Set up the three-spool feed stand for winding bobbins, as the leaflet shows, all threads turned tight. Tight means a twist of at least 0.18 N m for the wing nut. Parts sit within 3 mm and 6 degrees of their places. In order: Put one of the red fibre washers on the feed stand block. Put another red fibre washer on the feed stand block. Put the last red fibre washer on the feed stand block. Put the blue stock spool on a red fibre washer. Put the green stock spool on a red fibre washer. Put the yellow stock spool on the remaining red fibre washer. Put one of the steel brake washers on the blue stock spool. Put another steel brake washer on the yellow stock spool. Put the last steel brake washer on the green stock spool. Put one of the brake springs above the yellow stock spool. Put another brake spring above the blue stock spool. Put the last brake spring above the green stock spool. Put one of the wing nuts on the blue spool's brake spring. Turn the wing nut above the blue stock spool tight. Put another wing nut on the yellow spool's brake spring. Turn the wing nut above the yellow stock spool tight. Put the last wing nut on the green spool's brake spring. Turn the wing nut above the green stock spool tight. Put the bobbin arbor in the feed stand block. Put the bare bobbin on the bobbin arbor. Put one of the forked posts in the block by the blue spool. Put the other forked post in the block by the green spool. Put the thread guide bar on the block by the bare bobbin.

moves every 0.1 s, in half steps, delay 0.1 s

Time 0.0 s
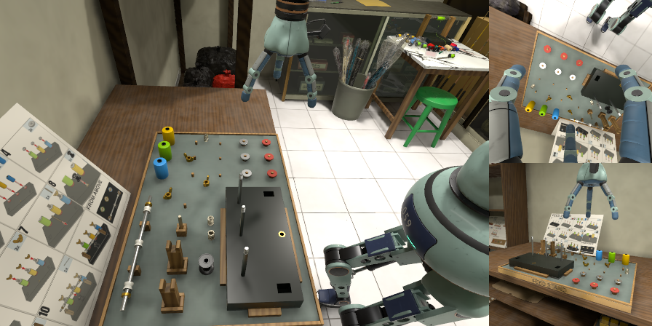C543 R525568389499600500494500400142t500418647i571541647m429541647e599474358

hold
B504498503
B515493509
B529486517
B542481524
B549478528
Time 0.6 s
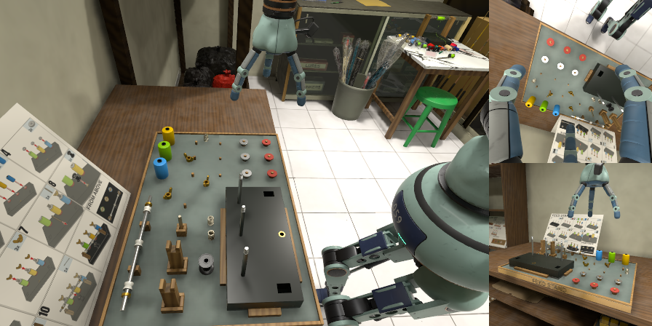C543 R516568389499600501498501400142t500418647i571541647m429541647e593474360

B550477529
B546479527
B537483522
B524489514
B509496505
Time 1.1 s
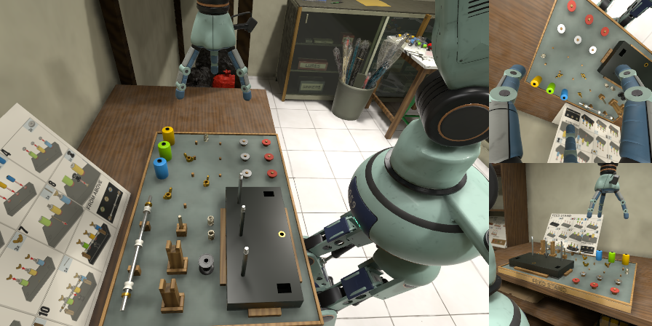C543 R487569390500600500508500400142t500418647i571541647m429541647e567474368

hold
hold
hold
hold
hold
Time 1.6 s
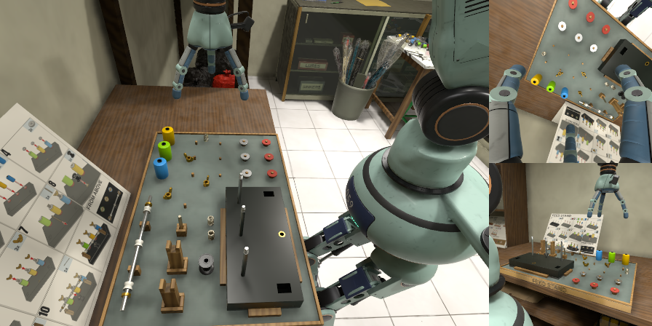C543 R487568390499600500508500400142t500418647i571541647m429541647e565474369

hold
hold
hold
R502504500t500505500i495497500m505497500
R506506499t500512500i490494500m510494500
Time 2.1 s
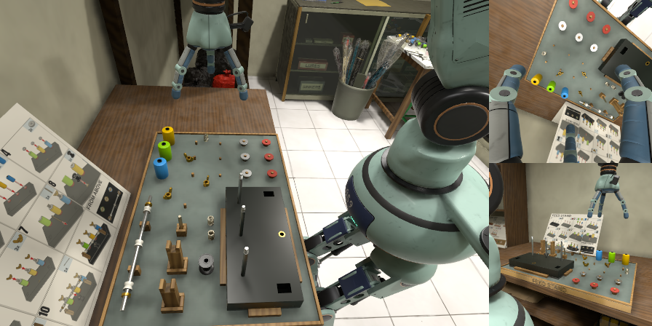C543 R487568390499600500508500400142t500418647i571541647m429541647e564474369

R512512498500502500500t500511500i490494500m510494500
R518518496500504500500t500509499i491495499m509495499
R524526495500504500500t500506500i491495500m509495500
R527532492500506500500t500505500i490495500m510495500
R533540491500506500500t500506500i490494500m510494500
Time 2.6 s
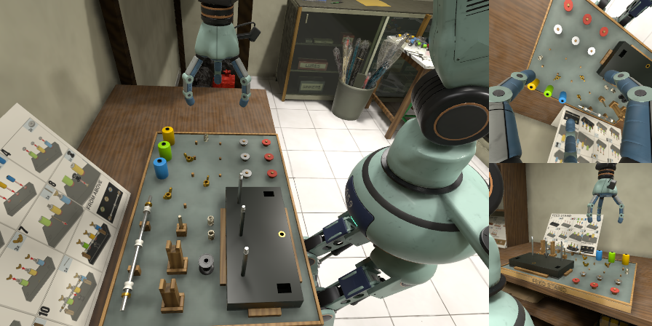C543 R491574389499600500505500400113t500434647i555532647m445532647e566473369

R537544490500506500500t500507500i490494500m510494500
R539544492500508500500t500508500i490494500m510494500
R539546492500508500500t500508500i490494500m510494500
R539546490500506500500t500508500i490494500m510494500
R539544490500506500500t500509500i490494500m510494500
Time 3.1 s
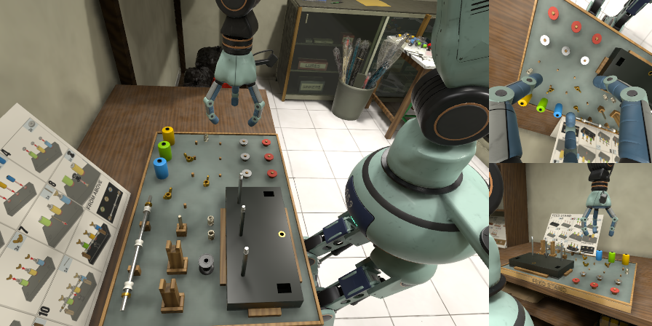C543 R501586387499600500499500400082t500445647i540523647m460523647e568472368

R539544492500508500500t500509500i489494500m511494500
R541546492500508500500t500511500i489494500m511494500
R539546492500506498500t500512500i495497500m505497500
R539544490500506498500t500512500i495497500m505497500
R539544490500508500500t500512500
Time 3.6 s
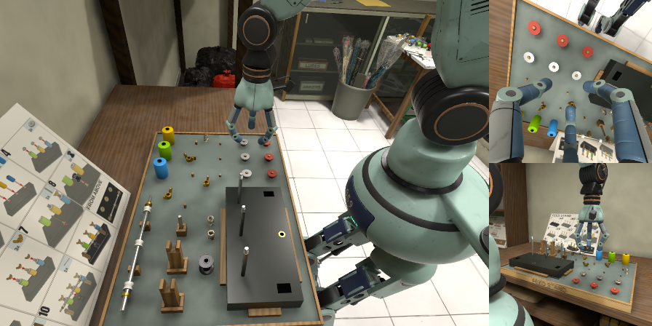C543 R512599384500600500492500400051t500461647i527515647m473515647e568472368

R541546492500508500500t500503499i493496498m507496498
R539544492500506500500t500512496i482490492m518490492
R537544490500506500500t500504499i495497498m505497498
R533538491500506500500t500512497i490494496m510494496
R527532494500506500500t500498502i510506504m490506504
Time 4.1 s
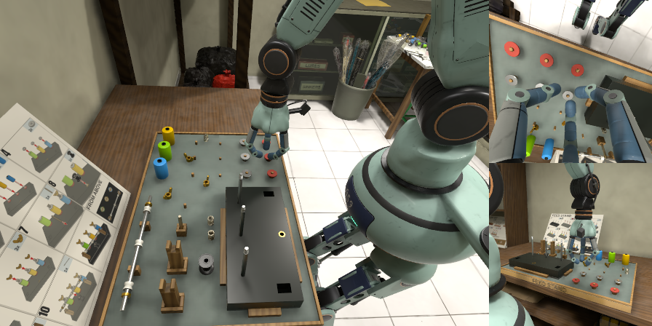C543 R522611382500600500486500401023t500475645i514508643m485508643e565474369

R522524496
R518518496500502500500
R512512498500502500500
R508508498
R506506499
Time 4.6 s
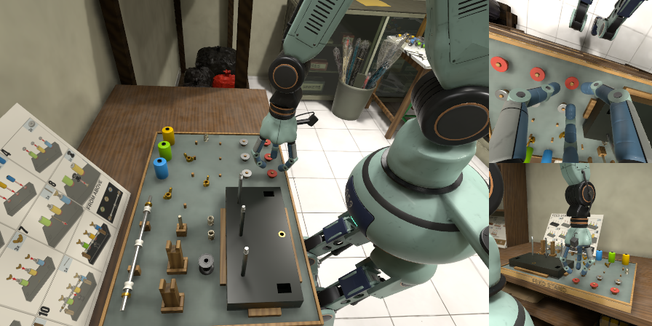C543 R527616381500600500483500401038t500473646i523514646m477514646e561475369

R504504499500502500500
R502504500
hold
hold
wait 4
R500506500
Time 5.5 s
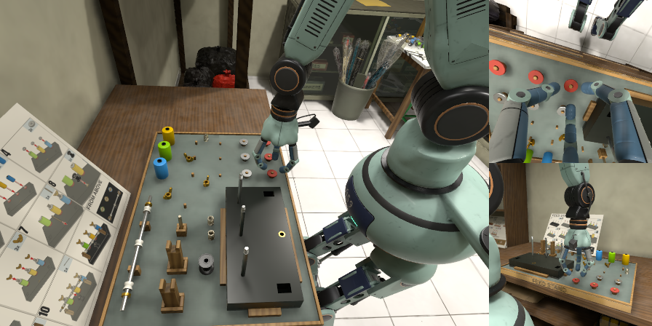C543 R528618381500600500482500402038t500473646i524514646m476514646e561476370

R500514500
R500526498
R500534498t500505500i496498500m504498500
R500530500
R500518500t500505500i496498500m504498500
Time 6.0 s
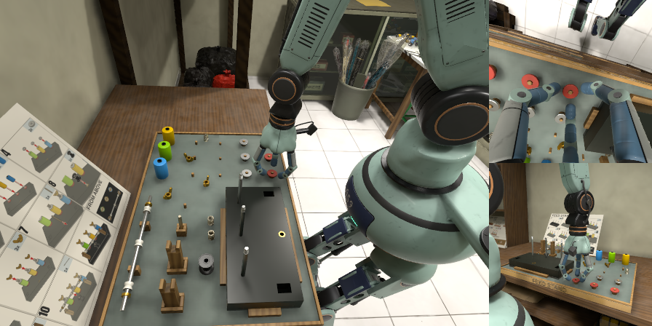C543 R528624380500600500482500402035t500475646i522513646m478513646e555479371

R500510500t500505500i496497500m504498500
Rt500505500i496497500m504498500
Rt500505500i496497500m504497500
Rt500501499i498499499m502499499
Rt500505497i493496496m507496496
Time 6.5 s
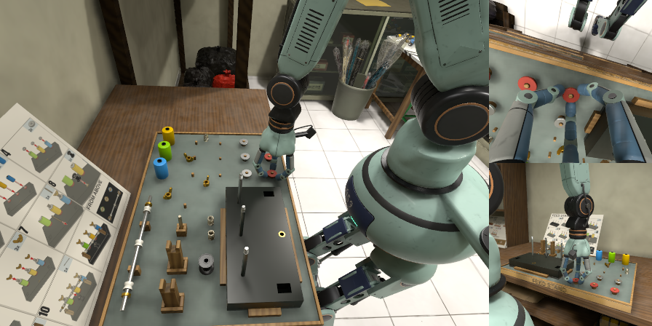C543 R528625381500600500482500402025t500481647i518511647m482511647e553480371

Rt500509495i488493493m512493493
Rt500511495i487492493m513492493
Rt500510496i487493494
R500498500
R500486500
R500472498
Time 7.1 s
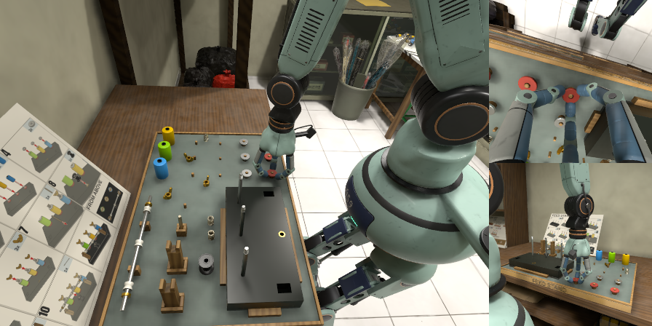C543 R528625381500600500482500402022t500482646i517510646m483510646e553480371

R494454491500502498500
R483440479500506498500
R469430459500510500500
R458426443500514500500
R451426432500516500500
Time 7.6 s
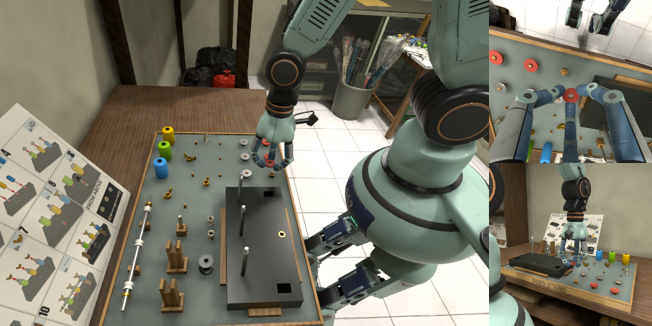C543 R523610374500600500476500403022t500482646i517510646m483510646e565473367

R449434429500518500500
R446438427500518500500
R449448431498518498500
R455462440498516498500m513494494
R464478452498512500500
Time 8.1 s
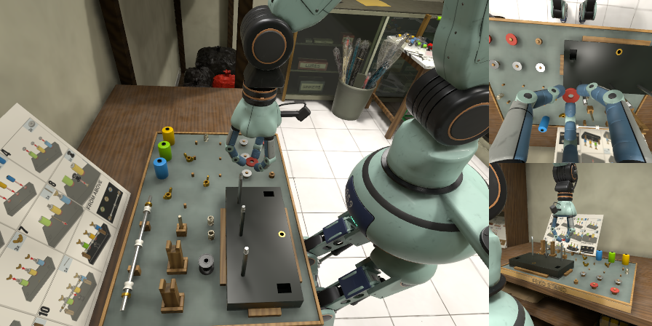C543 R510593355500600501460501408022t500482646i517510646m483510646e572470361

R477496470498506500500
R489508486
R497508496498502500500
R500506500
hold
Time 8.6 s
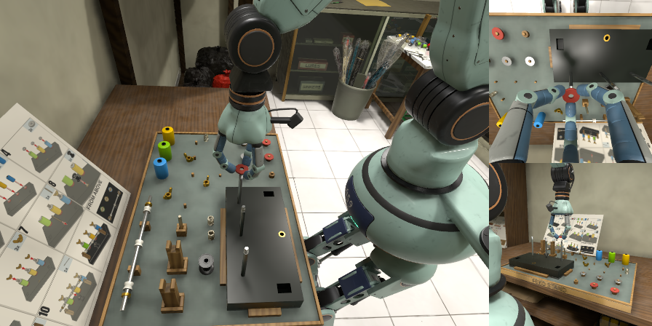C543 R506592349500600500456500410022t500482646i517510646m483510646e569472359

hold
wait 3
R500502500
R500504500
R498508500
R498510500
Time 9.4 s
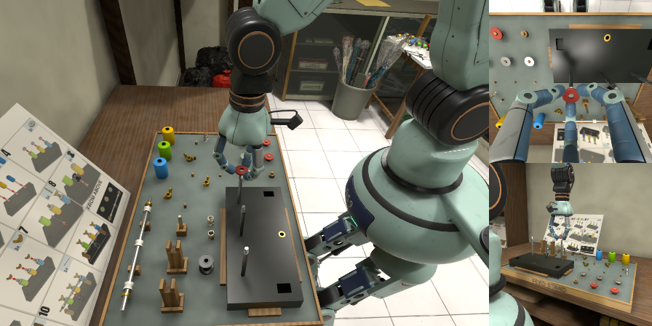C543 R506593349500600500456500410022t500482646i517510646m483510646e568472359

R500510498
R500508498
R500506500
R500506502
hold
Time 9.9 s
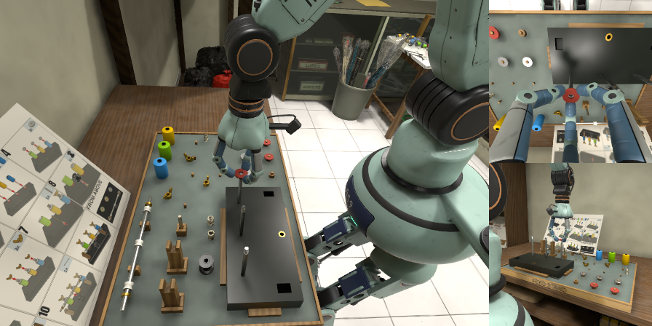C543 R506595349500600500456500410022t500482646i517510646m483510646e567473359

hold
hold
R500504498
R500510500
R500520500
R500530500
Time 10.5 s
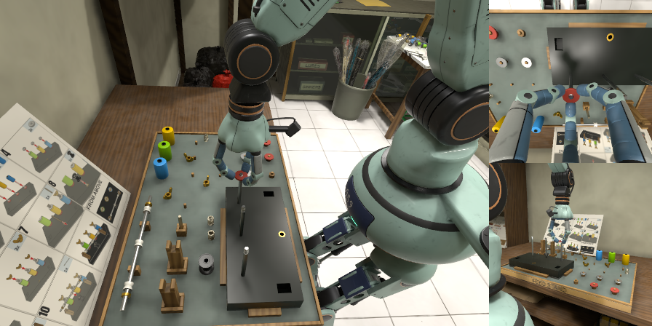C543 R506597349500600500456500410022t500482646i517510646m483510646e566473359

R500542500
R500550500
R500552500
R500550500
R500540500
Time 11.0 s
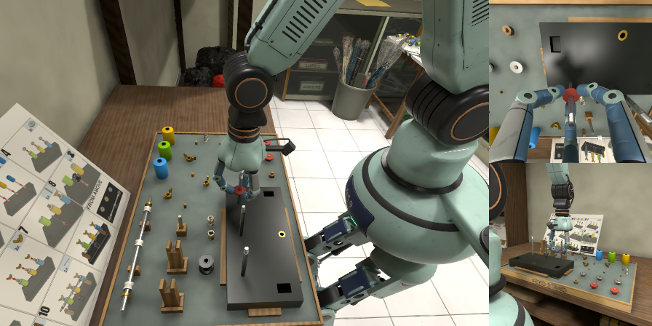C543 R505610349500600500456500410022t500482646i517510646m483510646e557477357

R502530500t500507497i490495495m510495496
R502522500t500502499i496498499m503498499
R500514500t500499500i501501500m499500500
Rt500497500i503501500m498501500
Rt500495500i504502500m496503500
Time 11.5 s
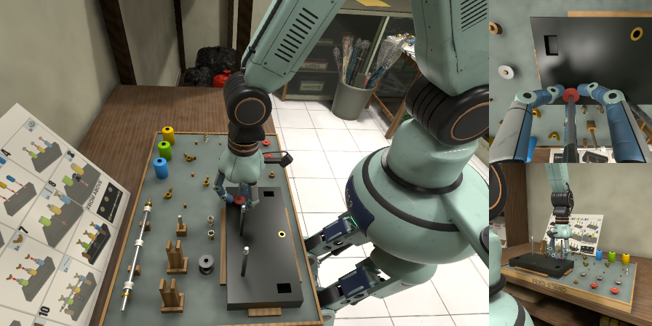C543 R506617349500600500456500410025t500480646i518511646m481511646e552481356

hold
Rt500496500m498501500
Ri502501500m499500500
R500498500t500497500i502501500m498501500
R500488500i502501500
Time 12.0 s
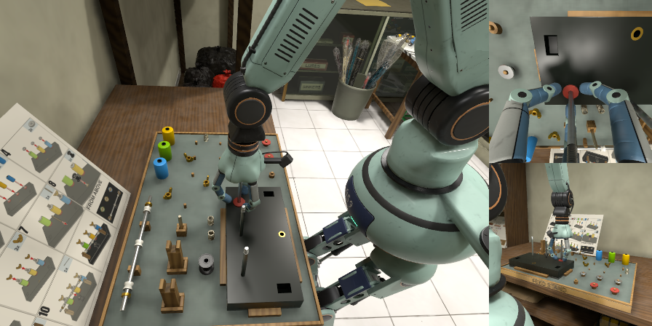C543 R505616349500600500456500410035t500475646i522513646m478513646e551481356

R500474500
R500450500
R500432502
R502420510502498500500
R508424519502496500500
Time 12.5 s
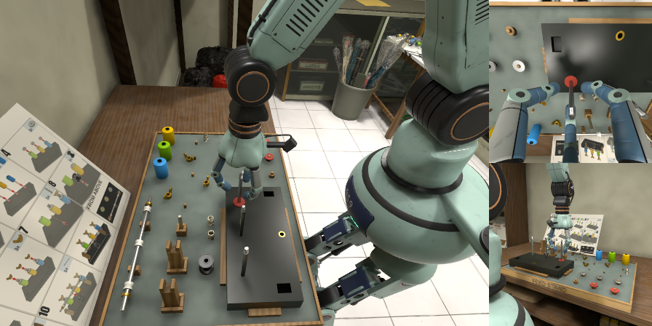C543 R506606349500600500456500410038t500473646i524513646m476514646e559476358

R514444530500494500500
R519468543500494498500
R527492560500492498500
R531514573500488500500
R537532580500488500500
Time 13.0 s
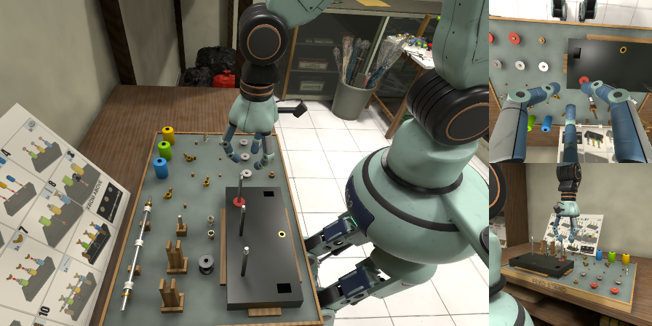C543 R511594361500600500462500407038t500473646i524513646m476514646e572470362

R537544582502488500500
R537554580502488500500
R536556576502488500500
R534554577502488500500
R533552573502488502500
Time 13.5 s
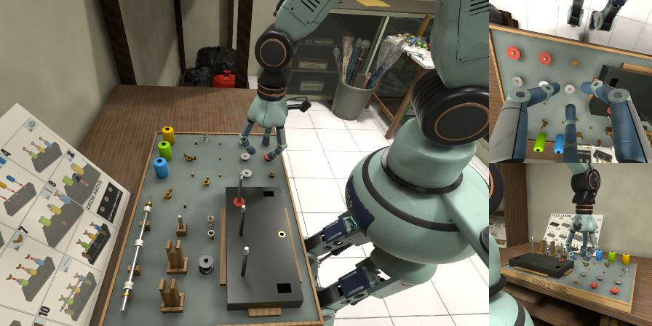C543 R520607383500600500473500404038t500473646i524513646m476514646e567472368

R529544561502490502500
R524534548502492500500
R514522530
R508514519502498500500
R504508509
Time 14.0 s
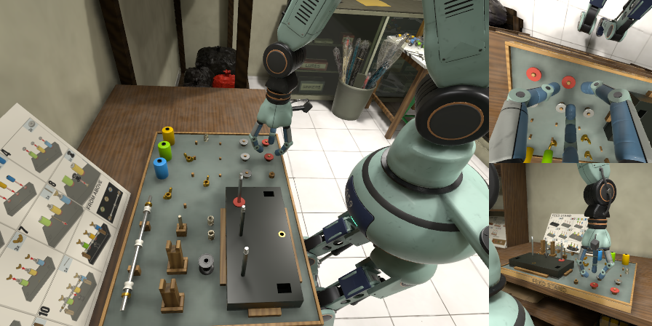C543 R526617397500600500480500402038t500473646i524513646m476514646e560477376

hold
R500500502
hold
R500500500
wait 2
R500508500
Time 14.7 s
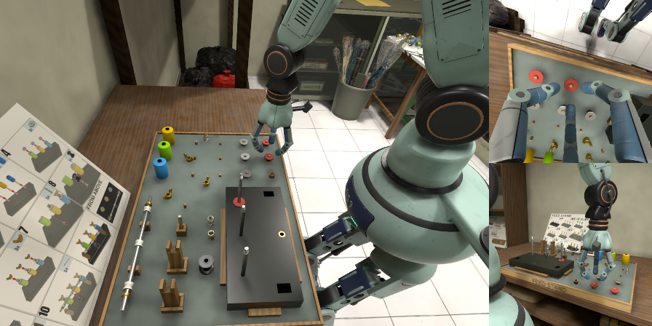C543 R527617398500600501481501402038t500473646i524513646m476514646e559477377

R500516500
R502528498
R502536500t500504500i496498500m504498500
R500530500
R500520500t500504500i496498500m504498500
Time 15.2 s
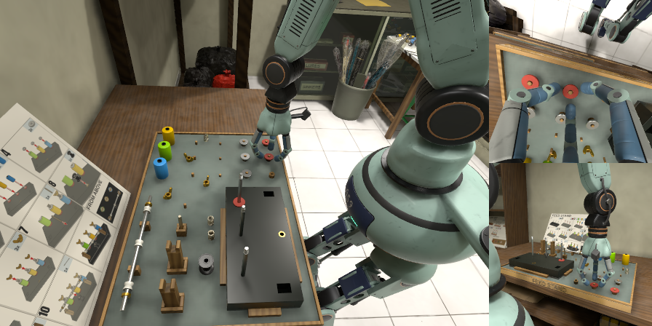C543 R527624398500600501481500402035t500475646i522513647m478513646e554480379

Rt500504500i496498500m504497500
R500502500t500504500i496498500m504497500
Rt500504500i496498500m504497500
Rt500499500i499500500m501500500
Rt500503498i494497497m505497497
Rt500508496i489494494m510494494
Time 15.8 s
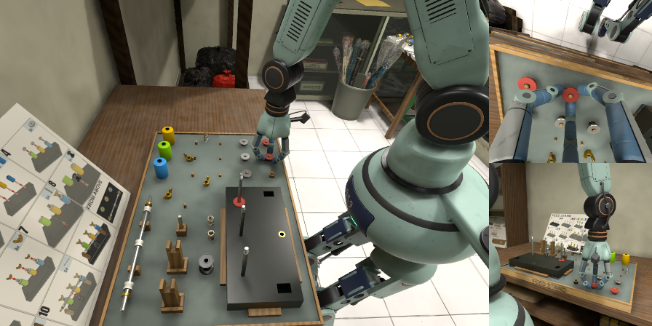C543 R527625398500600501481500402025t500479647i518511647m482510647e552482380

Rt500511496i486492493m513492493
Rm512493494
R500498500
R500488500i488492494
R500472500
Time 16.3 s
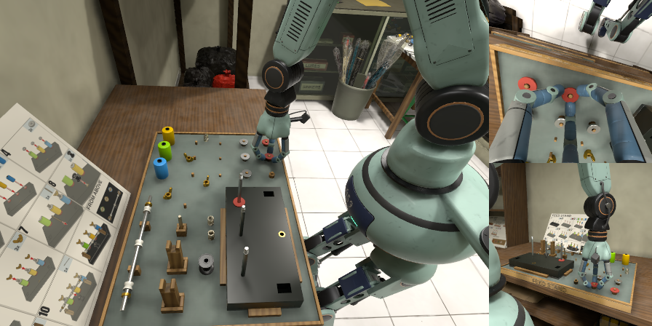C543 R527625398500600501481500402022t500480646i516510646m483509646e552482380

R499446494
R497424486
R490412469498504500500
R484414450498506500500
R477424429500508500500
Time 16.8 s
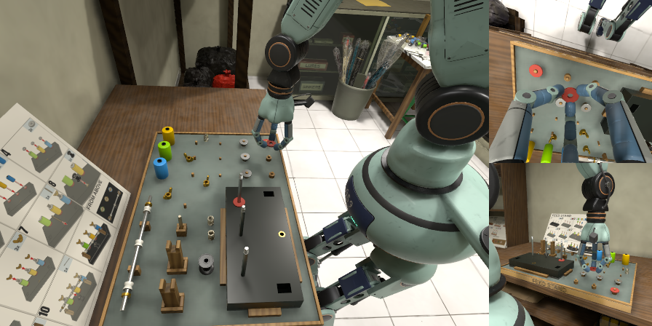C543 R526609394499600500479500402022t500480646i517510646m484509646e566473373

R475440417500508498500
R471456408498508498500
R467466401498510500500
R466476397498512500500
R468482394498512498500
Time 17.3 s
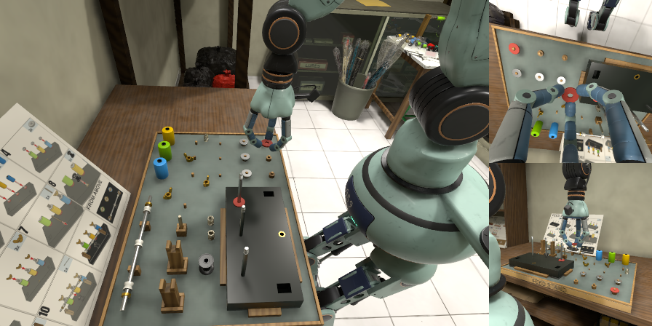C543 R519594371499600501471501404022t500480646i517510646m484509646e579468363

R468488394498510498500
R468490392498510500500
R468494396498512500500
R469498398498512500500
R474506415496508501500
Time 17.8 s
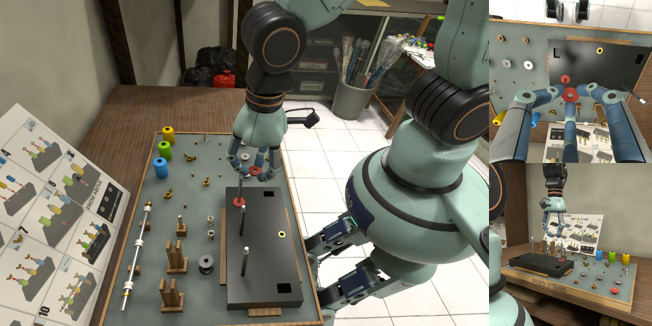C543 R511590343500600501461501408022t500480646i517510646m484509646e574470358

R480512435496506501500
R488514460498504500500
R494514481
R498508492
R500504498
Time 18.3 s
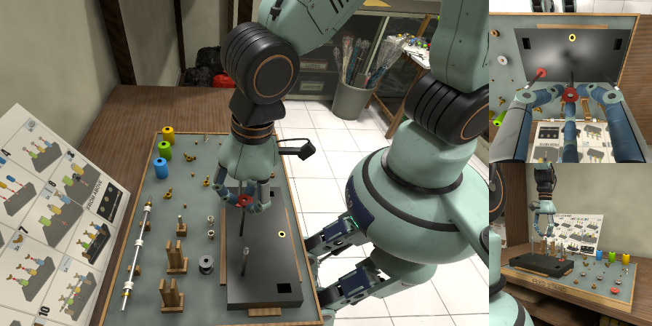C543 R507592328499600501456501410022t500480646i517510646m484509646e567473353

Rt500510495i489491494m511494495
R500502500
hold
hold
hold
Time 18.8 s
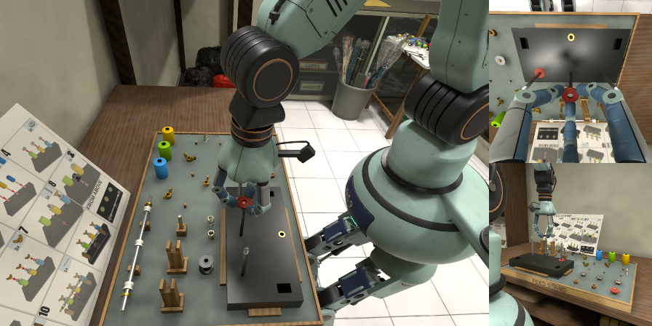C543 R507593328499600500456500410022t500481646i517509646m484509646e567473353

R498502500
R498504498i487493494
R498506498
R500508500
R500510500
R500510500
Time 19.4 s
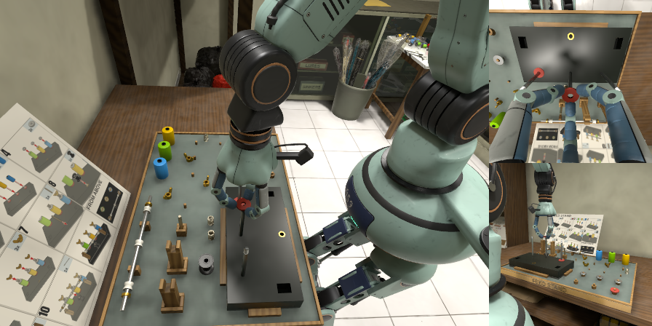C543 R507594328499600500456500410022t500481646i517509646m483510646e566473353

R500508500
R500506500
hold
hold
hold
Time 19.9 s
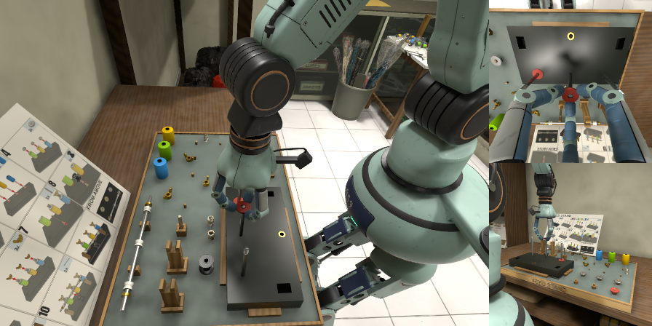C543 R507596328499600500456500410022t500481646i517509646m483510646e565474352

R500504500
R500510500
R500520500
R500530500
R500542500
R500552500
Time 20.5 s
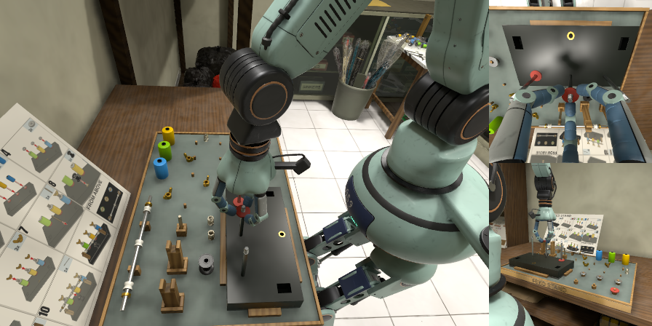C543 R507600328499600500456500410022t500481645i517510646m483509646e562475351

R500552500
R500550500
R500540500
R500532500t500507497i490494495m508495496
R500520500t500502499i497498499m503498499
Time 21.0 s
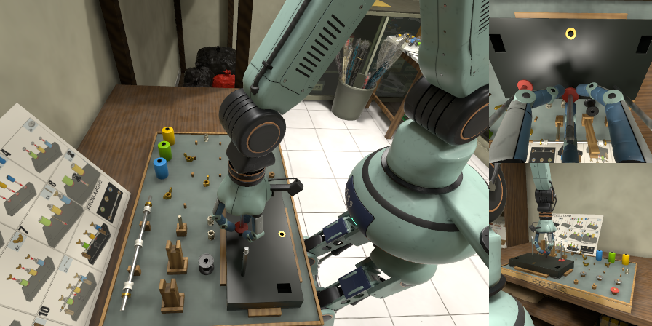C543 R506613328500600500456500410022t500481645i517509646m483509646e553481348

R500514500t500499500i501501500m499501500
Rt500497500i503502500m498502500
R502502500t500495500i504502500m496503500
Rm497502500
R500500500i503502500m497502500
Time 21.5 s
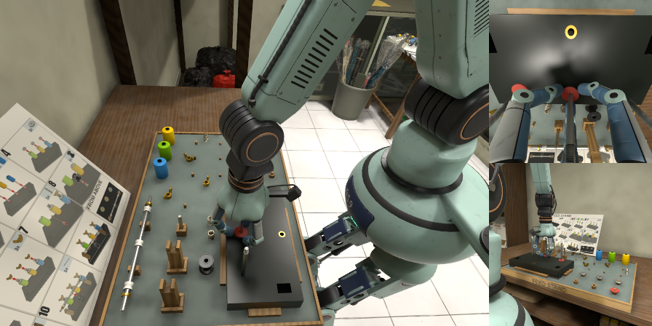C543 R507617328499600500457500410029t500478646i520511646m481511646e551483347

R500498500t500497501i503502500m497502500
R500488500i502502500
R500474500
R500450500
R500428502t500499500
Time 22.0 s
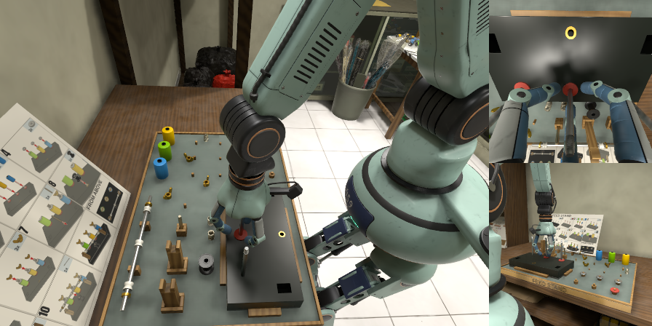C543 R507614328499600500456500410037t500474646i524513647m477513646e553481348

R502412508500502500500
R502410518
R507426533500502498500
R510446549500504498500
R516474568500506500500
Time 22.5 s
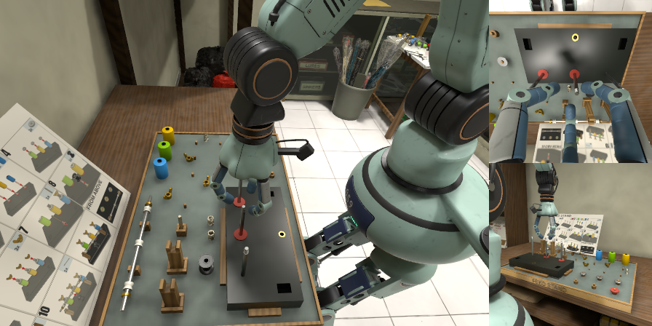C543 R508592332499600500455499411038t500473646i524514647m477513646e568472355

R519496582502508500500
R521514590502508498500
R522528596502508500500
R522534598502508500500
R522536598500510500500
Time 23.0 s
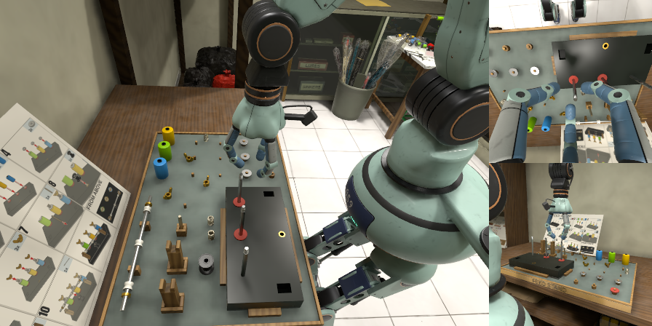C543 R512592354499600500449499414038t500473646i524514647m477513646e575469361

R522536598500510500500
R522536596502508500500
R522538598504508499500
R524538595502508500500
R522536598502508502500
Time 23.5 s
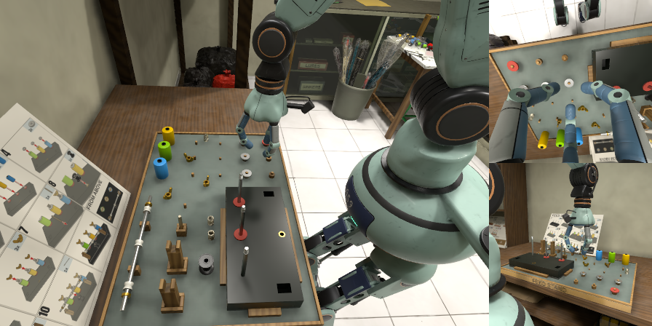C543 R518602381500600499442499418038t500473646i524514647m477513646e570471367

R522538598502508502500
R522538596502508500500
R521538590502508500500
R517536572502508500500
R513532552
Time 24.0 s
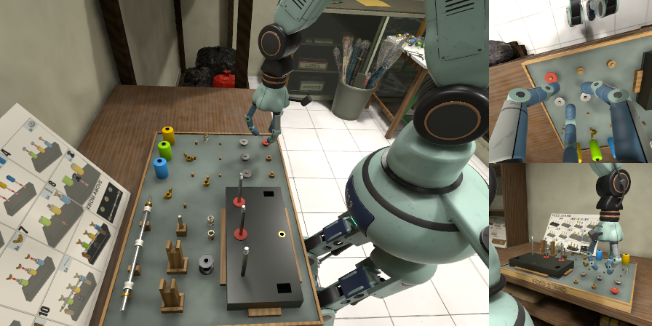C543 R524611406499600499437498423038t500473646i524514647m477513646e562476379

R506524531504502499500
R503516516
R501508506
R500504502
hold
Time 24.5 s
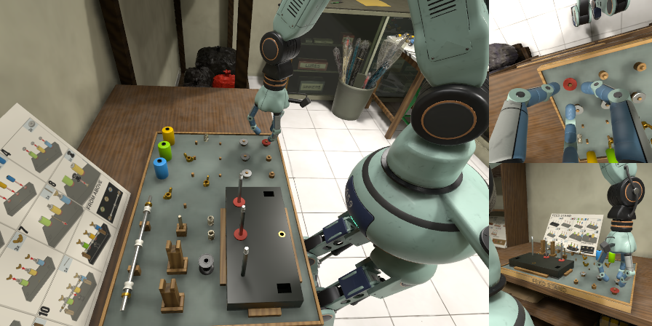C543 R525617415500600500435500424038t500473646i524514647m477513646e558480385

hold
hold
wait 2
R500508500
R502516500
R502528500
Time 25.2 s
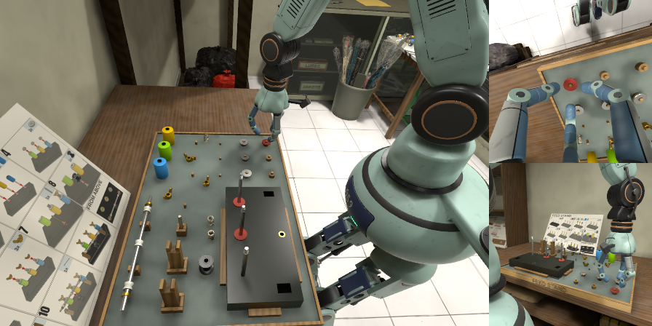C543 R525617415499600500435500424038t500473646i524514647m477513646e557480385

R502536502t500504500i496498500m503498500
R500530502
R500520500t500504500i496498500
Rt500504500i496497500m503498500
Rt500504500i496497500m503498500
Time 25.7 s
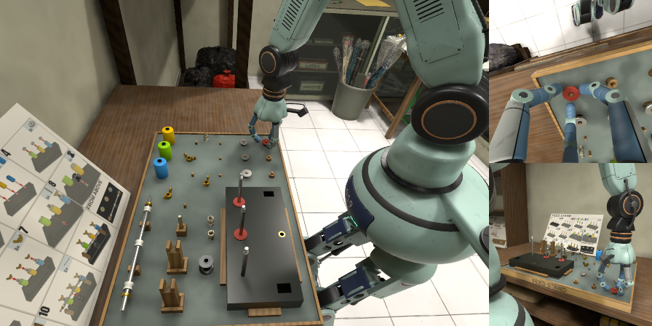C543 R526625415500600500435500424031t500476646i520512647m479512646e552484389

R500500500t500504500i496497500m503498500
Rt500504500i495498500m504498500
Rt500502499i496498498m503498499
Rt500506497i491495495m508495496
Rt500510495i487492492m513492493
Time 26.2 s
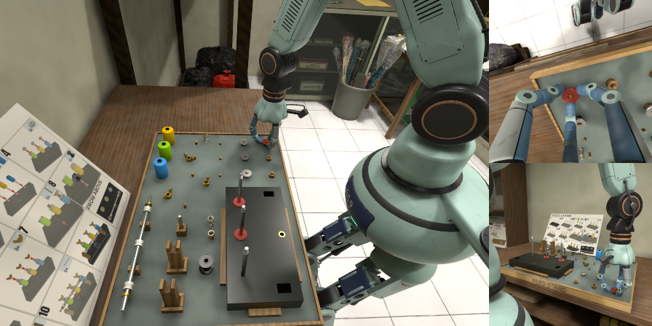C543 R526625415500600500435500424024t500480647i517510647m482510647e552484389

Rm513493493
R500498500
R500488500
R500472500i488494494
R498450492
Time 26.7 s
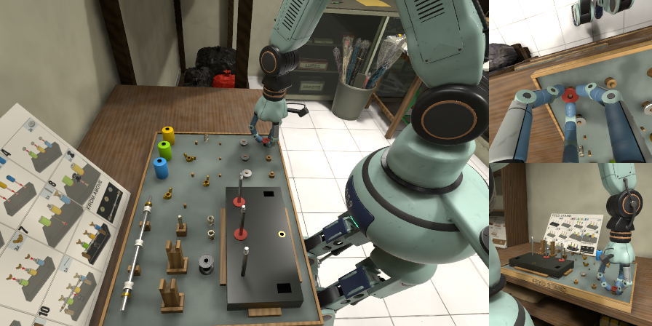C543 R526624415499600500435500424022t500481646i516508646m483510646e553484388

R496432480
R492428459498498500500
R489428437498496500500
R485440419500494498500
R483450408500494498500m511492494
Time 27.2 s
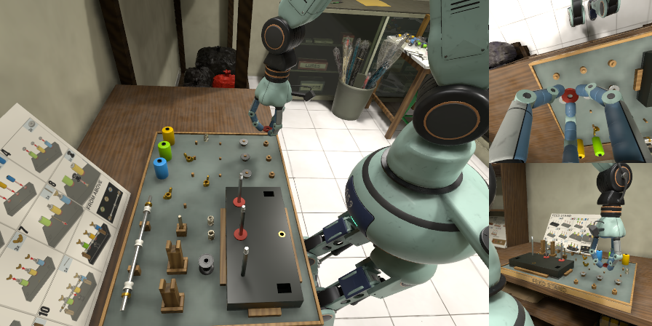C543 R524605404499600500436500423022t500481646i516509646m483510646e566474377

R482460402498492500500
R483468399498492500500
R483474397498492498500
R480476394498492498500
R480482394498494500500
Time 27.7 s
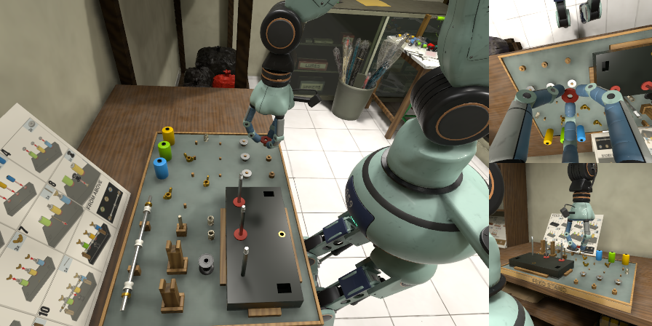C543 R520596376500600501442500419022t500481646i516509646m482510646e576469365

R482486393498494500500
R483486395498492500500
R480486392498492500500
R480490392498492500500
R482492393496492499500
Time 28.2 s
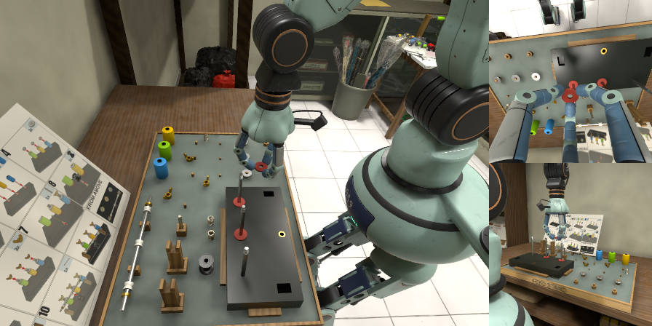C543 R515591347499600501447501415022t500481646i516509646m482510646e577469360

R482492391496492499500
R480494394498492500500
R480500394498492500500
R483504397498494498500
R484508413498494498500
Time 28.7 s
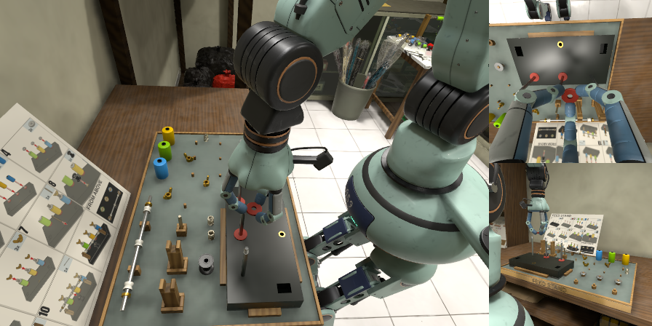C543 R511589319499600501453500412022t500481646i516509646m482510646e570472352

R489512437
R494514462498498500500
R496512480
R498510492
R500506498
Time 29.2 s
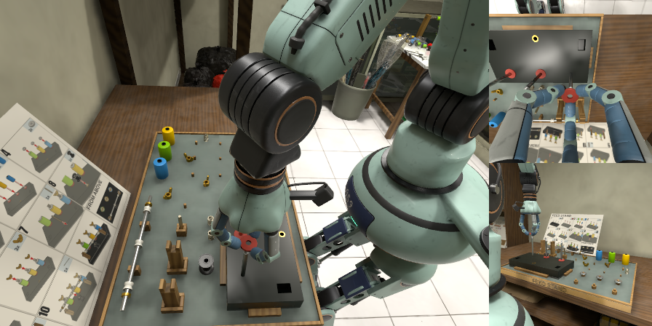C543 R509592306500600500456500410022t500481646i516509646m482510646e564476345

hold
hold
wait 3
R498502500
R498504500
R498506500
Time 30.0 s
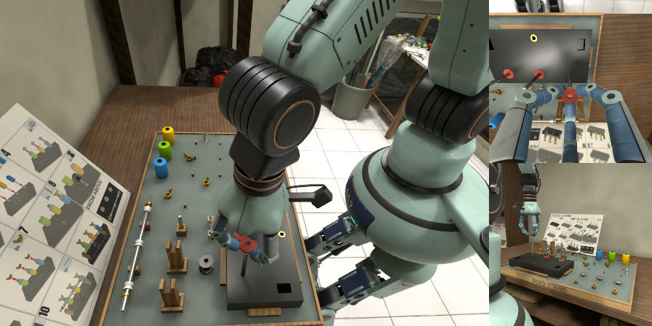C543 R509593306500600500456500410022t500481646i516509646m482510646e564476345

R498508500
R498510500
R500510500t500510495i489493494
R500508500
R500504500
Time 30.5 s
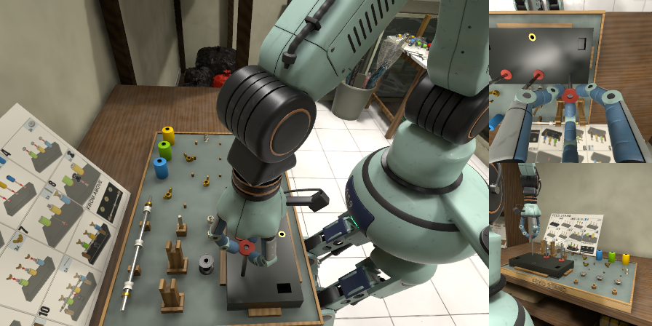C543 R508595306500600500456500410022t500481646i516509646m482510646e562477344

R500502500
hold
hold
R500504500
R500510500
R500520500
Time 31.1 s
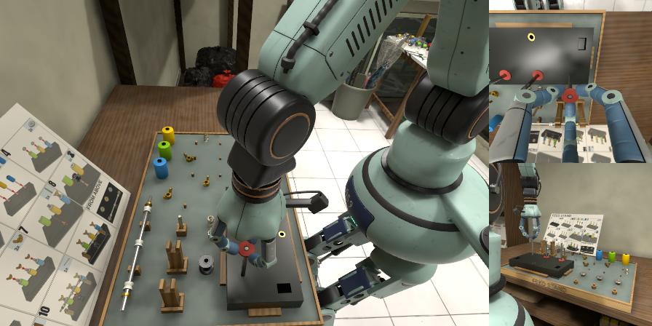C543 R508596306500600500456500410022t500481646i516509646m482510646e562477344

R500530500
R500542500
R500550500
R500552502
R500550502
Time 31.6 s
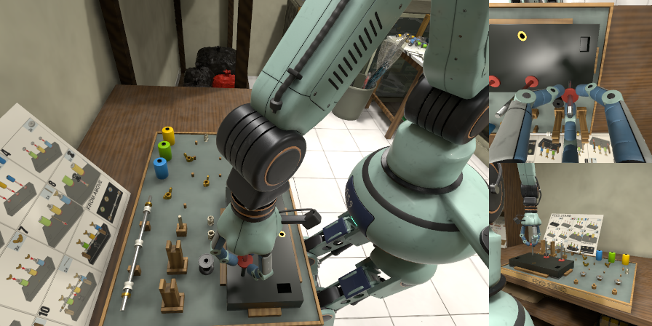C543 R508605306500600500456500410022t500481646i516509646m482510646e557481341

R500542500
R500532500t500507497i491495496m509494496
R500520500t500503499i497498499m503498499
R500512500t500499500i501501500m499501500
R500506500t500497500i503502500m497502500
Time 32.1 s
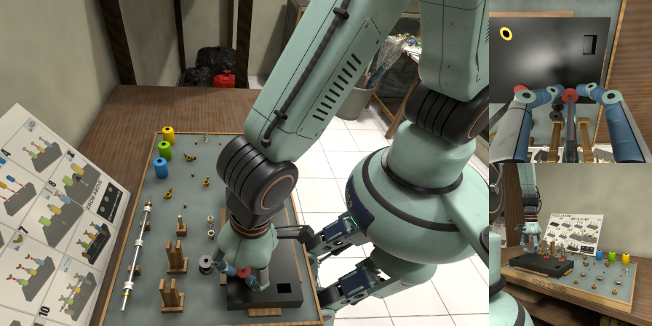C543 R508616306500600500456500410024t500480646i517509646m482510646e552485337

Rt500496500i504502500m496502500
Rm497501500
Rt500498500i503502500
R500498500t500494500i505504500m496502500
R500488500i505503500m496503500
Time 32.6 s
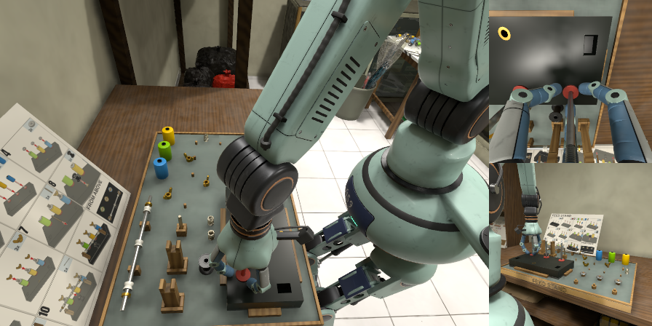C543 R508616306500600500456500410033t500476646i521512646m478512646e551486337

R500474500
R500452500i502501500
R500432500
R498418502
R493416507
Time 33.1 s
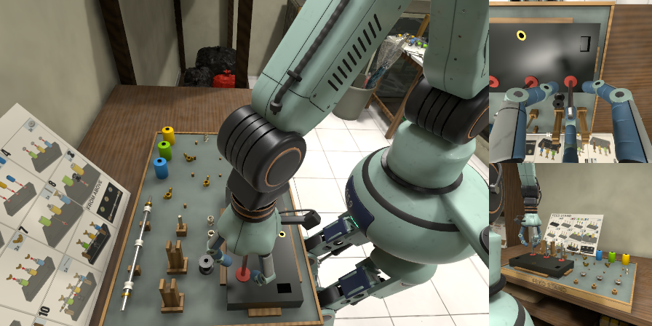C543 R508604306499600500456500410043t500471646i526515646m474515646e557481341

R484430522
R473450536
R458472554500500500500
R445486569
R440502578
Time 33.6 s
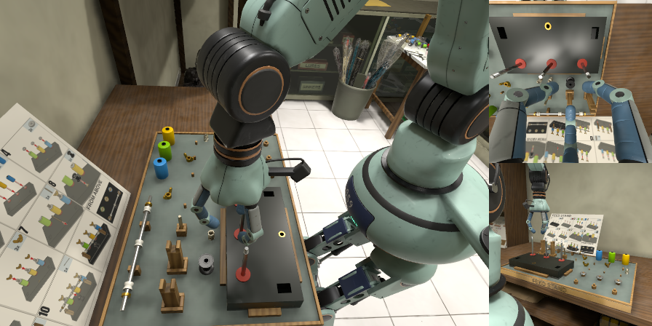C543 R501589316499600500456499410043t500470646i526515646m474515646e563475348

R439514580
R439520580
R437520582
R439520580
R441522580
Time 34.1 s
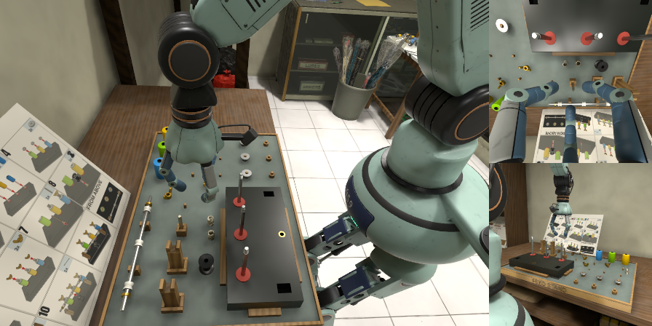C543 R483593338500600499456499410043t500470646i526515646m474515646e554480353

R439522582
R439522580
R439526580500500502500
R441530580
R442532577
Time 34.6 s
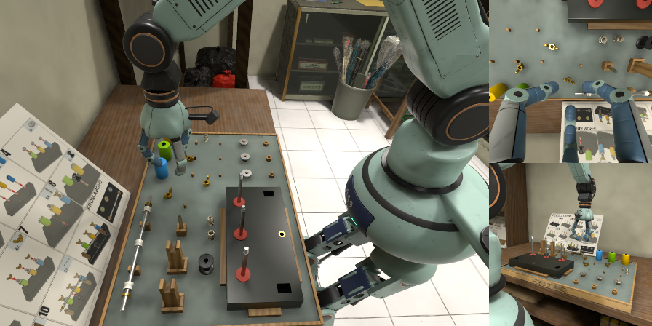C543 R467599360500600499456499410043t500470646i526515646m474515646e541489360

R446534572
R458536556
R471534537
R484524520
R493516507
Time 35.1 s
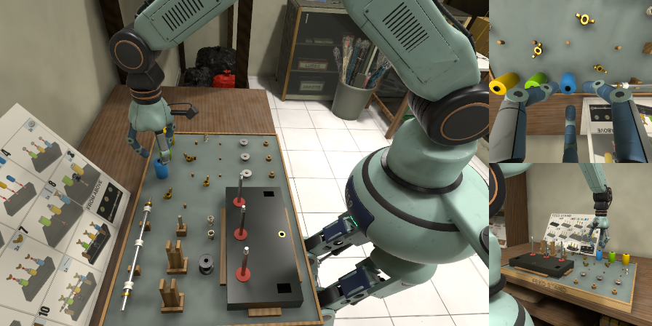C543 R455608375500600500456500410043t500470646i526515646m474515646e530501368

R498510502
R498504500
hold
hold
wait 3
R502508500
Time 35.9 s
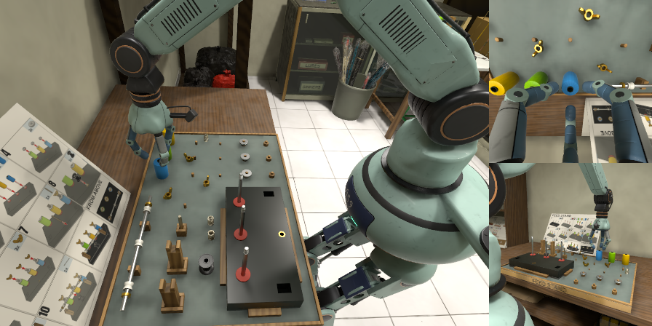C543 R454610376499600500456500410043t500470646i526515646m474515646e528503368

R502516502
R502526502
R500532500t500504500i496498500m504498500
R500530500
R500520500i496498500
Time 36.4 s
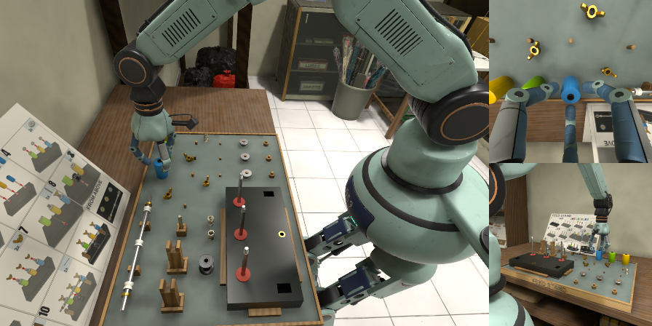C543 R454616376499600500456500410040t500472646i524514647m476514646e527505369

Rt500503500i496498500m503498500
Rt500503500i496498500m503498500
Rt500503500i496498500m503498500
Rt500503501i496498500m504498500
Rt500499500i498499499m501499499
Rt500506498i491495496m509495496
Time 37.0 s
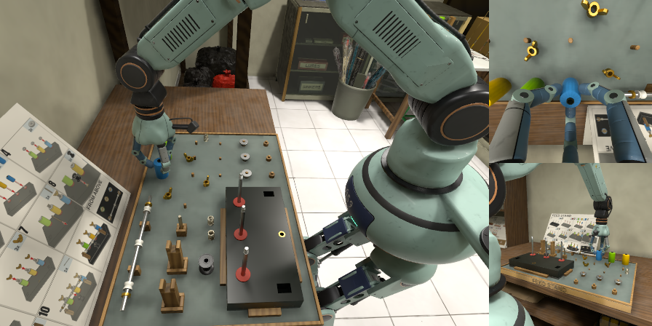C543 R454617376499600500456500410030t500477647i519511647m480512647e526506369

Rt500513494i483490490m517490491
Rt500517492i479488488m521488489
hold
R500488500m520489489
R500474500
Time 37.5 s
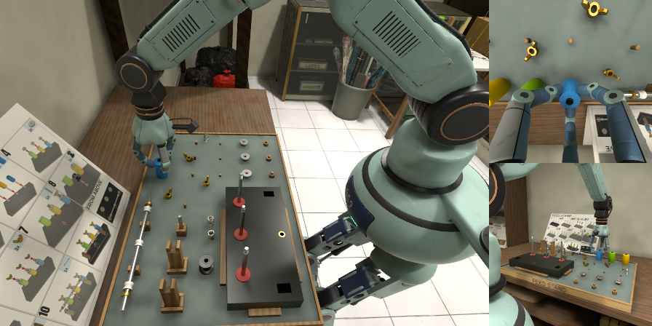C543 R455617376499600500456500410027t500478646i518510646m481511646e526506369

R502454500
R505440497
R522434487
R542436475
R562438465
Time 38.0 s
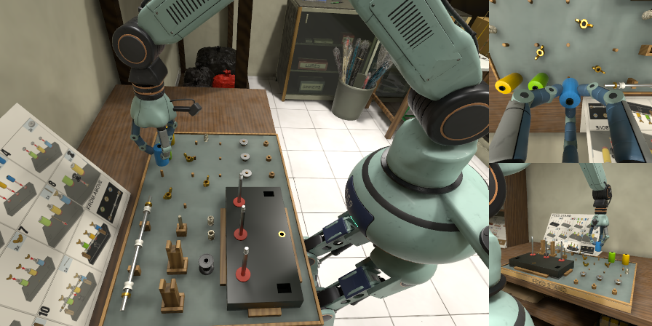C543 R458603374499600500456499410027t500478646i518510646m481511646e532499368

R577446458
R586452454
R590456451
R590462453
R590466451
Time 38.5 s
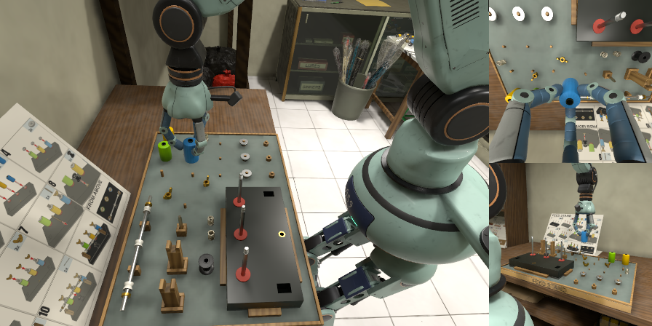C543 R480590362498600500456499410027t500478646i518510646m481511646e551481363

R590468451
R586472452
R570482461
R553490471
R535498483
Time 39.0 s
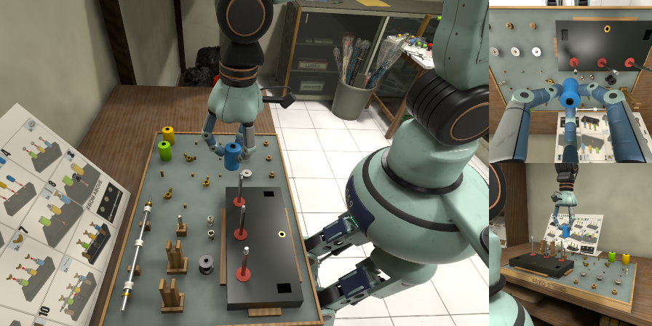C543 R502583351498600500456499410027t500478646i518510646m481511646e572471360

R518504490
R507506494
R502504498500500498500
hold
hold
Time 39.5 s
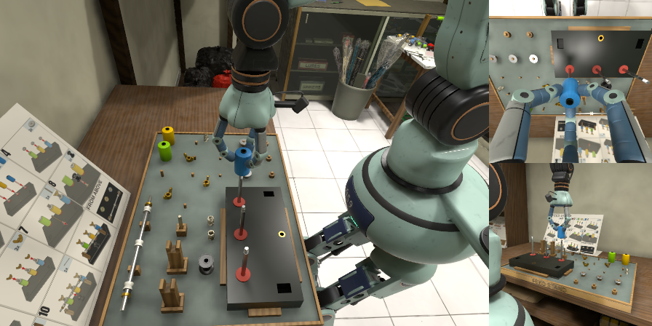C543 R506583349499600500456500410027t500478646i518510646m481511646e575469360

Ri481488490m520488489
hold
hold
R498502502
R498506502
R498508502
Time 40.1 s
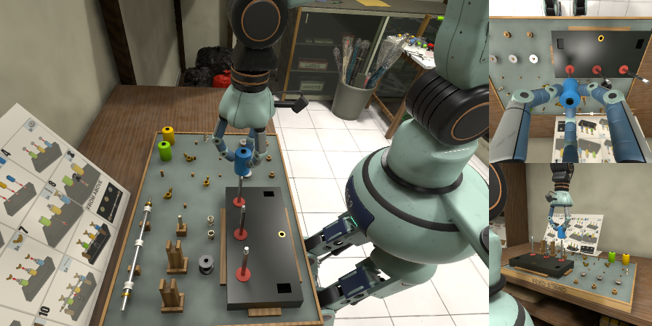C543 R506584349499600500456500410027t500478646i518510646m481511646e575470360

R498510502
R500510500
R500508500
hold
hold
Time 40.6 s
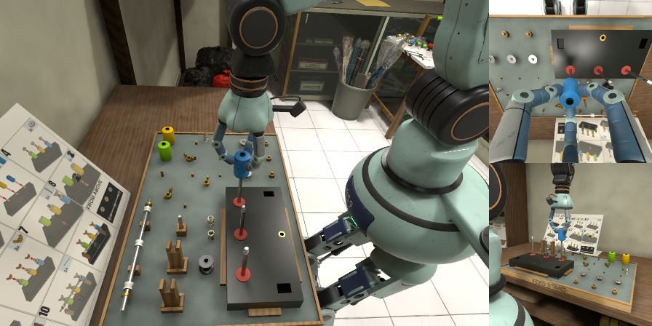C543 R506586349500600500456500410027t500478646i518510646m481511646e573470360

hold
R500504500
R500512498
R500522498
R500532500
R500544500
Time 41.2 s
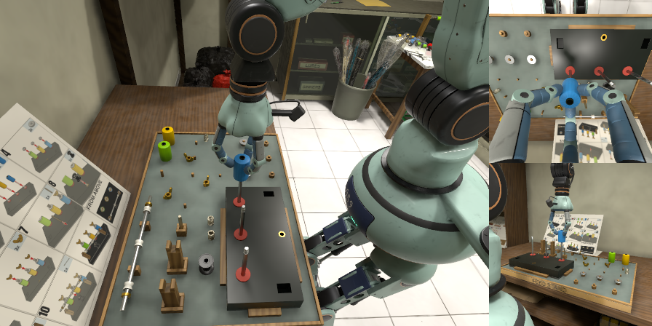C543 R506589349500600500456500410027t500478646i518510646m481511646e571471359

R500552500
R500556500
R500552500
R500544500
R500534502t500512494i485491492m515491492
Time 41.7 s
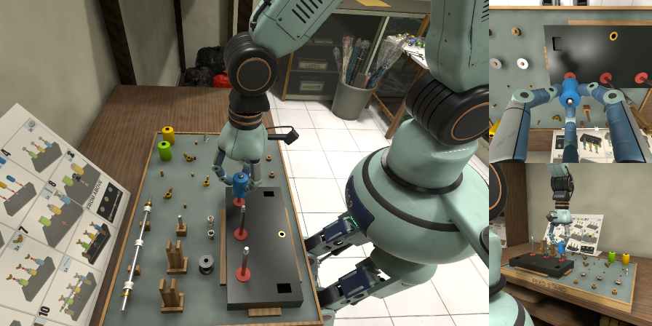C543 R505603349500600500456500410027t500478646i518510646m481511646e562475358

R502522502t500504498i495497498m505497498
R500514500t500499500i501500500m499500500
R500506500t500497500i503501500m497501500
R500502500t500495500i504502500m496502500
hold
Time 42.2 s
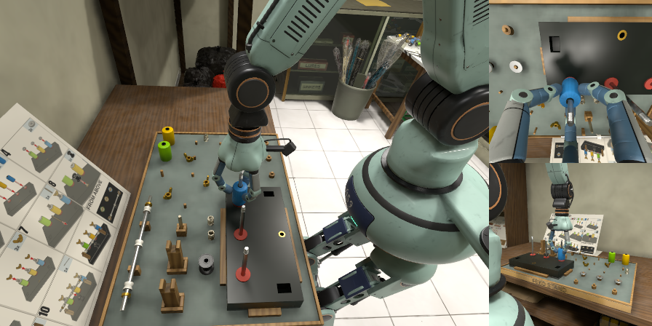C543 R505608349500600500456500410031t500476646i520511647m479512646e558477357

Rt500498500i504503500
R500498500t500499501
R500488500t500499501m499501500
R500472500t500498500i502501500m498501500
R498450500t500498500
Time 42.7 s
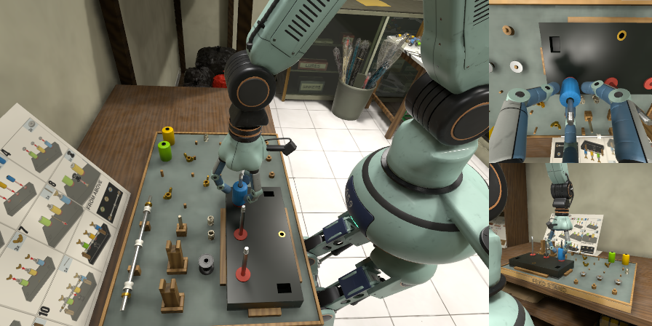C543 R506607349499600500456500410040t500472646i524514646m476514646e559477357

R495432503i501501500
R486434513
R472448524
R453468540
R438486554
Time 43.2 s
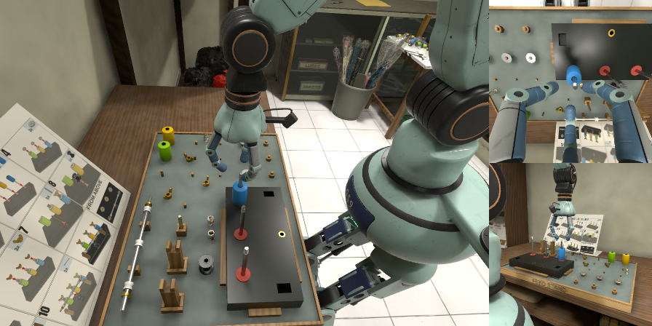C543 R503593351499600500456499410043t500470646i526515647m475515646e567472360

R427506562
R422522567
R422532565
R422538567
R424542567
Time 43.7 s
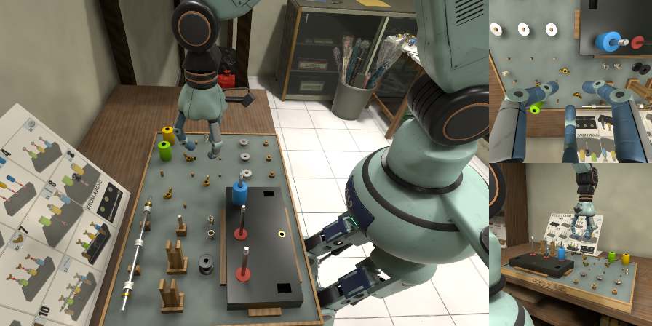C543 R483594368500600499456500410043t500470646i526515647m475515646e552480364

R424542565
R424542565
R427542562
R438538554
R450530543
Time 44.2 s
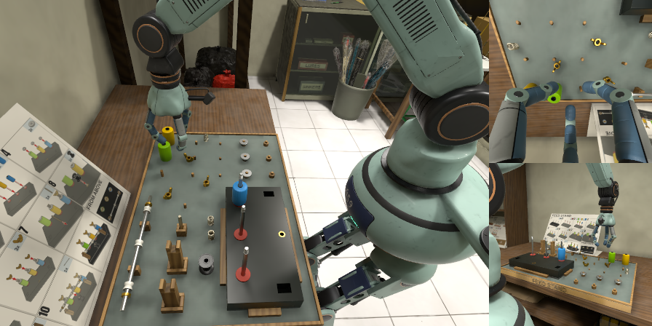C543 R464603384500600499456500410043t500470646i526515647m475515646e534497372

R463520530
R481512516
R489506508
R495502505
hold
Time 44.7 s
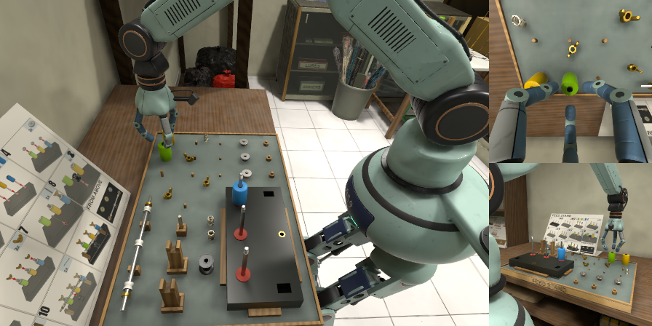C543 R453609393500600500456500410043t500470646i526515647m475515646e527506376

hold
hold
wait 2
R502508498
R504516497
R502526500
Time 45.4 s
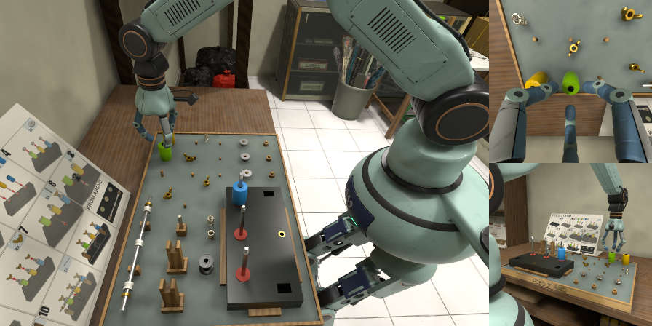C543 R453610393499600500456500410043t500470646i526515647m475515646e527506376

R500534502t500504500i496497500m504498500
R500530500
R500520500t500504500i496498500
Rt500504500i496498500m504498500
Rt500504500i496498500
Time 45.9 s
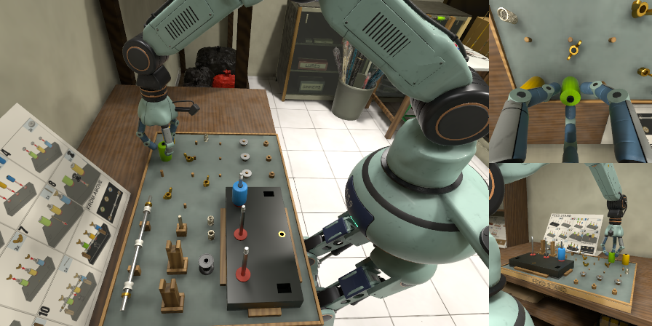C543 R453617393500600500456500410036t500474646i523513647m477513646e525509377

R500500500t500504500i496498500m504498500
Rt500499500i499500500m500499500
Rt500506497i492495496m508495496
Rt500513495i484490492m516491492
Rt500517492i479488488m521488488
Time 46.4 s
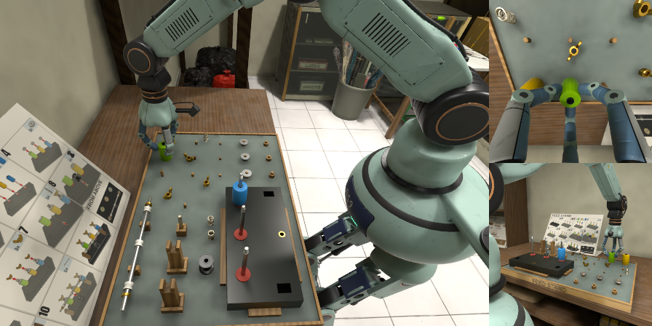C543 R453618393500600500456500410028t500477646i519511646m481511646e525509377

hold
R500498500
R500488500
R500474500t500515493
R500460500
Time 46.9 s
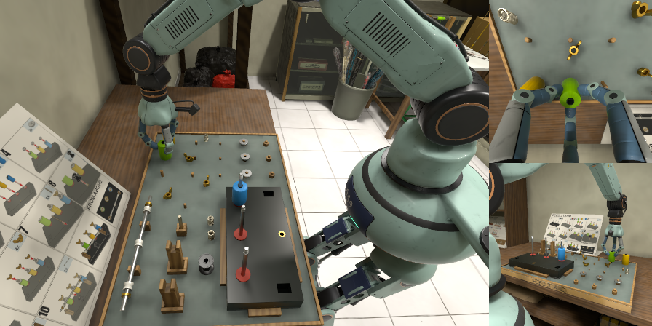C543 R453617393499600500456500410027t500479646i518511646m481511646e525509377

R502448498
R511448483
R521452465
R535454442
R545458423
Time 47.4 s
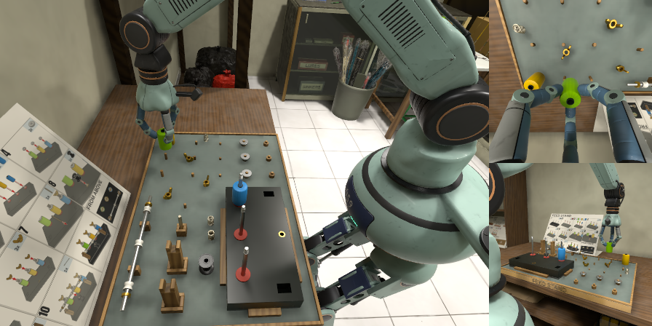C543 R457603388499600500456500410027t500479646i518511646m481511646e531501374

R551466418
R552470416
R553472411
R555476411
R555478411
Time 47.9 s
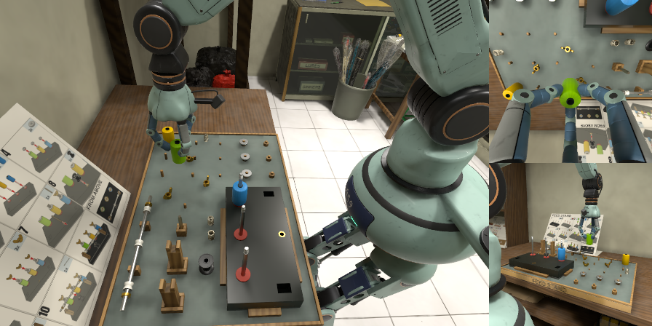C543 R471594365499600500456500410027t500479646i518511646m481511646e544487364

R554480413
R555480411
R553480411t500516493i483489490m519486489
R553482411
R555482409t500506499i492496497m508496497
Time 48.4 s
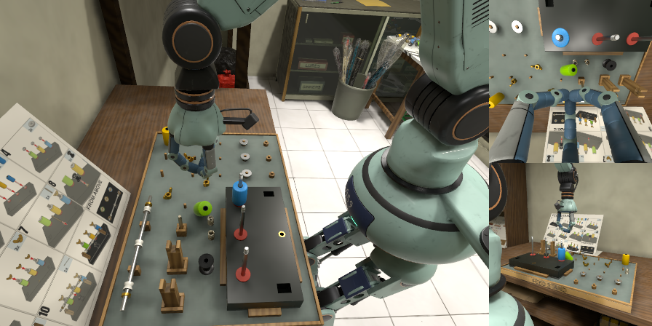C543 R485589343499600500456500410000t500490641i506502639m494503639e556478356

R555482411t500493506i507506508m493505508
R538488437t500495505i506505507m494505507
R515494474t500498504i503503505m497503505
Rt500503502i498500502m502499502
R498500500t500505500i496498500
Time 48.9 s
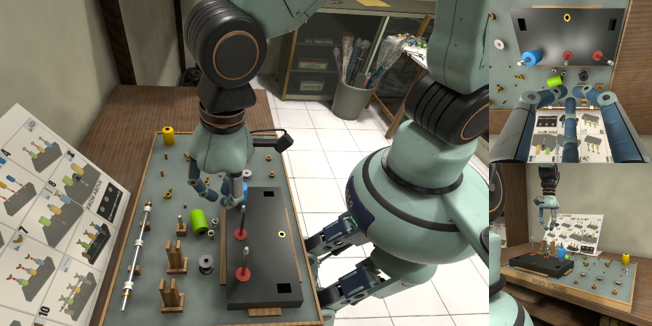C543 R497585325499600500456500410010t500486647i511506646m489506646e564475352

Rt500506500i496498500m505497500
R500502500t500497500i504502500m496502500
R495510505500502500500t500482500i516509500m485509499
R488522513500506500500t500474500i526515500m474515500
R478544523500512500500t500476500
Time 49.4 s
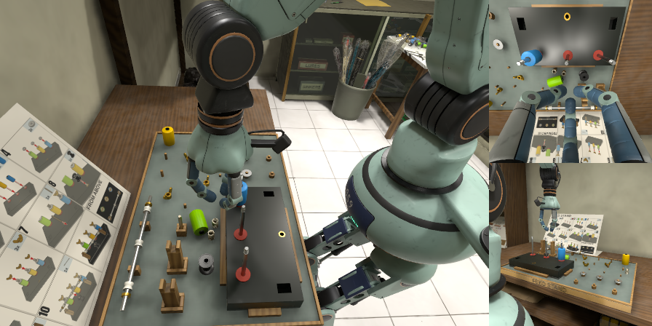C543 R496587326499600500455499411022t500480647i516509647m484509647e563475352

R468564531500516500500
R461578537500520500500
R459586541500522502500
R466578535500518502500
R475562526500514502500
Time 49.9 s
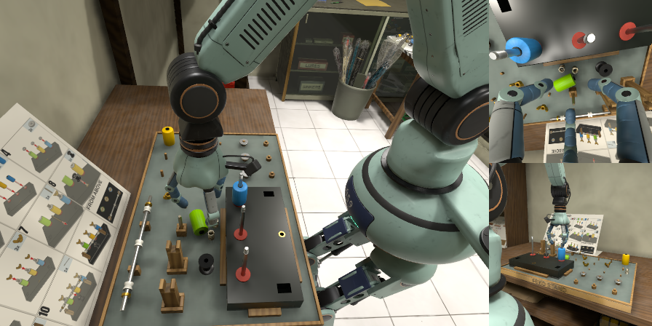C543 R486606335500600500441500420062t500461647i534520647m466520647e549483351

R485544515
R493526507500504500500
R498512502
R500506500
R500502500
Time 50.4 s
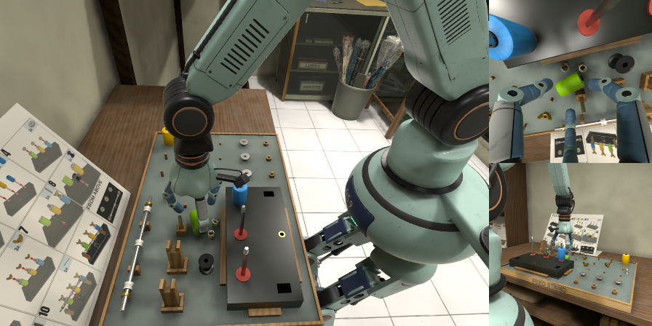C543 R483615338500600500436500423062t500461647i534520647m466520647e541490351

hold
hold
R500500500
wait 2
R500504500
R502510500
R502520498
R500528498
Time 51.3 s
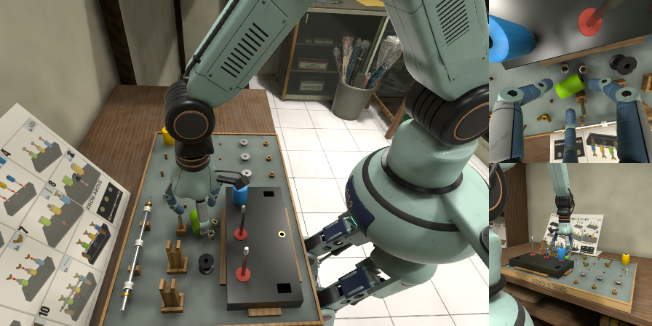C543 R483616338500600500436500423062t500461647i534520647m466520647e541490351

R500530500
R500528502
R500522502
R500514500t500505500i495497500m505497500
R498506500500498502500t500505499i494497499m506496499
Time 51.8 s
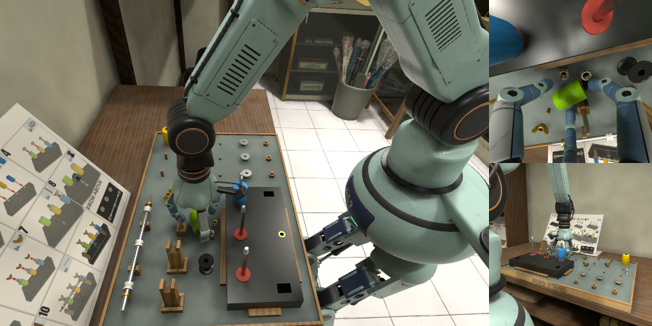C543 R483624338500600500436500423062t500461647i534520647m466520647e537494350

R499502504i496498500m504498500
R498500509500500500500t500507498i493496498m508495497
R497498513t500501500i500499500m500501500
R495500513i501500500m499501500
R495500513
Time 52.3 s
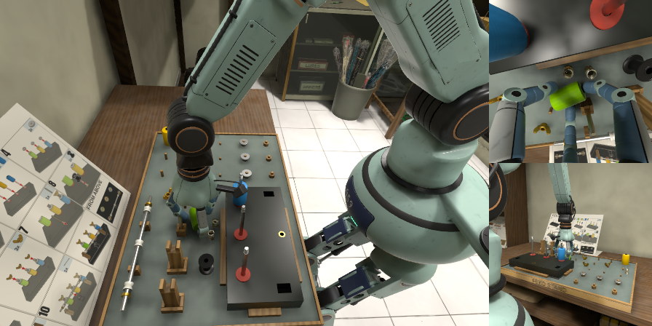C543 R483624340499600500437499423047t500468646i527516646m473516646e537494351

R496500509
R497500507
hold
hold
R502500498
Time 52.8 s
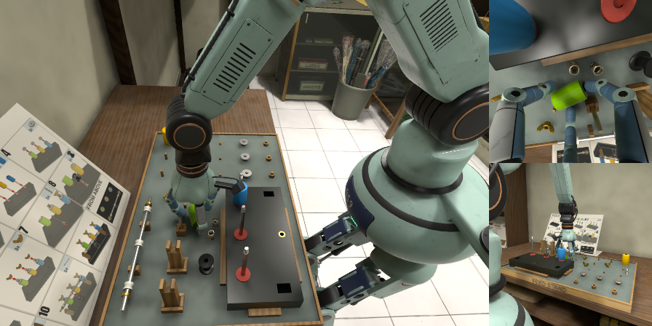C543 R482624342499600500437499423051t500467646i529517646m471517646e536495352

R503500493
R504500489
R505500487
R504500489
R503500493
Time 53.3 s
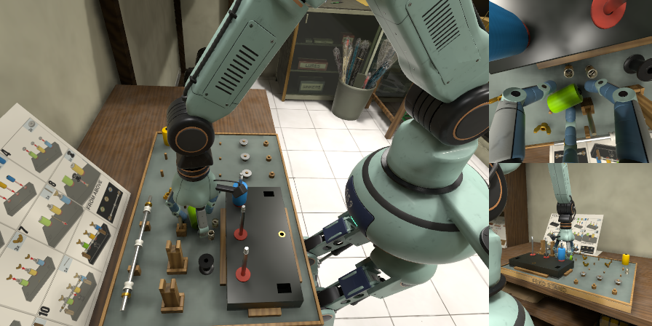C543 R483624339499600500437499423051t500467646i529517646m471517646e536495351

hold
R502500498
hold
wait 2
Rt500504500i496498500m504498500
hold
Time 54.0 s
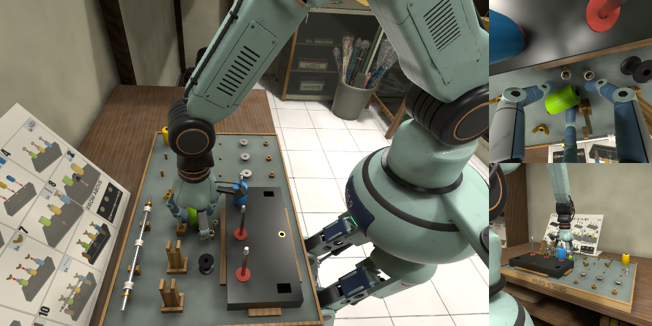C543 R483624338499600500437499423051t500467646i529517646m471517646e537494351

Rt500504500m504498500
Rt500504500i496498500m504498500
Rt500504500m504497500
Rt500504500i496498500
Rt500504500i496498500m499500500
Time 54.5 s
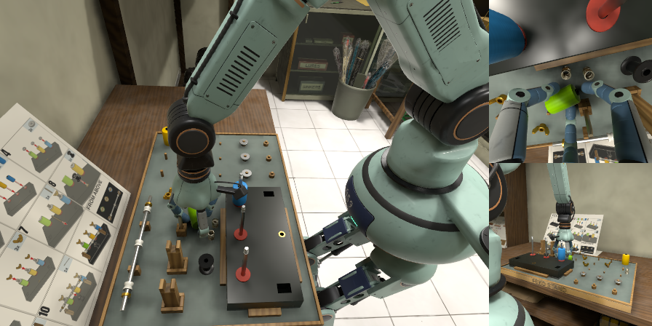C543 R483624338499600500437499423038t500473646i524514646m477514646e537494351

Rt500499500m499500500
Ri496498500
Ri496498500
hold
Ri496498500
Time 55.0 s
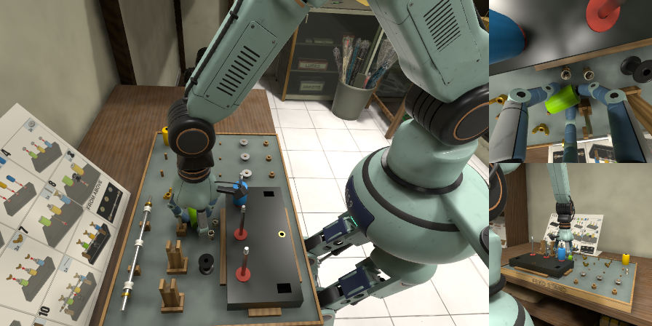C543 R483624338499600500437499423035t500473646i519511646m476514647e537494351

Ri496498500
Ri496498500
Ri496497500
Ri496497500
Ri496497500
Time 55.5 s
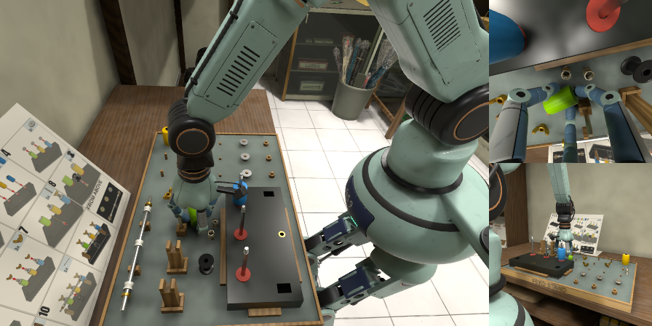C543 R483624338499600500437499423032t500473646i514508647m476514647e537494351

Ri495497500
Ri495497500
Ri495497500
Ri494497499
Rt500503499i496498497m504498498
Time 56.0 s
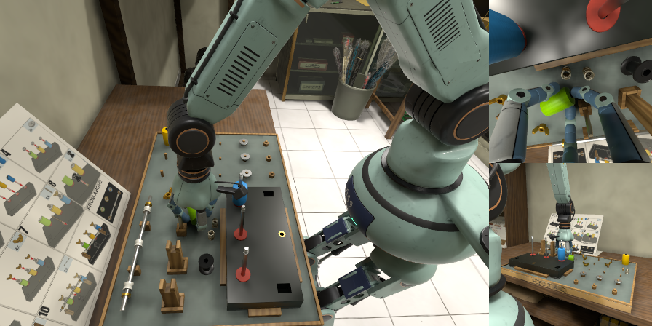C543 R483624338499600500437499423027t500473646i508505647m476514647e537494351

Rt500507498i492495494m510494496
Rt500508497i492495494m511494496
hold
Rt500509497i490495494m510494496
Rt500510497i488494493m512492495
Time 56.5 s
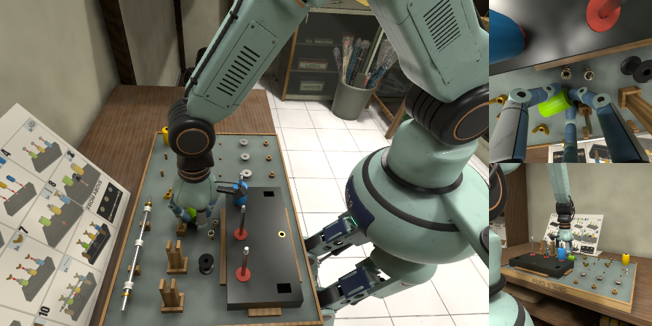C543 R483624338499600500437499423021t500475646i505502645m479513646e537494351

Rt500511496i488494492m513491494
hold
R500498500
R500494500
R500486500
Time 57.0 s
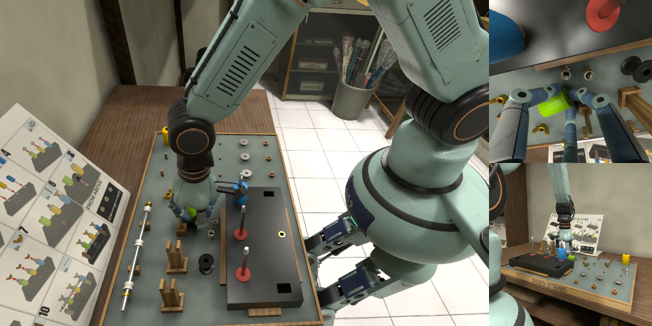C543 R483624338499600500437499423020t500475646i504502645m479513646e537494351

R500478500
R500472500
R500466500
R498460500
R498460500
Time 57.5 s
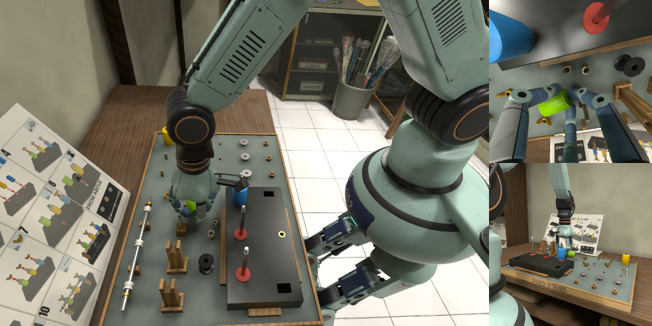C543 R483617338499600500437499423020t500475646i504502645m479513646e540491351

R500466500
R500476500
R500484500
R500494500i490494493m513490494
hold
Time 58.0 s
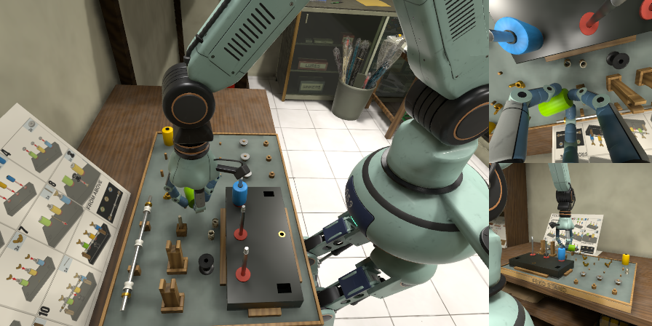C543 R483609338499600500437499423020t500475646i504502645m479513646e544487352

hold
hold
hold
R500488500
R502474500
R504450501494502501500
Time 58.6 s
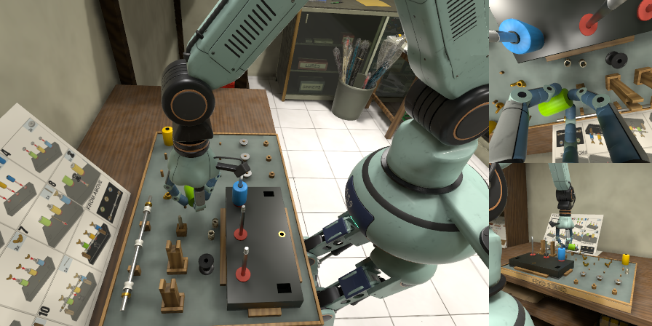C543 R483608339499600500437499423020t500475646i504502645m479513646e545487352

R511432504489506504500
R522424510479510506500
R529426512469514506500i490495494
R536440515461516508500t500513494i488494492m516489492
R540452516457518507500t500515494i486493491m518488491
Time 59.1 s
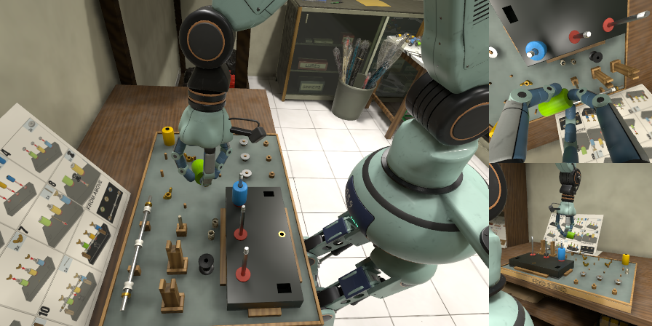C543 R488590340494598481431482430020t500475646i504502645m479513646e558477358

R541464518454518505500t500516493i485491489m520487490
R540472516454518505500
R540480516454516505500
R540484516454514503500
R540488516453514501500
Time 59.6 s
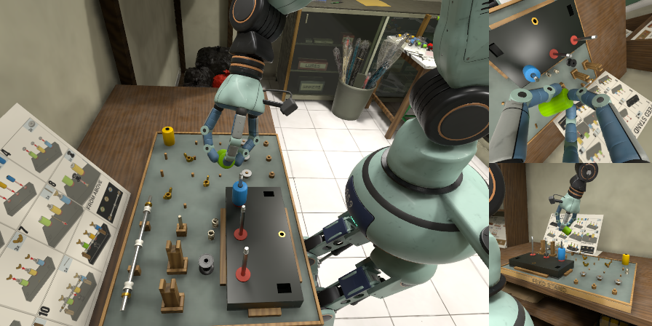C543 R500581344483581444423453456019t500476646i504502645m479513646e571471365

R540492514453514499500
R540496514453512499500
R540502514453510499500
R540510514451510498500
R540516514450508496500i485493490m518486490
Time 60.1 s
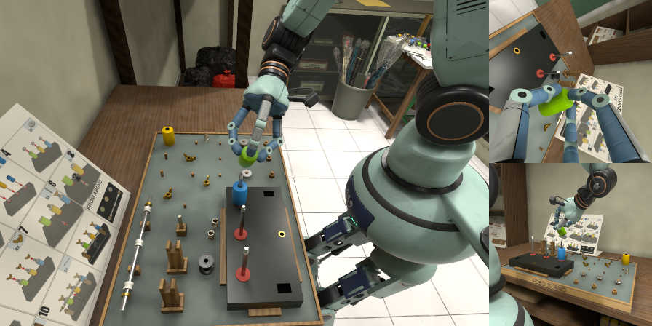C543 R509579347475553419420442486019t500476646i504502645m479513646e566473374

R539528512452506496500
R539542512454504497500
R535558509461502498500
R528572508467502497500
R519576504477500497500
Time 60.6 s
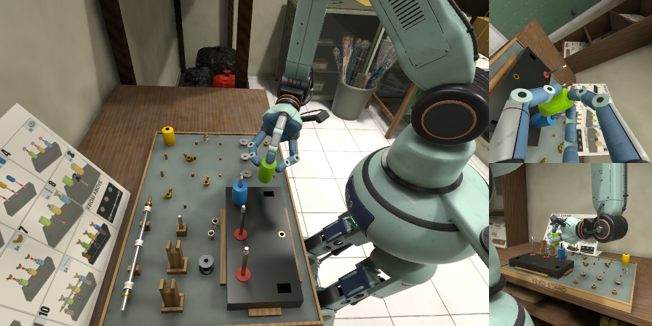C543 R520589350471513405418446518019t500476646i503502645m479513646e545492395

R513570501487500499500
R506552501t500511495i492496495m512489493
R502532500t500513494i490495494m514488492
R502518500t500511495i492496495m512489493
R500510500
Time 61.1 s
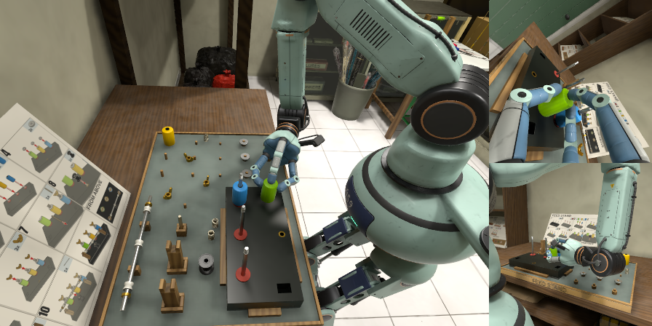C543 R522603351471504404417449523019t500476645i504502645m479513646e533514406

hold
Rm513489493
R500500500
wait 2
R500502500
R500504500
R500506500
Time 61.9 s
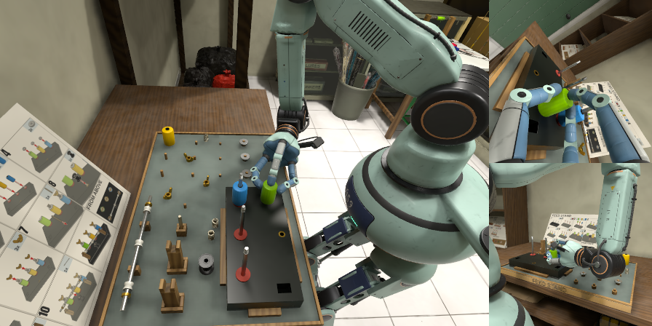C543 R522604351471505404417449523020t500475645i504502645m479513646e533515407

R500508500
R500510500
R500510500
R500508500
Ri493496496
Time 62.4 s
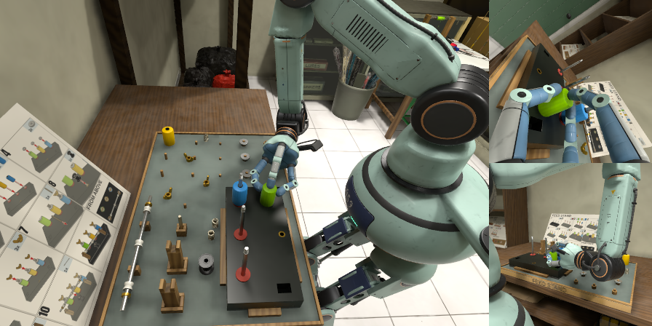C543 R522607351471505404417449523020t500475645i504502645m479513646e532518407

R500502500
Rt500513495i490495494m515488492
Rt500515494i488493492m517486490
Rt500516493i486492491m519485489
Rt500512495i489494493m515488492
Rt500504499i496498498m505496498
R500502500t500499500i501501500m499500500
Rt500497500i503502500m497501500
hold
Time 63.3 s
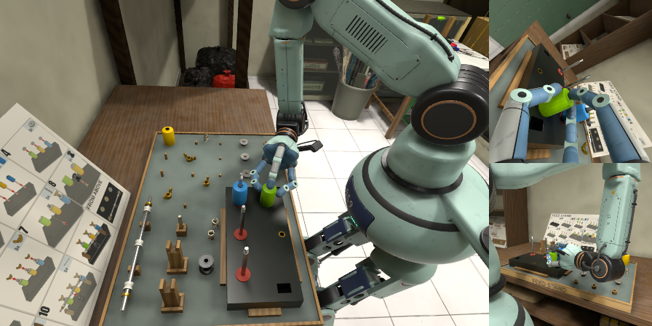C543 R522607351471505404417449523021t500475646i505503646m478514646e531518407

hold
Rt500498500i502501500m498501500
R500500500498500500500t500501500
Rt500504500
Rt500503500i509505501m501499500
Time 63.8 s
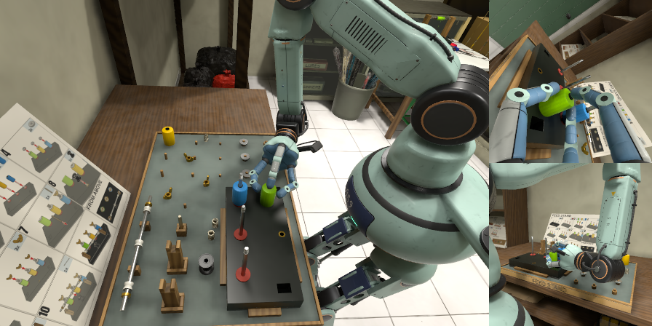C543 R522607351471504404417449523028t500473646i508505645m475515646e531519407

Rt500498500i516509501m500499500
Rt500496501i515508501m500499501
hold
hold
Rt500497500i505503500m498501500
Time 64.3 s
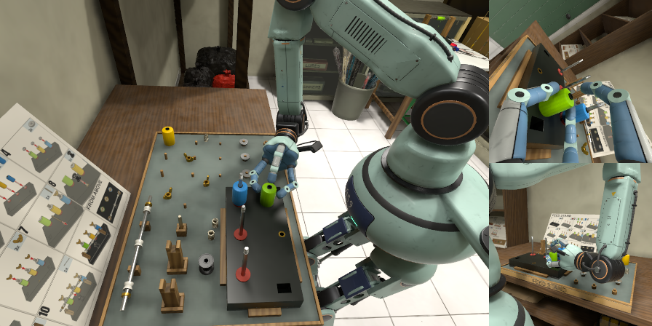C543 R522607351471504404417449523040t500472646i523513646m475515647e531519408

Rt500497500
Rm498501500
hold
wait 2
R501498506
R504494511
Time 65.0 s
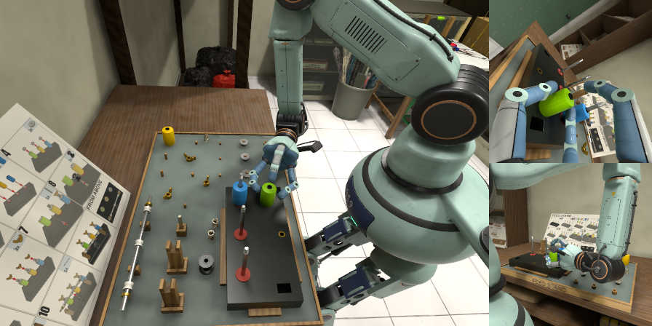C543 R522607351471504404417449523047t500468647i528516646m473516647e531519408

R506488519
R507482523
R507474523
R506468521
R504476511506500499500
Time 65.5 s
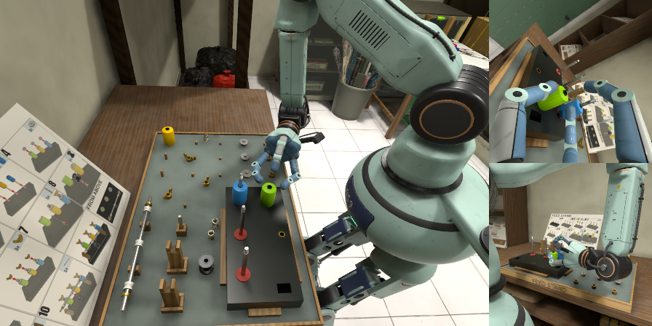C543 R524603356471504404417449523047t500468647i528516646m473516647e535515410

R500490502512500498500t500501500m501499500
R497494496522498498500t500505499i494497499m507496498
R496494493534498495500t500501500i499500500m501499500
R498494490542498493500t500506499i492495498m508496498
R498494490547498492500t500499501i501500501m498501501
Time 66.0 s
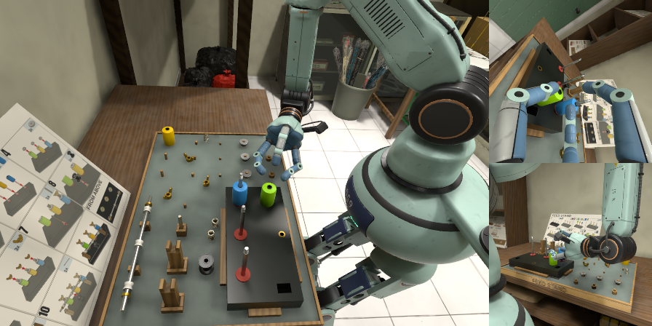C543 R524600357472520406416447514040t500471646i525515646m477514646e542501404

R496496491549496492500
R496496491547496492500
R498496488547494492500
R498496488547494490500
R496496489547494490500m499501500
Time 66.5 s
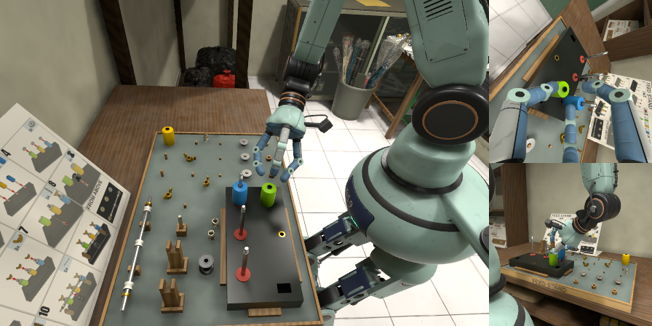C543 R523600355476557422413451491042t500471647i525515647m475514647e557480383

R496498489547494490500
R498498490547492490500
R498498488549492490500
R496498489549492488500
R493500487545492489500
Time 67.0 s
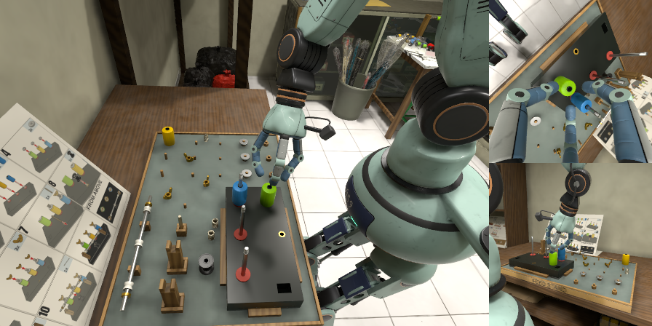C543 R523600352486587453411468467043t500470647i526515647m474515647e573470366

R494500489541494490500
R496500491535496491500
R497502495527496492500
R499504496519496494500
R500502498513498495500
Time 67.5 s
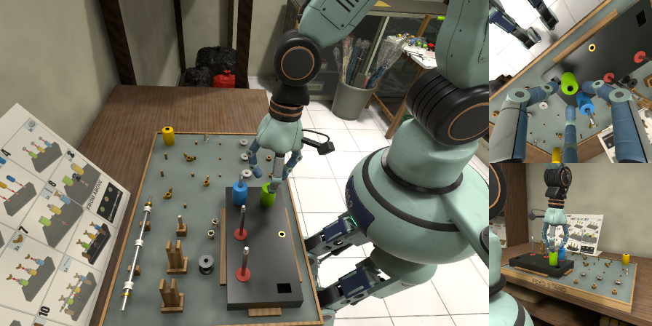C543 R522600350497600491412493453043t500470647i526515647m474515647e576469361

R500500498510500498500
R500502498506500499500
hold
R500502500502500498500
hold
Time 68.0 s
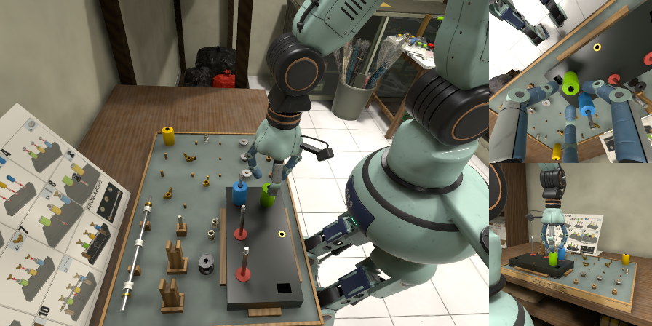C543 R522601350499600499412498452043t500470647i526515647m474515647e574470360

R500502500502500500500
hold
hold
hold
hold
R500506498
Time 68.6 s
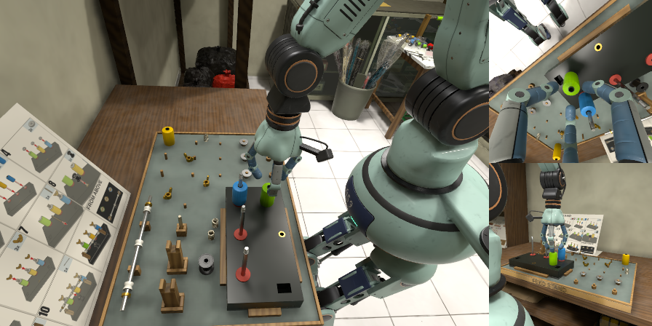C543 R522601350499600500412500452043t500470647i526515647m474515647e574470359

R500514498
R500526498
R500536500t500506500i495497500m505497500
R500530500
R500520500t500506500i495497500
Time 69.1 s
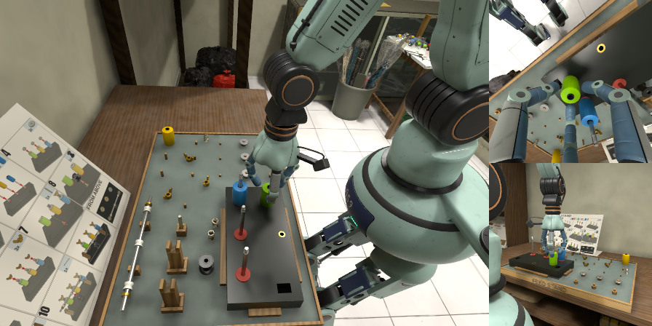C543 R522607350500600500412500452038t500473647i524514647m476514647e569472358

R502510500t500506500i495497500m505497500
Rt500506500i495497500m505497500
Rt500502499i498499499m501499499
Rt500507496i490495495m509495495
Rt500514493i483490490m517490491
Rt500518491i478487487m522487488
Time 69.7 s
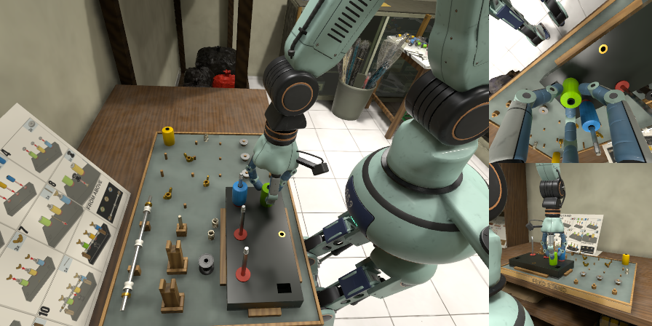C543 R522609350499600500412500452029t500479647i519511647m480512647e566473358

hold
hold
R500488500
R500474500
R498452498
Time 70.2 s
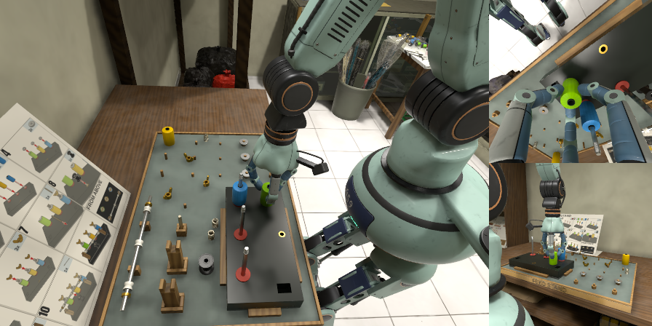C543 R522608350500600500412500452026t500480646i519511646m481511646e567472358

R497434495500498500500
R494430481500490500500t500515493i477489488m523490488
R488436462500484500500
R477444437500474498500
R471454418500466498500i476491488m524491488
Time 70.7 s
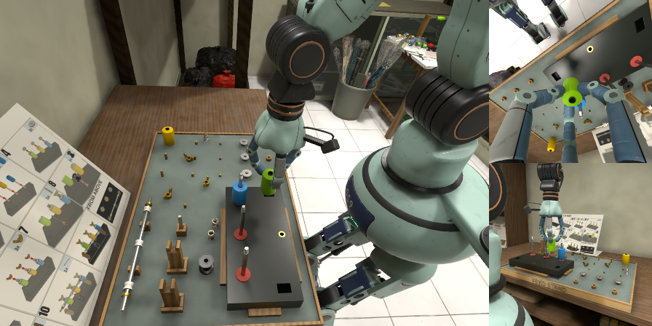C543 R520592345499600500416499446026t500482645i520509646m479510646e580468360

R469468408500462500500
R470476404498460500500
R470482404498462498500
R469488408498462500500t500513494i475491487m524492488
R474494426498468500500
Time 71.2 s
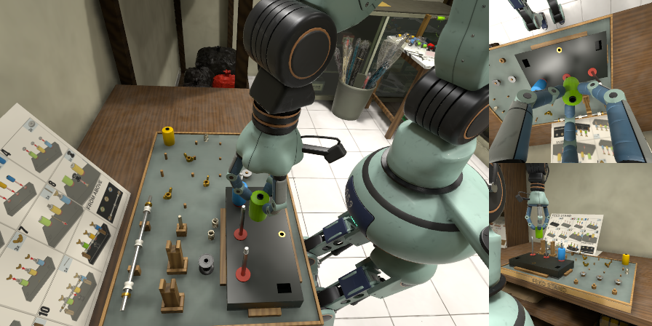C543 R513583321500600501439500421026t500482645i520510647m480510646e574470354

R483500446498478500500
R489504468498486500500
R494506483i475492487
R498504492500498500500
R500502498t500512495i474492487m525492487
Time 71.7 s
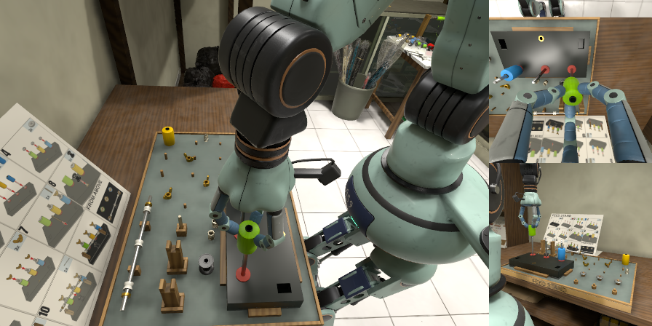C543 R509583307499600500456500410026t500483645i520510647m480511646e568473348

R500502500
hold
hold
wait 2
Rt500510495i474492486m526493487
R500502502
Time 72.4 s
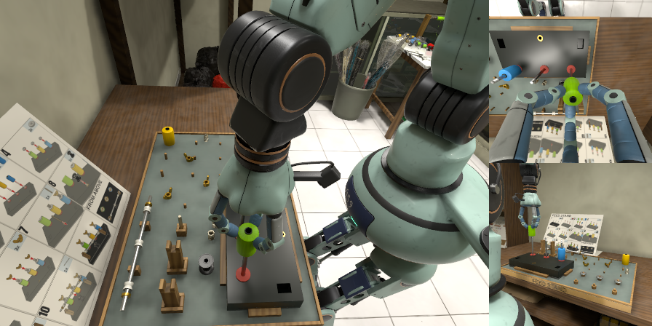C543 R509583307499600500456500410026t500483645i520511647m480511646e568473348

R500504502
R500504500
R500504500
hold
Rt500509496i473493486
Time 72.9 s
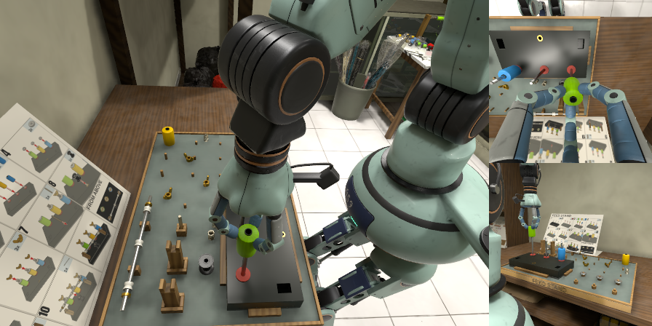C543 R509584307499600500456500410026t500483645i520511647m480512646e568473348

hold
hold
R500504502
R500510502
R500520502t500508497
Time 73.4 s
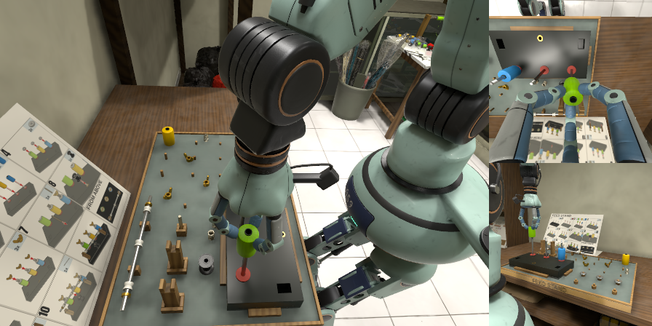C543 R509585307499600500456500410026t500483645i520511647m480512646e568473348

R500532500
R500544500
R500552500t500508496m527493486
R502556502i472494485
R500552500
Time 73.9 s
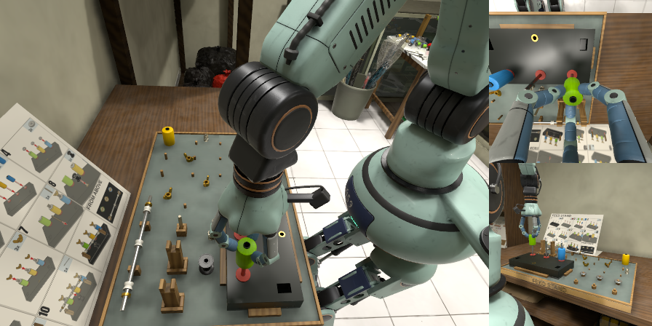C543 R509596307500600500456500410026t500483646i520511647m480512646e563476345

R500546500t500507497
R500536500t500505498i479495490m521494490
R500522500t500502499i492498497m508498497
R500514500t500499500i501500500m499501500
Rt500497500i502501500m498502500
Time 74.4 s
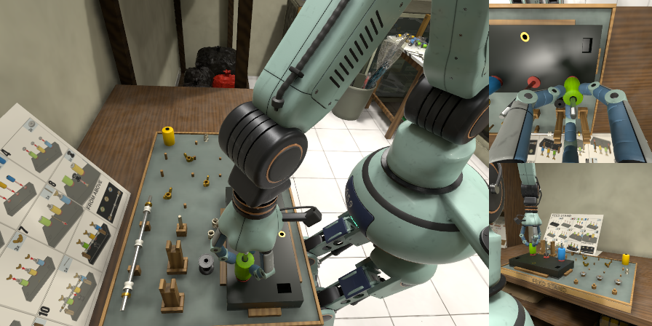C543 R509606307500600500456500410028t500482646i520512647m479512647e557480341

R500502500t500495500i504503500m496502500
Rt500490501i505504500m495503500
R500500500i504503500
Ri501501500m499500500
R500496500m501499500
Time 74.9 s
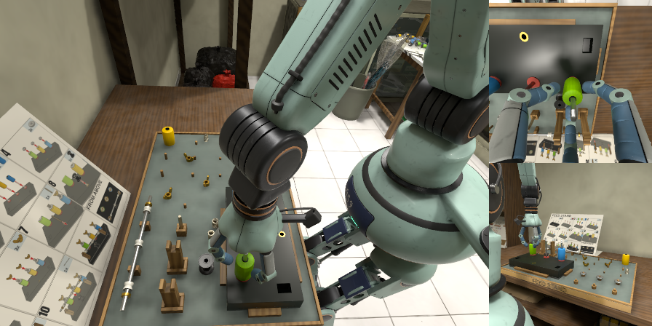C543 R509606307499600500456500410043t500472647i526515647m474515647e557480341

R500486500i499499500
R500468500t500499500i500500499m500501500
R498446502i501500500m500501500
R494436509t500499500i501500500
R487440525
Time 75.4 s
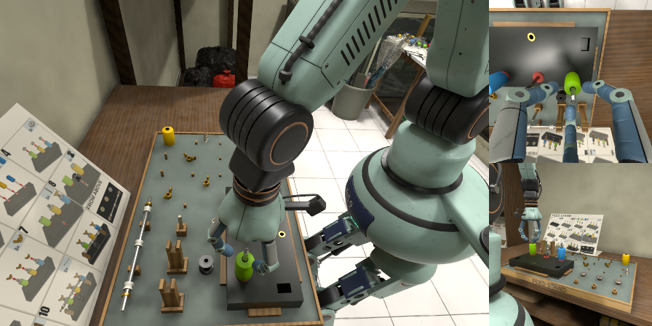C543 R508599308499600500456500410043t500471647i525515646m474515647e561478343

R476450544
R463470567
R454486585
R450500592
R448512594500500500500
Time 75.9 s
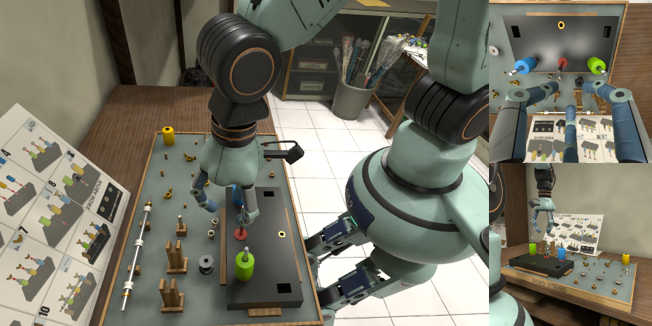C543 R501588322500600500456500410043t500470647i526515647m475515647e564474351

R450520592
R452522592
R452522594
R452522592
R450524594
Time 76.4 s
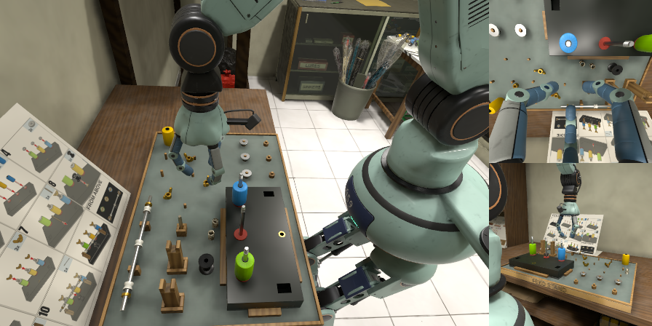C543 R485593350500600499456499410043t500470647i526515647m475515647e555478357

R450524592
R448524594
R450522594
R450522594
R450524592
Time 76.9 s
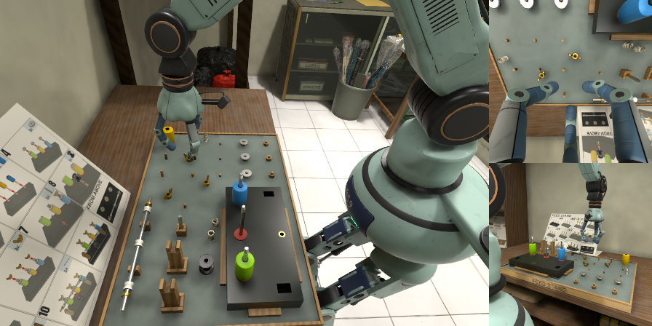C543 R471599375500600499456500410043t500470647i526515647m475515647e543487366

R450526592
R452526592
R453526589500500502500
R456526583
R463524567
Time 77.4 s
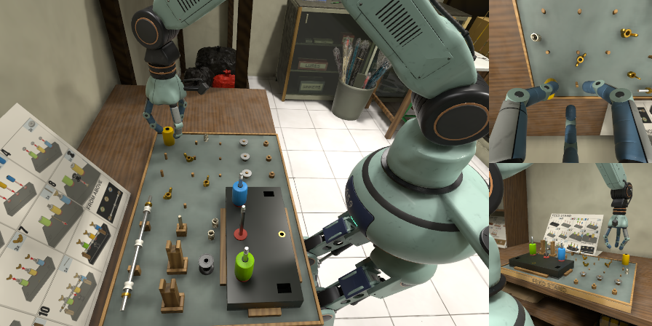C543 R458606400500600499456499410043t500470647i526515647m475515647e532501378

R473518548
R484512530
R491508516
R495506505
R498504502
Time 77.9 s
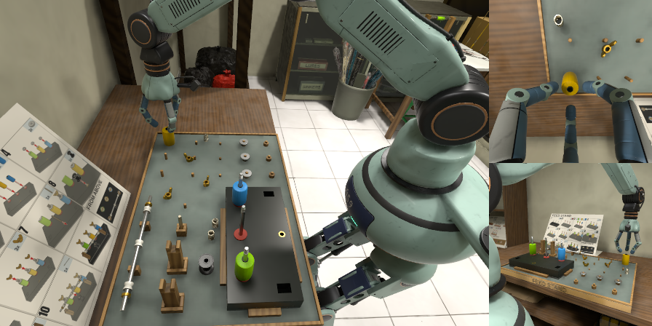C543 R452610410500600500456499410043t500470647i526515647m475515647e526510385

R500502500
hold
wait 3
R502506500
R502516500
R502528500
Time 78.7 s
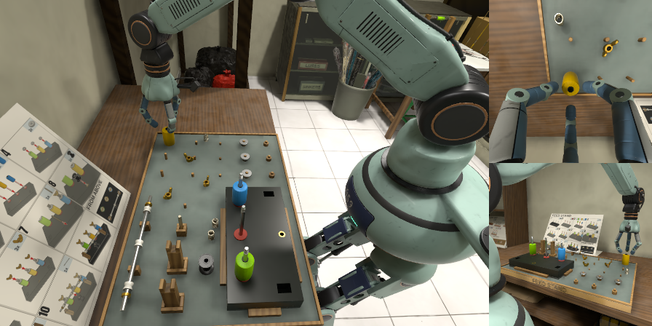C543 R452610410499600500456500410043t500470647i526515647m475515647e526511385

R502536500t500505500i496498500m504497500
R500532500
R500520500t500505500i495498500m504497500
R500510500t500505500i495498500m505497500
Rt500505500i496497500m505497500
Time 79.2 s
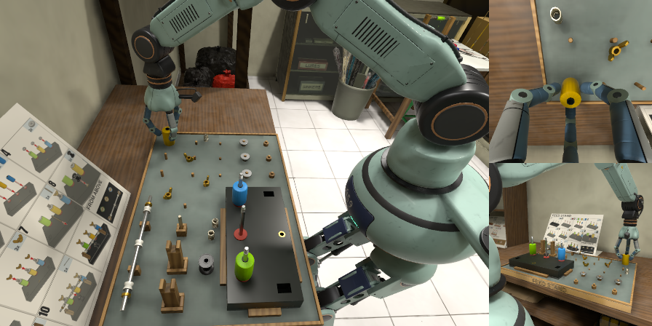C543 R452618410500600500456500410036t500475647i523513647m478513647e524514385

Rt500505500i496497500m505497500
Rt500504498i496497498m505497498
Rt500510495i487493493m513492493
Rt500516492i480488488m520488488
Rt500518492i478488488m522487487
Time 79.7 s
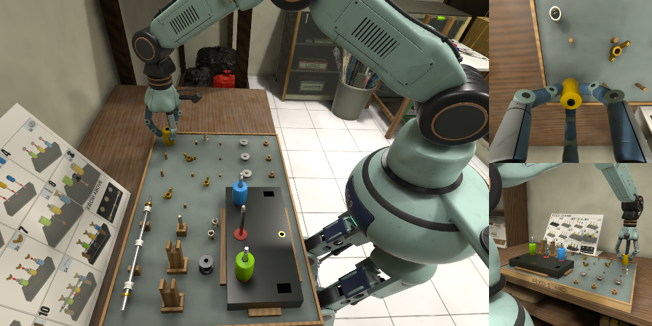C543 R452618410499600500456500410028t500478647i519511647m481511647e524514385

Rt500517492
R500498500m521488488
R500488500
R500476500
R500460500
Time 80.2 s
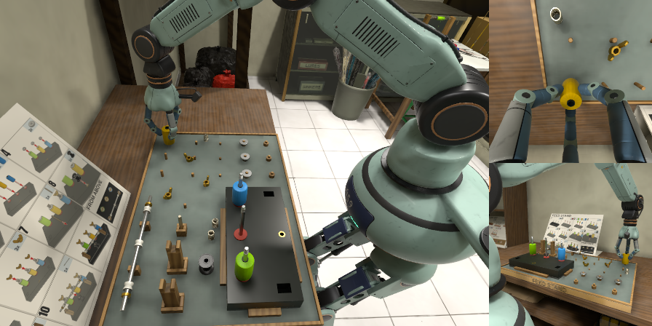C543 R452617410499600500456500410027t500479646i519511646m482511646e524514385

R502450498
R509448486
R520454469
R534458446
R547462429
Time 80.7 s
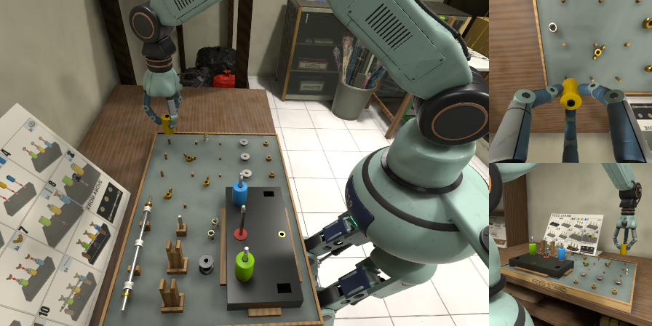C543 R455604405499600500456500410027t500479646i519511646m482511646e529505382

R551466420
R554470415
R556474415
R556474415
R554474417
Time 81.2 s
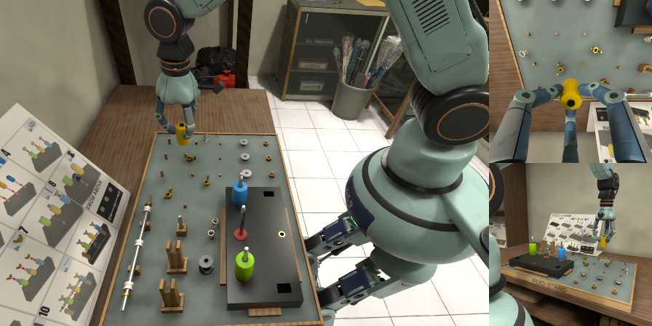C543 R470596383499600500456500410027t500479646i519511646m482511646e542489371

R554476415
R554476413
R554476415
R556476415
R554478415
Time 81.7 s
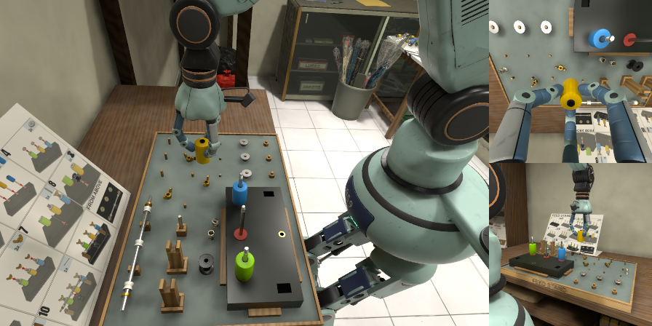C543 R486589360499600500456500410027t500479646i519511646m482511646e556478362

R556478413
R556480413
R553482420
R550486424
R542492436
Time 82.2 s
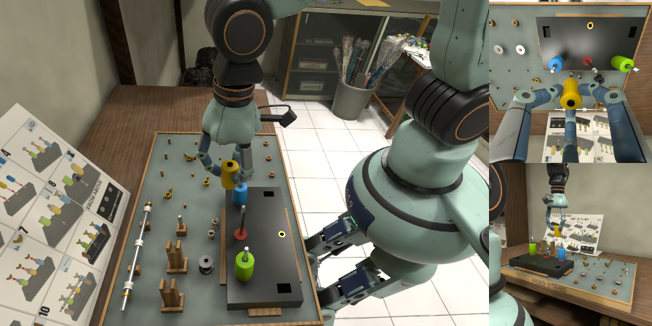C543 R501584337499600500456500410026t500479646i519511646m482511646e569472357

R529498453
R517502472500500498500
R507504484
R503504493i479490488m521488487
R502504498
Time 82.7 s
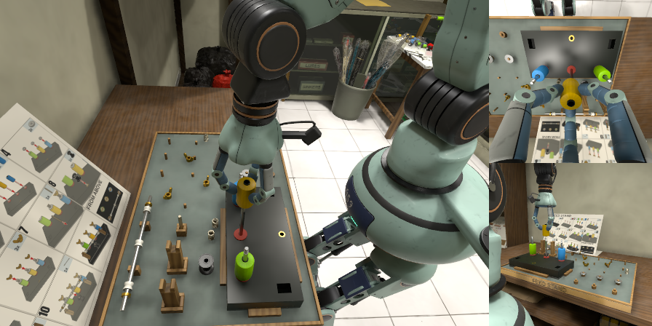C543 R507584328499600500456500410026t500479646i519511646m482511646e572471355

R500502500
hold
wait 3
R498502500
R496504499
R496506499
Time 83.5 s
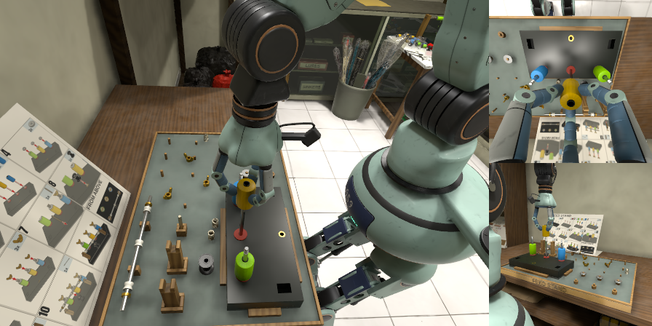C543 R507585328500600500456500410026t500479646i519511646m481511646e572471355

R498508500
R500510500
R500508500
R500504500
hold
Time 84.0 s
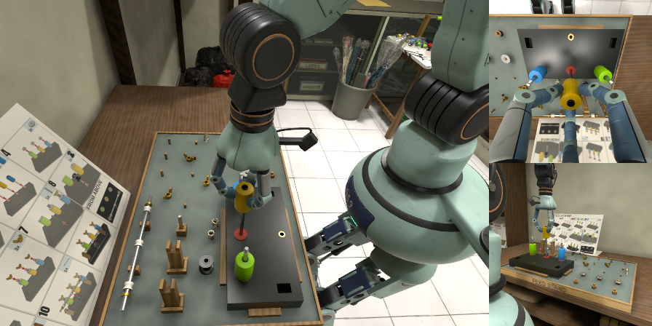C543 R507587328500600500456500410026t500479646i519511646m481511646e570472354

hold
R500502500
R500504500
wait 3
R500504500
R500512500
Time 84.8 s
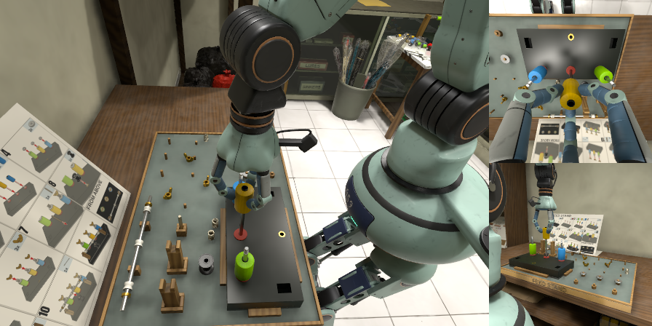C543 R507587328500600500456500410026t500479646i519511646m481511646e570472354

R500522500
R500530500
R500542500
R500552500
R500554500
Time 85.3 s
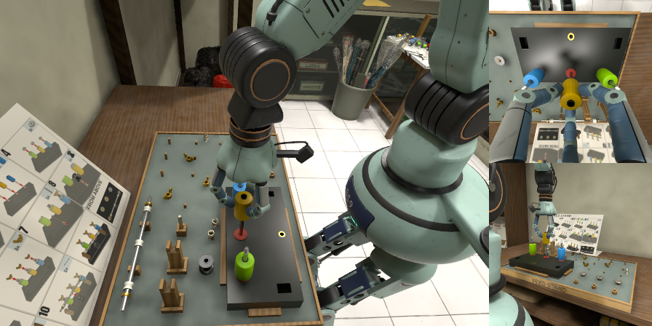C543 R507595328500600500456500410026t500479646i519511646m481511646e565474353

R500550500
R500544502
R500534500t500512494i484492492m517491491
R500522500t500504498i494497498m506497498
R500514500t500499500i501500500m499500500
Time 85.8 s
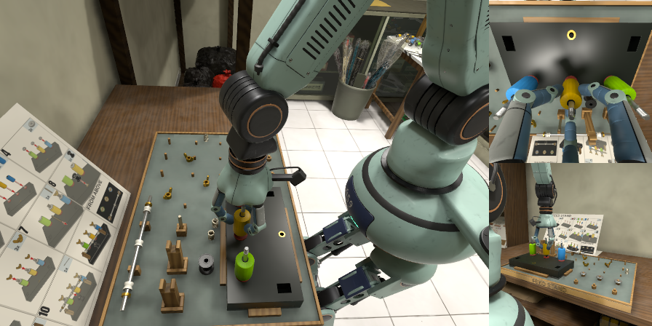C543 R507607328500600500456500410027t500479646i519511646m481511646e558478350

R500506500t500497500i502502500m497501500
Rt500495500i504502500m496502500
Rt500493500i505503500m495503500
Rt500495500i504502500
R500498500i502501500
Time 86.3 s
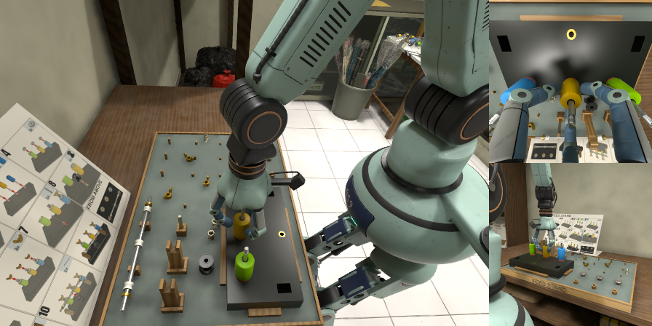C543 R507609328500600500456500410037t500473646i523514646m477513646e556479349

R500488500
R500476500m501500500
R500454500t500505499i494496498m507496498
R501434504t500500501i500499500m501499500
R501430514t500506498i492495497m508495497
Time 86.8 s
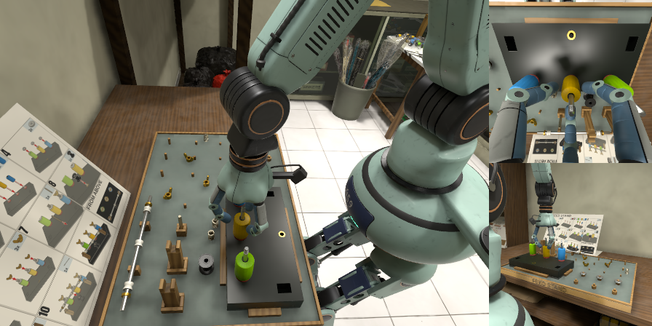C543 R507603328499600500456500410039t500472646i524514646m476514646e560477351

R502440528t500499501i502501501m498501501
R504456548
R505474566
R507496582t500499500
R507514593
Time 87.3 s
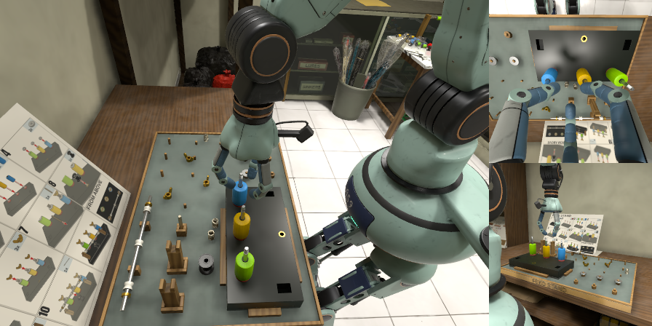C543 R507589336499600500456499410037t500473647i523513646m478513646e571471357

R507528594
R507536594
R509544592
R508552586
R508564578
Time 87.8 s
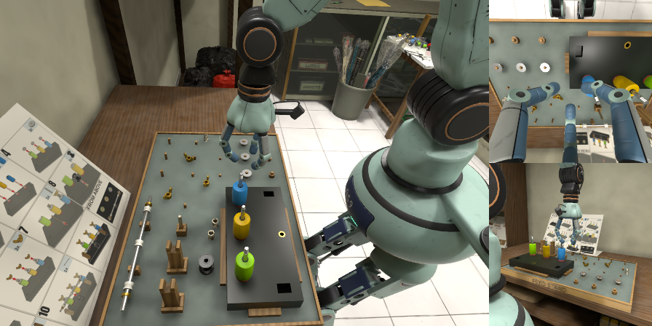C543 R509597364500600499456499410039t500472647i524513646m477513647e569472363

R506570568
R503564544
R503558526
R502540512
R501524504
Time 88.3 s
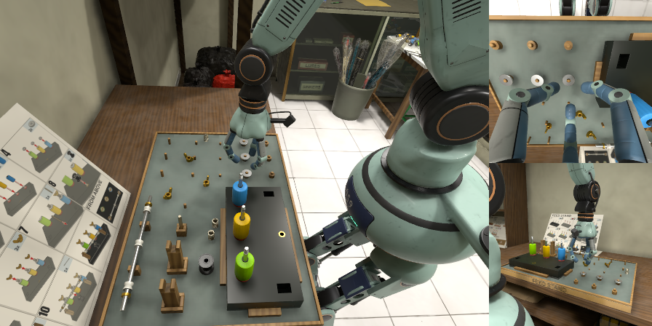C543 R510612378500600499456500410039t500472647i524514646m477513647e556478369

R500512500500500502500
R500506500
hold
hold
hold
hold
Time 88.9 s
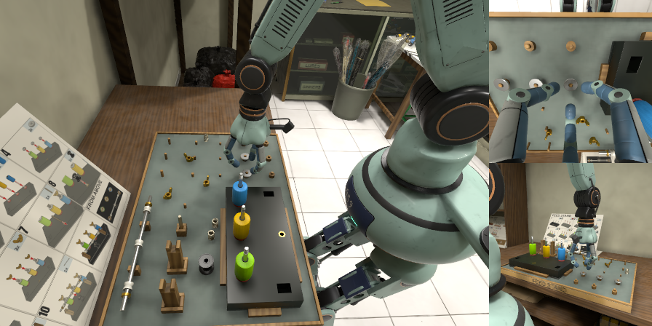C543 R510617380499600500456500410039t500472647i524514646m477513647e553480369

hold
R500508500
R502516498
R502528498
R500534500t500505500i496498500m504498500
R500530500
R500520500t500505500m504497500
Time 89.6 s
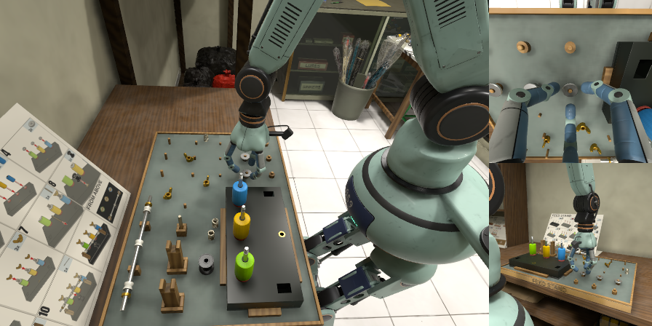C543 R510623379499600500456500410037t500473647i523513646m477513647e549483370

Rt500505500i496498500m504497500
Rt500505500i496498500m504497500
R500500500t500505500m505498500
Rt500499500i499499500m501500500
Rt500504498i495497498m506497497
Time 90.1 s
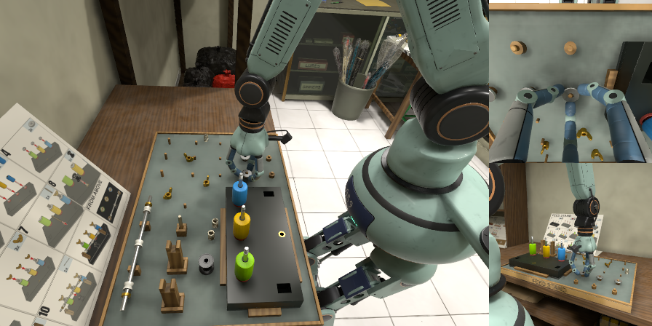C543 R510625379499600500456499410025t500480647i519511647m482510647e547485370

Rt500509496i490494495m511494494
Rt500512495i486492493m514491492
Rm513492493
R500498500
R500488500
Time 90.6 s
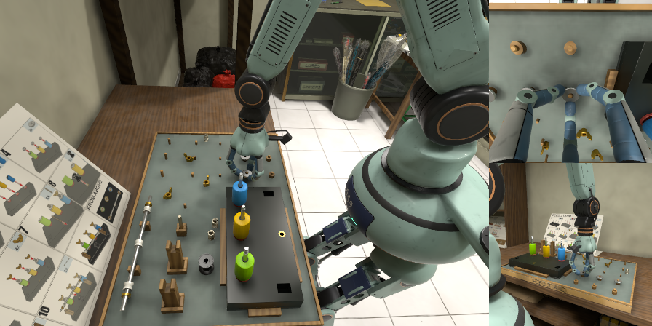C543 R510625379499600500456500410022t500481646i518509646m484509646e547485370

R500474500
R499448496
R498426492
R496410480
R493406465
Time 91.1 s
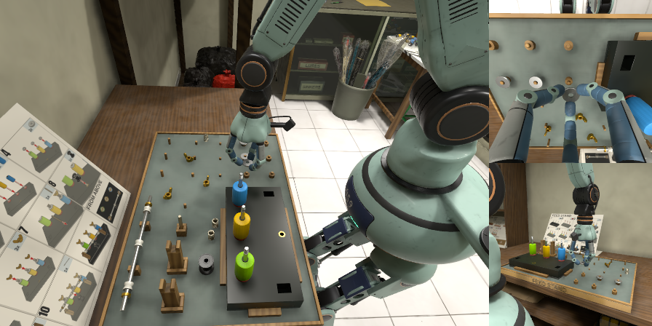C543 R510615378499600500456499410022t500481646i518509646m483509646e555479368

R489414445
R487430429
R485446415
R483462409
R486482423
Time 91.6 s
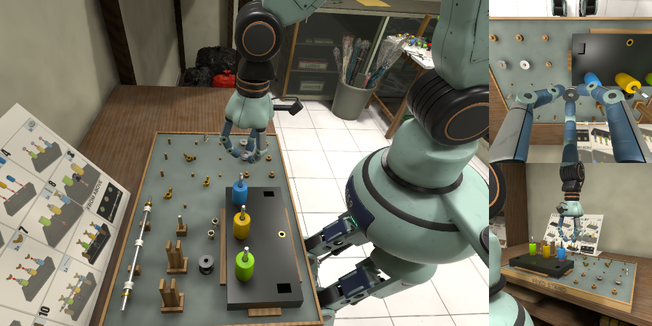C543 R508593363499600500456500410022t500481646i518509646m483509646e571471362

R490498443
R493510467
R497512486
R499510496
hold
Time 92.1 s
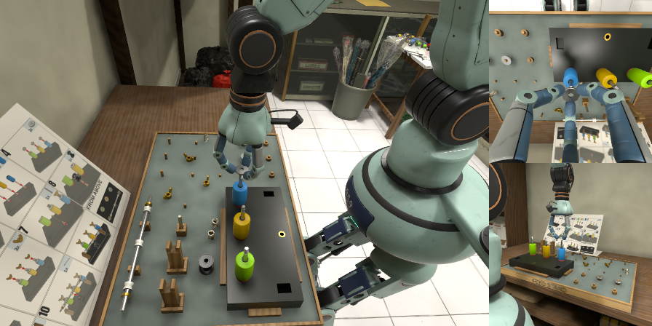C543 R506593349499600500456500410022t500481646i518509646m483509646e569472359

R500502500i486494494
R500502500
hold
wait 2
R498502500
R498506500
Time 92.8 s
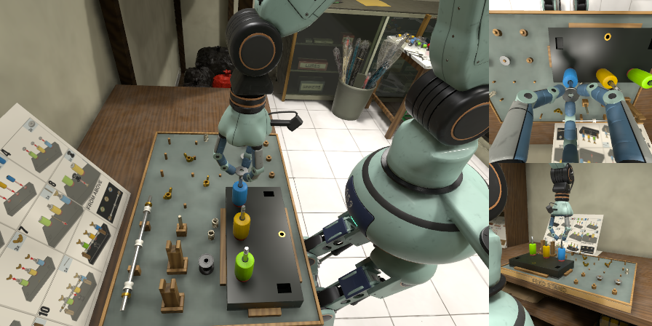C543 R506593349499600500456499410022t500481646i517510646m483509646e569472359

R498508500
R500510500
R500508500
R500506500
R500504500
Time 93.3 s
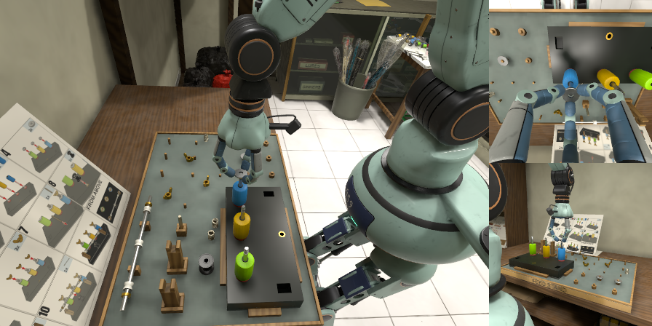C543 R505595349499600500456499410022t500481646i517510646m483509646e567472359

hold
Ri487492493m513493494
hold
hold
R500506500
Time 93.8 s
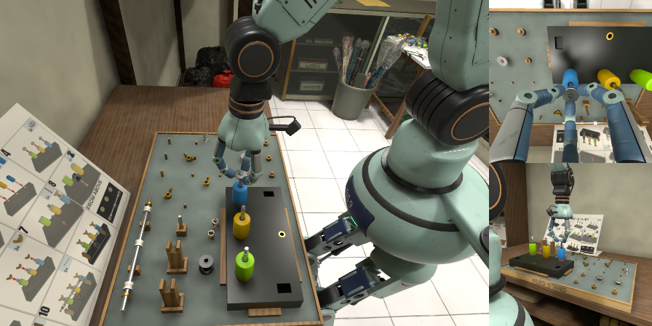C543 R505596349499600500456499410022t500481646i517510646m483509646e567473359

R500514500t500509496i489494495m511494495
R500524500t500507497i491496496m509495496
R500530500t500506498i493497497m507497497
R500526500t500502499i498499499m502499499
R500516500t500499500i501500500m499500500
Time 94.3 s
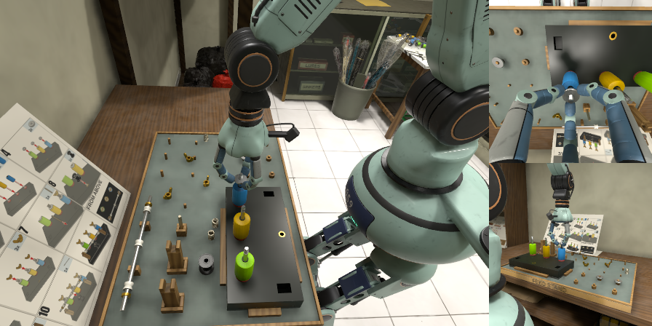C543 R505600349499600500456499410023t500481646i518510646m483509647e563474358

R500508500t500497500i502501500m497501500
Rt500495500i504502500m496502500
Rt500493500i505503500m495503500
Rt500495500i503502500
R500498500t500497500i502502500m497502500
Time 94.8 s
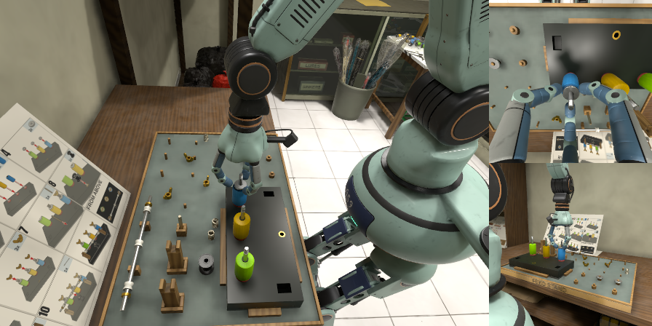C543 R505603349499600500456499410033t500476647i522512646m479511647e562475358

R500488500
R500476500
R500458502
R500448508
R501456522
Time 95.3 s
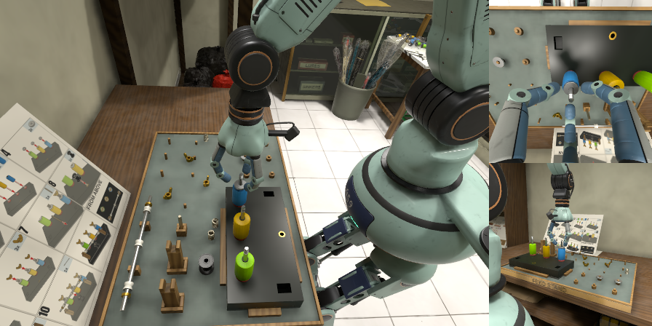C543 R505599349499600500456499410039t500473647i524514646m476513647e566473359

R504474538
R506498558
R508518576
R508536586
R508548588
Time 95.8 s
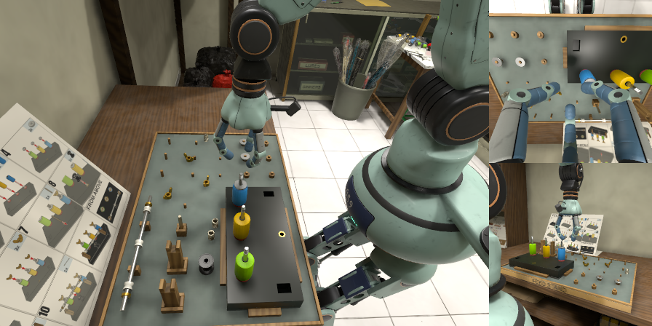C543 R506592360499600499456499410039t500473647i524514646m476513647e570471362

R508554588
R508556586
R509558584
R508556578
R507548562
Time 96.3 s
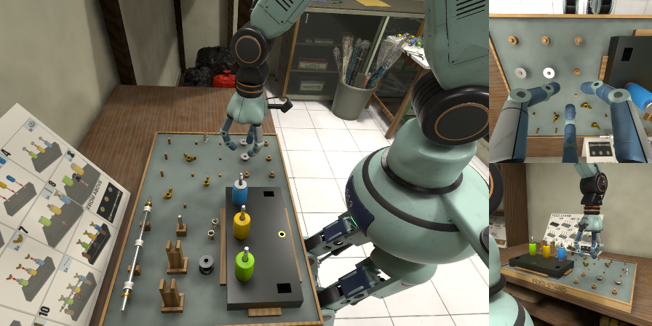C543 R508607386499600499456499410039t500473647i524514646m476513647e559477370

R505538544
R503526526
R500516512
R501508504
R500504500
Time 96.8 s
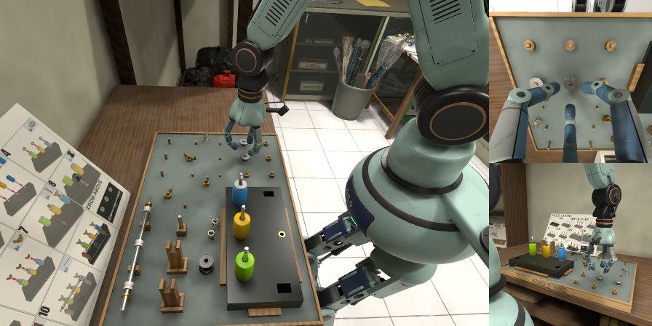C543 R509617397499600500456499410039t500473647i524514646m476513647e552482377

hold
hold
hold
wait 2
R502506500
R502516502
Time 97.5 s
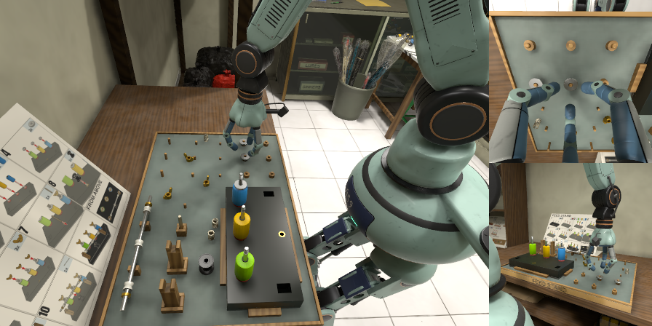C543 R509617397499600500456500410039t500473647i524514646m476513647e552482377

R502528502
R502536500t500505500i496498500m505498500
R502530500
R502520500t500505500i496498500m505498500
R500510500t500505500i496497500m505497500
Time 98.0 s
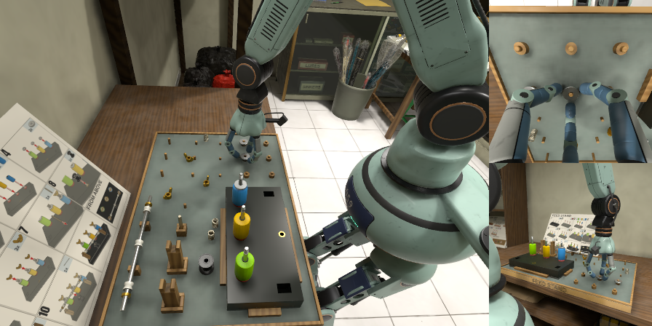C543 R509624397499600500456500410031t500477647i521512646m480512647e547486379

Rt500505500i496497500m505497500
Rt500505500i496497500m505497500
Rt500503499i497499499m503498498
Rt500506497i492496496m508495495
Rt500510494i487493492m513492492
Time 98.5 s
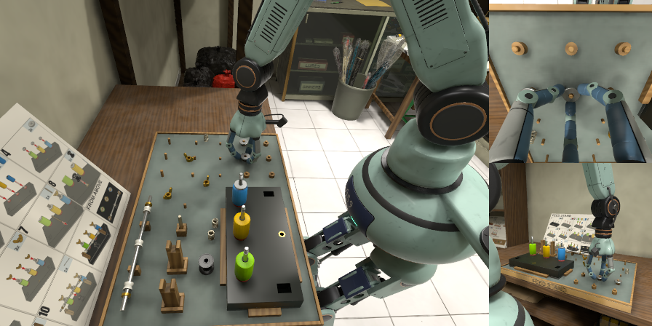C543 R509625397499600500456500410024t500481647i519511647m483510648e546486379

Rt500511495i486492493m514492493
hold
R500498500
R500488500
R500474498
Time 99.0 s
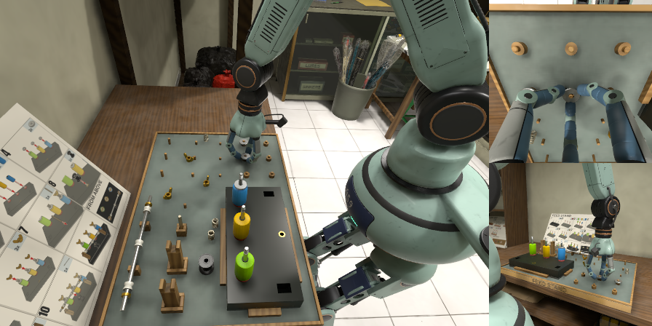C543 R509625397499600500456500410022t500482646i518510646m483509646e546486379

R499450494
R500430488
R497418468
R497418445
R495428427
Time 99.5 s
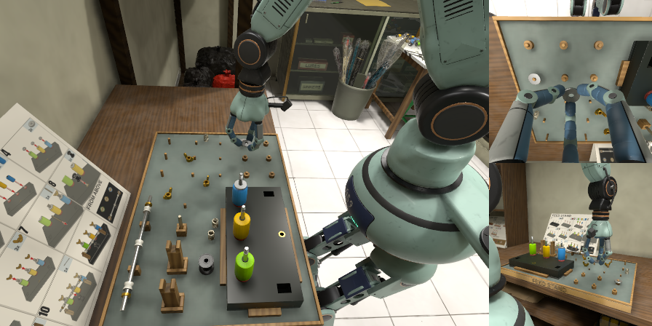C543 R509608391499600500456500410022t500482646i518510646m484509646e557478374

R495442417
R496454409
R496462403
R495470399
R493476397
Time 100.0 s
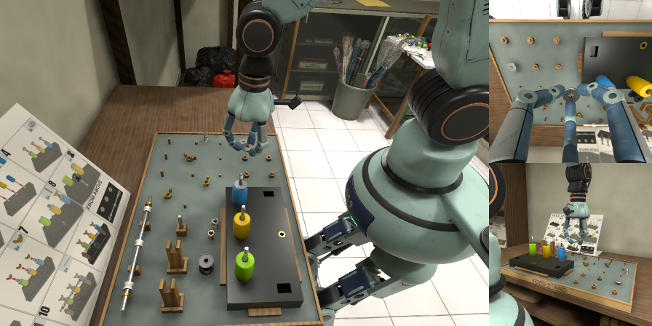C543 R509594367499600501456500410022t500482646i518510646m484509646e570471364

R495482395
R494484393
R494490393
R494498401
R496508419
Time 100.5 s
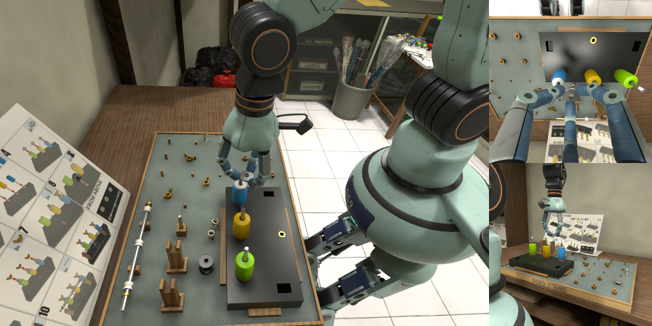C543 R508589339499600501456500410022t500482646i518510646m484509646e572471358

R497516444i486493493m514494493
R499518467
R499516486
R499510494
R500506498
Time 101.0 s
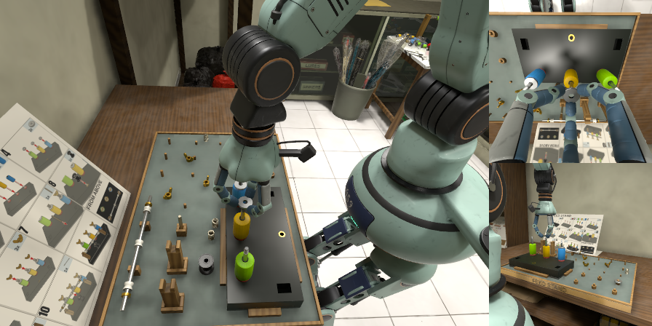C543 R507593328499600500456500410022t500482646i518510646m484510646e567473353

hold
hold
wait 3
R498502500
R496504503
R496508503
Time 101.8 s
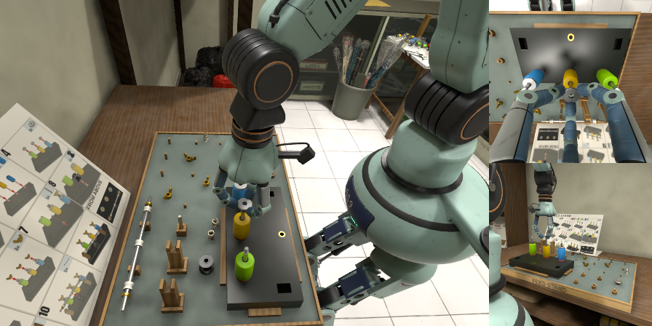C543 R507594328499600500456499410022t500482646i518510646m484510646e567473353

R498510500
R500508500t500509496i485494493m513492494
R500506500
hold
hold
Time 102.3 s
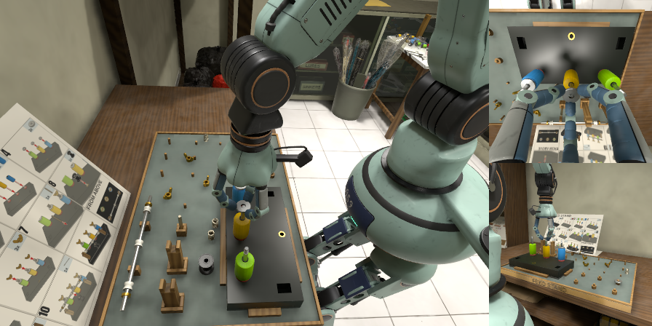C543 R507596328499600500456499410022t500482646i517511646m483510647e565474353

hold
R500506500
R500514500i486493493m514493493
R500524500
R500530500t500507497i490494495m511495495
R500526500t500502499i496498499m504498499
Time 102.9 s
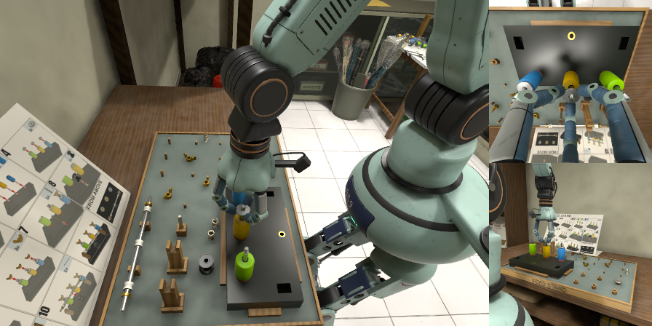C543 R507599328499600500456499410022t500482646i517511646m483509647e563475352

R500516500t500499500i501501500m499501500
R500506500t500497500i502502500m497501500
R500502500t500495500i504503500m496502500
Rt500493500i505503500m494503500
R500500500t500495500i503501500m496503500
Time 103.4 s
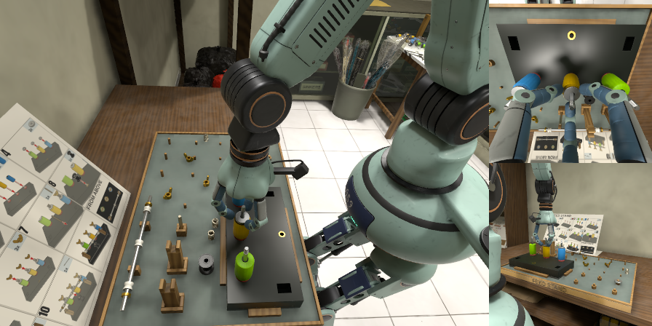C543 R507603328499600500456499410031t500477646i521513646m480511647e561476351

R500498500t500496500i502500500
R500488500
R500476500
R500458502
R500448508
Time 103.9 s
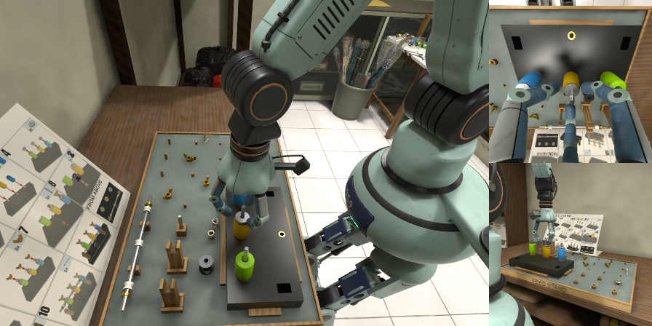C543 R507599328499600500456499410038t500472646i523514646m477514647e563475352

R501454524
R501466543
R502484567
R502498589
R502510598
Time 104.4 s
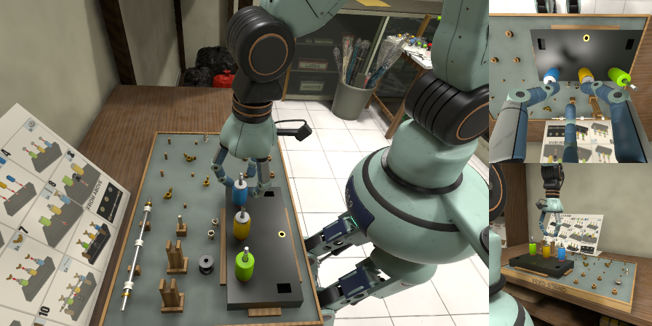C543 R507590340499600499456499410039t500472646i523514646m477514647e570471357

R502520600
R502528600
R502532600
R504534599
R504538599
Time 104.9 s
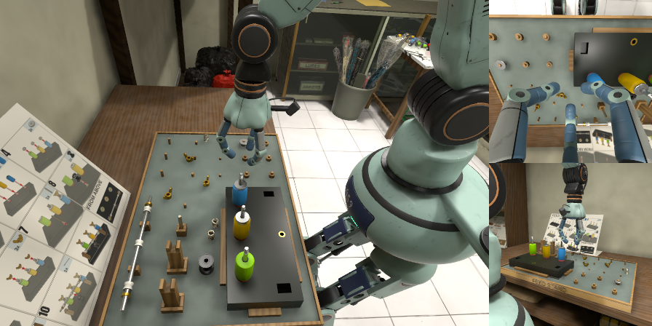C543 R507596367499600499456499410039t500472646i523514646m477514647e569472363

R501538596
R502538598
R503538595
R503540595
R502540591
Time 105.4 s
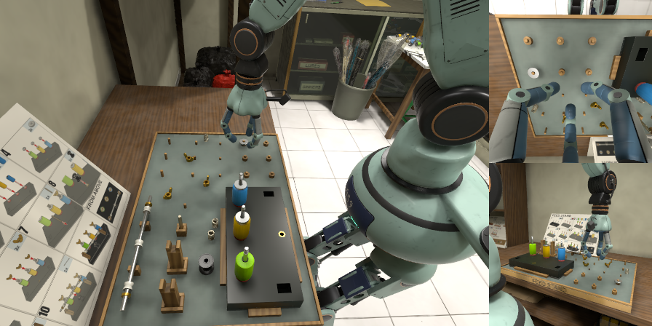C543 R508605391499600499456499410039t500472646i523514646m477514647e560476372

R502540587
R502534569
R500528551
R500520531
R501514516
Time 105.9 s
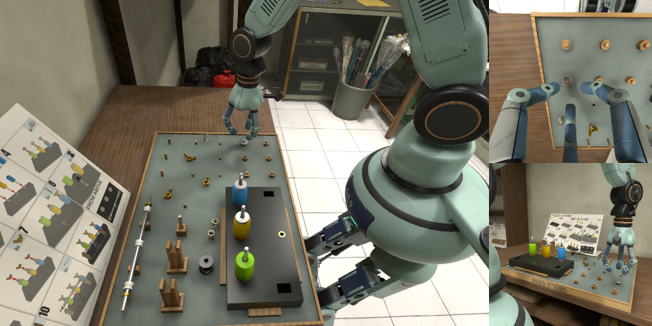C543 R508615412499600499456499410039t500472646i523514646m477514647e552483384

R501508506
hold
hold
hold
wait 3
R500508500
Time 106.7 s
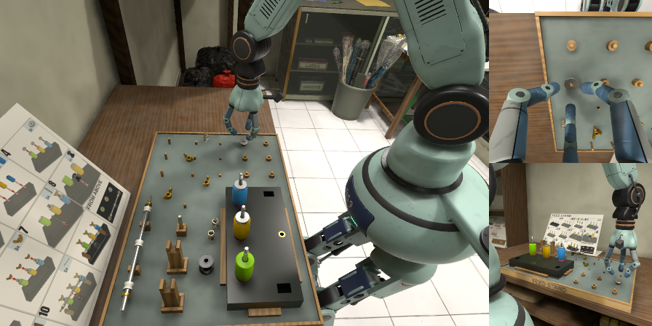C543 R508617414499600500456500410039t500472646i523514646m477514647e550485385

R502518498
R502528498
R502534500t500504500i496497500m505497500
R502532500
R502522500t500504500i496498500m505497499
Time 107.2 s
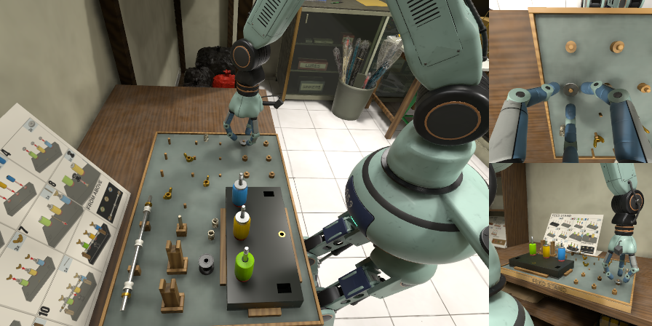C543 R508622414499600500456500410037t500473646i523513647m477513647e547488387

R500510500t500504500i496498500m505497499
Rt500504500i496498500m505497500
Rt500504500i496498500
Rt500501500i498499499m502499499
Rt500505498i492496496m507496496
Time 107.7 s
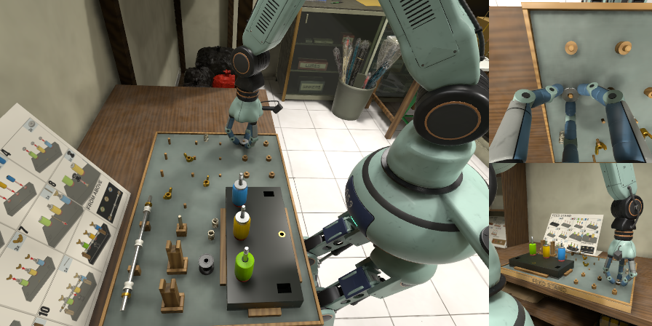C543 R508625414499600500456500410025t500479647i518510647m483510647e546489388

Rt500509496i487493493m512493493
Rt500511495i486492493m513492493
hold
R500498500i488493494
R500488500m513492493
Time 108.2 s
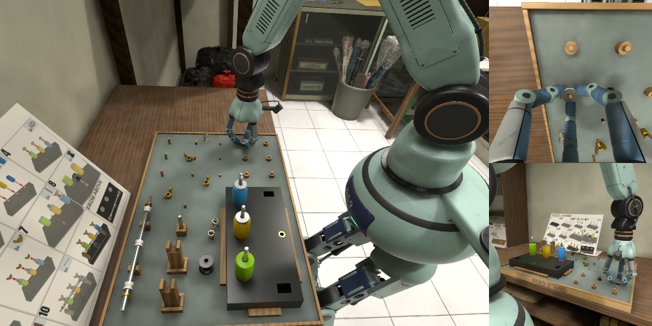C543 R508625414499600500456500410022t500480646i516510646m484509646e546489388

R500472498
R499450494
R499428484
R499420464
R498424441
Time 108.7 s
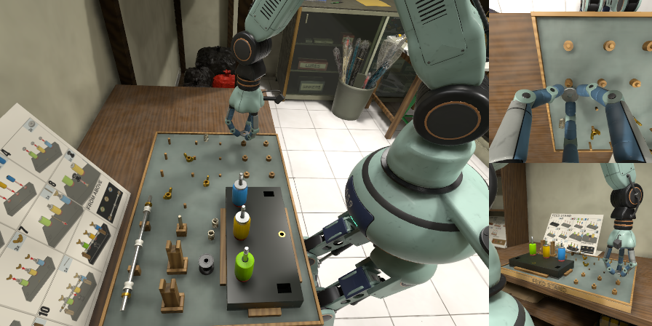C543 R508615412499600500456500410022t500480646i517510646m484509646e552483383

R498432423
R498446413
R496456403
R497466398
R497474398
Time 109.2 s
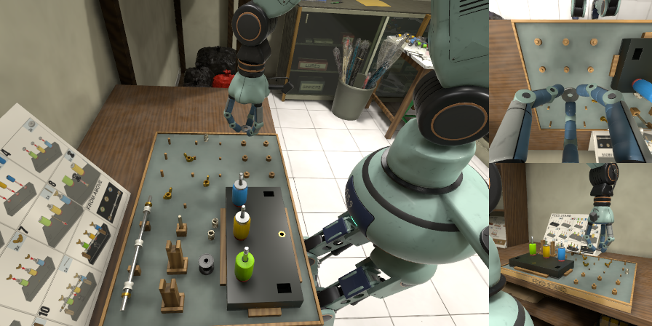C543 R508598390499600501456500410022t500480646i517510646m484509646e566473370

R499478394
R499484394
R497488395
R496490393
R496490393
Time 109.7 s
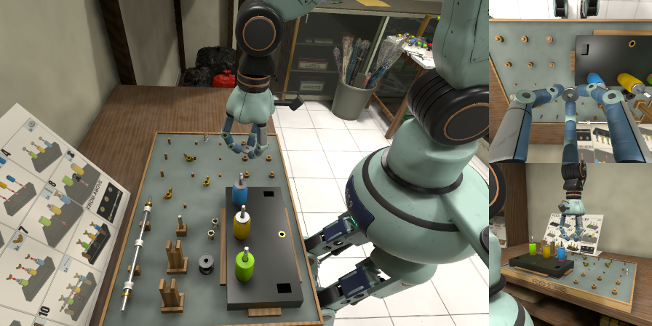C543 R508592362499600501456500410022t500480646i517510646m484509646e572470362

R498492390
R498494392
R498496392
R498500390
R496502393
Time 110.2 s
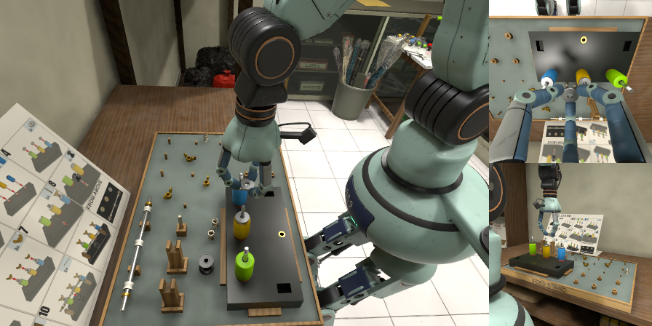C543 R508589333499600501456500410022t500480646i517510646m484509646e571471355

R497506396
R499512414
R499516437
R499516464
R498512482
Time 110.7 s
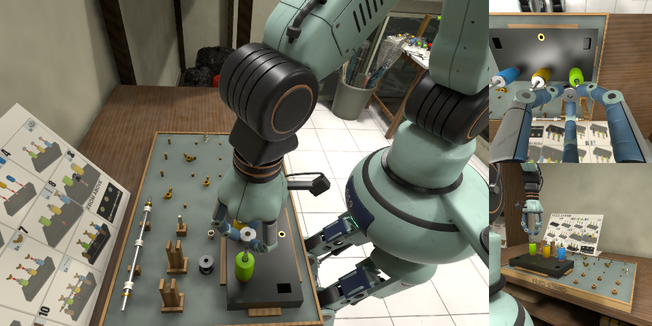C543 R508591309499600500456500410022t500480646i517510646m484509646e565475346

R501508494500500500500
R500506498
hold
hold
hold
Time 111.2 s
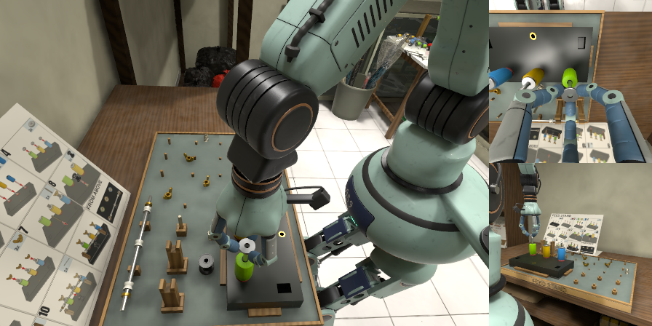C543 R508593306499600500456500410022t500480646i517510646m484509646e563476344

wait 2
R500502502
R500504502
R500506502i489492495
R500508500
R500508500
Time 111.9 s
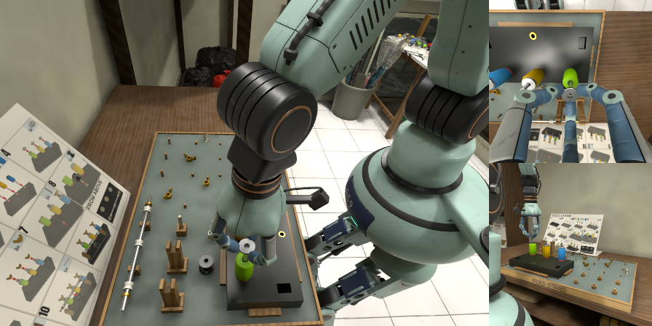C543 R508594306499600500456500410022t500480646i517510646m484509646e563476344

R500506500
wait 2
R500500500
hold
R500502500i488494494m512491493
R500506500
R500512500
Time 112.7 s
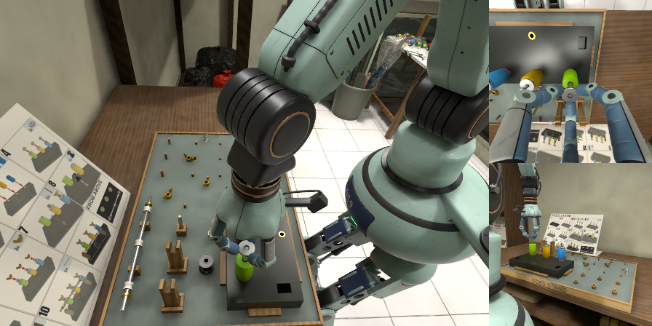C543 R508596306499600500456500410022t500480646i517509646m484509646e562477344

R500522500
R500530500t500508497i491494496m509494495
R500526500t500503499i497498499m503498499
R500518500t500499500i501500500m499501500
Rt500497500i503501500m498502500
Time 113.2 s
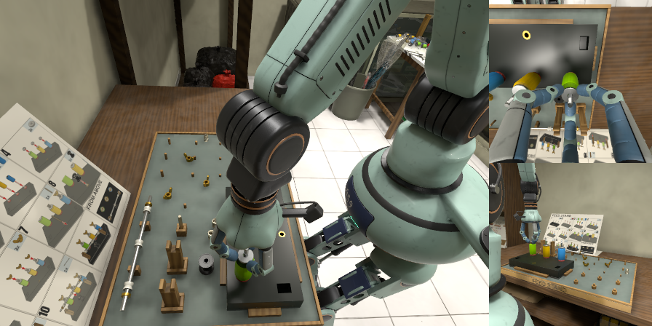C543 R508602306499600500456500410023t500479646i517510647m483509646e559479342

Rt500495500i504502500m496502500
Rt500494500i505503500m494503500
Rt500497500m496503500
R500498500t500505500i498499500m502499500
R500490500t500504499i494496498m506497499
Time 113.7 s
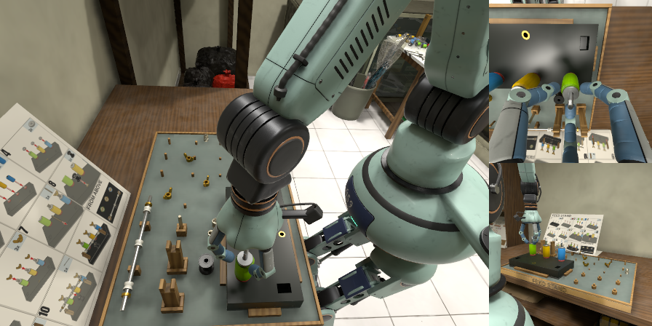C543 R508602306499600500456500410036t500473647i522513647m478512646e559479342

R500476500t500504500i496498500m503498500
R498456502t500503499i496498499m503498499
R493444506500502500500t500507498i493496497m507496497
R487450517502510498500t500501500i498499500m502499500
R479468529504516497500t500503499i495497498m505497498
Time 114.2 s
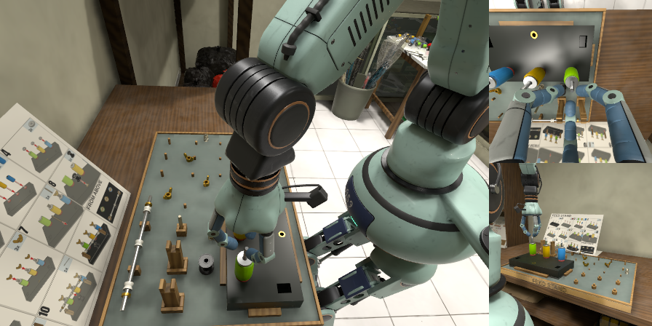C543 R507592308499600500455500411018t500482645i514508645m485508645e563476345

R467488546504524497500t500497502i504502502m496502502
R457508560505532497500
R453532567507536496500
R454552567508534498500t500499500
R462568555506528499500
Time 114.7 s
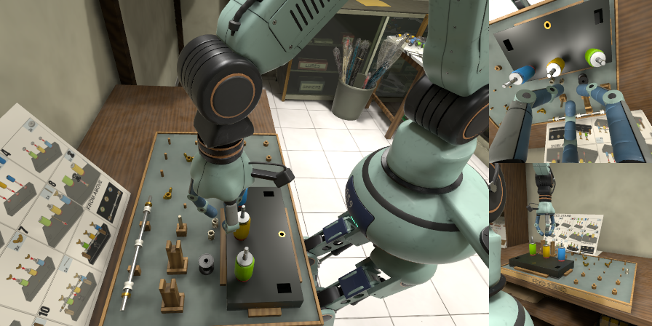C543 R497594322503600504433505426024t500479647i517510646m482510646e558478348

R472580543506522499500
R483574526504512501500
R493560514502506502500
R499540504
R500524500
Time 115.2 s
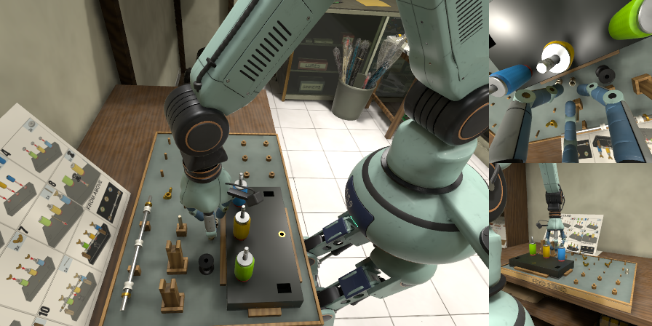C543 R491612330505600507423508437025t500479646i518510646m482510646e545487347

R500514500
hold
R500502500
hold
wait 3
R500502500498504500500t500502499i498499499m502499499
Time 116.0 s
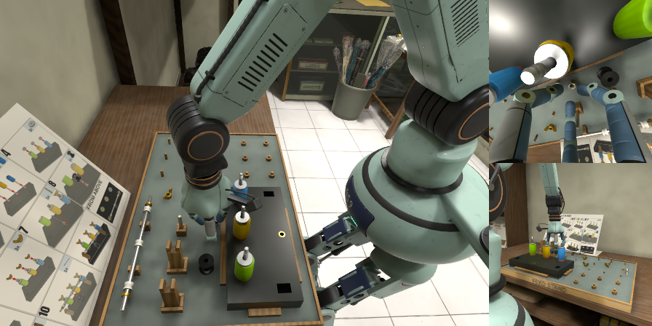C543 R491615330504600507423508437025t500479646i518510646m482510646e543489346

R498506500498508498500t500505498i494496497m507497497
R498514500497510496500t500501500i498499500m502499500
R496520501495512497500t500503499i496498498m504498498
R498526502498510498500t500505498i493496497m506496497
R500530502t500499501i501500501m499500501
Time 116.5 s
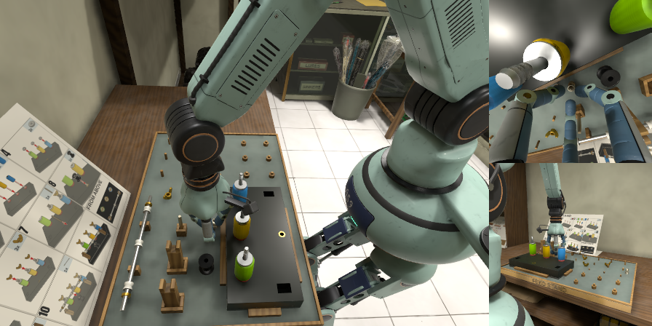C543 R491618330507600504418508443018t500482646i514508645m486508645e541491346

R502526500t500501500i499499500m501499500
R500516500t500500502i501501503m499501503
Rt500502501i499500502m501500502
Rt500503501m501499502
Rt500504500i496498500m504498500
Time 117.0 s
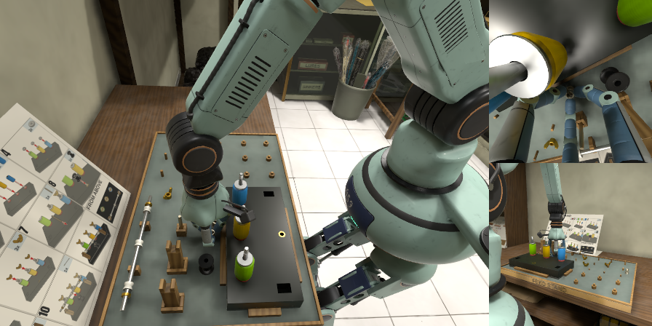C543 R490623331507600504417508444013t500484646i512507646m488507646e538494346

Rt500499500i498498500m505497500
Rt500503499i496497498m504498498
Rt500506497i492495495m508495495
R502500500t500508497i492496495m507496495
R500488498t500507497
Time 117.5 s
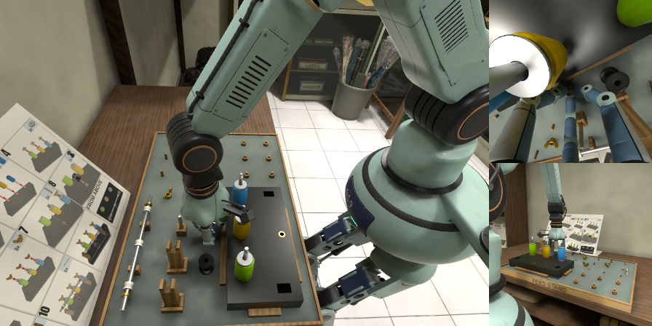C543 R491623331507600504417508444010t500485647i511506647m490506647e538494346

R500470498m506496496
R500442500
R502418500500498498500i493495496m507495496
R508402498498492500500t500507497i492495496
R518396496498482500500t500508496i491494495m509495495
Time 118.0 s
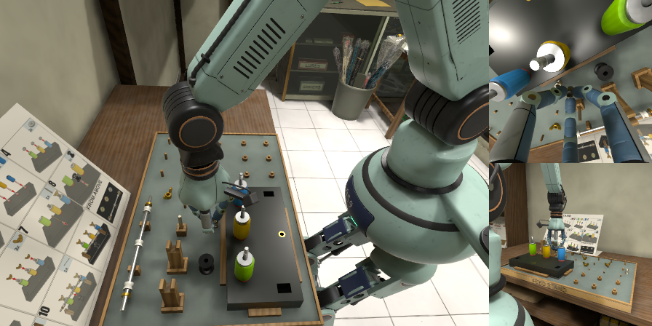C543 R491611330507600504418508444010t500486647i511506646m489506646e544488347

R535410493498468500500i490494494m510494494
R547428490496456503500
R555452489496450503500t500508496
R553470489498450502500
R537488492500464500500
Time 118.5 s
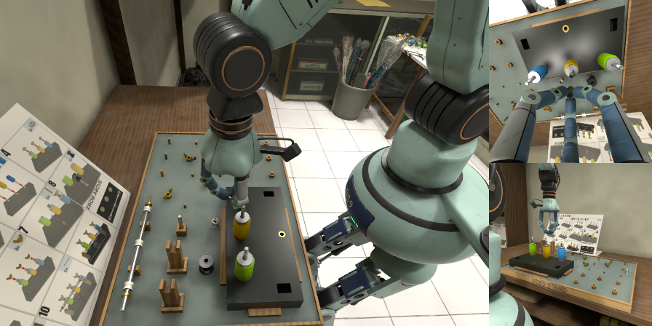C543 R501589329503600503440504420009t500486646i510506646m490506646e563475352

R522500496500480500500
R510506498500492500500
hold
R500502500
R500502500500500498500
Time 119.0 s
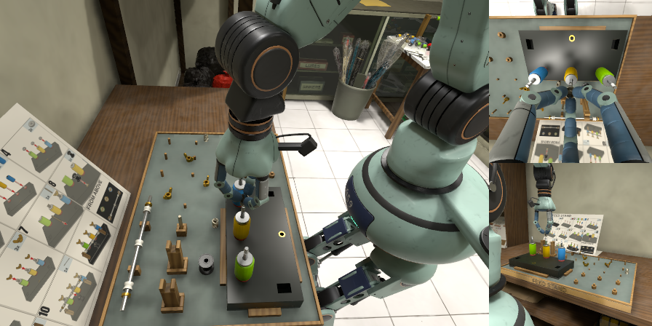C543 R507588327501600504456504410009t500486646i510506646m490506646e568472353

hold
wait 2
R500502500
R498504502i491493495m509494495
R498506502
R500508500
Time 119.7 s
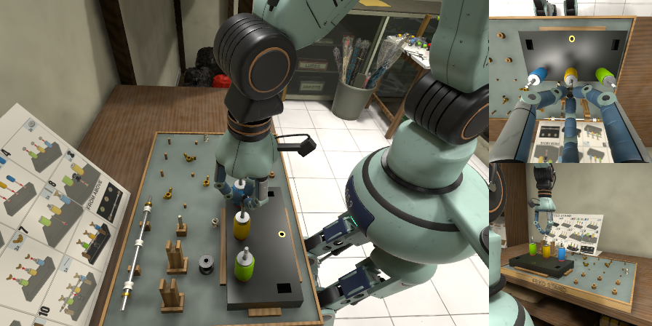C543 R507589328502600503456504410009t500486646i510506646m490506646e567473353

R502508500
R500506500
hold
R500500500
hold
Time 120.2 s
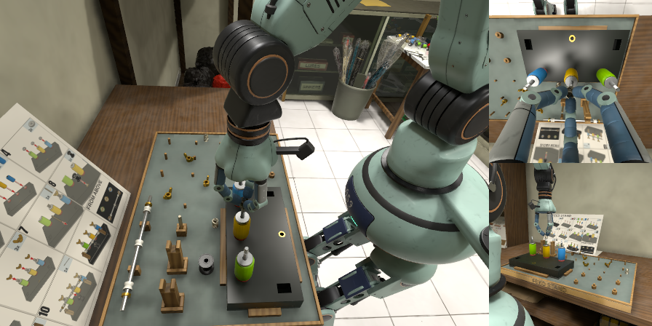C543 R507591328502600503456504410009t500486646i511506646m490506646e566473352

hold
R500506500
R500514500
R500522500t500509496i490493494m508493495
R500528500t500507497i492495496m506495497
R500524500t500502499i497498499m502498499
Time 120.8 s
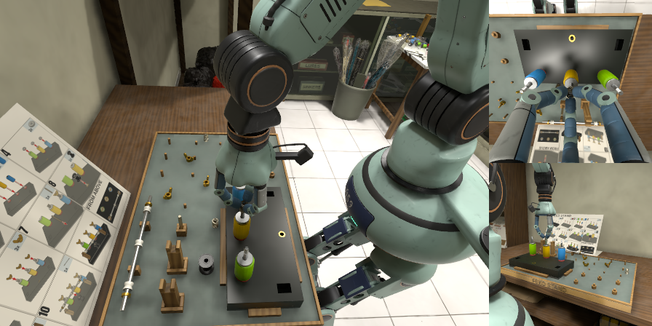C543 R507594328502600503456504410009t500486646i511506646m490506646e565474352

R500516500t500499500i501500500m499501500
Rt500497500i503501500m498502500
R500502500t500495500i505502500m496503500
Rt500495500i506503500m495503500
Rt500497500i504503500
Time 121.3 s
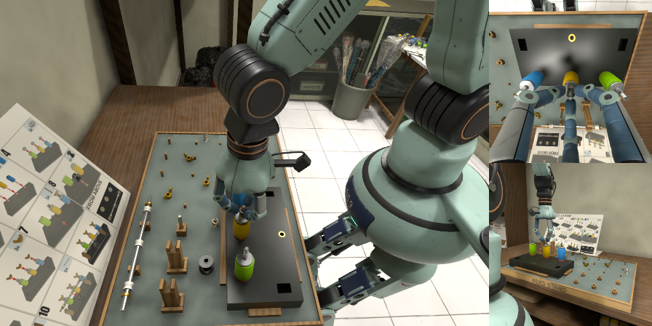C543 R507597328502600503456504410018t500482647i514508647m486508646e563475351

R500498500t500498500i503502500m496502500
R500488500
R500476500
R495464503
R487460509498502500500
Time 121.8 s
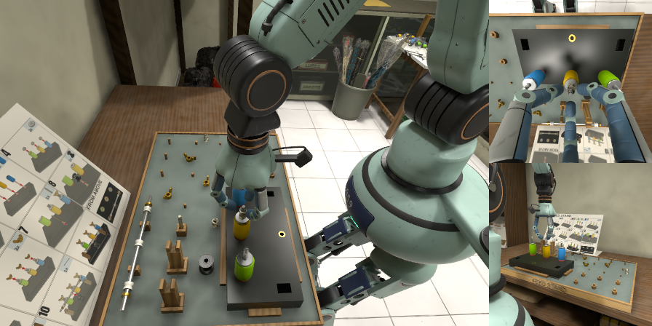C543 R507594328502600503456504410026t500479647i518510647m482511646e564474351

R477478519498504498500
R465500528499506494500
R454530534498508492500
R450554537497508495500
R458574533497508496500
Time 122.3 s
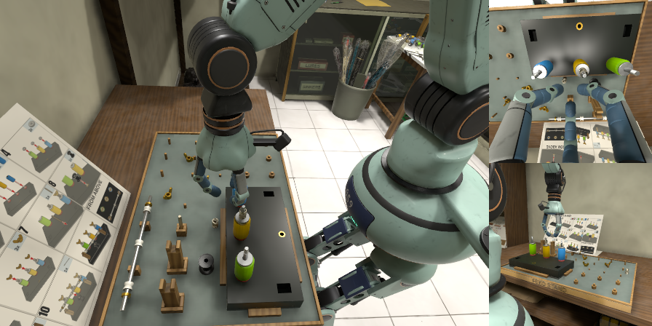C543 R499592333505600501452504412026t500479647i518510647m482511646e560476353

R472584522497506496500
R486578511
R495562505
R500540502
R500522500
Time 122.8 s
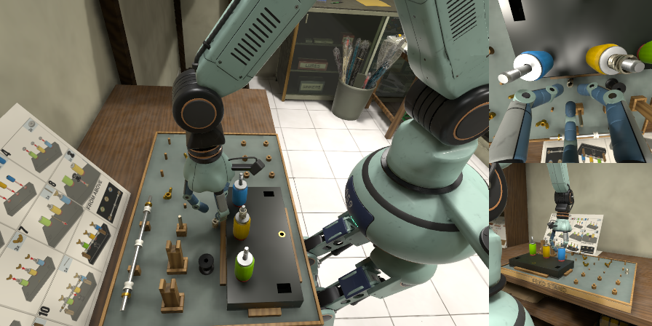C543 R492613338509600499449504414026t500479647i518510647m482511646e545487352

R500510500
R500504500
R500502500
hold
hold
hold
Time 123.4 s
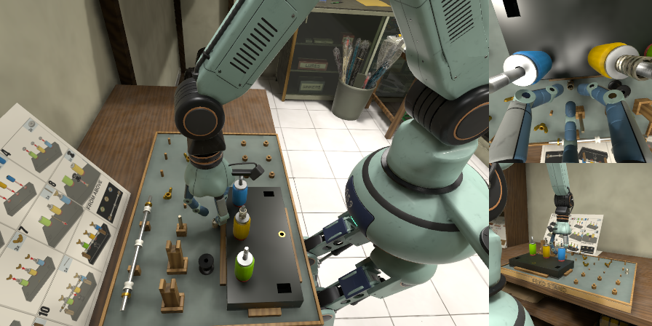C543 R492615338508600499449504414026t500479647i518510647m482511646e543488352

hold
R500506500t500502499i497499499m502498499
R500516500t500505498i493496497m506496497
R500528500t500501499i498499499m502499499
R502534500t500503499i496498498m504498498
R500528500t500502502i499499502m501500502
R500520500
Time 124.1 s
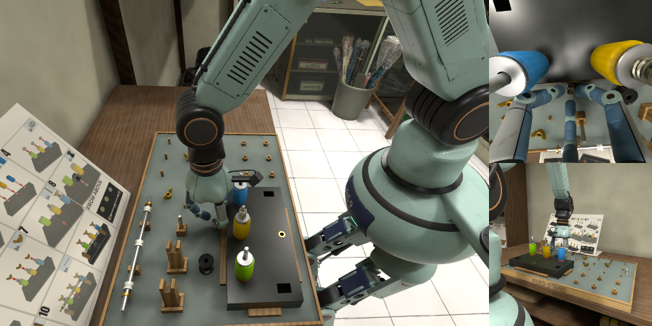C543 R492620338508600499449504414018t500482645i514508645m485508645e540491351

R500510500t500503501i499499502m501499502
Rt500505500i496498500m503498500
Rt500506500i495497500m504497500
Rt500503500i497498500m504497500
Rt500503498i496497497m504498498
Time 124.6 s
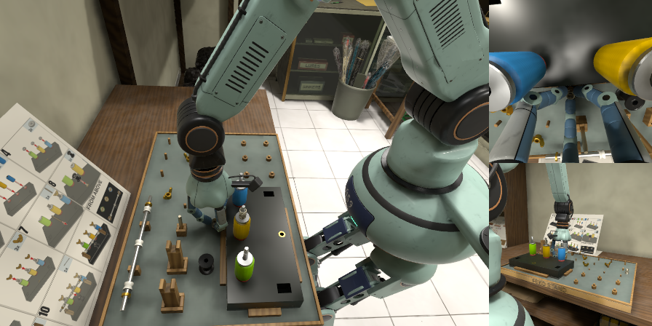C543 R492623338508600499449503414012t500487647i512507647m487507647e539492351

Rt500506496i491495494m508495495
R500498500t500509494i488493492m511494492
R500490500t500509495m511494493
R500478500i490495494
R500454500
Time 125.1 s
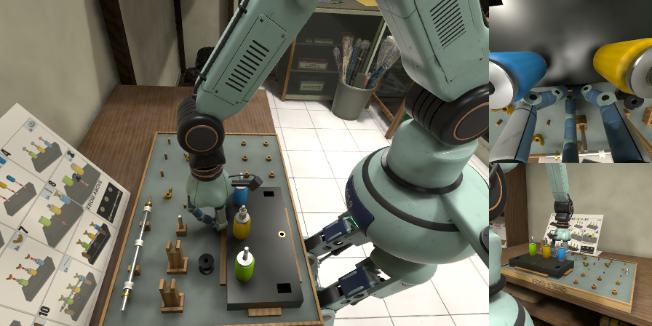C543 R492622338508600499449504414009t500487646i510506646m488507646e539492351

R500434500
R502416502
R507408505500498500500
R517408513500496502500
R529420521500494502500
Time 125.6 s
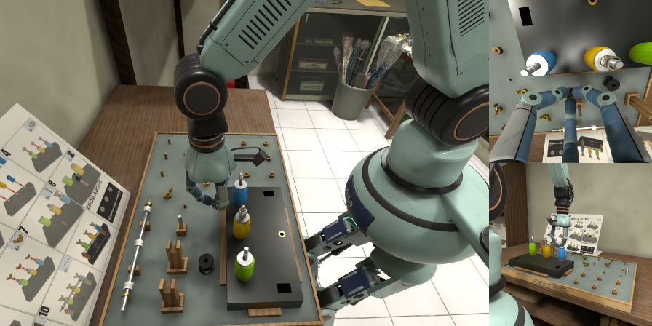C543 R493603339507600499449503414009t500488646i510506646m488507646e550482353

R539438529500494502500
R544456534501492504500
R539474531501492504500
R532488524500494502500
R519498514
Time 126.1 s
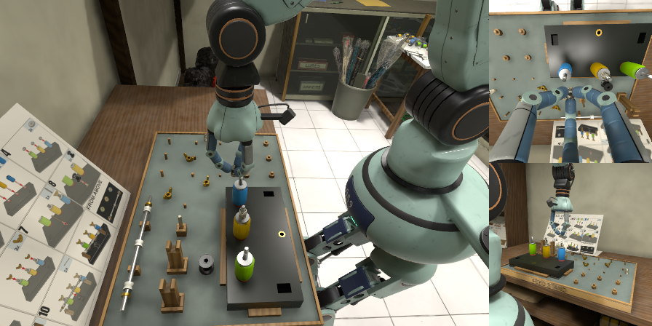C543 R502589346504600500454501411009t500488646i510506646m488507646e567472358

R510504508
R505506503m510493494
hold
R500502500
hold
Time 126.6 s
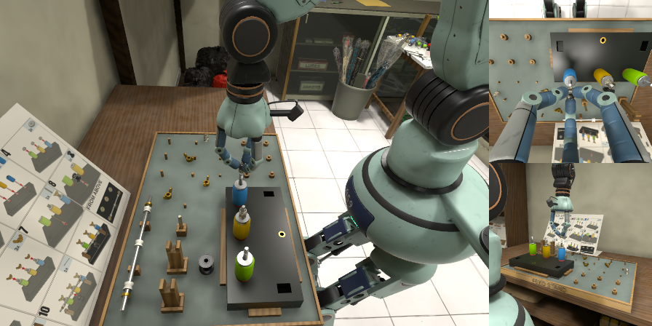C543 R506589349503600500456501410009t500488646i510506646m488507646e570471359

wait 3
R498502500
R498506500
R498510500
R498510500
R500510500
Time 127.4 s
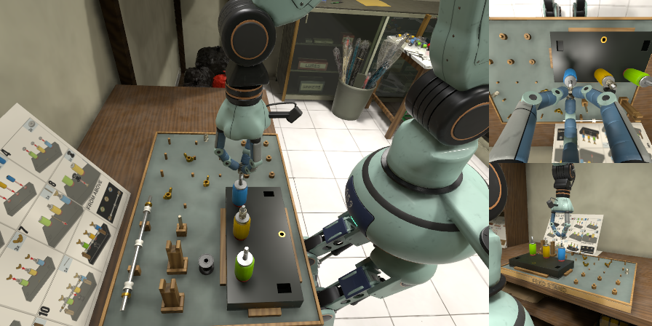C543 R506590349504600500456502410009t500488646i510506646m488507646e569472359

R500508500
hold
hold
hold
R500506500
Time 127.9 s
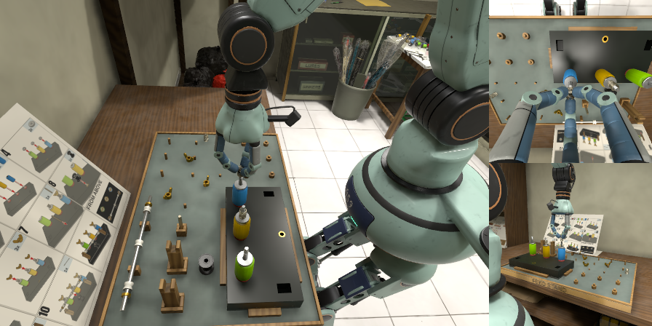C543 R505592349504600500456502410009t500488646i510506646m488507646e567472359

R500514500
R500522500
R500528500t500506497i493496496m508495496
R502526500t500502499i498498499m503498499
R500516500t500499500i501501500m499501500
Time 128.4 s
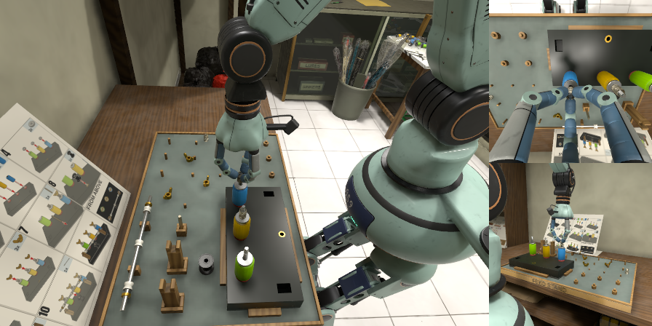C543 R505597349504600500456502410010t500487646i511506646m488507646e565474358

Rt500497500i503502500m497502500
R500502500t500495500i504503500m496502500
Rt500494500i505503500m495502500
Rt500496500m497501500
R500498500t500497500i503502500m498501500
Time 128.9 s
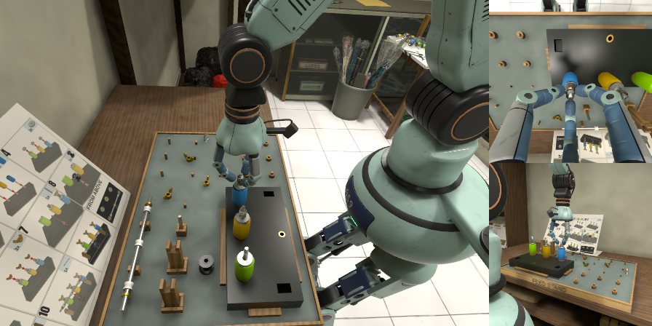C543 R505598349504600500456502410021t500481646i515509646m483509646e563474358

R500488500m499501500
R500476500
R497468507
R493464516
R487476535500504500500
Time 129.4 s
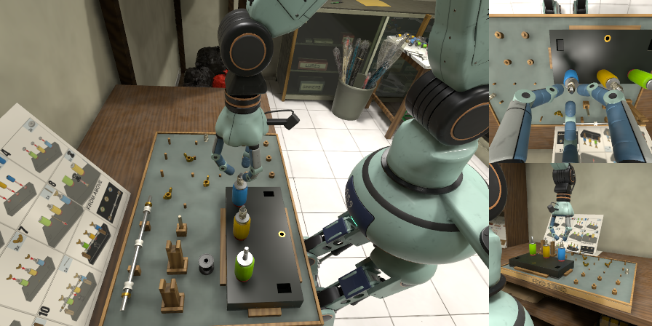C543 R505593350503600500456501410025t500479646i518510646m482510646e566473359

R477492558500506502500
R469510578500508502500
R466524591502510502500
R464532593502510502500
R466538593500510502500
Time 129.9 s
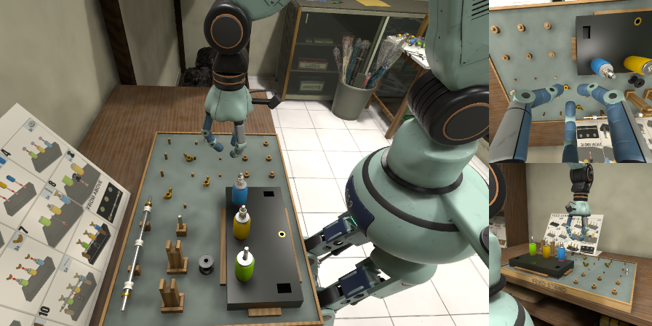C543 R497594369502600500449501414025t500479646i518510646m482510646e563474363

R466540591500510502500
R464544593502510502500
R466544591503512504500
R466544591503512504500
R466544591503510504500
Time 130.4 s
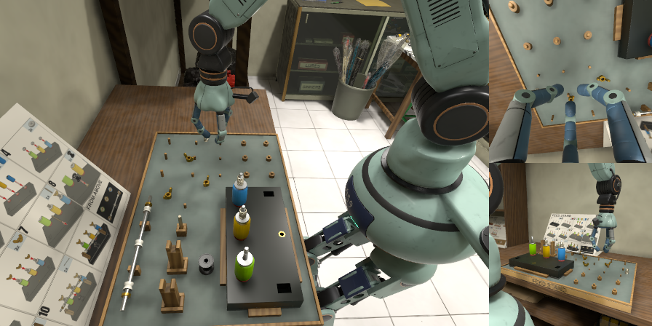C543 R488605394501600500441500419025t500479646i518510646m482510646e549483373

R465544589500510502500
R471538575500508502500
R478530560502506502500
R486520540502504502500
R492512522
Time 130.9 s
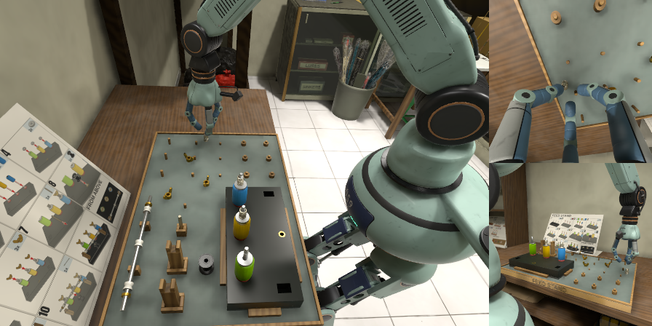C543 R480615414500600500435500424025t500479646i518510646m482510646e539495385

R494506511500502502500
R497502507
hold
R500500500
hold
hold
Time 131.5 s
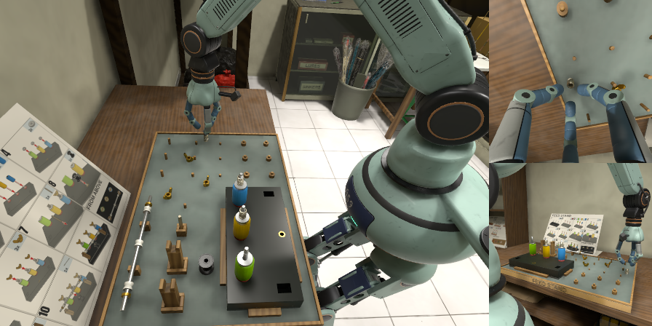C543 R478616416499600500434499425025t500479646i518511646m482510646e537497387

hold
R502506500
R504516499
R504528499
R502536500t500504500i497498500m504498500
R502532500
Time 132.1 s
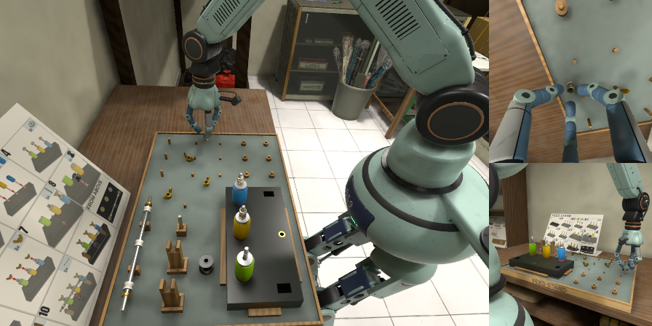C543 R479620416499600500434499425025t500479646i518510646m482510646e536498388

R500522500t500504500i497498500m504498500
Rt500504500i496498500m504498500
Rt500504500i496498500m504498500
R500500500t500504500i496498500m504498500
Rt500504500i496497500m504497500
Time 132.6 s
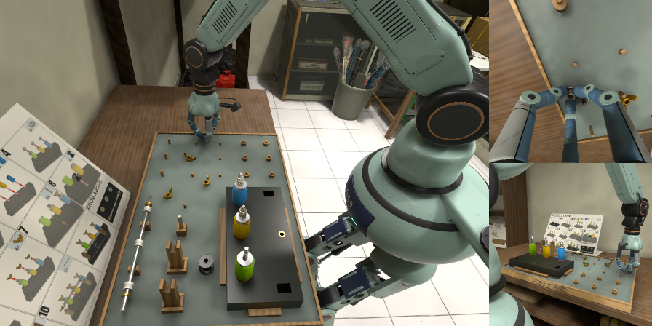C543 R479624416499600500434499425012t500486647i512507647m488507647e534501389

Rt500501499i498498498m503498498
Rt500504497i494496496m507496496
Rt500508496i490494494m510494494
Rt500508496m510494494
R500498500
R500488500
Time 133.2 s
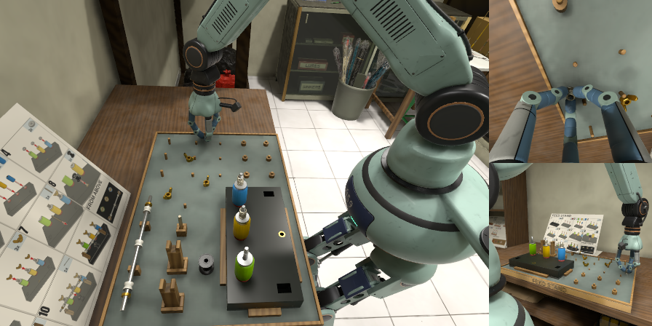C543 R479624416499600500434499425010t500487646i511506646m489506646e534501389

R502474498
R503456487
R507444472500498500500
R511440447500496500500
R519442423500494498500
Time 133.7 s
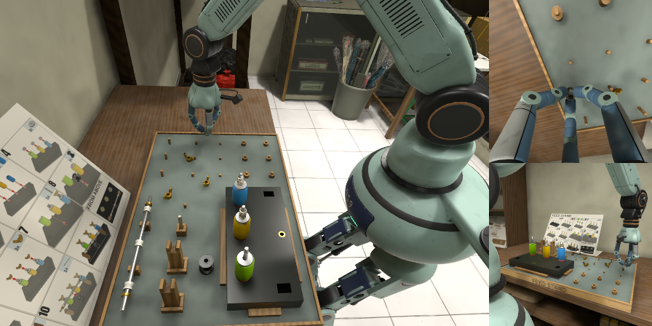C543 R480615413499600500435499424009t500487646i511506646m489506646e538495385

R522450410500494498500
R525458403500494500500
R525464401500494500500
R524468397500492498500
R525472395498492498500
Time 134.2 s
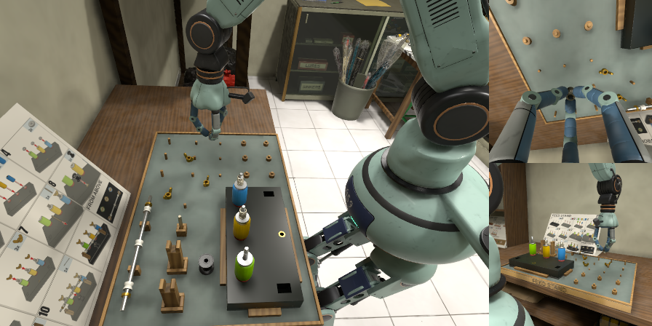C543 R486603392499600501439500421009t500487646i511506646m490506646e550483372

R526474399498492498500
R526476399500494498500
R524478397500494500500
R523480395498492500500
R526480397498492498500
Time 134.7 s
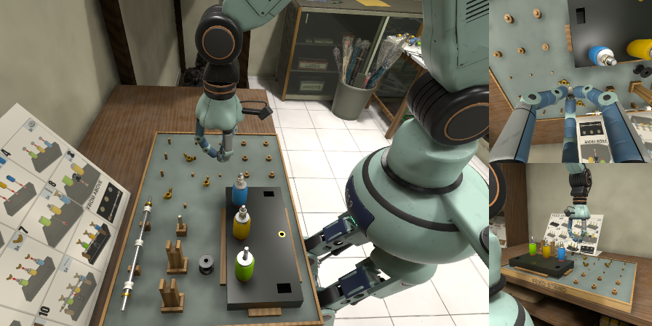C543 R494595361499600501445500417009t500487646i511507646m490506646e559476361

R526482397498492498500
R524482397498494500500
R524484397498494498500
R524484397498492498500
R525488395498492500500
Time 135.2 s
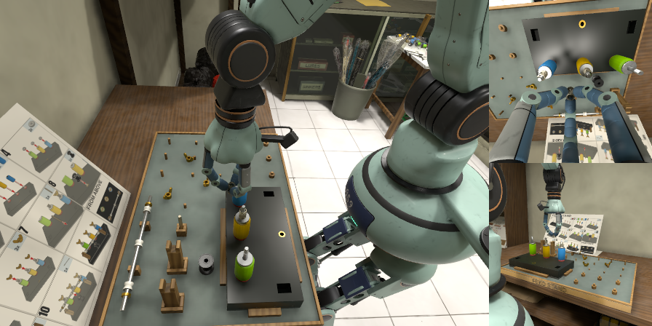C543 R501591336499600501450500414009t500487646i511507646m490506646e565473354

R525492401498494500500
R520498416500494498500
R514504438
R508508462498498498500
R504508481498498500500
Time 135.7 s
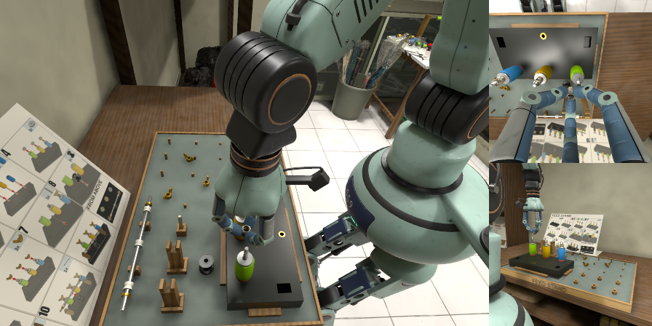C543 R508589309499600501455501411009t500487646i511507646m490506646e566475347

R501506494
R500504498
R500502500
Rt500508496i491493494m508495495
hold
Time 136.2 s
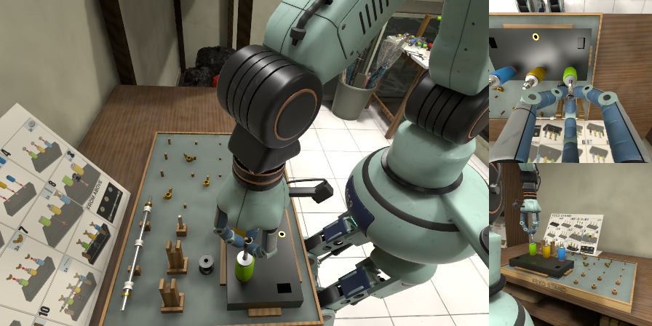C543 R508590306499600501456500410009t500487646i511507646m490506646e565475345

hold
hold
R498502500
R498504500
R500506500
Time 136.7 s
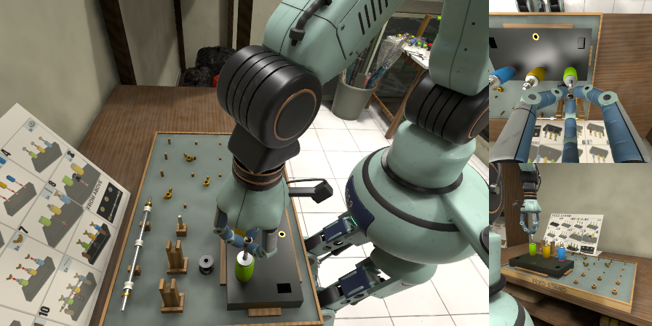C543 R508590306499600500456500410009t500487646i511506646m490506646e565475345

R500508500
R500506500
R500504500
hold
hold
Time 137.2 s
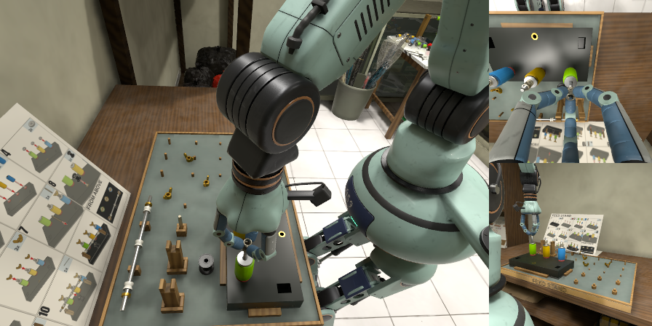C543 R508592306499600500456500410009t500487646i511506646m490506646e564476345

hold
R500506500
R500514500
R500524502
R500528502t500506497i493495496m506496497
R500524500t500502499i498498499m502499499
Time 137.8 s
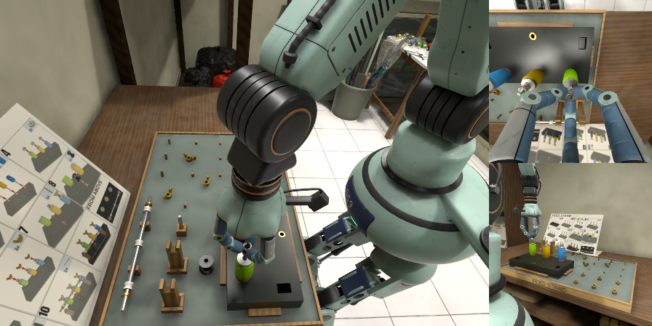C543 R508596307499600500456500410009t500487646i511506646m490506646e563477344

R500516500t500499500i501501500m499501500
Rt500497500i503502500m497502500
R500502500t500496500i504502500m496502500
hold
Rt500497500m497502500
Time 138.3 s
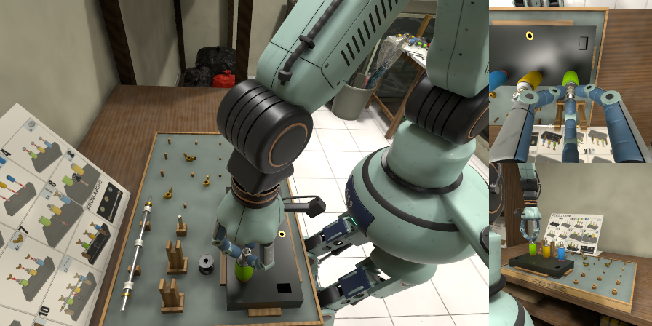C543 R508599307499600500456500410017t500483646i515508646m486508646e561478343

R500498500t500496500i503502500m495503500
R500488500t500496500i503502500
R498476500
R497464507m498501501
R493458518
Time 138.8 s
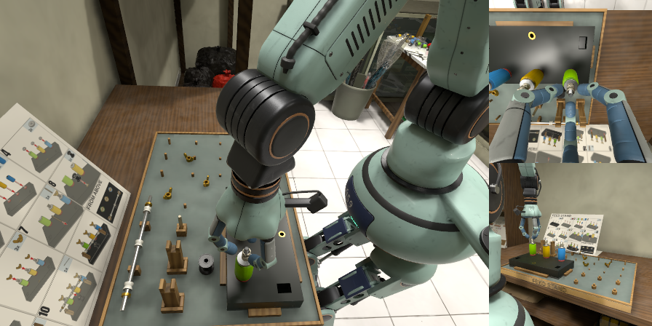C543 R508595307499600500456500410027t500478646i519510646m481511646e562477344

R486466542
R478480564
R471496586
R467508597500498500500
R465518599
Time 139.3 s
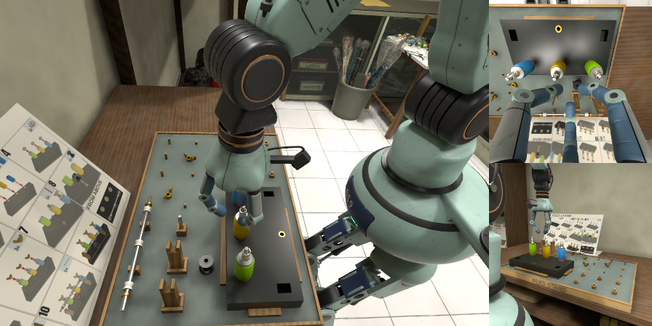C543 R502589323499600500456500410028t500478646i519511646m480511647e565474350

R464524601
R467526597
R467530597
R467538597
R468544592
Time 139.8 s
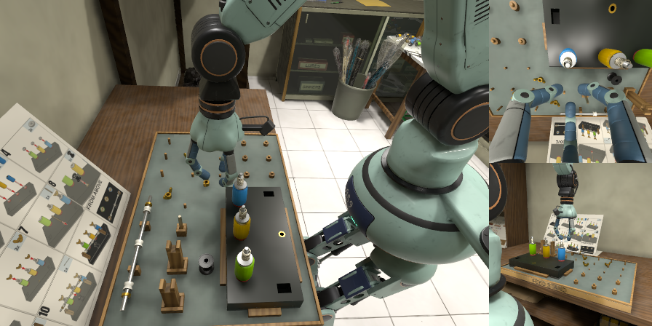C543 R492596350499600500457499410028t500478646i519511646m480511647e558477357

R470554584
R473564579
R480566559
R486560533500498502500
R495546515
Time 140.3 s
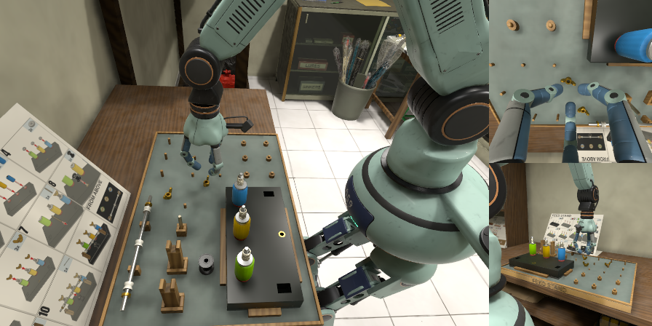C543 R485612370500600500457500410028t500478646i519511646m480511647e545485365

R499530506
R500514502
R502508500
hold
hold
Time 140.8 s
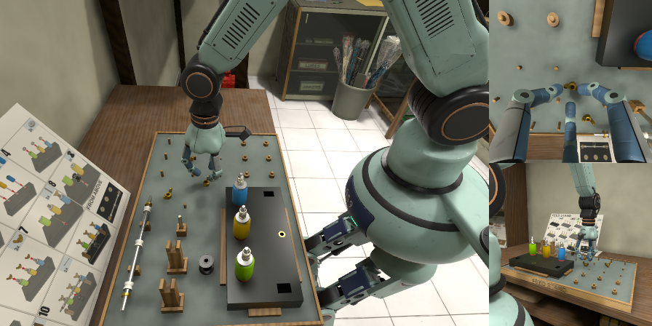C543 R485618371499600500458499409028t500478646i519511646m480511647e541489366

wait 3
R500506500
R500516500500498500500
R500528500
R500534500
R500530500
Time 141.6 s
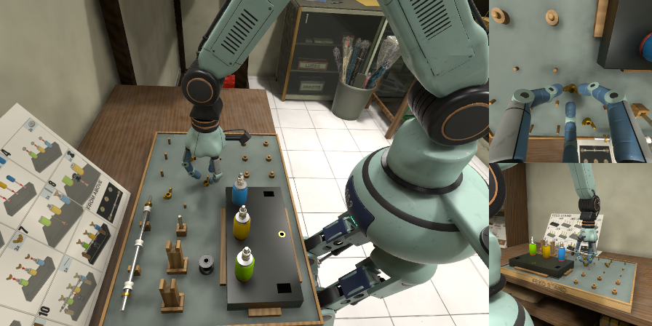C543 R485621371499600500459499409028t500478646i519511646m480511647e539491366

R500520500t500504501i496498501m505497500
R500510498
R497504496t500505500i496498500m505497500
R495502497t500506500i495497500m505497500
R495502497t500506500i495497500m505497500
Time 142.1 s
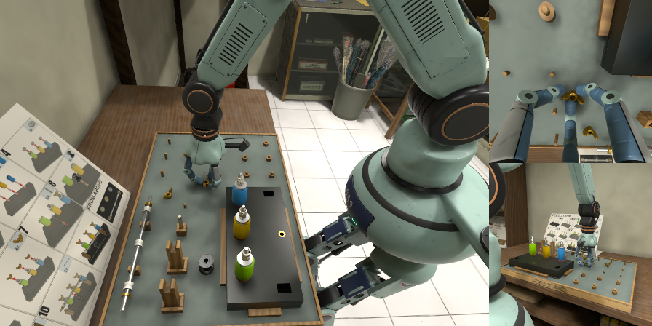C543 R484626371499600500459499409020t500482647i516509647m485509647e536494366

Rt500503500i499500500m501500500
R500502498t500503498i494498497m506497497
Rt500507495i489496493m511495493
Rt500510494i485493492m515492491
Rt500507496i486495493m515493491
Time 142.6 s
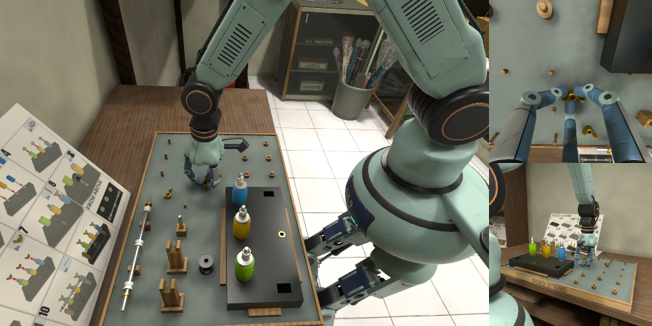C543 R484626370499600500459499409012t500487646i513506646m487507647e536494366

Rt500506497i488496494m514493492
R500498500
R500488500i488497494
R500472500
R504444497500494500500
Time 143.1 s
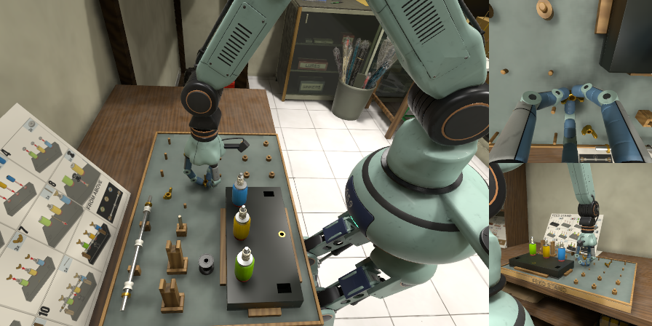C543 R484625370499600500459499409009t500489644i512504645m487506646e536493366

R508422490500486498500
R520410479500466498500
R532408467500444500500
R544418454500424500500
R554432446502410498500
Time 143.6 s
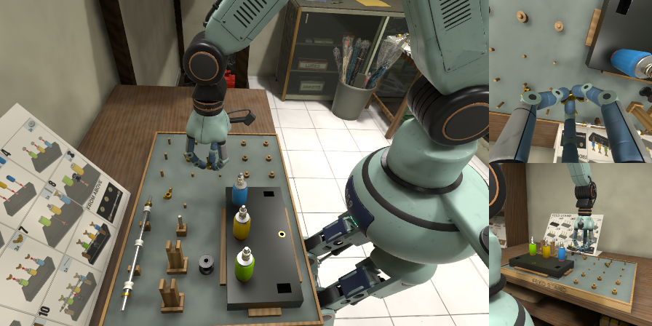C543 R487607367499600500476500403009t500489644i512504645m487506646e550481363

R556448446502408498500i487498494
R553458448500410498500
R543474459498428498500
R530486469498446498500
R516498480500468500500
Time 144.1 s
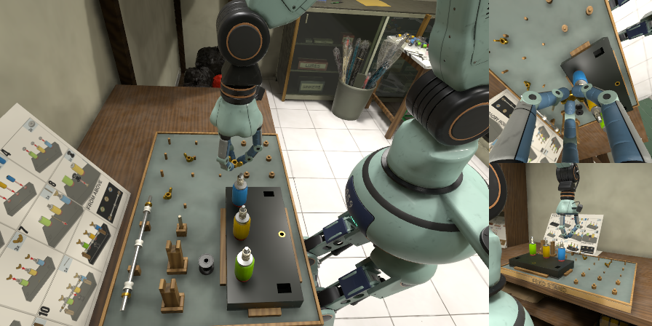C543 R503591353499600500559501419009t500489644i512504645m487506646e568472360

R510506490500482500500
R505506495
R502504498500498498500
R500502500
R500502500500500500500
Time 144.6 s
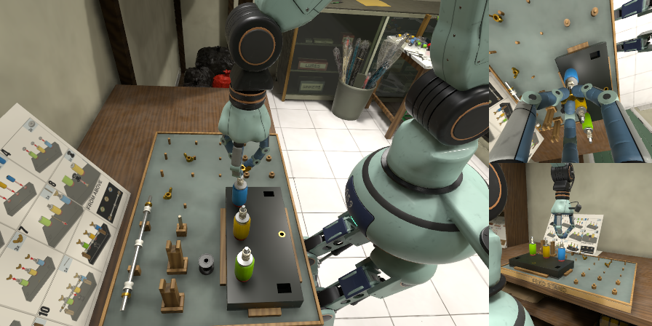C543 R505592350499600500572500430009t500489644i512504645m487506646e569471359

R500500500
Rt500505498i487499494
hold
hold
R498502500
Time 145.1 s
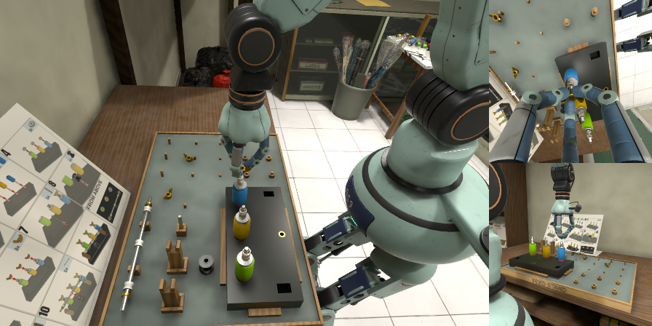C543 R505592350499600500572500430010t500489645i512504645m486506646e569472359

R498506500
R498510500
R500510500
R500508500
R500506500
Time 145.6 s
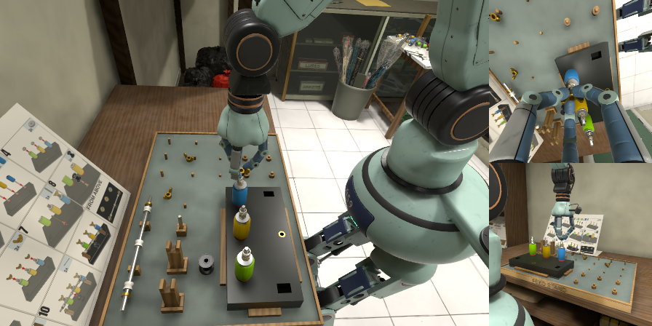C543 R505594350500600500572500430010t500489645i512504645m486506646e568472359

R500504500
hold
hold
R498502500
R498504500500504500500
R500502500500522500500
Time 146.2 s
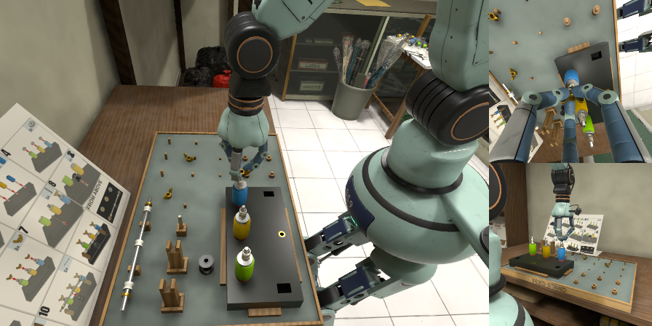C543 R505595350500600500572500430009t500489645i512504645m486506646e567472359

R500500500500546500500
R500502500500572500500i486499494m514492492
R502502500500592500500
R502500500500596500500
R502502500500600500500t500504498i490498496m510494495
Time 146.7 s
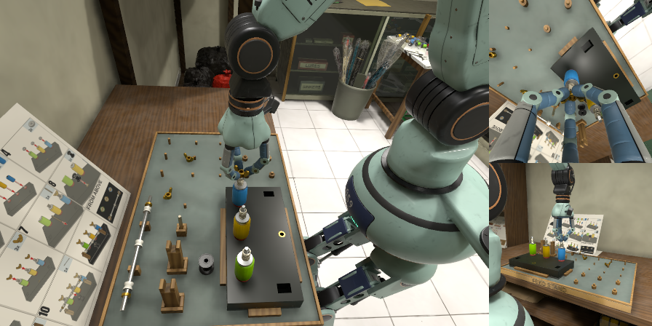C543 R505595350499600500537500407009t500490645i513504645m487506646e567472359

R502502500500600500500t500501499i496500498m504498498
R502500498500600500500t500499500i501501500m499501500
R502502498500602500500t500497500i502502500m497502500
R502502498500600500500t500495500i504504500m496502500
R502500498500598500500t500483501i514512501m486508500
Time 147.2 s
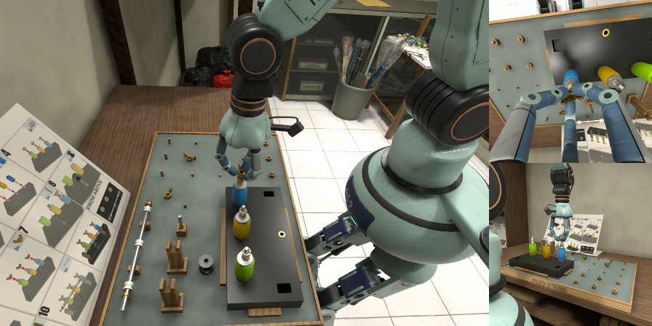C543 R506595349499600500438499421013t500487645i515503645m486508646e568472359

R500500498500594500500i516514501m488507500
R500500498500582500500t500488501i515515501
R500500498498560500500i505506501
R500498500498534500500i498501501m499501501
R500496500500510500500i496498501
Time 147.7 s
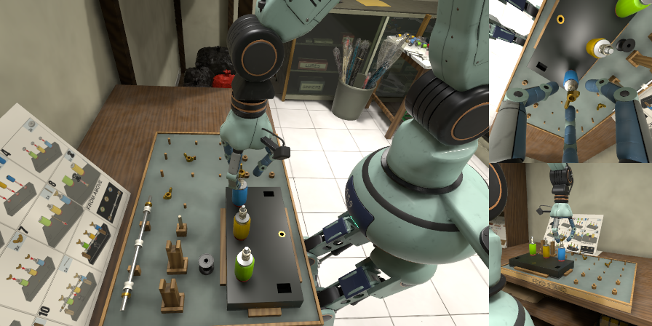C543 R506595349499600500401499489048t500470646i531518646m473515646e568472359

R498492500
R496486501i498499500
R496486501
R498490500
hold
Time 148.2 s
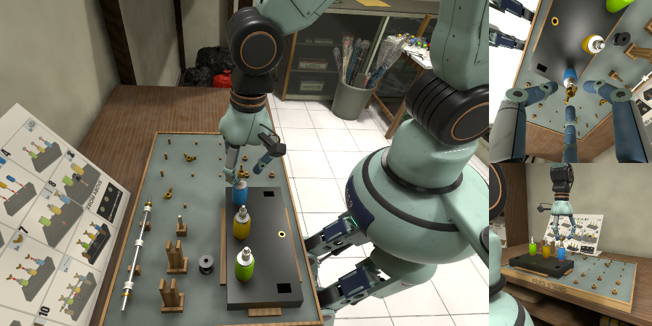C543 R506592349499600500400499493046t500469646i527516647m473515647e569472359

hold
R500500500
hold
R498500498
R491500494
R483500487
R479500480
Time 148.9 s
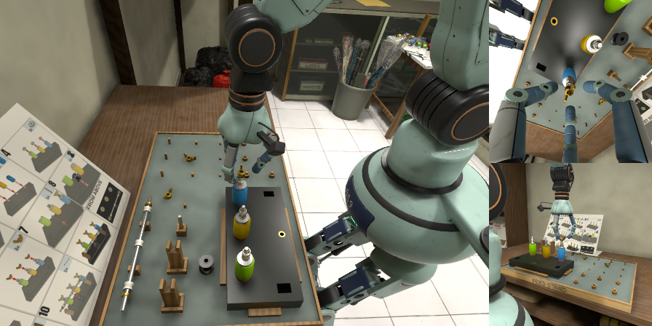C543 R505592348499600500400499493046t500469646i527516647m473515647e569472359

R477500476
R469500480
R462500492
R459500508t500501500
R466502525
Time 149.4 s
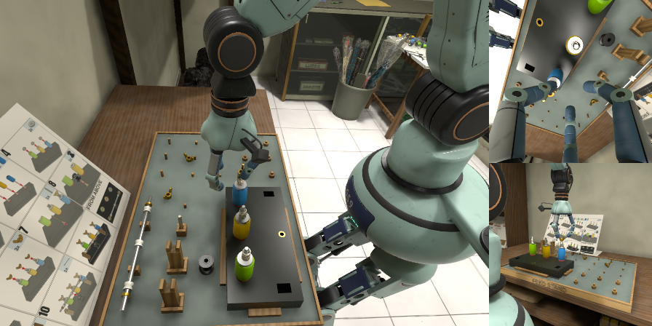C543 R497592344499600500400499493048t500467647i527516647m473515647e563474357

R483500538500500500500t500503500
R505500542
R523500534t500502500
R537500521
R541500500t500498500
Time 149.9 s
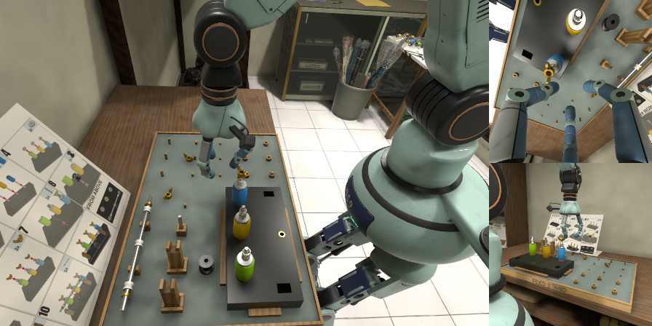C543 R495592352499600500400499493044t500472646i527516647m473515647e562475359

R537502482
R524500467t500495501
R506500458t500495501
R486500462t500495501
R470502472
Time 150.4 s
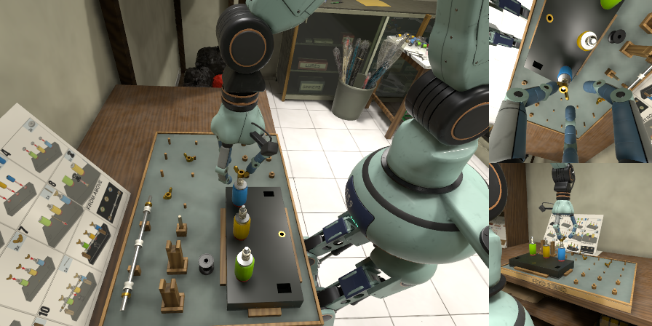C543 R502592347499600500400499493046t500469647i527516647m473515647e567473358

R459502490
R459500510t500502500
R469500529t500504500
R486500540t500506499
R506502540t500506499
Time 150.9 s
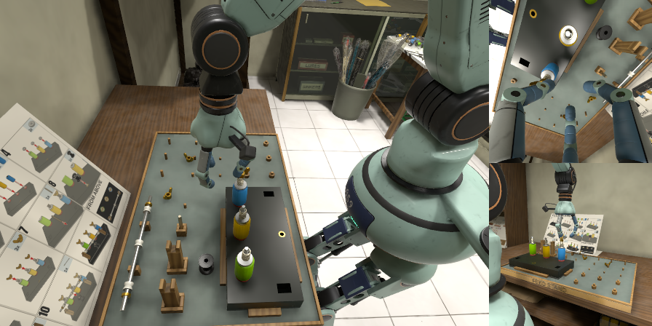C543 R494592345500600500400500493050t500464648i527516647m473515647e560476357

R523502534
R539500519
R543500499t500498500
R536500478
R523500465t500495501
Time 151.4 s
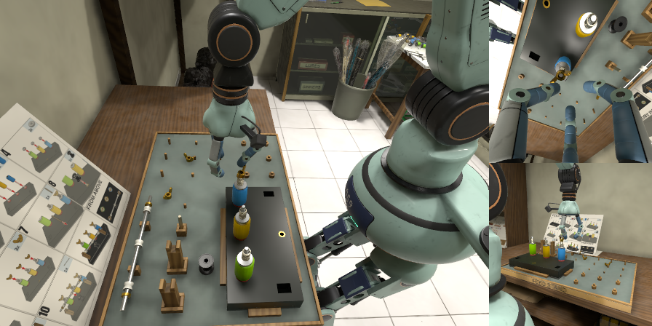C543 R499592353499600500400499493043t500473646i527516647m473515647e565473360

R502500461t500495501
R484500460t500496501
R466502472
R457502490
R460500512
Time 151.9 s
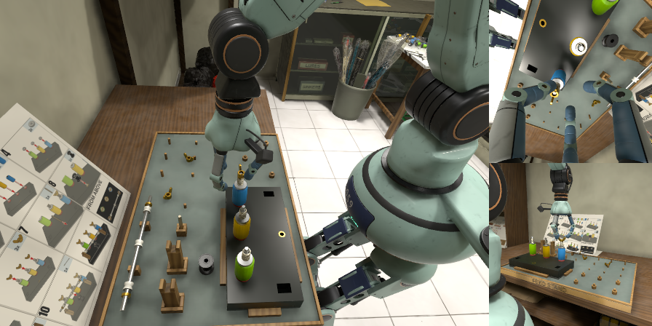C543 R499592344499600500400499493048t500466647i527516647m473515647e564474357

R472500530t500503500
R490500541t500504499
R507500542t500505499
R527500531t500503499
R540502516
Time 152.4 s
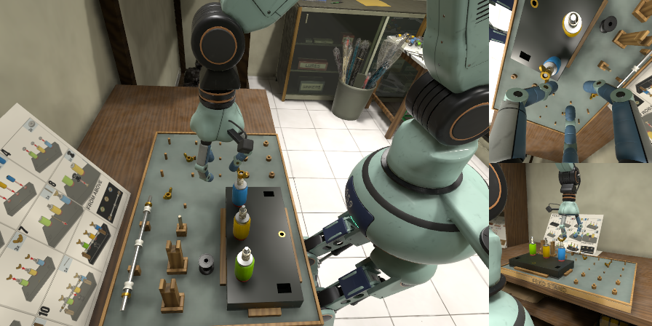C543 R493592351499600500400499493046t500470646i527516647m473515647e561475359

R540500496
R534500479t500496501
R519500463t500495502
R503502456t500494502
R482502463
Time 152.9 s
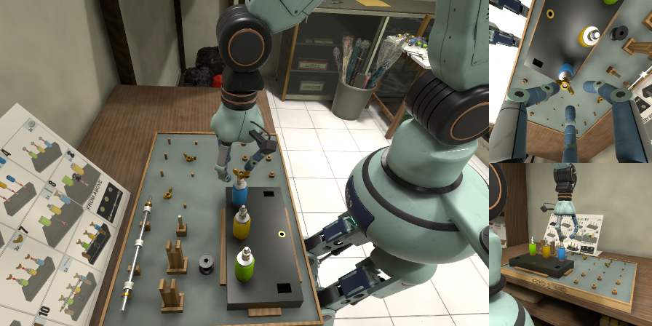C543 R502593349499600500400499493045t500471646i527516647m473515647e567473359

R464500475
R458500494
R460502514t500503499
R474502532
R490500541t500505499
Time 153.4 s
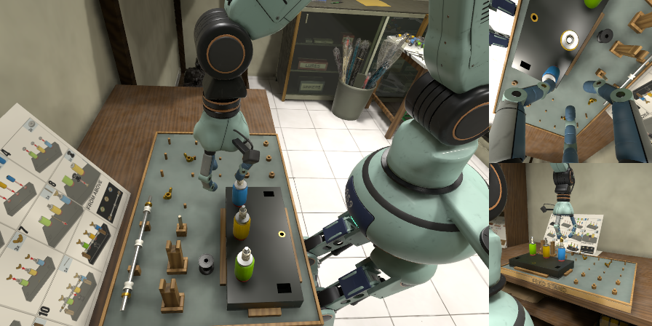C543 R494593345500600500400500493049t500465648i527516647m473515647e560476357

R510500539t500504499
R529500531t500502499
R540500514
R542500495
R533502483t500497501
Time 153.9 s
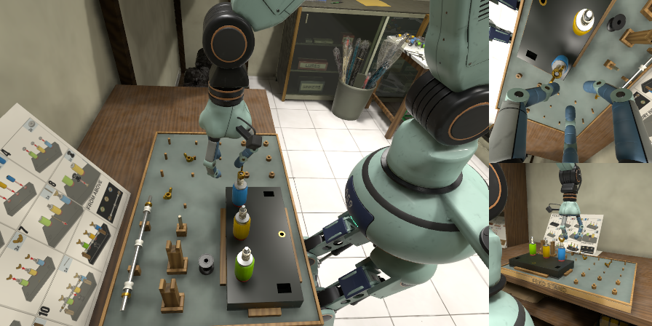C543 R498593353499600500400499493044t500473645i527516647m473515647e564474360

R518500478t500495502
R506500480
R503500485t500495502
R511500494t500497501
R518500498t500498500
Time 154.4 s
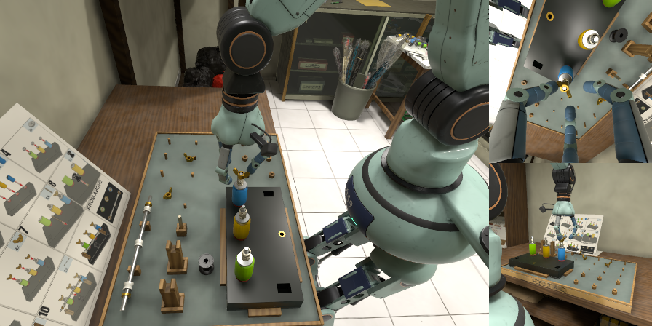C543 R502593349499600500400499493046t500469647i527516647m473515647e567473359

R515500501t500500499
R507500503t500501500
R502500502t500502500
hold
hold
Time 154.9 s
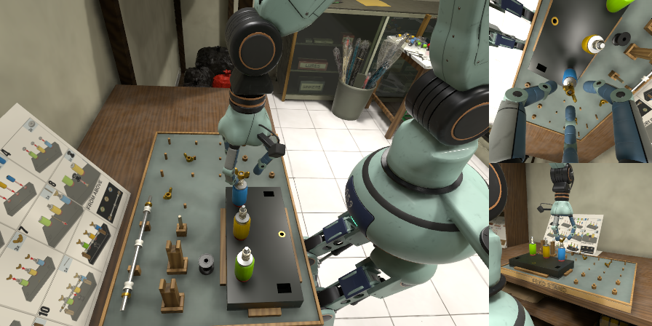C543 R505593349499600500400499493047t500468647i527516647m473516647e569472359

R500502502500466500500
R500504502500430500500t500506500i495497500m505497500
R502506500500412500500
R500508500500402500500t500506500i495497500m505497500
R500510500500406500500t500506500i495497500m505497500
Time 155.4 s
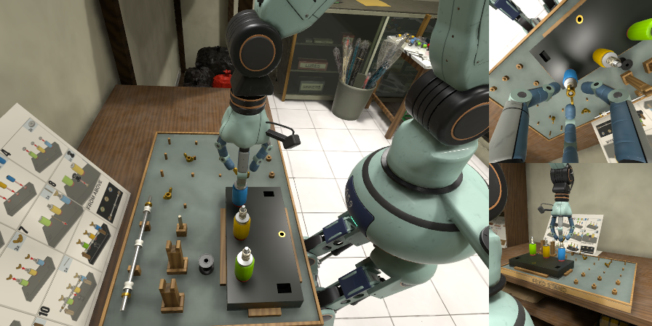C543 R506594349499600500417499444037t500474647i523513647m477513647e568472359

R500508500500420500500t500506500i495497500m505497500
R500506500500438500500t500506500i495497500m501500500
R500504500500458500500t500506500i495497500
R500502500500478500500t500506500i495497500
R500500500500496500500t500506500i495497500
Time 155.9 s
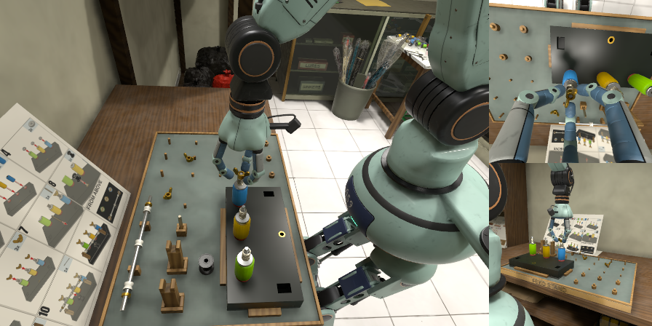C543 R506596349500600500463500407024t500483647i516509647m479512647e567473359

Rt500506499i499499499m500500499
R500500500500506500500t500503498i495497497m505497498
R500500500500508500500t500509495i487492493m513492494
R500500500500510500500t500515492i480488488m520489490
R500500500500516500500t500517490i481487487m519489489
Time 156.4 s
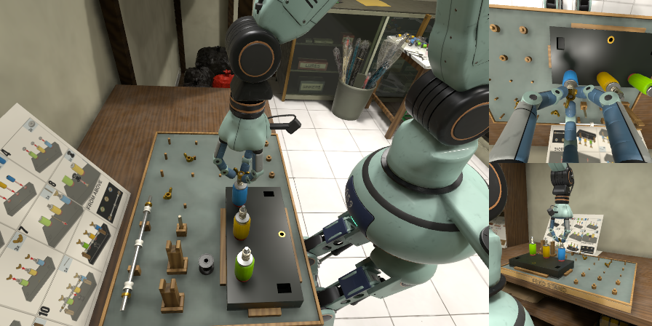C543 R506596349500600500460500408013t500487646i511508646m485510645e567473359

R498500500500526500500t500518490i483487488m512489492
R498498500500546500500m511489493
R498498500500566500500m510488493
R498500500500580500500i483487488
R498500500500590500500
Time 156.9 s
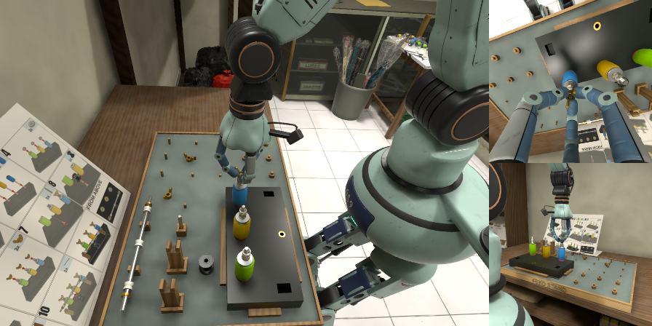C543 R506596349500600500426500433010t500488646i510506645m489510644e567473359

R500498502500594500500t500517491m508487493
R500500502500592500500
R500500502500592500500t500517490m506484493
R500500502500592500500t501518490i482491489m505482494
R501500504500594500500t501518490i483493489m504481493
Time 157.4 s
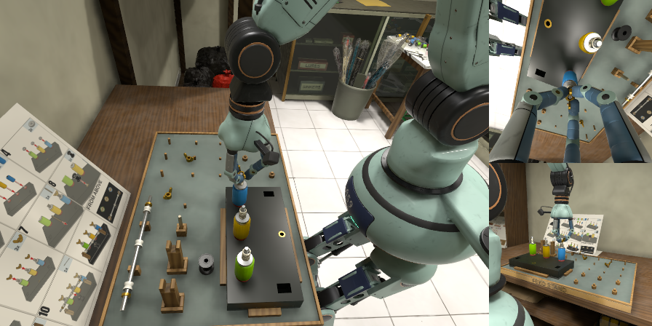C543 R505596349500600500401500513009t500488646i511503645m491512643e566473359

R503500504500592500500
R503500504500594500500t501518490i483494490m503479493
R503500504500594500500
R505500503502580500500t501518490i484496492m501477494
R507498503502568500500t501518489i486497492
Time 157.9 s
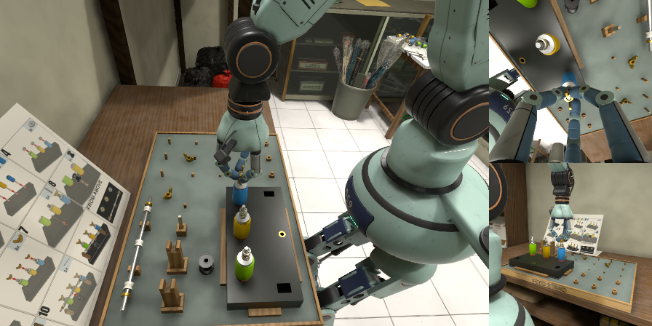C543 R505596349499600500444500583008t500487647i509501644m493513643e566473359

R506500501500550500500t501519489i485498492
R506500501500536500500t502519489m499476493
R506500501500520500500t502519489
Rt502520489
R506500499502504500500t502520489i483499492
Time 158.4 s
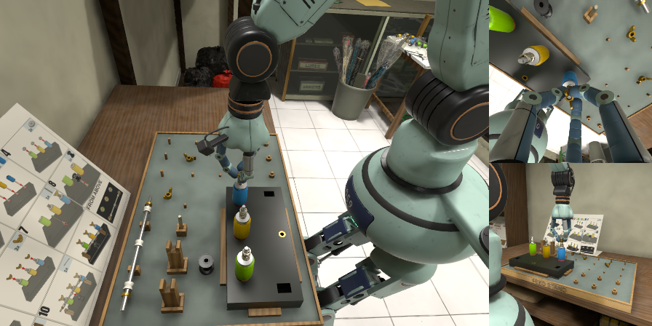C543 R505596349499600499473501596010t500487647i510501644m496514642e566473359

Rt502520489
Rt502520488
R506500499500496500500t502515492i487499494m499482497
R506500499500456500500t501505498i495500498m501496499
R504500499502412500500t500499500i501500500m499501500
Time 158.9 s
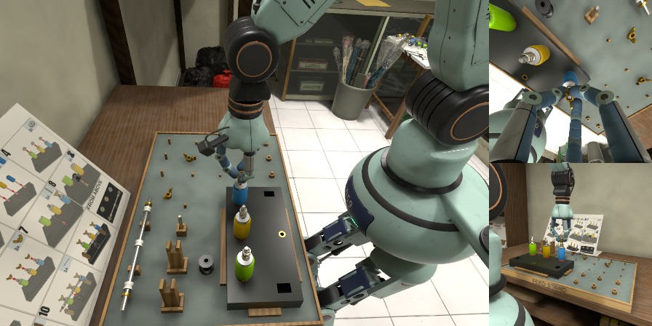C543 R505596349499600499467501594010t500487647i510501645m495514642e566473359

R504500501502390500500t500496500i503501500m498502500
R505500503500392500500t500495500i504501500m496503500
R502500502500430500500t500490499i509506500m488502502
Rt500492500i509507500m489498503
R502500498500496500500t500495500i509507500m491497503
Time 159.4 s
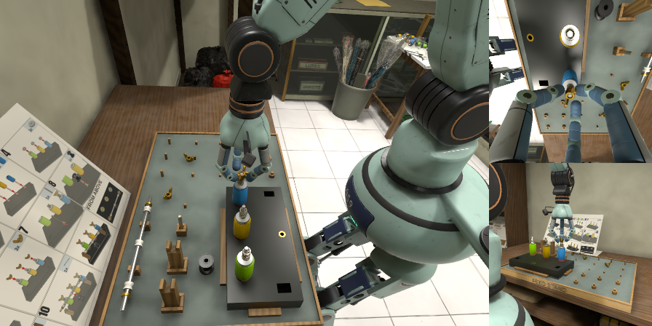C543 R506596349499600500410500543024t500478646i517508646m488516643e567473359

Ri504504500m495497502
Ri500501501m497498501
R500498500i498499501m498499501
R500488500
R500476500t500502500i497499500m500499500
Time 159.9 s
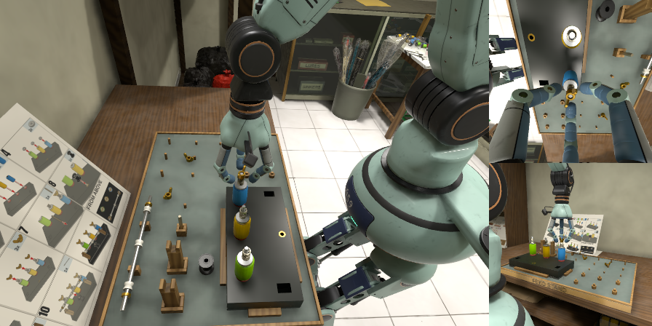C543 R506596349500600500410500543032t500476647i522512647m480512646e567473359

R498464500t500505499i495497498m505496498
R492460502500496500500t500501500i499500500m500499500
R476468505500488500500t500505498i492496497m507496497
R457482509500478500500t500499501i501501501m498501501
R431500514500464500500
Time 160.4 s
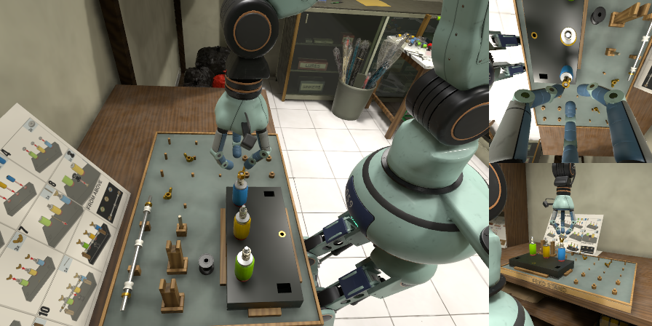C543 R503587349499600500408499539025t500479646i518510646m482510645e571471359

R411516516500452500500
R404528518500448500500t500499500
R404534520500448500500
R410546519500450502500
R416558517500452502500
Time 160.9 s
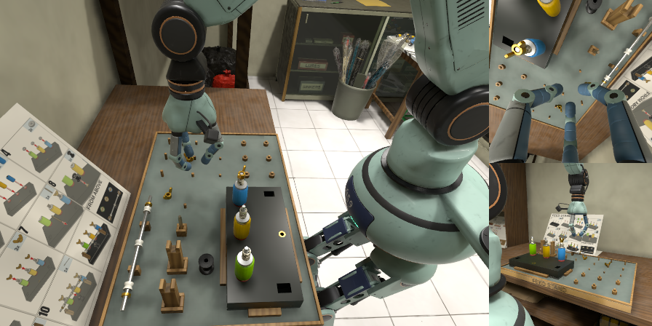C543 R478592354500600500400500493028t500478647i519511647m481511646e552481359

R428572515500460502500
R443582512500470502500
R465580507500480502500
R482568504501488504500
R492546502
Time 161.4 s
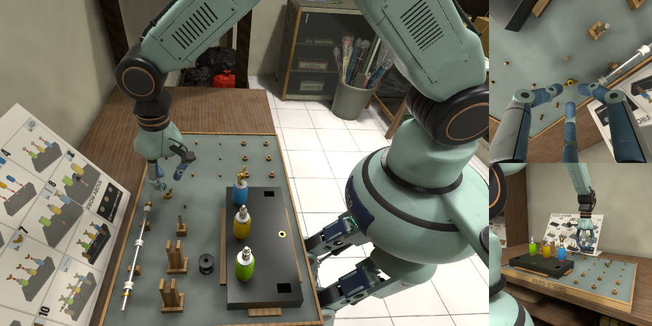C543 R463612357501600500407500464028t500478647i519511647m481511646e533497360

R498528500500498502500
R500516500
R500508498
hold
hold
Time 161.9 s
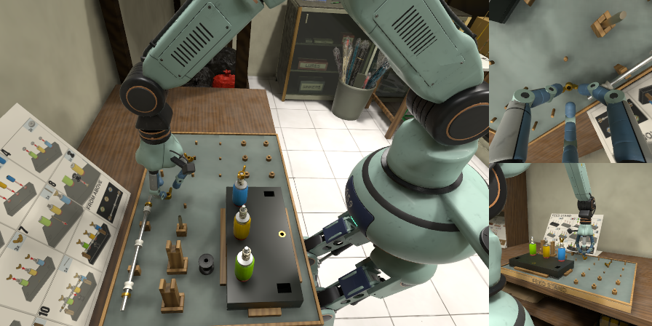C543 R462618357499600500407499462028t500478647i519511647m481511646e530501360

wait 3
R502508500
R502516500500502500500
R500526500
R500534500
R500530500
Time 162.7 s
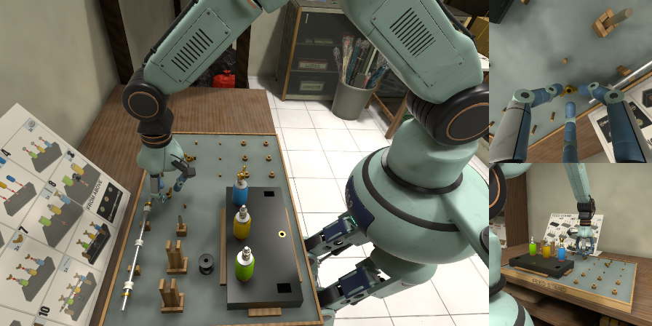C543 R462621357499600500407499463028t500478647i519511647m481511646e528503359

R500520500t500505500i496497500m504498500
R500508502
R499502506t500505500i496497500m504498500
R499502506t500505500i496498500m504498500
R499502506t500505500i495498500m504498500
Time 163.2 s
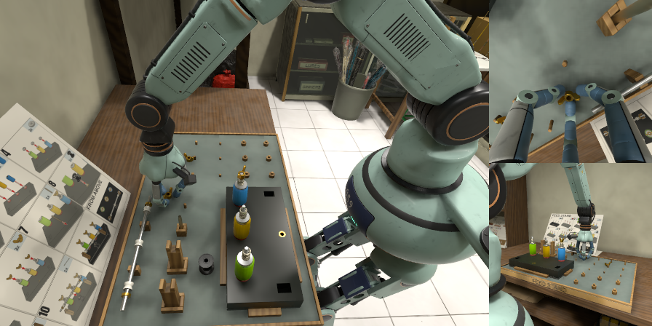C543 R462626357499600500407499463020t500483647i516509647m484509646e527506360

Rt500505500i495498500m504498500
Rt500501500i499500500m501499500
Rt500504498i495497497m506496497
Rt500508495i490495494m511492493
Rt500511494i487493492m514490491
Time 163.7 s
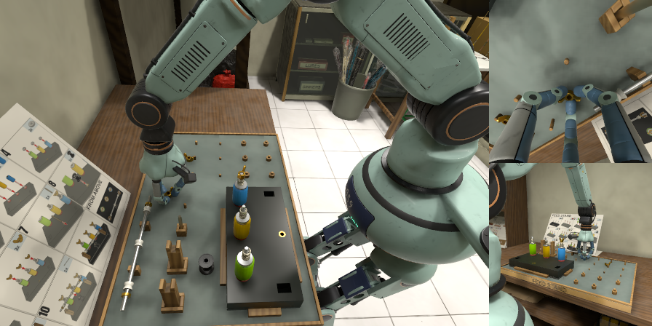C543 R462626358499600500407499463014t500486647i513507647m486509647e527506360

Ri491496495
Ri492497496m513490492
hold
Ri493498496
hold
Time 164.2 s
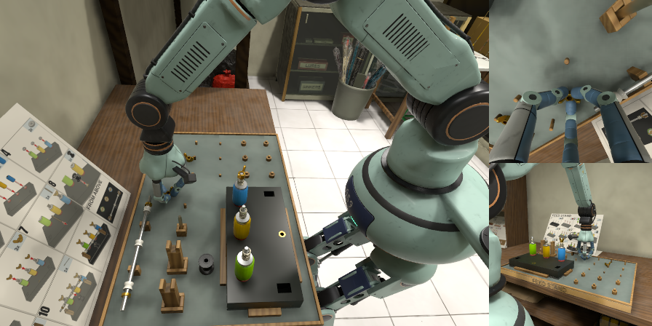C543 R462626358499600500407499463010t500488646i509504644m487509646e526506360

hold
R500488500i492499497m512489492
R502474498500498500500
R507452494500490500500
R516434489500480500500
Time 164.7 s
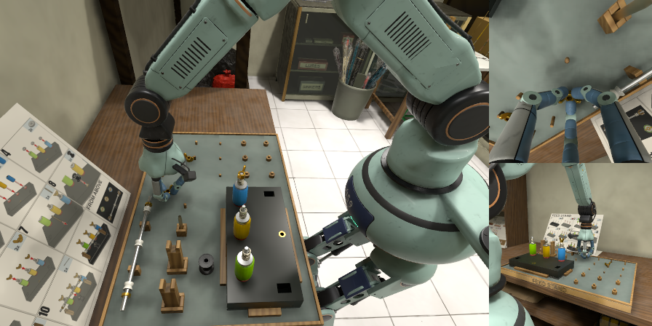C543 R462623358499600500407499463010t500488646i509505644m486509646e528504360

R534424477500456500500
R552426465500434498500
R566434456500418498500t499509495i494498497m513488492
R571446451500410498500
R573454450500404498500
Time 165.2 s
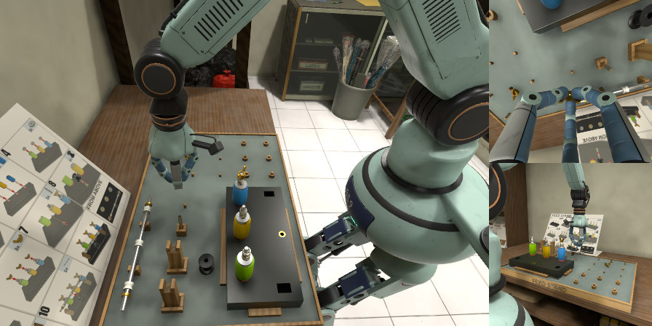C543 R473605351499600500435499424010t500488646i509505645m486508646e541489357

R573462450500406498500
R573466450500406500500
R575468450500406500500
R572472453500410498500t499510495i495499498m514489491
R568476455500414498500
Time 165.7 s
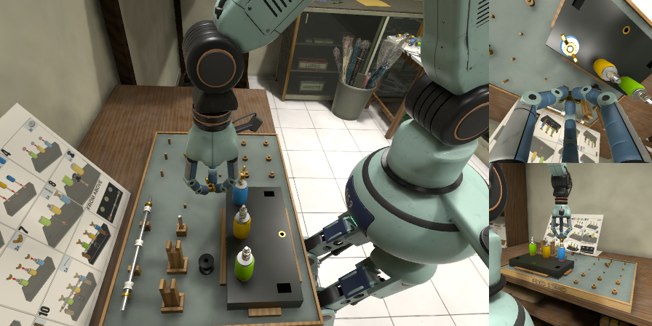C543 R494594338498600500518500402010t500488646i509505645m486508646e559477354

R554484462500430498500
R538494474500450498500
R523500483500468498500
R514504491500482498500
R507504496t499510495i496498498
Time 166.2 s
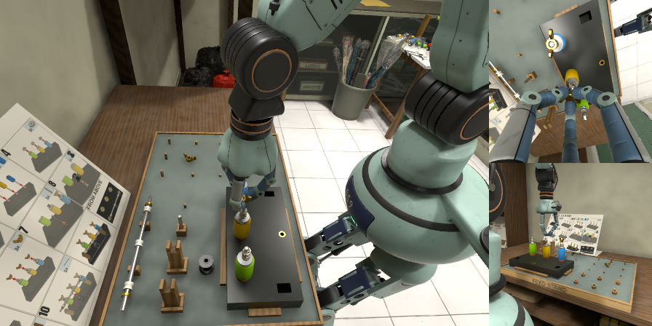C543 R507591329499600500569501428010t500488646i509506645m486508646e568472354

R502504500t499508496i498499499m512490492
R500502500500500500500t499506497i499500500m510491494
Rt499506497i499500500
Rt499507497m512491492
Rt499507497
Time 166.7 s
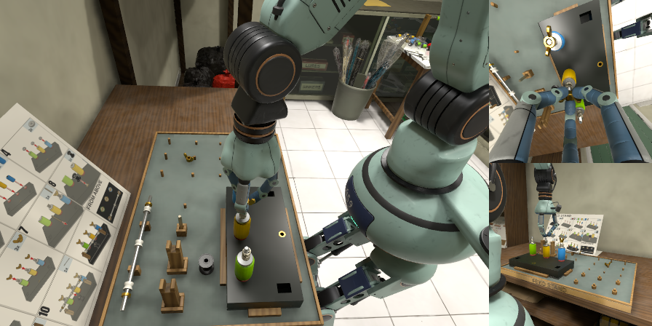C543 R508592328500600500572500430011t500487646i510506646m486507646e568472354

hold
hold
R498502498
R498504498
R498506498
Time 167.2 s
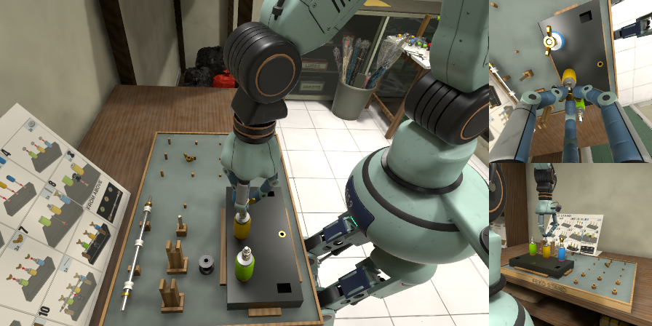C543 R508592328500600500572500430011t500487646i511506646m487507645e568472354

R498508498
R498508498
R498508498
R500508500
R500506500t499507497i498499499m510491494
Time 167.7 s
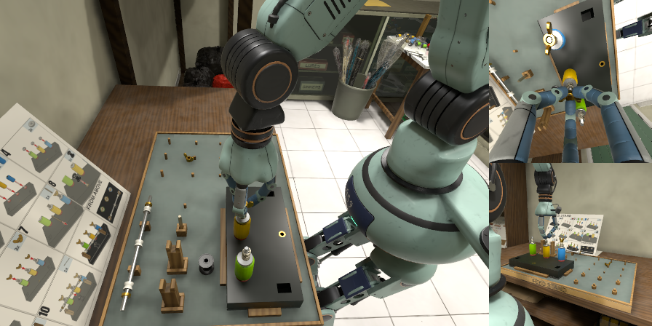C543 R507594328500600500572500430011t500487646i511506646m487507645e566473353

Rt499509496i496498498m511490493
Rt499508496i497499498m510491494
Rt499509496i495499498m511490494
Rt499510495i494498497m512489492
Rt499511494i492497496m513489491
R500502498t499510495
R500504498500504500500t499510495m512489492
R500504498500522500500t499510495
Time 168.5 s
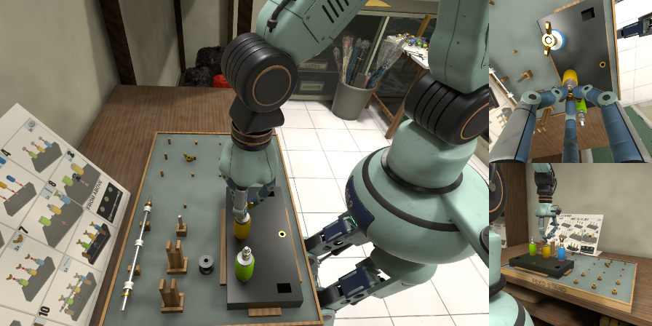C543 R507595328500600500571500430010t500487646i511506646m488507645e566473353

R500502498500546500500
R500502498500572500500
R502504498500592500500
R499502496500598500500
R499502496500602500500t499508497i495499498m509491495
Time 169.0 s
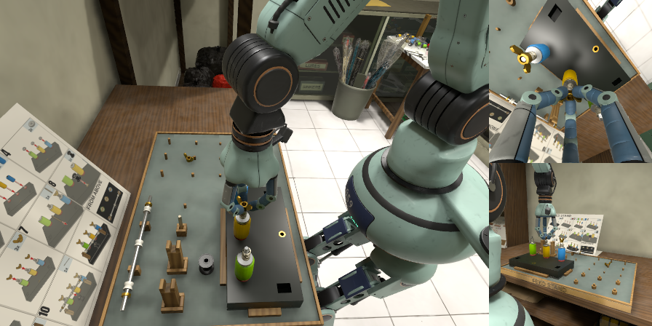C543 R507595328499600500519500402010t500487646i511505646m488507645e566473353

R499504496500602500500t500503499i498500500m503497499
R497504496500602500500t500499500i501501500m499501500
R498504498500600500500t500497500i503502500m497502500
R498504498500598500500t500496499i504504500m495502500
R498502498498600500500t500484499i515512500m485508500
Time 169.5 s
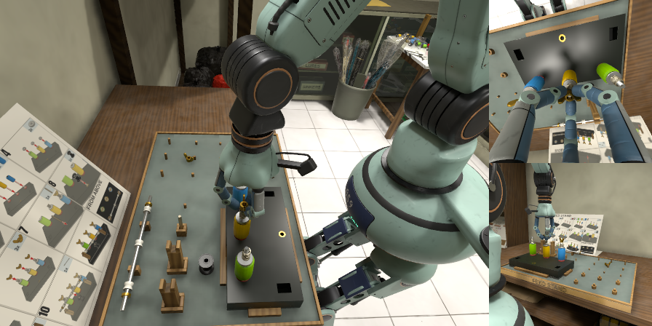C543 R507595327499600500432500427015t500484646i513504645m486509646e566474352

R498500498498598500500t500485500i517514501m488507501
R498500500500580500500t500490501i514512501m492505501
R498500500500560500500i504503501
R500498500500534500500i499499500m499500500
R500496500i497498500
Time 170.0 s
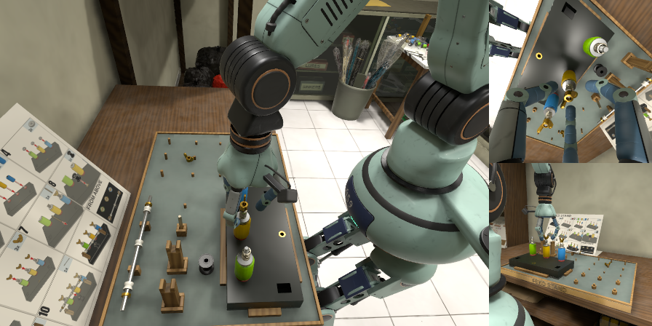C543 R507595327499600500401499488048t500469647i530518647m474516647e565474352

R500492502
R500486502
R500486502
R500490502
hold
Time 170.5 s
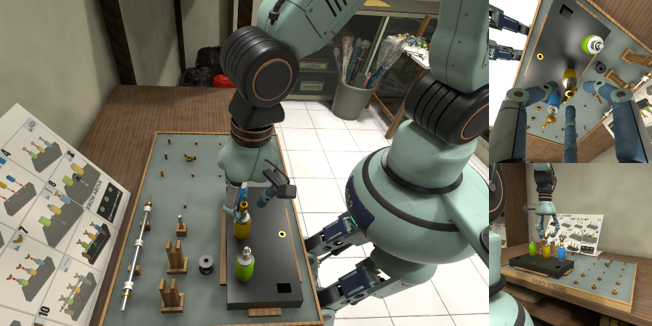C543 R507593327499600500400499493046t500469647i527516647m473515646e567473353

R498498500
hold
hold
R493500495
R485500489
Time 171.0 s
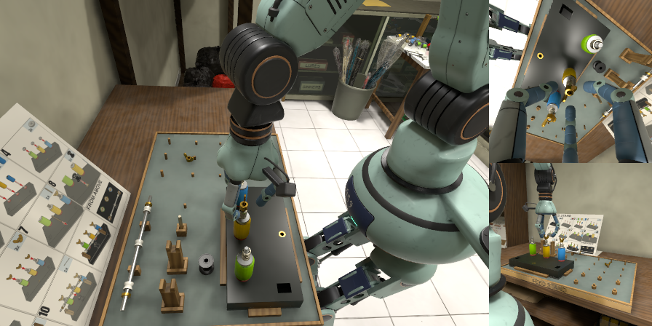C543 R506592328499600500400499493046t500469647i527516647m473515646e567473353

R480500482
R477500478
R470502482
R461502490
R461500508
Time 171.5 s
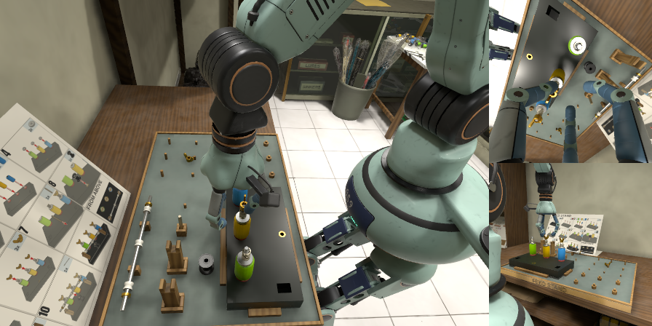C543 R500592323499600500400499493047t500468647i527516647m473515646e563475351

R466500525t500502499
R483500538t500503499
R503500542500500500500t500503499
R523500534
R537500521
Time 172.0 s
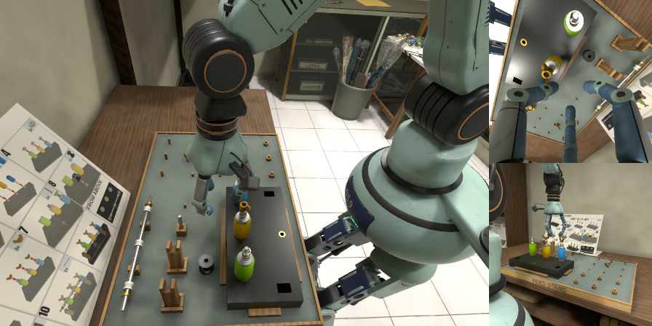C543 R495592331500600500400500493044t500471646i527516647m473515646e560477352

R543500499
R539502482t500497501
R522500467t500496501
R506500458t500495501
R484502460
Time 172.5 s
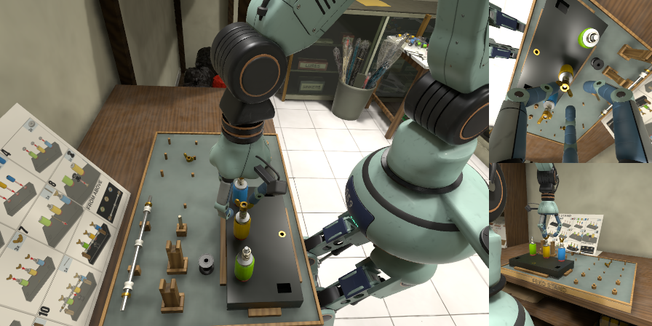C543 R504592327499600500400499493045t500470646i527516647m473515646e565474353

R468502472t500498500
R460500492
R459500510t500502500
R471500528t500504500
R486502540t500505499
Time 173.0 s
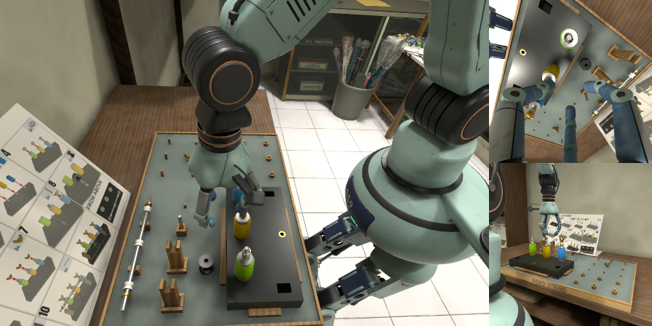C543 R496592324500600500400500493049t500464647i527516647m473515646e559477350

R507502542t500505499
R525500534
R538500517
R542500497
R534500477t500497501
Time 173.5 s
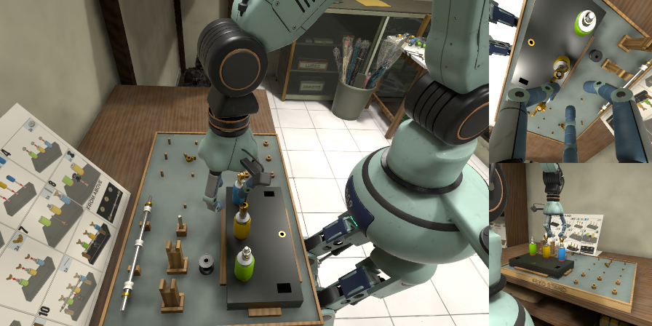C543 R500592332499600500400499493043t500473646i527516647m473515646e562475353

R521500465t500496501
R502502459t500496501
R484502460t500496501
R467502476
R458500494
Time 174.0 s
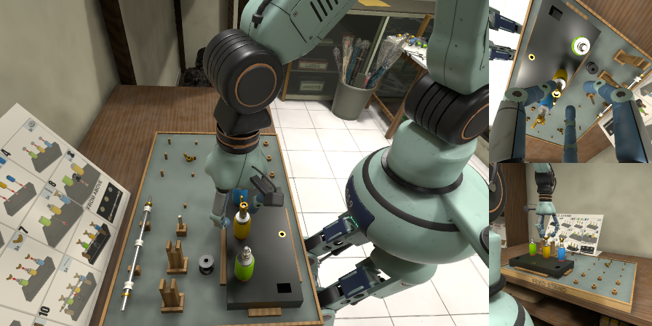C543 R501593323500600500400500493048t500466647i527516647m473515646e563475351

R462500514t500502499
R472500530t500504499
R490500541t500505499
R508500541t500505499
R529500531t500503499
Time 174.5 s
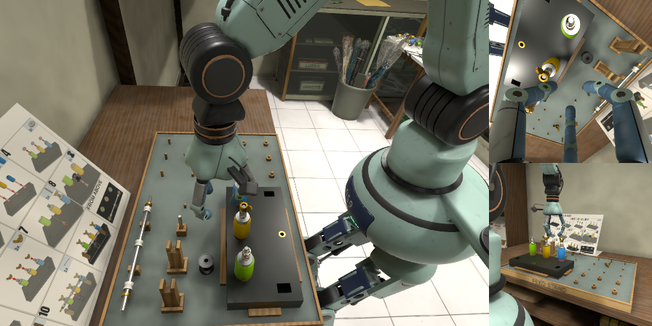C543 R495593329500600500400500494046t500469646i527516647m473515646e559477351

R540502516
R542500493t500498501
R534500475t500496502
R517500464t500495502
R499502457t500495501
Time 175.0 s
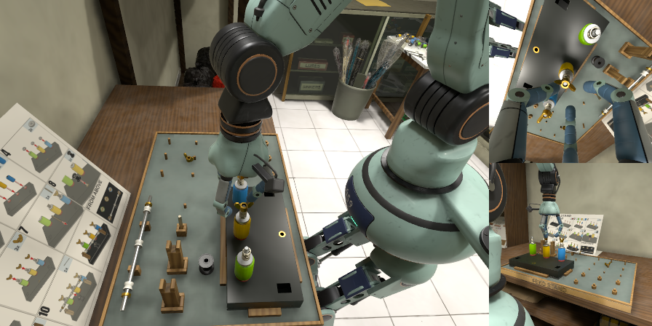C543 R504593329499600500400499493044t500472646i527516647m473515646e565474353

R478502464t500496501
R463502477
R459502498t500501500
R462500516t500503499
R476500532t500504499
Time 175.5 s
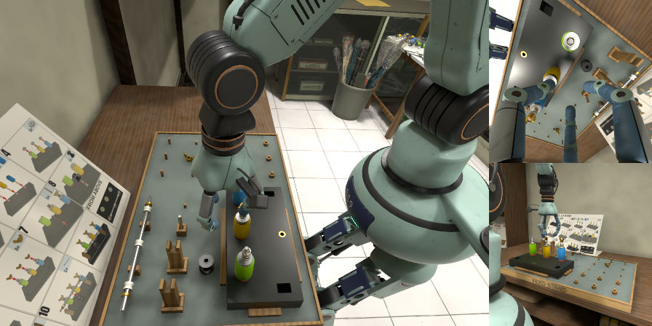C543 R497593323500600500400500493049t500465648i527516647m473515646e560477350

R490500541t500505498
R512500540t500505499
R531500530
R543500512
R543500493t500497501
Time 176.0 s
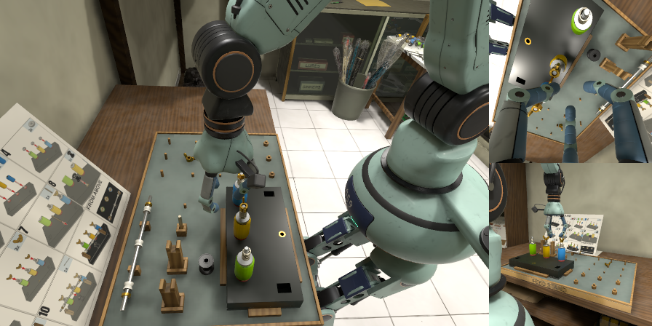C543 R497593332500600500400499494043t500473646i527516647m473515646e561476353

R530502479t500496501
R516500476t500495501
R506500478t500495501
R501500485t500495501
R509500494
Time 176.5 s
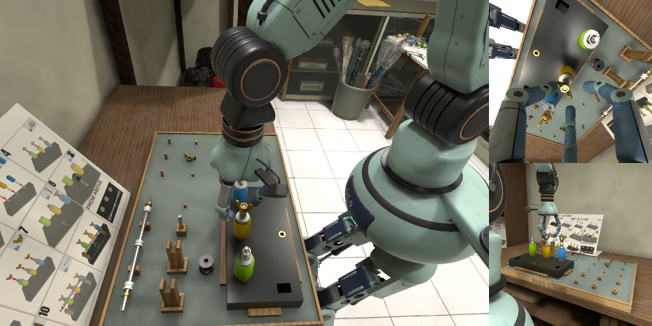C543 R504593328499600500400499493046t500469646i527516647m473515646e565474353

R519500502
R515500503t500501500
R507500503t500502500
hold
hold
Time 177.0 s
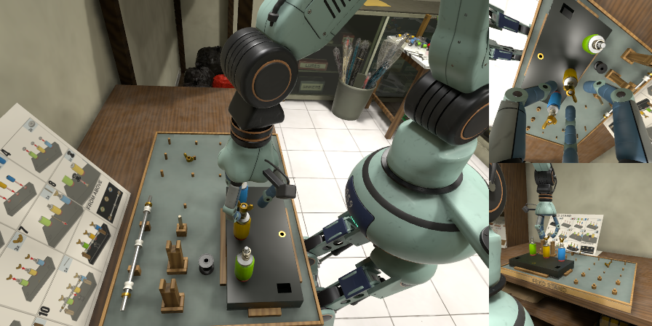C543 R507593328499600500400499493046t500468647i527516647m473515646e567473353

hold
R500502500500466500500
R500504500500430500500t500506500i496497500m504498500
R500506500500410500500
R500508500500404500500t500506500i496497500m504498500
R500508500500410500500t500506500i496498500m504498500
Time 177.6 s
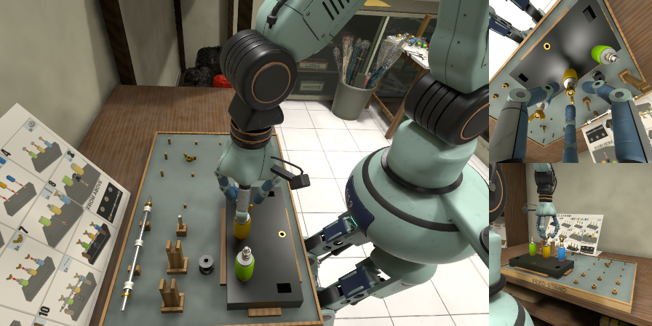C543 R507594328499600500413499451039t500473647i524514647m476514646e566473353

R500508500500418500500t500506500i496498500m504498500
R500506500500438500500t500506500i496498500m504498500
R500504500500458500500t500506500i496498500m504497500
R502502500500478500500t500506500i496498500m504497500
Rt500506500i496498500m504497500
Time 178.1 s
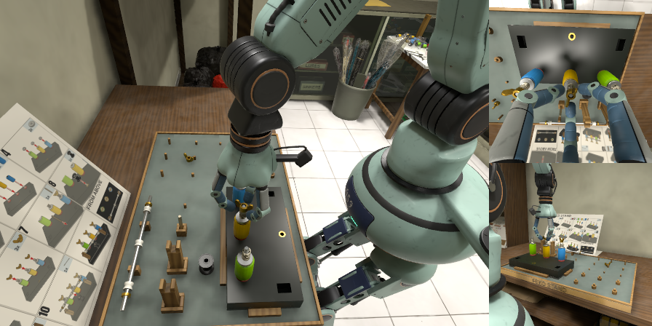C543 R507596328500600500458500409027t500481647i520511647m481512646e565474352

R500500500500504500500t500506500i496497500m504498500
R500500500500506500500t500501500i495497500m502499500
R500500500500506500500t500503498i498499499m502499499
R500500500500510500500t500509495i491495495m509494495
R500500500500518500500t500516492i485490490m517489490
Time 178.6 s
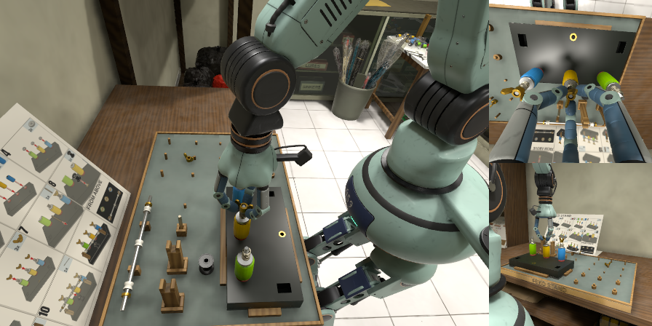C543 R507596328500600500461500408017t500486648i515509647m484510647e565474352

R500500500500528500500t500519490i482488488m521486487
R500500500500546500500t500516492i487491492m512488492
R500500500500566500500t500513493i490493494m507488494
R500500500500582500500m506487494
R500500500500592500500m505487494
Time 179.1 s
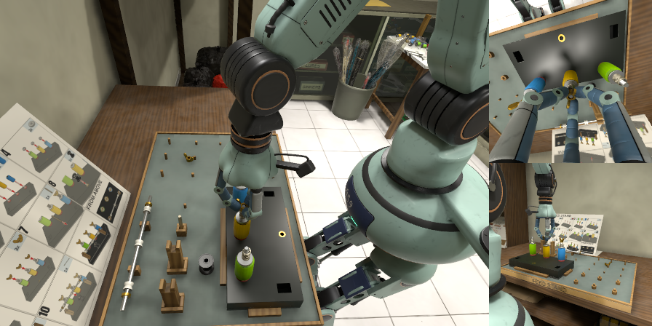C543 R507596328500600500436500423010t500488646i512507645m491510645e565474352

R500500500500598500500m505486494
R500500500500598500500
R500500500500598500500
R500500500500596500500t500516491i487494493m505483493
R500500500500600500500t500518491i485494492m506481492
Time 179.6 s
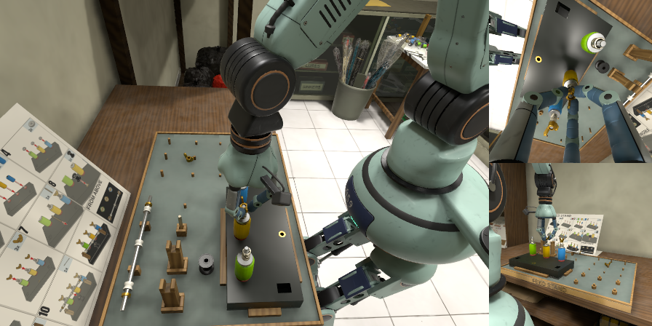C543 R507596328500600500400500509010t500488647i513505645m491511644e565474352

R500500502500598500500t500520489i484494491m507477490
R501500504500598500500t500519489i485495491m506476490
R503500504500592500500i486496492m505475491
R502498502502582502500t501520489i486497493m504475491
R504498501502568502500
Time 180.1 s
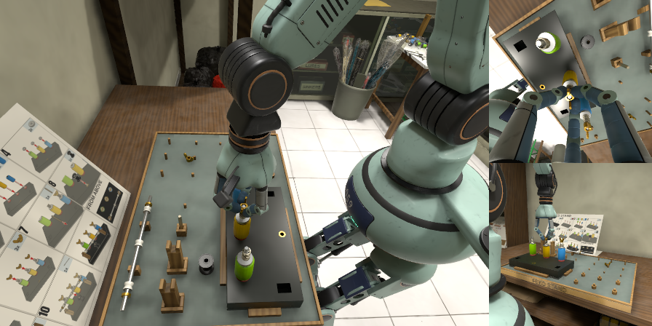C543 R506596328500600499444501583010t500487647i511503644m495513643e565474352

R506498501500550500500t501520488i487501494
R506498501500534500500
R506498501502520500500
Rt501521488m498475494
R504498499t501521488i486501493m497475494
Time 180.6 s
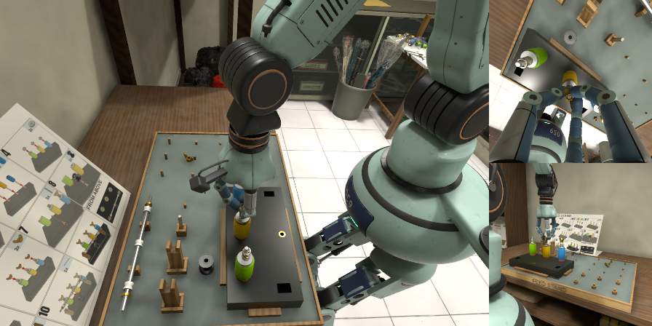C543 R506596328500600499481501598009t500486647i511502644m499513642e565474352

Rt501521488i485501493
R504498499502494502500t501516491i489500495m499482496
R504498499502454502500t500506498i496500499m501496499
R504498499500410500500t500499500i501500500m499501500
R504500501500390500500t500496500i503501500m498502500
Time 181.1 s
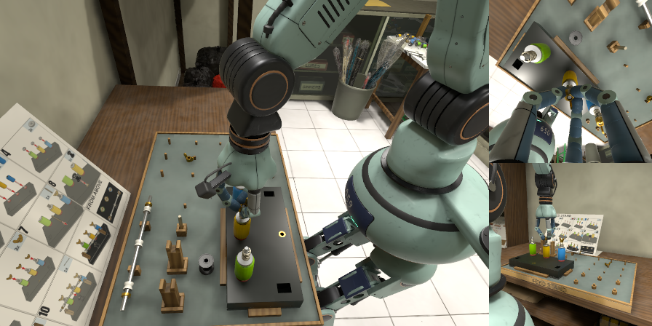C543 R506596328499600500467500594009t500487647i511502644m499513642e565474352

R503500504500394500500t500494500i504501500m496502500
R502500502502432500500t500489499i509506500m486501502
Rt500492500i510508501m486499504
R500500498500496500500t500496499i510508501m488498503
Ri503504501m493498502
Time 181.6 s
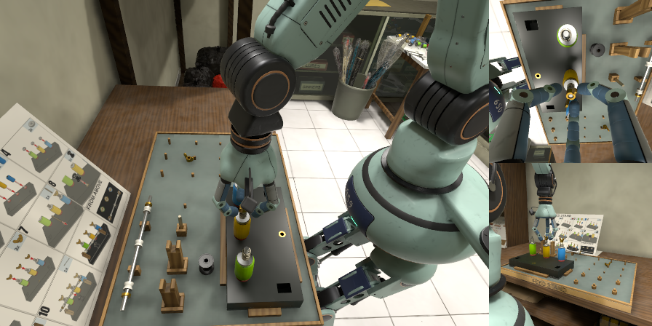C543 R507596328500600500414500550030t500475647i522511645m486514645e565474352

Rt500501500i498500501m496498501
R500498500m497499501
R500488500
R500474500t500502500i497499500m500499500
R500462500t500504498i495497498m505497498
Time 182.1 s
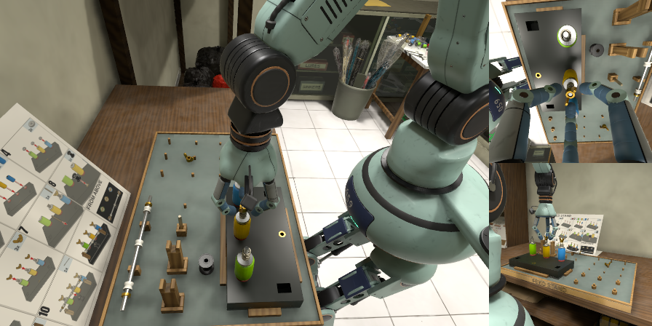C543 R507594328500600500413500550032t500476647i521512647m480512646e566474353

R497456505500496500500t500501500i499500500m500499500
R488464521500482500500
R477476539500466500500i501501501m498501501
R462490563500448500500
R451502581500434500500
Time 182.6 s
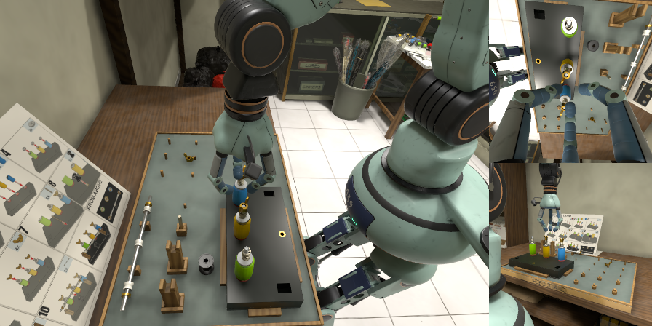C543 R504585332499600500407499538029t500478646i520511646m481511646e570471356

R447512591500426500500
R446516593502422500500
R447520591502424502500
R447524591500424502500
R448528592500424502500
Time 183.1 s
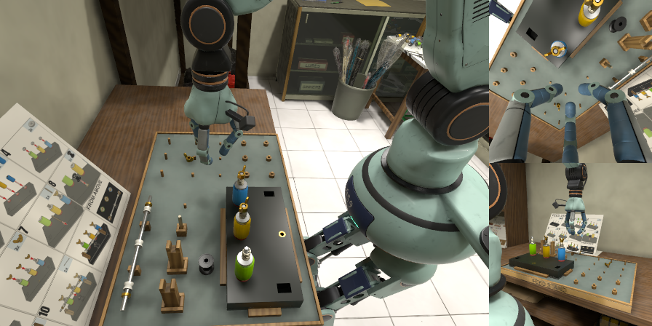C543 R488589359500600499407499464029t500478647i520512647m481511646e560476360

R449532590502426502500
R451540588502426502500
R452548583502430502500
R456562574500436502500
R462572565500446502500
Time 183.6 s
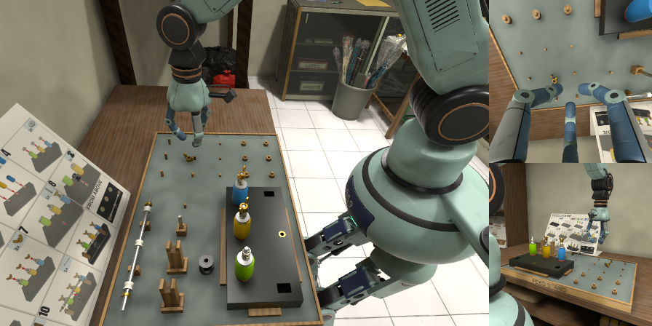C543 R475599382500600499450499414029t500477647i520512647m481511646e545485369

R473576548502460502500
R485568528502476502500
R492552512502488502500
R496532503500496502500
R500518500
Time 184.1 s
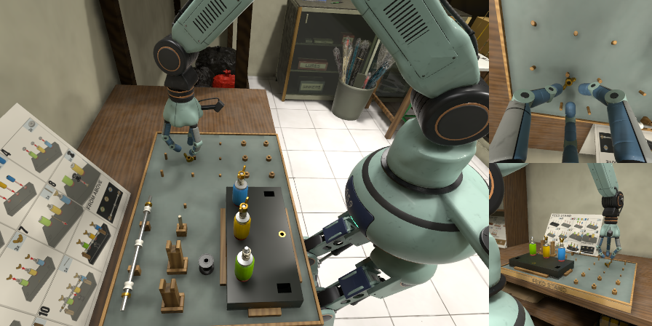C543 R469616392500600500475500403029t500477647i520512647m481511646e534498376

R500510500500500500500
hold
hold
hold
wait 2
R500506498
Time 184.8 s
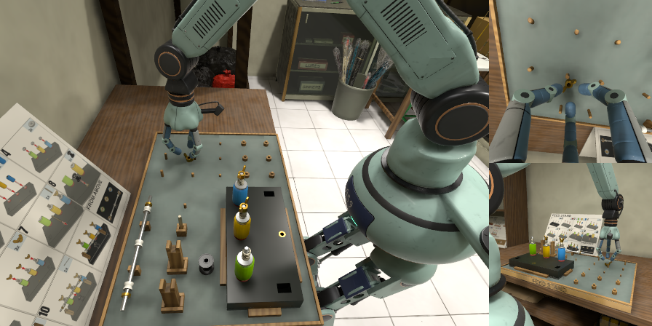C543 R469618392500600500475500403029t500477647i520512647m481511646e532499376

R500516498
R500528498
R500534500
R500528500
R500520500t500505500i496497500m504498500
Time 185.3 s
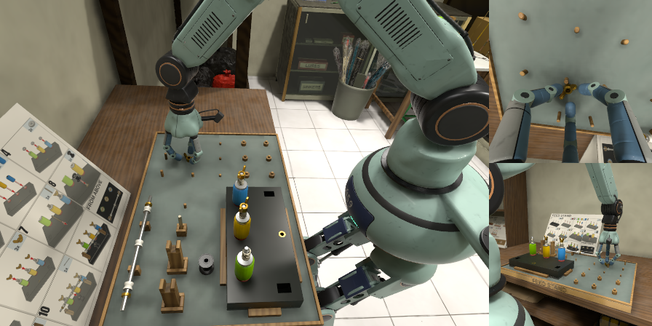C543 R469624391500600500475500403029t500477647i520512647m481511646e530502376

R500510502
R503504505t500505500i496497500m504498500
R505502505t500505500i495497500m504498500
R505502505t500505500m504498500
Rt500505500i496497500m504498500
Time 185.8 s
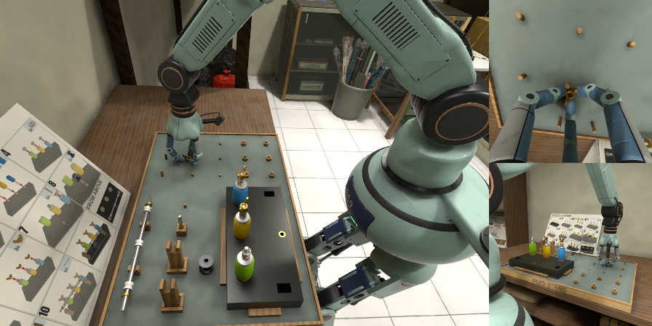C543 R469626392499600500475500403017t500484647i514509647m485509647e529503377

Rt500499500i495497500m500499500
Ri495496500m499500500
Ri494496499
Ri494495499
Rt500504498i497497498m504497498
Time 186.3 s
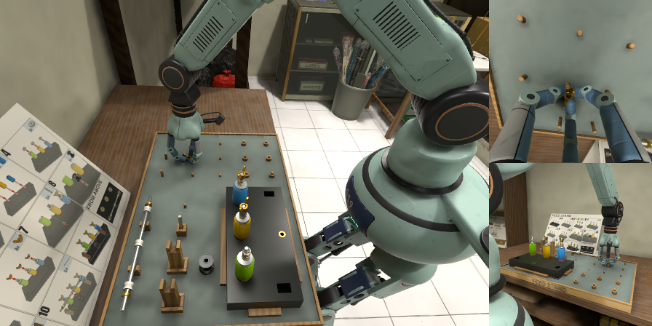C543 R470626392500600500475500403014t500483647i509506647m486508647e530503377

Rt500509496i494495495m510494495
Rt500512494i489493492m514491492
R500500502t500512495
hold
R500500500
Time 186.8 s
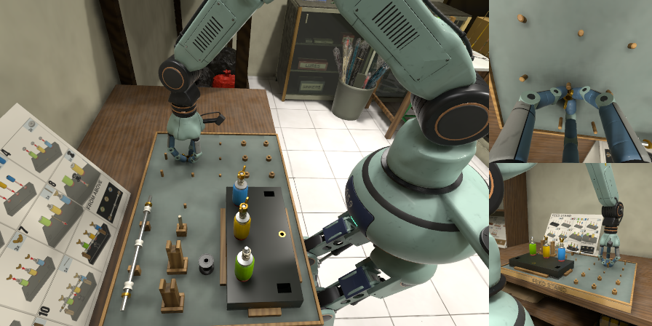C543 R470626392500600500475500403010t500486646i508505646m487508646e529503377

Rm513490493
hold
hold
R500488500
R500474498m512489492
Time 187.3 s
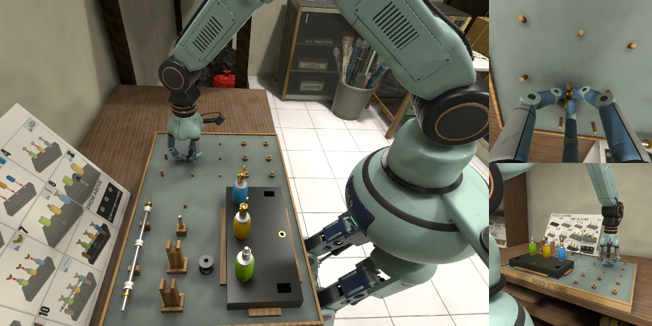C543 R470626392500600500475500403009t500486646i508505646m488508647e530503377

R506456489
R511444475
R520438451
R529440431i490495495m512489492
R534444419
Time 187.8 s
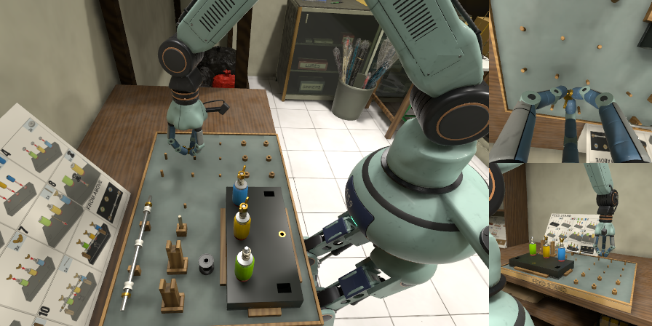C543 R473612385499600500475500403009t500485647i508505646m487508646e536494373

R538448415
R539454412
R539458410
R538460408
R540462408
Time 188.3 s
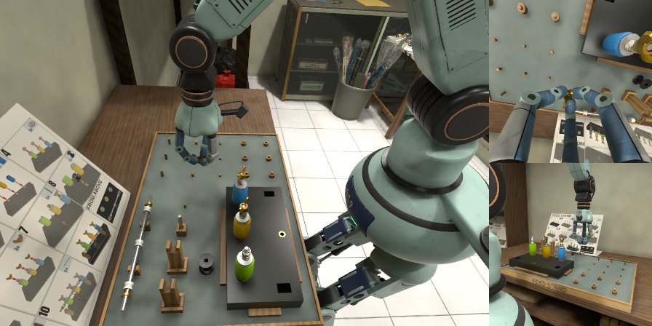C543 R484599361499600500475500403009t500485647i508505646m487507646e550482362

R541466410
R538466408t500511494m512488491
R540466406
R542470406500498498500
R542474406
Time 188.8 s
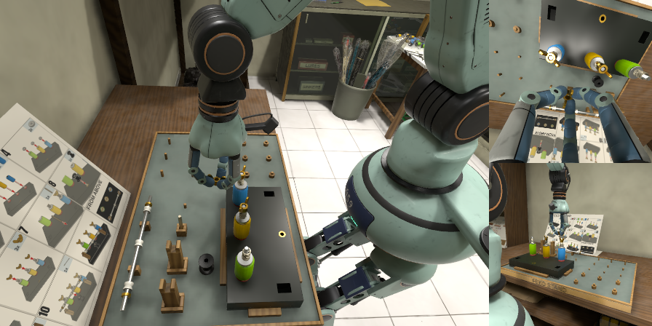C543 R496589336499600500475500403010t500485646i507505646m487506646e561475355

R541478404
R538488406i492495495
R537498413
R531512430
R522524450
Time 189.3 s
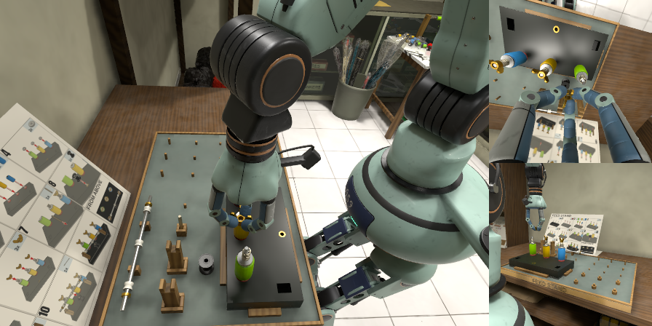C543 R507586311499600501476500403010t500485646i507505646m487506646e567474349

R511526473
R502522489t500509496i497497498m509492494
R502514498
R500506500
R500502500
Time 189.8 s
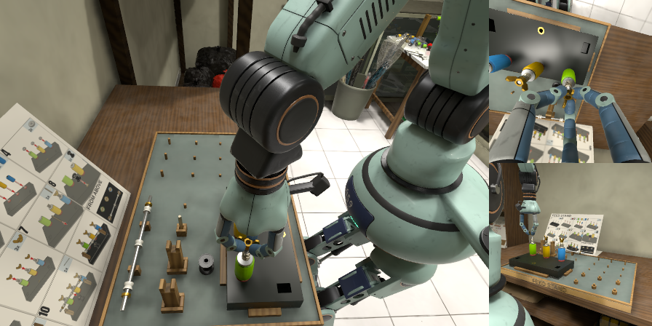C543 R509591306500600500476500403010t500485646i508505646m487506646e565475345

hold
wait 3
R498502500
R496504501t499510495i497496498
R498508502
R500510502
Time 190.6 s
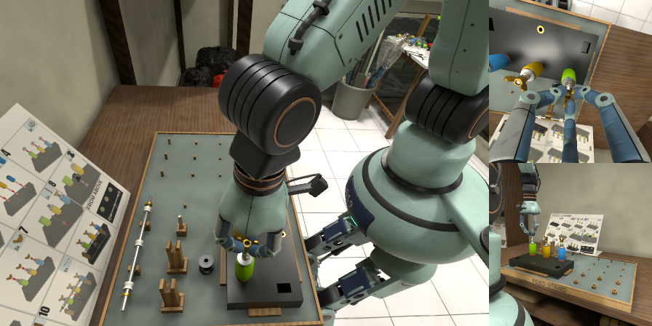C543 R509592306500600500476500403010t500485646i508505646m487506646e564476345

R500510500
R500508500
hold
hold
hold
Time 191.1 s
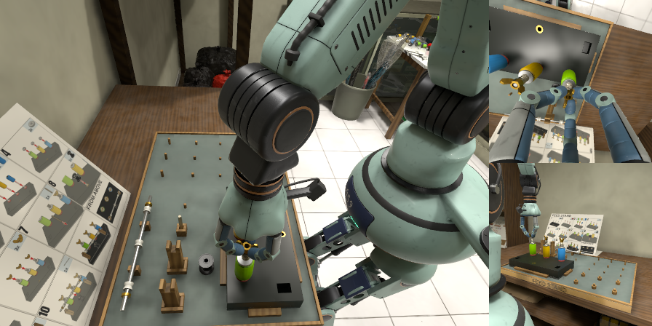C543 R509594306500600500476500403010t500485646i509506647m487507646e563476344

R498502500
R498502500500504500500
R498502500500524502500
R498502500500548502500t499511494i494494496m510490493
R498502498500576500500t499512494i492494495m511488492
R496502499500598500500i491494495
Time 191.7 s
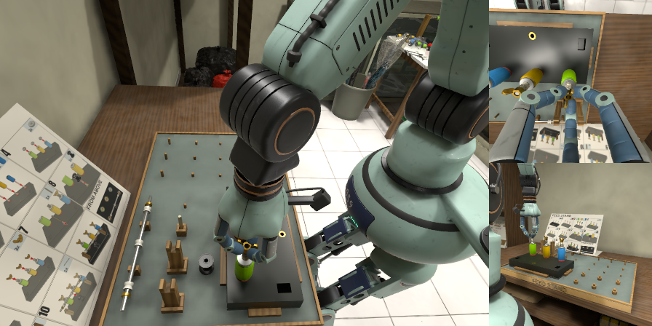C543 R509594306499600500451499413010t500485646i509504646m488508646e563476344

R496502501500608500500i491495495
R496502501500608500500t500509496i494497497m509491495
R496502501500588500500t500503499i498499499m503497498
R496500503500562500500t500499500i501501500m499500500
R498500502500534500500t500497500i503502500m497501500
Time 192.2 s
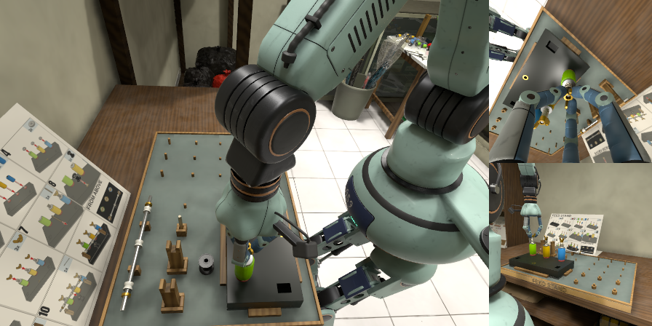C543 R508595306499600500401500484011t500484647i510504646m489509646e562477344

R500498502t500495500i504503500m494502500
R500492502t500484500i517511500m482507501
R503486504t500487500i515510500m480508501
R503488504t500492500m481507500
R503492504m495502500
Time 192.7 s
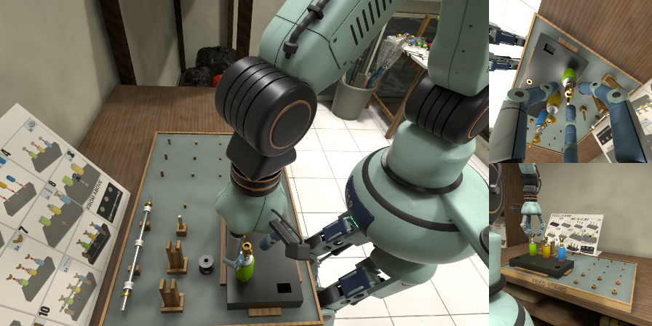C543 R508593306499600500400499493044t500470647i524513646m473516646e563476345

Rm502499500
R500498500m505498500
hold
hold
R491500494
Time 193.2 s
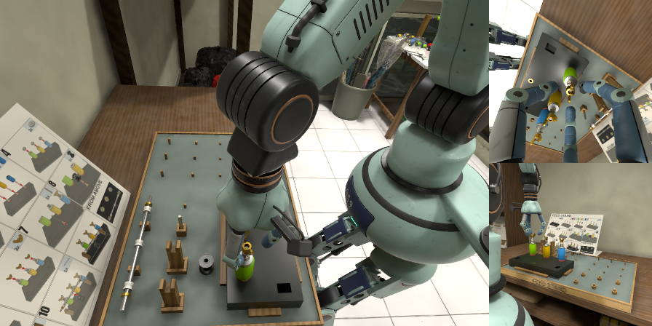C543 R508592307499600500400500493047t500469647i527515646m472516646e564476345

R483500485
R477500478
R477502476
R470502482
R462500492
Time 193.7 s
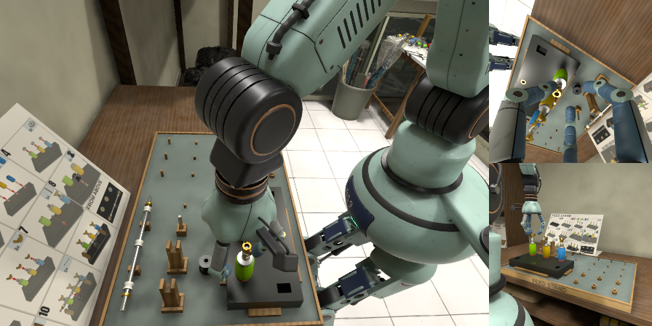C543 R503592302500600500400500493047t500468647i527515646m473516646e561478342

R459500508
R466502525t500503499
R485500536t500504499
R505500542
R524500536
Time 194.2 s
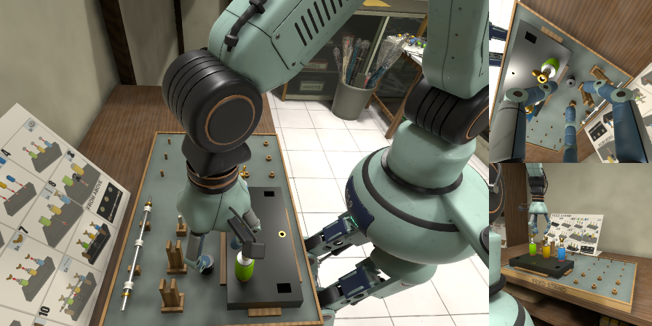C543 R496592307500600500400500493046t500470646i527515646m473516646e556480343

R537500521500500500500
R541500500
R539500482t500497501
R524500467t500495501
R506502458t500495501
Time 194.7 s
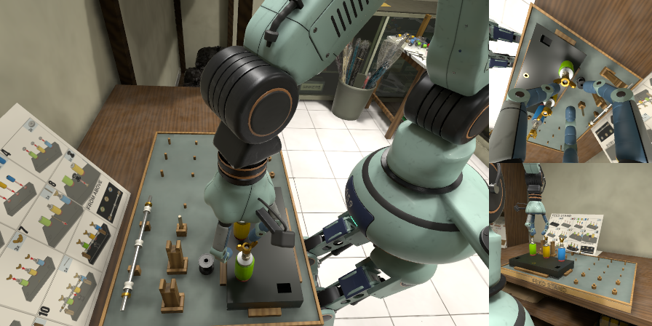C543 R504592308499600500400499493044t500472646i527515646m473516646e562477346

R484502460t500495501
R469500470
R461502490
R459502510t500502500
R469500529t500504499
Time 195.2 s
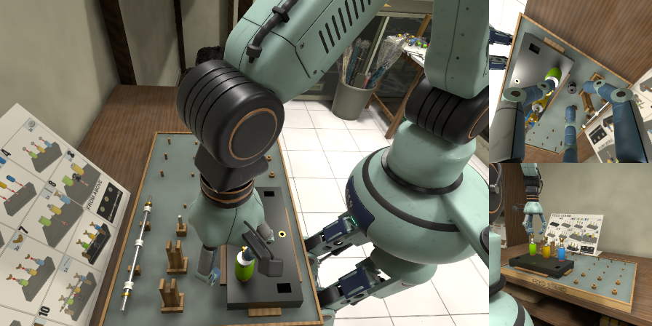C543 R499592302500600500400500493049t500464647i527515646m473516646e558480341

R483500538t500505499
R504500540t500506499
R526500536
R539500521
R543500499
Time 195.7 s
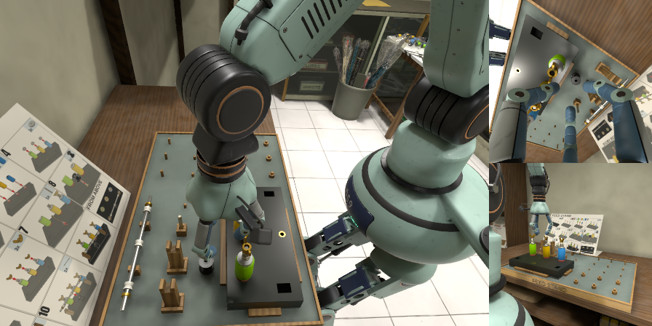C543 R499592311499600500400499493044t500473646i527515646m473516646e558479345

R536502478t500497501
R523500465t500495501
R504500458t500495501
R484502460t500495501
R468502474
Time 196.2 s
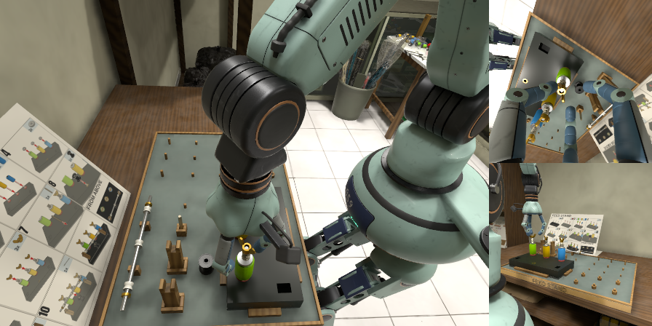C543 R504592304499600500400499493047t500468647i527515646m473516646e561477343

R459502490
R460500512t500502499
R469500529t500504499
R488500539t500505499
R507500542t500505499
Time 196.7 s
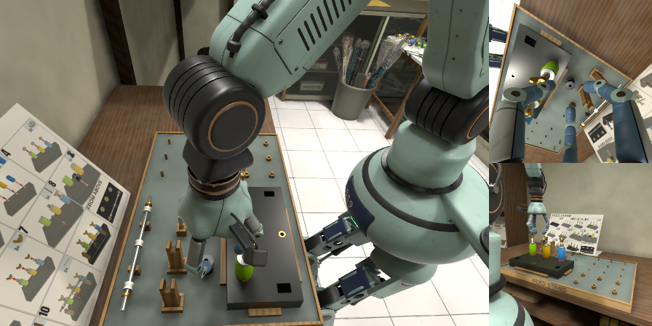C543 R496592304500600500400500493049t500465647i527515646m473516646e556481342

R525500534t500503499
R539500519t500501500
R542500497
R536500478t500497501
R519500463t500495502
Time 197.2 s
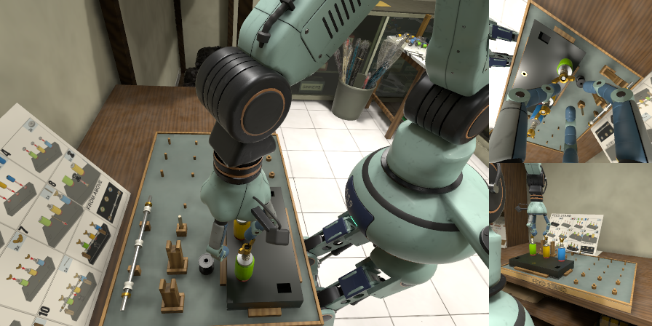C543 R503593310499600500400499493043t500474645i527515646m473516646e561477346

R503502456t500494502
R482502463t500495501
R466502474
R458502494
R458500513t500503499
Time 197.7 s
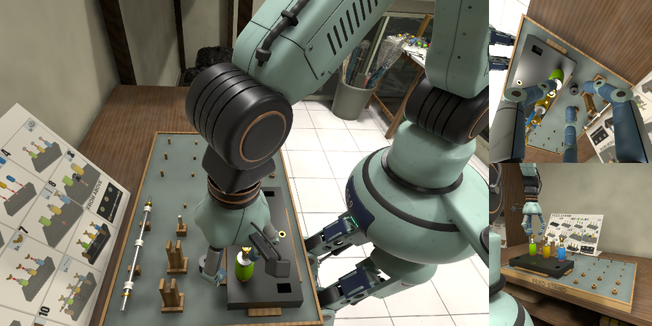C543 R500593301500600500400500493049t500465647i527515646m473516646e559479341

R472500530t500504499
R490500541t500505499
R510500541t500505499
R529500533t500503500
R540500514
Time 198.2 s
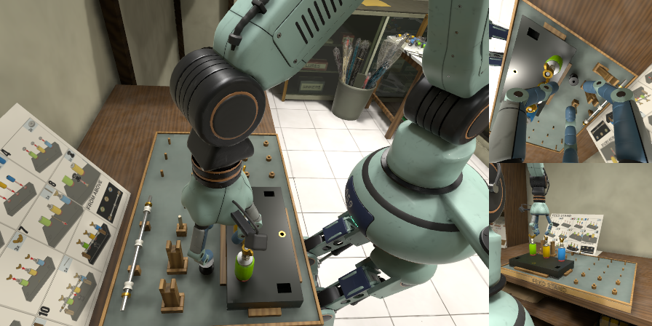C543 R497593310500600500400499493045t500471646i527515646m473516646e557480344

R542500495t500498501
R533502483t500496501
R518500478t500495501
R508500480t500494501
R503500485
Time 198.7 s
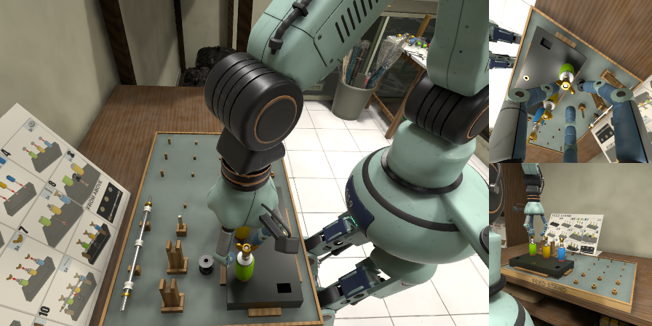C543 R505593308499600500400499493045t500471646i527515646m473516646e562477345

R511500494t500496501
R518500498
R515500501t500499500
R506500501t500502499
hold
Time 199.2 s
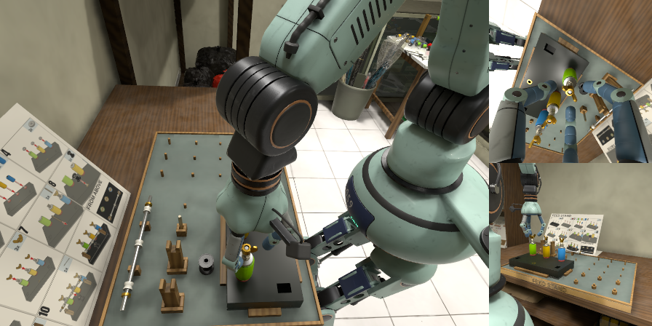C543 R508593307499600500400499493048t500467647i527515646m473516646e563476345

Rt500502500
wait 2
R500502500500466500500
R502502500500432500500
R502504502500428500500
R500506500500434500500t500505500i496498501m503498501
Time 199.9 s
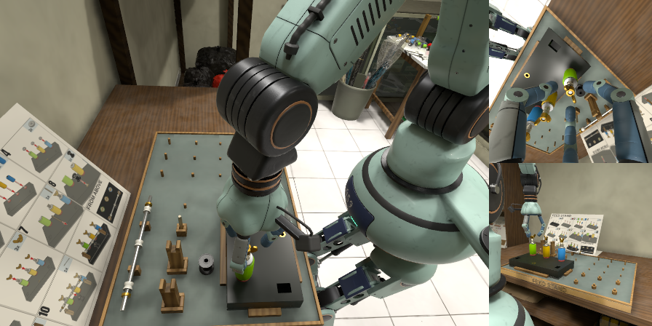C543 R508593307499600500405500469046t500469647i527515646m473516646e563476345

R498508500500438500500
R500508500500438500500t500505500i496498500m504498500
R500506500500432500500t500505500i495497500m505497500
R500506500500430500500t500505500i495497500m505497500
R500504500500440500500t500505500i495497500m504497500
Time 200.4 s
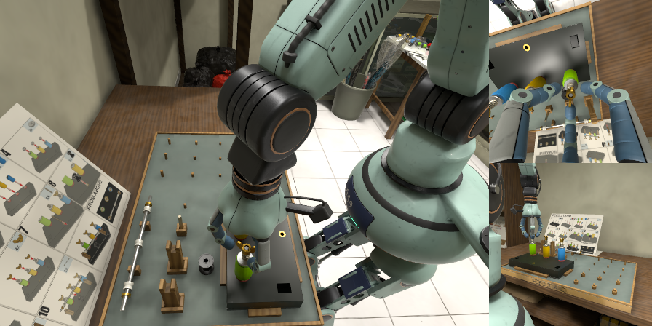C543 R508595307499600500441500419036t500475647i523513647m477514647e563477344

R500504500500456500500t500505500i495497500m505497500
R500502500500478500500t500505500i495497500m505497500
Rt500505500i495497500m505497500
R500500500500502500500t500505500i494497500m505497500
R500500500500504500500t500505500i499499499m505497500
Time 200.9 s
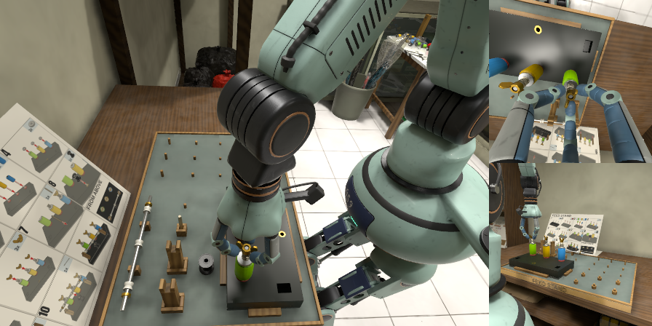C543 R508596307499600500471500404020t500483647i516509647m483509647e562477344

R500500500500508500500t500505500m501500499
R500500500500510500500t500506497i491494495m508495495
R500500500500516500500t500512493i482489490m516489490
R500500500500528500500t500517490i477486486m521485486
R500498500500548500500t500517490i480488487m517486488
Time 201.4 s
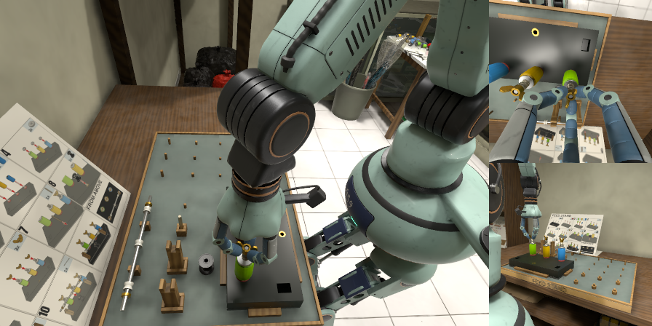C543 R508596307500600500463500407011t500487647i511507646m489509646e562477344

R500498502500566500500t500512494i487492493m509489494
R500498502500582500500
R500498502500592500500t500513493i486492492m509487493
R500500502500594500500t500514492i483491490m511485491
R500500502500596500500t500516490i481490488m513483489
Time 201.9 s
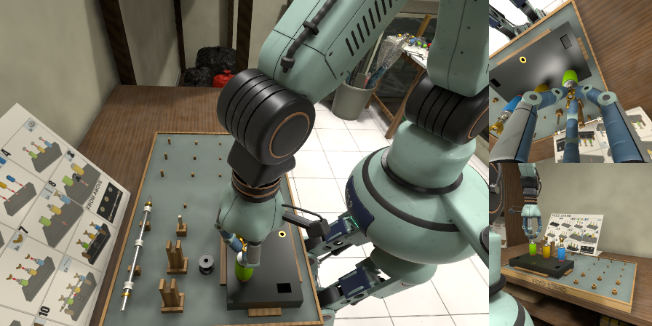C543 R508596307500600500414500449010t500487646i512506646m491510645e562477344

R500498502500598500500t500517490i479491487
R500498500500598500500m511481489
R502500502500598500500m509480489
R503500504500596500500i480494488m508478489
R503498504500596500500m507476489
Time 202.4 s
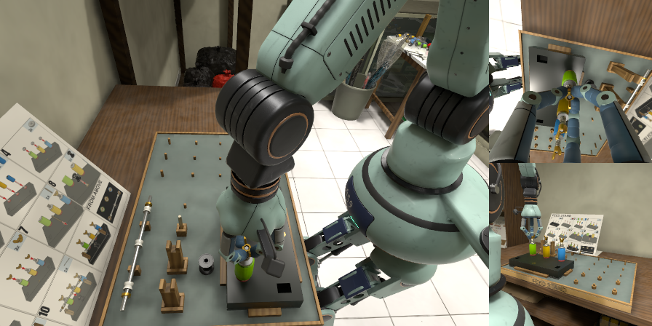C543 R508596306500600500406500535009t500487646i511503646m494511645e562477344

R502498502500592500500i480495489m505475490
R504500501502580500500t501518490i481497490
R507498503502566502500t501518489i483499491
R506498501500552502500
R506498501500536500500
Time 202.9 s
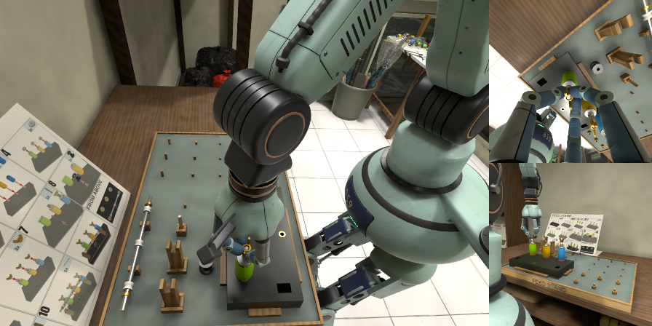C543 R507596307499600500458500591009t500486646i510501645m496513643e562477344

R506498499502520500500t501519489i481501491
Rt501519490
Rt501519489i480502490m500473492
R504498499t502519489i479502490
R504498499500494500500t501515492i485498492m501480494
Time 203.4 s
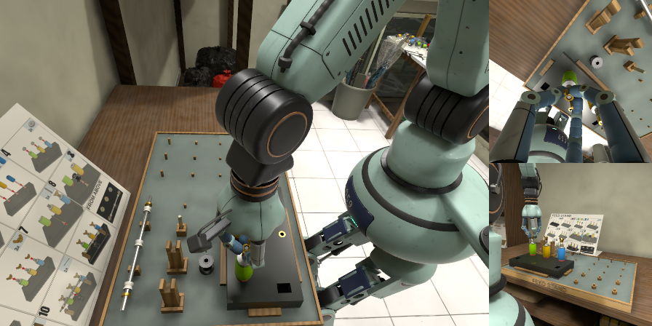C543 R508596307499600500472500596010t500486646i511501645m499514643e562477344

R504498499500454500500t500505498i494500498m502495499
R504498499502412502500t500499500i501501500m499501500
R506498499502390502500t500496500i503501500m498503500
R504500501502394500500t500495500i505501500m496504500
R500500502500430500500t500491500i509506500m487503502
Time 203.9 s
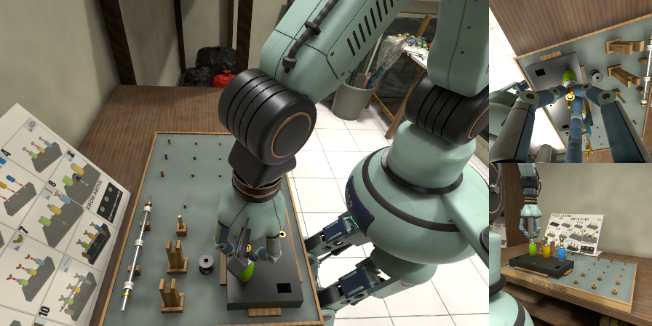C543 R508596307499600500420499559015t500483646i514504646m497515643e562477344

R500500500500474500500t500494500i509507499m485499503
Ri508508500m488497503
Ri503504501m493496502
R500498500i499501501m496498501
R500488500
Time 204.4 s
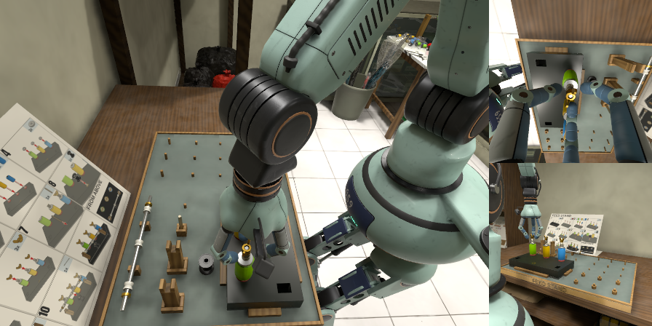C543 R508596307499600500409499541032t500476646i523513646m482513646e562477344

R500474500t500504500i496498500m503497500
R498462502500496498500i495498500
R493458506500490498500t500504500i495498500
R479472517500474500500t500503499i494497498m505497498
R463488528500452500500t500499500i499499500m500499500
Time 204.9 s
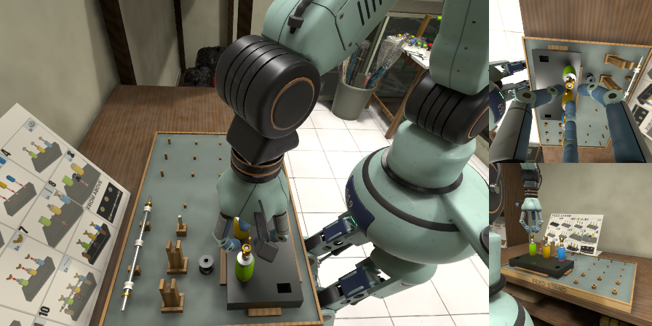C543 R507588308499600500407499536023t500481646i517510647m484510646e566475346

R447508541500430500500t500505498i493496497m507495497
R434520555500412500500t500499501i501500501m499501501
R429530560502404500500t500504499i495497498m505498498
R427538560502402502500t500498502i503502502m496502502
R427546560500402502500t500499501
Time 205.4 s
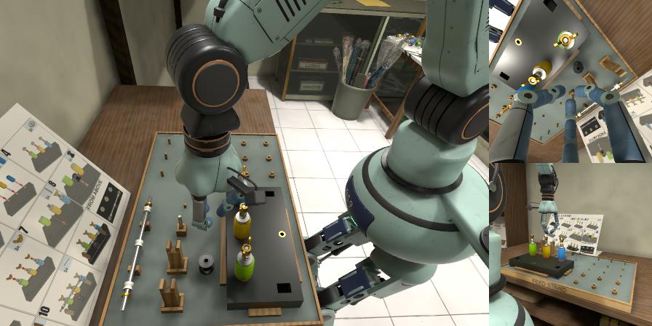C543 R493591319500600500404500471016t500482646i514508645m487508645e557479348

R430550557500404502500t500498501
R444552546500422502500i502501500
R462548532500446502500
R479538517500470502500
R491524506500488502500
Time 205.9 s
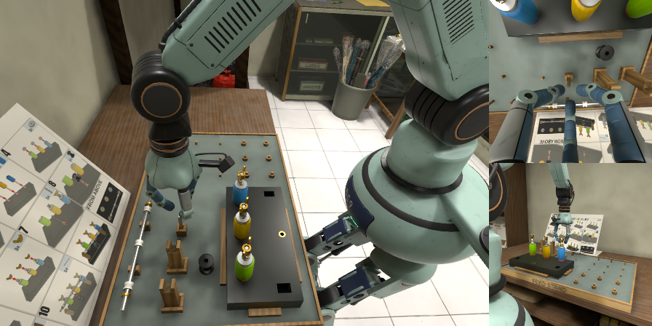C543 R475605333500600500453499412021t500481647i516510646m484509647e543489350

R498512500
R500506500
hold
hold
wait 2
R500500500500498500500
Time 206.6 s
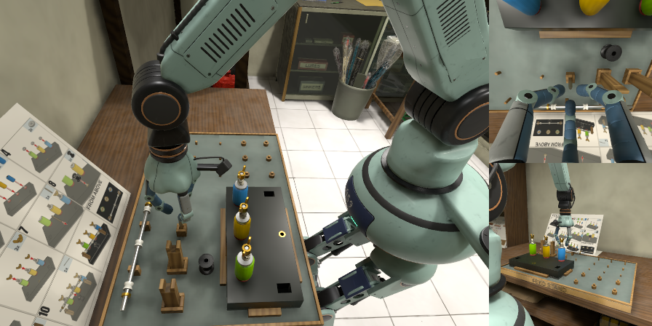C543 R475607333499600500455499411021t500481647i516510646m484509647e541491350

hold
hold
R502506500
R502516502
R500526500
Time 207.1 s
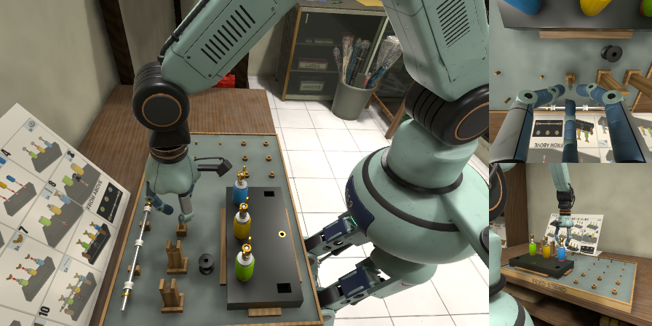C543 R475608333499600500456499410021t500481647i516510646m484509647e540491350

R500534500t500505500i496498500m505498500
R500530500
R500518500t500505500i496498500m505497500
R500508500t500505500i496497500m505497500
Rt500505500i496497500m505497500
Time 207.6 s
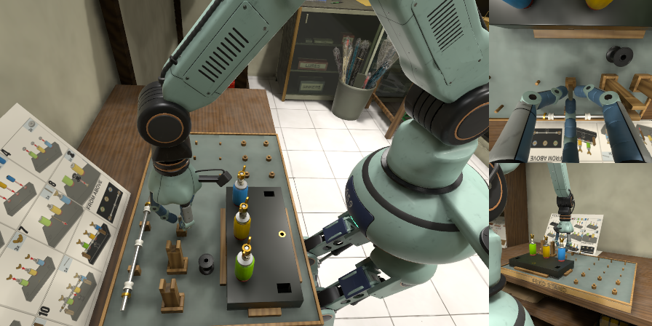C543 R475615333499600500456499410012t500487647i513508646m488507647e537494349

Rt500505500i496497500m505497500
Rt500505500i496497500m506497499
Rt500503498i496498498m505497497
Rt500506495i491495494m510494493
Rt500510493i486492490m514492490
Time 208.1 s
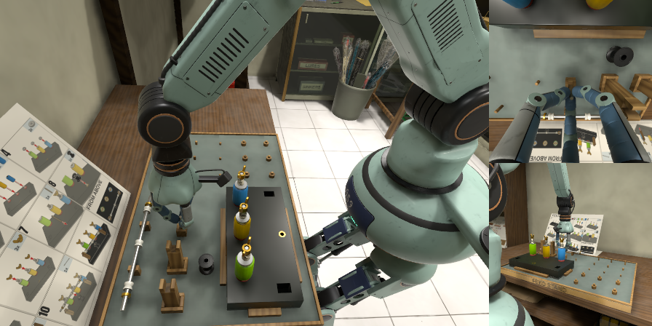C543 R475615333499600500456499410004t500491647i510506647m492505648e537494349

Rt500511494
Ri487493492
Rt500510495
hold
R500490500
R500474500
R500450500
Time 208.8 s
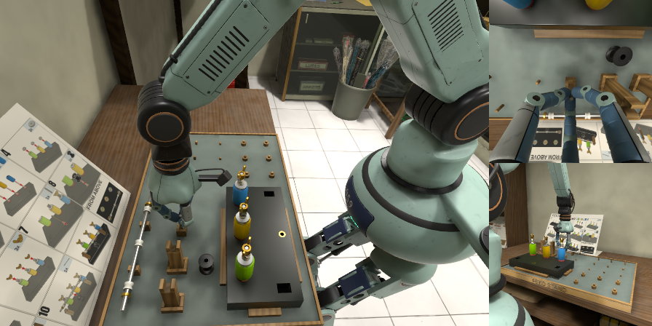C543 R475614333499600500456499410002t500491646i509505646m493504646e537494349

R502430500
R508414498
R516406499
R532404497
R548412494
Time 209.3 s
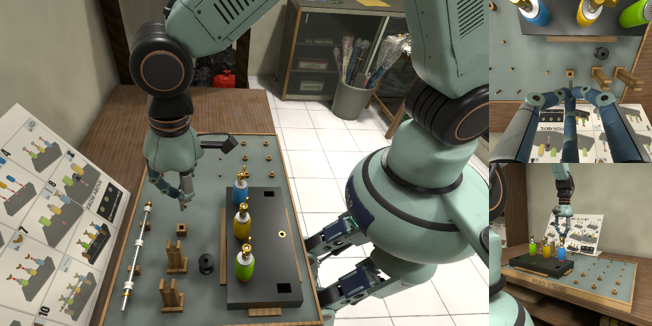C543 R477592333498600500456499410002t500491646i509505646m493504646e547485351

R564426493
R580444492
R592462491
R600480492
R602500491
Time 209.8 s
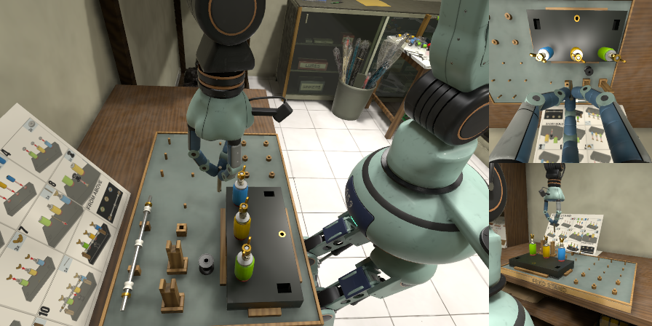C543 R498576331498600500456499410002t500491646i509505646m493504646e568472355

R598514492
R593534493
R582552493
R564570495
R546582497
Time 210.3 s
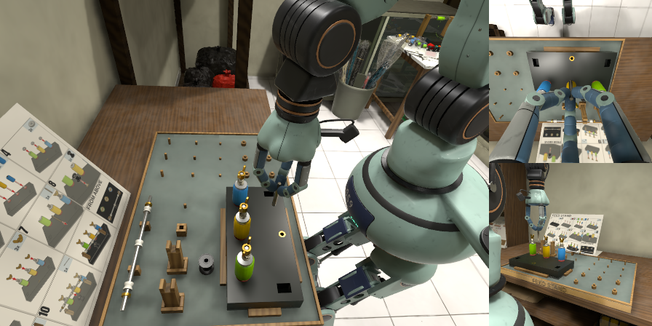C543 R523585330498600500456499410002t500491646i509505646m493504646e583467359

R530580498
R516568499
R508550500
R502530500
R500516500
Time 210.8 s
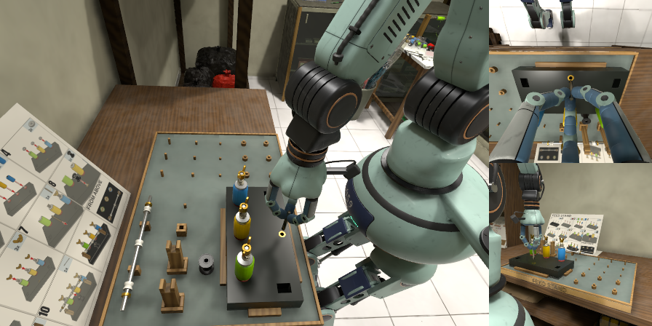C543 R529603329499600500456499410002t500491646i509505646m493504646e574470354

R500510500
hold
hold
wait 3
R500502500
R500506500
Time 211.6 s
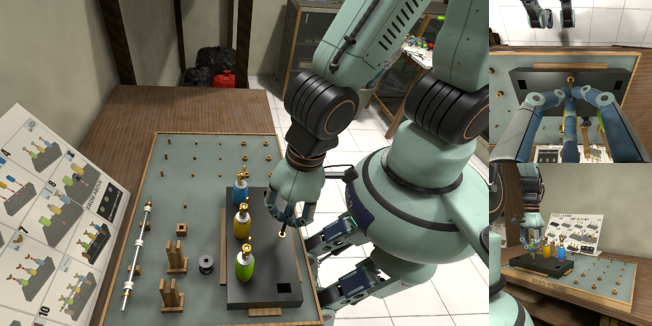C543 R529605329499600499456499410002t500491646i509505646m493504646e572471353

R500510500
R500510500i486493492m514494492
R500510500
R500508500
hold
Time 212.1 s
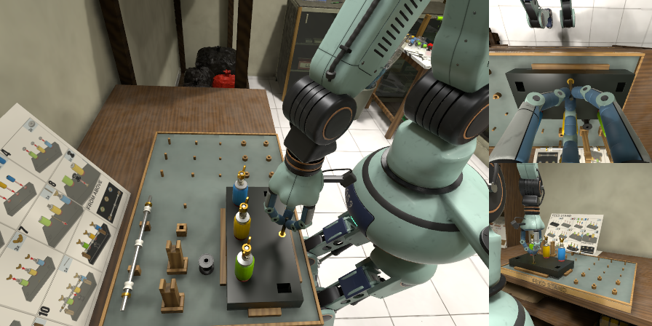C543 R529608329499600500456499410002t500491646i509505646m493504647e570472352

hold
hold
hold
R500504500
R500510502
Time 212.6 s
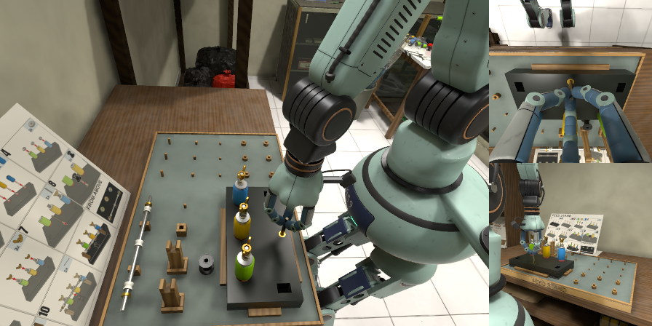C543 R529608329499600499456499410002t500491646i509505646m493504647e569472352

R500516502
R500522500t500507497i489494494m510495494
R500518500t500502499i496498498m504498498
R500512500t500499500i501501500m499501500
Rt500497500i503502500m497502500
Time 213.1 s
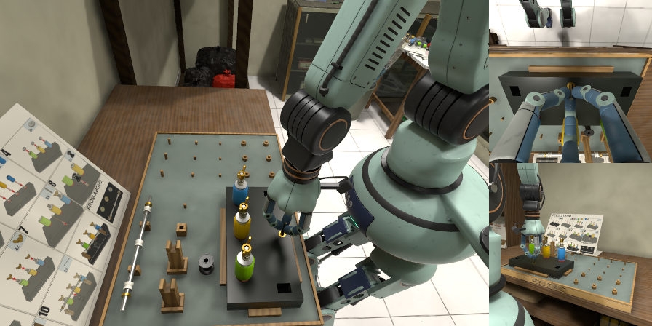C543 R529612329499600500456499410004t500491646i510505646m492504647e566474350

Rt500495500i504502500m496502500
Rt500493500i506504500m493504500
Ri503502500
Rm497502500
R500498500
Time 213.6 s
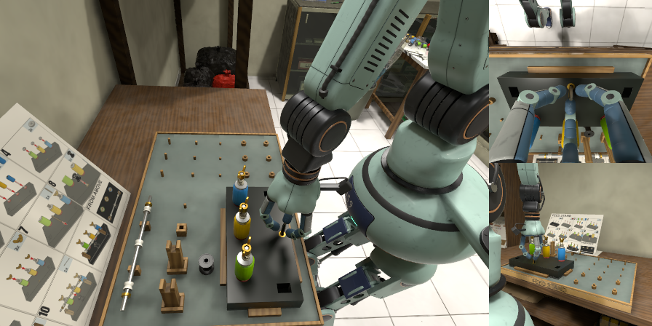C543 R529613329499600499456499410018t500483646i515509646m485508647e565474350

R500488500
R500472500t500493500i506504500m494504500
R500450500t500489500i509505500m490506500
R498430498502502500500m491505500
R493422497502504498500i505503500
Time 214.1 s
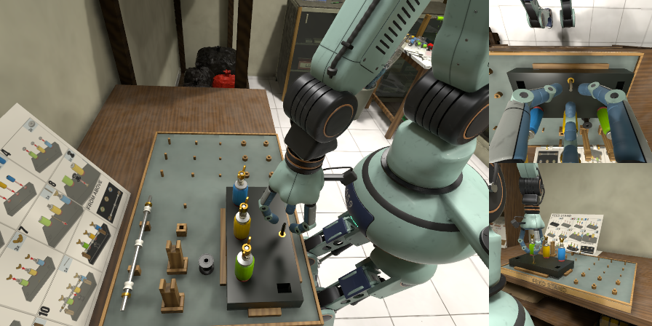C543 R529604329499600500456499410034t500475646i521512646m479512647e571471353

R484424493499510496500
R465436487499522496500
R445452479501534494500
R425468471502546489500
R411484465503556487500
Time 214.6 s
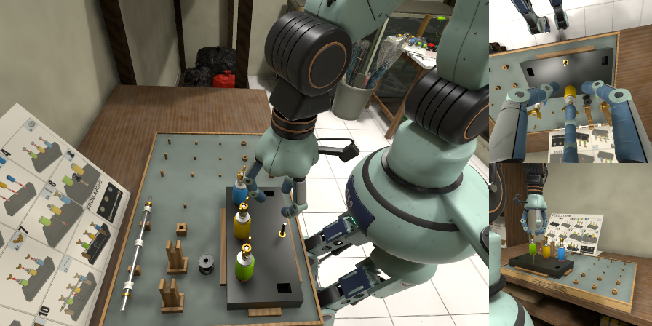C543 R519587325503600500438502421041t500472646i524514646m475514647e578469357

R407504464503558487500
R407520466504556489500
R421540471504550491500
R436558476505542493500
R451578481505532495500
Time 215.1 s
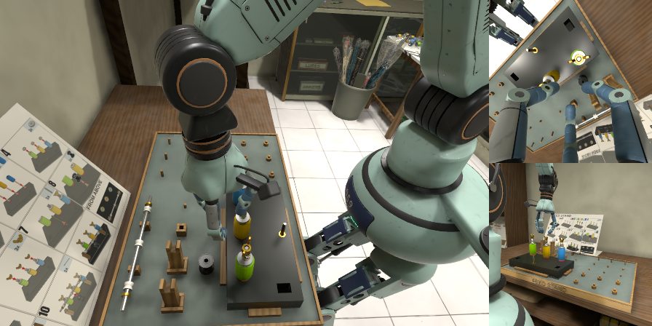C543 R497591316514599499409513461041t500472646i524514646m475514647e556480347

R465590487504522497500
R480586492500512500500
R491572498500506500500
R498550500
R500530500
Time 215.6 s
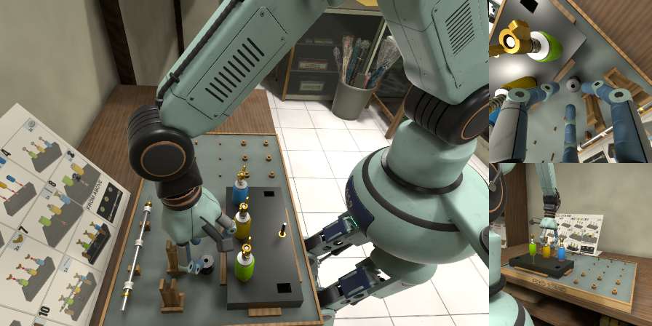C543 R490612314518598500404517476041t500472646i524514646m475514647e540494341

R500516500
R500508500
R500504500
hold
hold
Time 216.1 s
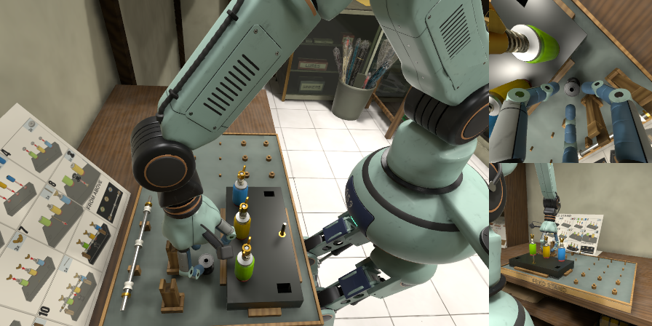C543 R490616314517598499404517476041t500472646i524514646m475514647e538496340

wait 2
R500500500500500498500
R500502500499500494500
R500504500498500490500
R498508500498500490500
R498512500498500492500
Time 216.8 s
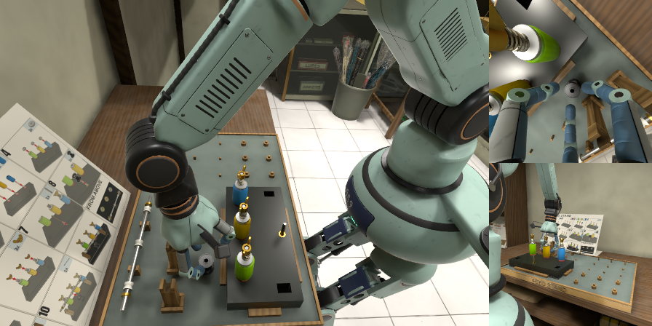C543 R490616314522598498405521476041t500472646i524514646m475514647e536498340

R500518500
R500526500
R500532500t500504500i496498500m505497500
R500528500
R500518500t500504500i496498500m505497500
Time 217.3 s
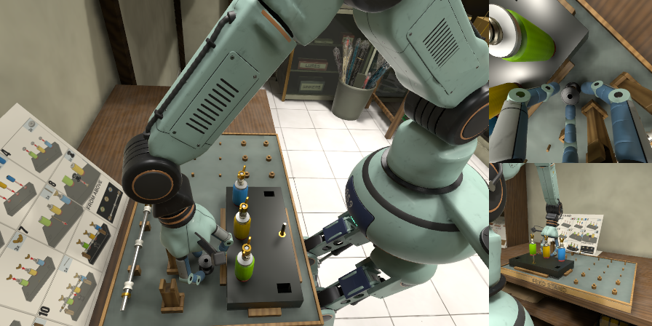C543 R490623314525597498406524476037t500474646i523513646m477513647e533503339

R500508500t500504500i496497500m505497499
Rt500504500i496497500m505497499
Rt500504500i496498500m505497500
Rt500504500i496498500m504498500
Rt500504500i496498500m504498500
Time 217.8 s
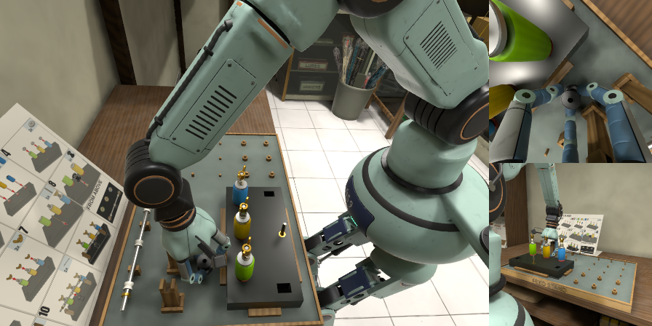C543 R490624314525597498406523476022t500480646i517510646m484509647e532504339

Rt500504500i496497500m504498500
Rt500505500i500499500m501500500
Rt500502499i496498498m504498498
Rt500505497i492496495m508495495
Rt500506496i488494493m512493493
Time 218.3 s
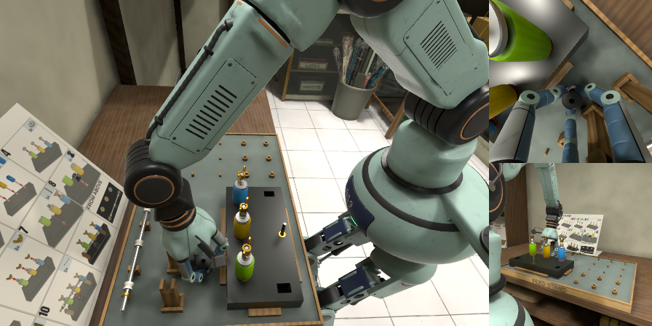C543 R489624314525597498406523476016t500484646i515508647m487508647e532504339

Ri489495494m511495494
Ri489496495m511497495
Rm511498495
R500490500
R500476500
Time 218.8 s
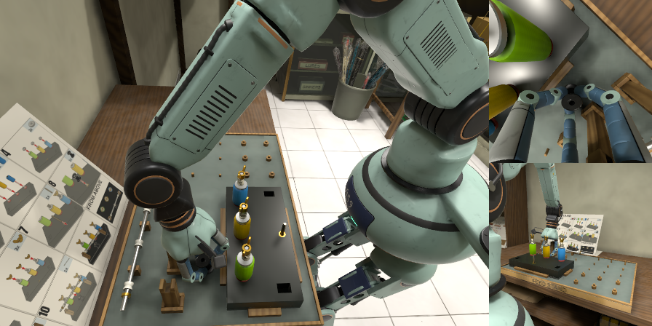C543 R490624314525597498406523476013t500486645i514507645m488505645e532504339

R502452500
R504430501500498500500t500503499m511498495
R509412502498492500500
R515402505496486503500
R527402511495476505500m512499495
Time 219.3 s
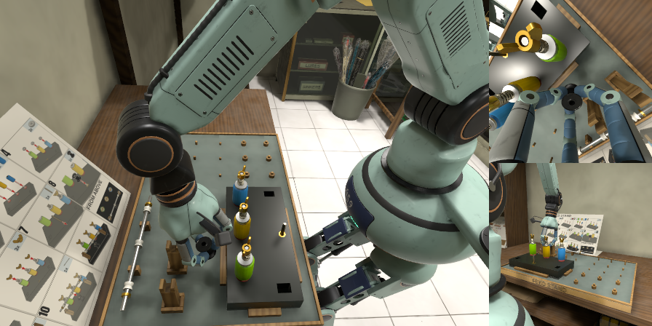C543 R491607314524597498407522472013t500486645i514507645m488506645e538495341

R540408516491464506500
R553426520490450510500
R566444525488438513500i488496495
R577466529487430515500
R582484532487422517500
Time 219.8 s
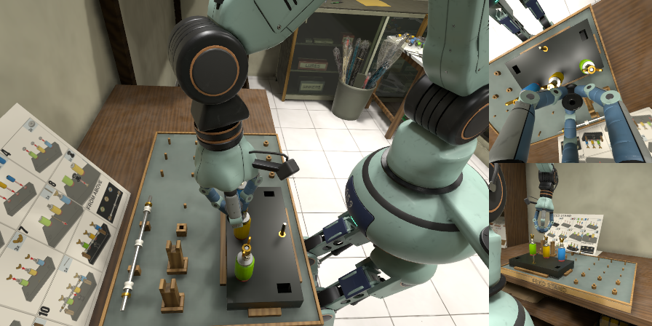C543 R505587320514599497427509432013t500486645i514508646m488506645e559478349

R584504532491420516500
R580522531493424516500
R569542527497436515500t500502499
R553556522499450513500
R531560512499468506500i488497494
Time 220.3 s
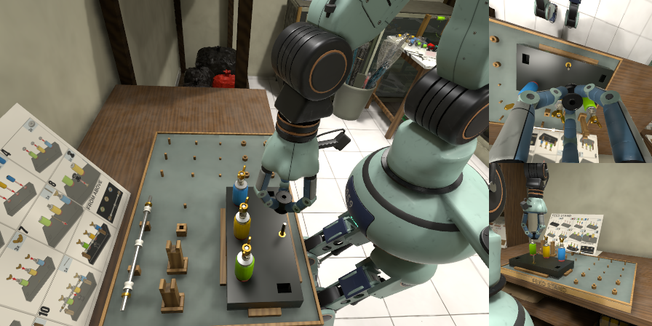C543 R525593328501600495485496401013t500486645i514508646m488506645e579468357

R518558507500482502500
R509544504m512498494
R504526501500498502500i489497495
R500512500
R500506500
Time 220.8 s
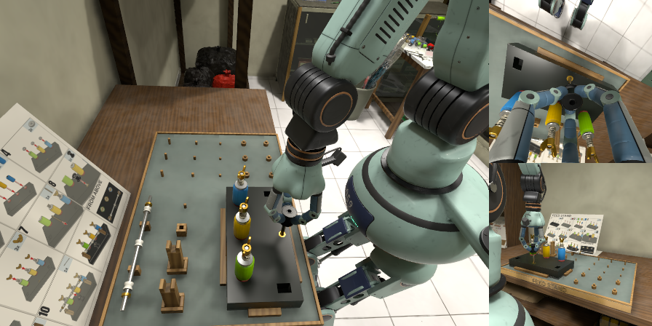C543 R529604329499600495498495400013t500486645i514508646m488506645e573470355

Ri488497495
R500502500
Rm513499495
Rt500501499
hold
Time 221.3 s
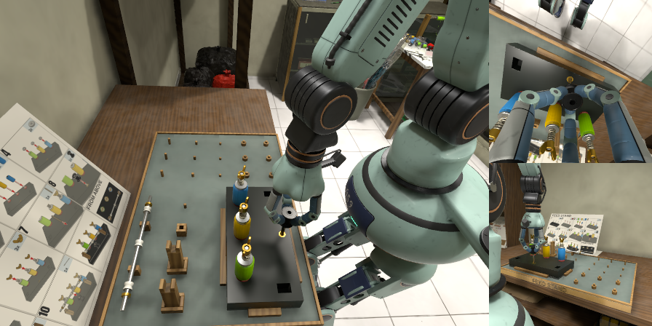C543 R529605329499600495498495400013t500486645i514508646m488507645e572471354

hold
R500500500500500498500
Ri487497494m513498494
R498502500502500498500t500501500
R498502500503500495500
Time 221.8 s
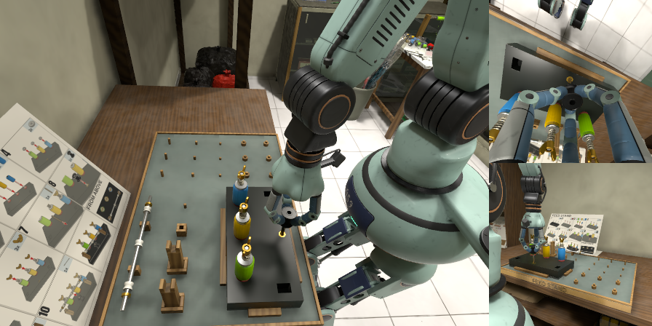C543 R529605329499600495498495400013t500486645i514508646m488507646e572471354

R500502500503500495500
R500504500501500496500
R500504502501500496500
R498506502
R498508500502500498500
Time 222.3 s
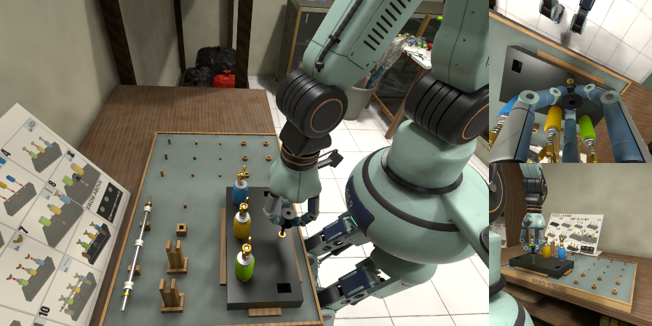C543 R529606330504600497498497400013t500486645i514508646m488507646e570472353

R500510500
R500508500
R500506500
hold
hold
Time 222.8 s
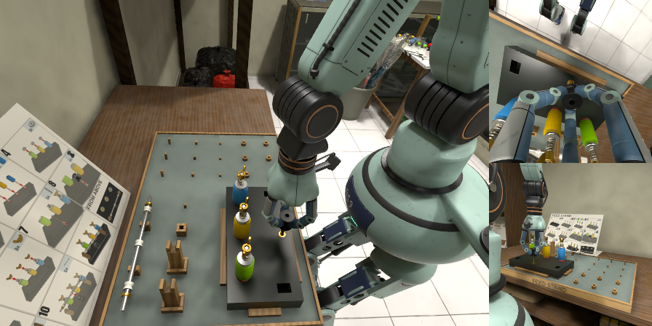C543 R528608330505600498498498400013t500486645i514508646m488507646e568473352

hold
R502504500
R500510500
R500520500i487498494
R500526500
R500528500
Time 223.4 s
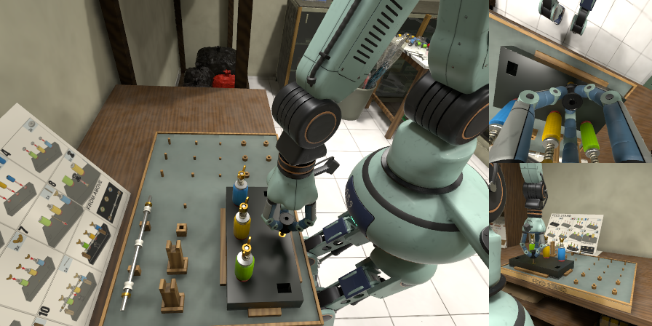C543 R528611330505600498498498400013t500486645i514508646m488507646e565474351

R500526500i490498496m509498496
R500520500t500501500i497499499m503500499
R500512500t500499500i501500500m499501500
Rt500496500i503502500m498502500
R500502500t500494500i504503500m496503500
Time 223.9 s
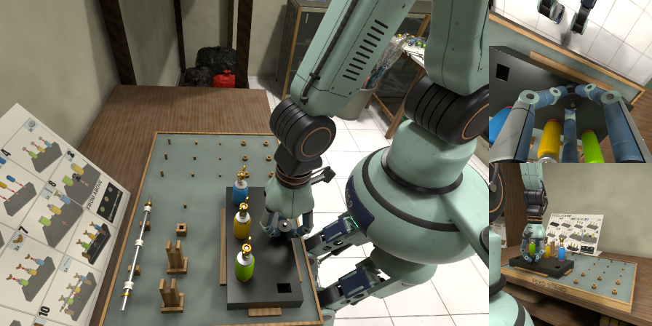C543 R528616330505600498498498400016t500485645i515509646m487507646e560477349

Rt500491501i509505500m490507500
Rt500492501i507504500
Rt500494501
Rm497501501
R500498500
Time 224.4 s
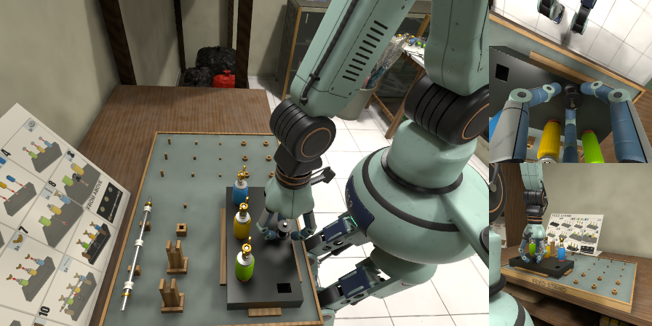C543 R528616330505600498498498400037t500474646i523513646m477513646e560477349

R500486500
R500470500t500502500i497498501m503499500
R500444500t500503499i497498499m505498498
R498422498t500502500i498499500m503499499
R485408495500496500500t500502500i497498499m504498499
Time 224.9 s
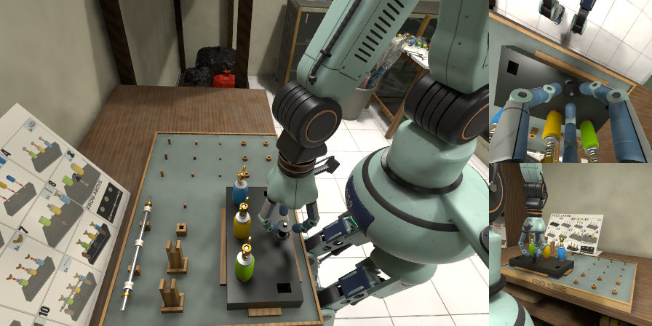C543 R528610330504600498498498400034t500475646i522513646m478513646e566473352

R472410492500490500500t500499501i501501501m499501501
R450424486500482500500t500502499i496498499m503498499
R432444479500476502500t500500501i500500501m499501501
R413468473500470502500
R400488470500466502500t500499501m498501501
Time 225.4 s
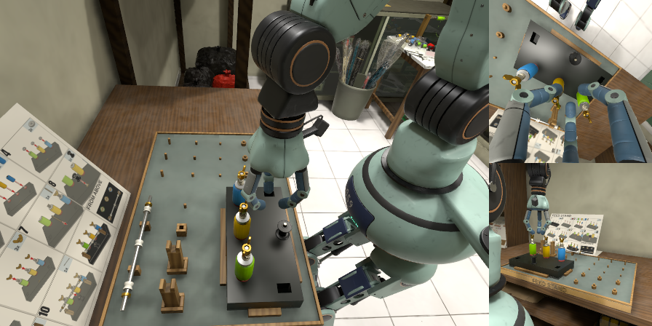C543 R516587326503600498513498401029t500477647i519511646m481511646e576469356

R393506467501464504500
R395518468499464504500
R397528468499464504500
R404536471499466506500
R421544475501472506500
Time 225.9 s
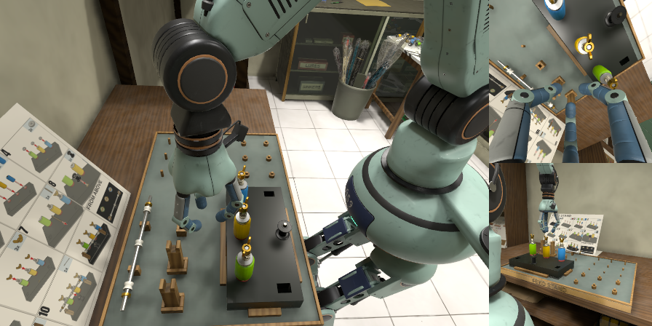C543 R488590317502600500545499411031t500476647i520512647m479512647e556480347

R446546485501482504500
R472538492498490502500
R489526496498496502500
R498514498
R500508500
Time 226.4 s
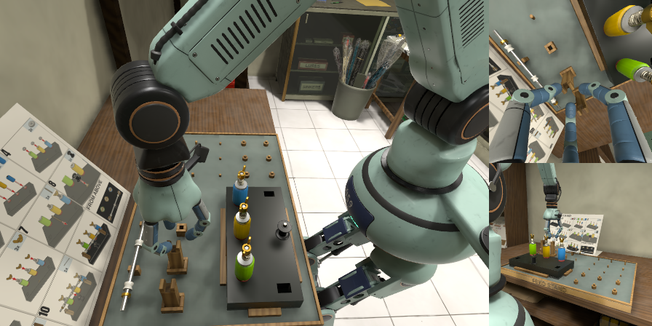C543 R478599314500600500556500417031t500476647i520512647m479512647e544489343

hold
hold
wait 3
R500506498500498500500
R500514498
R498526498500498500500
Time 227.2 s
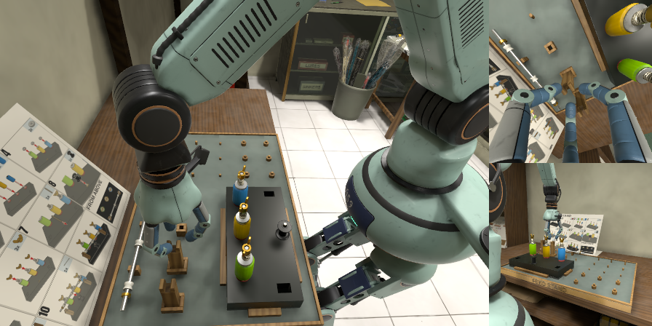C543 R478600313499600500556500417031t500476647i520512647m479512647e544490342

R500536500t500506500i495497500m504497500
R500532502
R500520500t500506500i495497500m505497500
Rt500506500i495497500m505497500
R500502500t500506500i495497500m505497500
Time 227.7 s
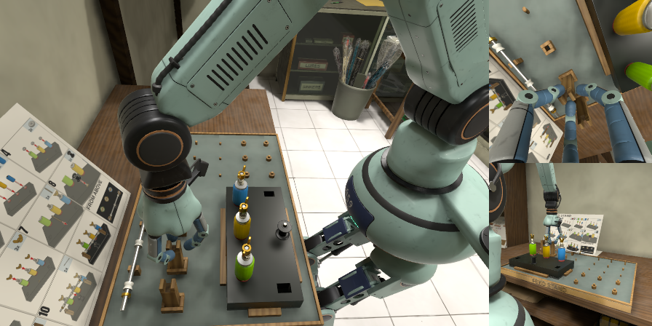C543 R478608313499600500557500418021t500482647i516509647m483510647e541493341

Rt500506500i495497500m505497500
Ri495497499m503498499
Rt500501499i495497499m501499499
Rt500503498i499499499m503498498
Rt500509496i494496496m509494495
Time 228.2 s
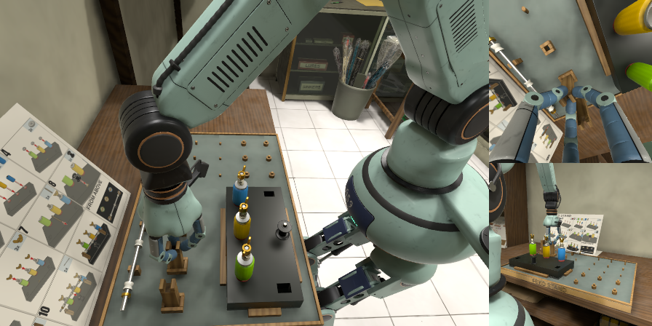C543 R478608313499600500557500418012t500487648i510506647m486509648e541493341

Rt500514494i488493493m515490492
Rt500516492i484491490m519488489
hold
R500498500
R500488500i484491490m517488490
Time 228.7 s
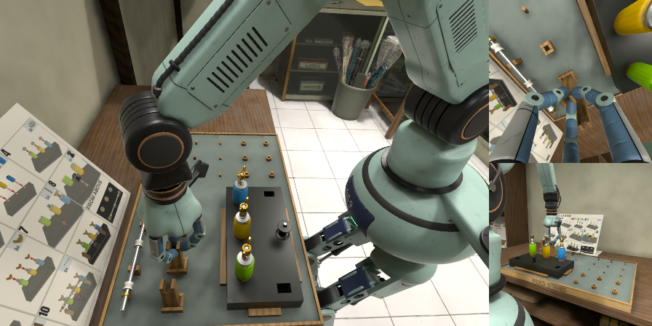C543 R478608313499600500557500418008t500489647i509505646m488509647e541493341

R500472500
R502446502
R505424505
R517408513
R530406525
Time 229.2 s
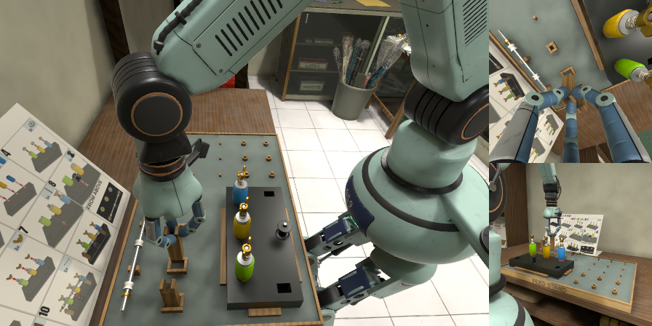C543 R479594314499600500557500418008t500489647i509505646m488508647e546488343

R543412538
R553424550
R563438558
R573448565
R575462566
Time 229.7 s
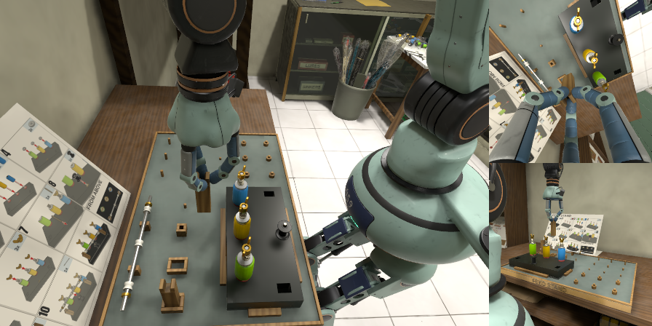C543 R492573327499600499557500418008t500489647i509505646m488508647e564474353

R578470570502502498500
R578484570
R580498571
R575520566
R565540560
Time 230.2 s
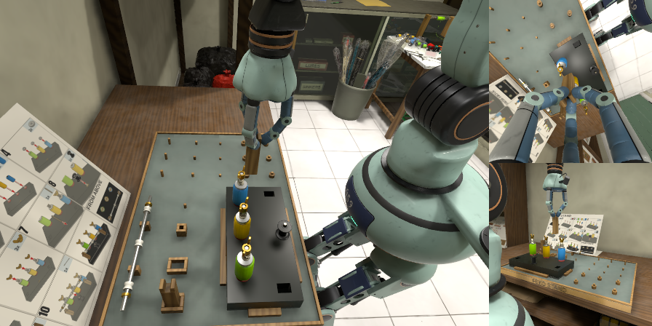C543 R514569346499600499556500417008t500489647i509505646m488508647e587466362

R553564548
R540580535
R527588523
R515582513
R506560507
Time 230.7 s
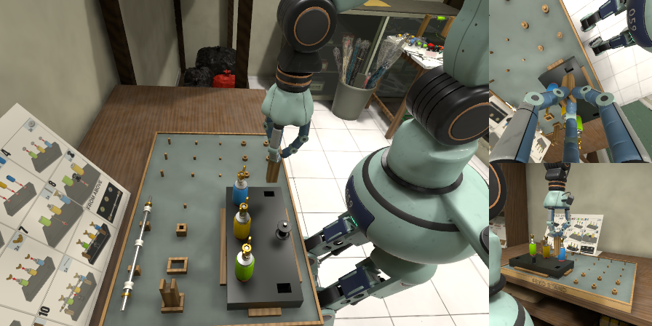C543 R525589356500600500556500417008t500489647i509505646m488508647e588466362

R503540504
R502522502
R500512500
hold
hold
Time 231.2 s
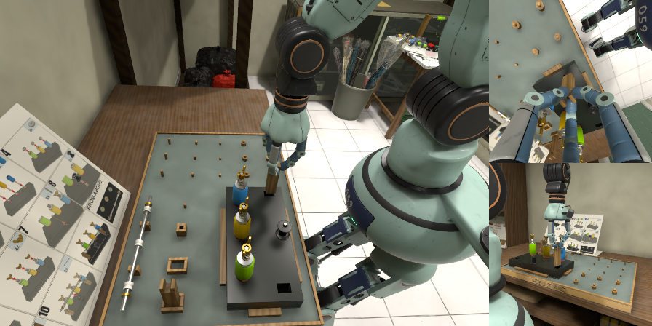C543 R525597357500600500556500417008t500489647i509505646m488508647e580468361

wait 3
R500502500
R500506498
R500508498t500514493i483491489m517487489
R498510500
R498510500
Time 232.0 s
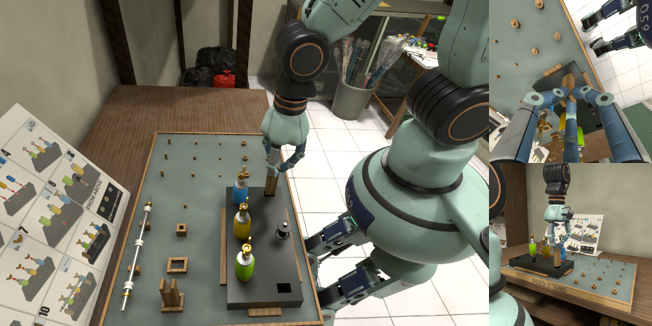C543 R525598357500600500556500417008t500489647i509505646m488508647e579468361

R500510500
R500508500
R500506500
hold
hold
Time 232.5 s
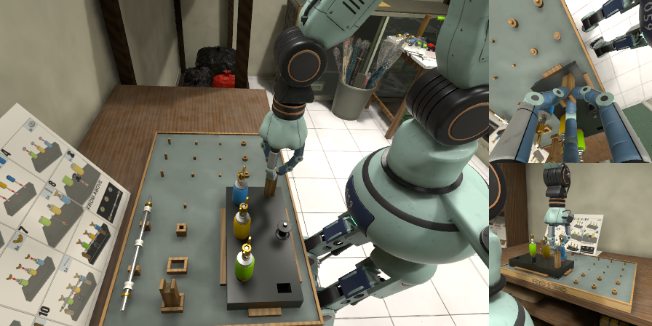C543 R525601357500600500556500417008t500489647i509505646m488508647e577469361

hold
R502504502
R502510502
R502516502
R500520502t500511495i487493493m513490492
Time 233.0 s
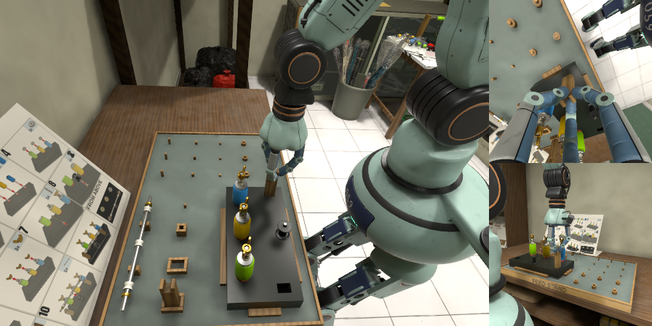C543 R525601357500600500556500417008t500489647i509505646m488508647e576469361

R500518502t500504499i496498498m505497498
R500512500t500499500i501501500m499501500
R500506500t500497500i503502500m497502500
Rt500495499i504502499m496502499
Rt500490499i509505500m492504499
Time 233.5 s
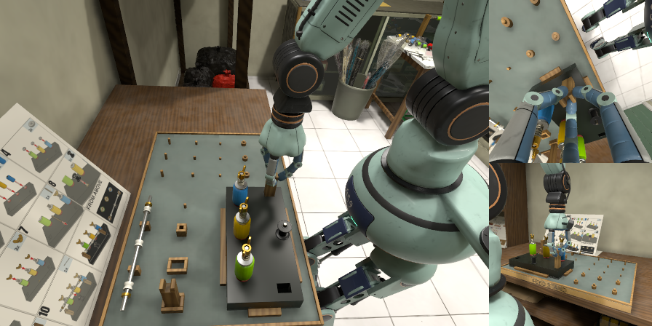C543 R525605357500600500556500417013t500486648i511506647m486510647e572470361

Rm493502499
Rt500495500i505503501m497500500
R500498500t500499500m500499500
R500488500t500501500
R500476498500502500500t500499500i502501500m499500500
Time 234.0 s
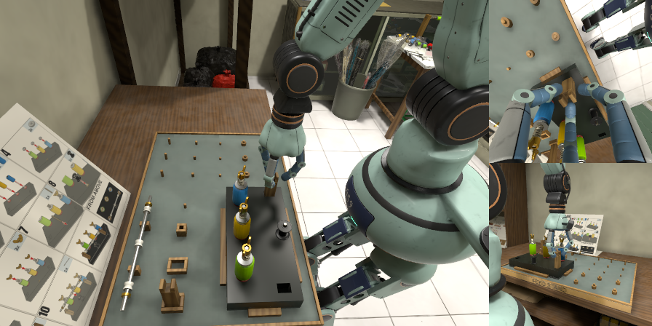C543 R525605357500600500556500417029t500477647i519511647m480512646e572470361

R497460496500504500500
R494448493500508500500
R483444477500522500500
R467450460500540500500
R451462441500558500500
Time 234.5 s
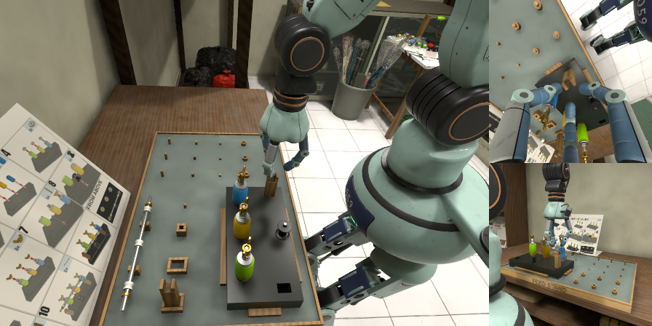C543 R524596356499600500551501414032t500476647i520512647m479512646e582467361

R442474428500570500500
R439484421498578500500
R438492419498580500500
R439498421498580500500
R436500419498580500500
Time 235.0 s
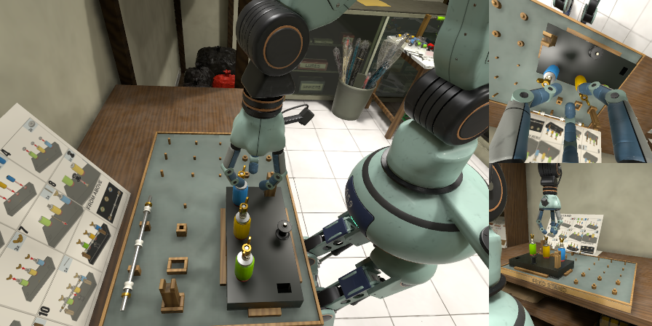C543 R509587335499600501485501401032t500476647i521512647m479512646e573470357

R436504419498580500500
R437508421498580500500
R436512419498582500500
R439516421498580502500
R442526424498576502500
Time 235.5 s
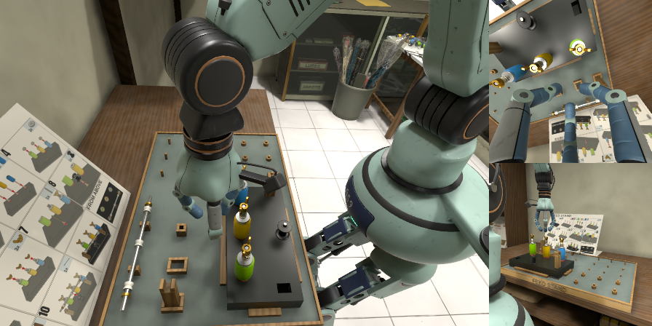C543 R492588313500600501421500439032t500476647i521512647m479512646e557479346

R445534432498570502500
R459538449498552502500
R473540467498534502500
R487530484498518502500
R495520495
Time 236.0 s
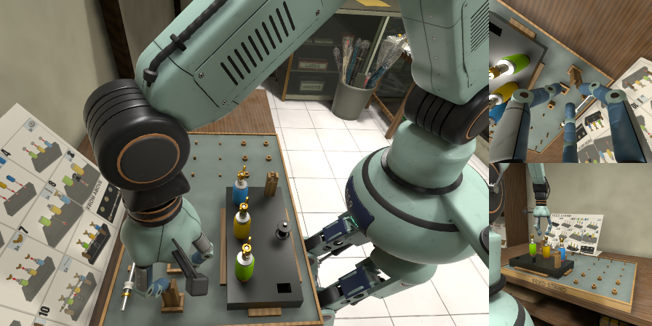C543 R479597297500600501400500490032t500476647i521512647m479512646e544492335

R500512500
R500506500
hold
hold
hold
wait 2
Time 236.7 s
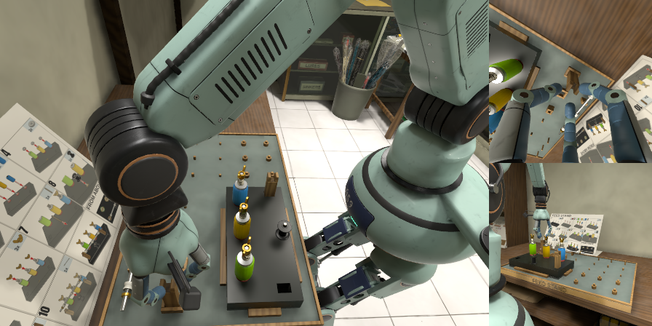C543 R479600296499600500400499493032t500476647i521512647m479512646e543493334

R500506502
R500516502500502498500
R500528502
R500536502t500505500i495497500m504498500
R500530500
R500520500t500506500i495497500m504498500
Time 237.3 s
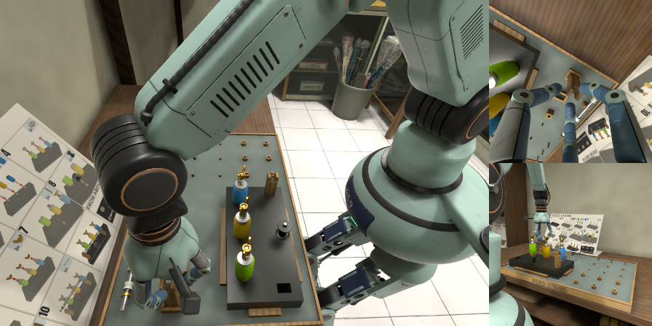C543 R479604296500600500400500494032t500476647i521512647m479512646e541496333

R500510500t500506500i495497500m504498500
Rt500505500i495497500m504498500
Rt500505500i495497500m504498500
Rt500505500i495497500m505498500
Rt500505500i494497499m505498500
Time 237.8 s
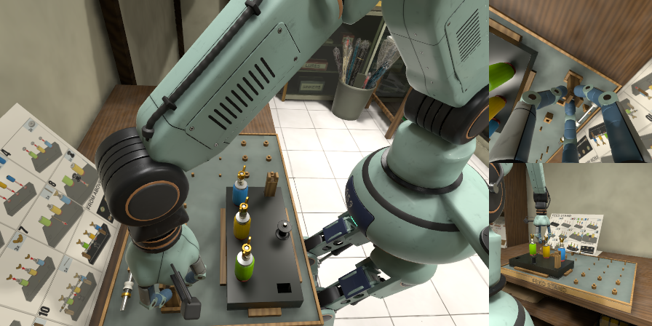C543 R479608296500600500400500494014t500486647i513507647m485508647e540497333

Rt500506500i498500499m501500500
Rt500505497i491496495m507496496
Rt500509494i485492491m514493492
Rt500512492i481488487m519489488
Ri482489488m518490489
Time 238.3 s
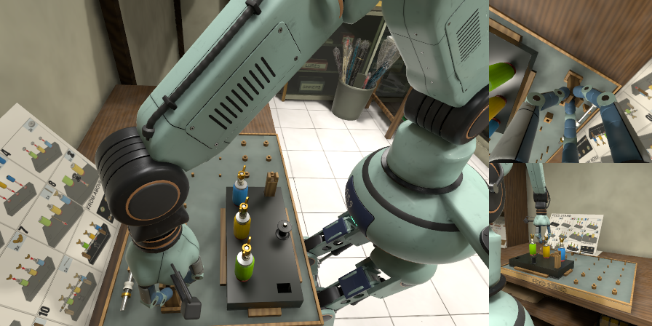C543 R479608296500600500400500494010t500490647i511507647m486507647e540497333

R500498500
R500486500i482490489m517491490
R500470500
R502446502
R504422501
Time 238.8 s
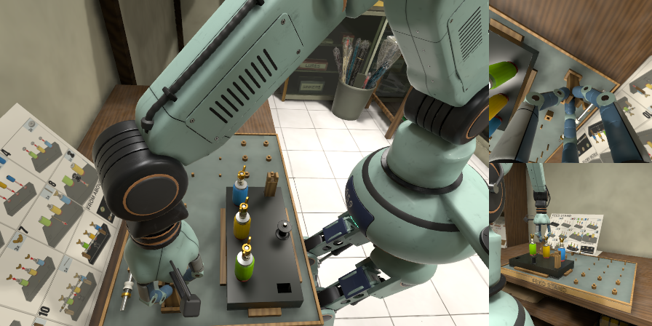C543 R479605296500600500400499494008t500490646i511506647m487507646e541495333

R515406501
R527398501
R546406503
R564414505
R583432507
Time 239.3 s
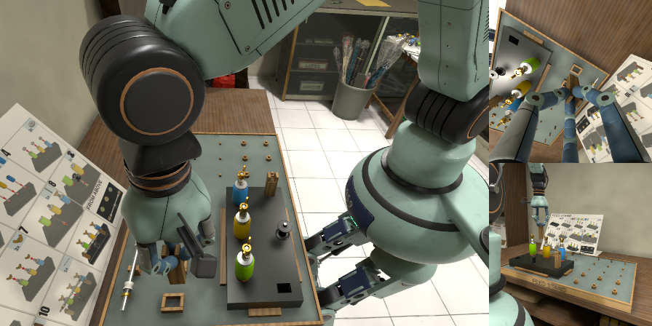C543 R485581297499600500400499494008t500490646i511506647m487507646e553484339

R596450509
R602472510
R606488509
R598514508
R585536507
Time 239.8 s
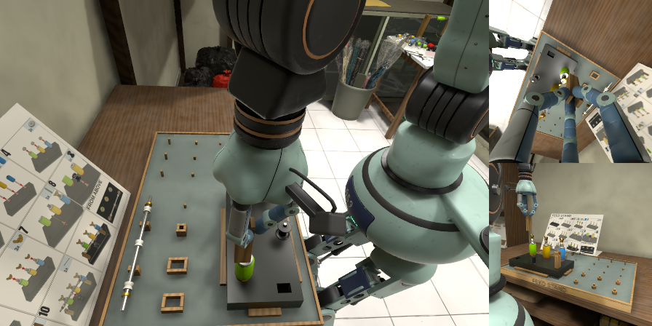C543 R511569299499600500400499494008t500490646i511506647m487507646e573471349

R568562504m518492490
R552582506
R536590505
R519584502
R508560500
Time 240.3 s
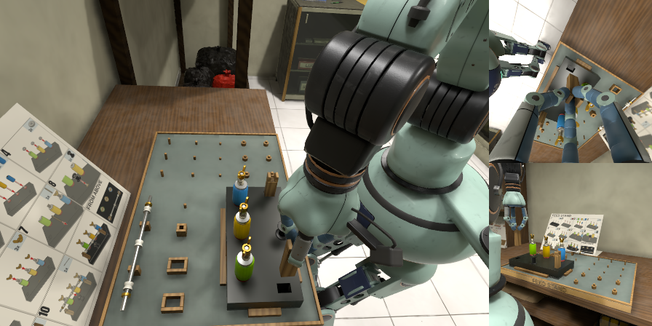C543 R528587301499600500400499494008t500490646i511506647m487507646e576470349

R504540501
R500522502
R500512500
hold
hold
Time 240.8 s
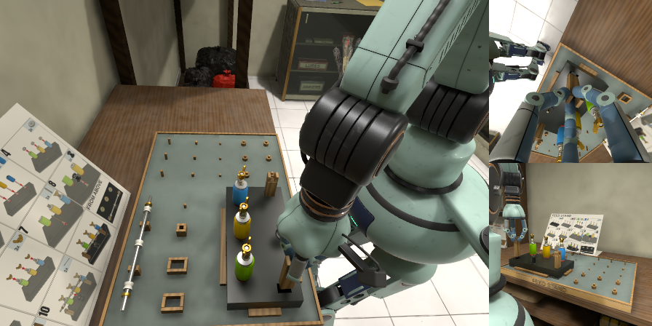C543 R529597301500600500400500494008t500490646i511506647m487507646e571473345

hold
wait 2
R498502500500502500500
R498504500500504500500
R498508498500504500500
R500510498500504500500
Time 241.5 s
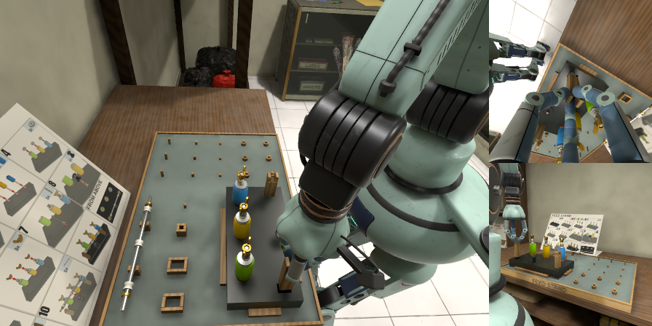C543 R528598301500600500400500495008t500490646i511506647m487507646e571473344

R500510500
R500510500
R500508500
R500506500
hold
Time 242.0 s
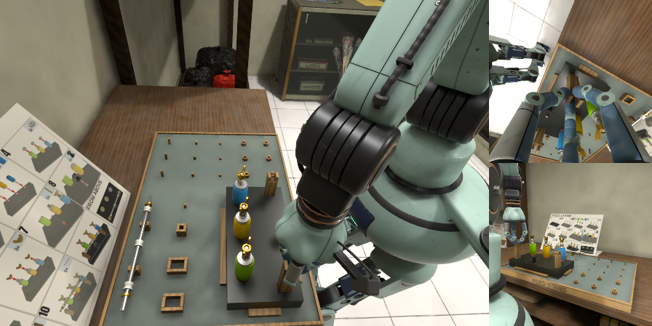C543 R528600301500600500400500497008t500490646i511506647m487507646e569474343

hold
hold
R500504500
R502510500
R502516500
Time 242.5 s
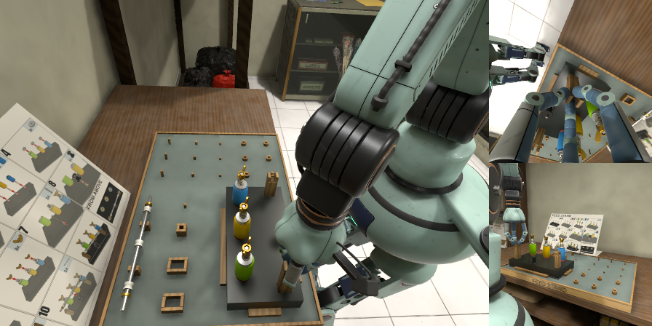C543 R528601301500600500400500497008t500490646i511506647m487507646e569474343

R502520500t500508496i487492493m514494493
R502518500t500503499i495497498m505498498
R500514500t500499500i501501500m499500500
Rt500497500i502502500m497501500
R500502500t500495499i504502499m496502499
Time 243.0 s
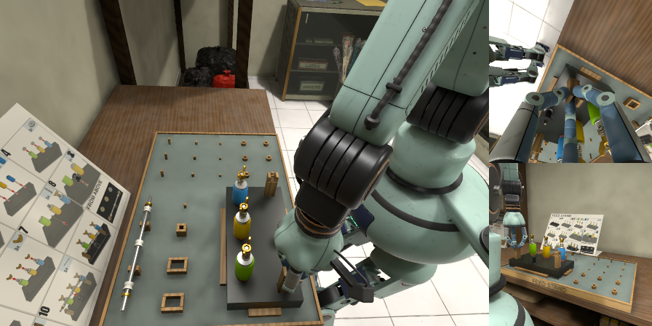C543 R529605301500600500400500497010t500490647i512506647m487508647e566476341

Rt500489500i508505499m492505500
Rt500491500
Ri504503500m498501500
R500496500i501501500
R500486500m502499500
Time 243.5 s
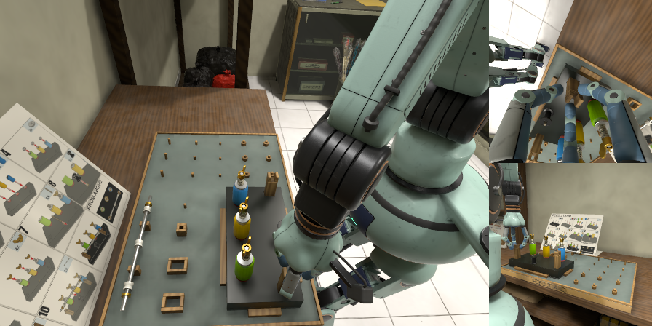C543 R529606301500600500400500497030t500478646i520511646m479512647e566476340

R500472500t500497500i502501500m499501500
R498448500
R490432502
R471436508
R450446514
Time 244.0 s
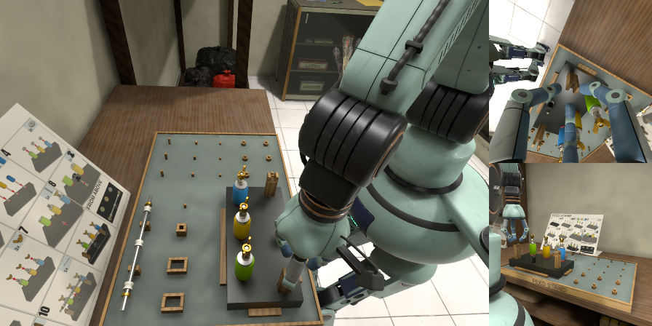C543 R528595301499600499400499497033t500475646i521512646m479512647e572472345

R425462522
R408478527
R400494529500498502500
R394504532
R394512532
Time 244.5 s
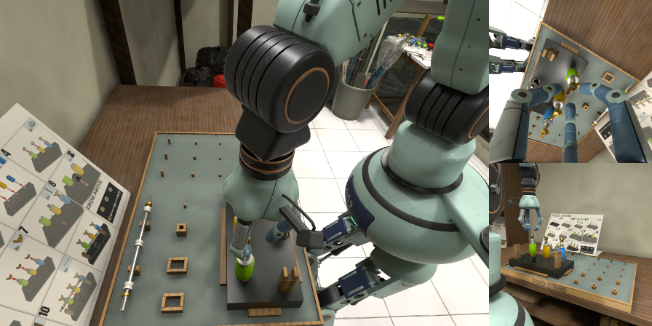C543 R507586307500600499400500496033t500475646i521512647m478512647e566474347

R398518531502498502500
R396524532
R396530532500498502500
R402536528
R404544528
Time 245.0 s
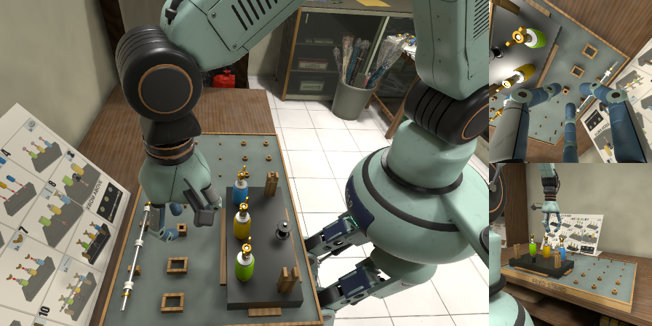C543 R479591315500600500400500495033t500475646i521512647m478512647e548486344

R412554526500498502500
R421564524
R442570518
R465566509
R482550504
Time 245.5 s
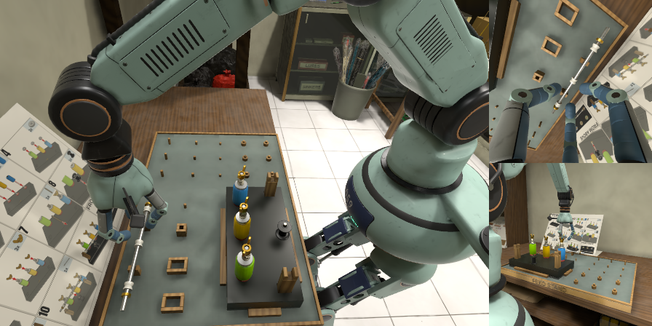C543 R457606322500600500400500494033t500475646i521512647m478512647e530504344

R494530501
R500514500
R500508500
hold
hold
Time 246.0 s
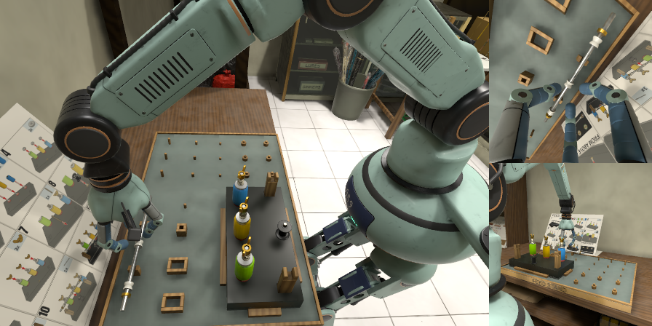C543 R454613322499600500400499494033t500475646i521512647m478512647e527509343

hold
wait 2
R500506498
R502516498
R502528498
R500534498t500504500i496498500m504498500
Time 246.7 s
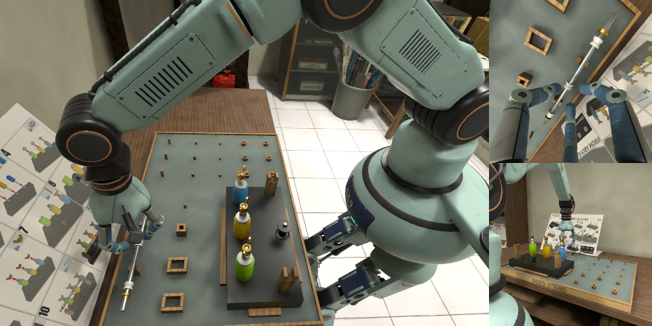C543 R454615322499600500400499494033t500475646i521512647m478512647e526510343

R500530498
R500520500t500504500i496498500m504498500
R500510500t500504500i496497500m505497500
Rt500504500i496497500
Rt500504500i496497500m505497500
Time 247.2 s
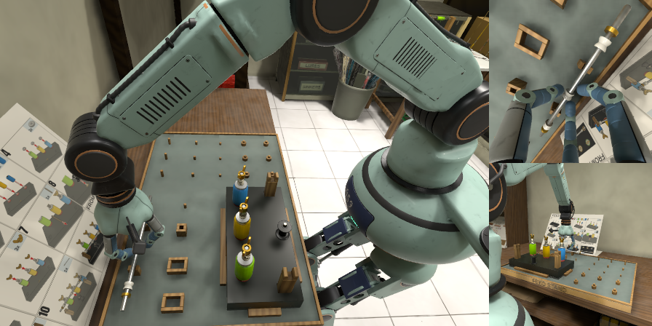C543 R454622322499600500400499494024t500480646i517510647m483510647e525513342

Rt500504500i495498500m505497500
Rt500504500i495498500m505497500
Rt500499500i495497500m505497500
Rt500502499i497498498m504497498
Rt500508497i492494495m510494494
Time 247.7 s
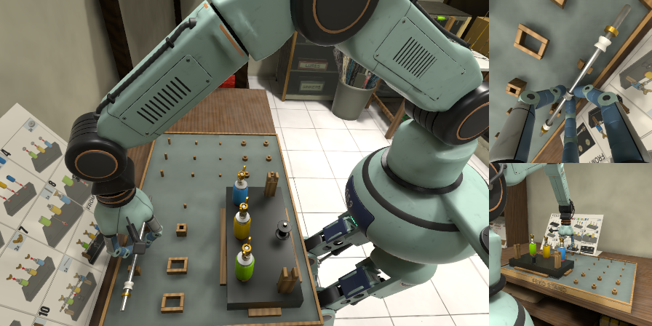C543 R454622322499600500400499494014t500483647i512507648m488507648e525513342

Rt500511495i489493493m513493492
hold
R500498500m511493493
R500488500
R500472500
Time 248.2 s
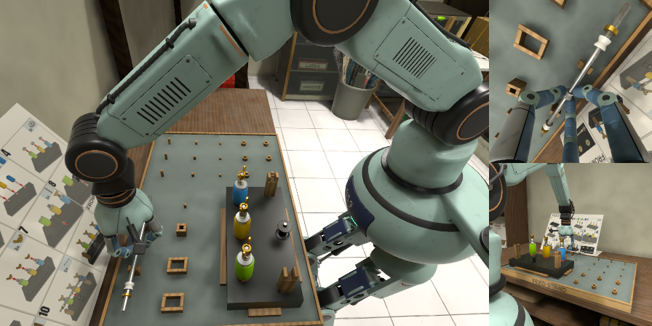C543 R454622322499600500400499494011t500484646i511506647m489507647e525513342

R504446501
R513422501
R529410502t500511495i488493492m512492492
R550412504t500512494i486492491m514491491
R569422506t500513493i485491490m515490490
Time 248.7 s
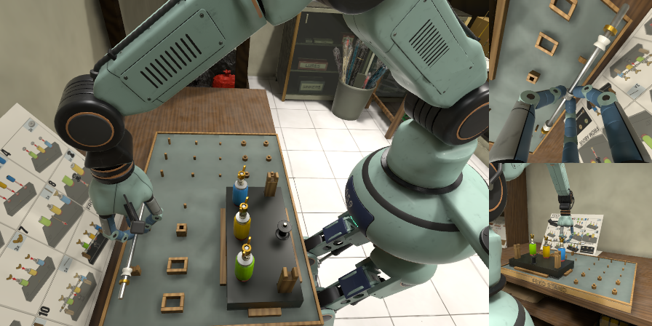C543 R457606322499600500400499494011t500484646i511506646m489507647e531502344

R585434507
R595450507
R602462508t500513494
R604472509
R606480509
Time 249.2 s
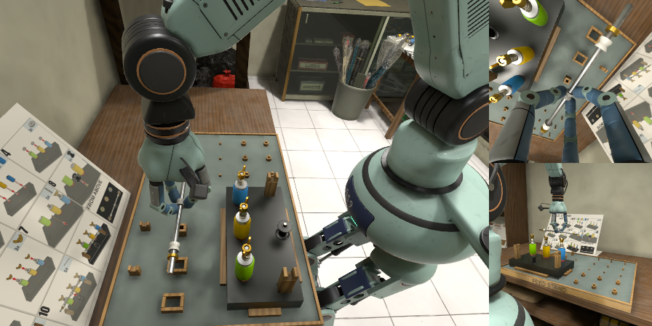C543 R481589324498600500400498494011t500485646i511506646m489506646e552482349

R608486508
R608490508
R608498508
R602510510
R583524507
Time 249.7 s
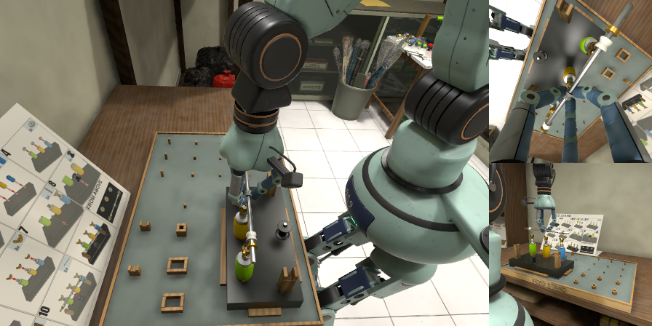C543 R510586327498600500400498494011t500485646i510506646m489506646e573470355

R560536506
R535548503
R515550501
R504538499i486491491m515490490
R500524500
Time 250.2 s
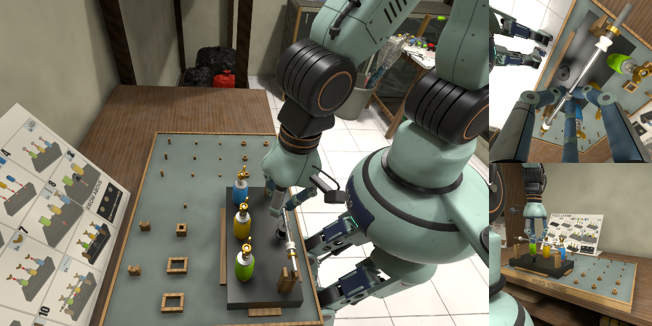C543 R524597329499600500400499494011t500485646i510506646m489506646e576470355

R500512500
R500504500
hold
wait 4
R500504502
R501510504502498500500i487490491m515489490
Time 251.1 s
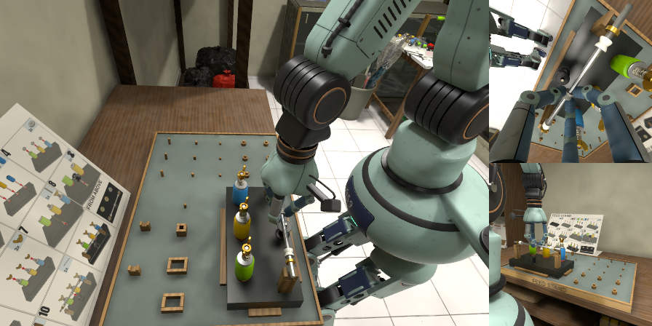C543 R524600329499600500400499494011t500485646i511506646m489506646e573471354

R500512502
R500512500
R500514500
R500516500t500510495i490493494m511492493
R500514500t500504498i497498498m504497498
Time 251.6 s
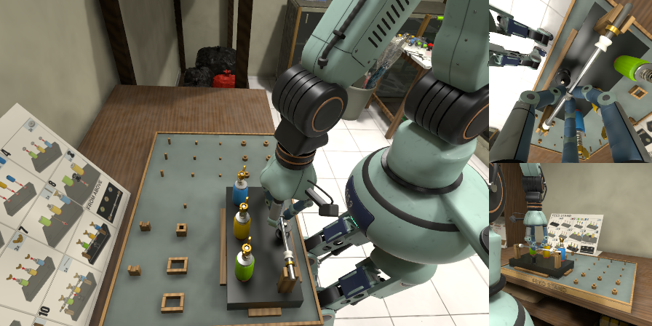C543 R524604329499600501400499493011t500484646i511506646m489506646e570472353

R500510500t500499500i501501500m499501500
Rt500497500i503501500m497502500
Rt500495500i504502500m496502500
Rt500492500i508504500m491505500
Rt500496500m493504500
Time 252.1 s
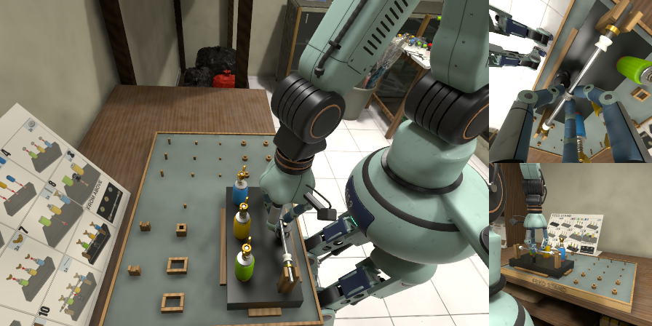C543 R524606329499600501400499493017t500481647i513508646m486508647e568473352

Rm496503500
R500498500m499501500
R500488500
R500474500t500494500i505503500m494503500
R506452499t500482500i516509500m484509500
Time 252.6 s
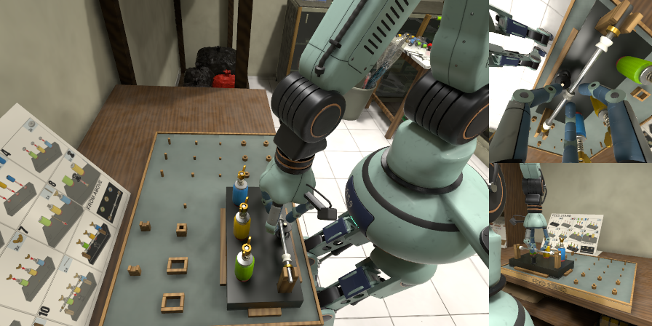C543 R524606329499600501400499493030t500477647i520511646m480512647e569472352

R515432501t500482500i516510500m484509500
R531418502m488507500
R546416503t500495500
R547428502i502501500
R539446502498500498500
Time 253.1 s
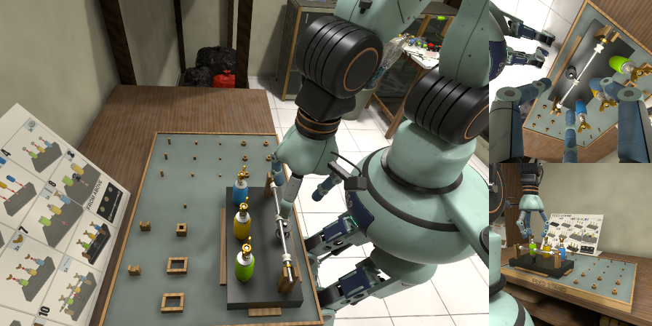C543 R529589329499600501400499493067t500458647i536521646m464521647e587466361

R529462500
R516478501
R506490501
R502496500
hold
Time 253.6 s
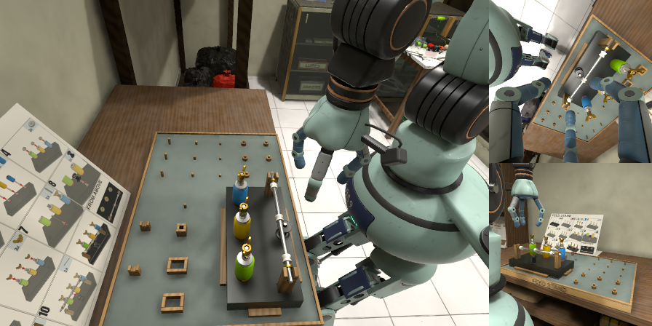C543 R538578330499600500400499493069t500457647i537521646m463521647e599465367

hold
R500500500
hold
hold
hold
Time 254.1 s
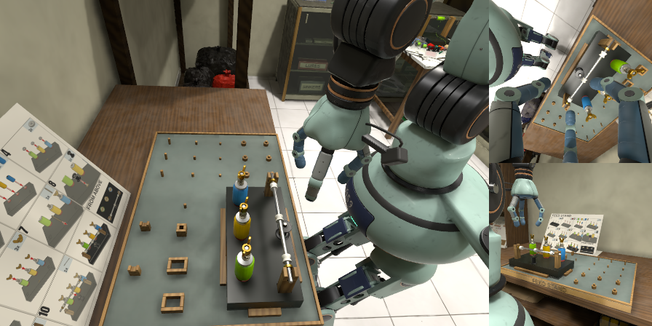C543 R538577330499600500400499493069t500457647i537521646m463521647e599465367

hold
hold
hold
hold
hold
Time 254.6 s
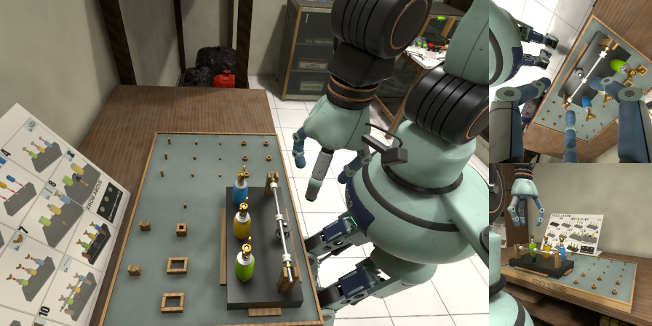C543 R538577330499600500400499493069t500457647i537521646m463521647e599465367

done
